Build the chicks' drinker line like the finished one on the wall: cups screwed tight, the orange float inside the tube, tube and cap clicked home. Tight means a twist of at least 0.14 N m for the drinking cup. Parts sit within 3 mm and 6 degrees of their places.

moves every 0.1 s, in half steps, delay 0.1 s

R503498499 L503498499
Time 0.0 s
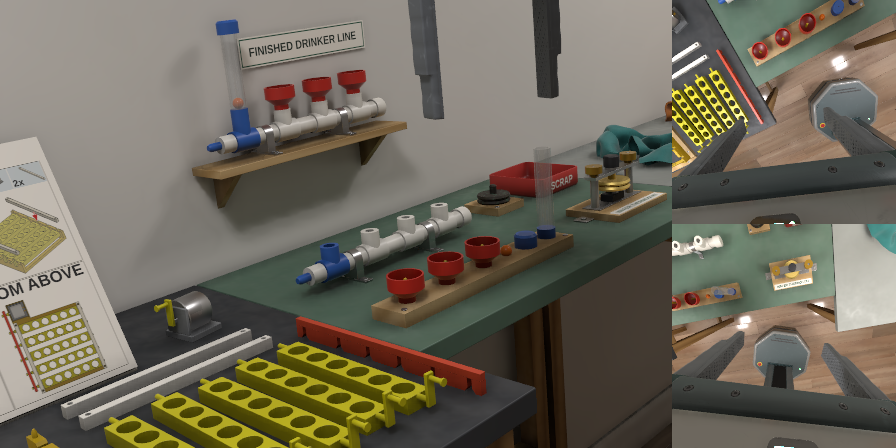C516 R618519559500600500591500541128e700466576 L537538474500600500591500541128e537470389

B502502504
B505508515
L501498498 B511516530
B516525544
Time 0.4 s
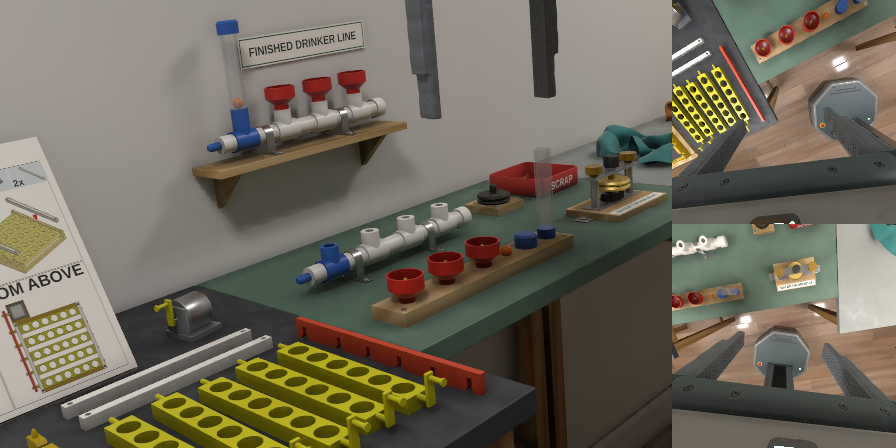C516 R614518558500600500590500544128e696466577 L535537471500600500590500544128e536470387

B520532555
B523537565
B525540572
B526542575
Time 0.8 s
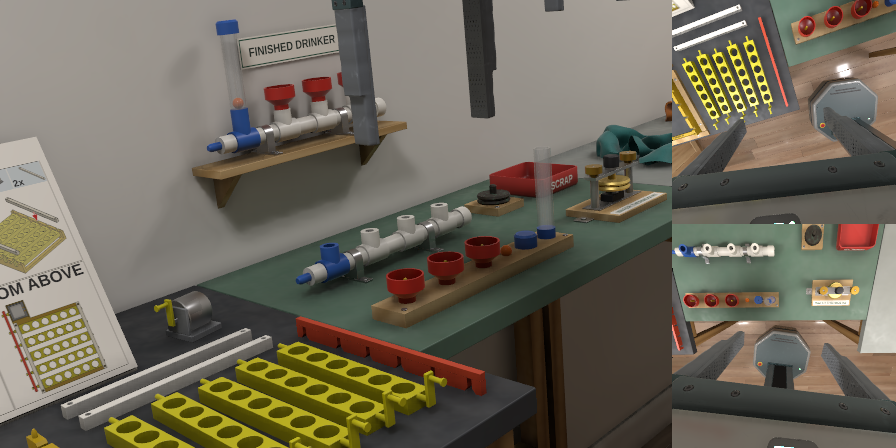C516 R578519546500600500581500558128e661466579 L515538447500600500581500558128e532470367

B525542574
B524540571
B522536565
B519530555
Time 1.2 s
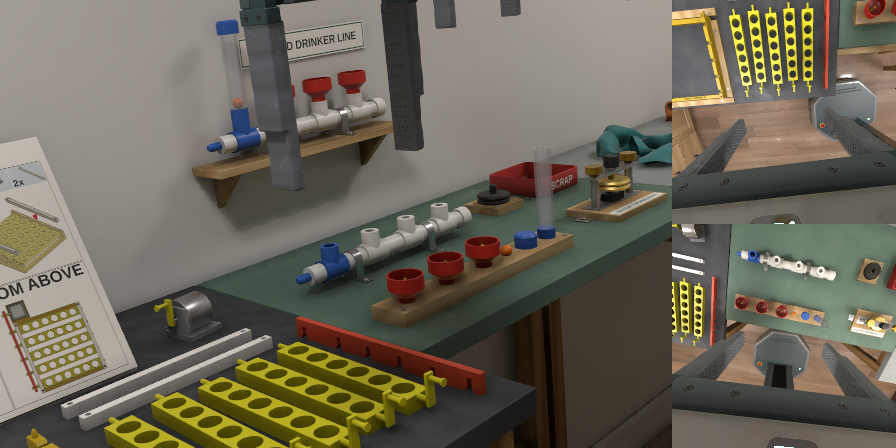C516 R539519523501600500567500574128e613466573 L499538413500600500567500574128e533470338

B514523543
B510515529
B505507514
hold
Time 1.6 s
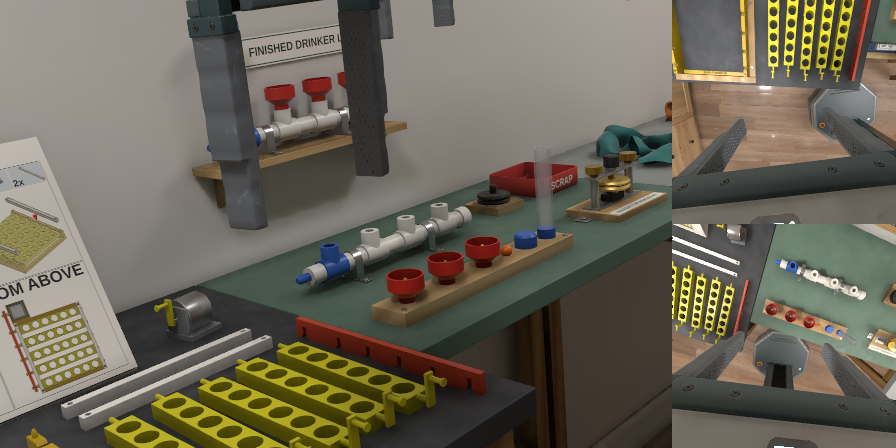C516 R521518507501600500558499581128e585466564 L493538393500600501558499581128e536470320

hold
hold
hold
hold
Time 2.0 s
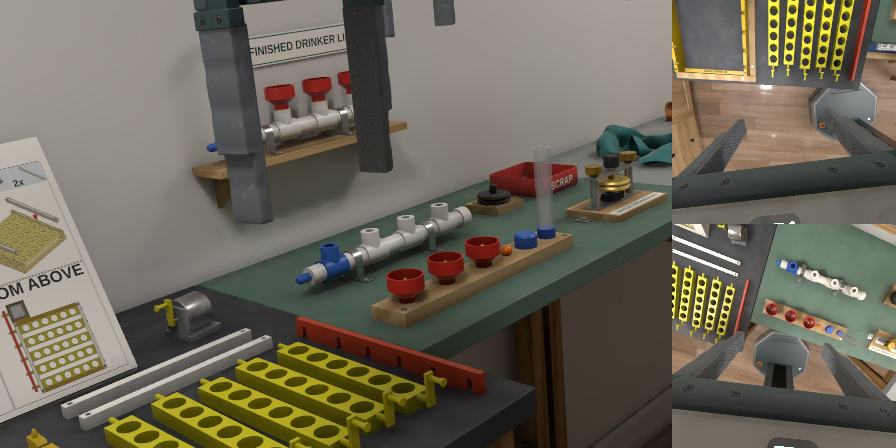C516 R522518508500600500558500581128e584466564 L494537394500600500558500581128e536470320

hold
hold
hold
R499520497499486502460
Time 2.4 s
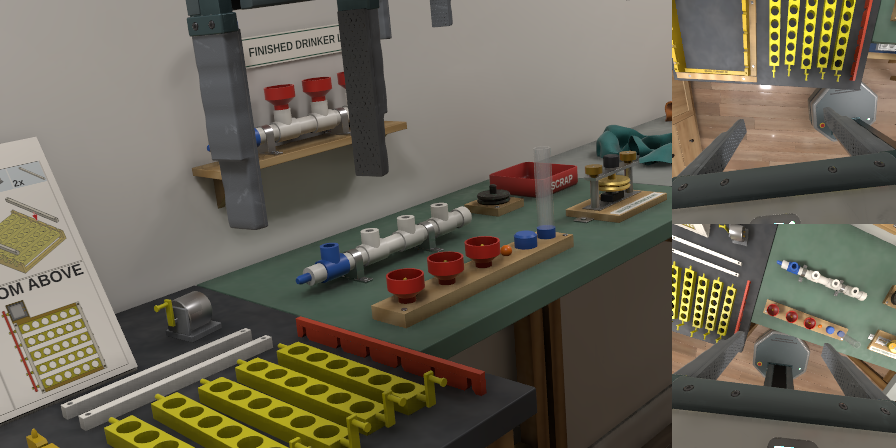C516 R521519507501600500558500581128e583466564 L493538394500600500558500581128e536470320

R493546492499474502460
R486580488500464500460
R482600487500460500471
R480616486500460500500
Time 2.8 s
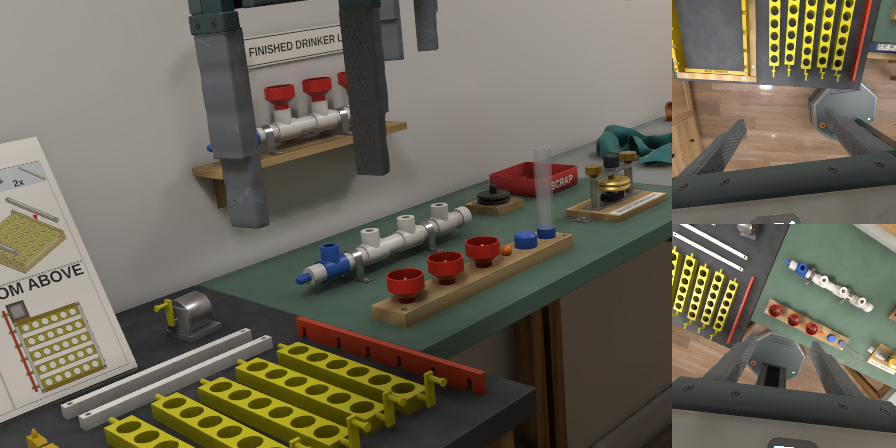C516 R519527506500600500546500589073e581471565 L494538394500600500558500581128e536470320

R481624484499458502500e465576503
R482626487500460500500
R484626487500460500500
R484628487500460500500
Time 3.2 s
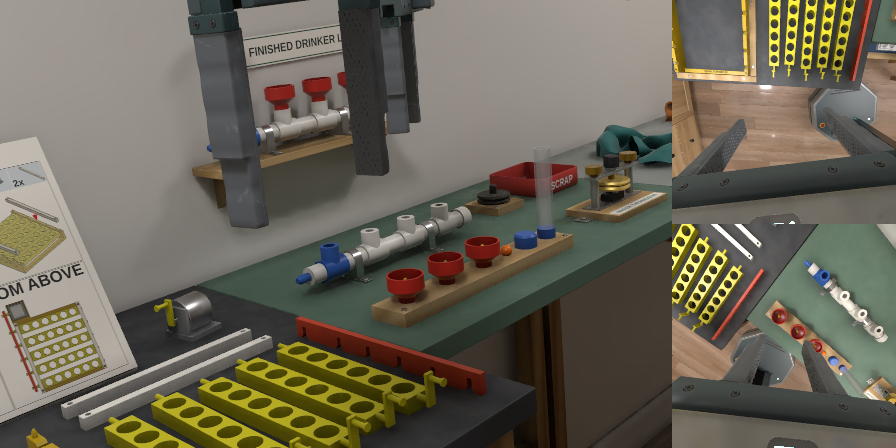C516 R515548504501600500523500597060e575483565 L494538394500600500558500581128e536470320

R487628487499460502500
R487626489499458502500
R491618491499460502500
R496598496501460503500
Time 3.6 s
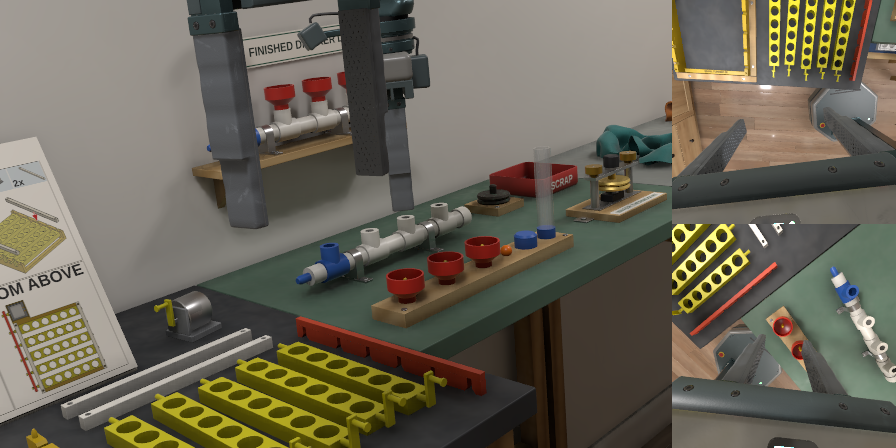C516 R513570502501600499499501600060e570498565 L493538394500600500558500581128e536470320

R499574497501462503500
R501542498502472501500
R503518499
hold
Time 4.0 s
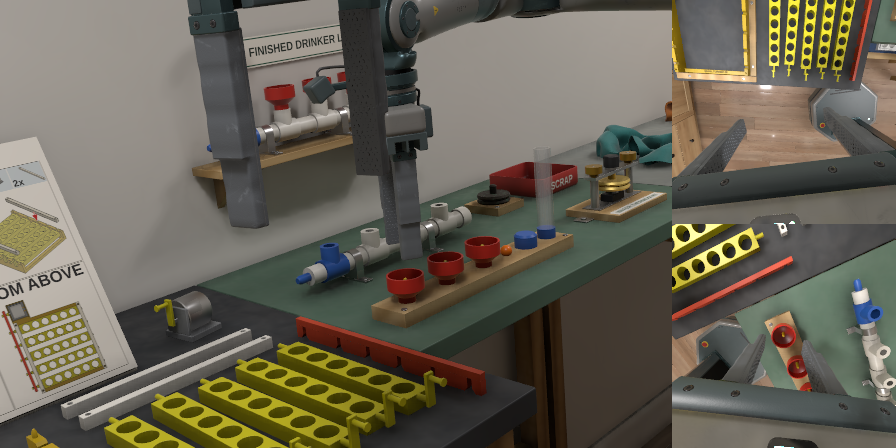C516 R512582501500600500479500598060e569507565 L494538394500600500558500581128e536470320

hold
hold
R502498501
hold
R504496502
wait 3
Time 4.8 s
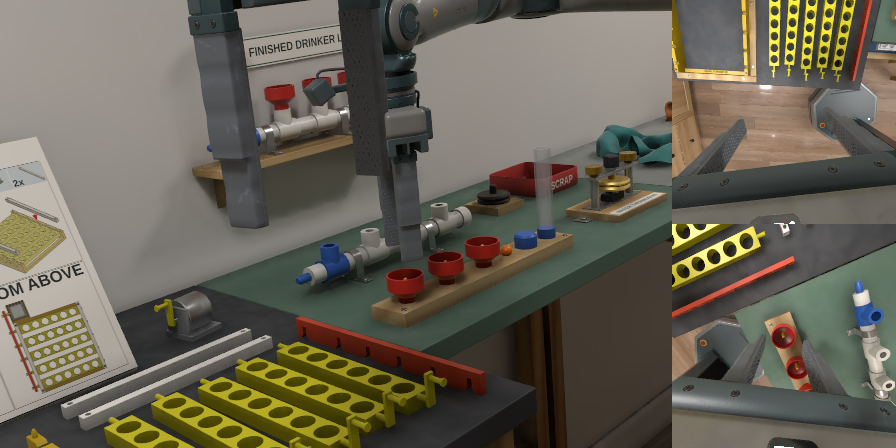C516 R512582501500600500479500598060e568507564 L493538394500600500558500581128e536470320

hold
R501516498
R500534496499498502500
R500550496e494530495
R503554499e498528499
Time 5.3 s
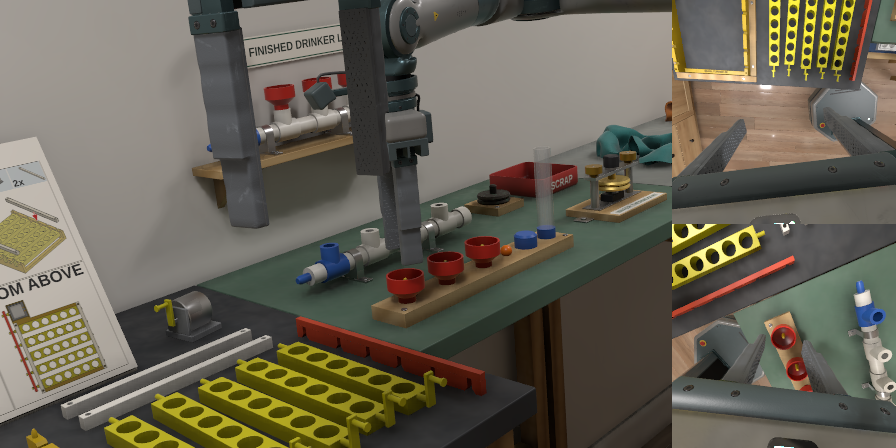C516 R512584501500600500479500598060e568509564 L494538394500600500558500581128e536470320

R502548501
R504536502
R502520501
hold
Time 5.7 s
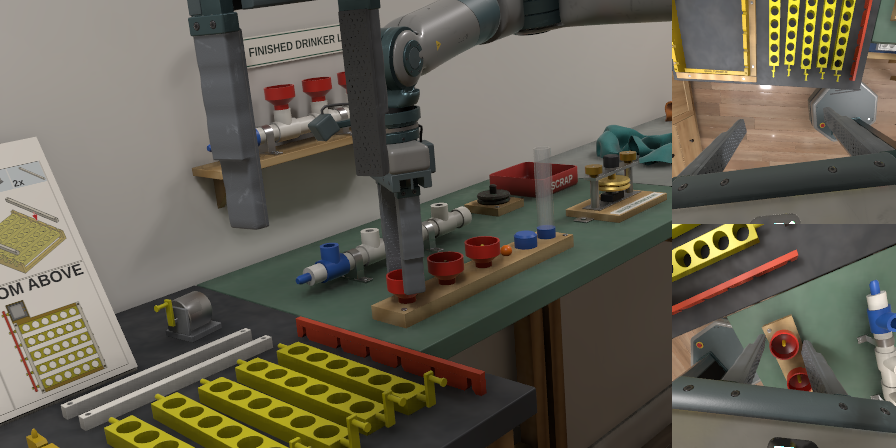C516 R512593501500600500478500598060e568513564 L493538394500600500558500581128e536470320

hold
R503498499500500500482
hold
hold
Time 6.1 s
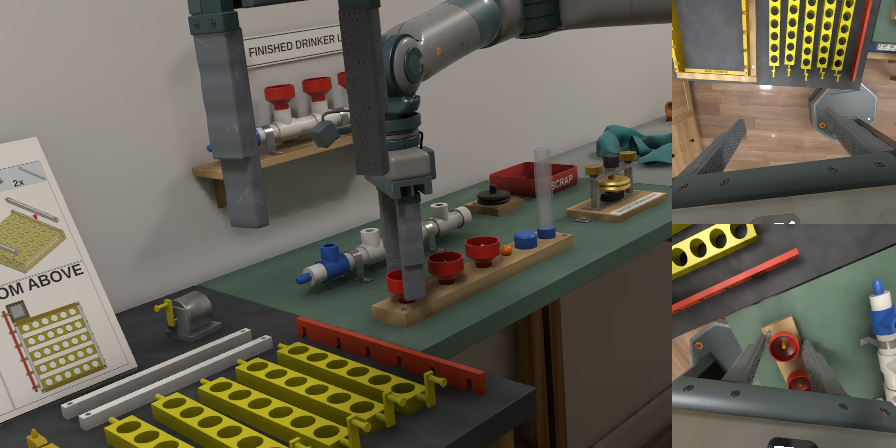C516 R512594501500600500478500598058e568514564 L494538394500600500558500581128e536470320

R504498502500500500496
R504496502
R502486501
R501472503
R497458519
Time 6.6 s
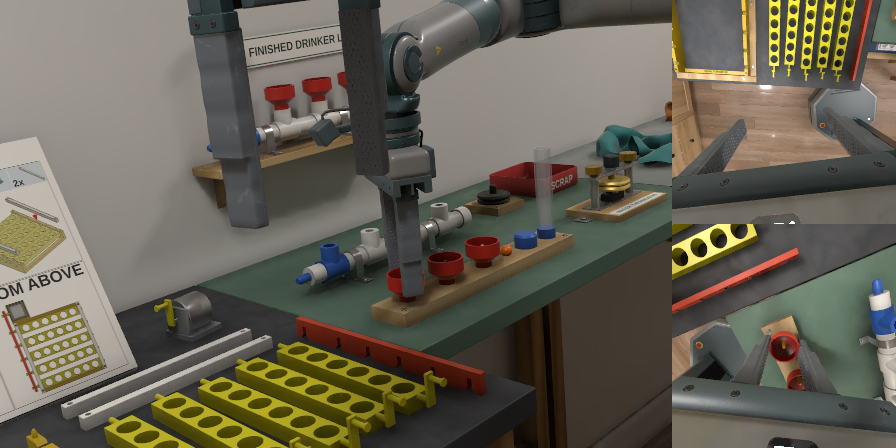C516 R512593501500600500478500598045e568514564 L494538394500600500558500581128e536470320

R496450540
R489448571
R485450593
R481452609
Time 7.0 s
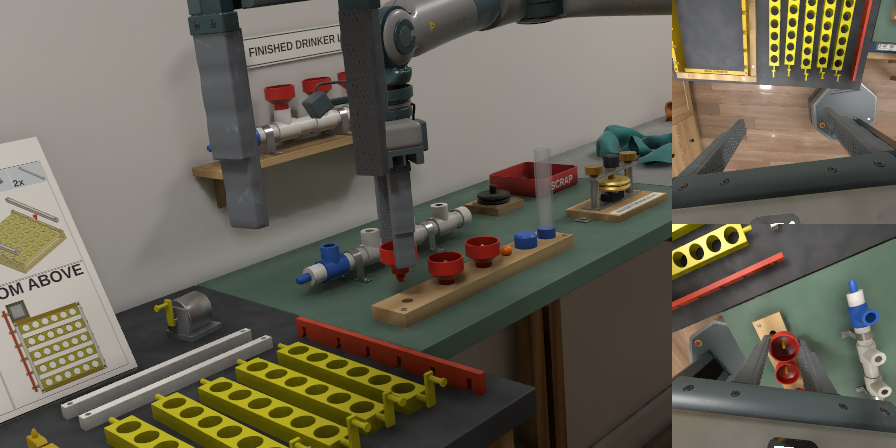C516 R510586508500600500478500598045e570510567 L494538394500600500558500581128e536470320

R480456615
R479460617
R479464617 L503498499
R480470615
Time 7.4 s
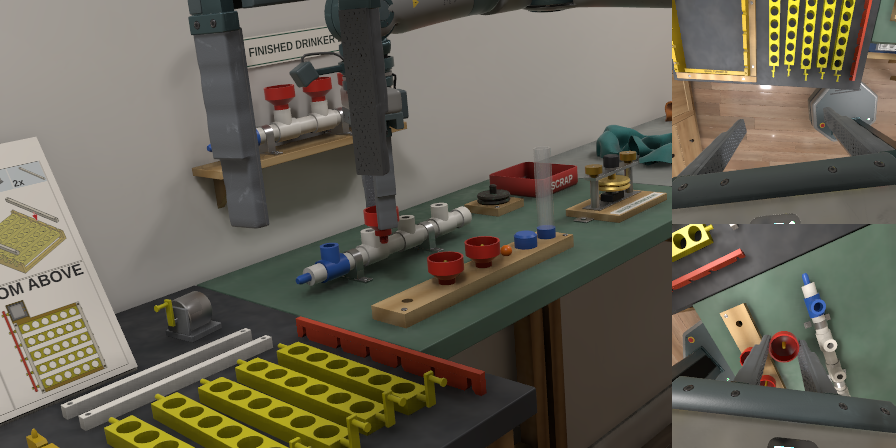C516 R506579527500600499478501598045e577506574 L494538394500600500558500581128e536470320

R481478609
R486494587
R490506560
R497510532
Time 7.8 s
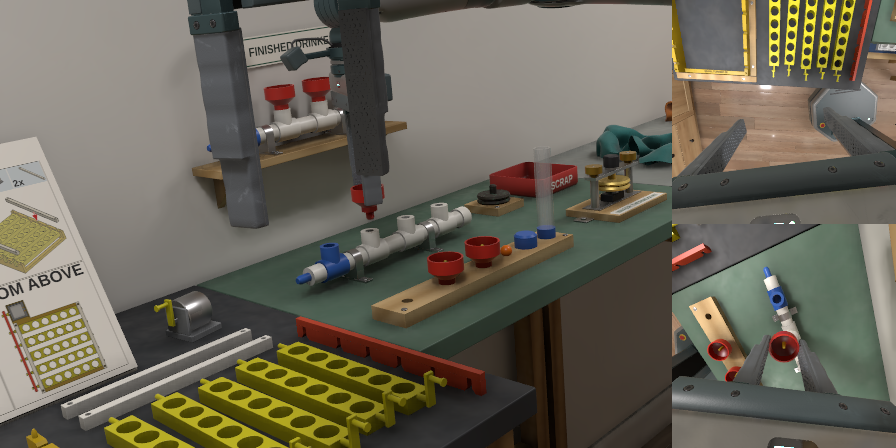C516 R503576544500600499478501598045e581506579 L493538394500600500558500581128e536470320

hold
hold
hold
hold
hold
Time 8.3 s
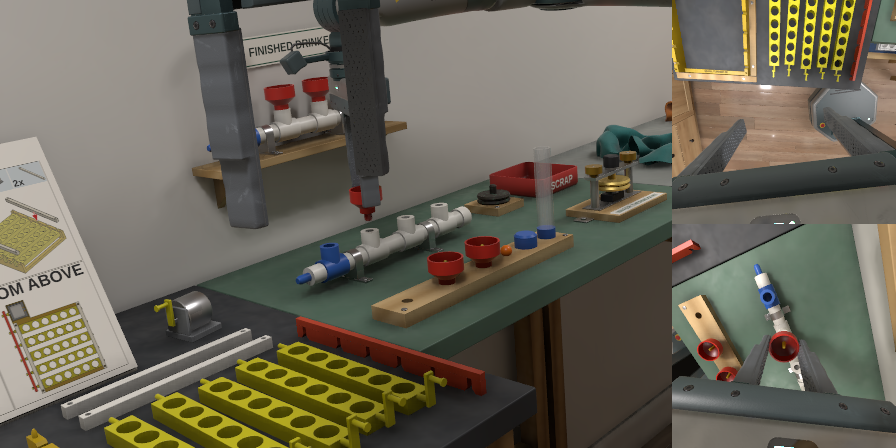C516 R503577547500600500478500598045e582507579 L493538394500600500558500581128e536470320

R503506499500498500500
R503514499500496500500
R503518499
R503518499499496502500
R503516499499496502500
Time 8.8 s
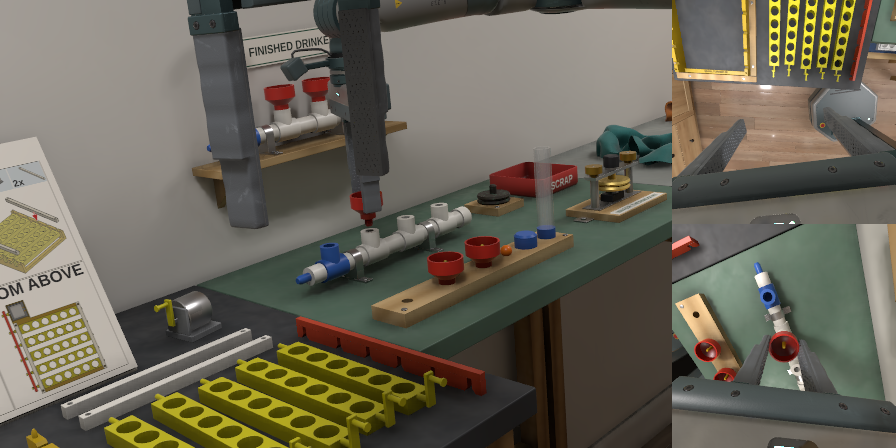C516 R502579547500600500476500597045e582508579 L493538394500600500558500581128e536470320

R504516500500496500500
R504514500500496500500
R502512501500496500500
R502508501
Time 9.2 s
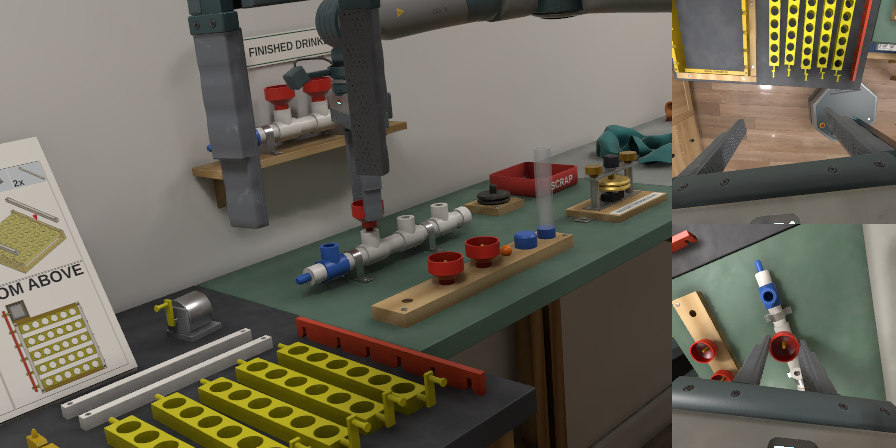C516 R503582547500600500474500597045e582510580 L493538394500600500558500581128e536470320

hold
hold
hold
R504502500500546500500e498498499
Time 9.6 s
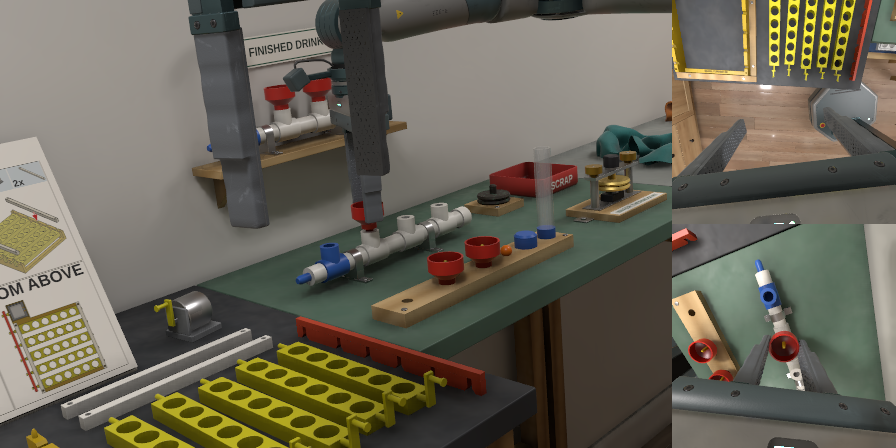C516 R503583547500600500473500596045e582510579 L494538394500600500558500581128e536470320

R503502499500592500500
R503500499500628500500
R503500499500640500500e498488495
R503500499499642502500
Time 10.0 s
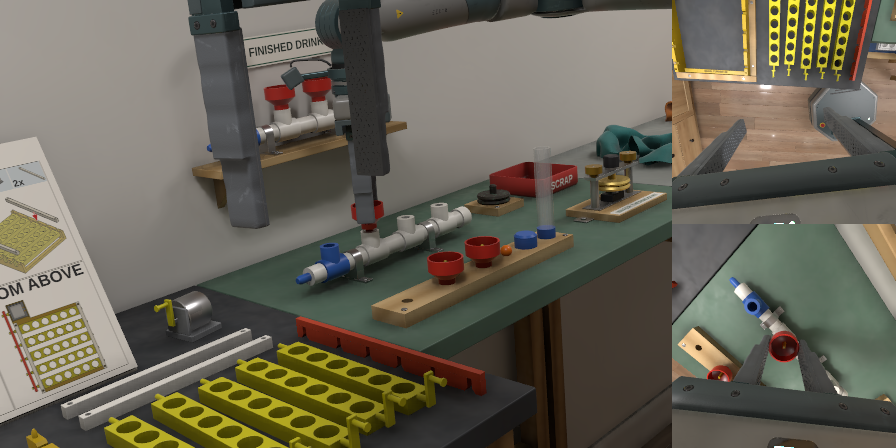C516 R502583547500600500523500597045e581509579 L494538394500600500558500581128e536469320

R503500499499644502500
R503500499500644500500
R503500499500644500500
R502500501500644500500
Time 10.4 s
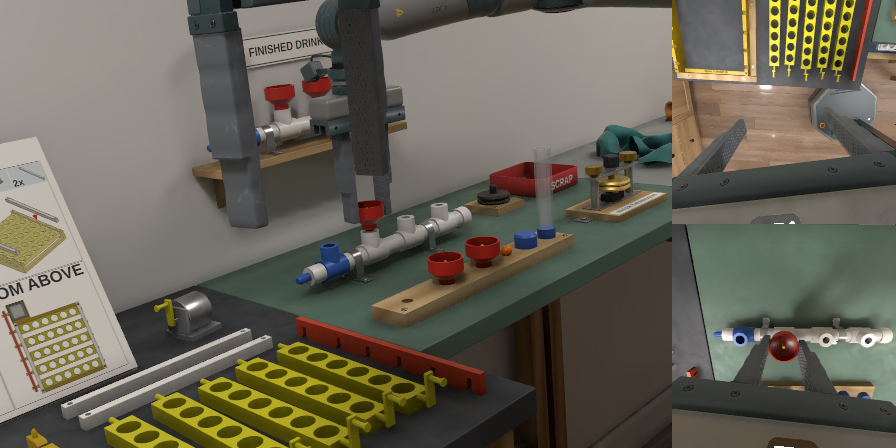C516 R502583547500600500588500548045e582507579 L493538394500600500558500581128e536470320

R502500501499644502500
R502500501500644500500
R502500501500644500500
R502500501500644500500
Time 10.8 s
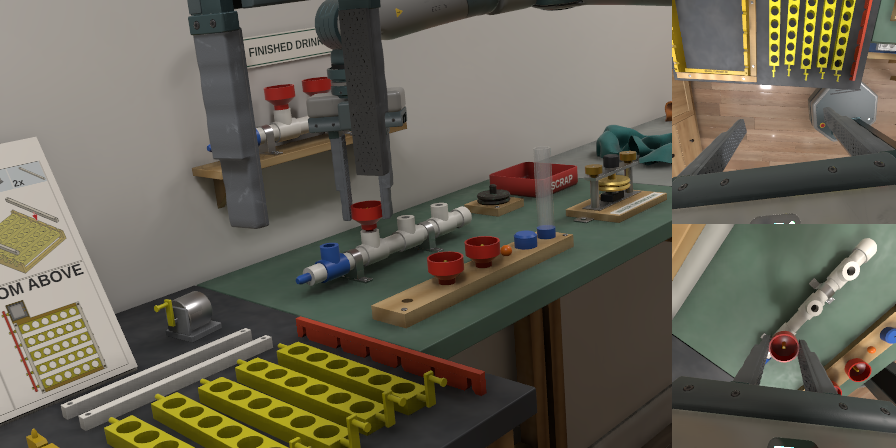C516 R502583547500600500595500468045e581506579 L494538394500600500558500581128e536470320

R502500501500644500500e496484494
R502500501502644501500
R504500502502644501500
R504500502500644500500
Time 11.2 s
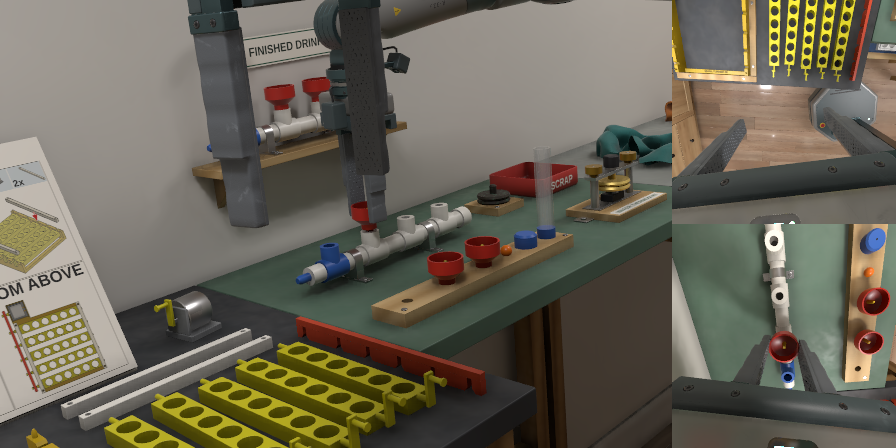C516 R502583547501600500539500408045e581504578 L494538394500600500558500581128e536470320

R504500502500644500500
R504500502500642500500
R504500502502642501500
R504500500502644501500
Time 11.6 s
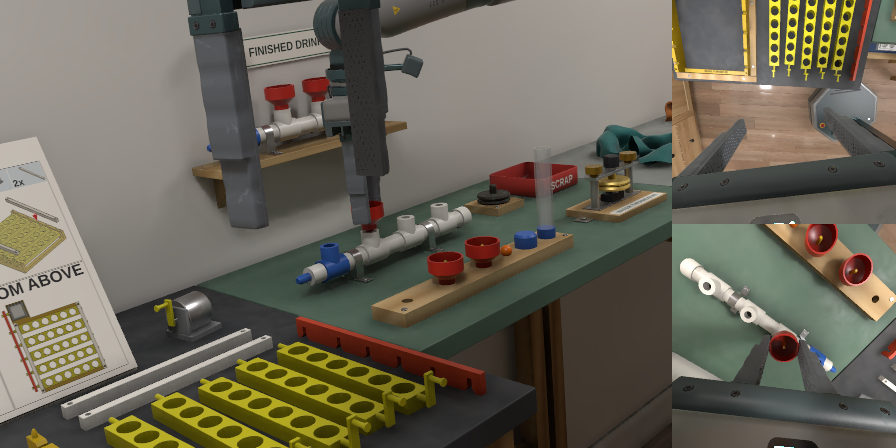C516 R502583547501600500458500409045e581502578 L493538394500600500558500581128e536470320

R504500500500644500500
R504500500500644500500
R504500500500642500500e494478490
R504500500500644500500
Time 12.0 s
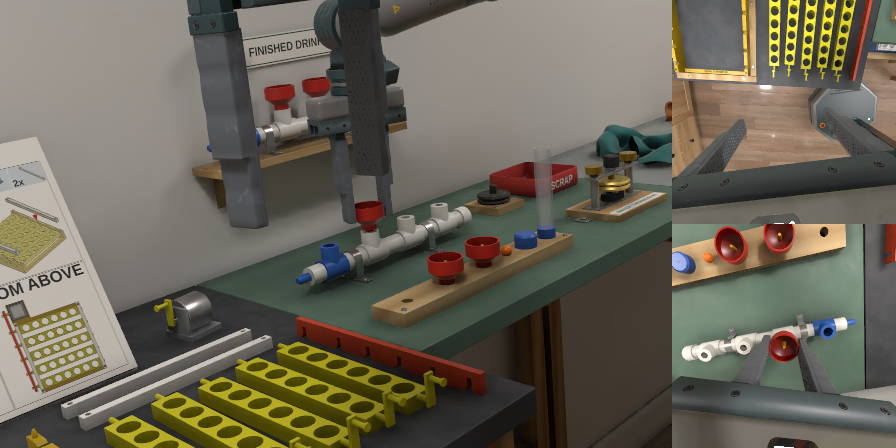C516 R502583547501600499404500470045e581500577 L493538394500600500558500581128e536470320

R504500500500644500500
R504500500500644500500
R504500500500636500500
R504500500500596500500
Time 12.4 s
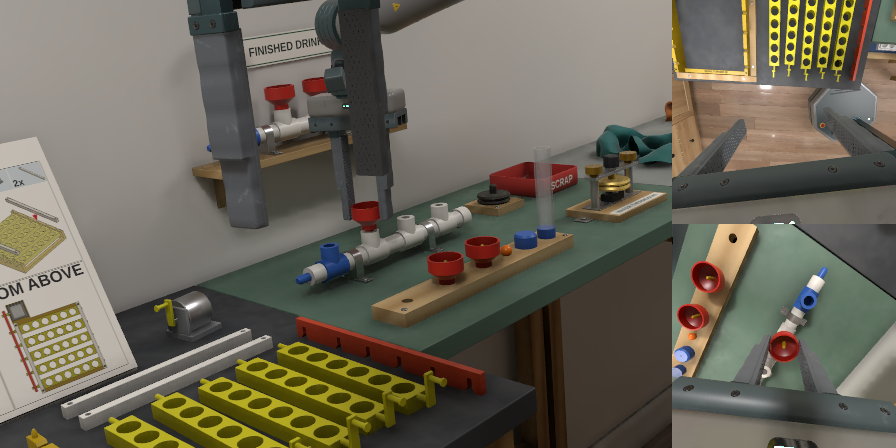C516 R502583547500600499414501551045e581496576 L493538394500600500558500581128e536470320

R504500500500552500500
hold
hold
hold
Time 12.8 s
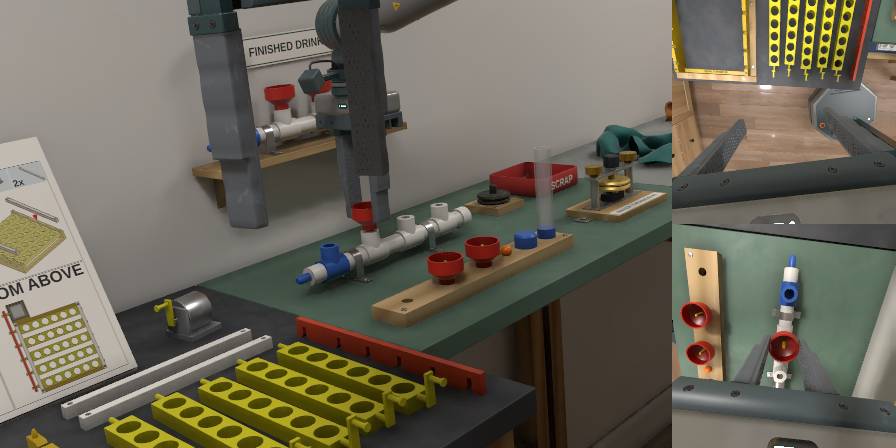C516 R502583547500600499435501576045e581494576 L493538394500600500558500581128e536470320

hold
R504500500500498500510
R504500500500498500508
hold
R502496501
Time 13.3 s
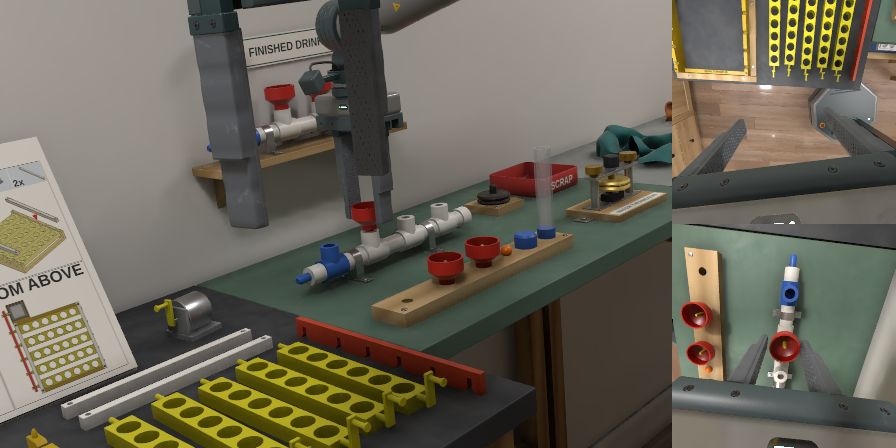C516 R503583547500600499435501576053e581494576 L493538394500600500558500581128e536470320

R502496501502476501500
R502496501502432501500
R502498501500390500500
R502498501500366500500
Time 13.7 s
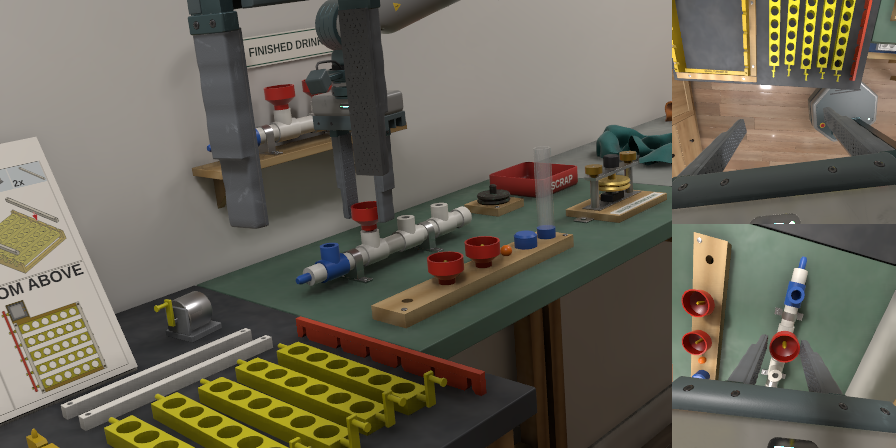C516 R503583547500600500420500560053e581495576 L493538394500600500558500581128e536470320

R502498501500358500500
R502498501500356500500
R503498499500356500500
R503500499500358500500
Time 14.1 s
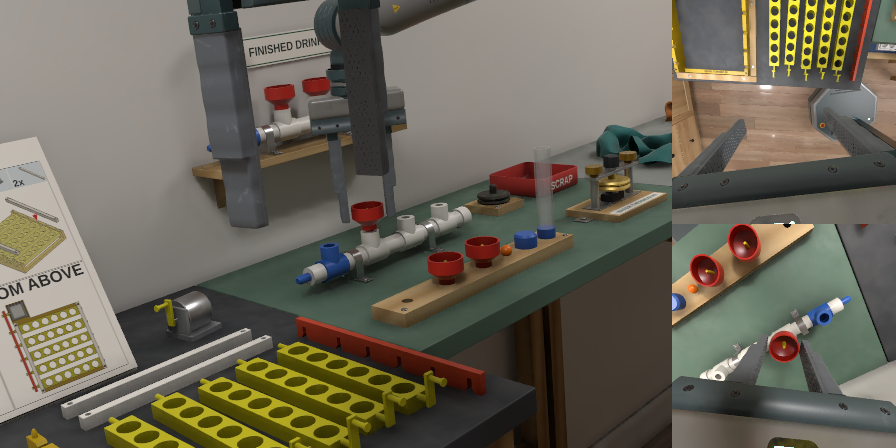C516 R503583547501600500402501483053e581498577 L493538394500600500558500581128e536470320

R503498499500358500500
R504498502500356500500
R502498501500356500500e498510499
R504500502500356500500
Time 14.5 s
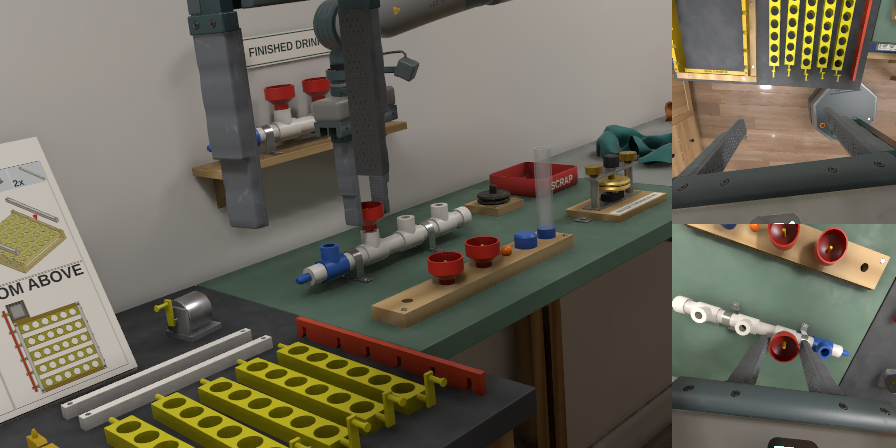C516 R503583547501600500447501415053e581502578 L493538394500600500558500581128e536470320

R503498499500358500500
R503498499500358500500
R502498501500356500500
R502498501500356500500
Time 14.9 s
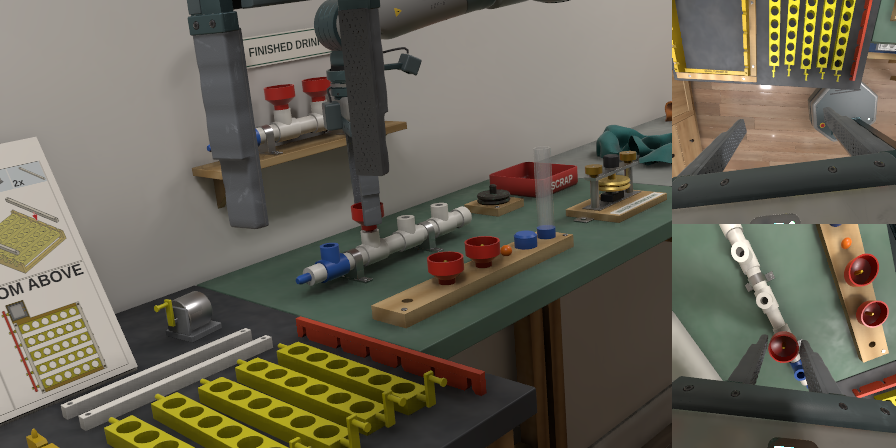C516 R502583547500600501527501404053e581503578 L493538394500600500558500581128e536470320

R502498501500356500500
R504498500500358500500
R504498500500358500500
R502498501500356500500e496506498
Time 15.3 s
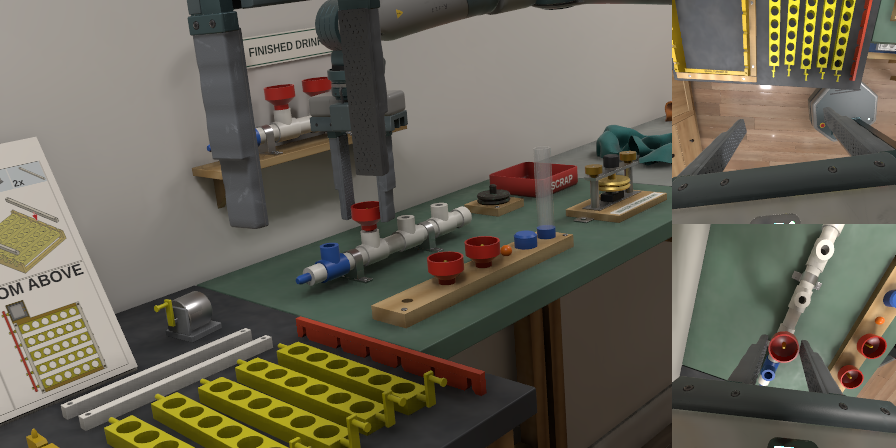C516 R502583547500600501590501455053e581506579 L493538394500600500558500581128e536470320

R502498501500356500500
R502498501500356500500
R503498499500358500500
R503500499500358500500
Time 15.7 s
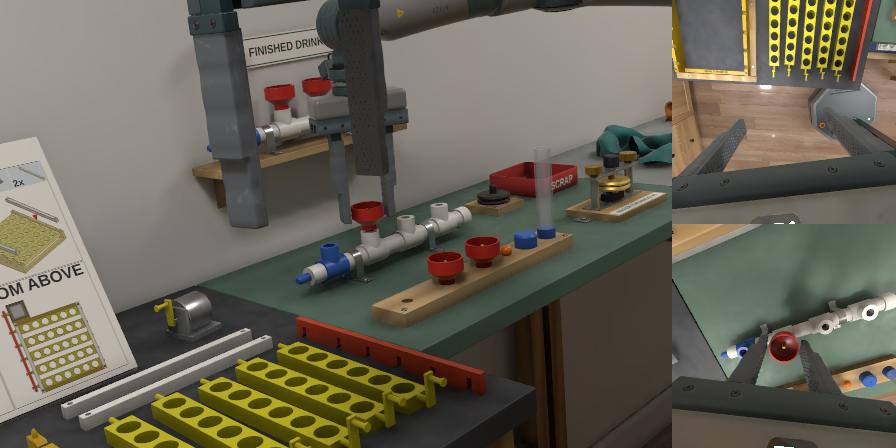C516 R502583547499600500593501537053e582507579 L493538394500600500558500581128e536470320

R503498499500358500500
R504498502501356498500
R504498502500356500500
R503498499500356500500
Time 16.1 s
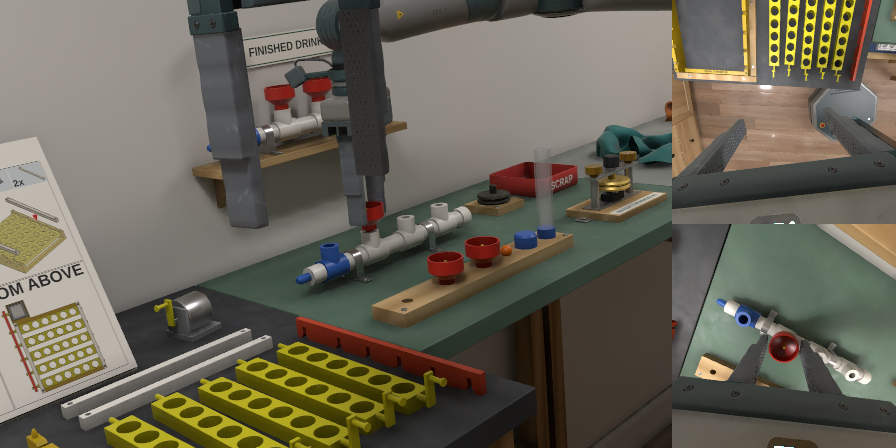C516 R502583547500600499535501594053e582509580 L493538394500600500558500581128e536470320

R503498499500382500500
R503498499502426501500
hold
hold
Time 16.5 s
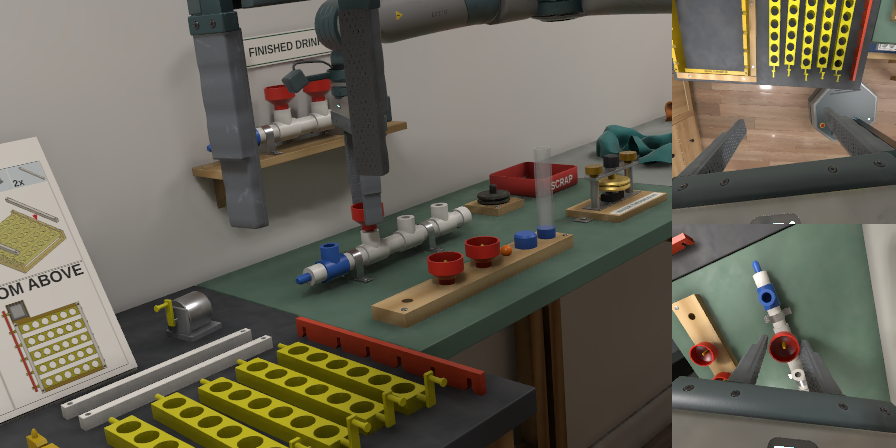C516 R502583547500600499474501597053e582510579 L493538394500600500558500581128e536470320

R504498502500498500489
hold
hold
hold
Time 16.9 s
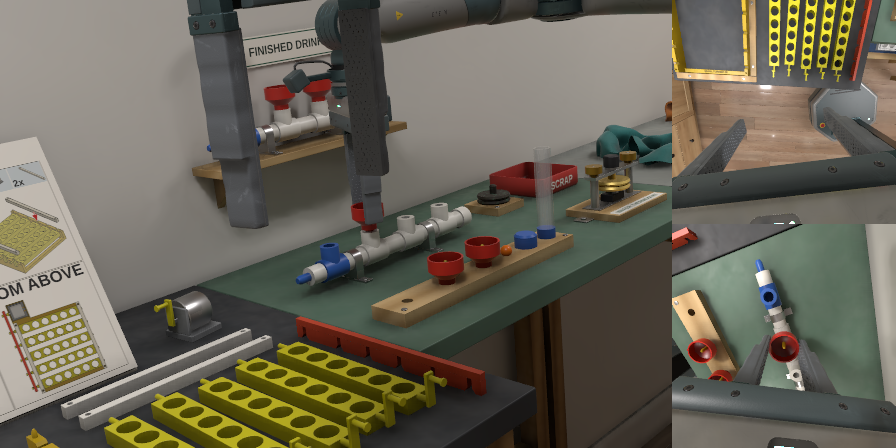C516 R502583547500600499472500596044e582510580 L493538394500600500558500581128e536470320

R504498500500526500500e497492496
R504498500500570500496
R504498500500610500500
R503498499500634500500
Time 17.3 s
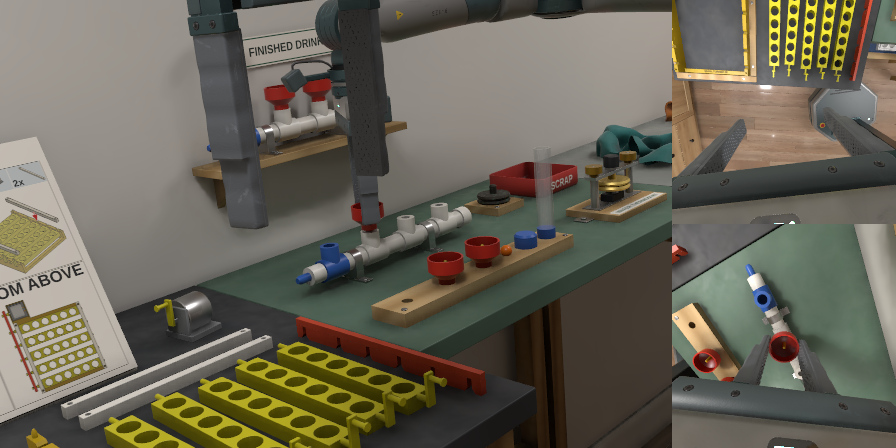C516 R502583547500600500494500600044e582509579 L493538394500600500558500581128e536470320

R503498499500642500500
R503498499500644500500
R503498499500642500500
R504498500499642502500
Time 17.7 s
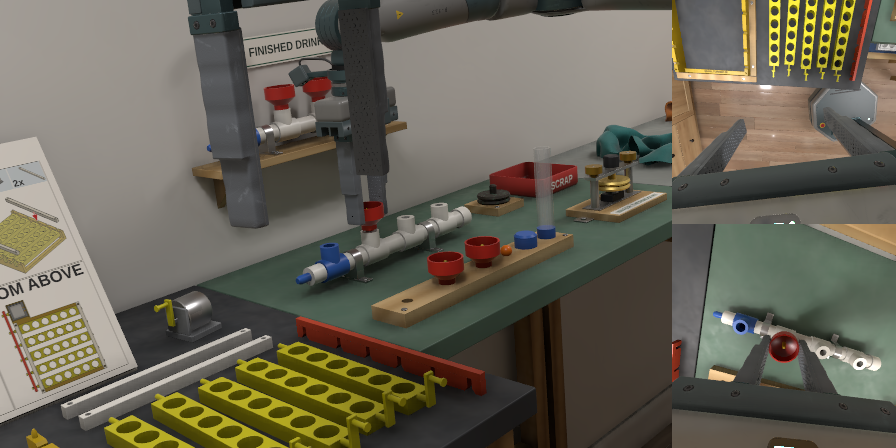C516 R502583547500600500569500573044e582508579 L493538394500600500558500581128e536470320

R504498500499644502500e496488496
R504498500500644500500
R504498500500644500500
R503498499500644500500
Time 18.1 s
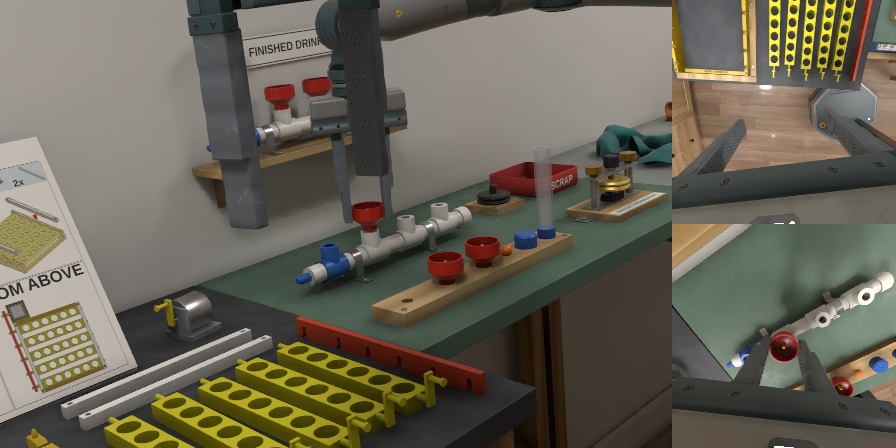C516 R502583547500600500600500498044e581507579 L493538394500600500558500581128e536470320

R503498499500644500500
R503498499500644500500
R503498499500642500500
R504498500500642500500
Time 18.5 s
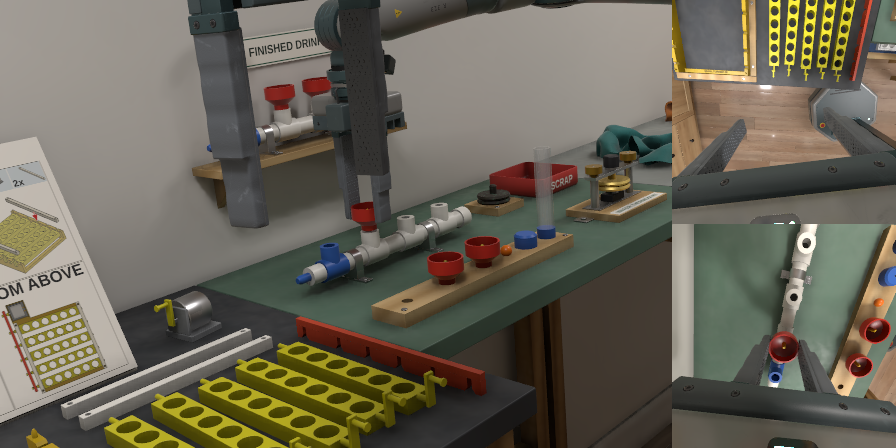C516 R502583547500600500565500424044e581505578 L493538394500600500558500581128e536470320

R504498500500644500500
R504498500500644500500e496488496
R503498499500644500500
R503498499500644500500
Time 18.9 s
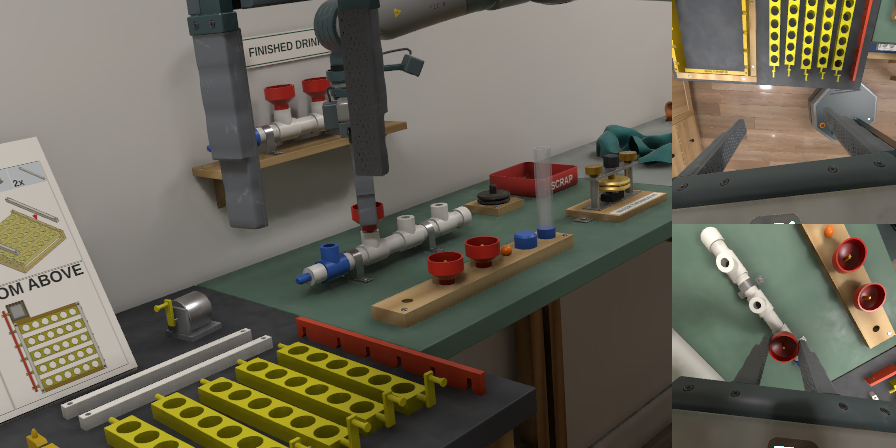C516 R503583547501600500488500401044e581504578 L493538394500600500558500581128e536470320

R503498499500644500500
R503498499500644500500e497482492
R503498499500642500500
R503498499502642501500
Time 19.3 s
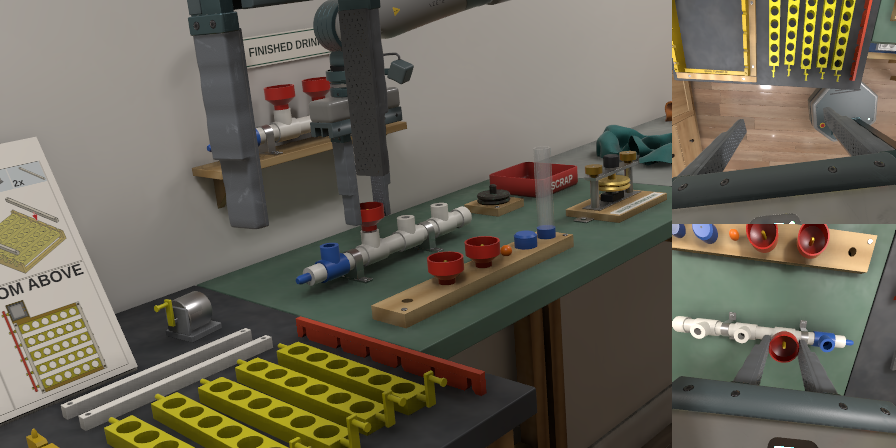C516 R502583547501600500418500443044e581501577 L493538394500600500558500581128e536470320

R504498502502642501500
R504498502500644500500
R504498502500644500500
R504498502500644500500
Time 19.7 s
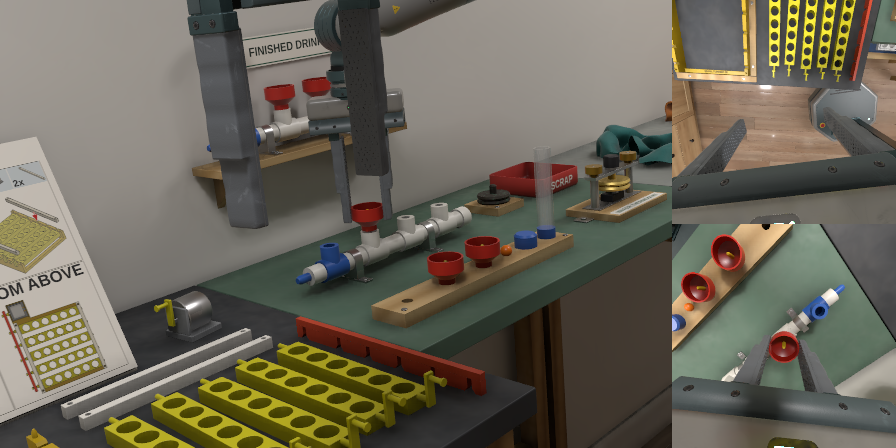C516 R502583547501600499402501522044e581498577 L493538394500600500558500581128e536470320

R503498499500618500500
R504498500500574500500
hold
hold
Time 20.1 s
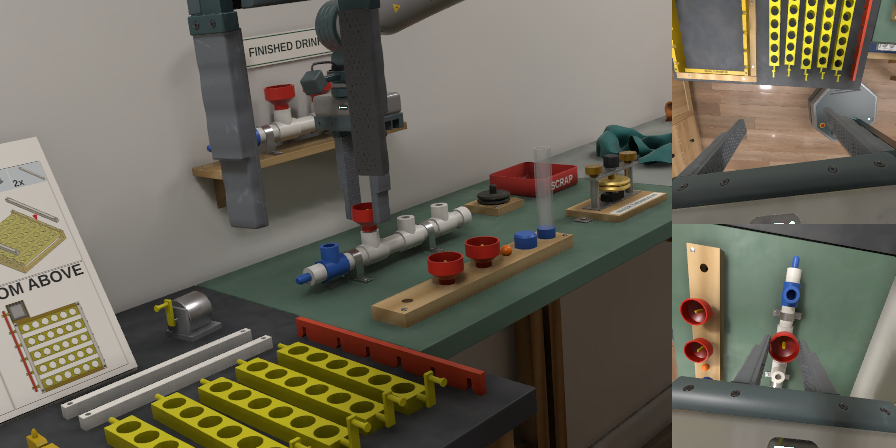C516 R502583547500600499433501574044e581495576 L493538394500600500558500581128e536470320

hold
hold
R504498500500500500510
R504498500500500500508
hold
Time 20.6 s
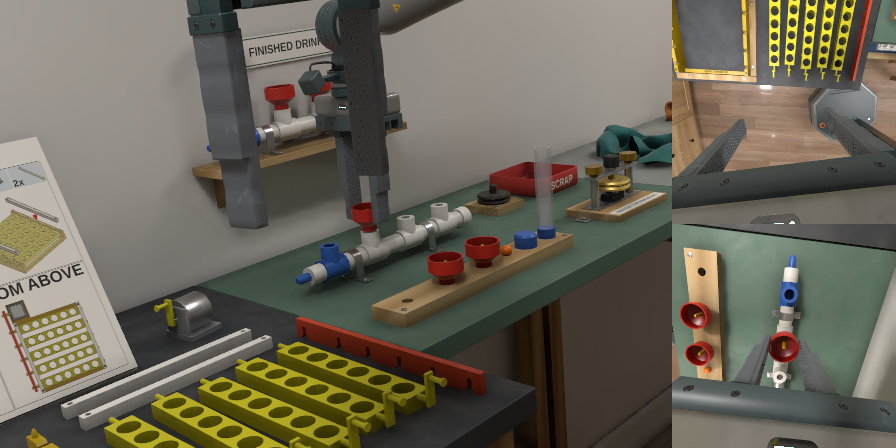C516 R502583547500600499435501576053e581495576 L493538394500600500558500581128e536470320

R502498501
R502498501500492500500
R502498501500454500500
R502498501500410500500
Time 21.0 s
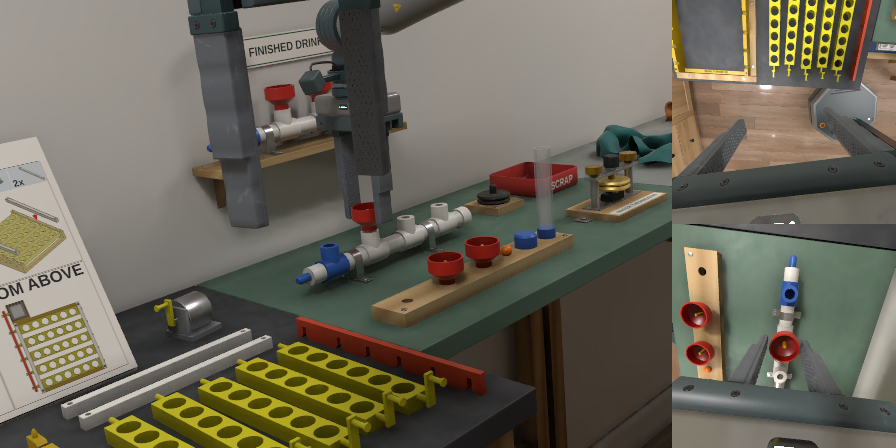C516 R503583547500600499434501575052e581495576 L493538394500600500558500581128e536470320

R502498501500376500500
R504500502500362500500
R502498501502358501500
R504498500500356500500e497514501
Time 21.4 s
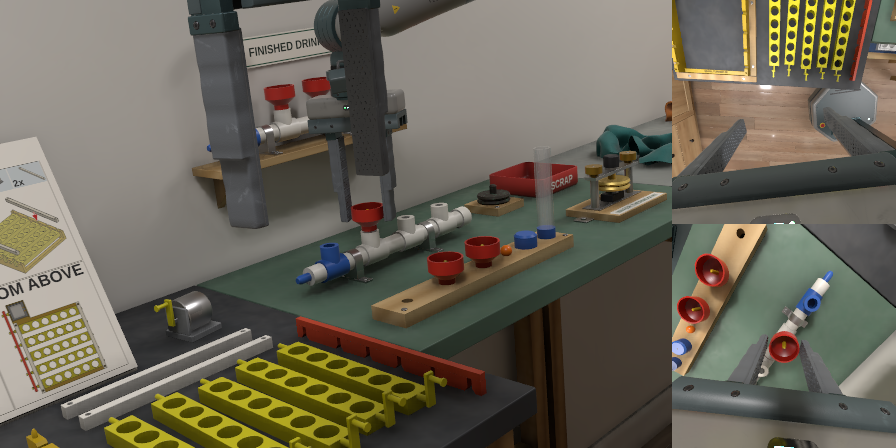C516 R502583547501600499403501524052e581498577 L493538394500600500558500581128e536470320

R503498499500356500500
R503498499500356500500
R502500501500356500500
R504498502500356500500
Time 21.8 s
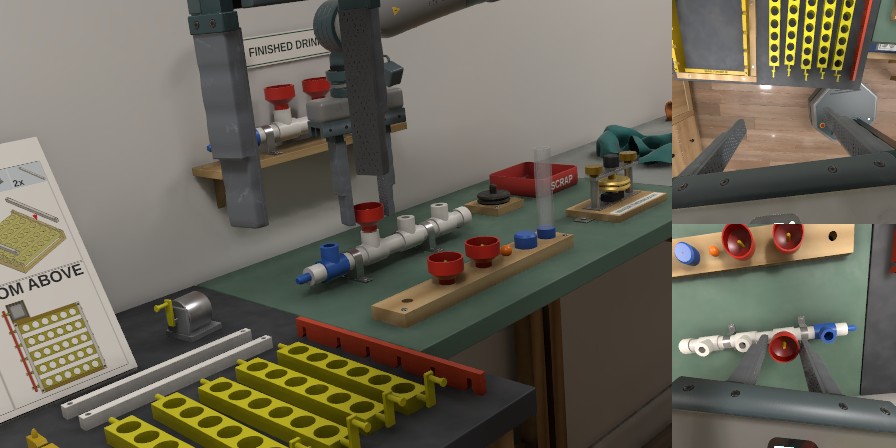C516 R503583547501600500417501444052e580500577 L494538394500600500558500581128e536470320

R504498502500356500500
R504498502500358500500
R502498501500358500500
R503498499500358500500
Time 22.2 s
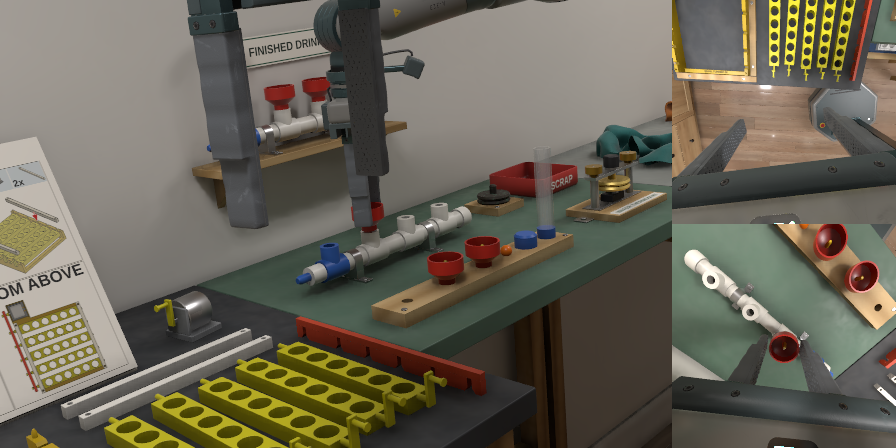C516 R503583547501600501486501401052e581503578 L493538394500600500558500581128e536470320

R503498499500356500500
R503498499500356500500e498506499
R502498501498356499500
R502498501498358499500
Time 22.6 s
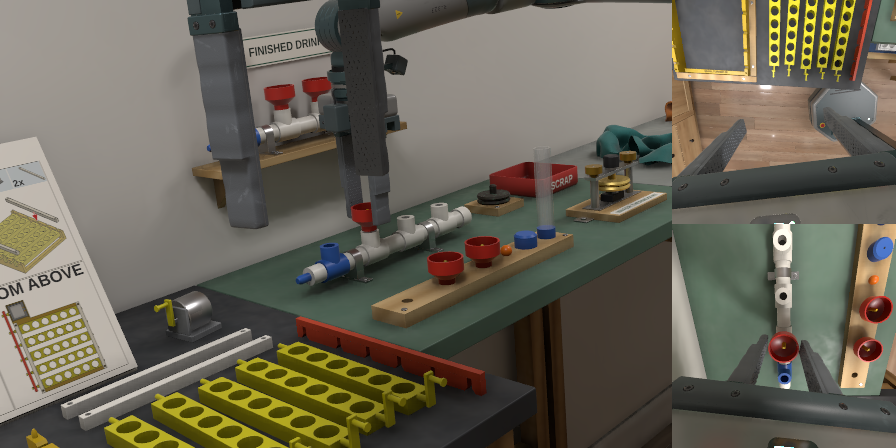C516 R503584547500600501564501423052e581505579 L493538394500600500558500581128e536470320

R502498501500358500500
R504498500500356500500
R504498500500356500500
R503498499500356500500
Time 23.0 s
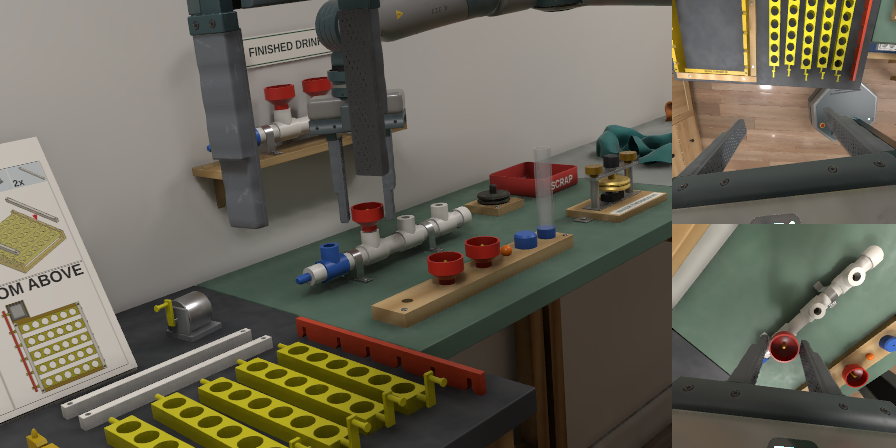C516 R502583547500600500600500496052e581507579 L493538394500600500558500581128e536470320

R502498501500358500500
R502498501500358500500
R504498502500358500500
R503498499500356500500e496502496
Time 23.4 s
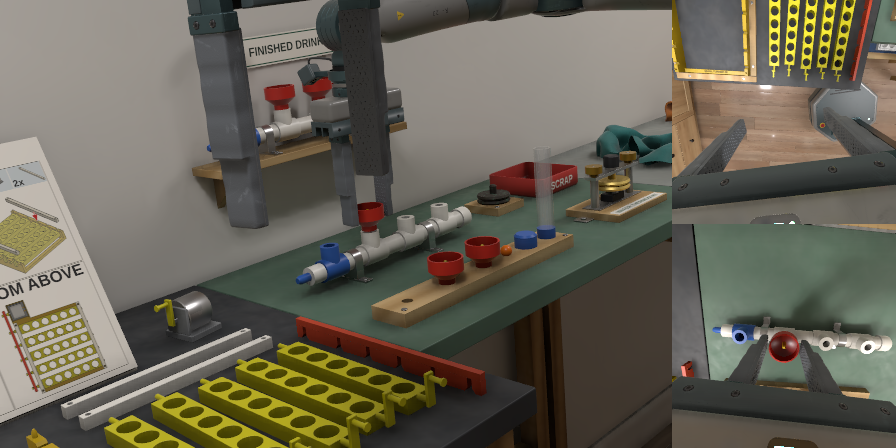C516 R502583547499600500570501571052e582509580 L493538394500600500558500581128e536470320

R503498499500356500500
R503498499500364500500
R503498499500402500500
hold
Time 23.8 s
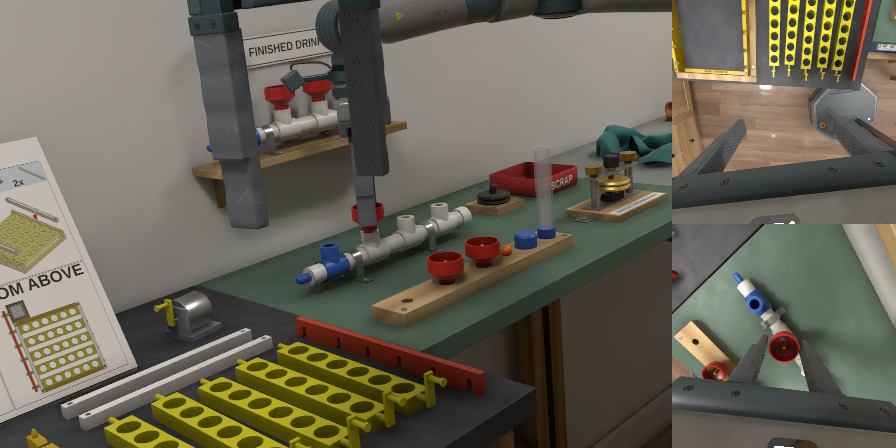C516 R502583547500600499495501600052e582510579 L493538394500600500558500581128e536470320

hold
R504498502502496501489
hold
R503498499500508500500
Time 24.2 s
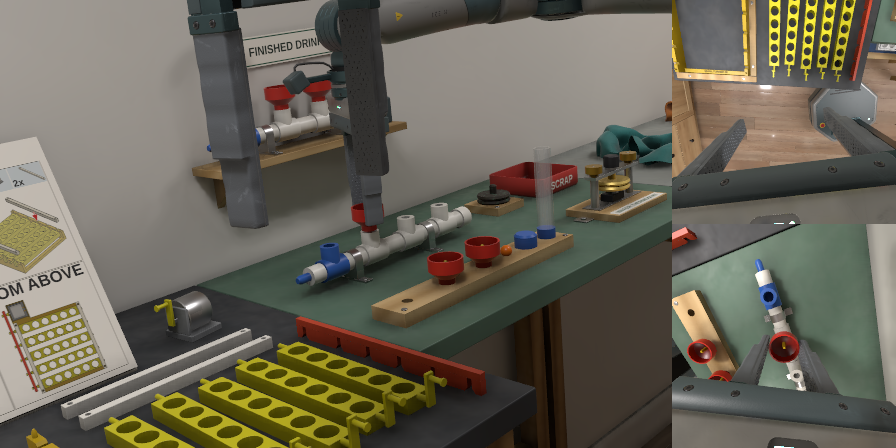C516 R502583547500600499472501596044e582510579 L493538394500600500558500581128e536470320

R503498499500546500500
R503498499500592500496
R503498499500626500500
R503498499500638500500
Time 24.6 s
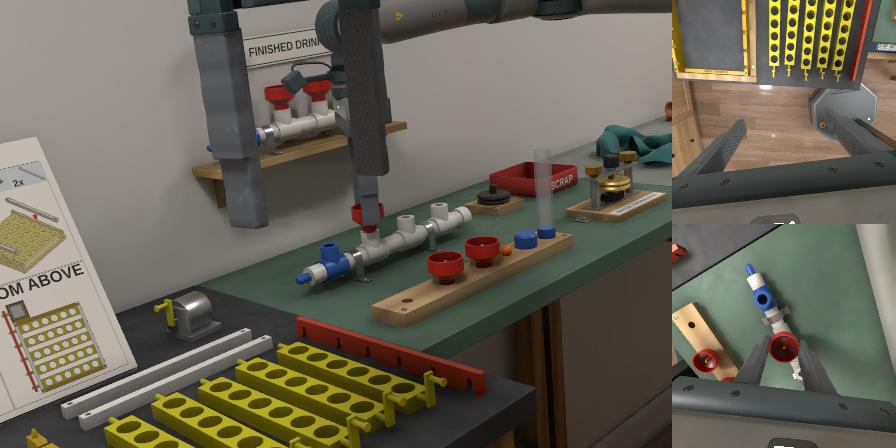C516 R502583547500600499494501600045e582510579 L493538394500600500558500581128e536470320

R504498502500642500500
R504498502500642500500
R504498502500644500500e496488496
R504498502500644500500
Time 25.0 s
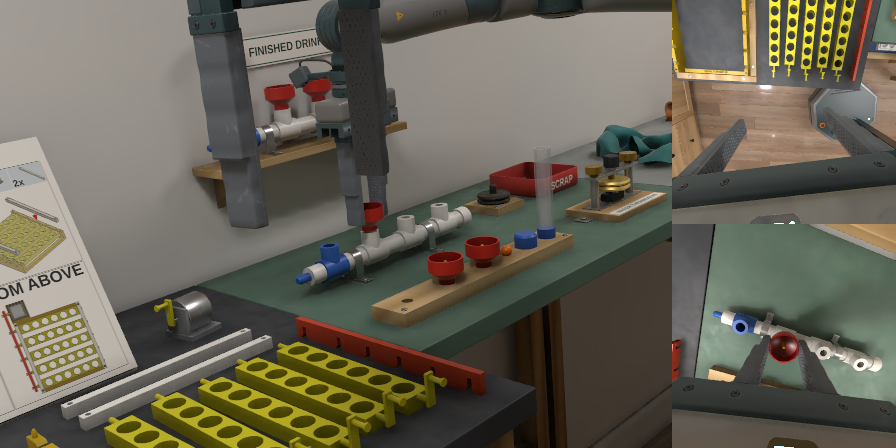C516 R502584547500600500568501573044e582509579 L493538394500600500558500581128e536470320

R503498499500644500500
R503498499500644500500
R503498499500644500500
R504498500500644500500
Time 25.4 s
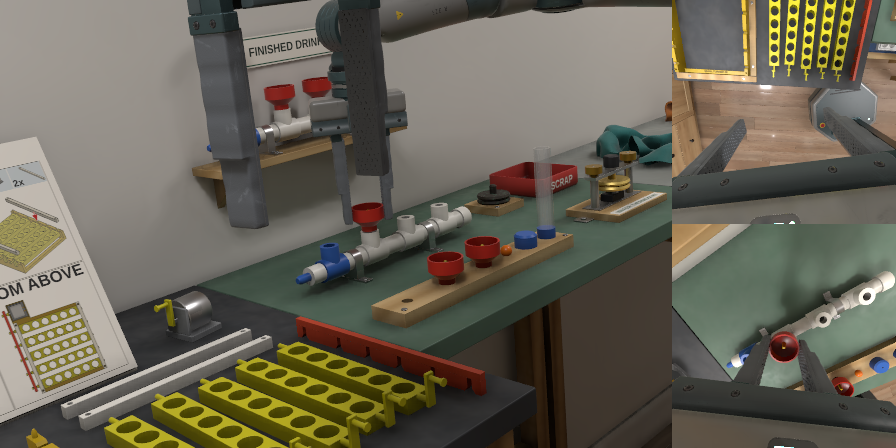C516 R502584547500600500600500498044e581507579 L493538394500600500558500581128e536470320

R504498500500642500500
R504498500500642500500e493486492
R504498500500644500500
R504498500500644500500
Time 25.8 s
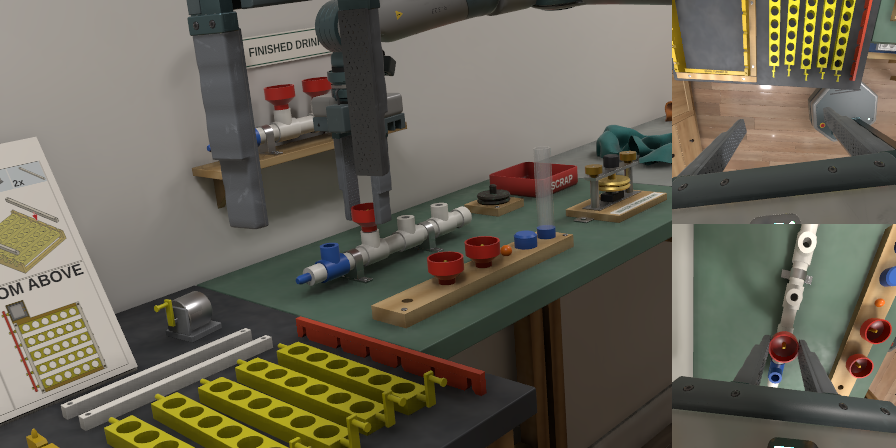C516 R502584547500600500566500425044e581506579 L493538394500600500558500581128e536470320

R504498500500644500500
R504498500500644500500
R504498500500644500500
R503498499500642500500
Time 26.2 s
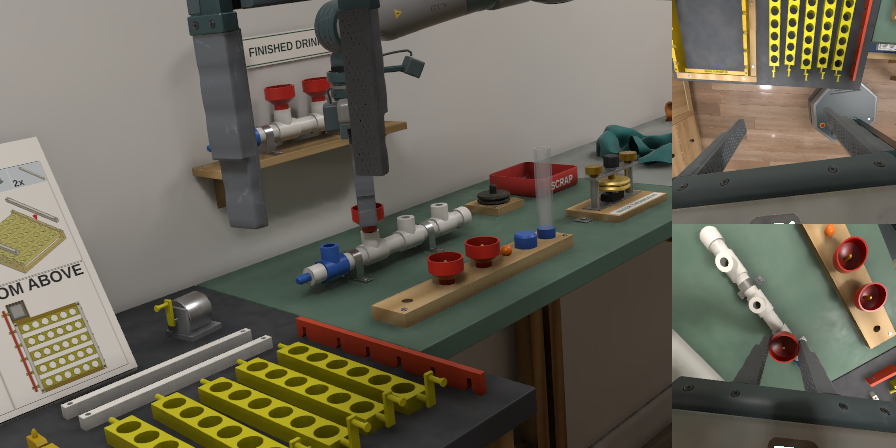C516 R502584547500600500488500401044e581503578 L493538394500600500558500581128e536470320

R503498499500642500500
R503498499500642500500
R503498499500644500500e496480491
R504498500500644500500
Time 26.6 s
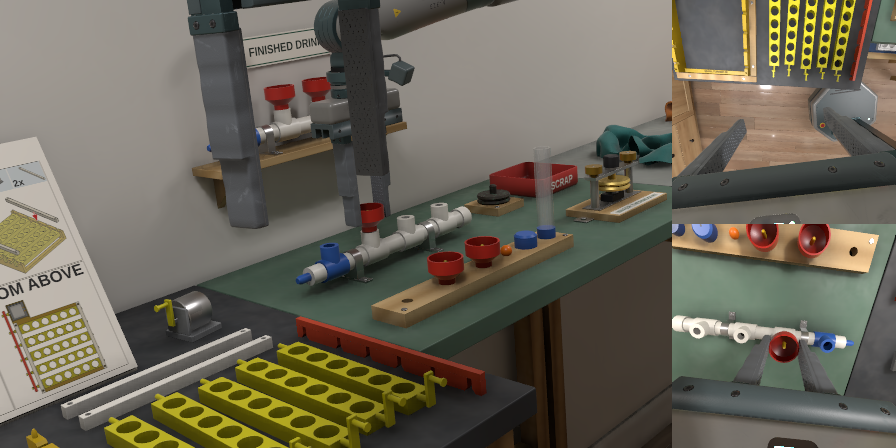C516 R502584547501600500419500442044e581502578 L493538394500600500558500581128e536470320

R504498500500644500500
R504498500500644500500
R504498500500644500500
R503498499500636500500
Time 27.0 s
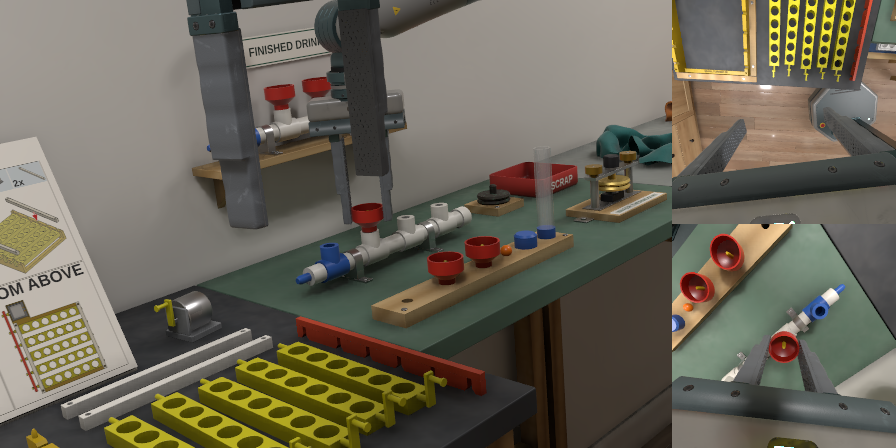C516 R502584547500600499402501522044e581498577 L493538394500600500558500581128e536470320

R503498499500596500500
R503498499500552500500
hold
hold
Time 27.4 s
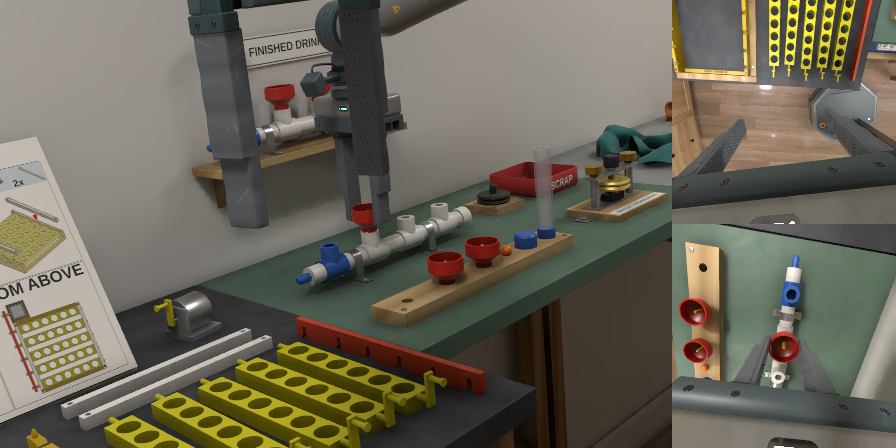C516 R502584547500600499433501574044e580496576 L493538394500600500558500581128e536470320

hold
hold
R504498500500500500510
R504498500500500500508
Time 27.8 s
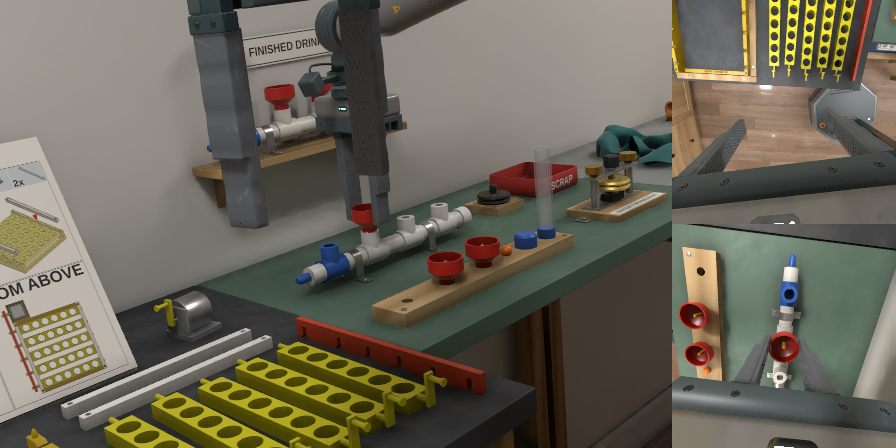C516 R502584547500600499435501576047e580496576 L493538394500600500558500581128e536470320

R504498502
hold
R502498501500476500500
R502498501500430500500
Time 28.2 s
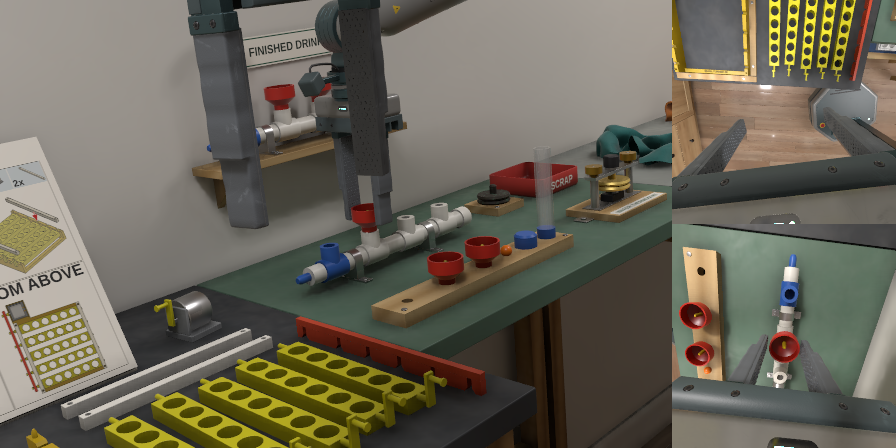C516 R503584547500600499434501576052e580496576 L493538394500600500558500581128e536470320

R502498501500388500500
R504498502500366500500
R504498502500360500500
R504498500500358500500
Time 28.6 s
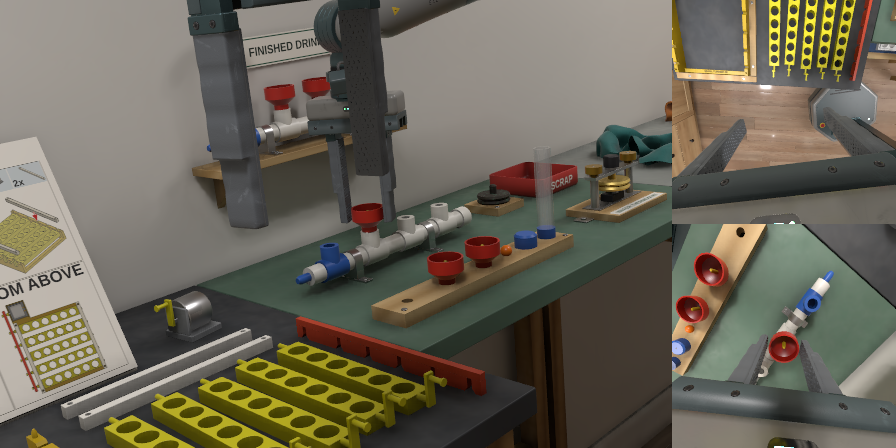C516 R502584547501600499403501524052e580498577 L493538394500600500558500581128e536470320

R503498499500356500500
R503498499499356502500e497512501
R502498501500356500500
R502498501500358500500
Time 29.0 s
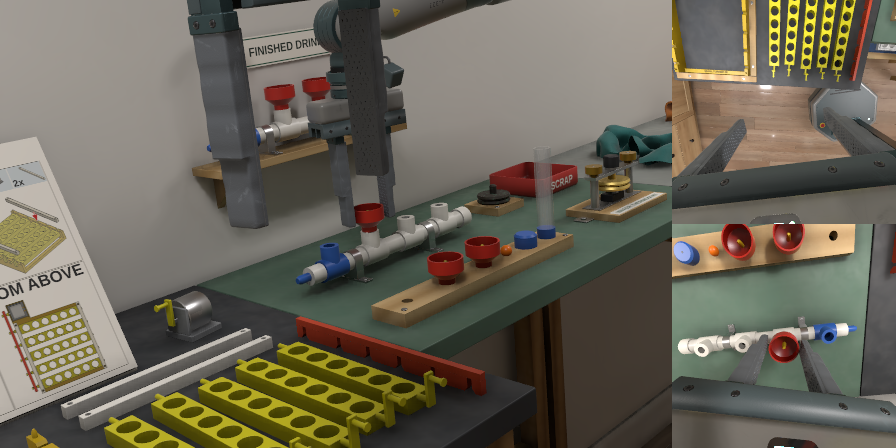C516 R503584547501600500417501444052e580501577 L493538394500600500558500581128e536470320

R502498501500358500500
R503500499500356500500
R504498502500356500500
R504498502500356500500
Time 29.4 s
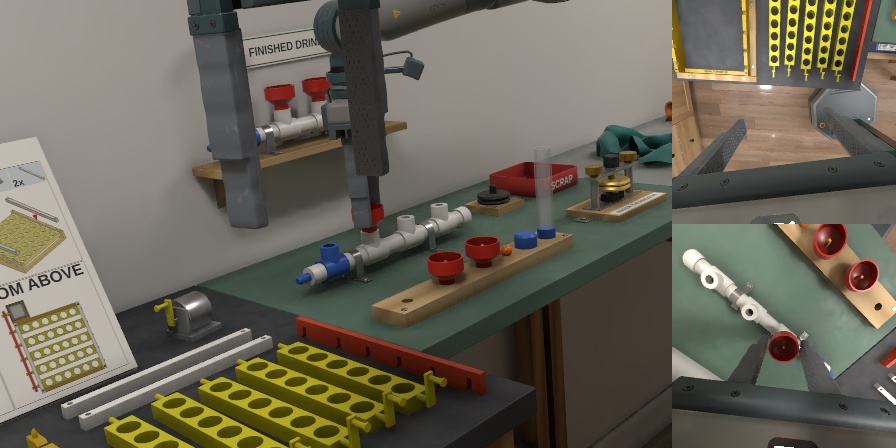C516 R502584547501600501486501401052e581503578 L493538394500600500558500581128e536470320

R504498502500358500500
R503498499500358500500
R503498499500356500500
R503498499500356500500
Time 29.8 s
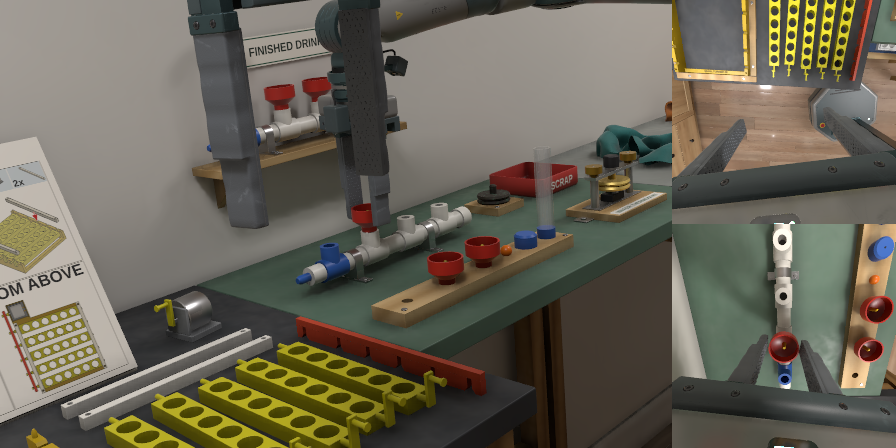C516 R503584547500600501564501423052e581506579 L493538394500600500558500581128e536470320

R502498501500356500500e498506499
R504500502500358500500
R502498501500358500500
R502498501500356500500
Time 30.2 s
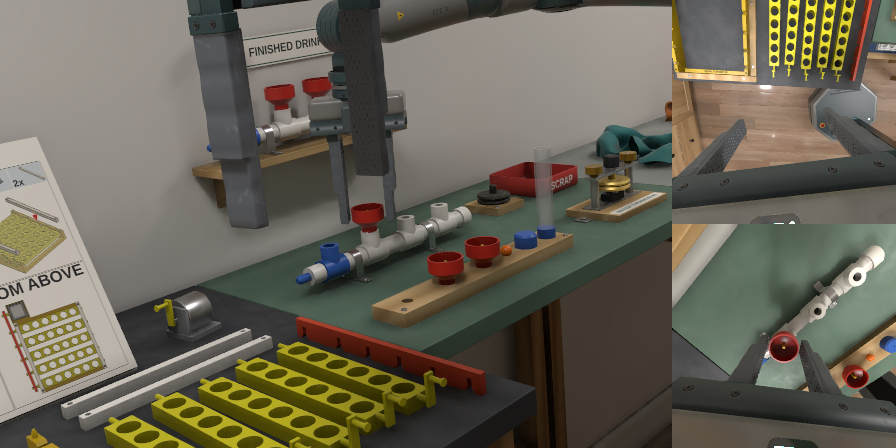C516 R502584547499600501600501496052e581507579 L493538394500600500558500581128e536470320

R503498499500382500500
R503498499500426500500
hold
hold
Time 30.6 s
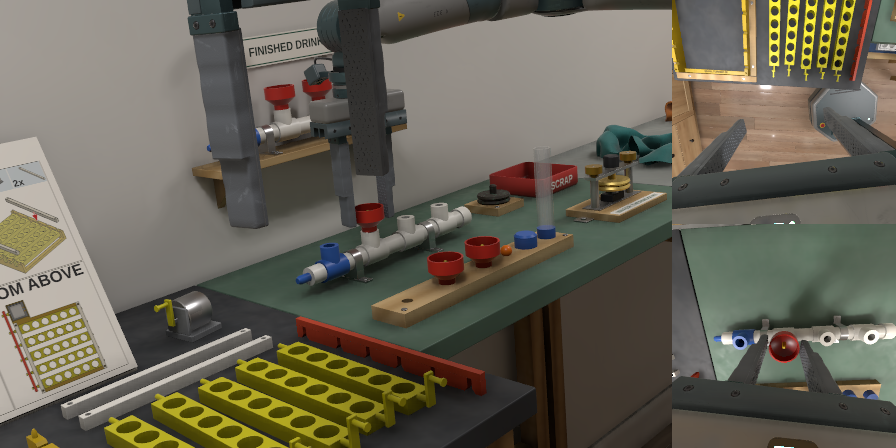C516 R502584547499600500584501555052e582509580 L493538394500600500558500581128e536470320

R504498502500498500489
hold
hold
hold
R502498501500526500496
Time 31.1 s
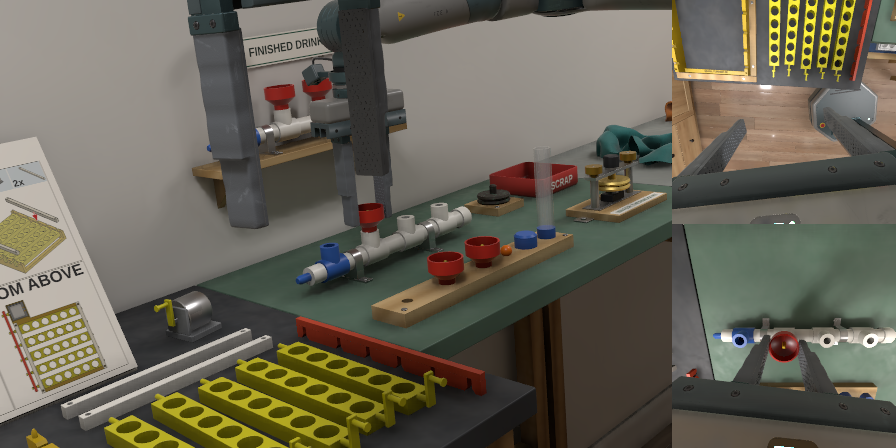C516 R502584547499600500583501556045e582509580 L493538394500600500558500581128e536470320

R502498501500570500500
R502498501500610500500
R502498501500634500500e493488492
R504498502500640500500
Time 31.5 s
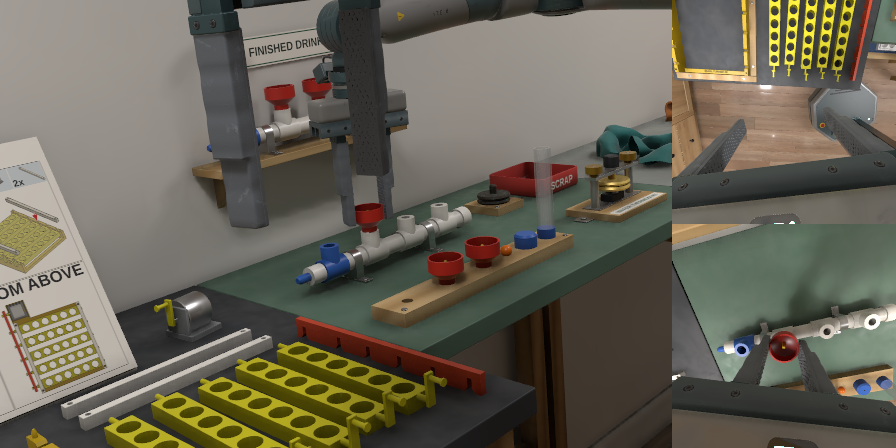C516 R502584547499600500596501528045e582508579 L494538394500600500558500581128e536470320

R504498502500642500500
R504498502500644500500
R504498502500644500500
R504498502500644500500
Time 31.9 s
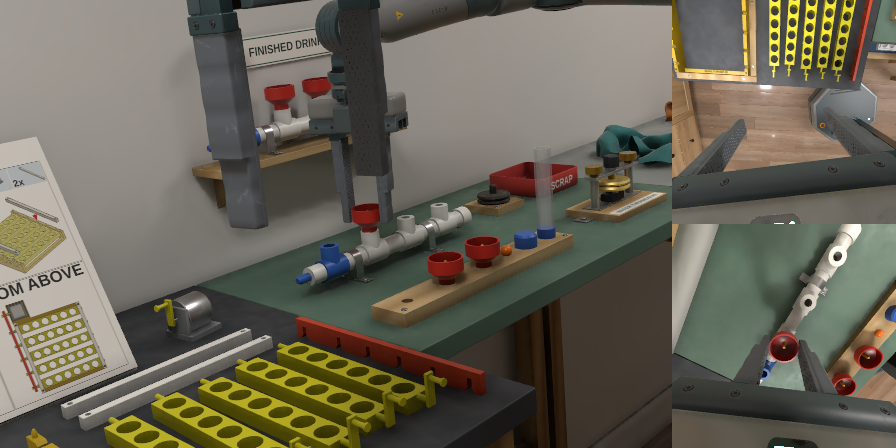C516 R502584547500600501586501449045e581506579 L493538394500600500558500581128e536470320

R504498500500644500505
R501498498501620503500
R502498501501578503500
R502498501
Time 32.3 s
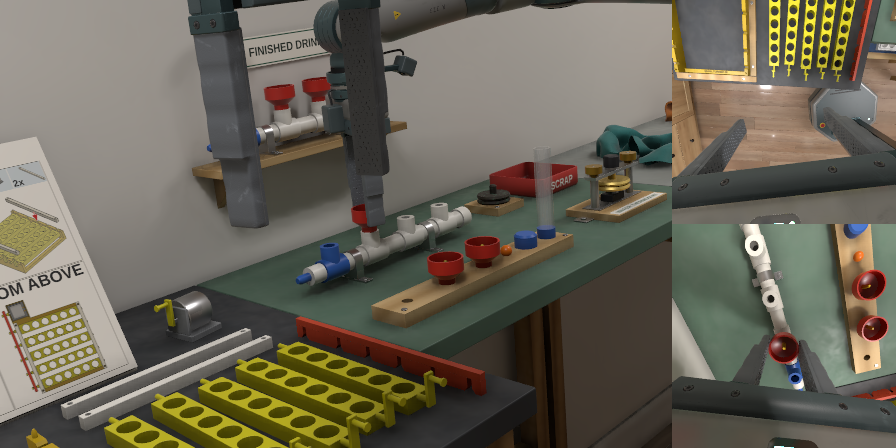C516 R503584547501600500523500403045e581505578 L494538394500600500558500581128e536470320

hold
hold
R502498501500504500500
hold
hold
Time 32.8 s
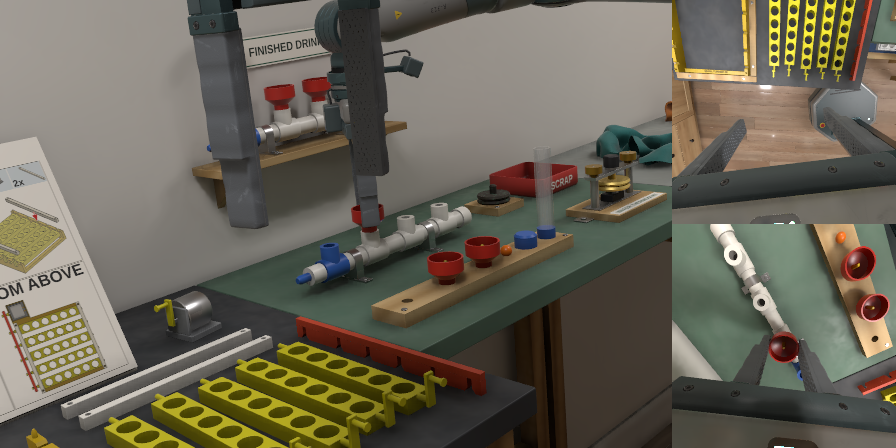C516 R503584547501600500509500400045e581505578 L493538394500600500558500581128e536470320

hold
R502498501500504500515
hold
hold
hold
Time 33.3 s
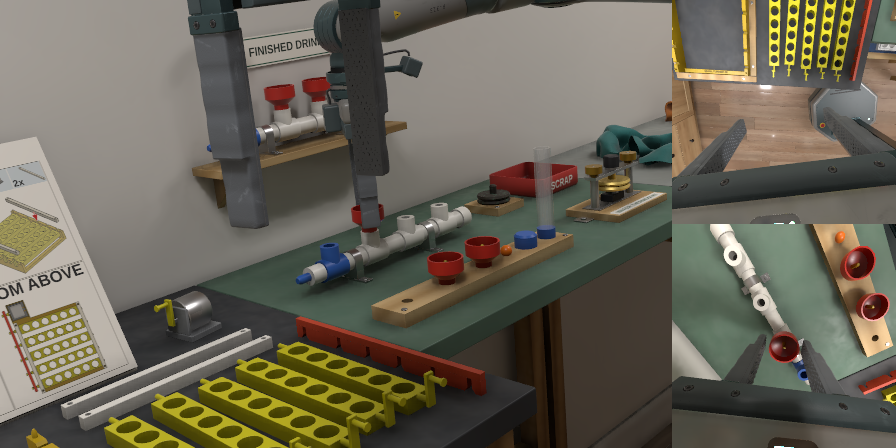C516 R502584547501600500508500400060e581505578 L493538394500600500558500581128e536470320

R504490500500476500500
R504476500500432500500e501486498
R506460496499392502500
R509446491499370502500
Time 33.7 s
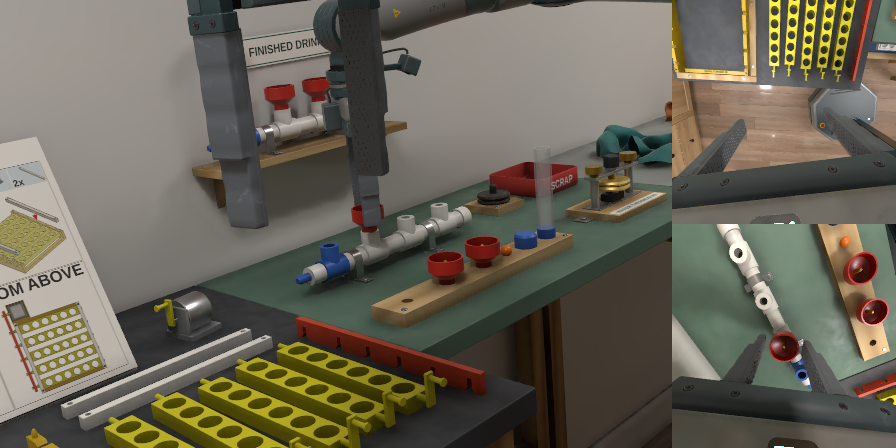C516 R503583547501600500521500402060e581504578 L493538394500600500558500581128e536470320

R519446476500364500500
R530452459500362500500
R543468441500362500500
R551484429500362500500
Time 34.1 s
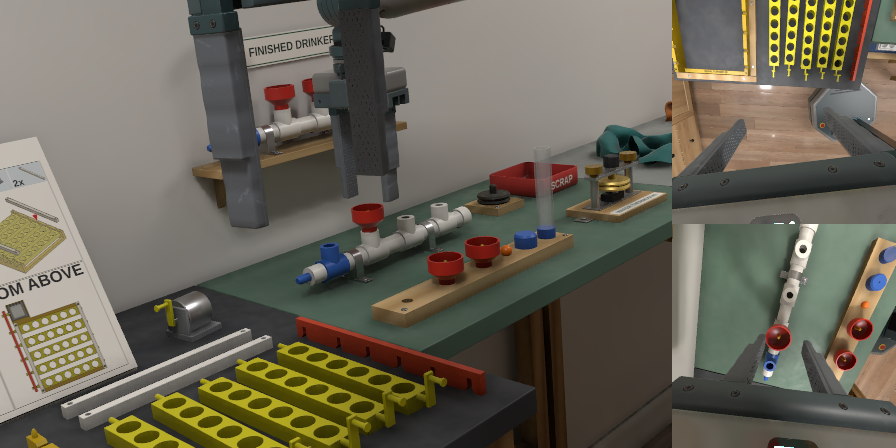C516 R505574544500600501583500444060e582501579 L494538394500600500558500581128e536470320

R556498423500362500500
R557508421501362498500e496510498
R557518421501362498500e495514497
R556524423501360498500e488516492
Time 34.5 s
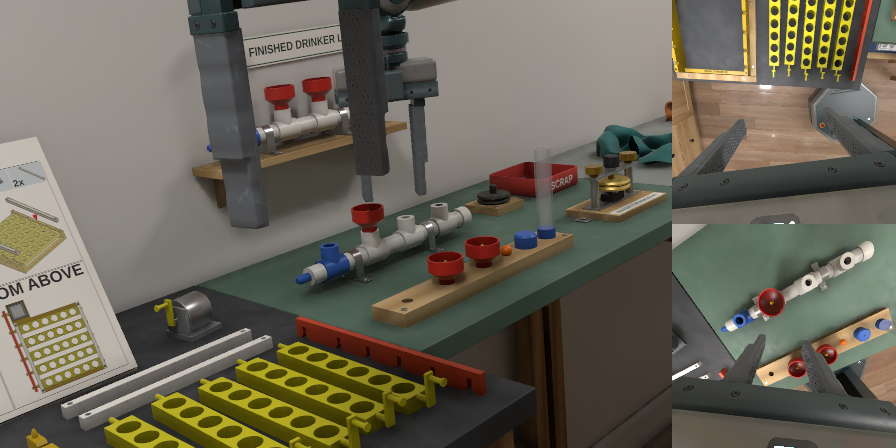C516 R513573531499600501598501522060e583501580 L494538394500600500558500581128e536470320

R553528426499360497500
R548530435498362499500
R540532446498362499500
R530530462498362499500
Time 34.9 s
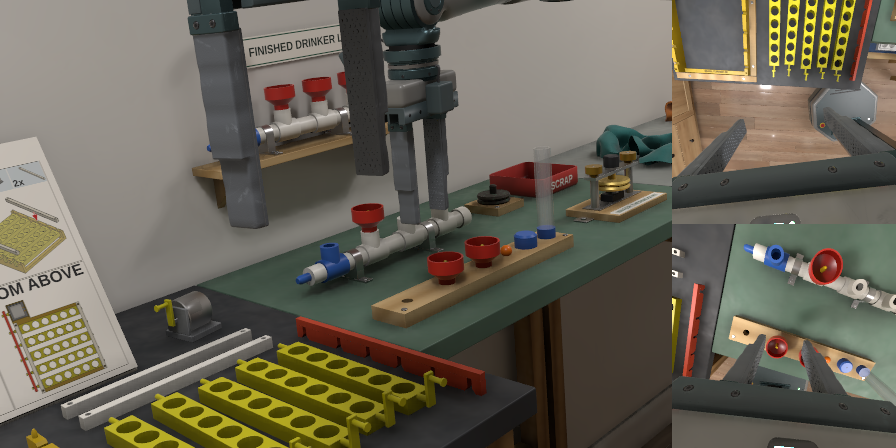C516 R522578519499600500551500586060e582504579 L493538394500600500558500581128e536470320

R519522476500386500500
R510512489500428500500
hold
hold
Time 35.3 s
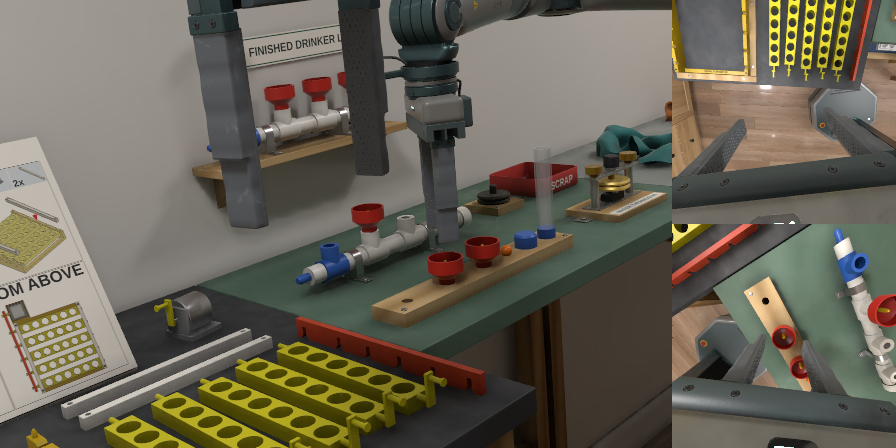C516 R525582514499600499486501599060e581509579 L493538394500600500558500581128e536470320

hold
hold
R504516502
R504534502500500500500
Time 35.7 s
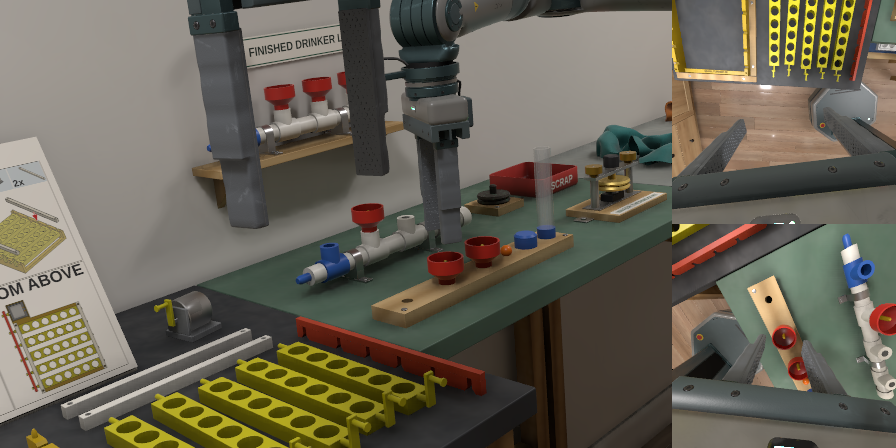C516 R525582514499600499482501598060e581509579 L493538394500600500558500581128e536470320

R504550500e492526494
R503554499500498500500
R503546499
R504538500500496500500
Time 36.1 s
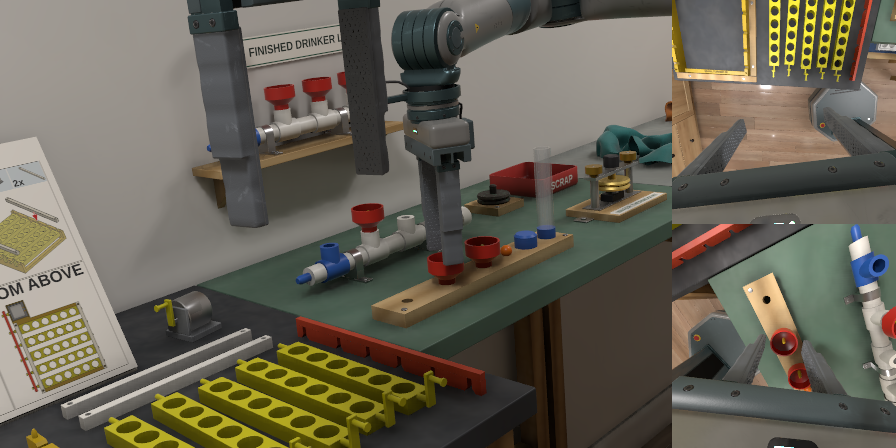C516 R525590514500600500481500598060e580512578 L493538394500600500558500581128e536469320

R502520501
hold
hold
R503500499500500500482
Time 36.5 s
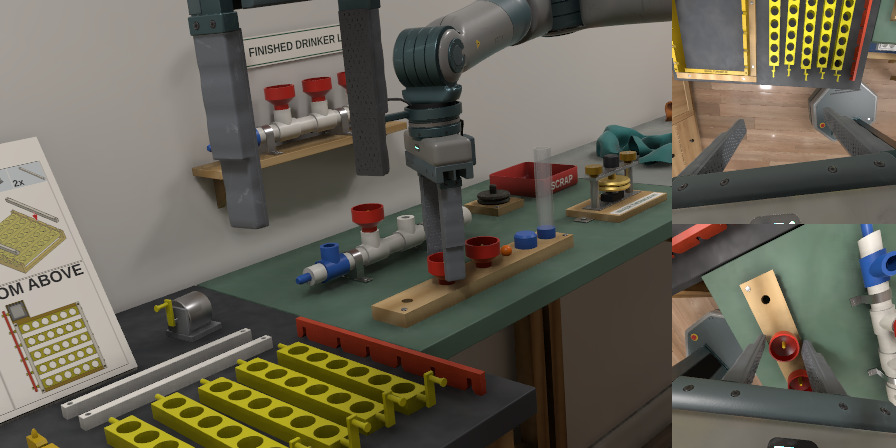C516 R525594514500600499480501598060e580516578 L493538394500600500558500581128e536469320

hold
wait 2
R502496501
R502486501500500500496
R503470504
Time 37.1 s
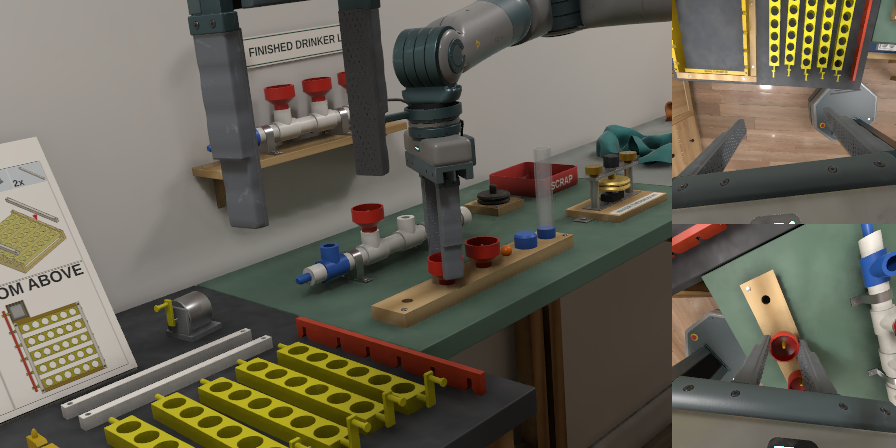C516 R525594514500600499480501598045e580516578 L493538394500600500558500581128e536469320

R499458520
R496450540
R487448570
R485450593
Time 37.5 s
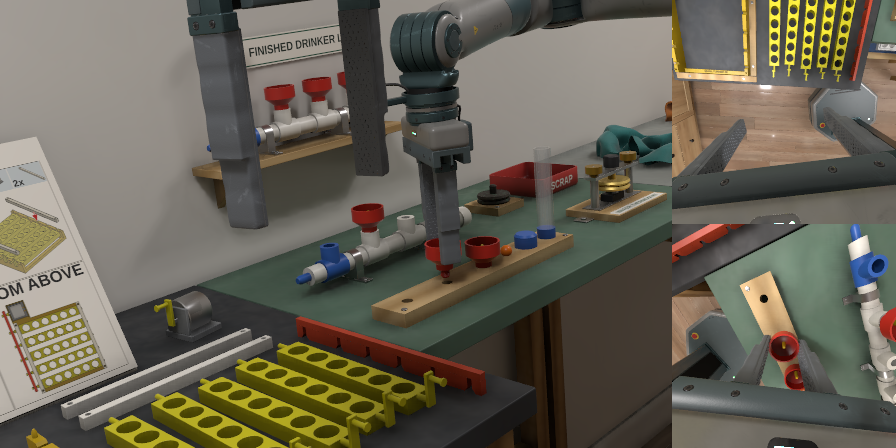C516 R525589516500600500479500598045e581512579 L493538393500600500558500581128e536469320

R481454609
R478456614
R479460617
R479464617
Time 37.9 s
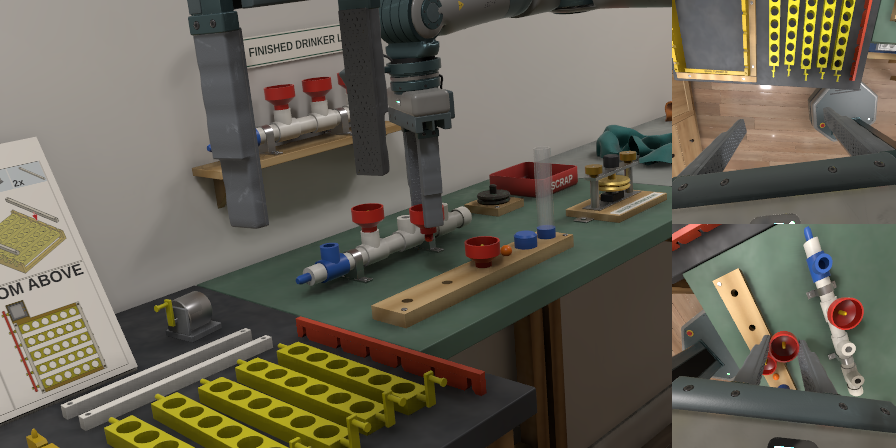C516 R521581533500600499480501598045e589508586 L494538394500600500558500581128e536469320

R480470615
R481478609
R486492587
R490506560
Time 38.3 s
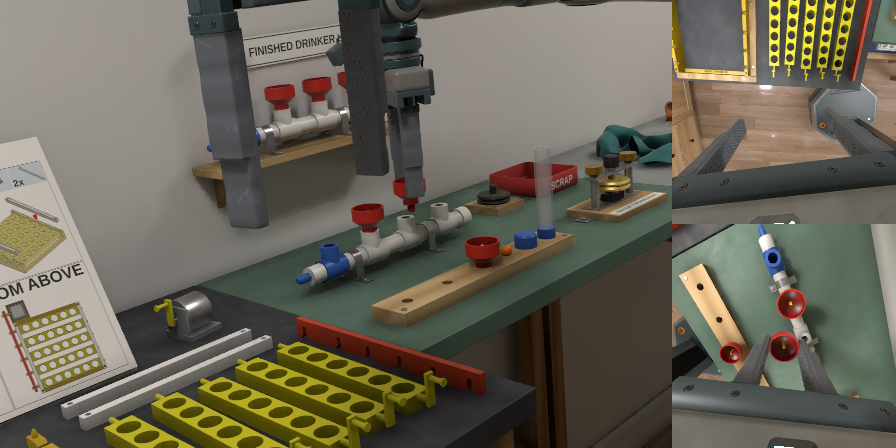C516 R518576552500600499480501598045e594507590 L493538394500600500558500581128e536469320

R496510531
hold
hold
hold
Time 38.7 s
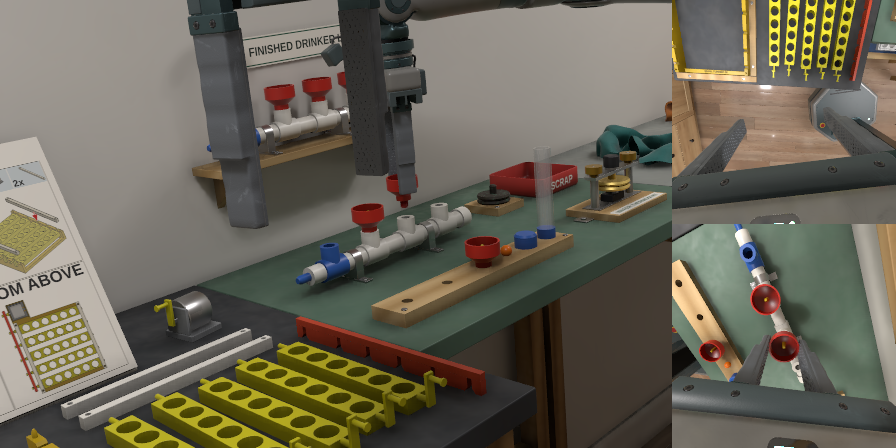C516 R516577560500600499480501598045e596508591 L493538394500600500558500581128e536469320

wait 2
R504506500
R504514500500498500500
R504518500
R504518502500496500500
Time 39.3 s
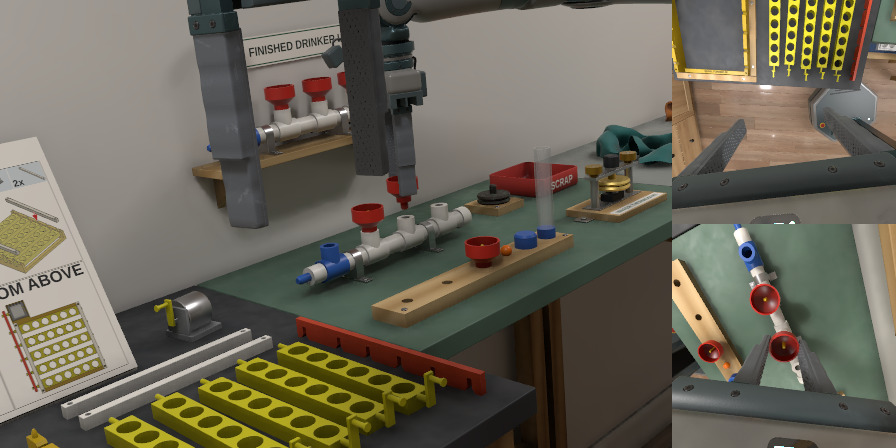C516 R516578560500600500479500598045e596508591 L493538394500600500558500581128e536469320

R502516501500496500500
R503516499500496500500
R503514499500496500500
R504514500
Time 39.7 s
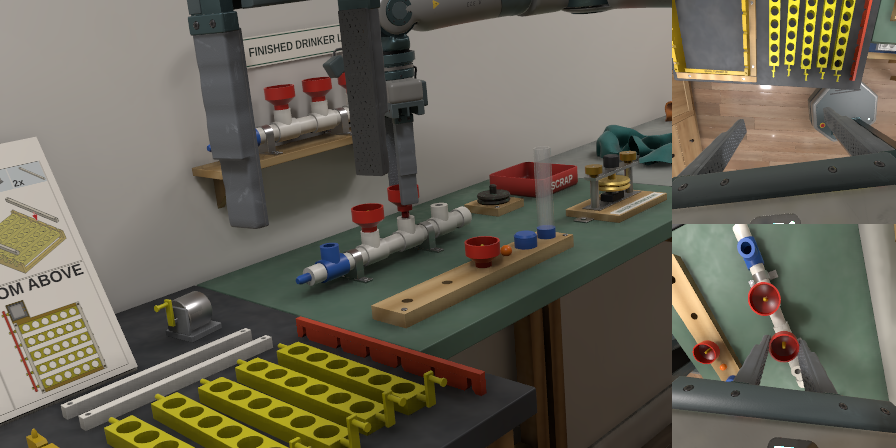C516 R516581560500600499477501597045e596510591 L493538394500600500558500581128e536469320

hold
R504504502499498502500
hold
hold
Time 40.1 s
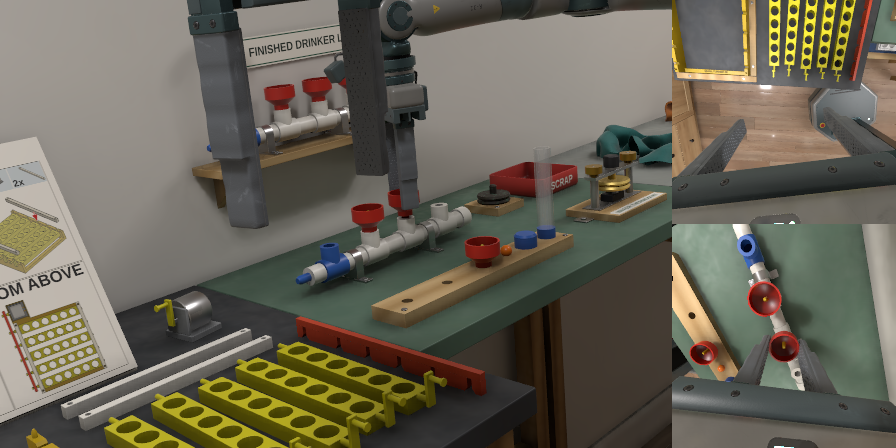C516 R516583560500600500476500597045e596511591 L493538394500600500558500581128e536469320

hold
R503502499500546500500
R503502499500592500500
R503500499500630500500
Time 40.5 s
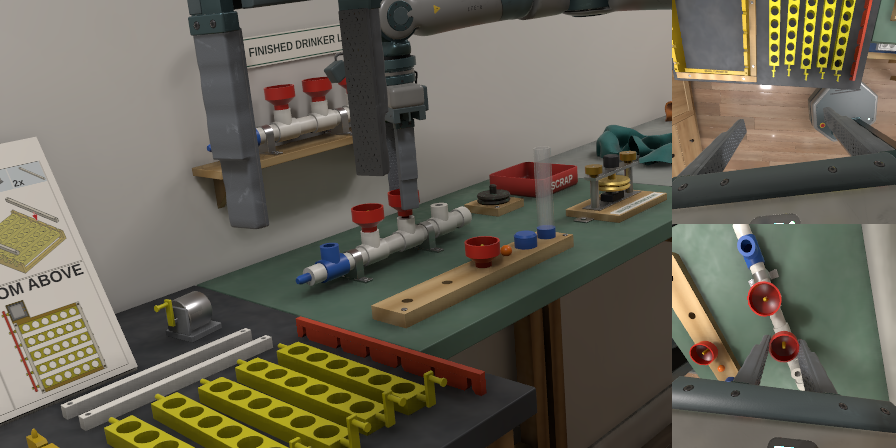C516 R516583560500600499480501598045e596511591 L494538394500600500558500581128e536469320

R502500501500640500500
R502500501500644500500e497492496
R504500502500644500500 Le496500503
R502500501502644501500e497492496
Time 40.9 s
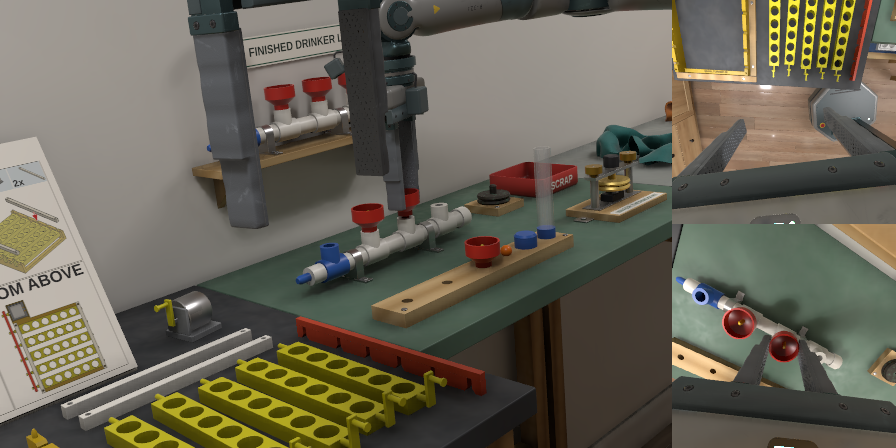C516 R516583560500600500554500584045e596511591 L493538394500600500558500581128e536470320

R502500501500644500500 Le493494501
R502500501500644500500
R502500501500644500500
R504500502502644501500
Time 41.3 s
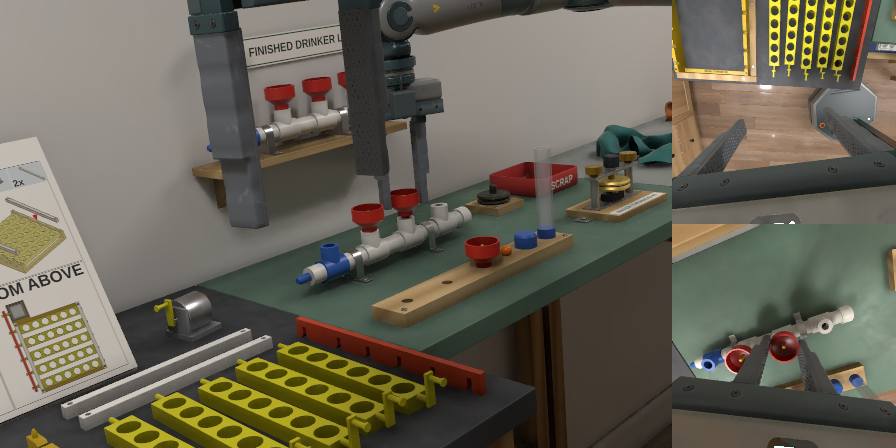C516 R516583560500600500599500516045e596508590 L493537394500600500558500581128e536470320

R504500502502644501500
R504500502500644500500
R504500502500644500500
R504500502500644500500
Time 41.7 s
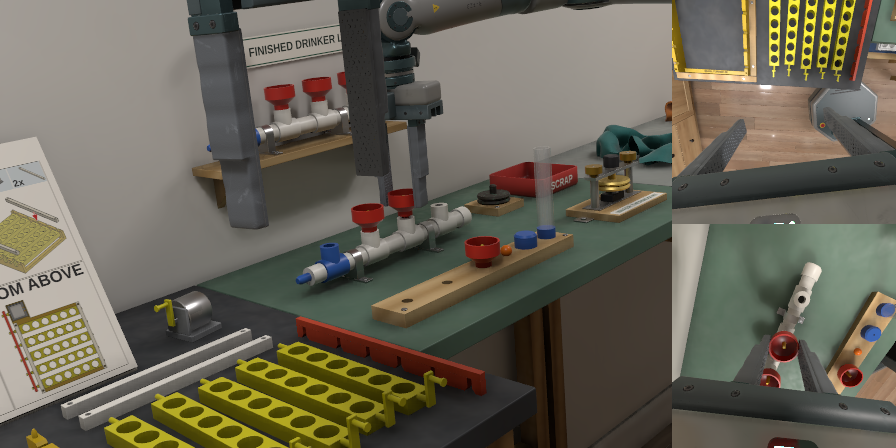C516 R516583560500600500578500437045e595508590 L493538394500600500558500581128e536470320

R504500502500644500500
R504500502500642500500
R504500502500642500500
R504500502500644500500
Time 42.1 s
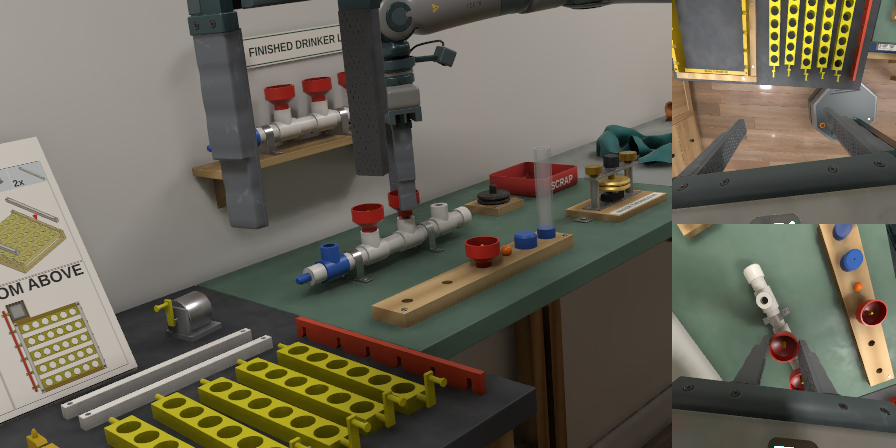C516 R516583560500600500506500400045e595508590 L493538394500600500558500581128e536470320

R504500502500644500500
R504500502500644500500e497488496
R504500502500644500500
R504500502500644500500
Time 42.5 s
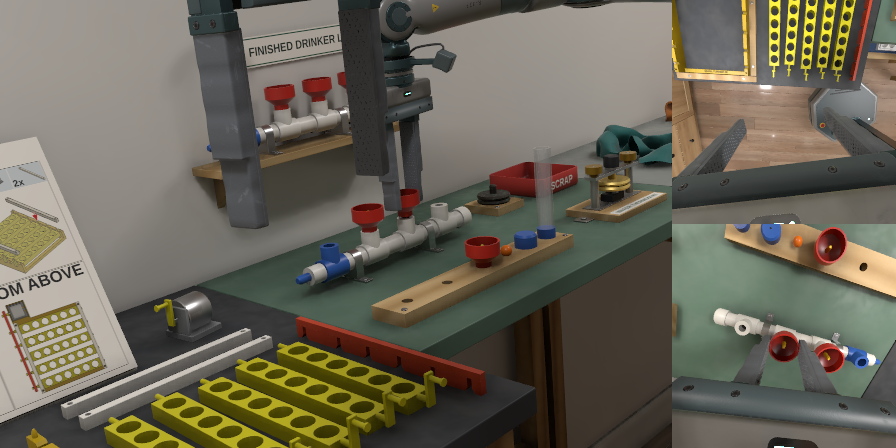C516 R516583560500600500430500429045e595507590 L493538394500600500558500581128e536470320

R504500502500644500500
R504500502500642500500
R504500500500642500500
R504500500500644500500
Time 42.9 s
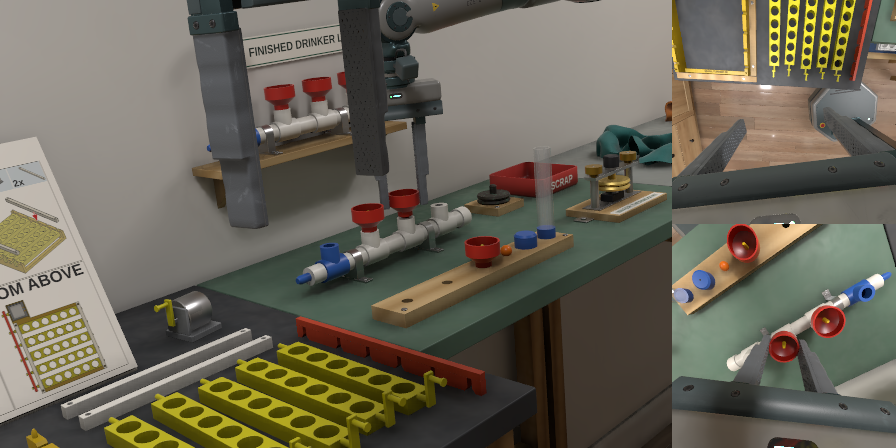C516 R516583560500600499400500504045e596505590 L493538394500600500558500581128e536470320

R504500500500636500500
R504500500500598500500
R504500500500552500500
hold
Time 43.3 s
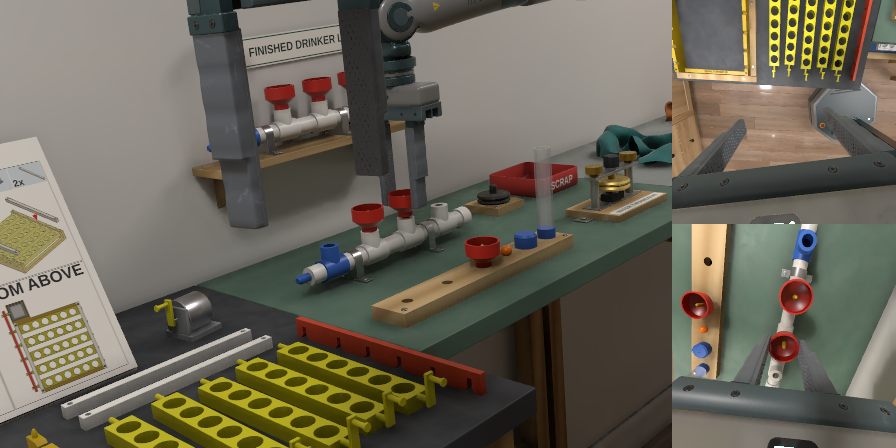C516 R516583560500600500431500572045e596504590 L493538394500600500558500581128e536470320

hold
hold
hold
R504500502500500500510
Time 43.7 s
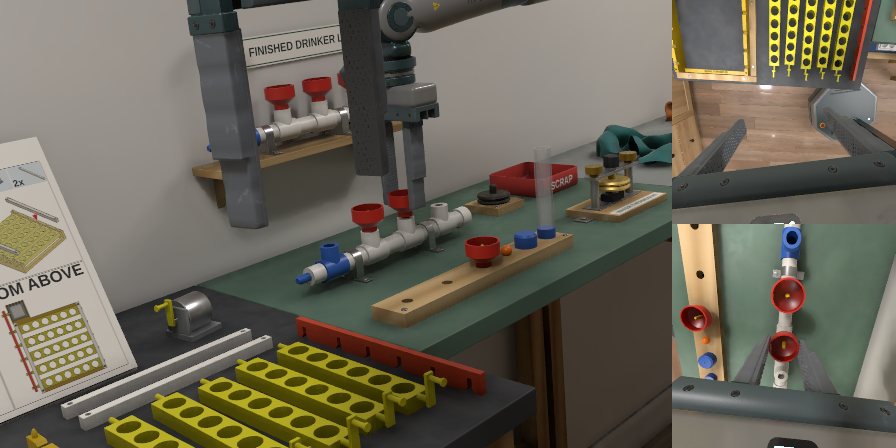C516 R516583560500600500437500578044e596504590 L493538394500600500558500581128e536470320

R504500502500500500508
hold
R503498499500498500500
R501498498500474500500
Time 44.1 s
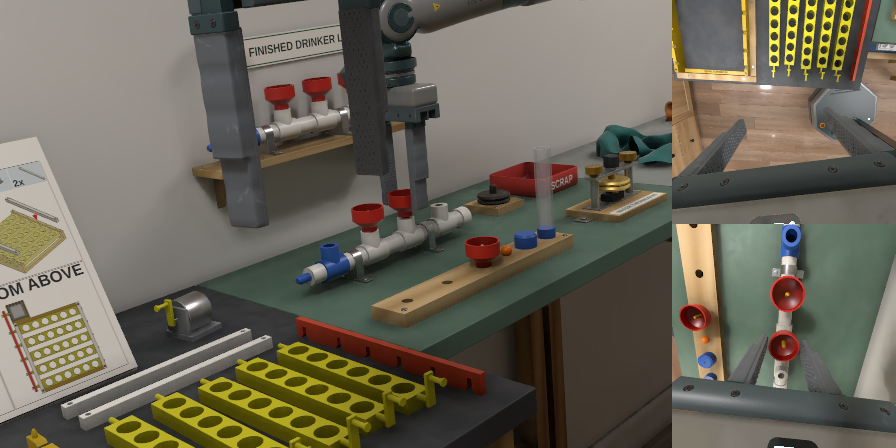C516 R516583560500600500438500578052e596504590 L494538394500600500558500581128e536470320

R501498498500430500500
R501498498500390500500
R503498499500366500500e498504499
R504498502500358500500
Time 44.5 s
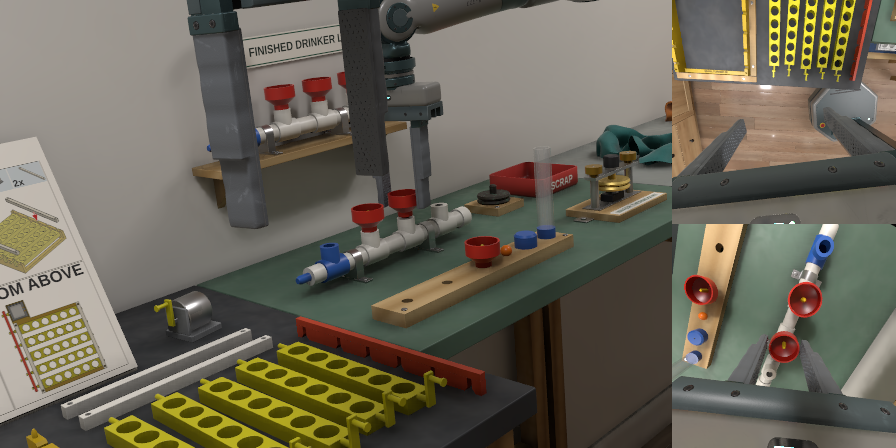C516 R516583560500600500411501546053e595505590 L493538394500600500558500581128e536470320

R504496502500356500500
R502498501500356500500
R502498501500358500500
R502498501500358500500
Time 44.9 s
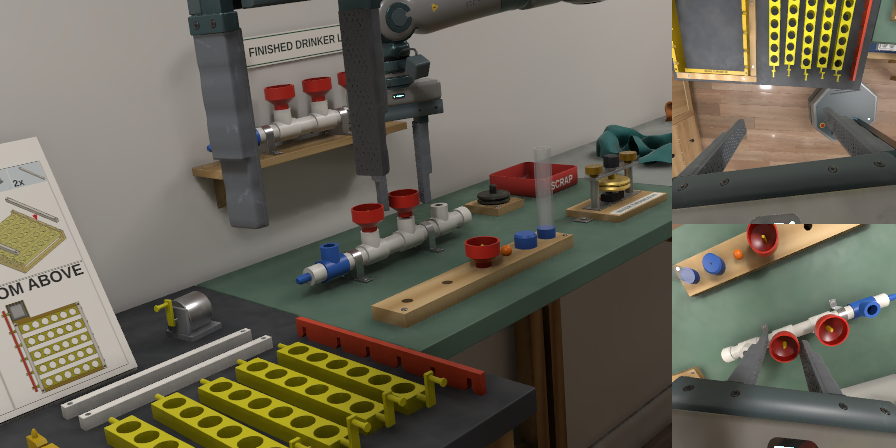C516 R516583560501600500406501465053e595506590 L494538394500600500558500581128e536470320

R504498500500358500500
R504498500500356500500
R503498499500356500500e498506499
R502498501500356500500
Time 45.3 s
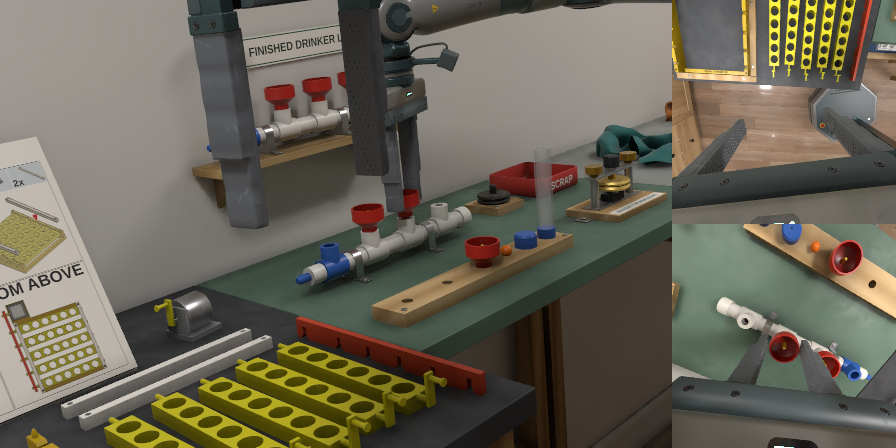C516 R516583560501600500462501407053e595508590 L493538394500600500558500581128e536470320

R502498501500356500500
R502500501500356500500
R503500499500356500500
R503498499498358499500
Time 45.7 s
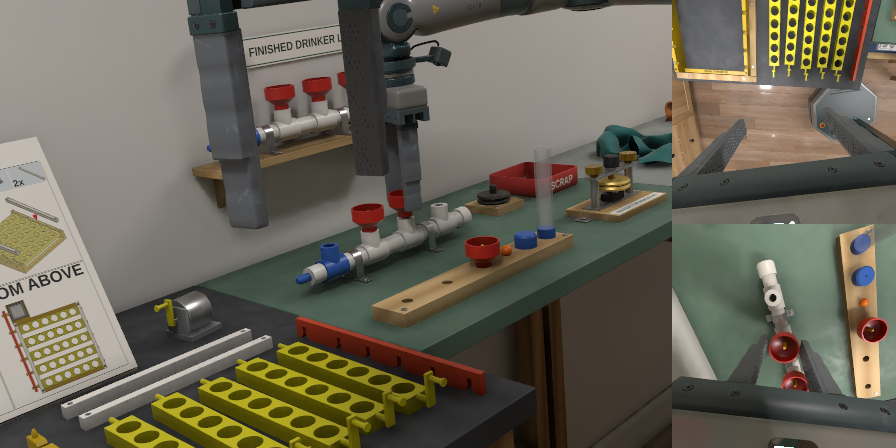C516 R516583560500600501544501410053e595508590 L493538394500600500558500581128e536470320

R503498499498358499500e496504498
R504498502500358500500
R504498502500356500500
R504498502500356500500
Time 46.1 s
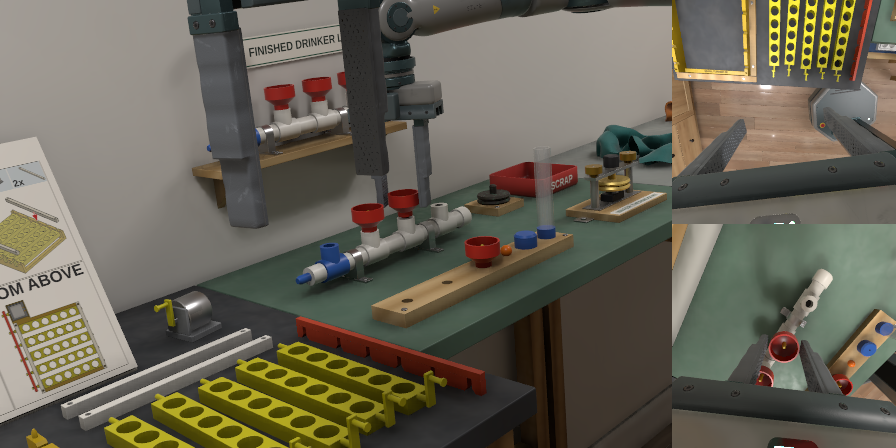C516 R516583560500600500596500472053e595509591 L493538394500600500558500581128e536469320

R503498499500356500500
R503498499500358500500
R503498499500356500500
R502498501500356500500e495502497
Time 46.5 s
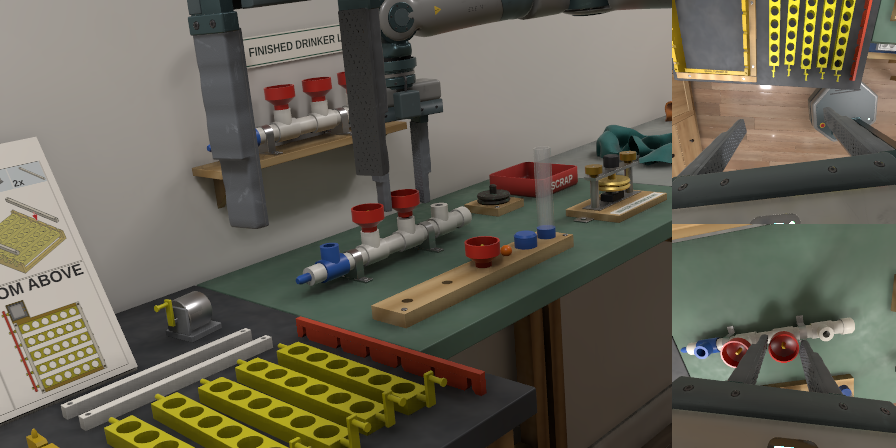C516 R516583560500600500585500552053e596510591 L493538394500600500558500581128e536469319

R502498501500356500500
R502500501500358500500
R504500500500358500500
R504500500500382500500
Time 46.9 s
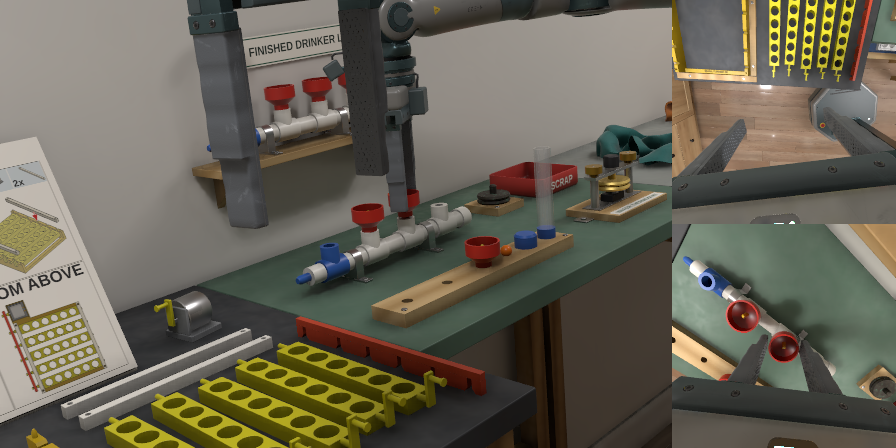C516 R516583560500600500518500598053e596511591 L493538394500600500558500581128e535469319

R503498499500426500500
hold
R502496501
R502496501500498500489
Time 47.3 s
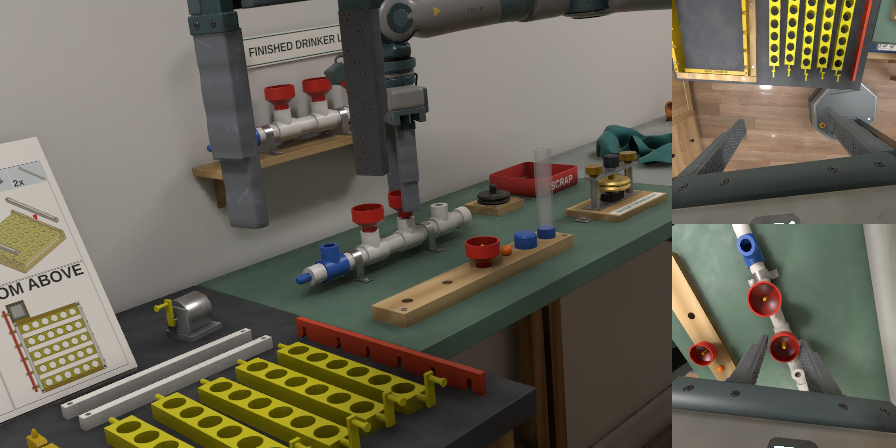C516 R516583560500600499476501597052e596512591 L493538394500600500558500581128e535469319

hold
hold
hold
R502498501502526501496
R502498501502570501500
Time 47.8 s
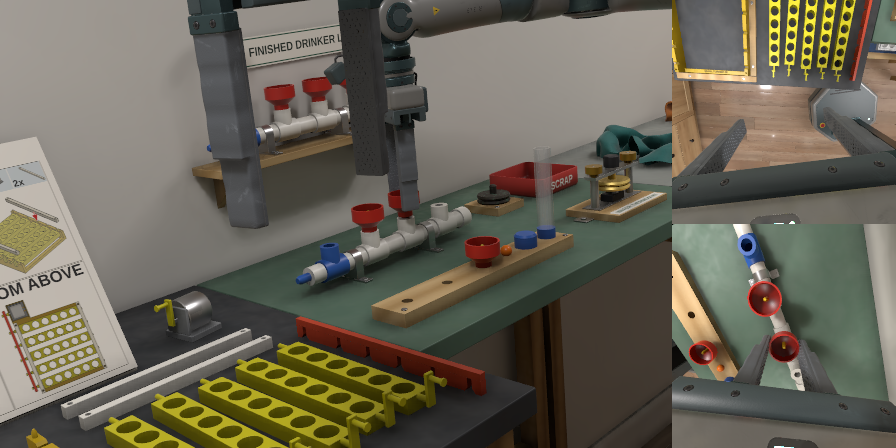C516 R516583560500600499475501597045e596511591 L493538394500600500558500581128e535469319

R502498501500610500500e499494497
R502498501500634500500
R502498501502640501500
R502498501502642501500
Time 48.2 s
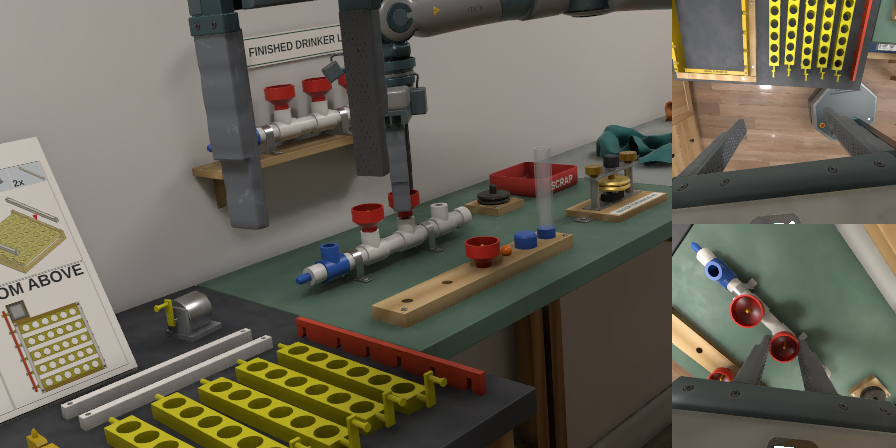C516 R516583560500600499526501597044e596511591 L494538394500600500558500581128e536470320

R504498502502644501500
R504498502502644501500
R504498502500644500500
R504498502500644500500
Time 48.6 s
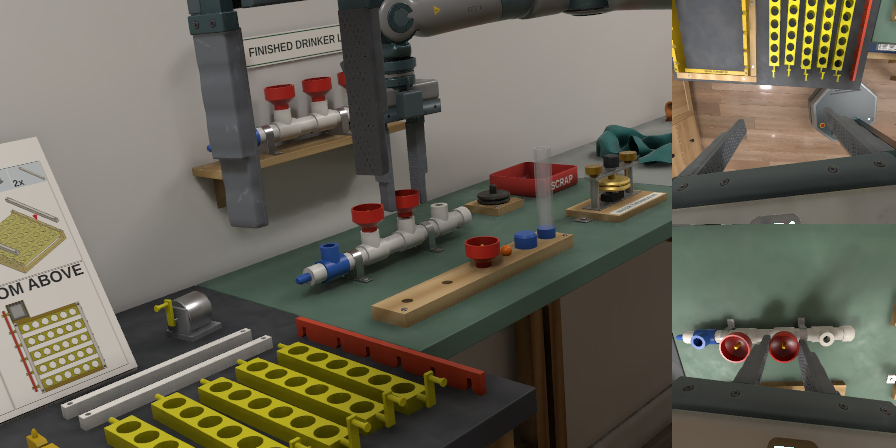C516 R516583560500600500589500546044e596510591 L493538394500600500558500581128e536470320

R504498502500644500500e493494496
R504498502500644500500
R504498502500642500500
R504498502500642500500
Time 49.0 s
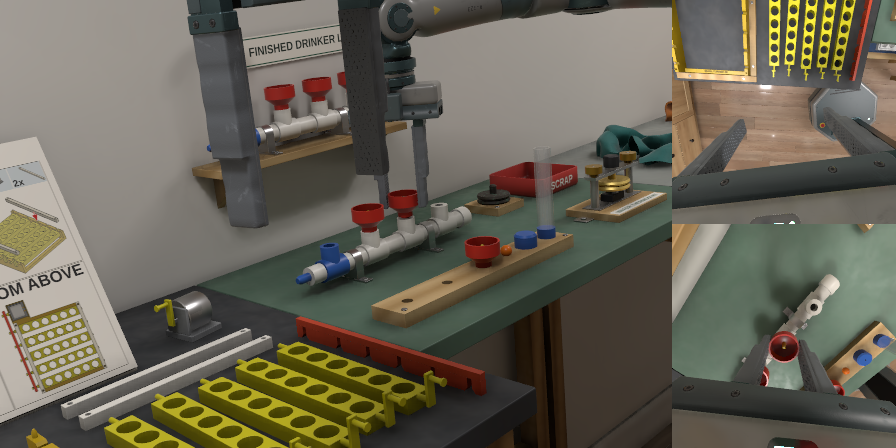C516 R516583560500600500593500464044e596510591 L493538394500600500558500581128e536469319

R504498502500644500500e496490496
R504498502500644500500
R504498502500644500500
R504498502500644500500
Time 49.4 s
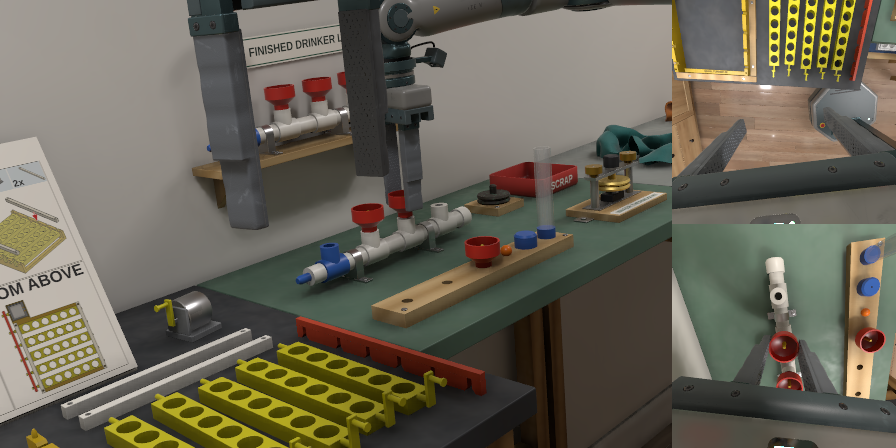C516 R516583560500600500536500407044e596508590 L494538394500600500558500581128e536470320

R504498500500644500500
R504498500500644500500
R504498500500644500500
R504498500500642500500
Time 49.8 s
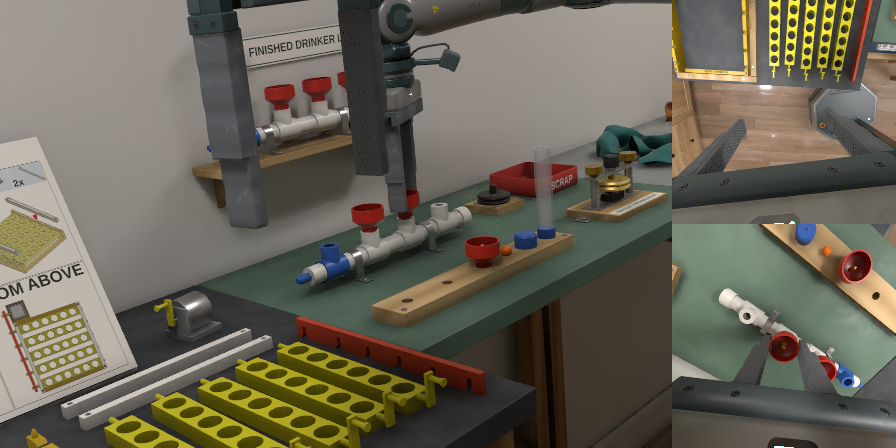C516 R516583560500600500455500411044e595508590 L493538394500600500558500581128e536470320

R504498500500642500500e497488496
R504498500500644500500
R504498500500644500500
R504498500500644500500
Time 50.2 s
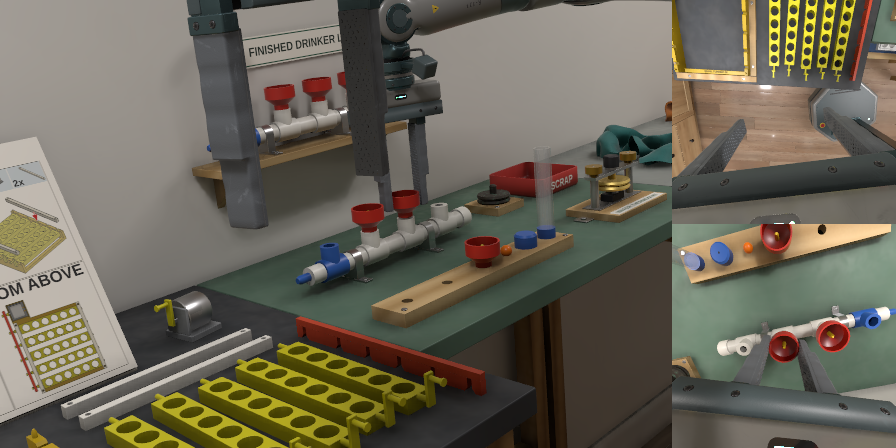C516 R516583560500600500404500473044e595506590 L493538394500600500558500581128e536470320

R504498500500642500500
R503498499500644500500
R503498499500618500500
R502498501500574500500
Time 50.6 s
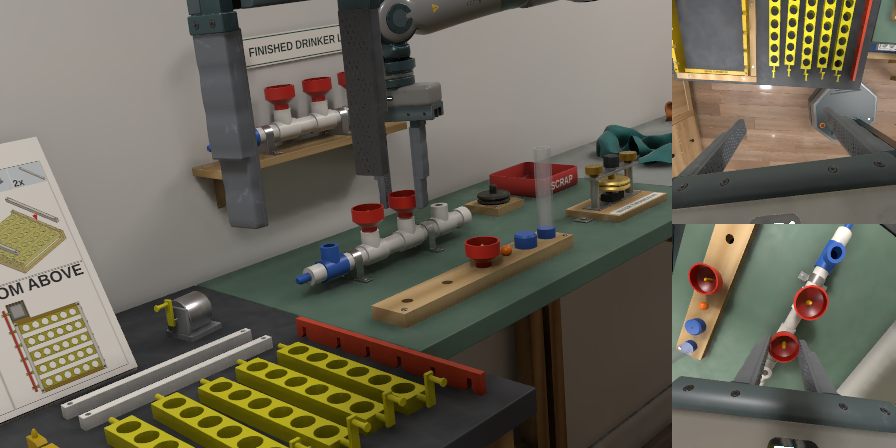C516 R516583560500600500415501553044e595505590 L493538394500600500558500581128e536470320

hold
hold
hold
hold
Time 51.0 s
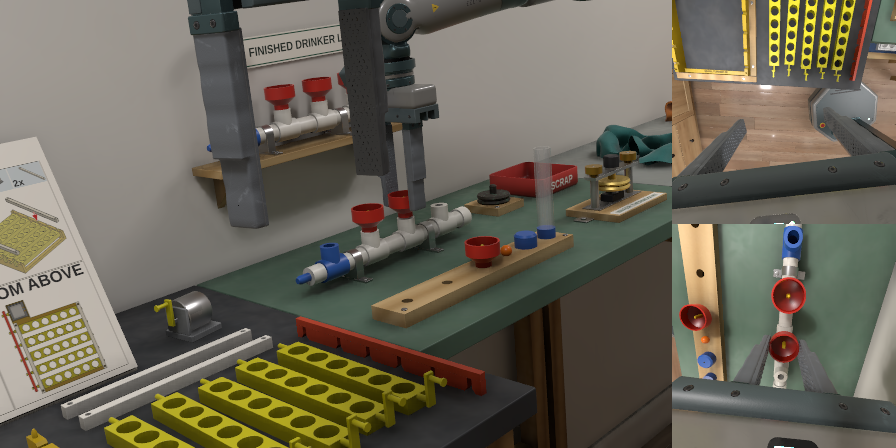C516 R516583560500600499437501577044e595504590 L493538394500600500558500581128e536470320

R504498502500500500510
R504498502500500500508
R504498500500494500500
R503498499500454500500
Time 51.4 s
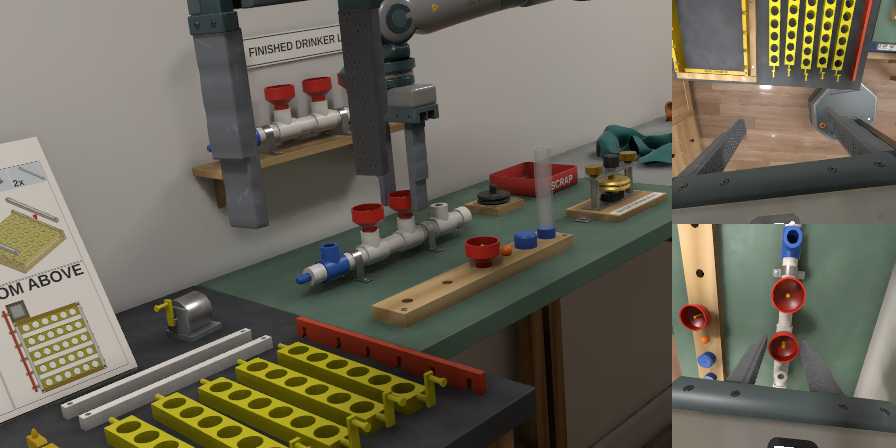C516 R516583560501600499437501577053e595504590 L493538394500600500558500581128e536470320

R503498499500410500500
R503498499500374500500
R504498500500362500500e498504499
R502498501499358502500
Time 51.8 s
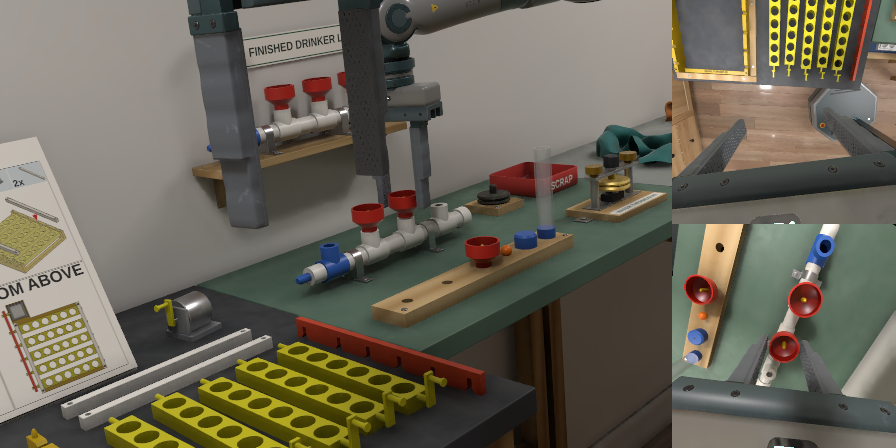C516 R516583560501600500411501546052e595505590 L493538394500600500558500581128e536470320

R502498501499358502500
R502498501499356502500
R502498501500356500500
R504500502500356500500
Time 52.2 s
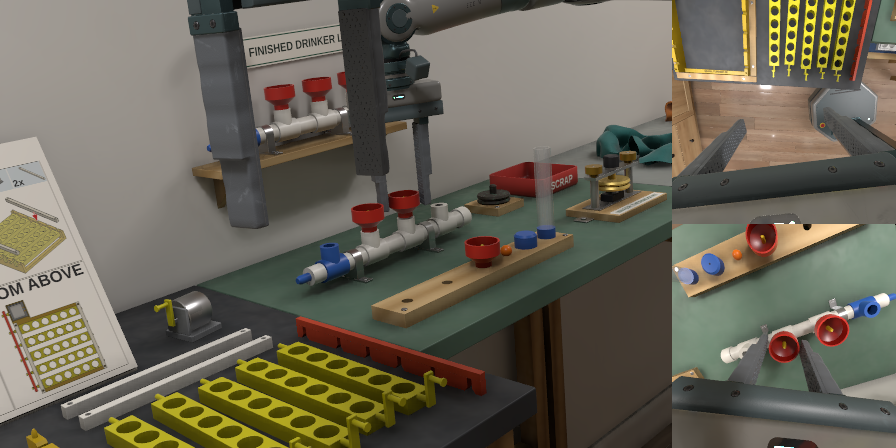C516 R516583560501600500406500466052e595506590 L493538394500600500558500581128e536470320

R503500499500356500500
R504498500500358500500e500502500
R503498499500358500500
R502498501500358500500
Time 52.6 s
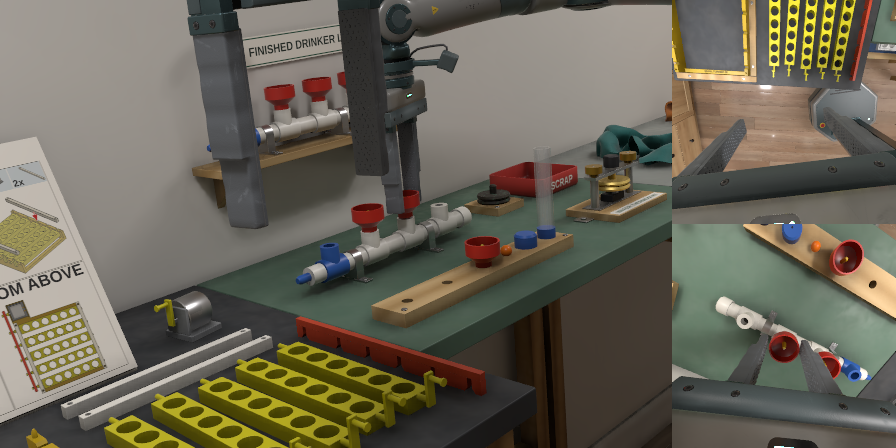C516 R516584560501600500463500407052e595508590 L493538394500600500558500581128e536470320

R502498501500356500500
R502498501500356500500
R504498502500356500500
R503498499500356500500
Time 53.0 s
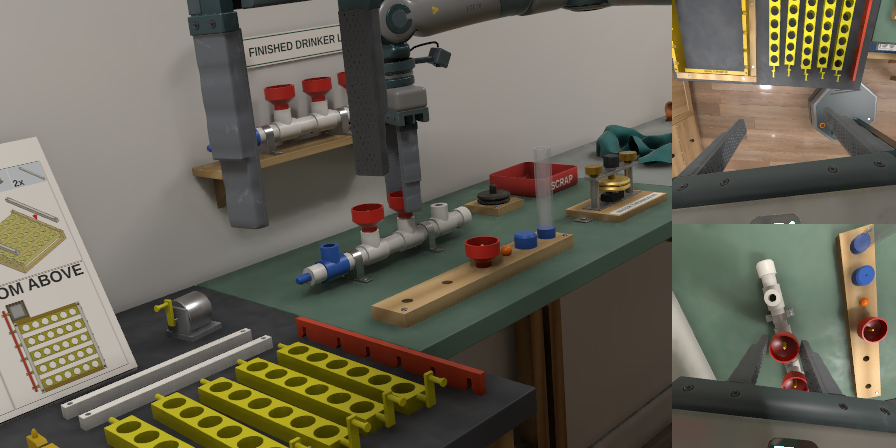C516 R516583560501600501544500410052e595509590 L493538394500600500558500581128e536470320

R503498499500356500500
R503498499500356500500e498502499
R504500502500358500500
R504498502500358500500
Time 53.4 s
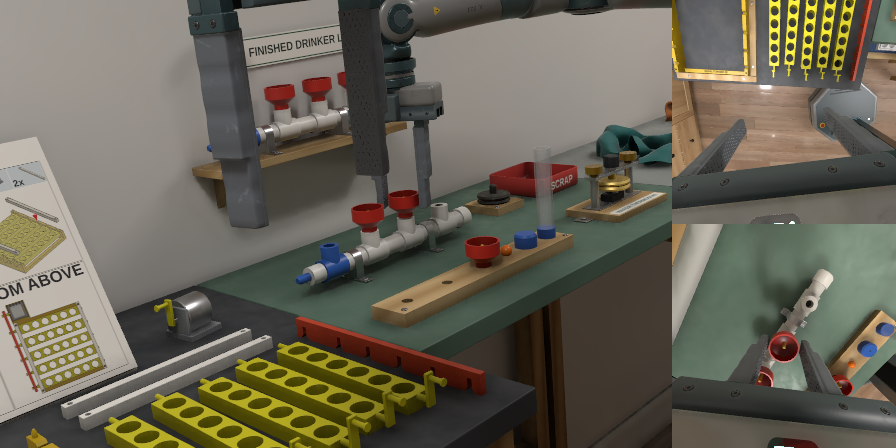C516 R516583560500600501596500472052e596510591 L493538394500600500558500581128e536470320

R504500500500358500500
R503498499500356500500
R503498499500356500500
R502498501500356500500
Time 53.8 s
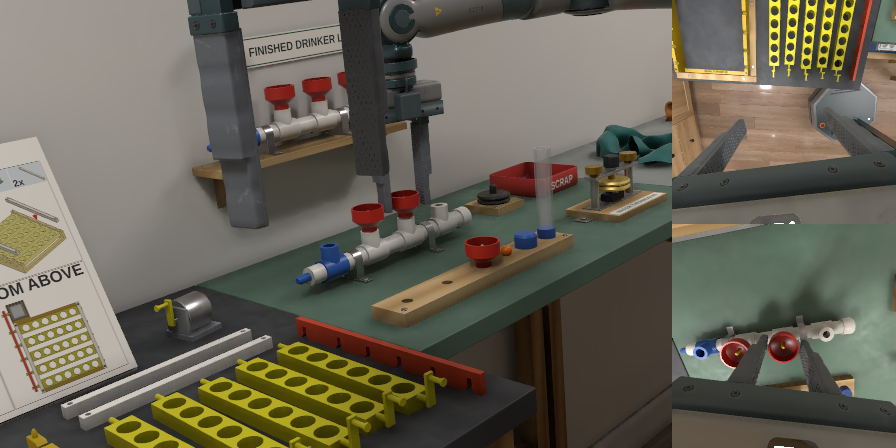C516 R516584560499600500585500552052e596511591 L493538394500600500558500581128e536470320

R502498501501358498500
R502498501501358498500e496498496
R503498499500364500500 Le496498503
R503498499500402500500
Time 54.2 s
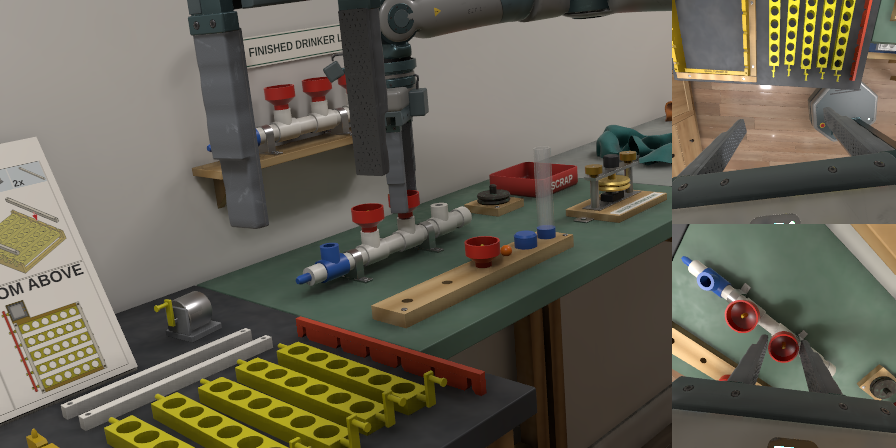C516 R516583560500600500518500598052e596511591 L493538394500600500558500581128e536470320

hold
R504500500500482500500
R504500502500496500489
R502498501
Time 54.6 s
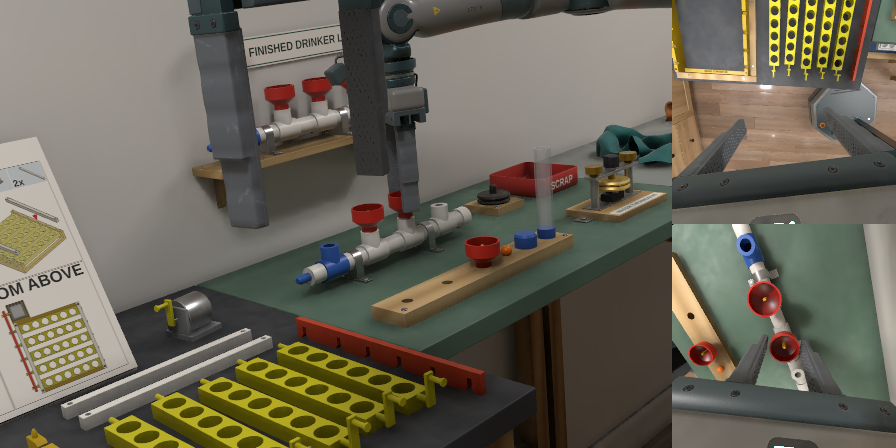C516 R516583560500600500476500597052e596510591 L494538394500600500558500581128e536469320

hold
hold
R502498501500508500500
R502498501500546500496
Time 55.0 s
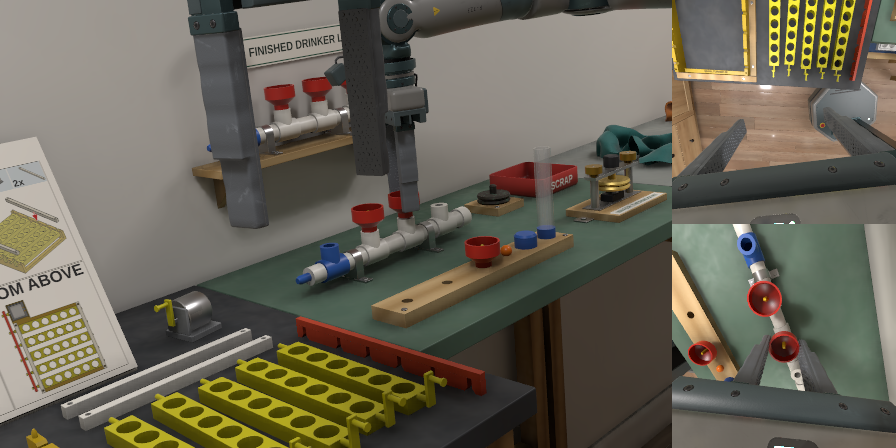C516 R516584560500600499475501597045e596510591 L494538394500600500558500581128e536469320

R502498501500592500500
R502498501502626501500
R502498501502638501500
R502498501502642501500
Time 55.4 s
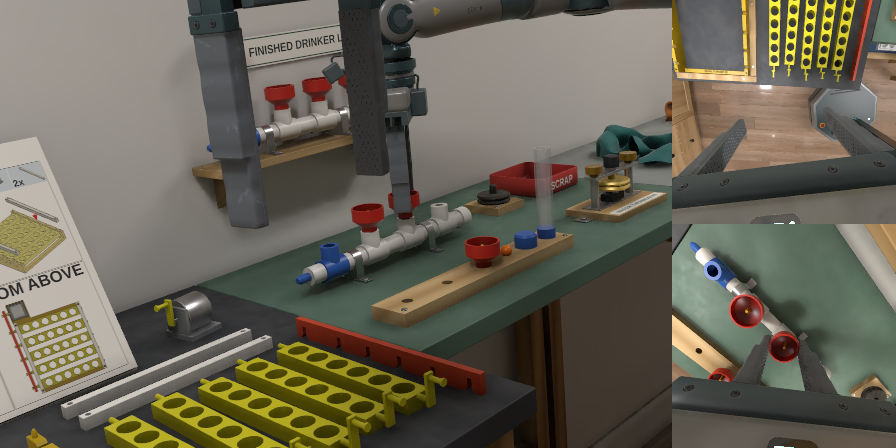C516 R516584560500600500526500596045e596510591 L494538394500600500558500581128e536469320

R502498501502642501500
R502498501500644500500
R504498502500644500500
R504498502500644500500
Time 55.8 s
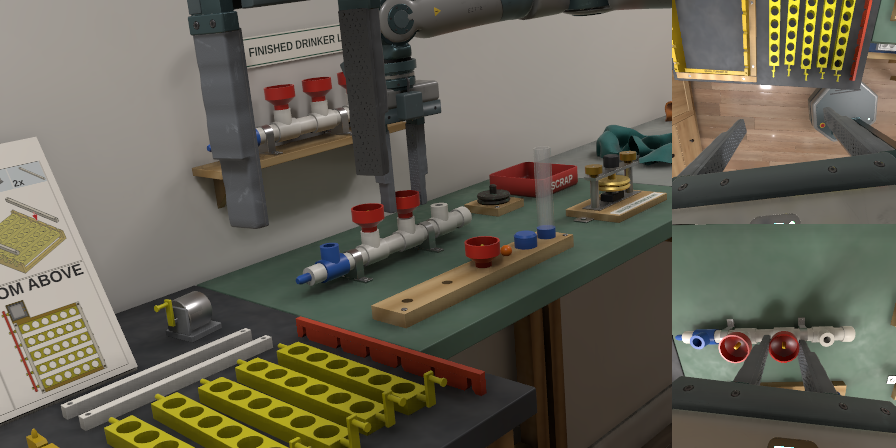C516 R516584560500600500589500546045e596510591 L493538394500600500558500581128e536469320

R504498502500644500500
R504498502500644500500e497490496
R504498502500644500500 Le496500503
R504498502500642500500e497490496
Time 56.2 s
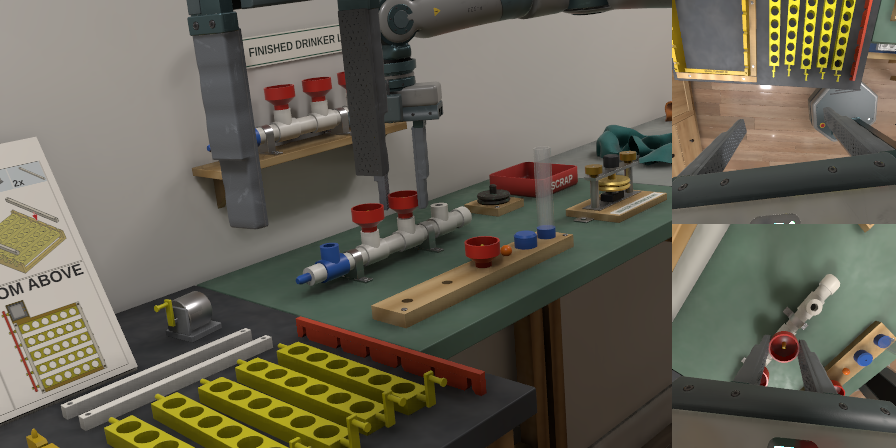C516 R516584560500600500593500464045e596510591 L493538394500600500558500581128e536470320

R504498502500642500500
R504498502500644500500
R504498502500644500500
R504498502500644500500
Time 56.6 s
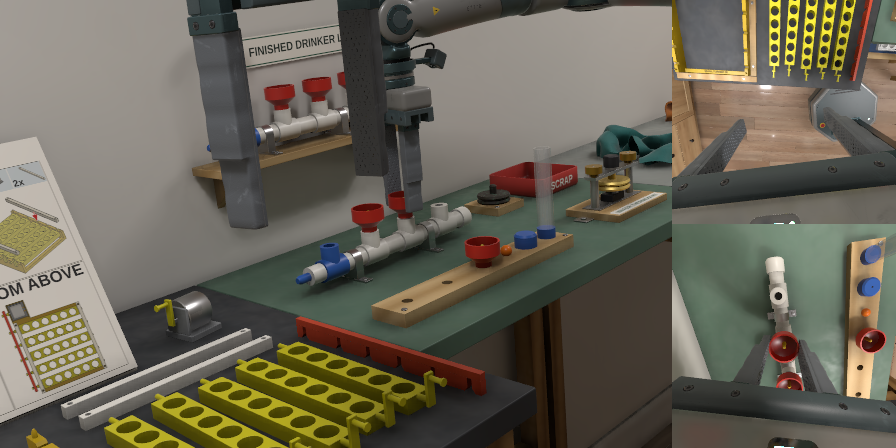C516 R516584560500600500536500407044e596509590 L493538394500600500558500581128e536470320

R504498502500644500500
R504498500500644500500
R504498500500644500500
R504498500500644500500
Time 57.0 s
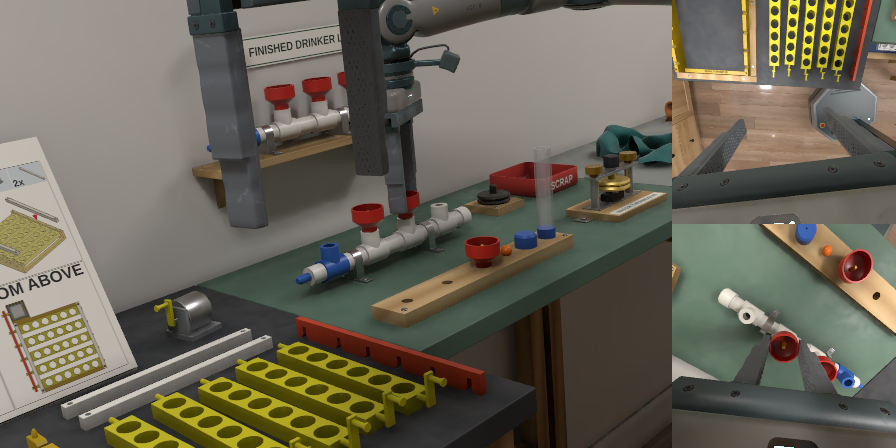C516 R516584560500600500455500411044e595508590 L493538394500600500558500581128e536470320

R504498500500642500500
R504498500500642500500
R504498500500644500500e493490496
R504498500500644500500
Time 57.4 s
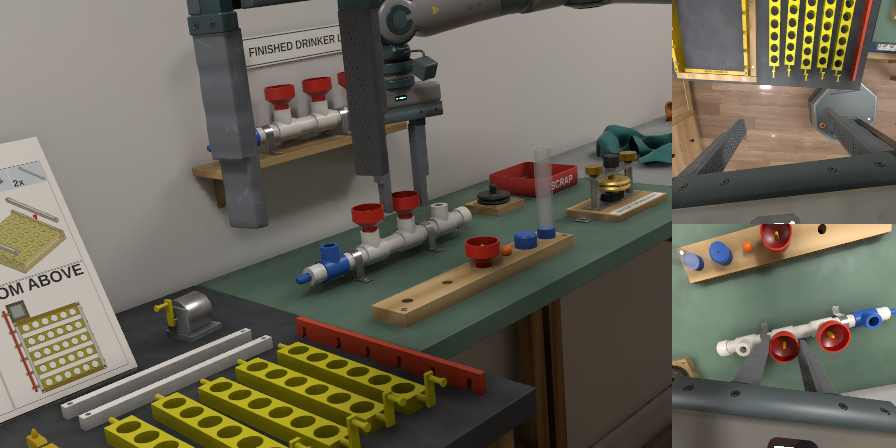C516 R516584560500600500404500473044e596507590 L493538394500600500558500581128e536470320

R504498500500644500500
R504498500500644500500
R503498499500636500500
R503498499500596500500
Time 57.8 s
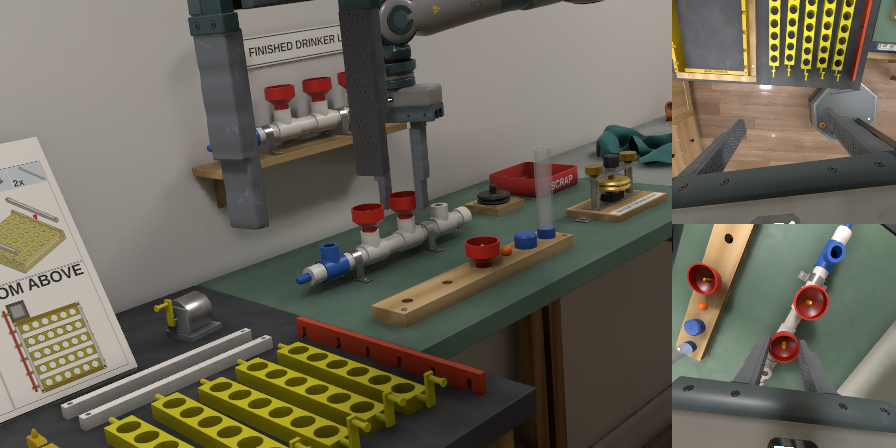C516 R516584560500600500416500554044e596506590 L494538394500600500558500581128e536469320

R503498499500552500500
hold
hold
hold
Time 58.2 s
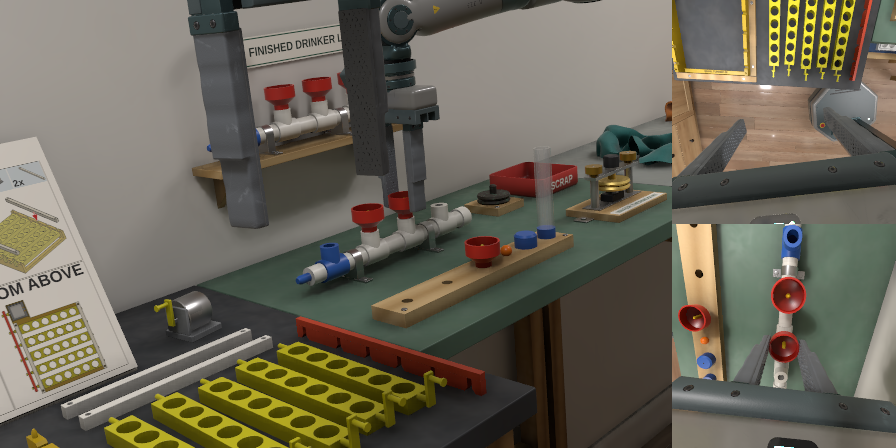C516 R516584560500600500437500578044e595505590 L493538394500600500558500581128e536469320

hold
hold
R502498501500500500510
R502498501500500500508
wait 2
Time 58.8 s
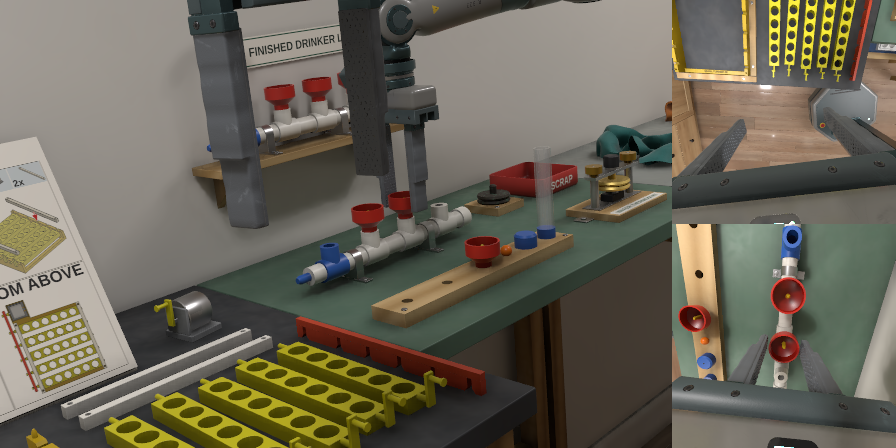C516 R516584560500600500437500578052e595505590 L493538394500600500558500581128e536469320

R504498502500492500500
R504498500500454500500e499496497
R504498500500408500500
R503498499500374500500
R502496501500362500500
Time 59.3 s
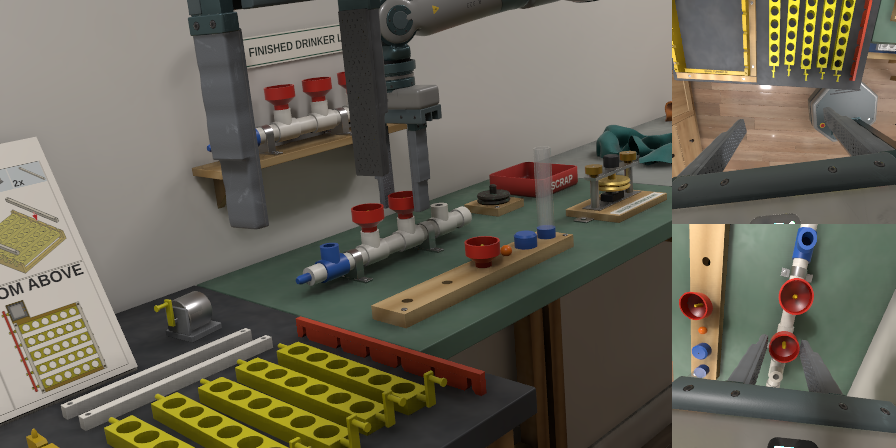C516 R516584560500600500422501562052e595505590 L493538394500600500558500581128e536470320

R502498501500358500500
R504498502500358500500
R504498502500356500500
R504498500500356500500e498504499
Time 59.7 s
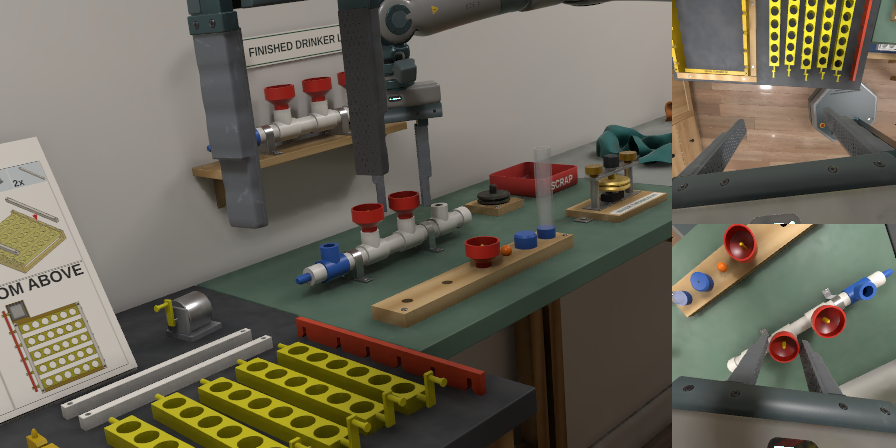C516 R516584560501600500401501486052e595507590 L493538394500600500558500581128e536470320

R503500499500356500500
R503498499500358500500
R502498501500358500500
R502498501500356500500
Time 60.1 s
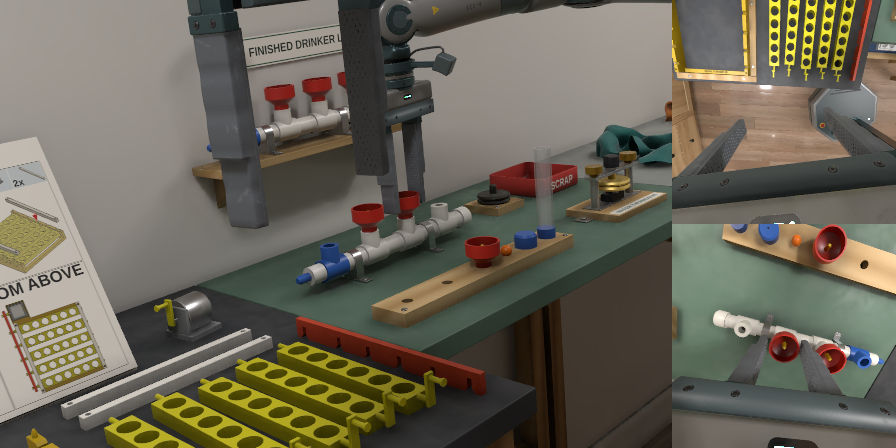C516 R516584560501600500444501417052e595507590 L493538394500600500558500581128e536470320

R502498501500356500500
R502498501500356500500
R503498499500358500500e500502500
R503498499498358499500
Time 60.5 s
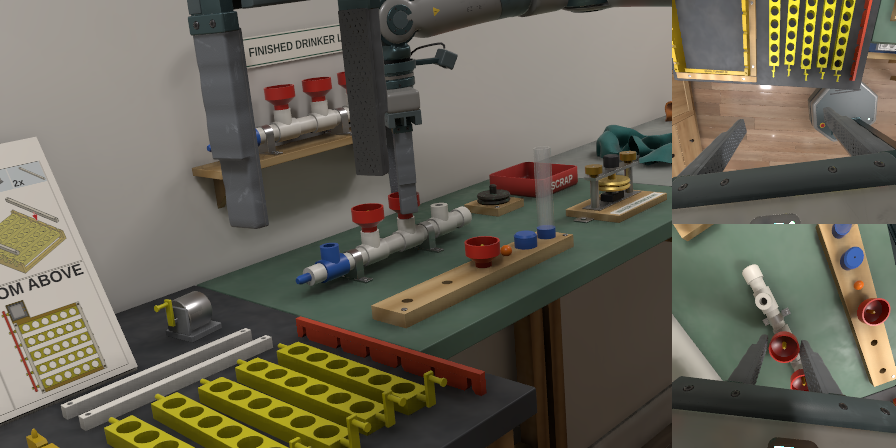C516 R516584560500600501524501403052e595509590 L493538394500600500558500581128e536470320

R503498499500356500500
R502498501500356500500
R504500502500356500500
R504500502500356500500
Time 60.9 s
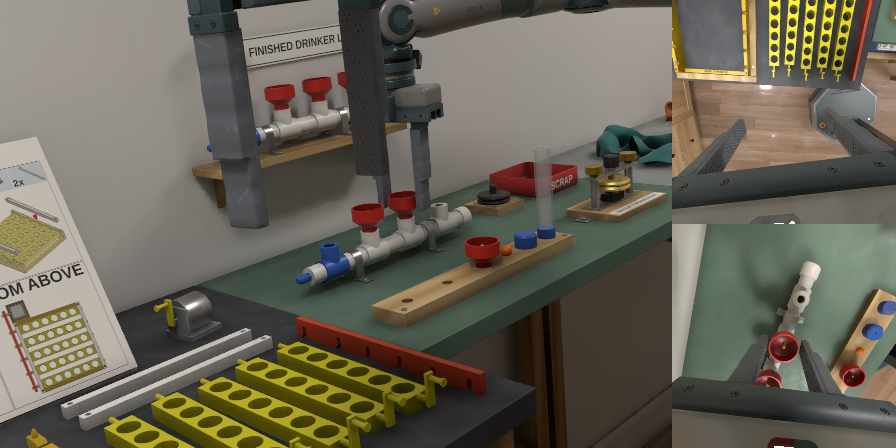C516 R516584560500600501588501453052e596510591 L493538394500600500558500581128e536470320

R504500500500356500500
R503498499500364500500e495502497
R503498499500404500500
R502496501500448500500
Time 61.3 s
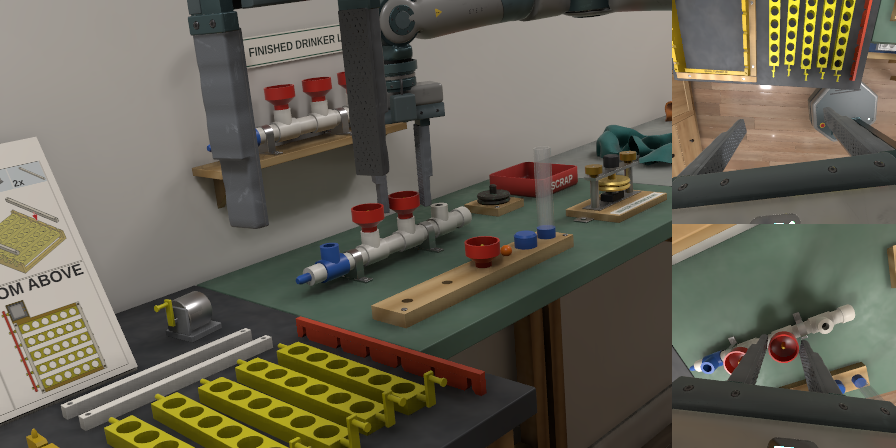C516 R516584560499600500594501533052e596511591 L493538394500600500558500581128e536470320

hold
R504498502500496500489
hold
R504498502500508500500
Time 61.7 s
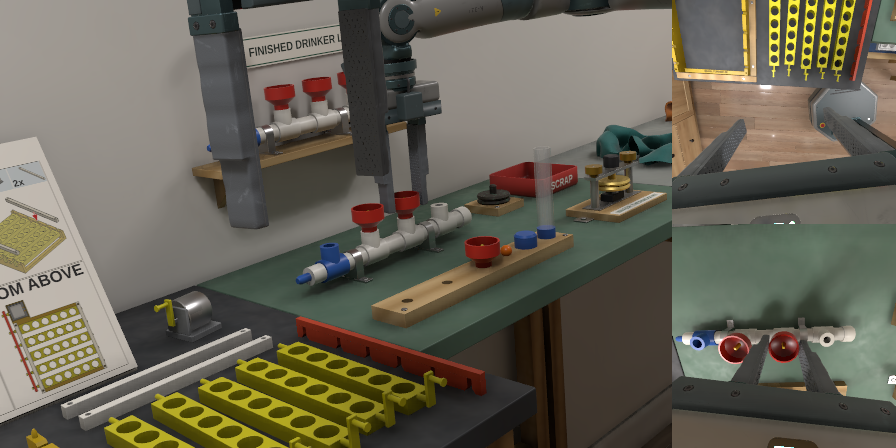C516 R516584560500600500584500554045e596511591 L493538394500600500558500581128e536469320

R504498502500548500500
R504498502500592500496
R504498502500626500500
R504498502500638500500
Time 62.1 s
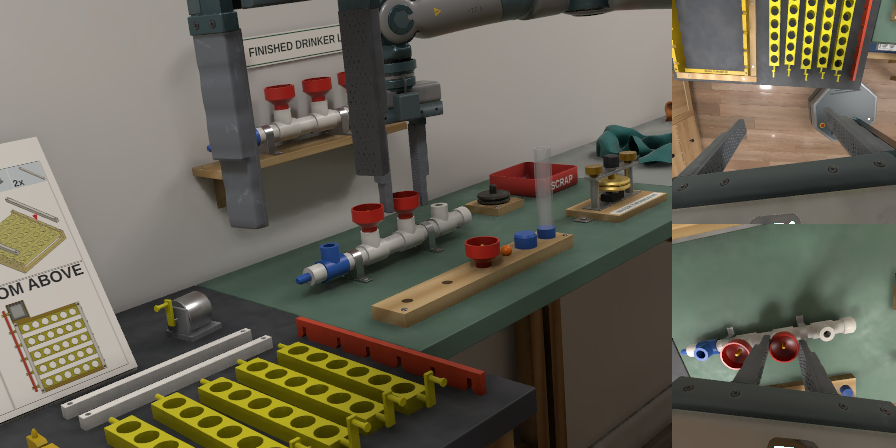C516 R516584560500600500594500534045e596511591 L493538394500600500558500581128e536469320

R504498502500642500500e496490496
R504498502500644500500
R504498502500644500500
R504498502500644500500
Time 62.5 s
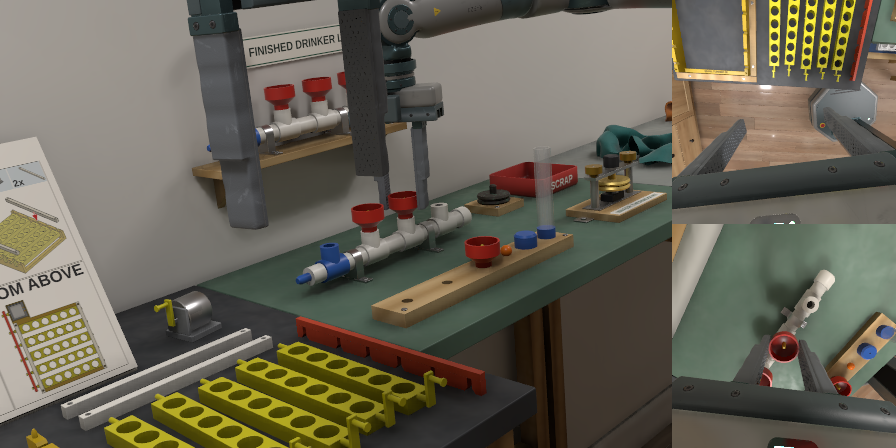C516 R516584560500600500589500455045e596509591 L493538394500600500558500581128e536470320

R504498502500644500500
R502498501500638500504
R500498500501600503500
R500498500502556501506
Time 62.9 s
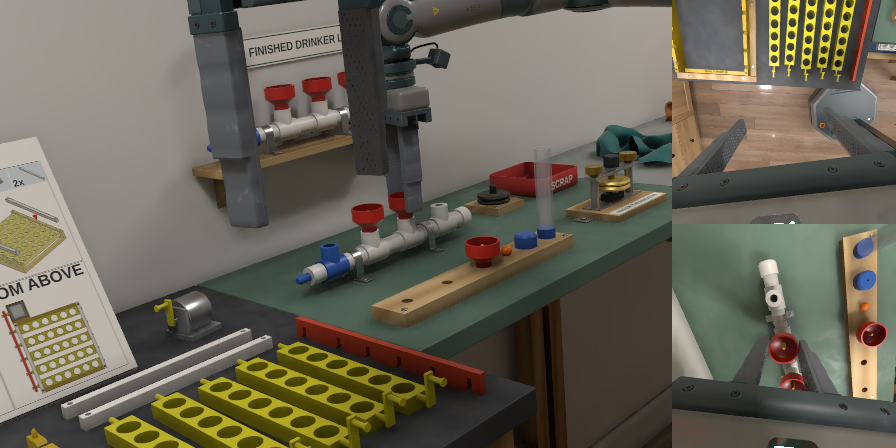C516 R517584560501600500529500404046e596509590 L494538394500600500558500581128e536470320

R500500500501522503505
hold
hold
hold
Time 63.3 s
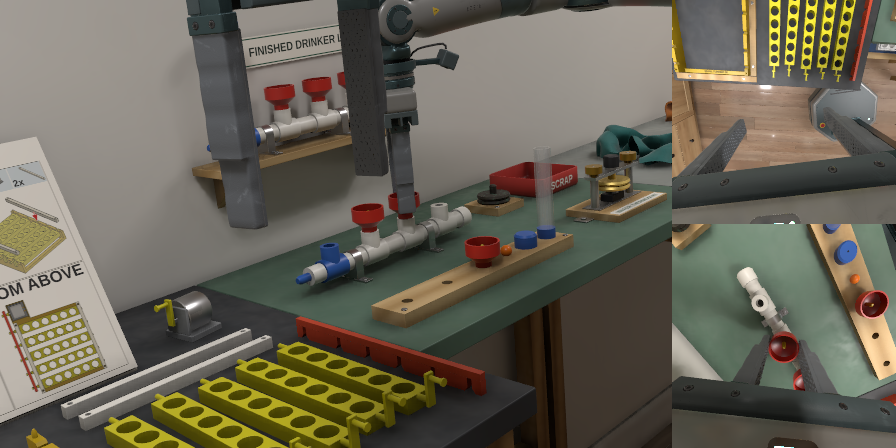C516 R516584560500600500506500400045e596509590 L493538394500600500558500581128e536470320

hold
hold
R504498502500502500515
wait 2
R502498501500502500500
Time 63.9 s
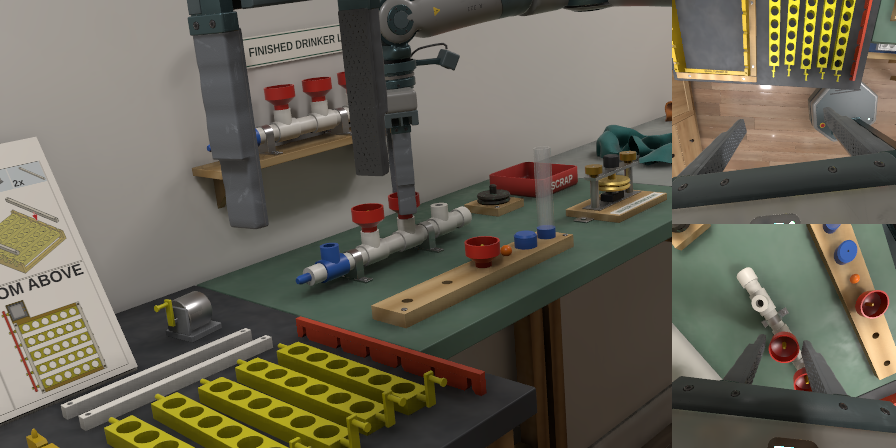C516 R516584560500600500506500400060e596509590 L493538394500600500558500581128e536470320

R503490499500478500500
R503476499500434500500
R504460496500394500500
R509446491500370500500
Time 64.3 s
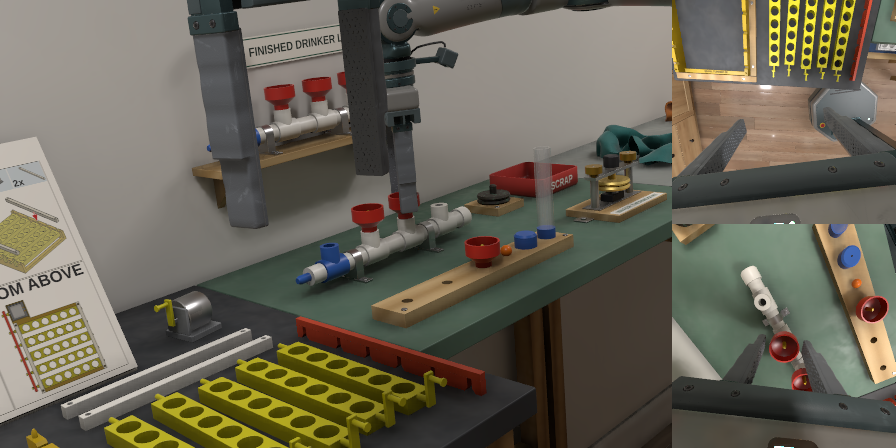C516 R516583560500600500518500402060e596508590 L493538394500600500558500581128e536470320

R518444478500364500500
R531452460500362500500
R543468441500362500500e509488504
R551484429500362500500e505494503
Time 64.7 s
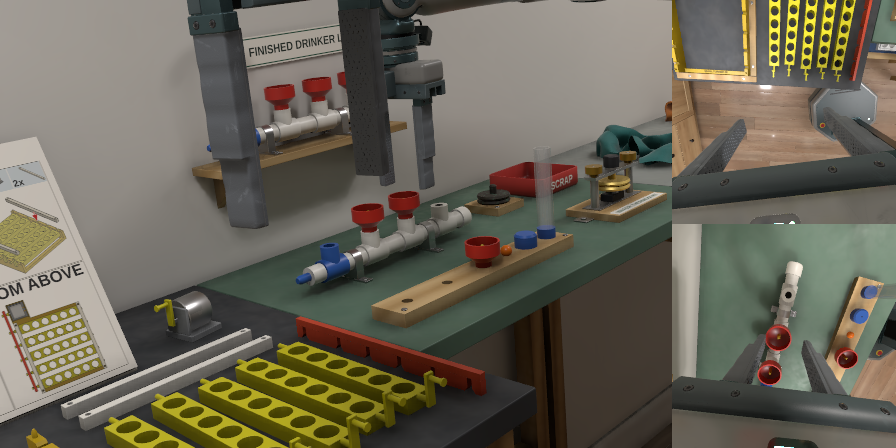C516 R518574557500600500581500441060e597505591 L493538394500600500558500581128e536470320

R556498423500362500500e502500501
R557510421501362498500
R557518421499362497500
R556524423499362497500
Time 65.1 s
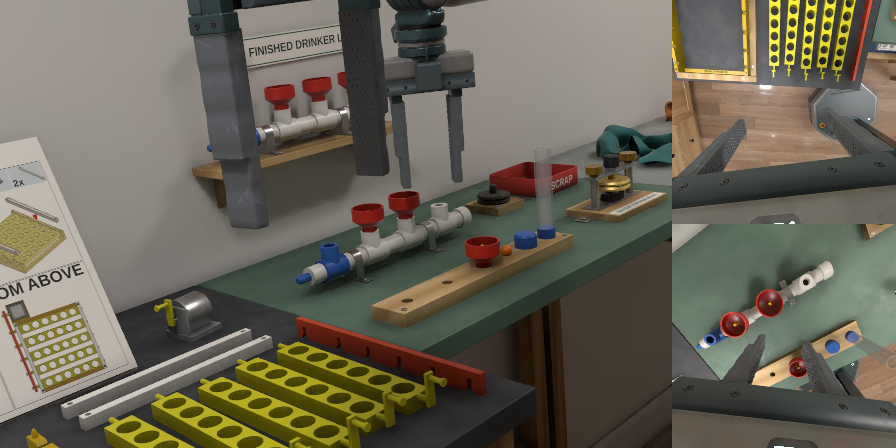C516 R527573544499600501598501518060e598504592 L494538394500600500558500581128e536470320

R553528426499362497500
R548532435498362499500e487524494
R540532446498362499500
R530530463500362500500
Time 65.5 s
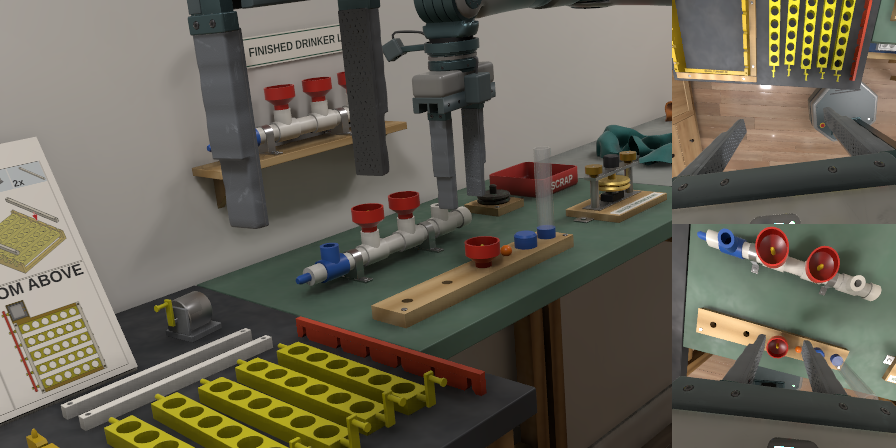C516 R535578532500600500554500584060e596509591 L493538394500600500558500581128e536470320

R519522476500386500500
R510512489500428500500
hold
hold
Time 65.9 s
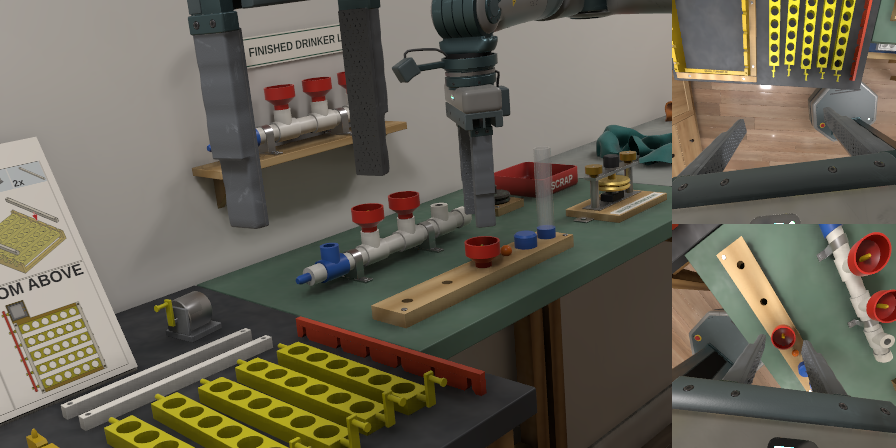C516 R539582527500600500490500599060e595512590 L493538394500600500558500581128e536470320

hold
hold
R503516499
R503534499
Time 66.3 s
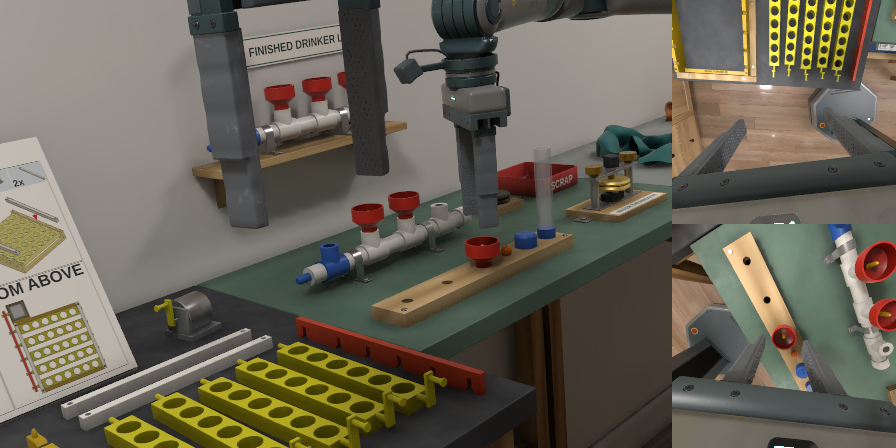C516 R539582526500600500486500599060e595512590 L493538394500600500558500581128e536470320

R503550499
R502554501
R502548501
R502538501
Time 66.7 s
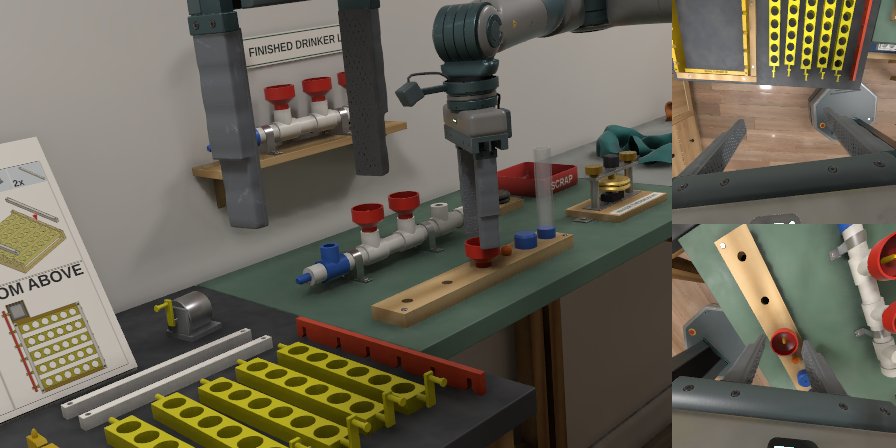C516 R539590526500600500486500599060e595517590 L493538394500600500558500581128e536470320

R504522502
hold
hold
R503500499500498500482
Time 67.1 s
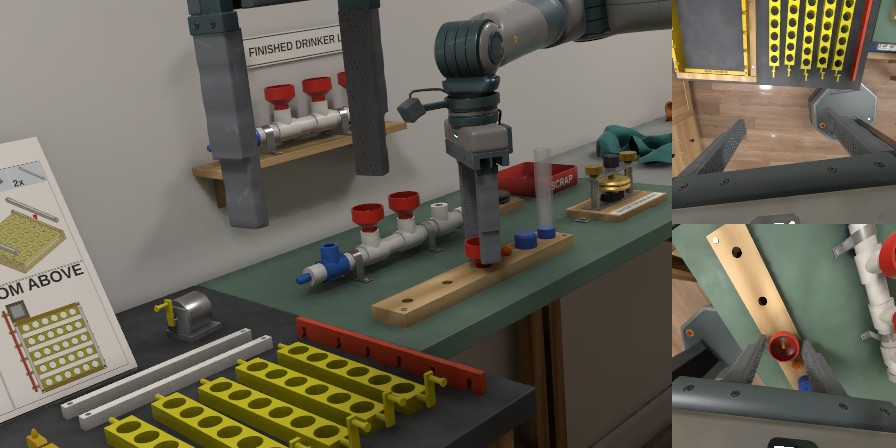C516 R539594527500600500486500599060e595520590 L493538394500600500558500581128e536470320

hold
hold
hold
R503496499500500500496
R503486499
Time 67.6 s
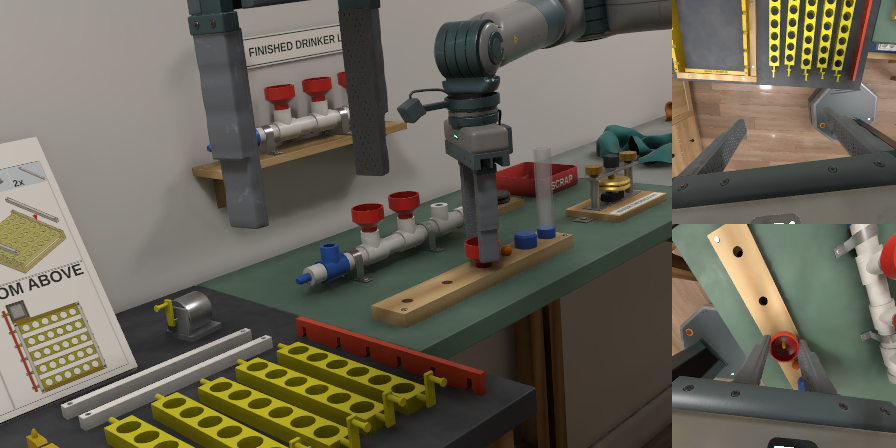C516 R539594526500600500485500599045e595520590 L493538394500600500558500581128e536470320

R503470504
R499458520e509470509
R495450542e521464513 Le496496503
R487448570
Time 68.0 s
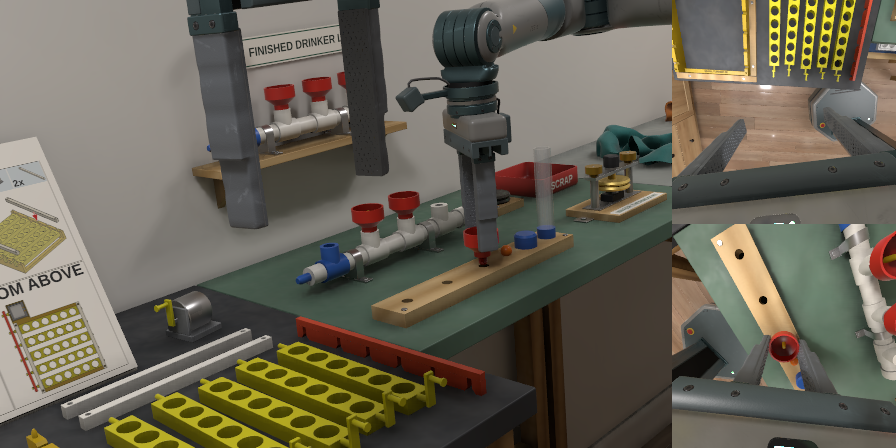C516 R539590528500600500485500599044e595518591 L493538394500600500558500581128e536470320

R485450593
R481452609
R480456615
R479462617
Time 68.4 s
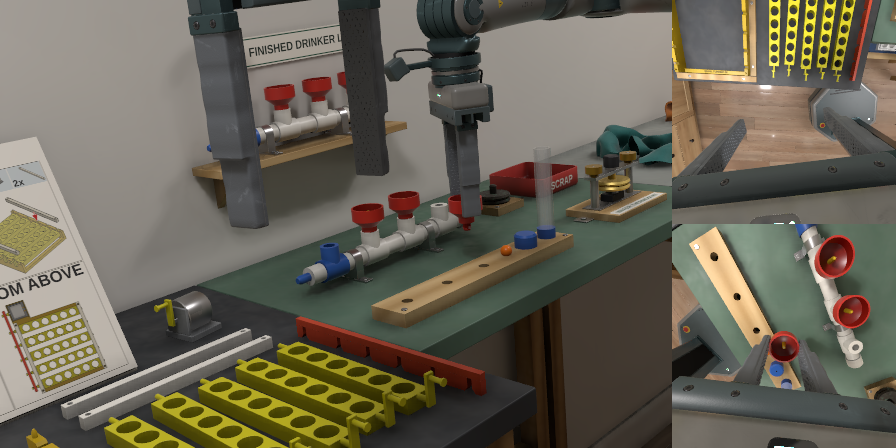C516 R536582543500600499485501599044e602512595 L493538394500600500558500581128e536470320

R479464617
R480470615
R481478609
R486494587
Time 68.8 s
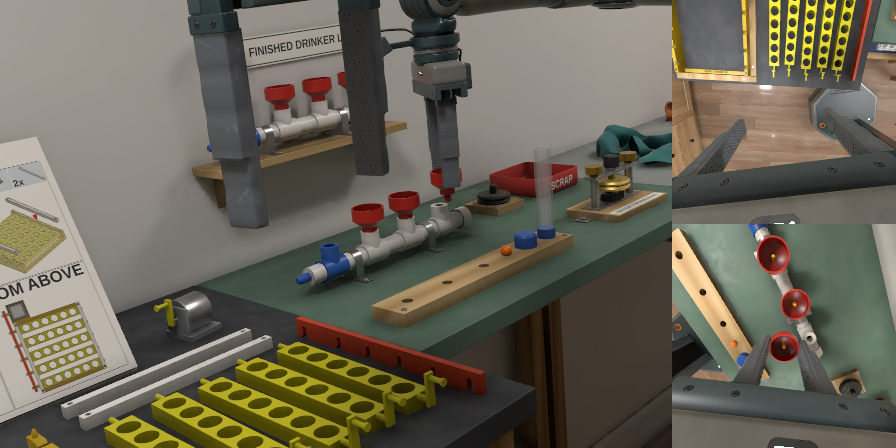C516 R532576563500600499485501599044e609510598 L493538394500600500558500581128e536470320

R490506560
R497510532
R500506513
hold
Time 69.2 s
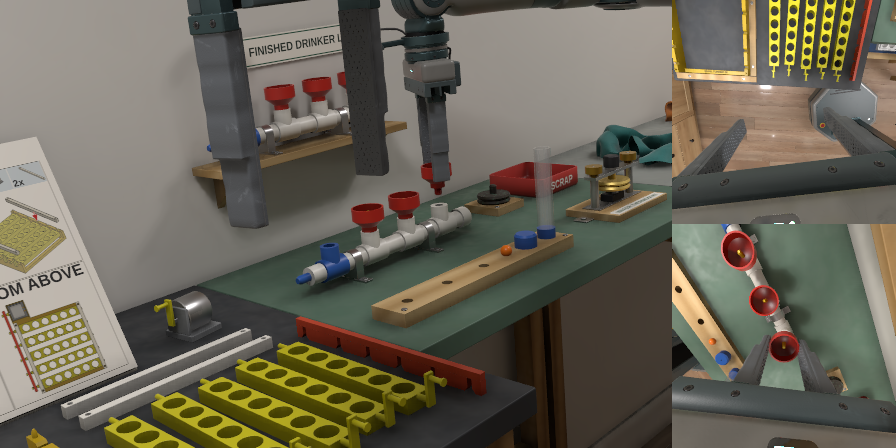C516 R530577573500600500485501599044e611511599 L493538394500600500558500581128e536470320

hold
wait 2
R503508499
R504514500500498500500
R504520500
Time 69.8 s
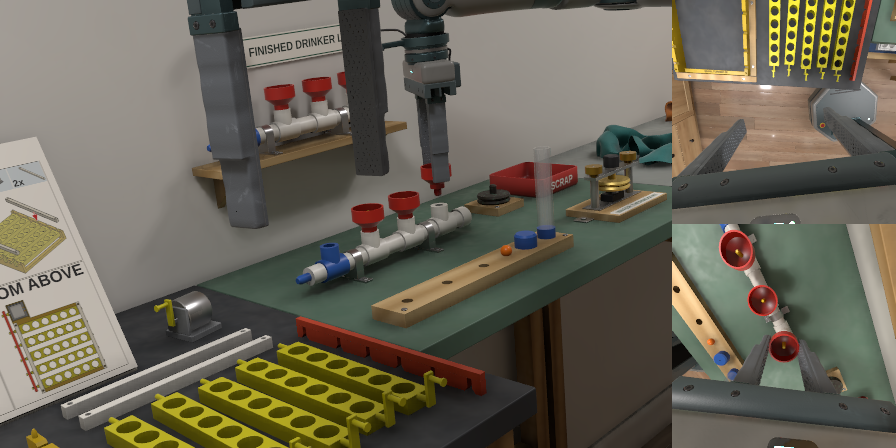C516 R530577573500600500485500599044e611511599 L493538394500600500558500581128e536470320

R502518501500496500500
R502516501500496500500
R503514499500496500500
R504514500500496500500
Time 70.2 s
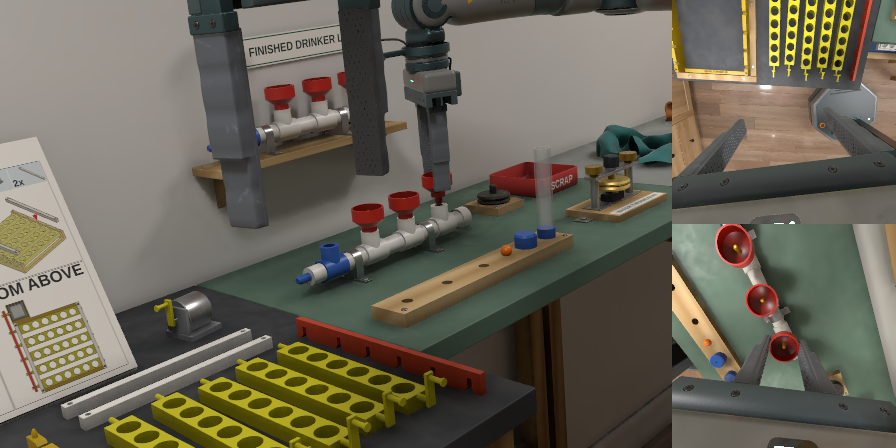C516 R530581573500600500483500599044e611513599 L493538394500600500558500581128e536470320

R504514500499496502500
hold
hold
hold
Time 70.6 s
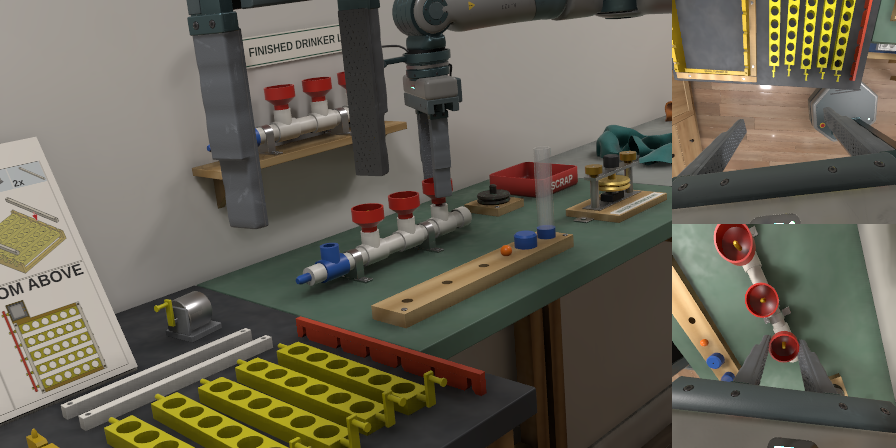C516 R530583573500600500481500598044e611514599 L493538394500600500558500581128e536470320

R503502499500546500500e496498498
R503502499500592500500
R503502499500628500500
R503500499500640500500e496498498
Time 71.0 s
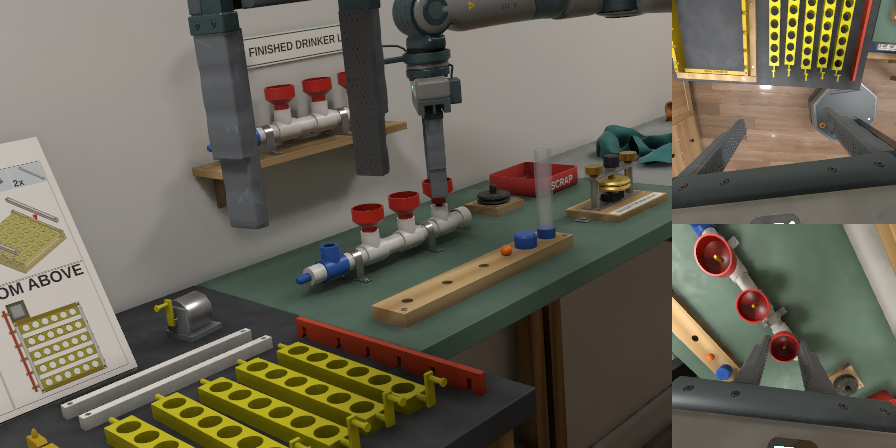C516 R530583573500600500511500599044e611513599 L494538394500600500558500581128e536470320

R503500499500644500500
R503500499499646502500
R502500501499644502500e498494499
R502500501500644500500
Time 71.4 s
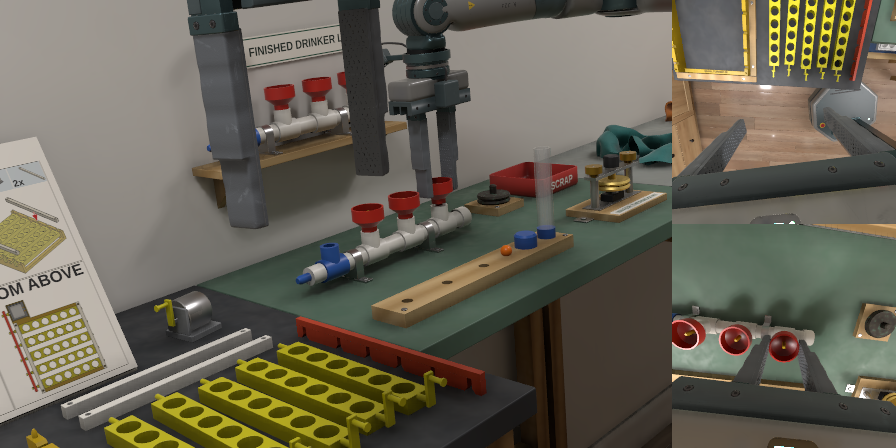C516 R530583573500600500581500559044e611513599 L493538394500600500558500581128e536470320

R502500501500644500500
R502500501500644500500
R502500501502642501500
R502500501502642501500
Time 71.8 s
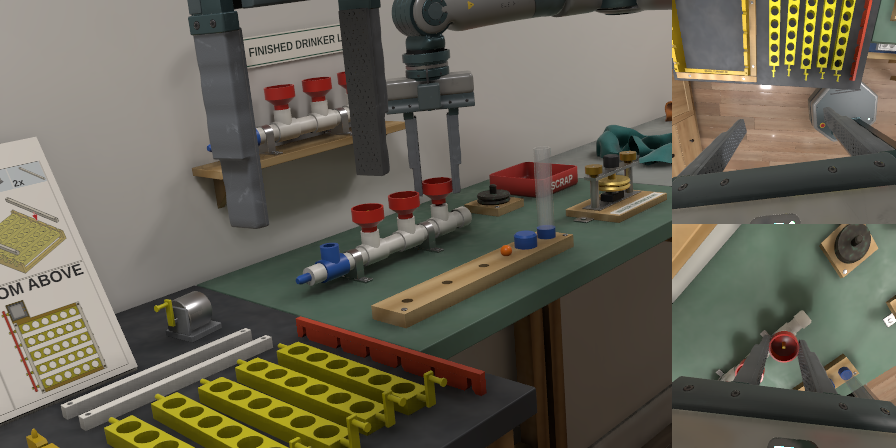C516 R530583573500600500598500479044e611512599 L494538394500600500558500581128e536470320

R504500502502644501500e496496498
R504500502500644500500
R504500502502644501500
R504500502502644501500
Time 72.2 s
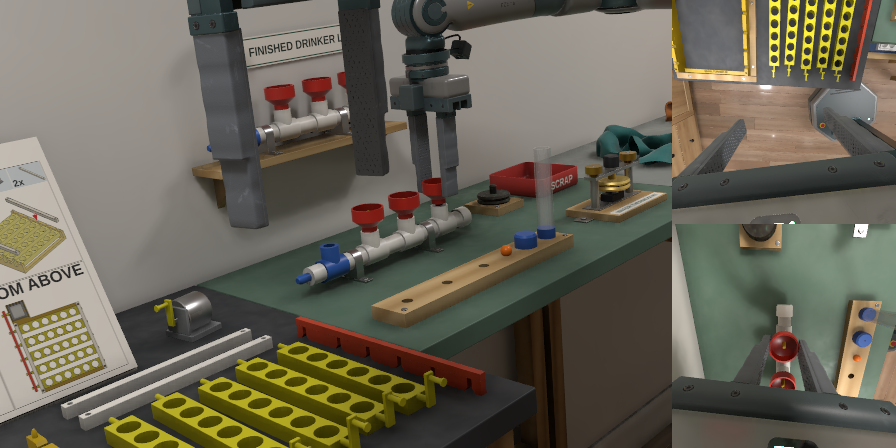C516 R530583573500600500550500414044e611512599 L493538394500600500558500581128e536470320

R504500502502644501500e496496498
R504500502500642500500
R504500502500642500500
R504500502500644500500
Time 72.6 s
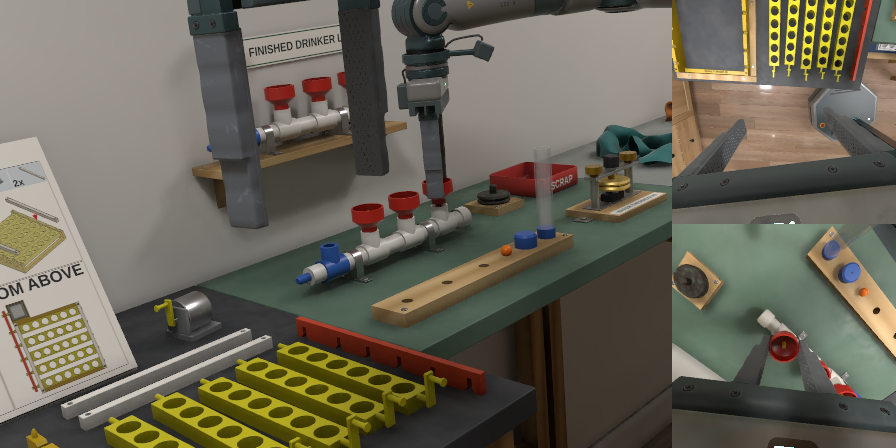C516 R530583573500600500470500405044e611511599 L493538394500600500558500581128e536470320

R504500502500644500500e495492497
R504500500500644500500
R504500500500644500500
R504500500500644500500
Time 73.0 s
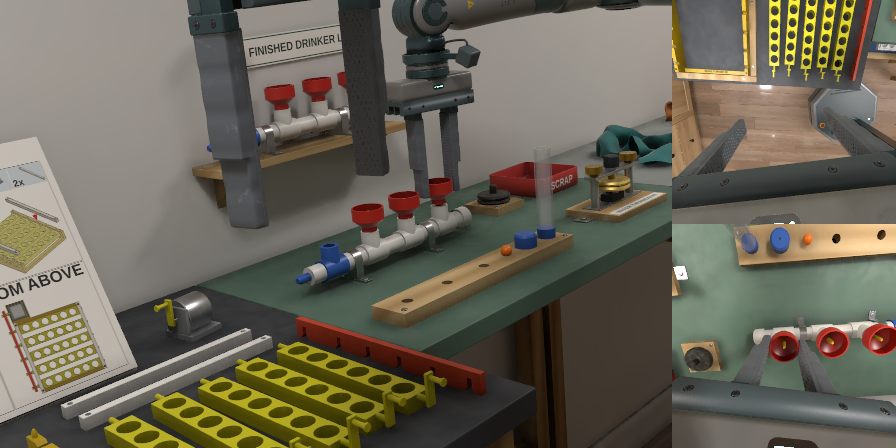C516 R530583573500600500409500459044e611510599 L493538394500600500558500581128e536470320

R504500500500644500500
R504500500500642500500
R504500500500642500500e495494497
R504500500500636500500
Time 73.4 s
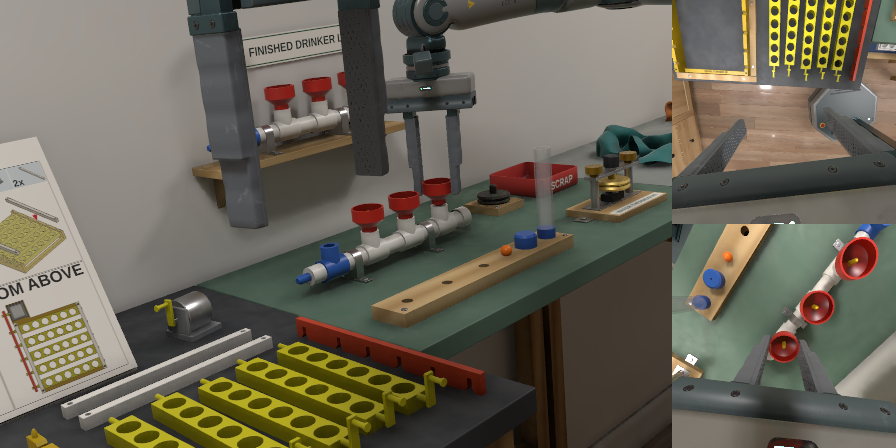C516 R530583573500600500408500540044e611510599 L493538394500600500558500581128e536470320

R504500500500598500500
hold
R503500499500518500500
hold
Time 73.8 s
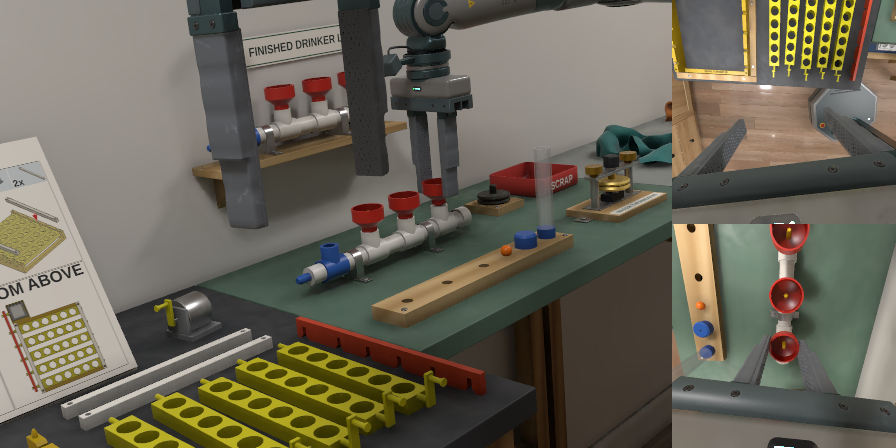C516 R530583573500600500441500580044e611509599 L493538394500600500558500581128e536470320

hold
hold
R504500500500500500510
R504500500500500500508
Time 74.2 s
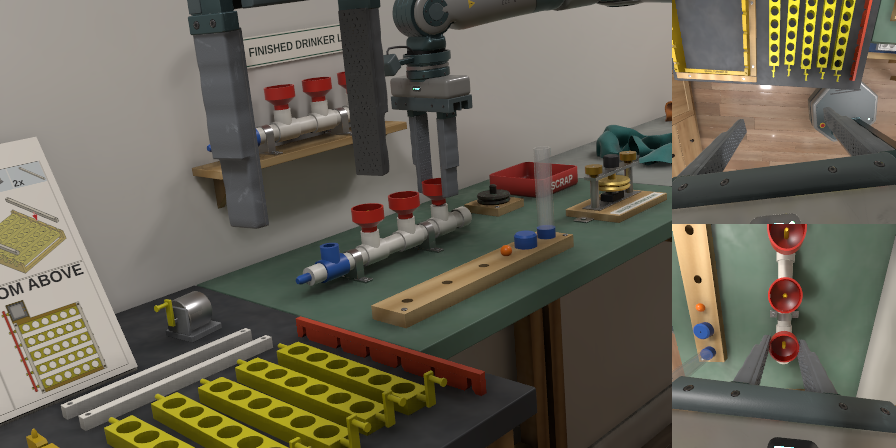C516 R530583573500600500441500581050e611509599 L493538394500600500558500581128e536470320

R502498501
hold
R502498501500474500500
R502498501500430500500
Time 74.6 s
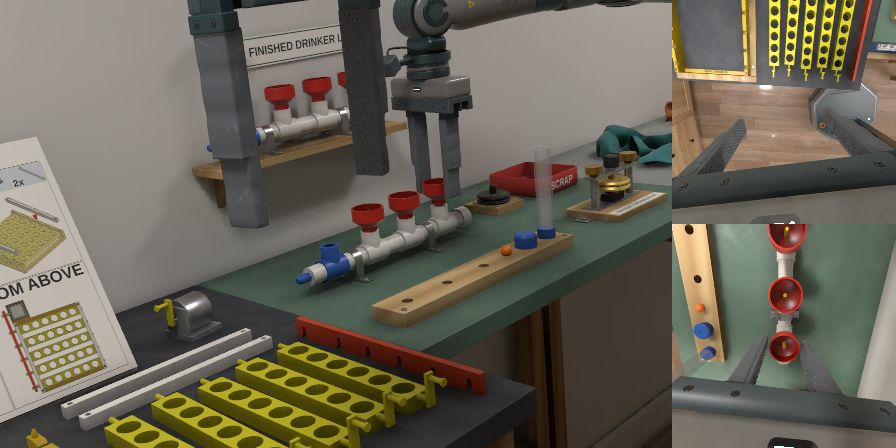C516 R530583573500600500441500581052e611509599 L493538394500600500558500581128e536470320

R502498501500390500500
R502498501500366500500
R503498499500360500500e498500499
R503498499500356500500
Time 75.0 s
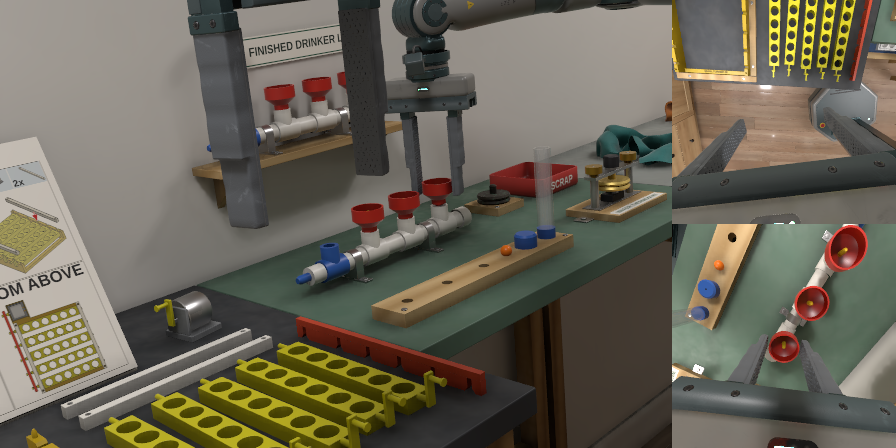C516 R530583573500600500405500532052e611510599 L493538394500600500558500581128e536470320

R503498499500356500500
R502498501500356500500
R504498502500358500500
R504498502500358500500
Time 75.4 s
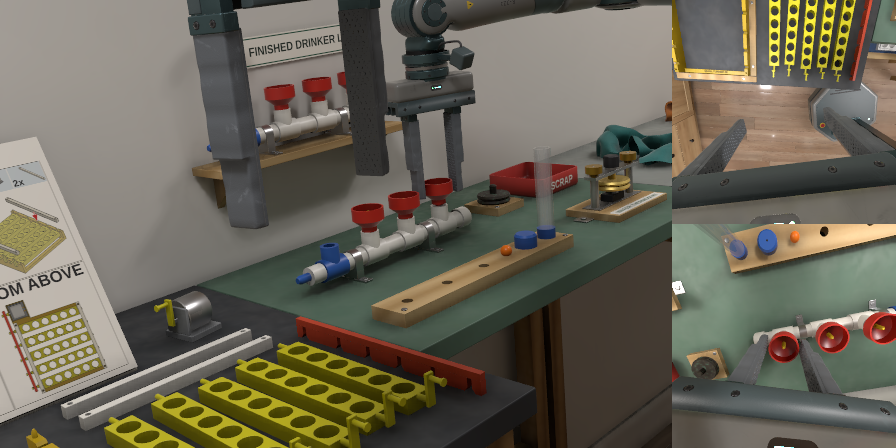C516 R530583573501600500413500451052e611510599 L493538394500600500558500581128e536470320

R504500500500356500500
R503500499500356500500
R502498501500356500500e498500499
R502498501500358500500
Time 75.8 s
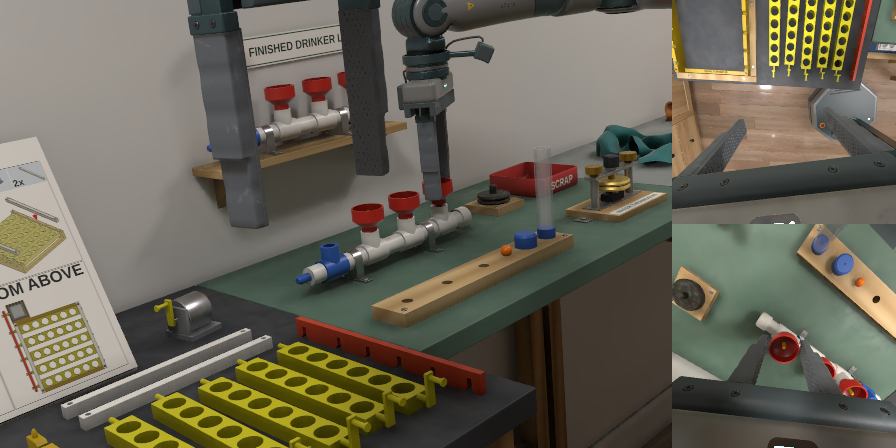C516 R530583573501600500478500403052e611512599 L493538394500600500558500581128e536470320

R502498501500358500500
R503498499500356500500
R502498501500356500500
R504498502500356500500
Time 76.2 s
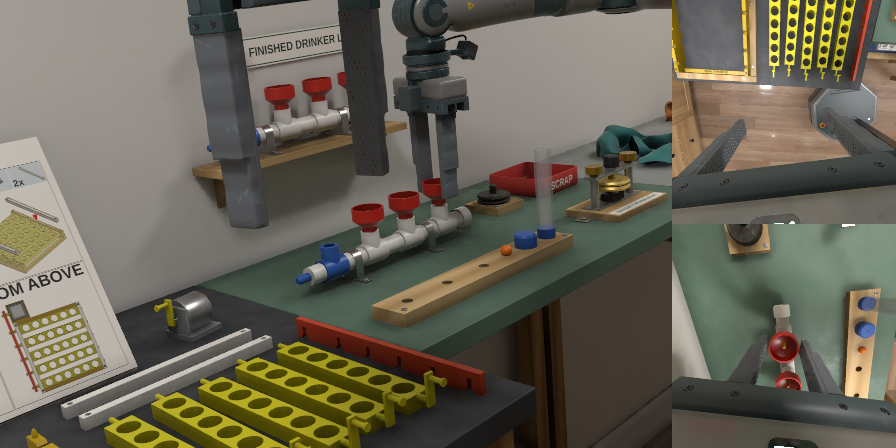C516 R530583573500600501557500418052e611512599 L493538394500600500558500581128e536470320

R504498502500358500500e500502500
R504498500500358500500
R503498499500356500500
R503498499500356500500
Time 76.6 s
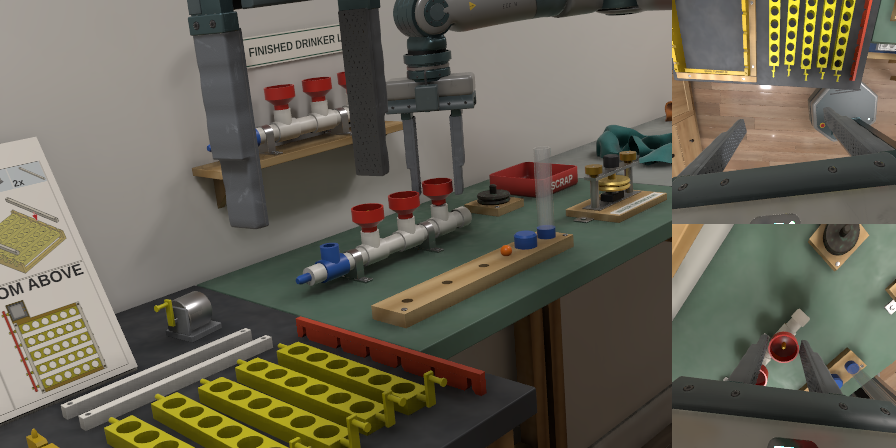C516 R530583573500600500599501487052e611512599 L493538394500600500558500581128e536470320

R502500501500356500500
R502500501501358498500e496502498
R502500501501358498500
R503498499501356498500
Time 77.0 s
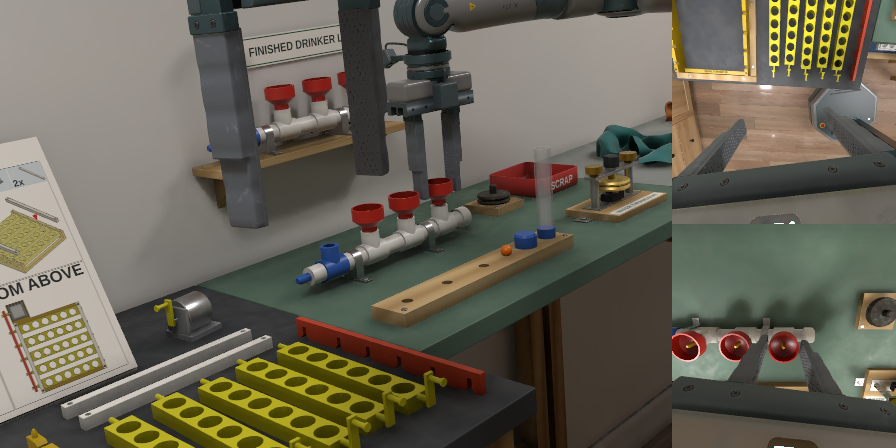C516 R530583573500600500576500565052e611513599 L493538394500600500558500581128e536470320

R503498499500356500500
R503498499500356500500
R504498502500382500500
R504498502500426500500
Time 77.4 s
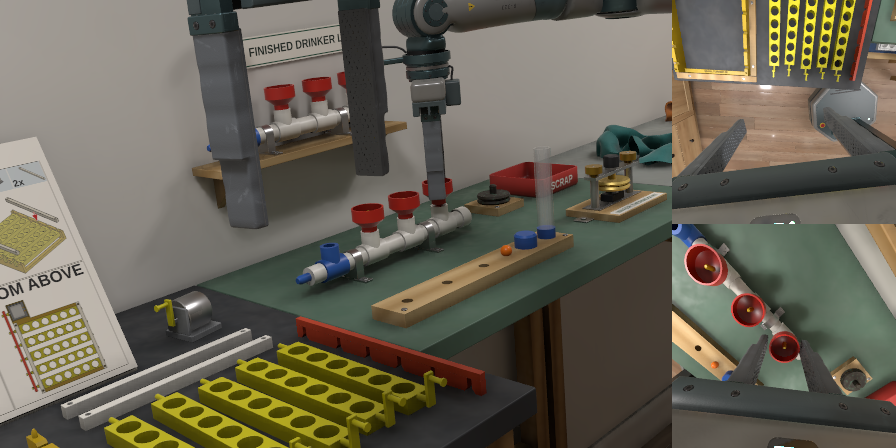C516 R530583573500600500503500600052e611514599 L493538394500600500558500581128e536470320

Re496494498
hold
R503498499500498500489
hold
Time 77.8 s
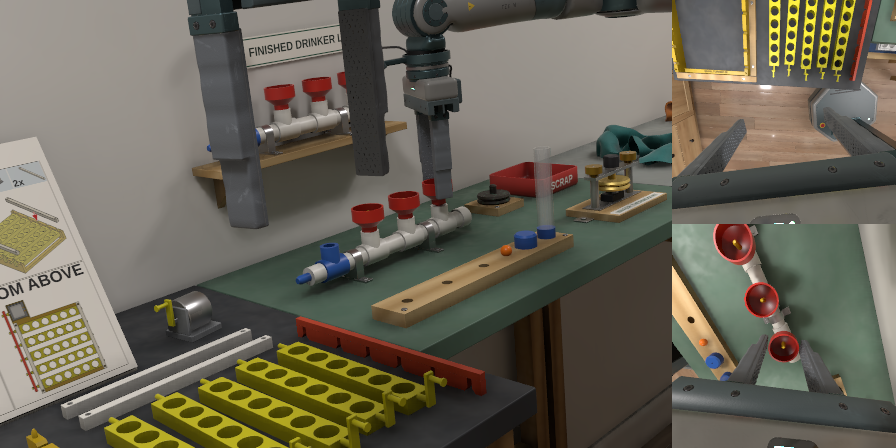C516 R530583573500600500480500598051e611513599 L493538394500600500558500581128e536470320

hold
hold
R502498501500526500496
R502500501500570500500
R502500501499612502500
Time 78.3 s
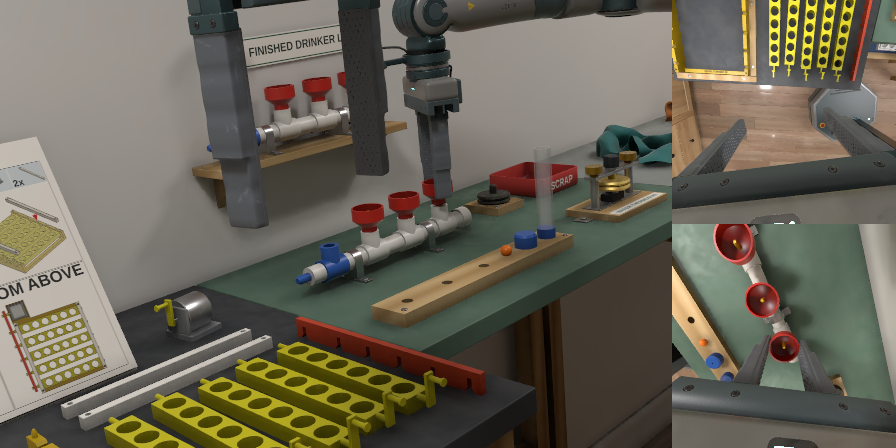C516 R530583573500600500483500599045e611513599 L493538394500600500558500581128e536470320

R502500501499634502500
R502500501499640502500
R502500501499642502500e498494499
R502500501499644502500
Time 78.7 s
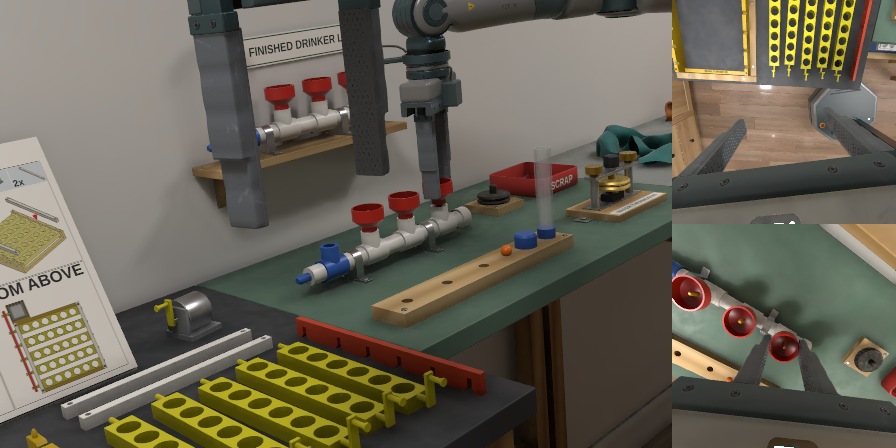C516 R530583573500600500550500587045e611513599 L493538394500600500558500581128e536470320

R502500501499644502500
R502500501501644503500
R502500501502644501500
R504500502502644501500
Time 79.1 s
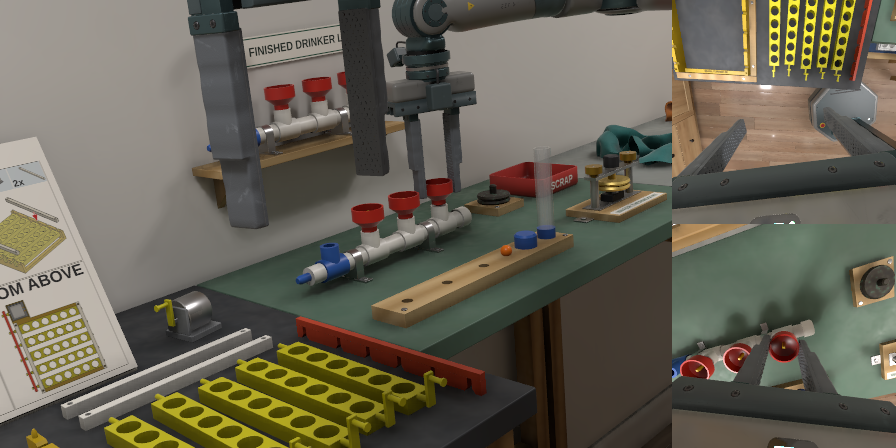C516 R530583573500600500598500521045e611512599 L493538394500600500558500581128e536470320

R504500502501642503500
R504500502502642501500e496494498
R504500502502644501500
R504500502502644501500
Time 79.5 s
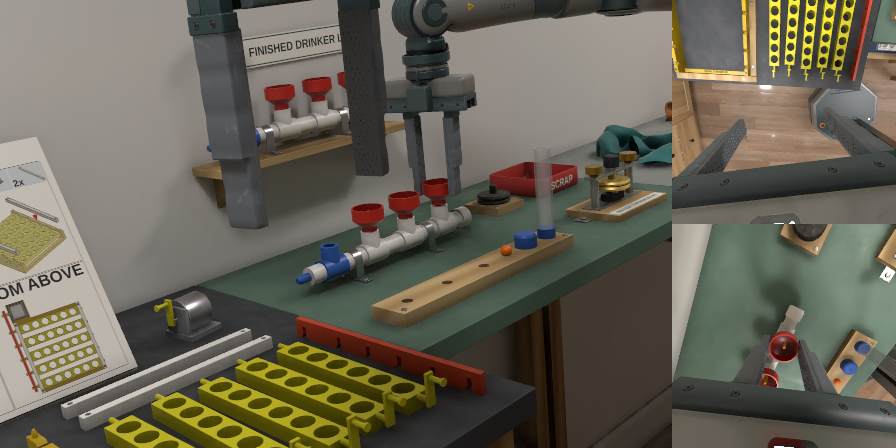C516 R530583573500600500581500442045e611513599 L493538394500600500558500581128e536470320

R504500502502644501500
R504500502502644501500
R504500502502644501500e496496498
R504500500502642501500
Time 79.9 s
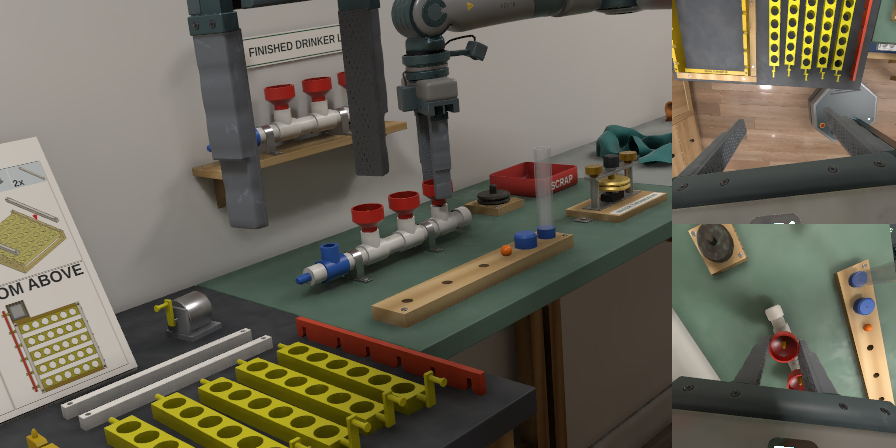C516 R530583573500600500511500401045e611512599 L493538394500600500558500581128e536470320

R504500500500642500500
R504500500500642500500
R504500500500644500500e495494497
R504500500501644498500
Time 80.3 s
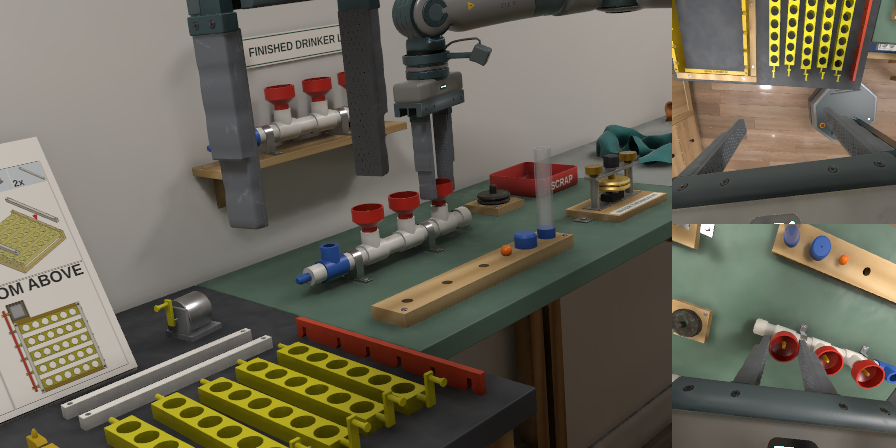C516 R530583573500600500434500425045e611511599 L493538394500600500558500581128e536470320

R504500500500644500500
R504500500500644500500
R503500499500644500500
R503500499500644500500e495494497
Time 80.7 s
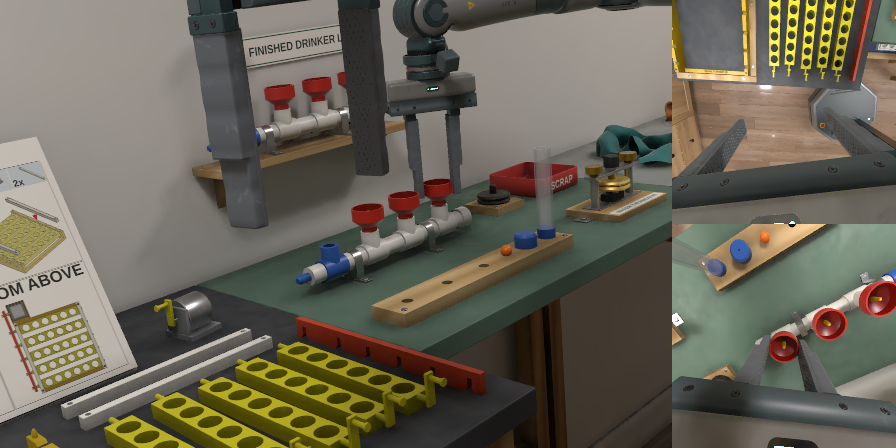C516 R530583573500600500400500499045e611510599 L493538394500600500558500581128e536470320

R503500499500644500500
R503500499500618500500
R503500499500574500500
hold
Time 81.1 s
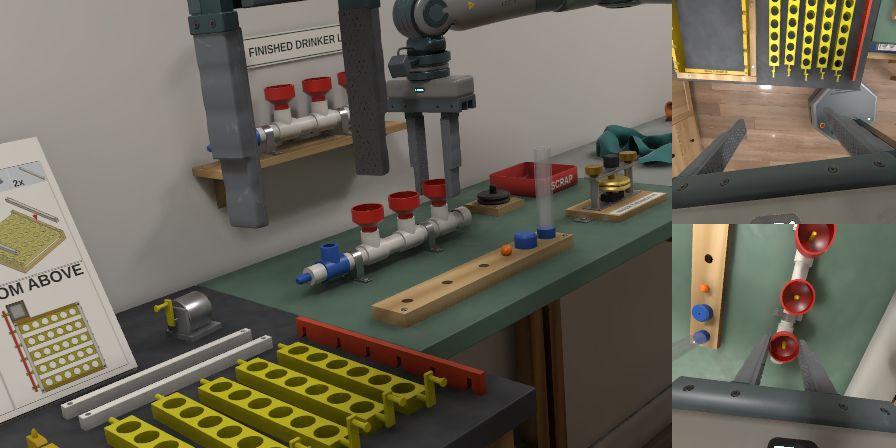C516 R530583573500600500430500572045e611509599 L493538394500600500558500581128e536470320

hold
hold
hold
R503498499500498500510
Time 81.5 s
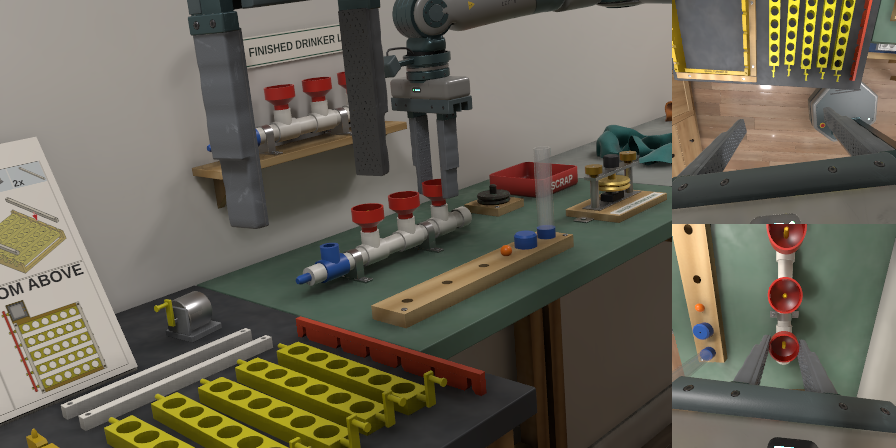C516 R530583573500600500442500581045e611509599 L493538394500600500558500581128e536470320

R503498499500498500508
R502498501
hold
R502498501500492500500
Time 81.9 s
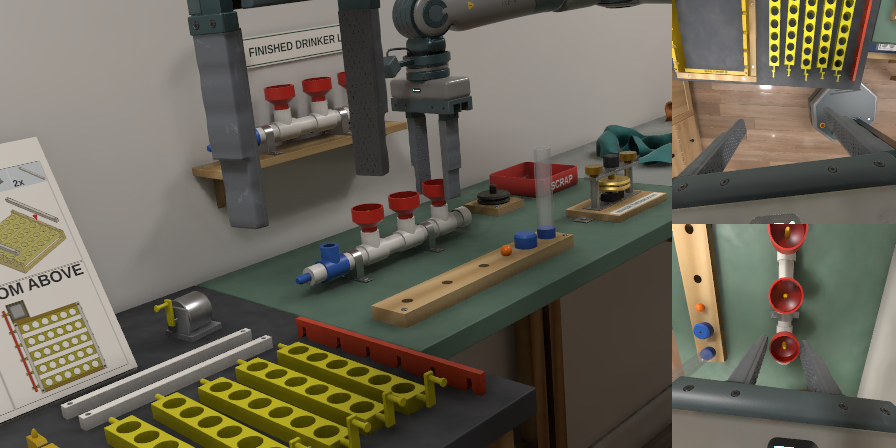C516 R530583573500600500441500581053e611509599 L493538394500600500558500581128e536470320

R502498501500454500500
R503498499500410500500
R504498500500376500500
R504498500500362500500e498502499
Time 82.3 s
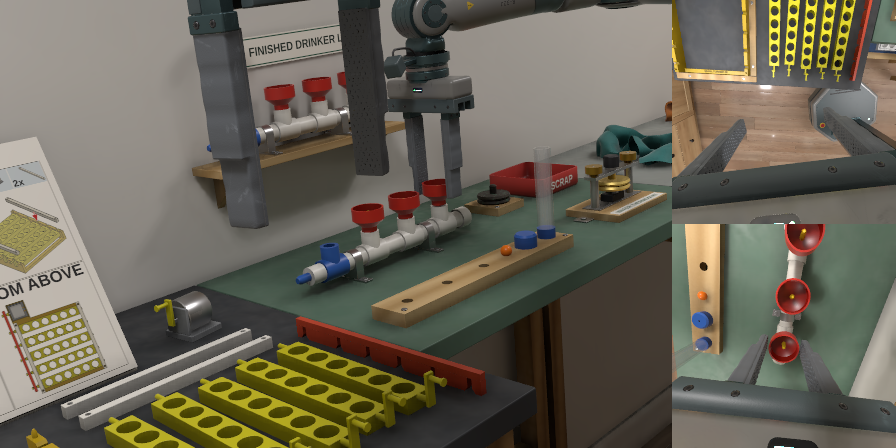C516 R530583573500600500425500566053e611510599 L493538394500600500558500581128e536470320

R504498502500358500500
R502500501500356500500
R502498501500356500500
R502500501500356500500
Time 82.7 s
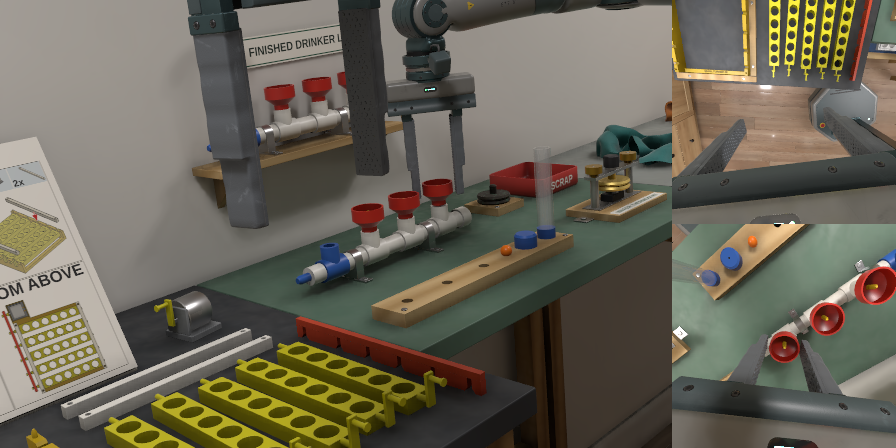C516 R530583573500600500400500491053e611510599 L493538394500600500558500581128e536470320

R502498501500358500500
R504500500500358500500e500500500
R503498499500356500500
R503498499500356500500
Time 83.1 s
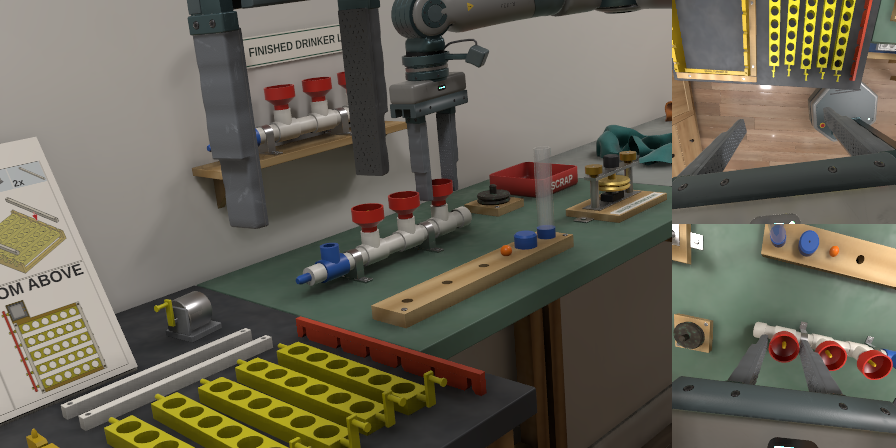C516 R530583573501600500440501420053e611511599 L493538394500600500558500581128e536470320

R502498501500356500500
R502500501500358500500
R504498502500358500500
R504498502500356500500
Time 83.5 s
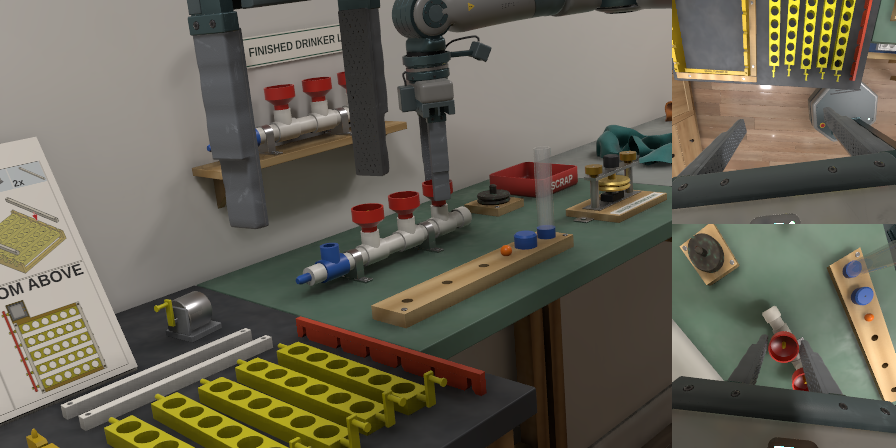C516 R530583573500600501519501402053e611512599 L493538394500600500558500581128e536470320

R504498502500356500500
R502498501500356500500e498500499
R503498499500358500500
R503498499500358500500
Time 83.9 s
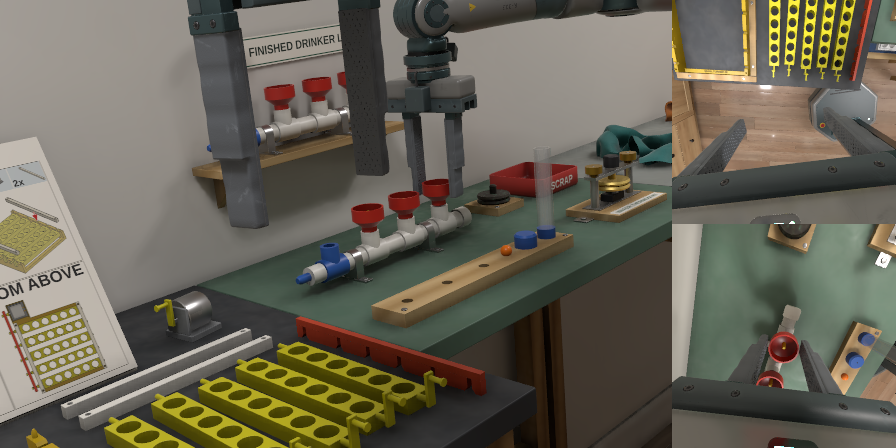C516 R530584573500600500586501448053e611513599 L493538394500600500558500581128e536470320

R503498499501356498500
R502498501501356498500
R502498501500356500500
R502500501500358500500e498500499
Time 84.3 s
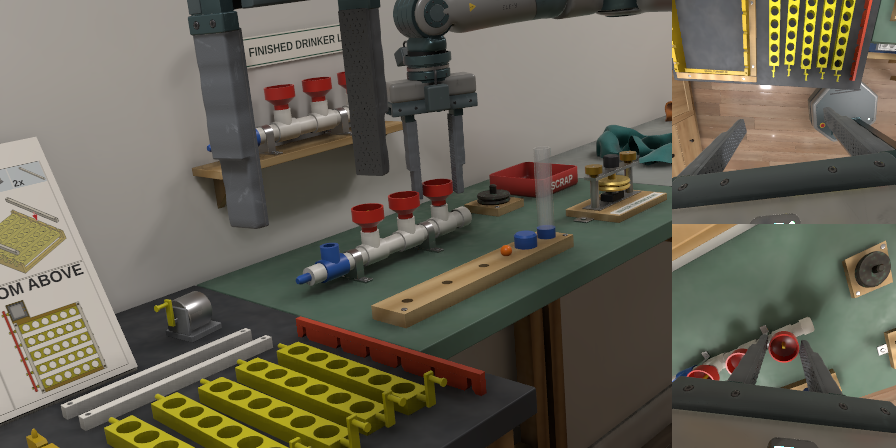C516 R530583573500600500596500529053e611513599 L493538394500600500558500581128e536470320

R504500500500358500500
R504500500500356500500
R503498499500356500500
R502498501500364500500
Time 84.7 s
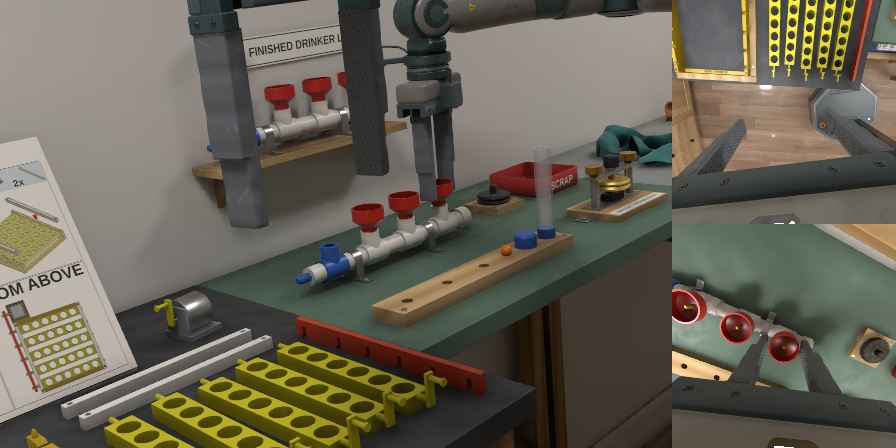C516 R530584573500600500543500590053e611513599 L493538394500600500558500581128e536470320

R502498501500404500500
R504498502500448500500
hold
R503498499500496500489
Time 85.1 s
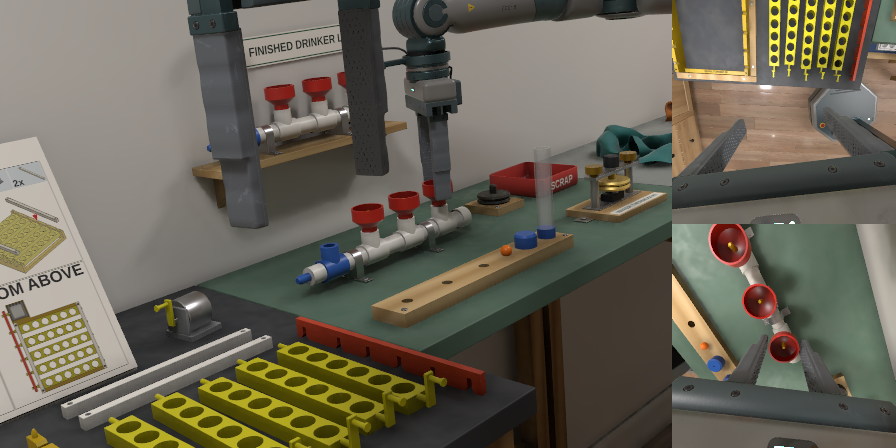C516 R530583573500600499482501598053e611514599 L493538394500600500558500581128e536470320

hold
R502498501500508500500
R502500501500546500500
R502500501500592500496e496494498
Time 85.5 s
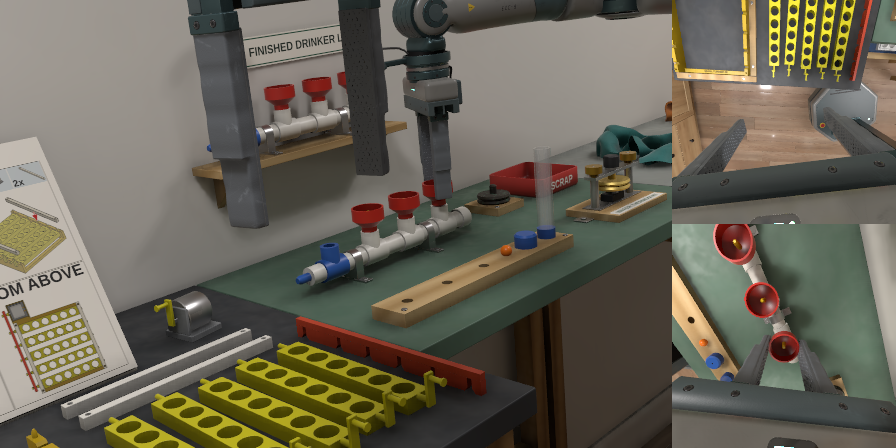C516 R530583573500600499481501598045e611514599 L493538394500600500558500581128e536470320

R502500501502626501500
R502500501500638500500
R502500501500642500500
R502500501500642500500
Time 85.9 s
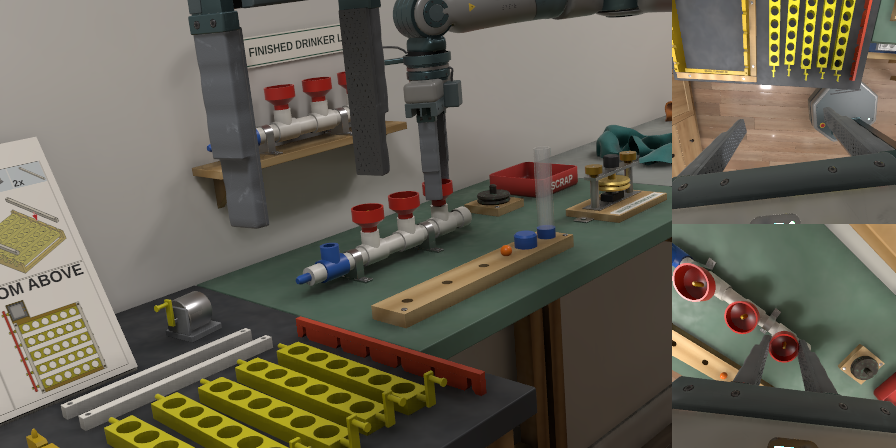C516 R530583573500600500541500591045e611513599 L494538394500600500558500581128e536470320

R502500501500644500500
R502500501500644500500e495492497
R504500502500644500500
R504500502500644500500
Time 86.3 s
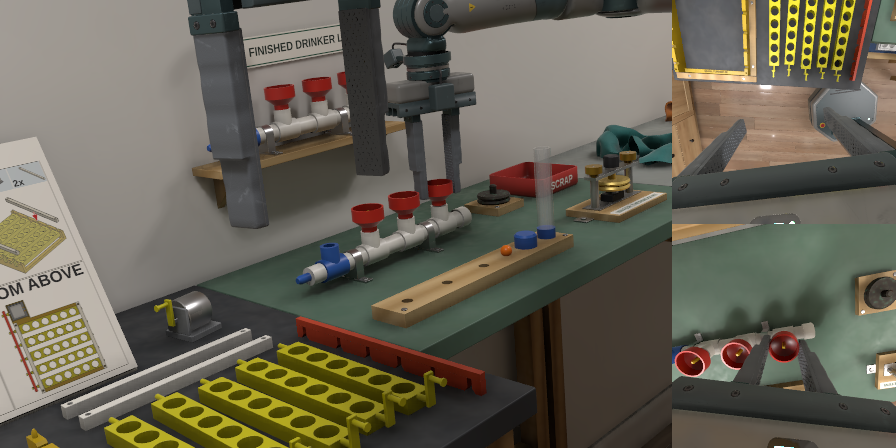C516 R530583573500600500595500531045e611513599 L494538394500600500558500581128e536470320

R504500502500644500500
R504500502500644500500
R504500502500644500500
R504500502500642500500
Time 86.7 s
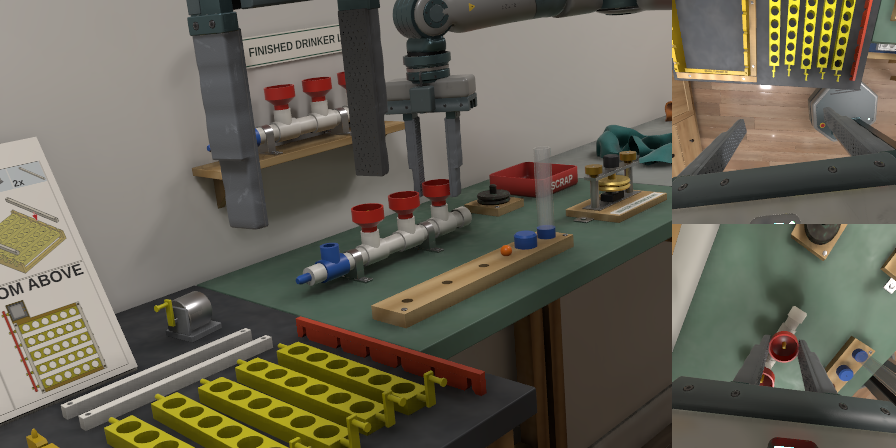C516 R530584573500600500587500450045e611512599 L493538394500600500558500581128e536470320

R504500502500642500500e496496498
R504500502500644500500
R504500500500644500500
R504500500500644500500
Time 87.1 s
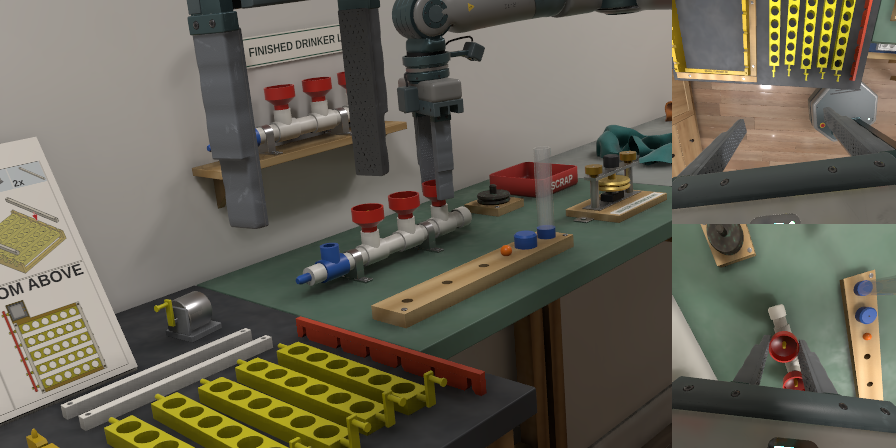C516 R530584573500600500522500402045e611512599 L493538394500600500558500581128e536470320

R504500500500642500500
R504500500500644500500e495494497
R504500500500644500500
R504500500500644500500
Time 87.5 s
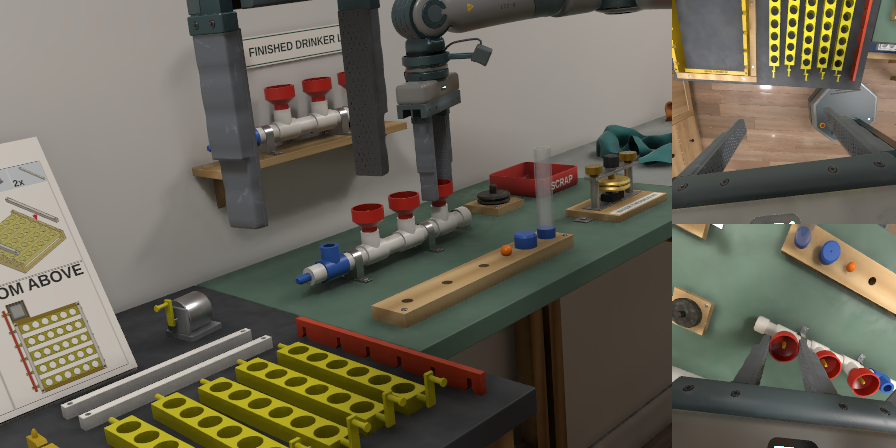C516 R530584573501600500442500419045e611512599 L493538394500600500558500581128e536470320

R504500500500642500500
R503500499500642500500
R503500499500644500500
R503500499500644500500e496496498
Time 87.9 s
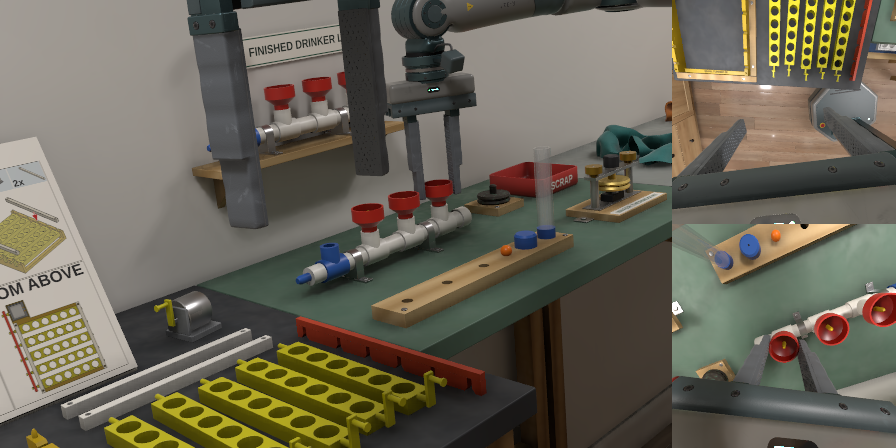C516 R530584573501600500401501488045e611511599 L493538394500600500558500581128e536470320

R503500499500644500500
R503500499502636501500
R503500499502596501500
R503500499500552500500
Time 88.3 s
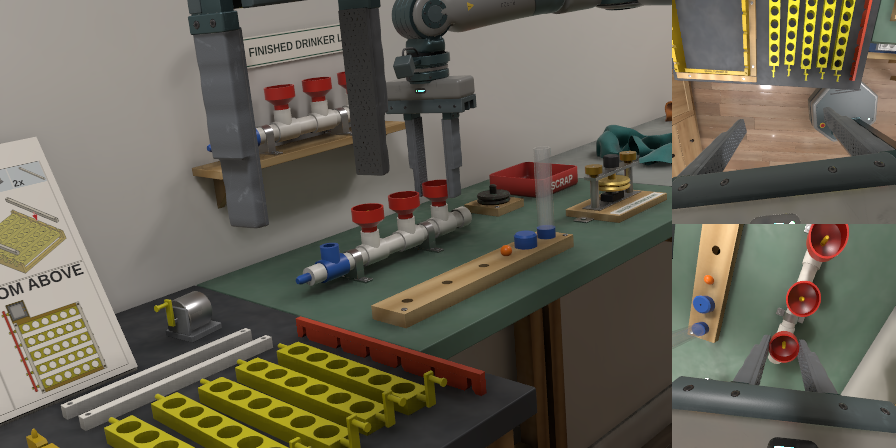C516 R530584573500600499425501566045e611510599 L494538394500600500558500581128e536470320

hold
hold
hold
hold
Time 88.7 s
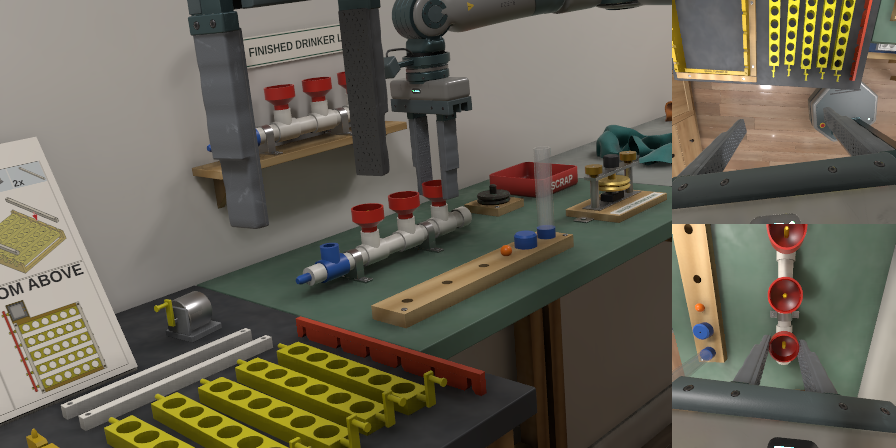C516 R530584573500600500442501581045e611510599 L494538394500600500558500581128e536470320

R503498499500498500510
R503498499500498500508
R502498501
hold
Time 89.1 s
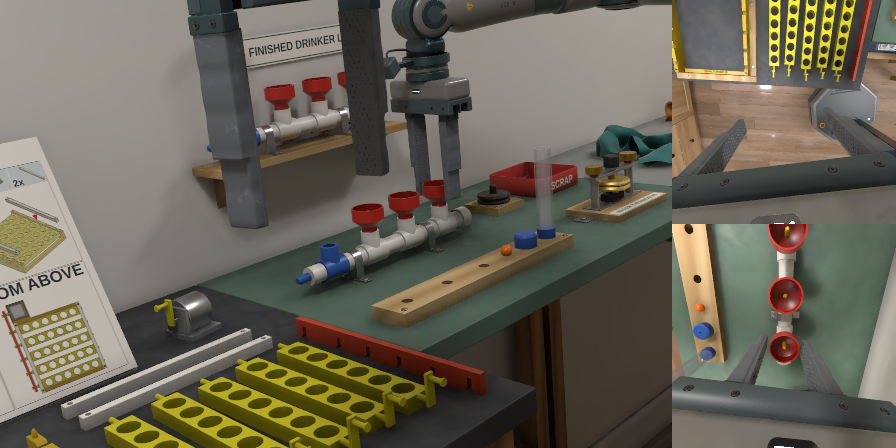C516 R530584573501600500441501581053e611510599 L493538394500600500558500581128e536470320

R502498501499476502500
R503498499499432502500
R504498500500390500500e498502499
R504498502502366501500
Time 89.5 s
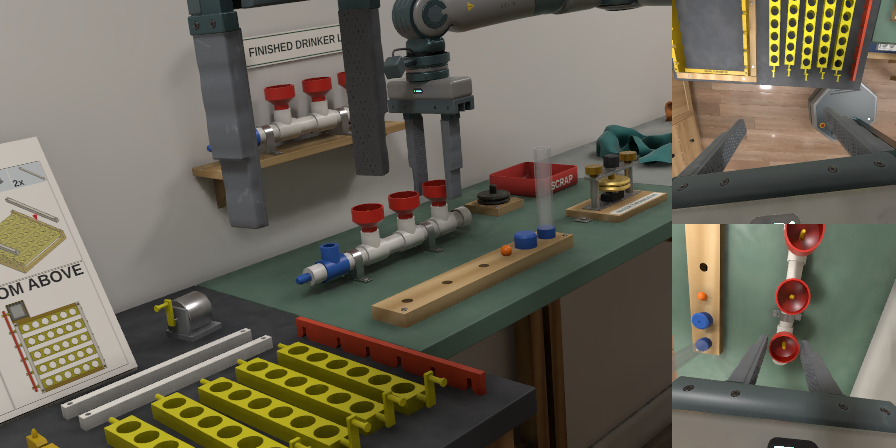C516 R530584573500600499425501566053e611510599 L493538394500600500558500581128e536470320

R504498502502358501500
R502498501500356500500
R502500501500356500500e496500498
R502500501500358500500
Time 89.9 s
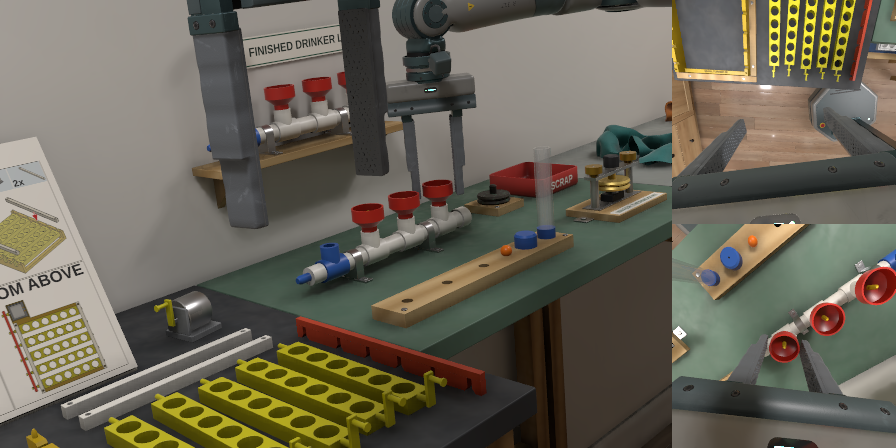C516 R530584573501600500400501491053e611511599 L493538394500600500558500581128e536470320

R503498499500358500500
R503498499500356500500
R503498499500382500500
R502500501500426500500
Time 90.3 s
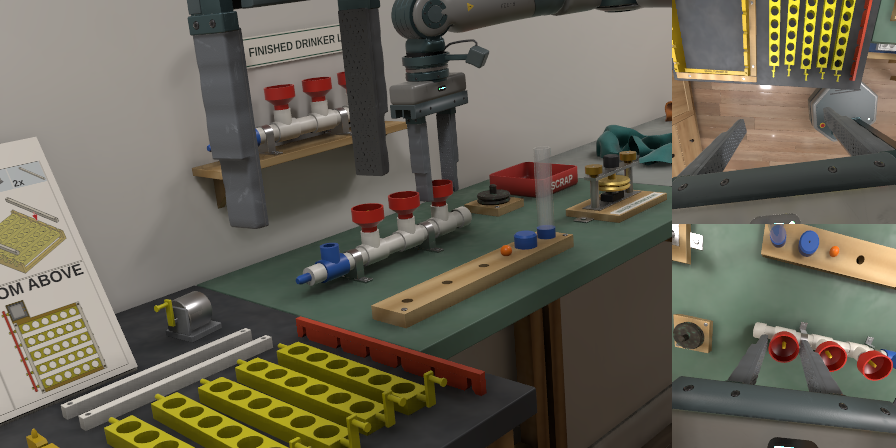C516 R530584573501600500440501420053e611511599 L493538394500600500558500581128e536470320

hold
hold
R503498499499498502489
hold
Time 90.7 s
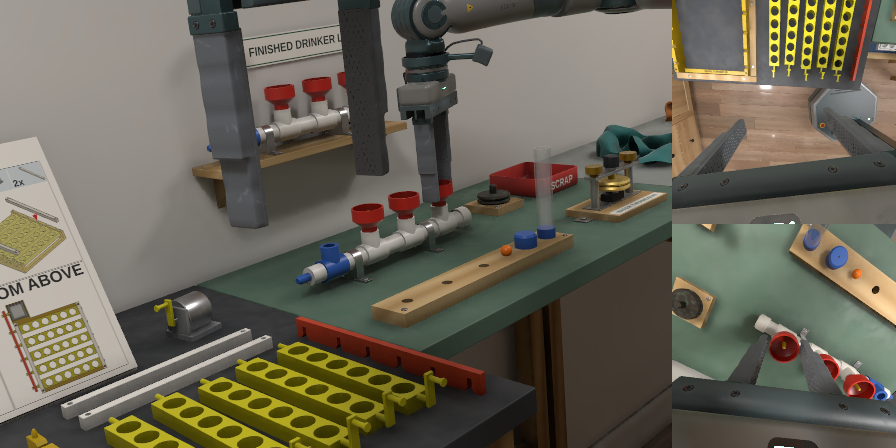C516 R530584573501600500459501409053e610512599 L493538394500600500558500581128e536470320

hold
hold
R504498500500526500496
R504498500500570500500
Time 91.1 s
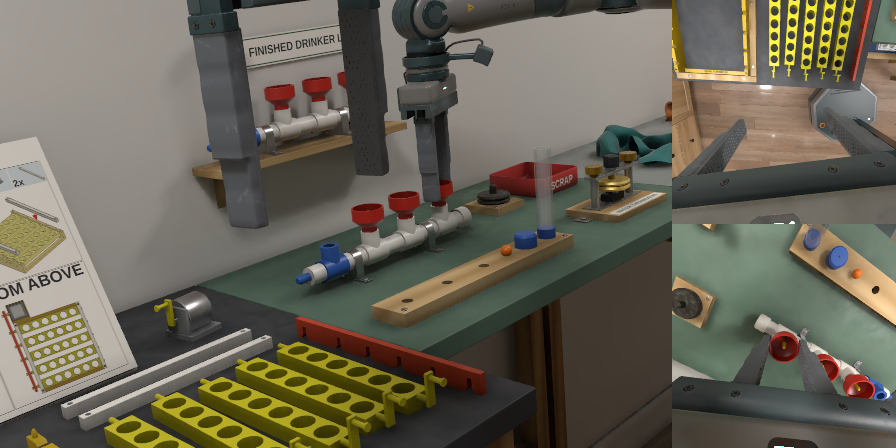C516 R530584573500600500459500409045e611512599 L493538394500600500558500581128e536470320

R504498500500610500500
R504498500500634500500e495492497
R504498500500640500500
R503498499500644500500
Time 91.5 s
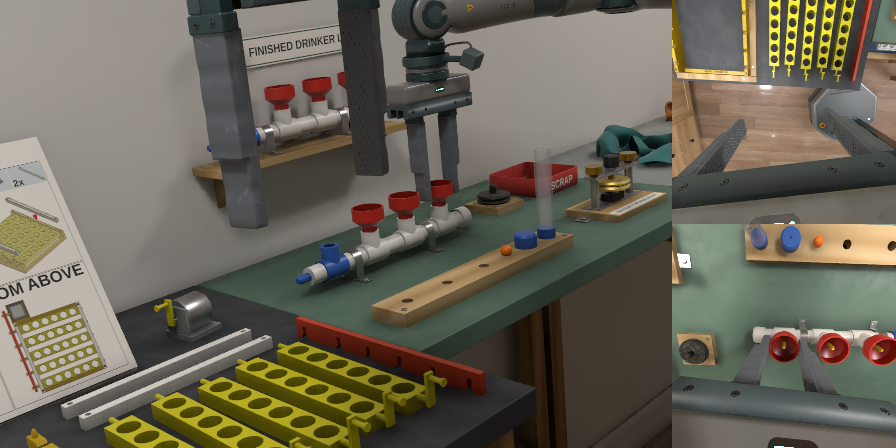C516 R530584573501600500414501449045e611511599 L493538394500600500558500581128e536470320

R503498499499644502500
R503498499499644502500
R503498499499644502500
R504498502500644500500e496496498
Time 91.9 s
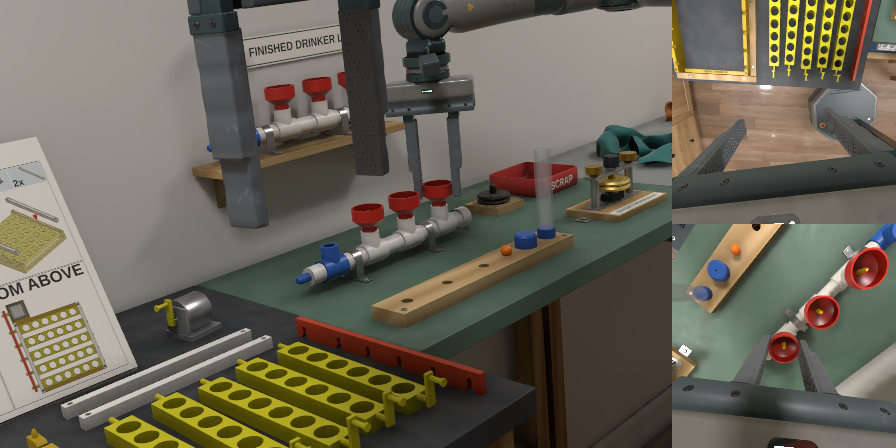C516 R530584572500600500404500529046e611511599 L493538394500600500558500581128e536470320

R504498502500622500500
R505498503500578500507
R504498502500538500504
hold
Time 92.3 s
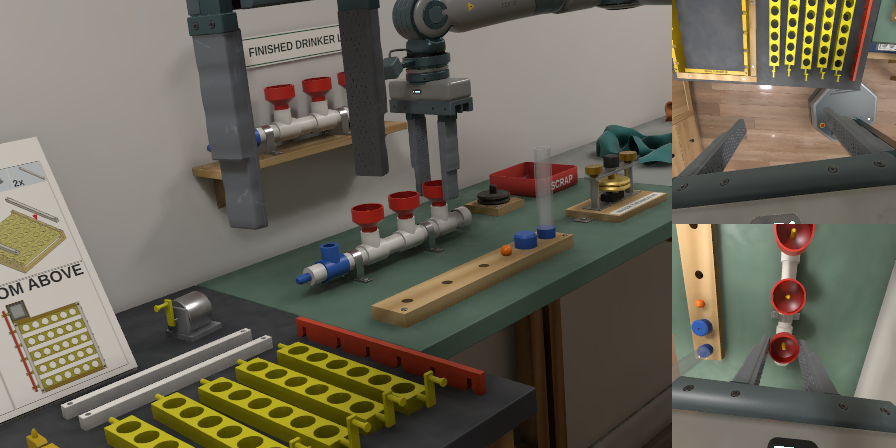C516 R530584573500600500439500579045e611510599 L493538394500600500558500581128e536470320

hold
hold
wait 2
R504498502500500500510
R504498502500500500508
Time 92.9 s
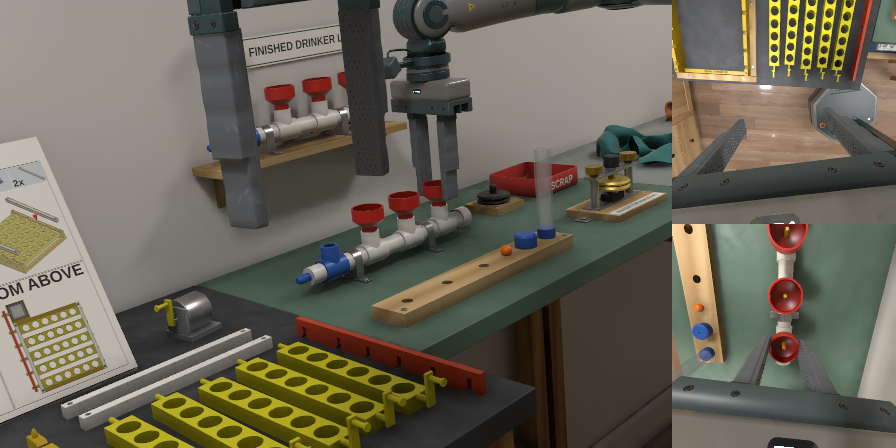C516 R530584573500600500441500581050e611510599 L493538394500600500558500581128e536470320

hold
R503498499
R503498499500478500500
R503498499500436500500
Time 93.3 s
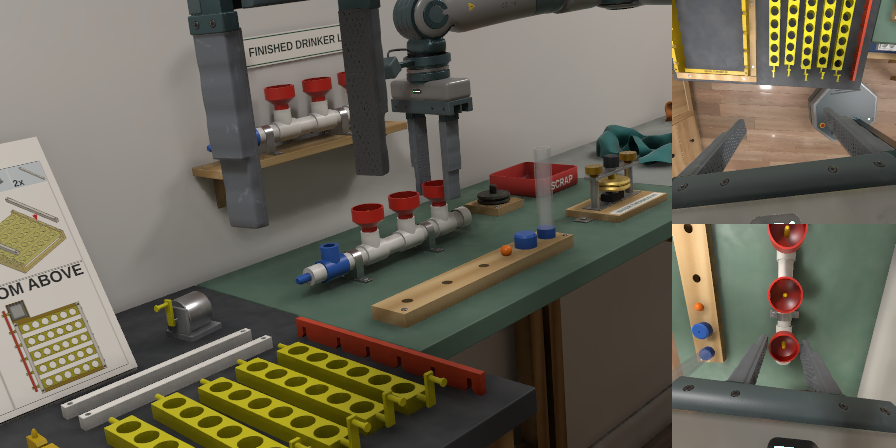C516 R530584573500600500441500581052e611510599 L493538394500600500558500581128e536470320

R503498499500396500500
R502498501500374500500
R504500502500366500500e496498498
R504500502500364500500
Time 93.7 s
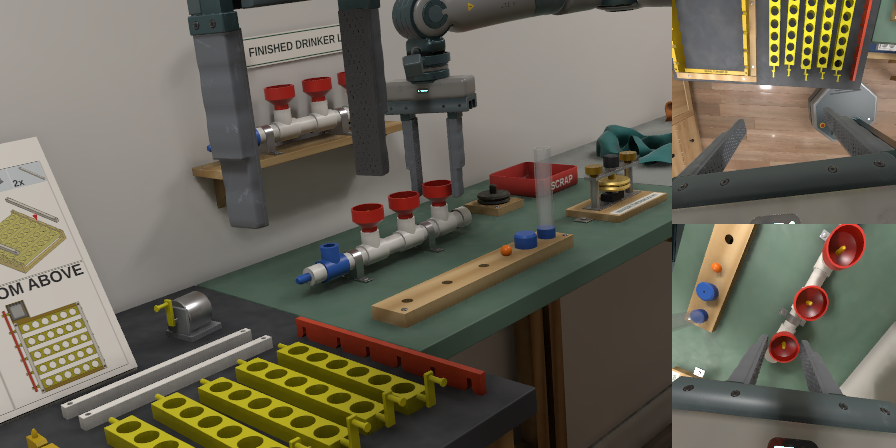C516 R530584573500600499406500535052e611511599 L493538394500600500558500581128e536470320

R504500500500388500500
R503498499500430500500
hold
hold
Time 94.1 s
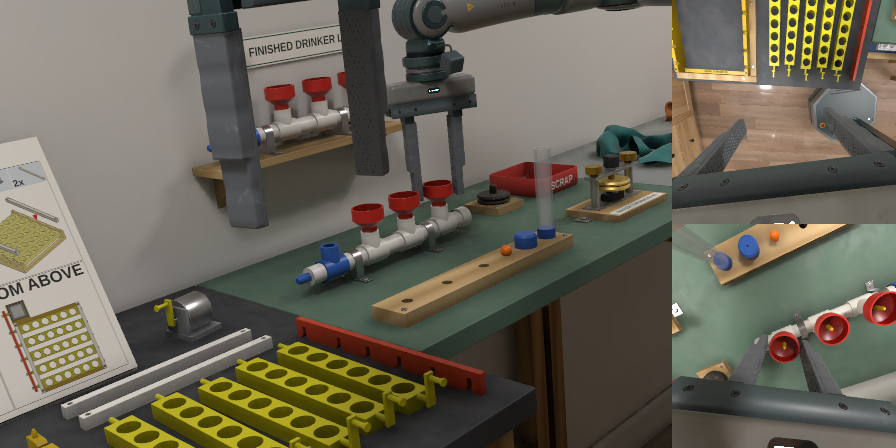C516 R530584573501600500403501478052e611510599 L493538394500600500558500581128e536470320

R502498501500498500489
hold
hold
hold
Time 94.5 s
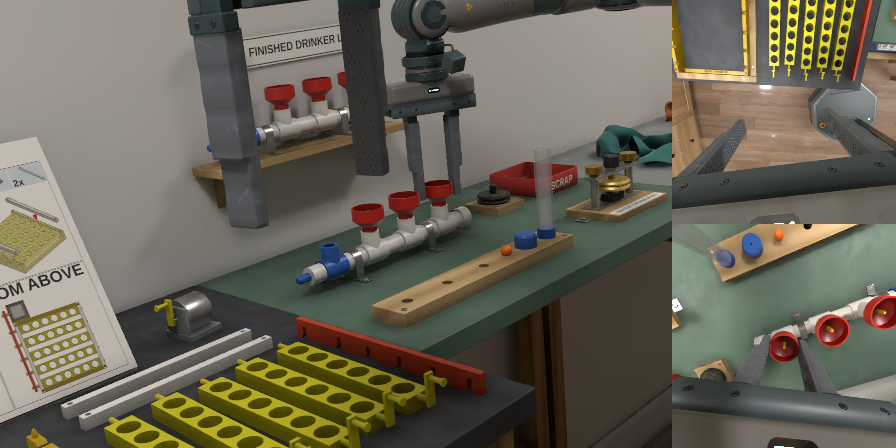C516 R530584573501600500403501476045e610510599 L493538394500600500558500581128e536470320

R503498499500524500500
R503498499502564501496
R503498499502580501500
R503498499500562500500
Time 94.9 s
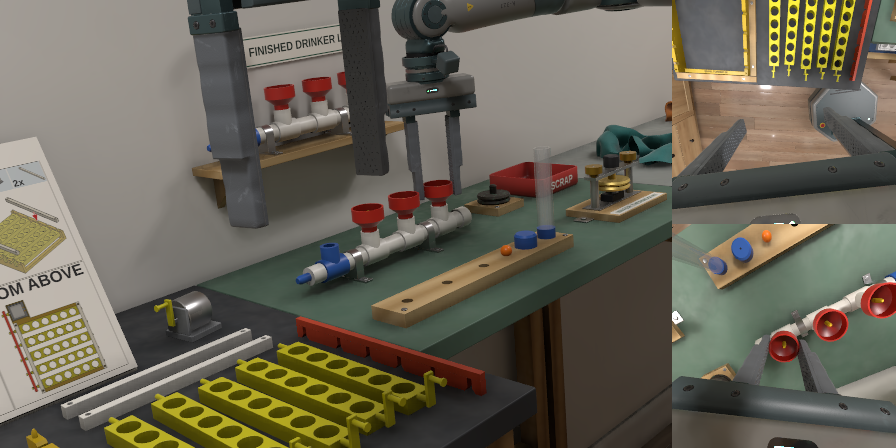C516 R530584573500600500400500494046e611510599 L493538394500600500558500581128e536470320

hold
hold
hold
hold
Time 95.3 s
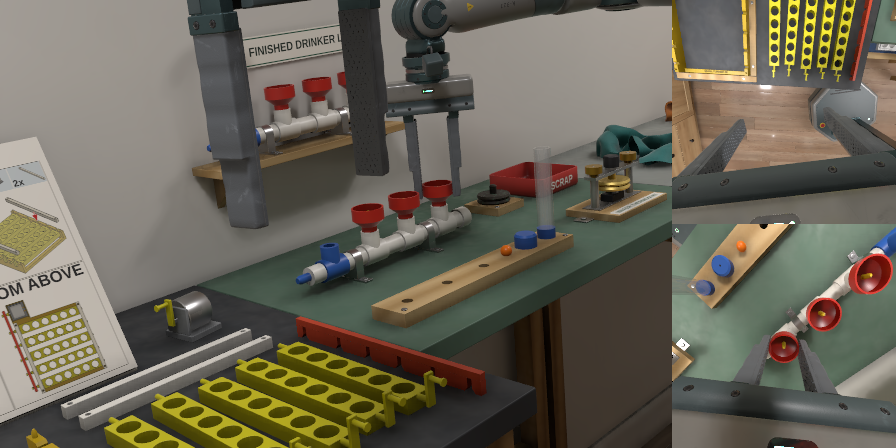C516 R530584573500600500401500513045e611511599 L493538394500600500558500581128e536470320

R504498500500548500500
R503498499500586500500
R503498499500584500500
hold
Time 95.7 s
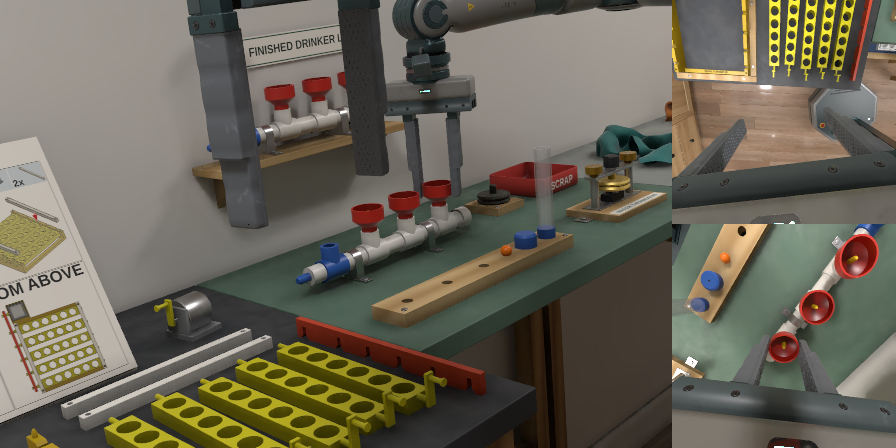C516 R530584573500600500408500539046e611511599 L493538394500600500558500581128e536470320

R504498502500520500500
hold
hold
hold
R504498502500516500500
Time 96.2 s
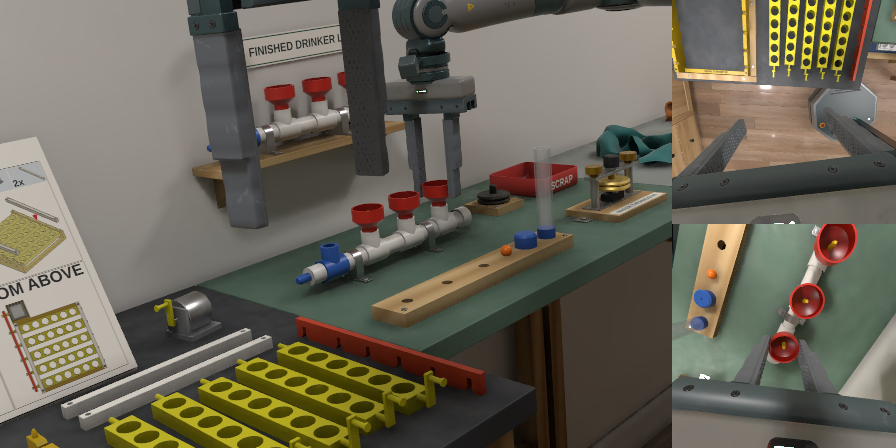C516 R530584573500600500414500552045e611511599 L493538394500600500558500581128e536470320

R504498502500530500500
R504498500500530500500
R503498499
hold
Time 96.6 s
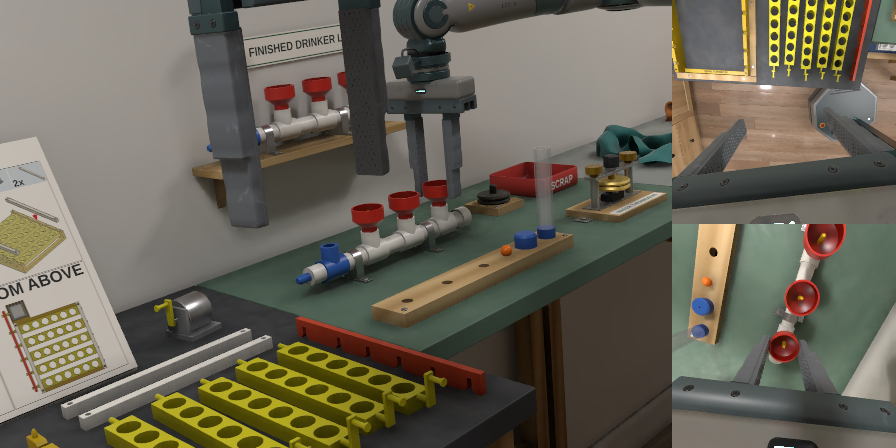C516 R530584573500600500421500561045e611511599 L494538394500600500558500581128e536470320

hold
hold
R503500499500504500513
hold
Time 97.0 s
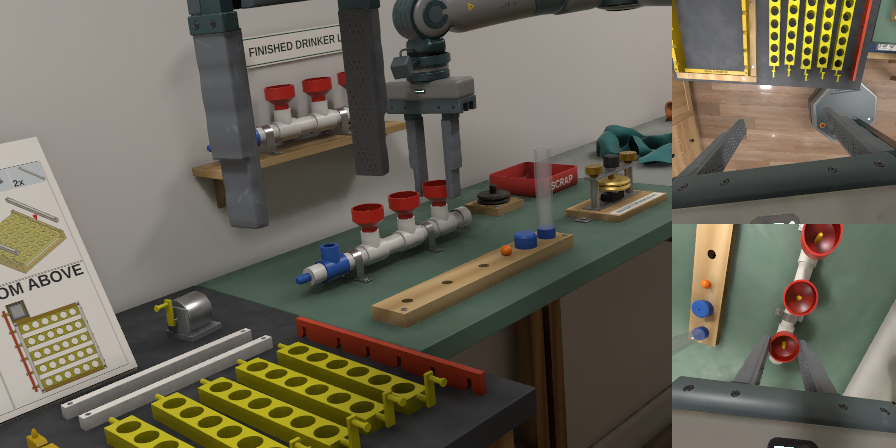C516 R530584573500600500422500562047e611510599 L493538394500600500558500581128e536470320

hold
R502498501
R502486501500498500500
R502462501500492500500
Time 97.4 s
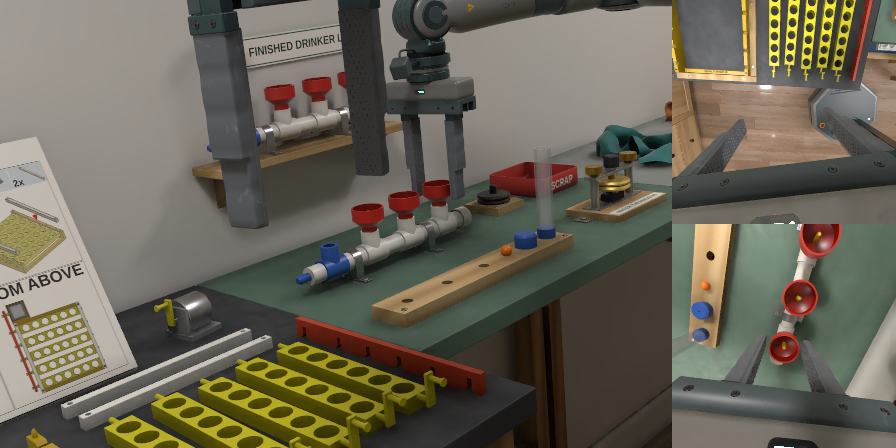C516 R530584573500600500423500564058e611511599 L493538394500600500558500581128e536470320

R508440488500486500500
R519428467500482500500e504458497
R533436438500480500500
R547458411500480500500
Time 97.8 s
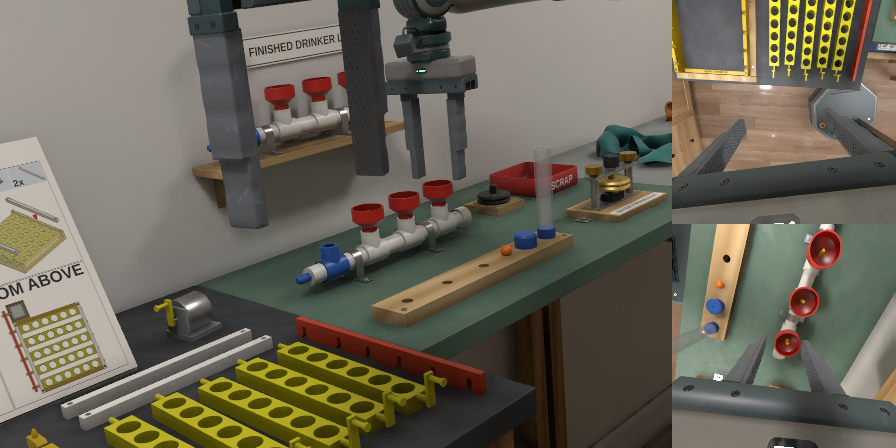C516 R531575570500600500418500557058e611506599 L493538394500600500558500581128e536470320

R556484394500480500476
R560508385500480500500
R560524385498482499500
R558536388498482499500
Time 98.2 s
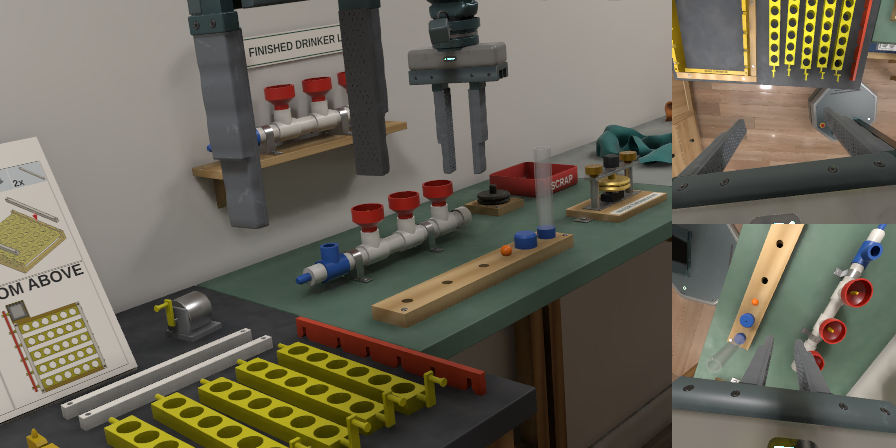C516 R540572552500600501412499547034e611503598 L494538394500600500558500581128e536470320

R550542404498482499500
R539542428498480499500e474518489
R525534454498484499500
R513520478
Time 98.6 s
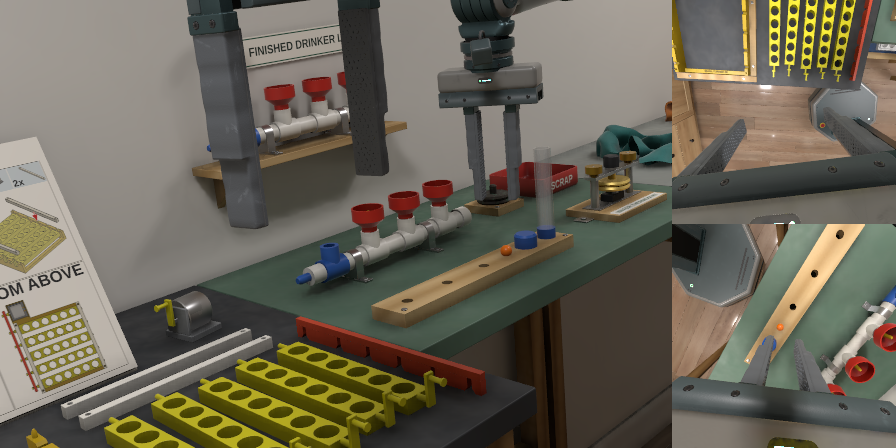C516 R547579537500600500407500537034e607506597 L493538394500600500558500581128e536470320

hold
hold
hold
R503520499
R503544499
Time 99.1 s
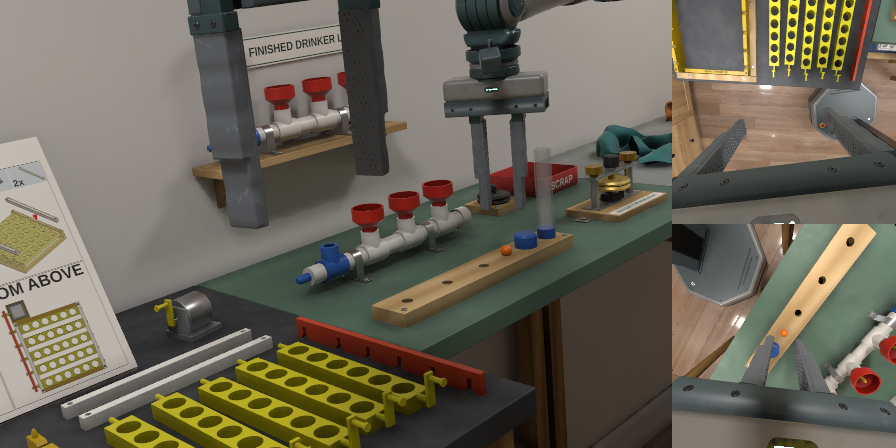C516 R548581535500600500406500535034e606506596 L493538394500600500558500581128e536470320

R503568499
R504576502
R504566502
R504552502499498502500
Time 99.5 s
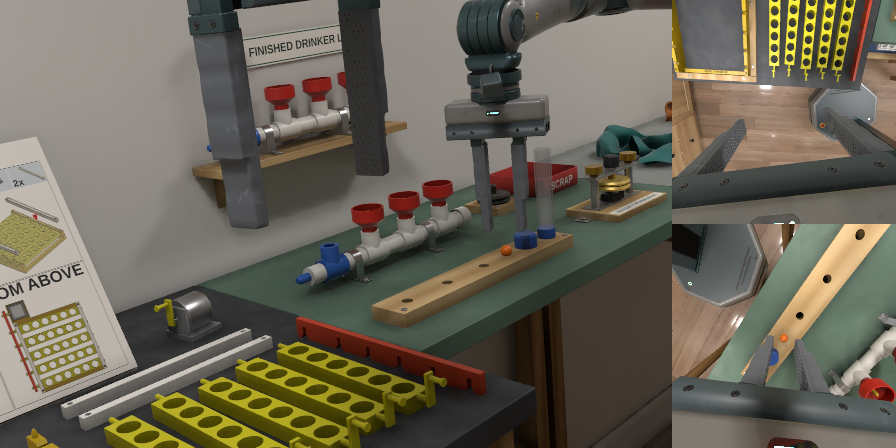C516 R548590535501600500406501535034e605513596 L493538394500600500558500581128e536470320

R503528499
R502512501
hold
R502500501500500500479
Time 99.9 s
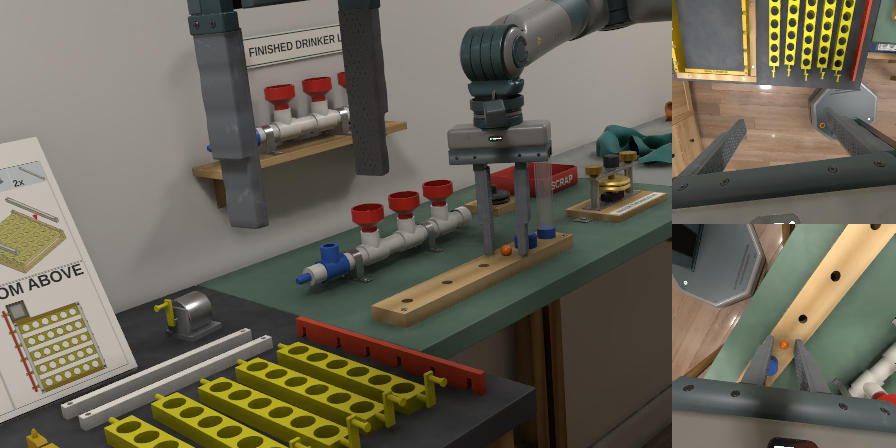C516 R548597535500600500406500534034e606517597 L493538394500600500558500581128e536470320

hold
hold
hold
R504496500
R506480501
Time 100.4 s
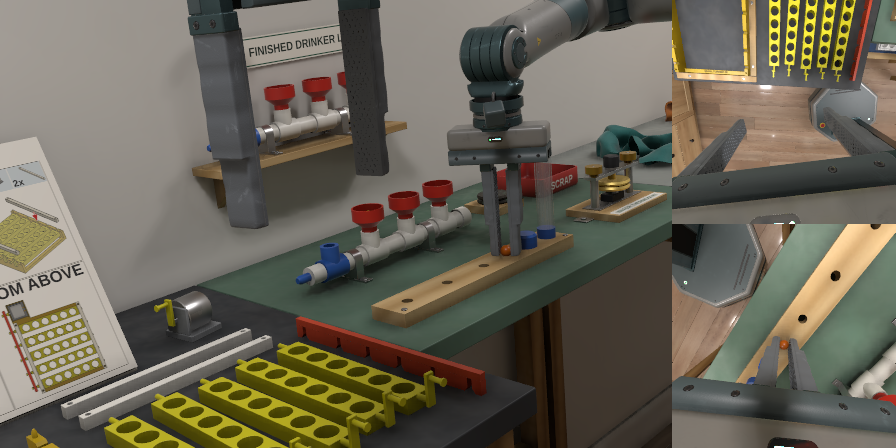C516 R548597535500600500406500534015e606517597 L493538394500600500558500581128e536470320

R509456504
R515426514e519448507
R524400523
R534384530
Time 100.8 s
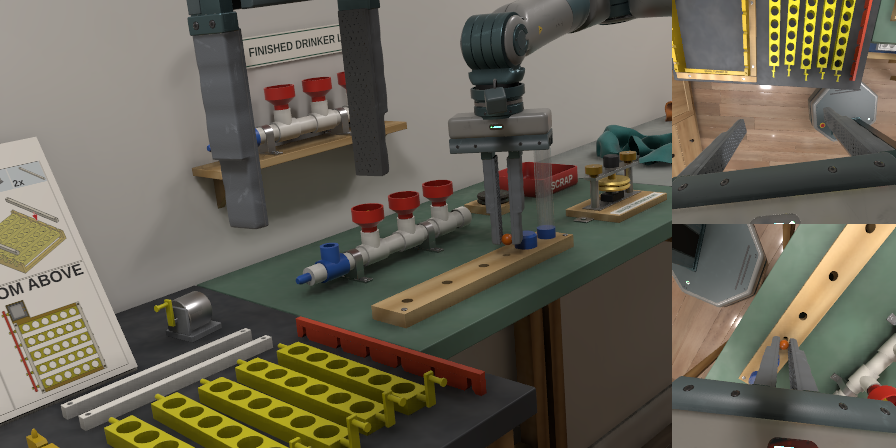C516 R549592536500600500406500534015e607514597 L493538394500600500558500581128e536470320

R541376534
R544374538
R546376541
R549384545
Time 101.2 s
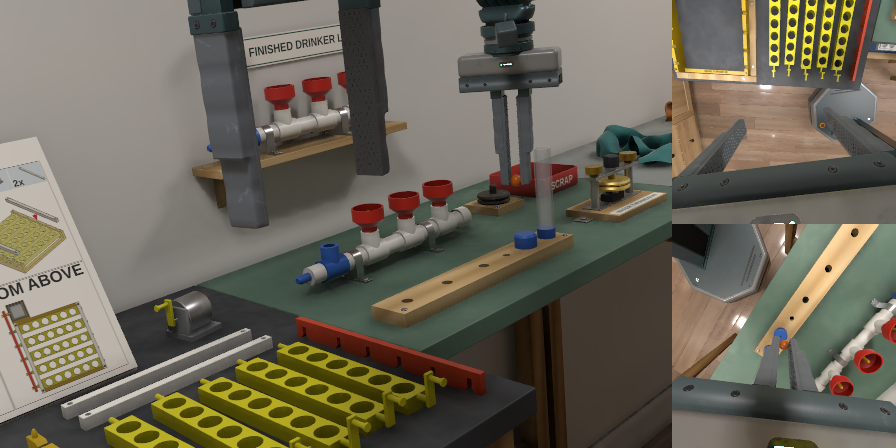C516 R555572541500600500406500534015e616502600 L494538394500600500558500581128e536470320

R549400545
R545440540
R539482533
R527522522
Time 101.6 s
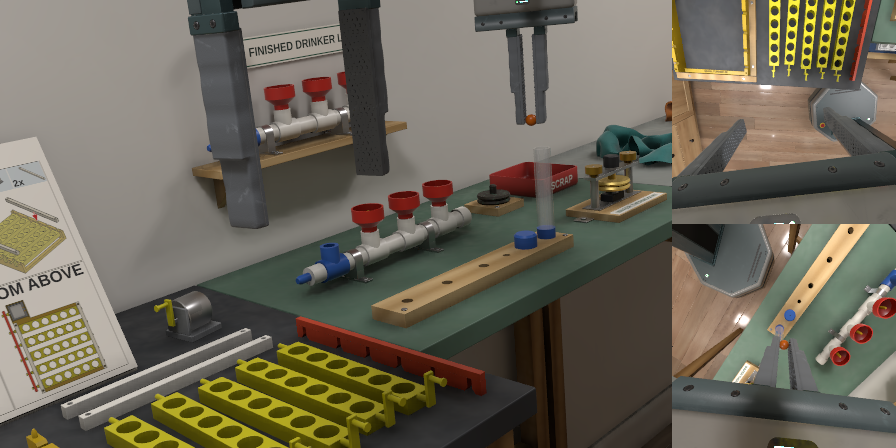C516 R562555548500600499406500534015e628494602 L494538394500600500558500581128e536470320

R514542512e513522509
R507538504e503514504
hold
hold
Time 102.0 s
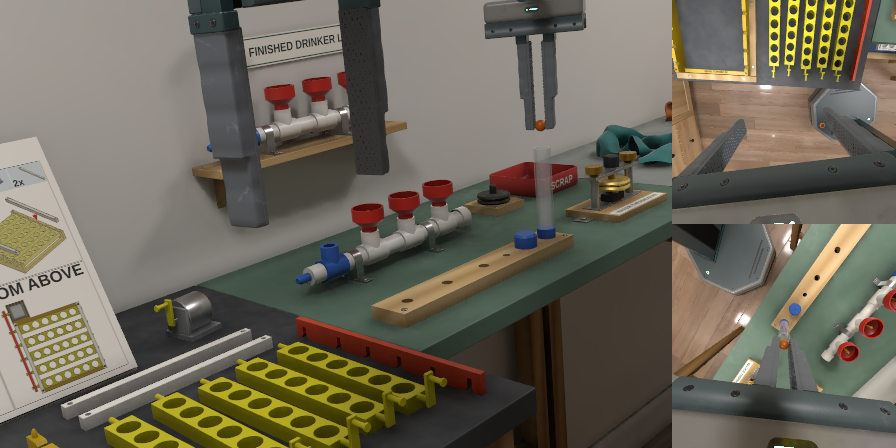C516 R565559551500600499406500534015e632496604 L493538394500600500558500581128e536470320

hold
R502498501
hold
R502504501
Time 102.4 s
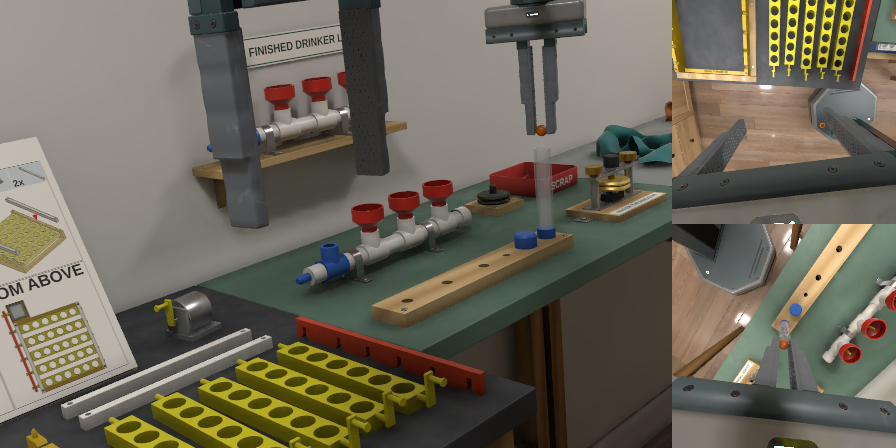C516 R566560551500600500406500534015e632496604 L494538394500600500558500581128e536470320

R501512498
R502520496
R502524496
R503520499500500500523
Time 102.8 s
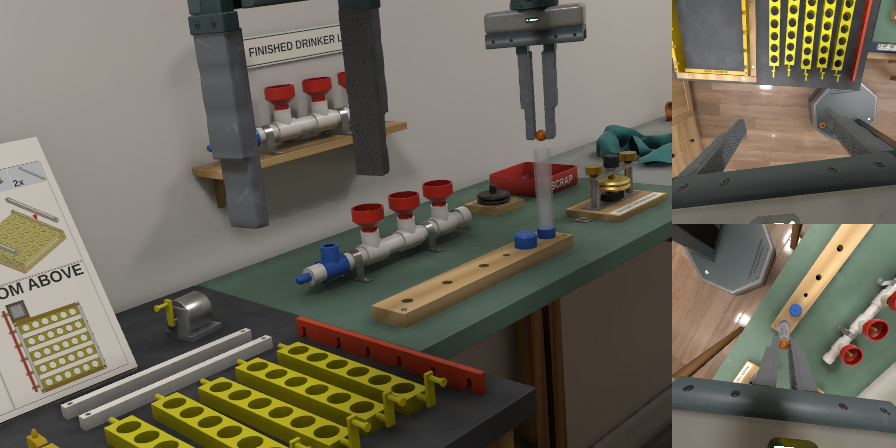C516 R565562551500600500406500534015e632497604 L493538394500600500558500581128e536470320

R503512499
hold
hold
R504508502
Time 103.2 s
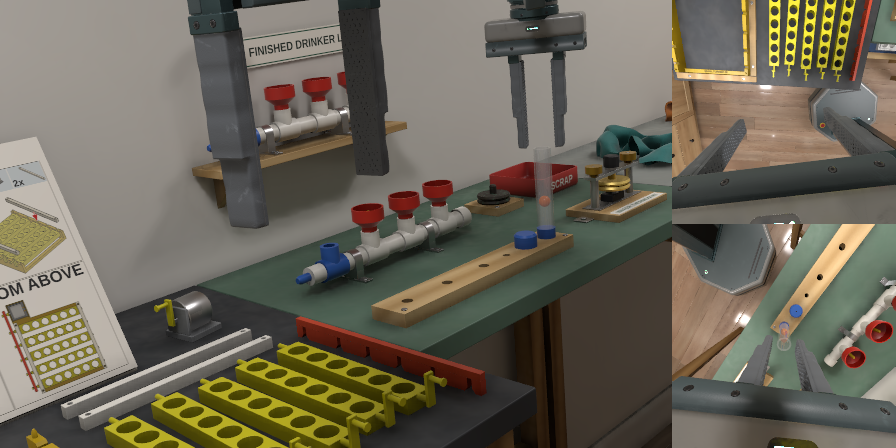C516 R565565551500600500406500534038e631499604 L493538394500600500558500581128e536470320

R503524504
R503540504
R504552502
R504554502
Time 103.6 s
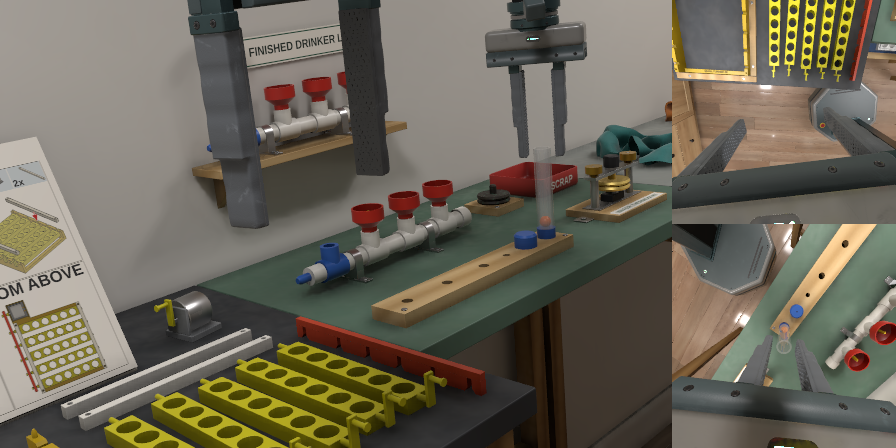C516 R565569551501600500406501534038e631501605 L494538394500600500558500581128e536470320

R504550500
R502538501
hold
hold
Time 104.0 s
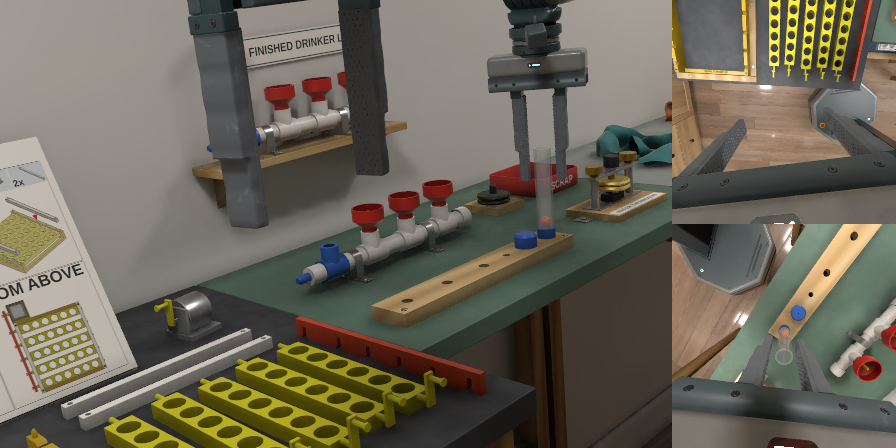C516 R565577551501600500406501534038e631506605 L493538394500600500558500581128e536470320

R503500499
R503498499500500500478
hold
hold
hold
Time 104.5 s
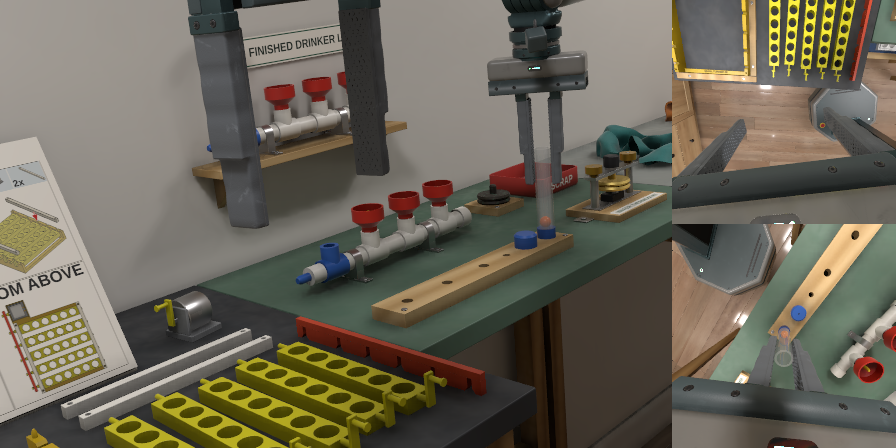C516 R565578551501600500406501534023e631507605 L494538394500600500558500581128e536470320

R502490501
R502476501
R496458498499500502490
R482440496
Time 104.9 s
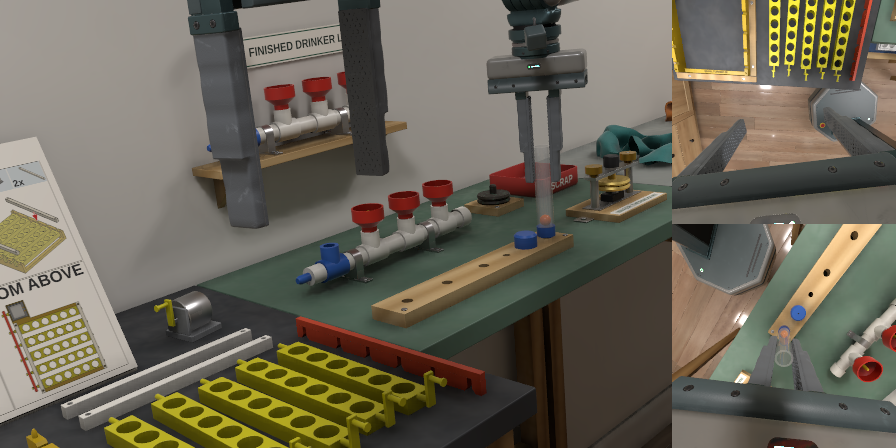C516 R565577551501600500406501534023e631506605 L493538394500600500558500581128e536470320

R458432490e460454482
R427432481e430456474
R401438475e405456461
R386448472e396470457
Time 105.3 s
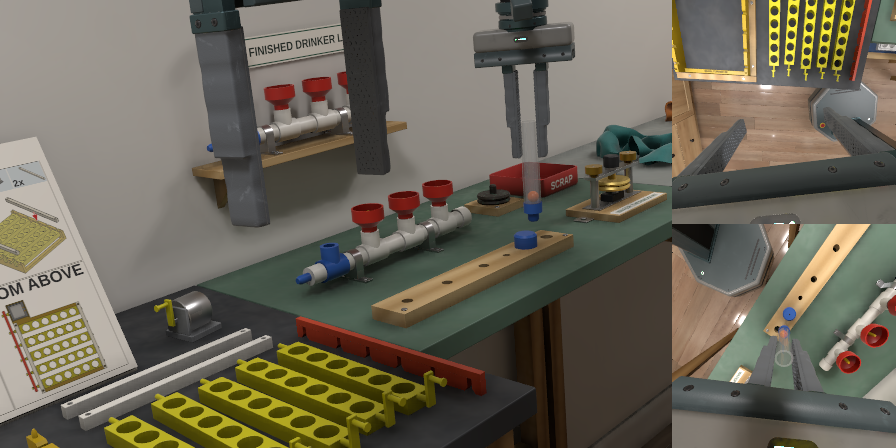C516 R559566550500600499406500534023e626500603 L494538394500600500558500581128e536470320

R380456471502500501500
R378462470
R378466470
R377470472
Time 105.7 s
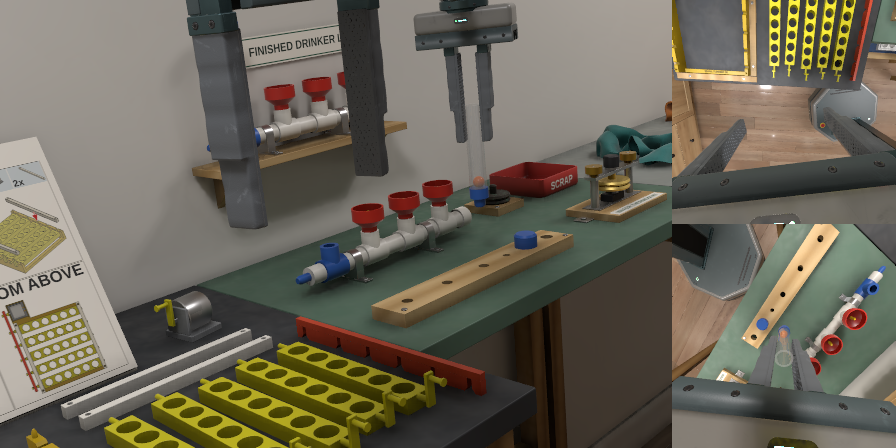C516 R539559545501600499406501534023e608495595 L493538394500600500558500581128e536470320

R376474471
R374480470
R374484470
R374490470
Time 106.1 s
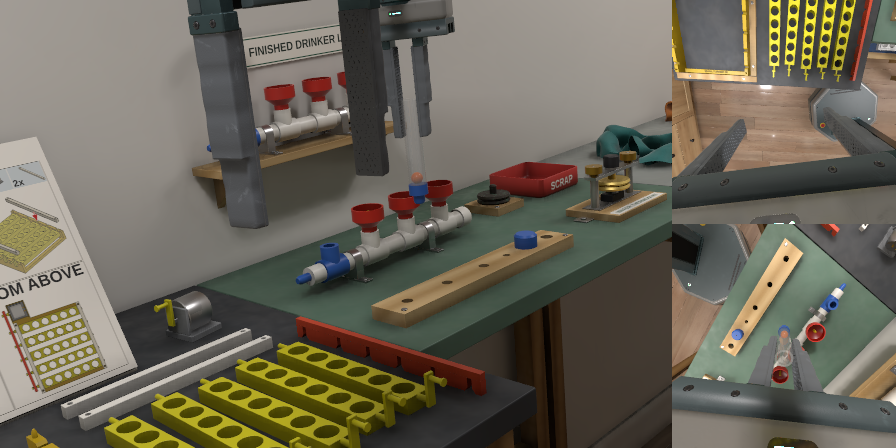C516 R518554540501600499406501534023e590493584 L493538394500600500558500581128e536470320

R377500472
R386514474
R407528480
R439538487
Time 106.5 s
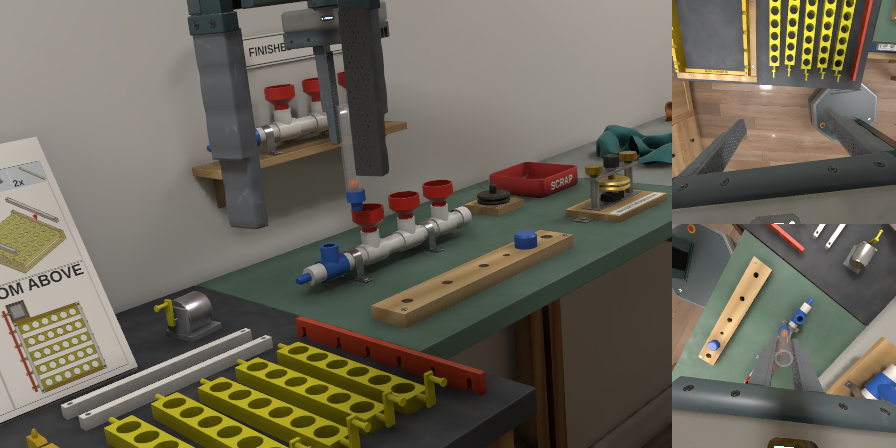C516 R496554535501600499406502534023e574493569 L493538394500600500558500581128e536470320

R470536496
R491524500
hold
hold
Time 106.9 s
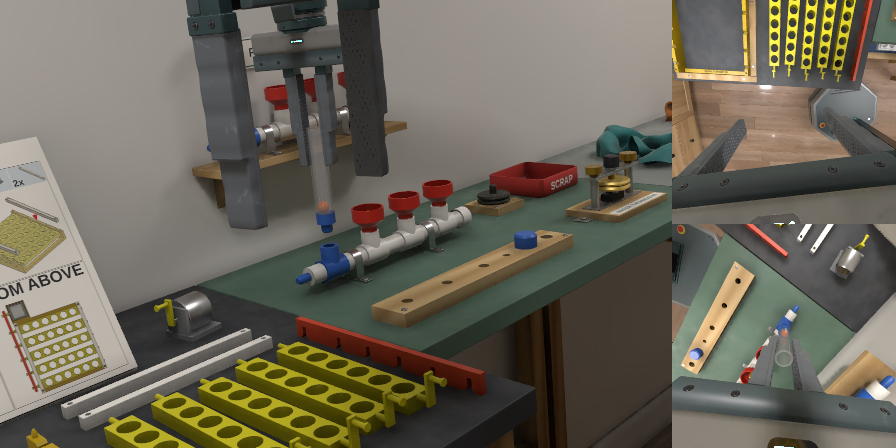C516 R488560534500600500406500534023e569497562 L493538394500600500558500581128e536470320

hold
R504506502
R504514502
R504520502
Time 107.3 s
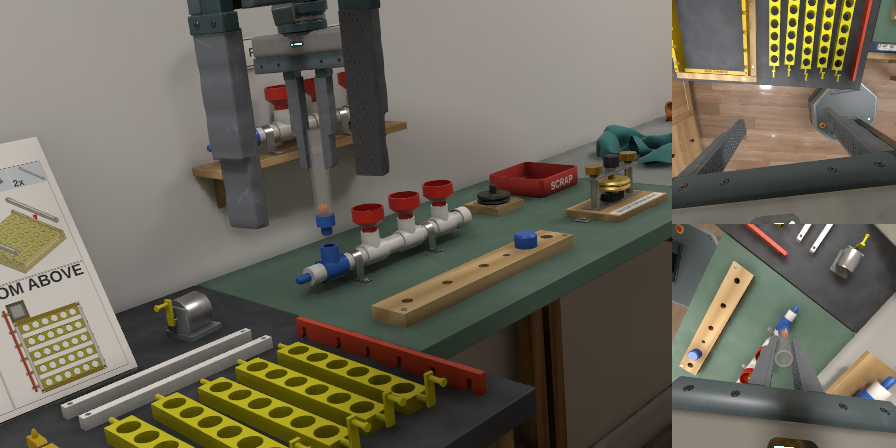C516 R488560534500600500406500534023e569498562 L493538394500600500558500581128e536470320

R504522500
R504520500
R504518500
R503516499
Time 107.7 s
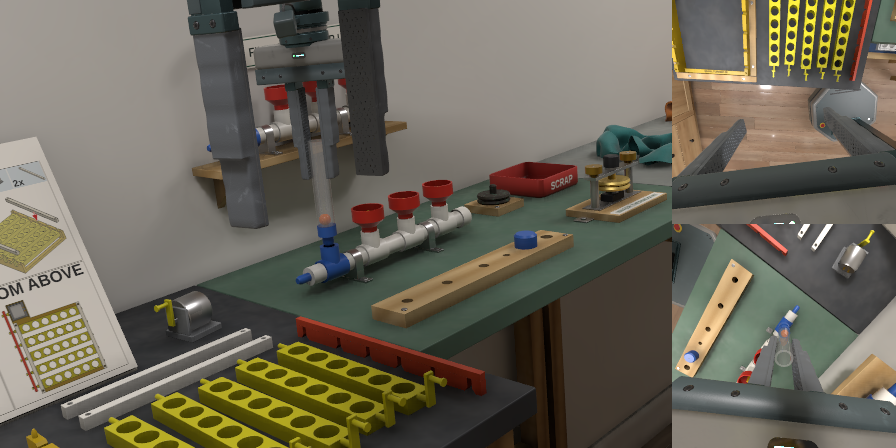C516 R488564534500600500406500534023e569500563 L493538394500600500558500581128e536470320

R502516501
R502518501
R504520502
R504524500
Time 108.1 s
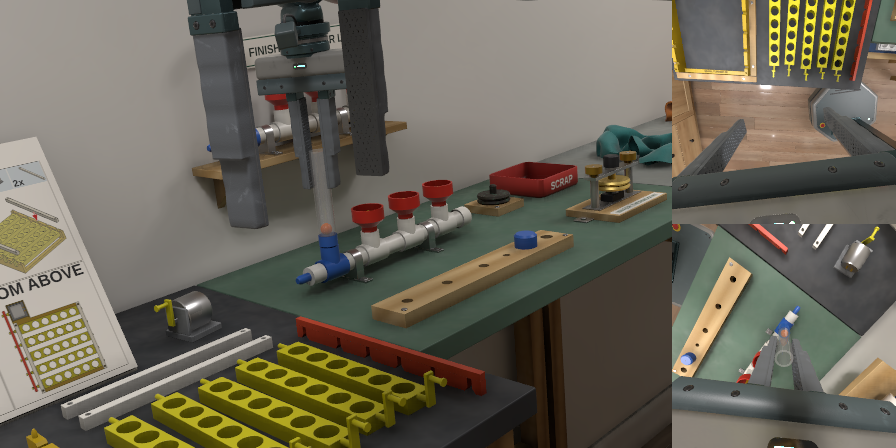C516 R488567534500600500406500534023e568501563 L493538394500600500558500581128e536470320

R504530500
R502538501
R502542501
hold
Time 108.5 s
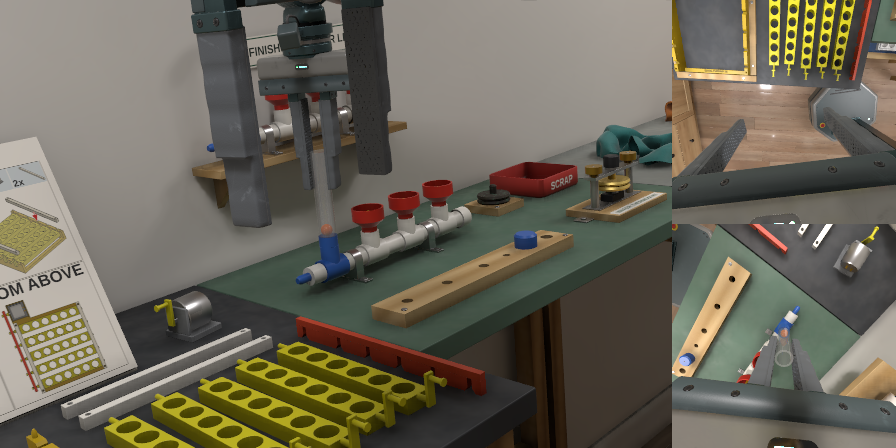C516 R488567534500600500406500534023e568502563 L494538393500600500558500581128e536470320

hold
hold
R504522502
R504506502
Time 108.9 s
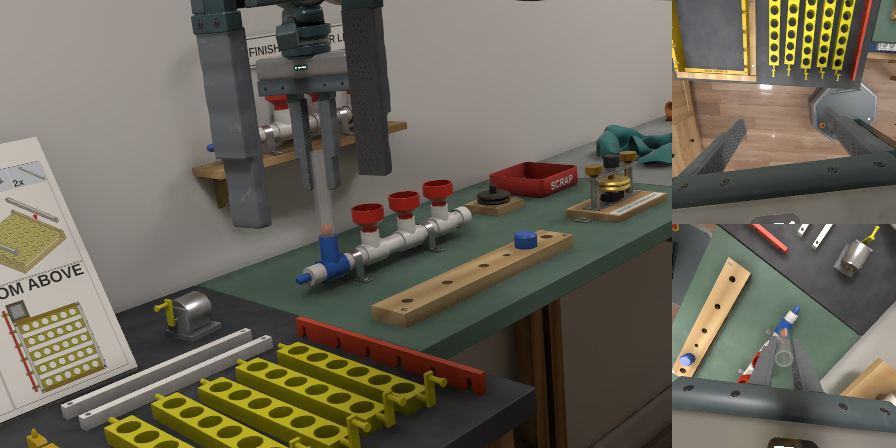C516 R488567534500600500406500534023e568502563 L494538393500600500558500581128e536470320

R504498502
R504494500
hold
hold
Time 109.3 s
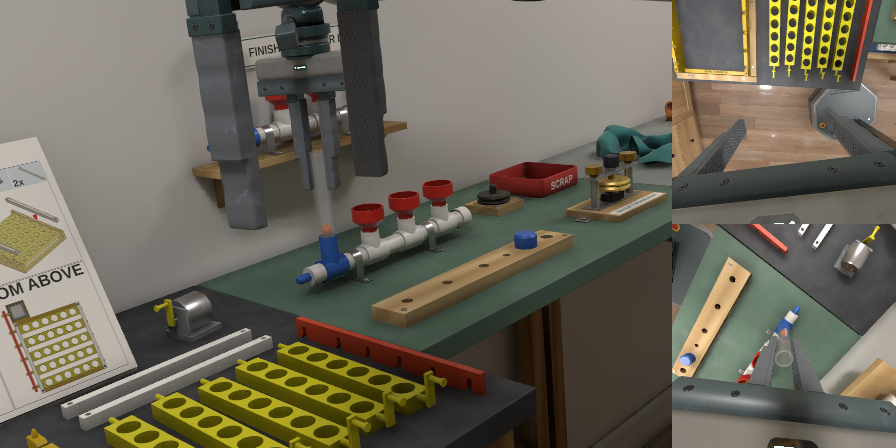C516 R488567534500600500406500534023e568502563 L493538394500600500558500581128e536470320

hold
R503494499500500500523
hold
hold
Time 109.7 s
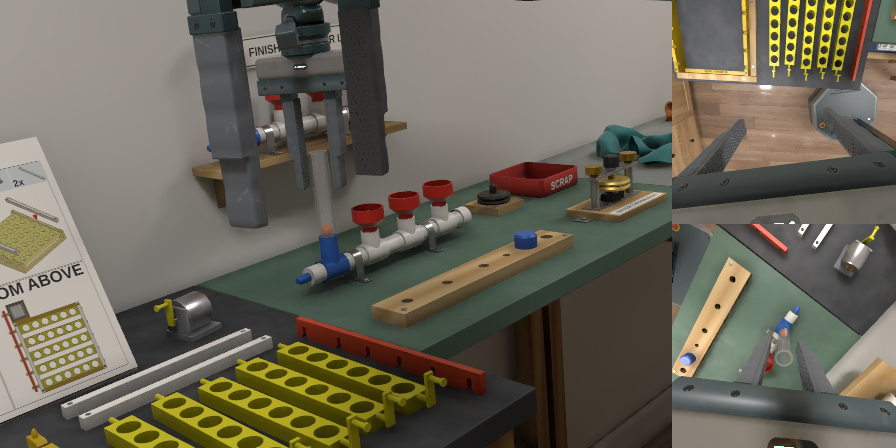C516 R488567534500600500406500534046e569501564 L493538394500600500558500581128e536470320

hold
R504494502
R504476502
R504450502
R504422500
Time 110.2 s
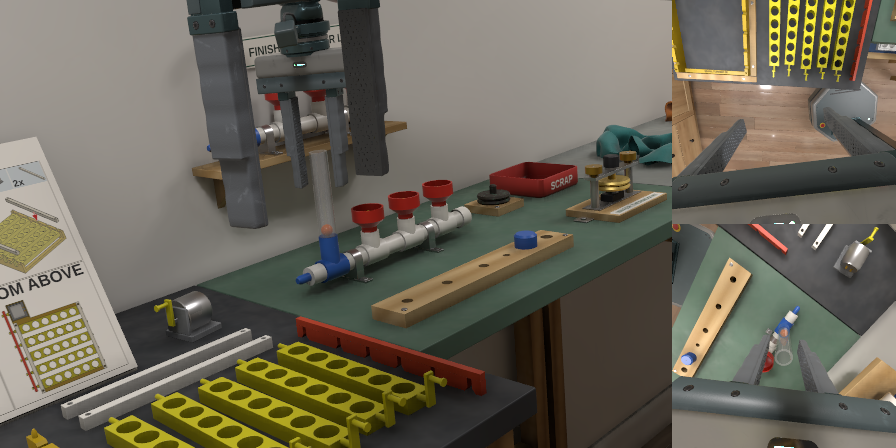C516 R488566534500600500406500534046e568501563 L493538394500600500558500581128e536470320

R511410501
R532422503
R561450508
R592488513
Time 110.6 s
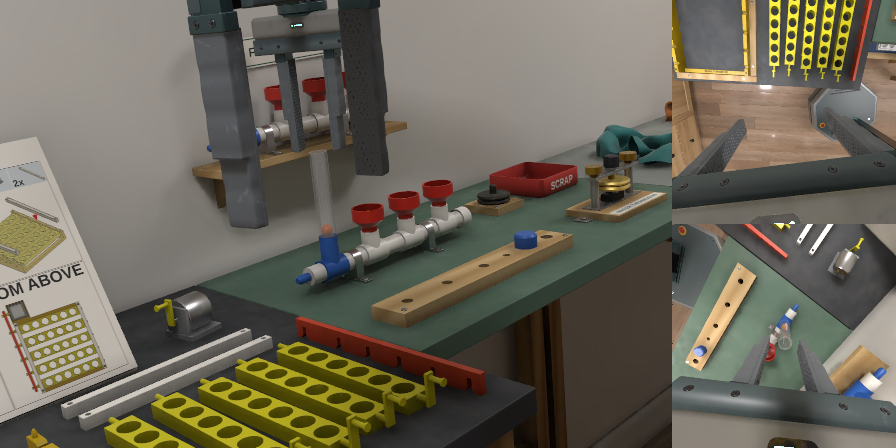C516 R489553534500600500406500534046e570493563 L493538393500600500558500581128e536470320

R612518518
R623540519
R623550517
R624558515
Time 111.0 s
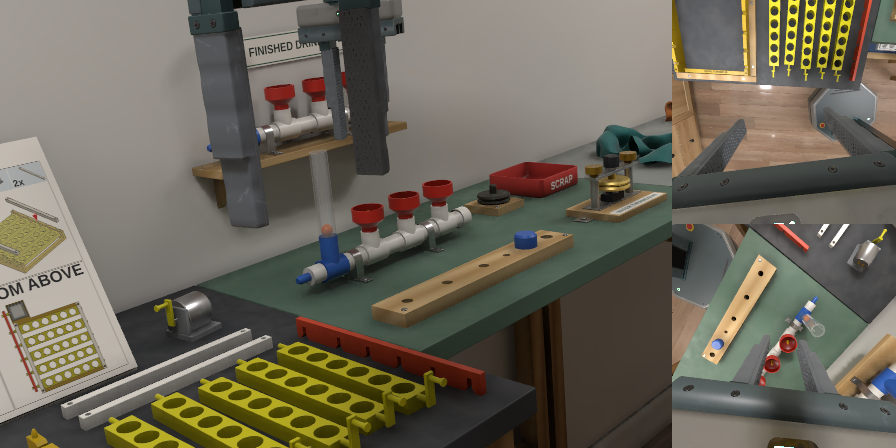C516 R506553536499600500406499534046e581492576 L494538394500600500558500581128e536470320

R623562514
R621568513
R618570514
R617572516
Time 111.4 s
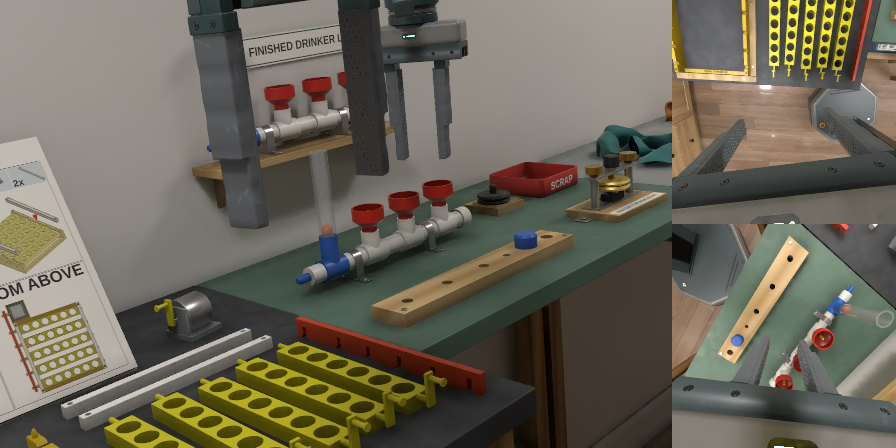C516 R526563539499600500406499534046e595497588 L493538394500600500558500581128e536470320

R615572515e578538550
R609574514e576538545
R601574513e567538536
R582564510
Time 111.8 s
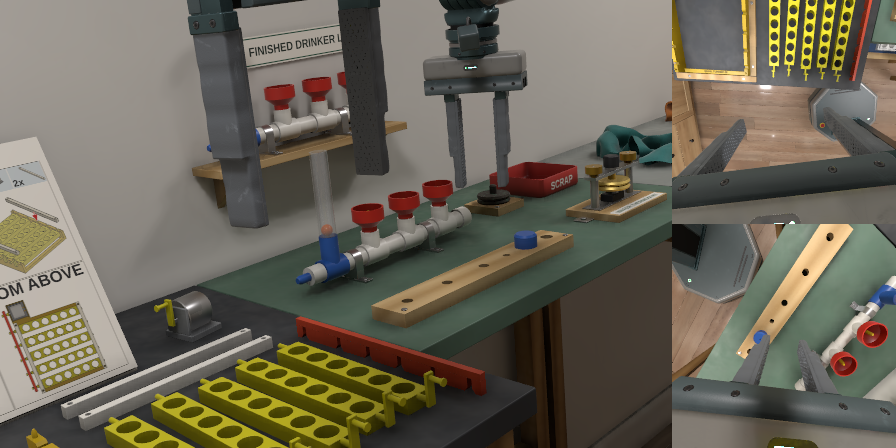C516 R544576541499600500406499534046e609504597 L493538394500600500558500581128e536470320

R561552508
R534532504
hold
hold
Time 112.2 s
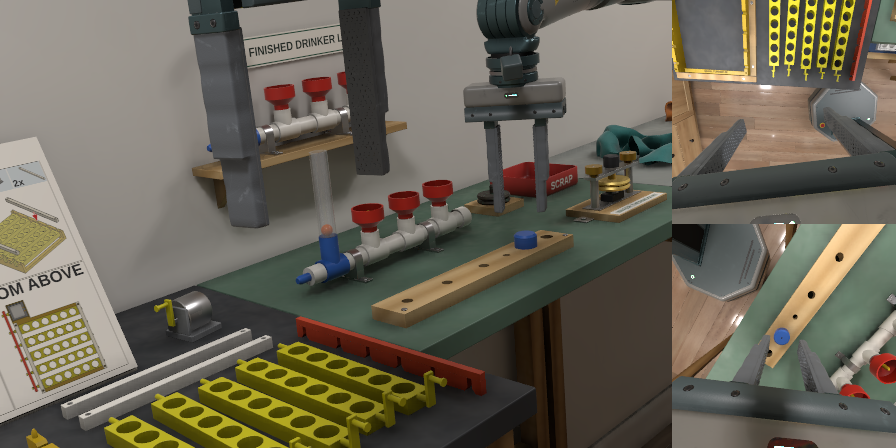C516 R556585543500600500406500534046e617509601 L494538394500600500558500581128e536470320

R504498500
hold
hold
R502514501
R502532501
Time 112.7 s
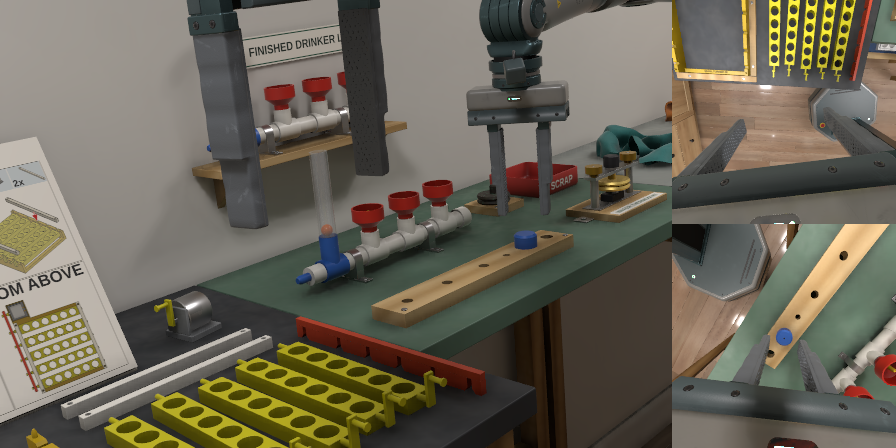C516 R556586543500600500406500534046e617510601 L493538394500600500558500581128e536470320

R502546501
R503548499
R503542499
R503534499
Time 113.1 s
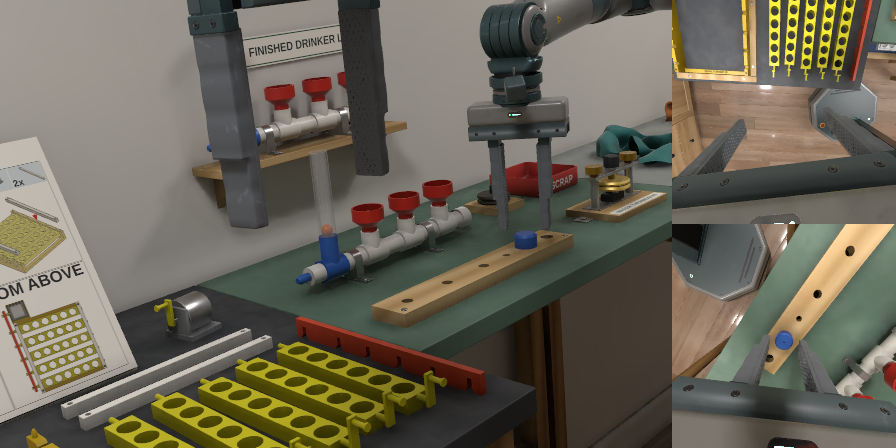C516 R556592543500600500406500534046e617514601 L493538394500600500558500581128e536470320

R502522501
hold
R502502501
R503498499500500500478
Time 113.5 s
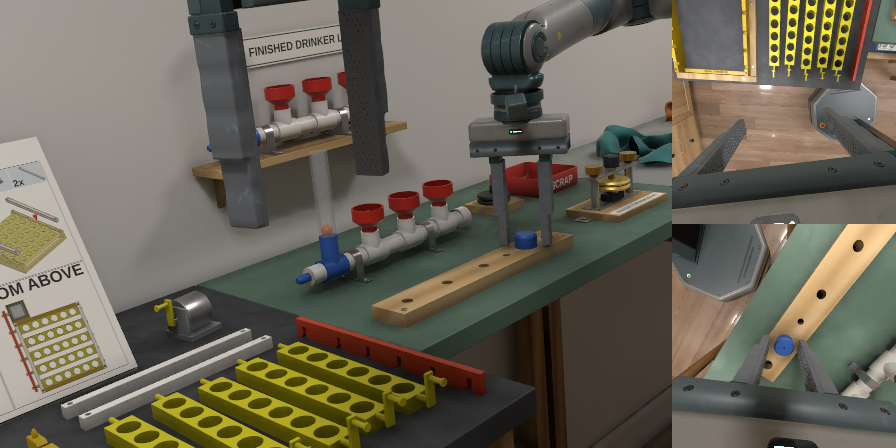C516 R556597543500600500406500534046e616517601 L493538394500600500558500581128e536470320

R504498500
hold
hold
R500496500
R494482499500500500490
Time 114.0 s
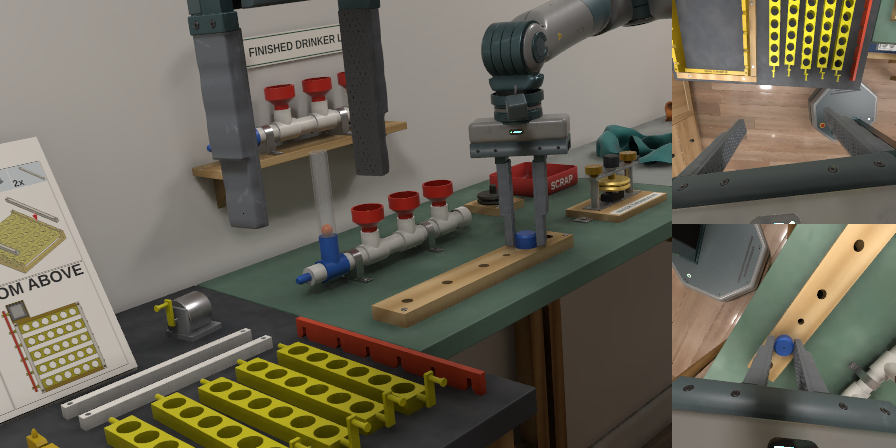C516 R556597543500600500406500534031e616517601 L493538394500600500558500581128e536470320

R481462497
R458440495e467462486
R435426492e451454478
R414418488e437450469
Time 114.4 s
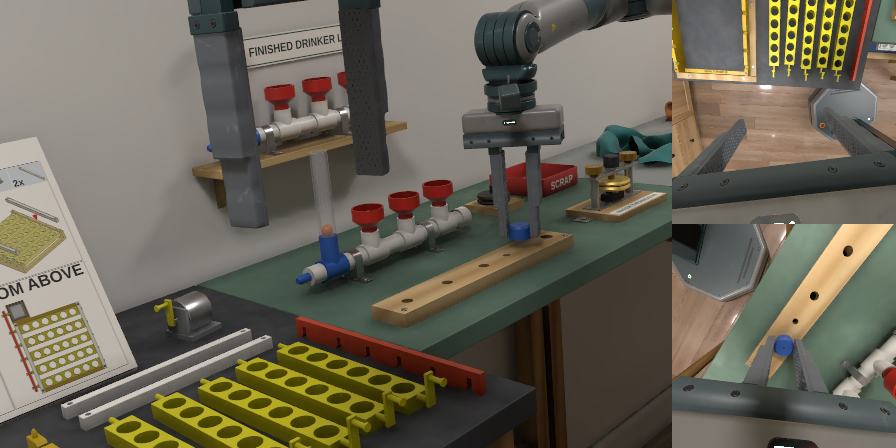C516 R553592542501600500406501534030e614514600 L494538394500600500558500581128e536470320

R402416487e427450459
R398416485
R395414486501500503500
R395416486
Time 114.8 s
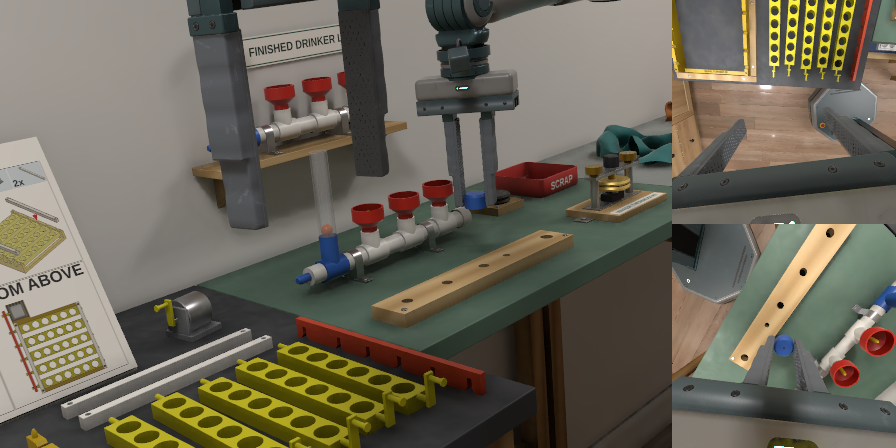C516 R537579540501600500406501534030e603505594 L493538394500600500558500581128e536470320

R394418485
R394420485
R392422484
R391422486
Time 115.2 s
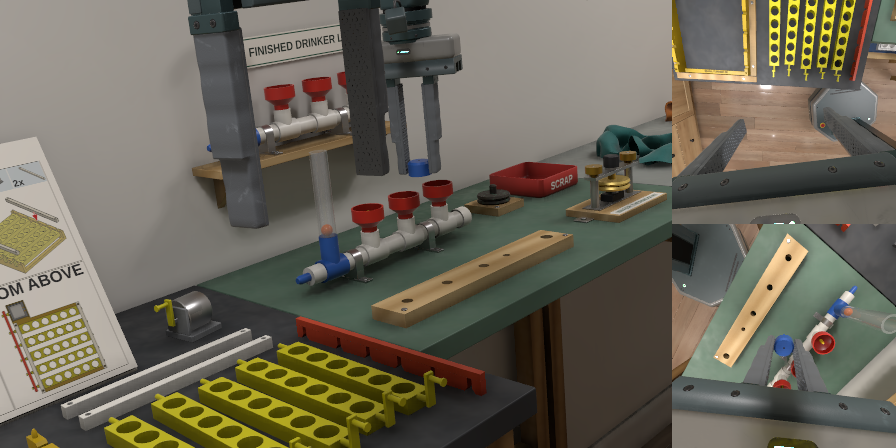C516 R519565538501600500406501534030e590498585 L493538394500600500558500581128e536470320

R391426486
R393434487
R400444486
R420470489
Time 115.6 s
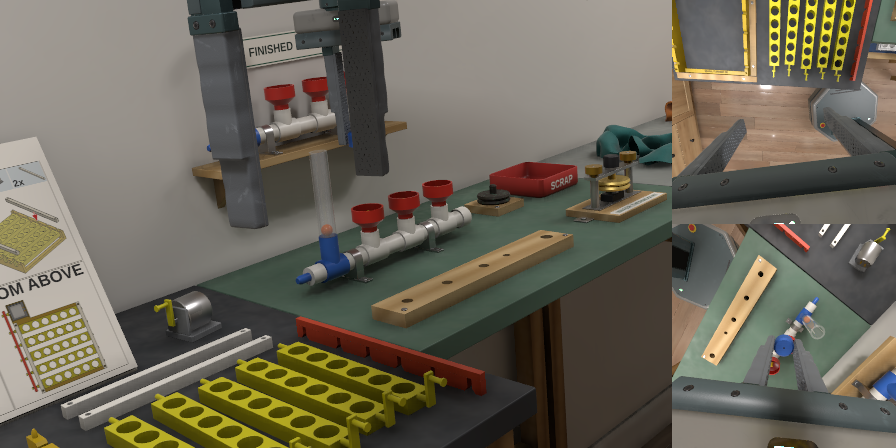C516 R500552535501600499406501534030e577492571 L493538394500600500558500581128e536470320

R445494493
R472508497
hold
hold
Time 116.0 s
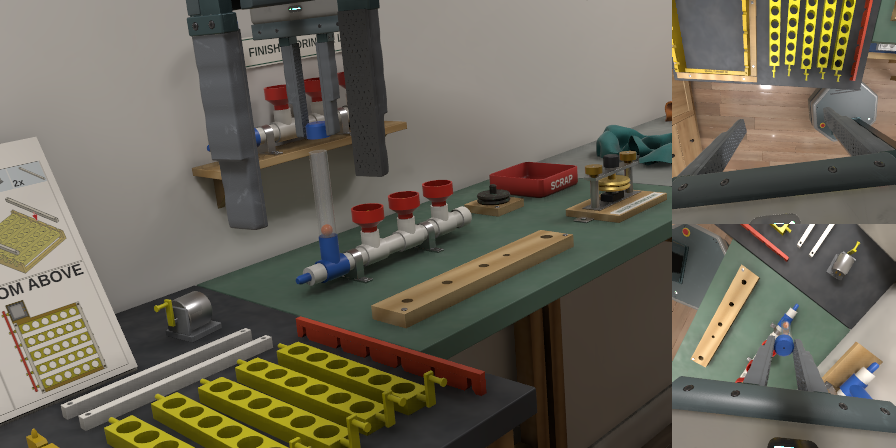C516 R489550534501600500406501534030e569492561 L493538393500600500558500581128e536470320

hold
hold
hold
hold
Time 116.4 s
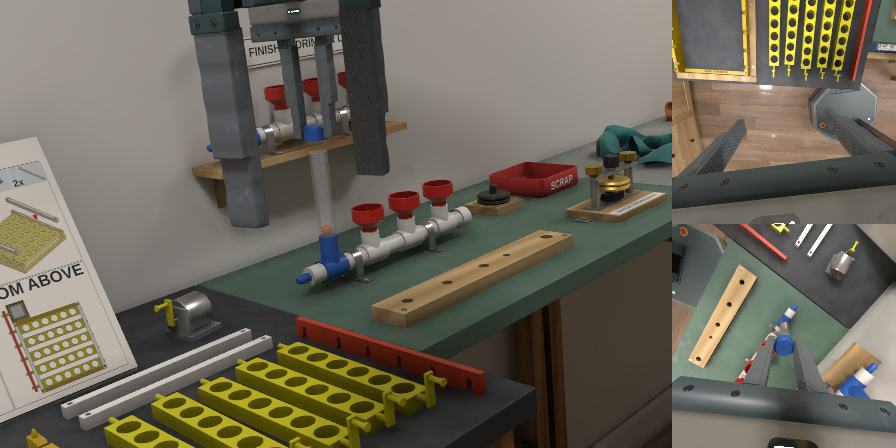C516 R488550534500600500406500534030e569492561 L494538394500600500558500581128e536470320

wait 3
R504506500
R504514500
R504520502
R504520502
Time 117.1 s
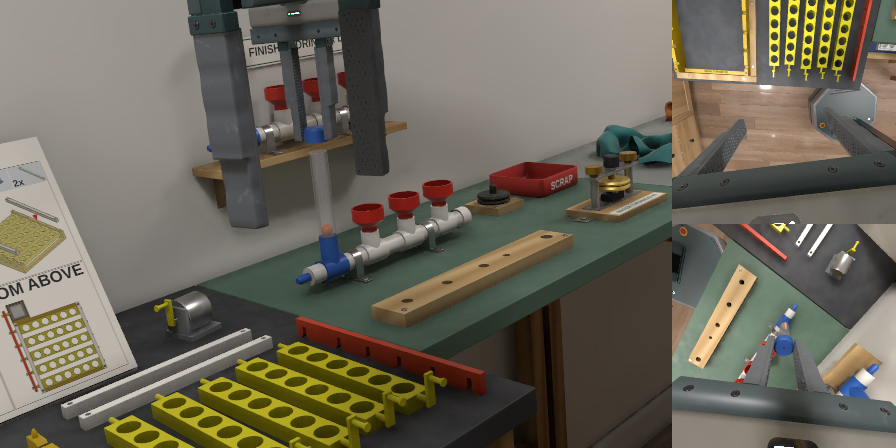C516 R488551534500600500406500534030e569492561 L493538394500600500558500581128e536470320

R504516502
R503514499
hold
hold
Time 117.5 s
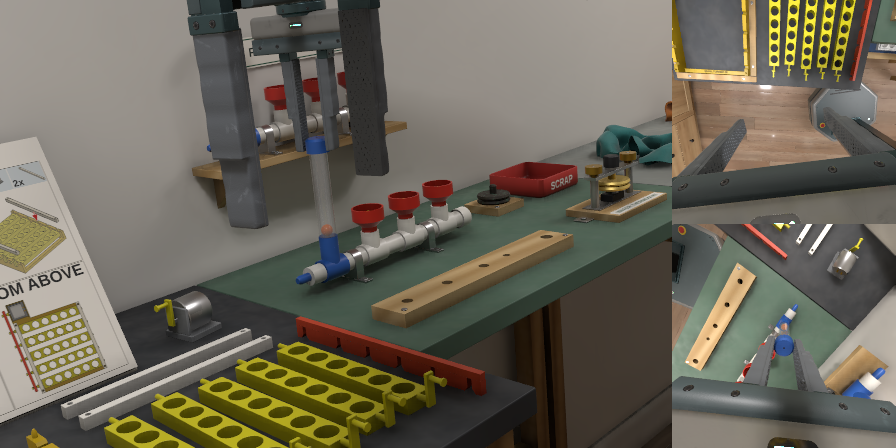C516 R488554534500600500406500534030e569494562 L493538394500600500558500581128e536470320

hold
R504498502
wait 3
R504502500
R503508499
R503514499
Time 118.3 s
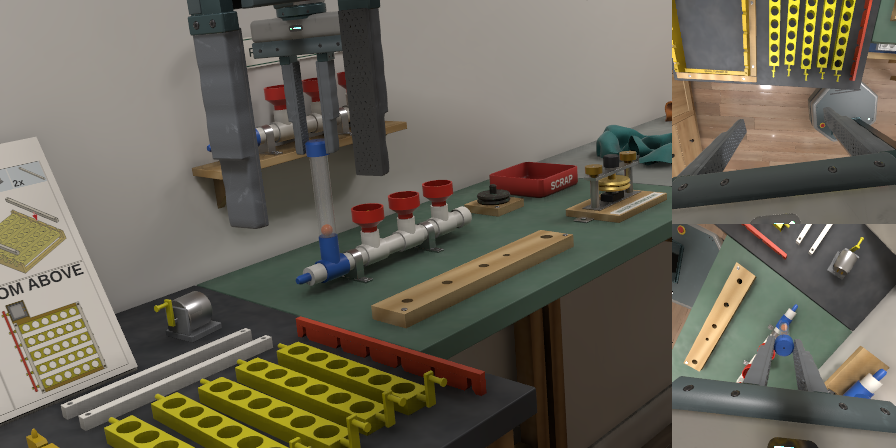C516 R488555534500600500406500534030e569495562 L493538394500600500558500581128e536470320

R503518499
R504520500
R504526502
R504532502
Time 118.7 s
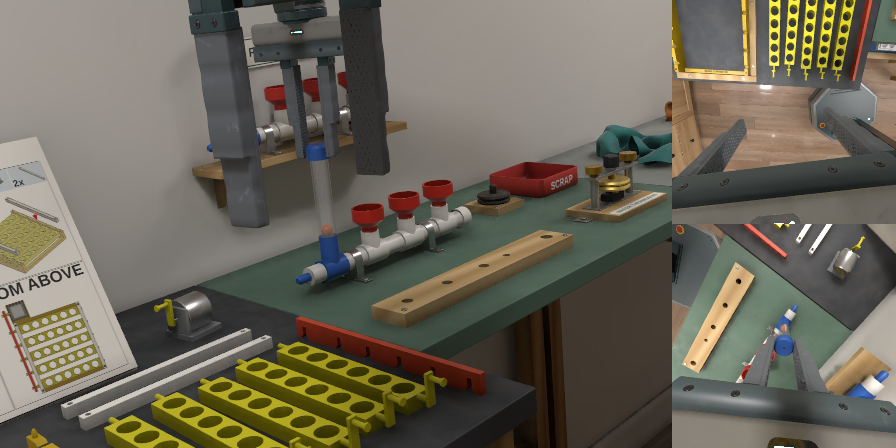C516 R488556534499600500406499534030e569495562 L494538393500600500558500581128e536470320

R504534500
R504536500
hold
hold
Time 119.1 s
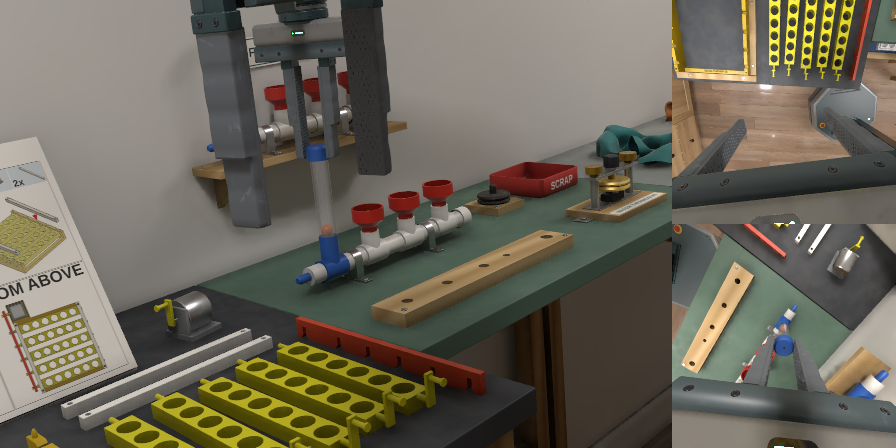C516 R488557534499600500406499534030e569496562 L494538393500600500558500581128e536470320

hold
R504532500499500497500
hold
R504524500
R504510500
R504502500
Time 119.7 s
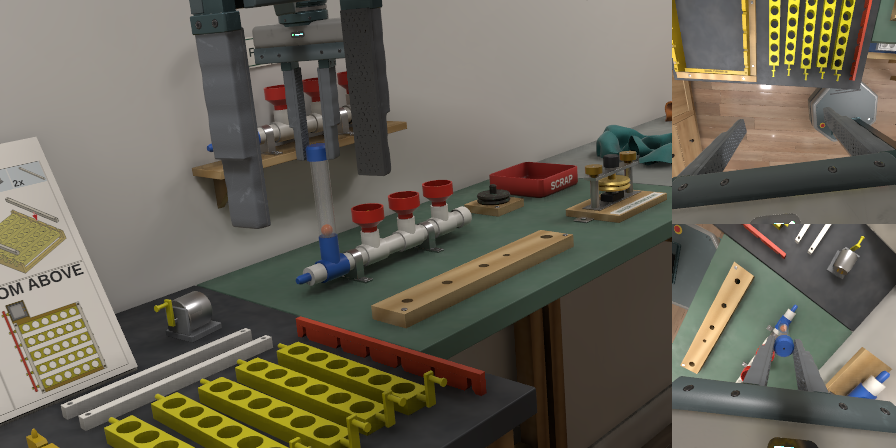C516 R488557534499600500406499535030e569496562 L494538393500600500558500581128e536470320

R504496500
R504494500
hold
hold
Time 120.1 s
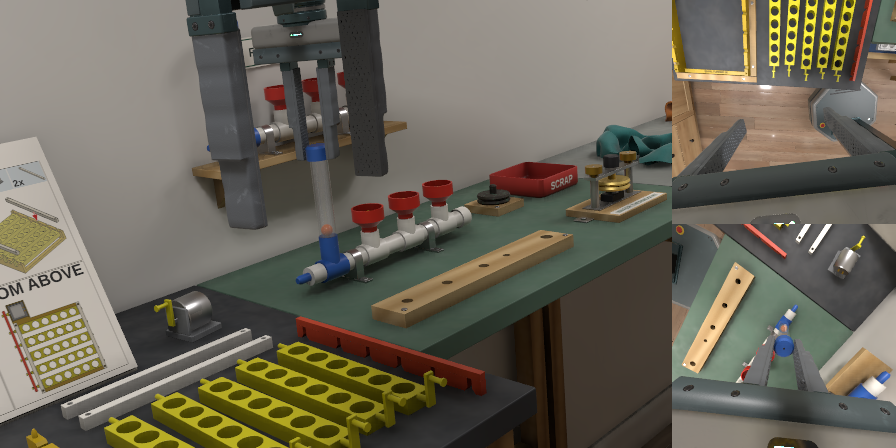C516 R488557534500600500406500535030e569496562 L493538394500600500558500581128e536470320

R504494500500500500530
hold
hold
hold
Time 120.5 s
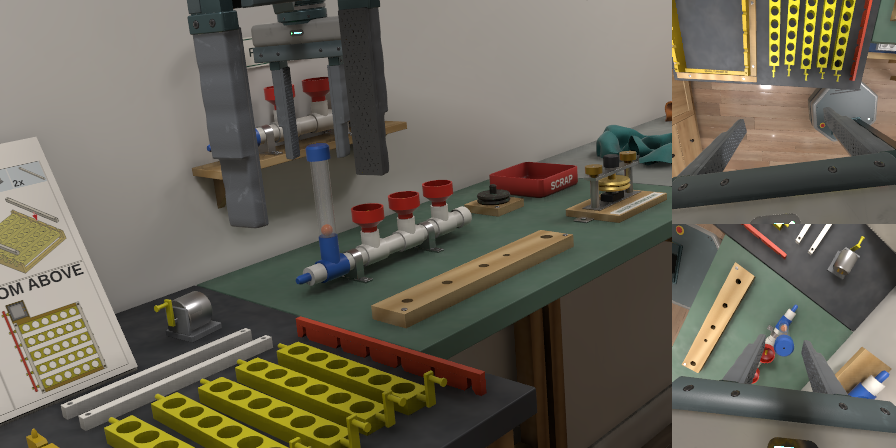C516 R488556534500600500406500535060e569495562 L494538394500600500558500581128e536470320

R504496500500500500530
R504476500
R507450499
R523422494
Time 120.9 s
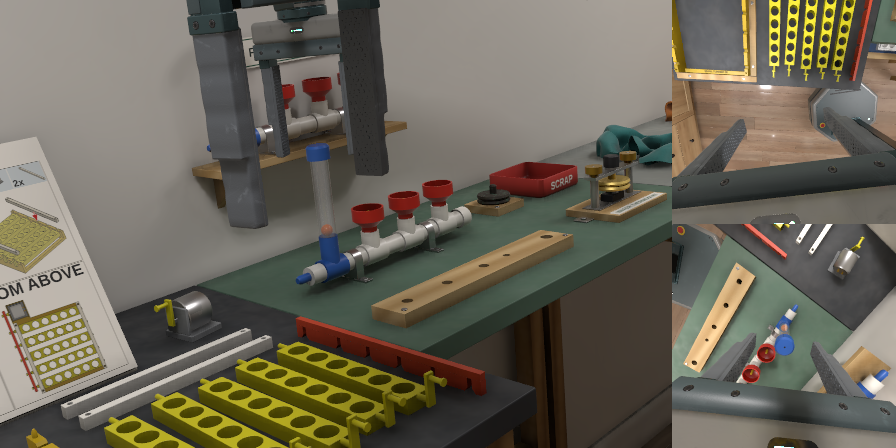C516 R488555534500600500406500535090e569495562 L493538394500600500558500581128e536470320

R546408485
R578416474
R603432464
R619454459
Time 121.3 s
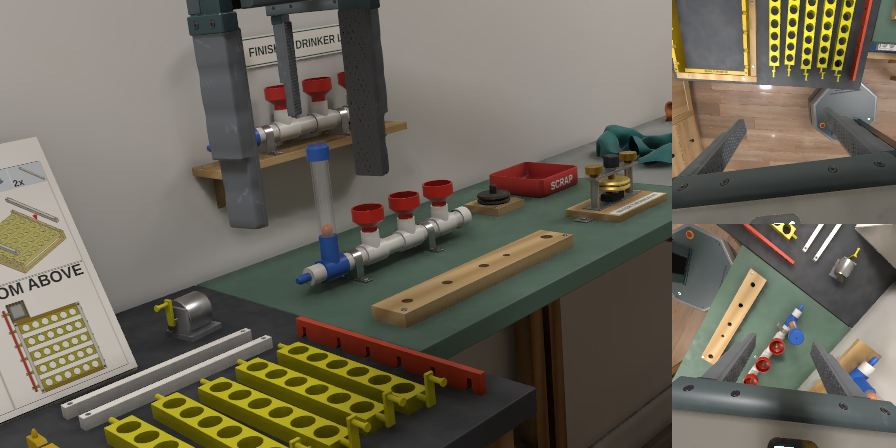C516 R496541531499600500406499535090e573487564 L493538393500600500558500581128e536470320

R620468457
R603480464
R581488471
R551494483
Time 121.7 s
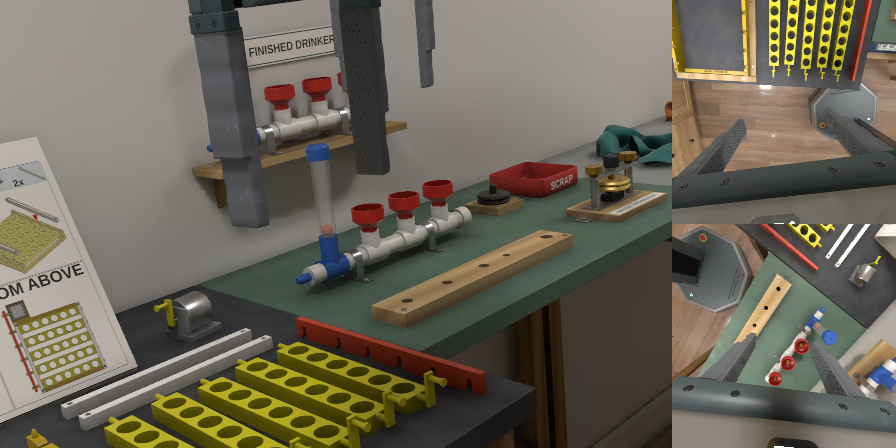C516 R514536524499600501406499534090e583481573 L494538394500600500558500581128e536470320

hold
hold
hold
hold
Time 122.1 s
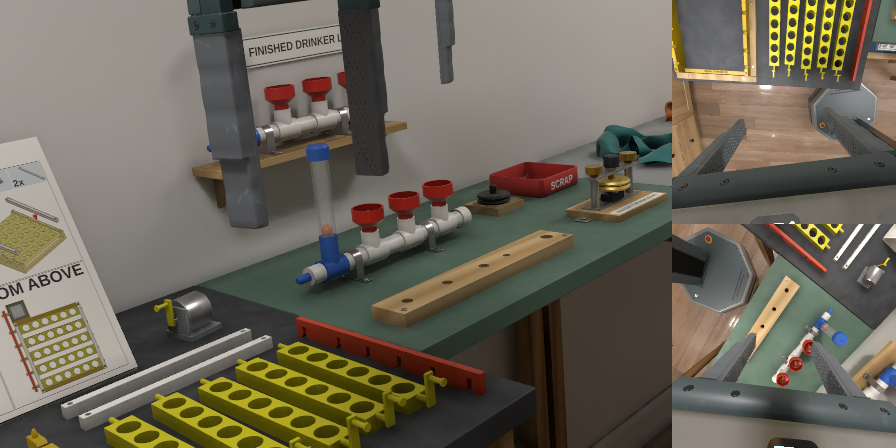C516 R519535522499600500406499535090e585480575 L493538394500600500558500581128e536470320

hold
hold
hold
hold
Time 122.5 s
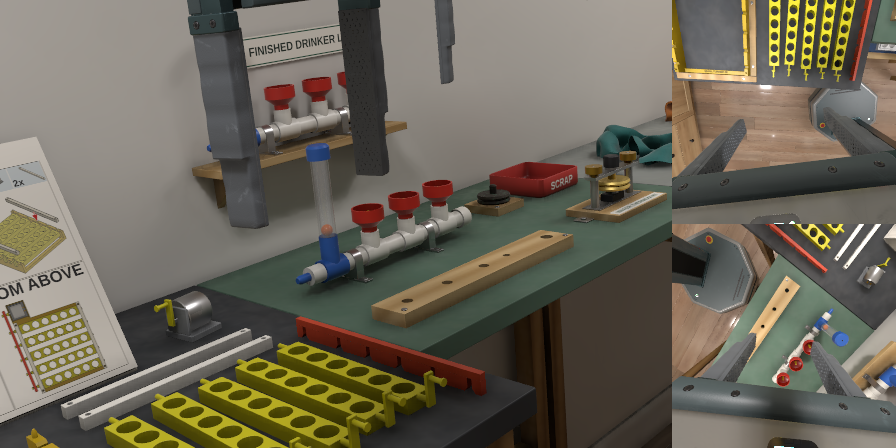C516 R519535522500600500406500535090e585481575 L493538394500600500558500581128e536470320

hold
hold
hold
hold
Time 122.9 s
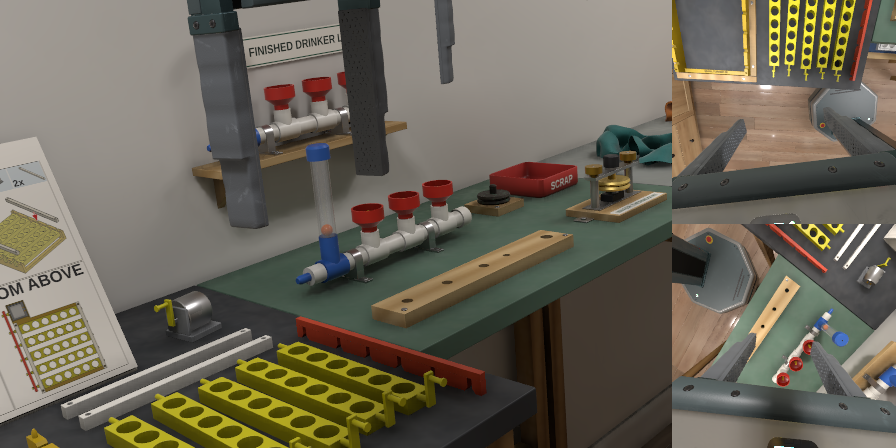C516 R519535522500600500406500535090e585481575 L493538394500600500558500581128e536470320

done
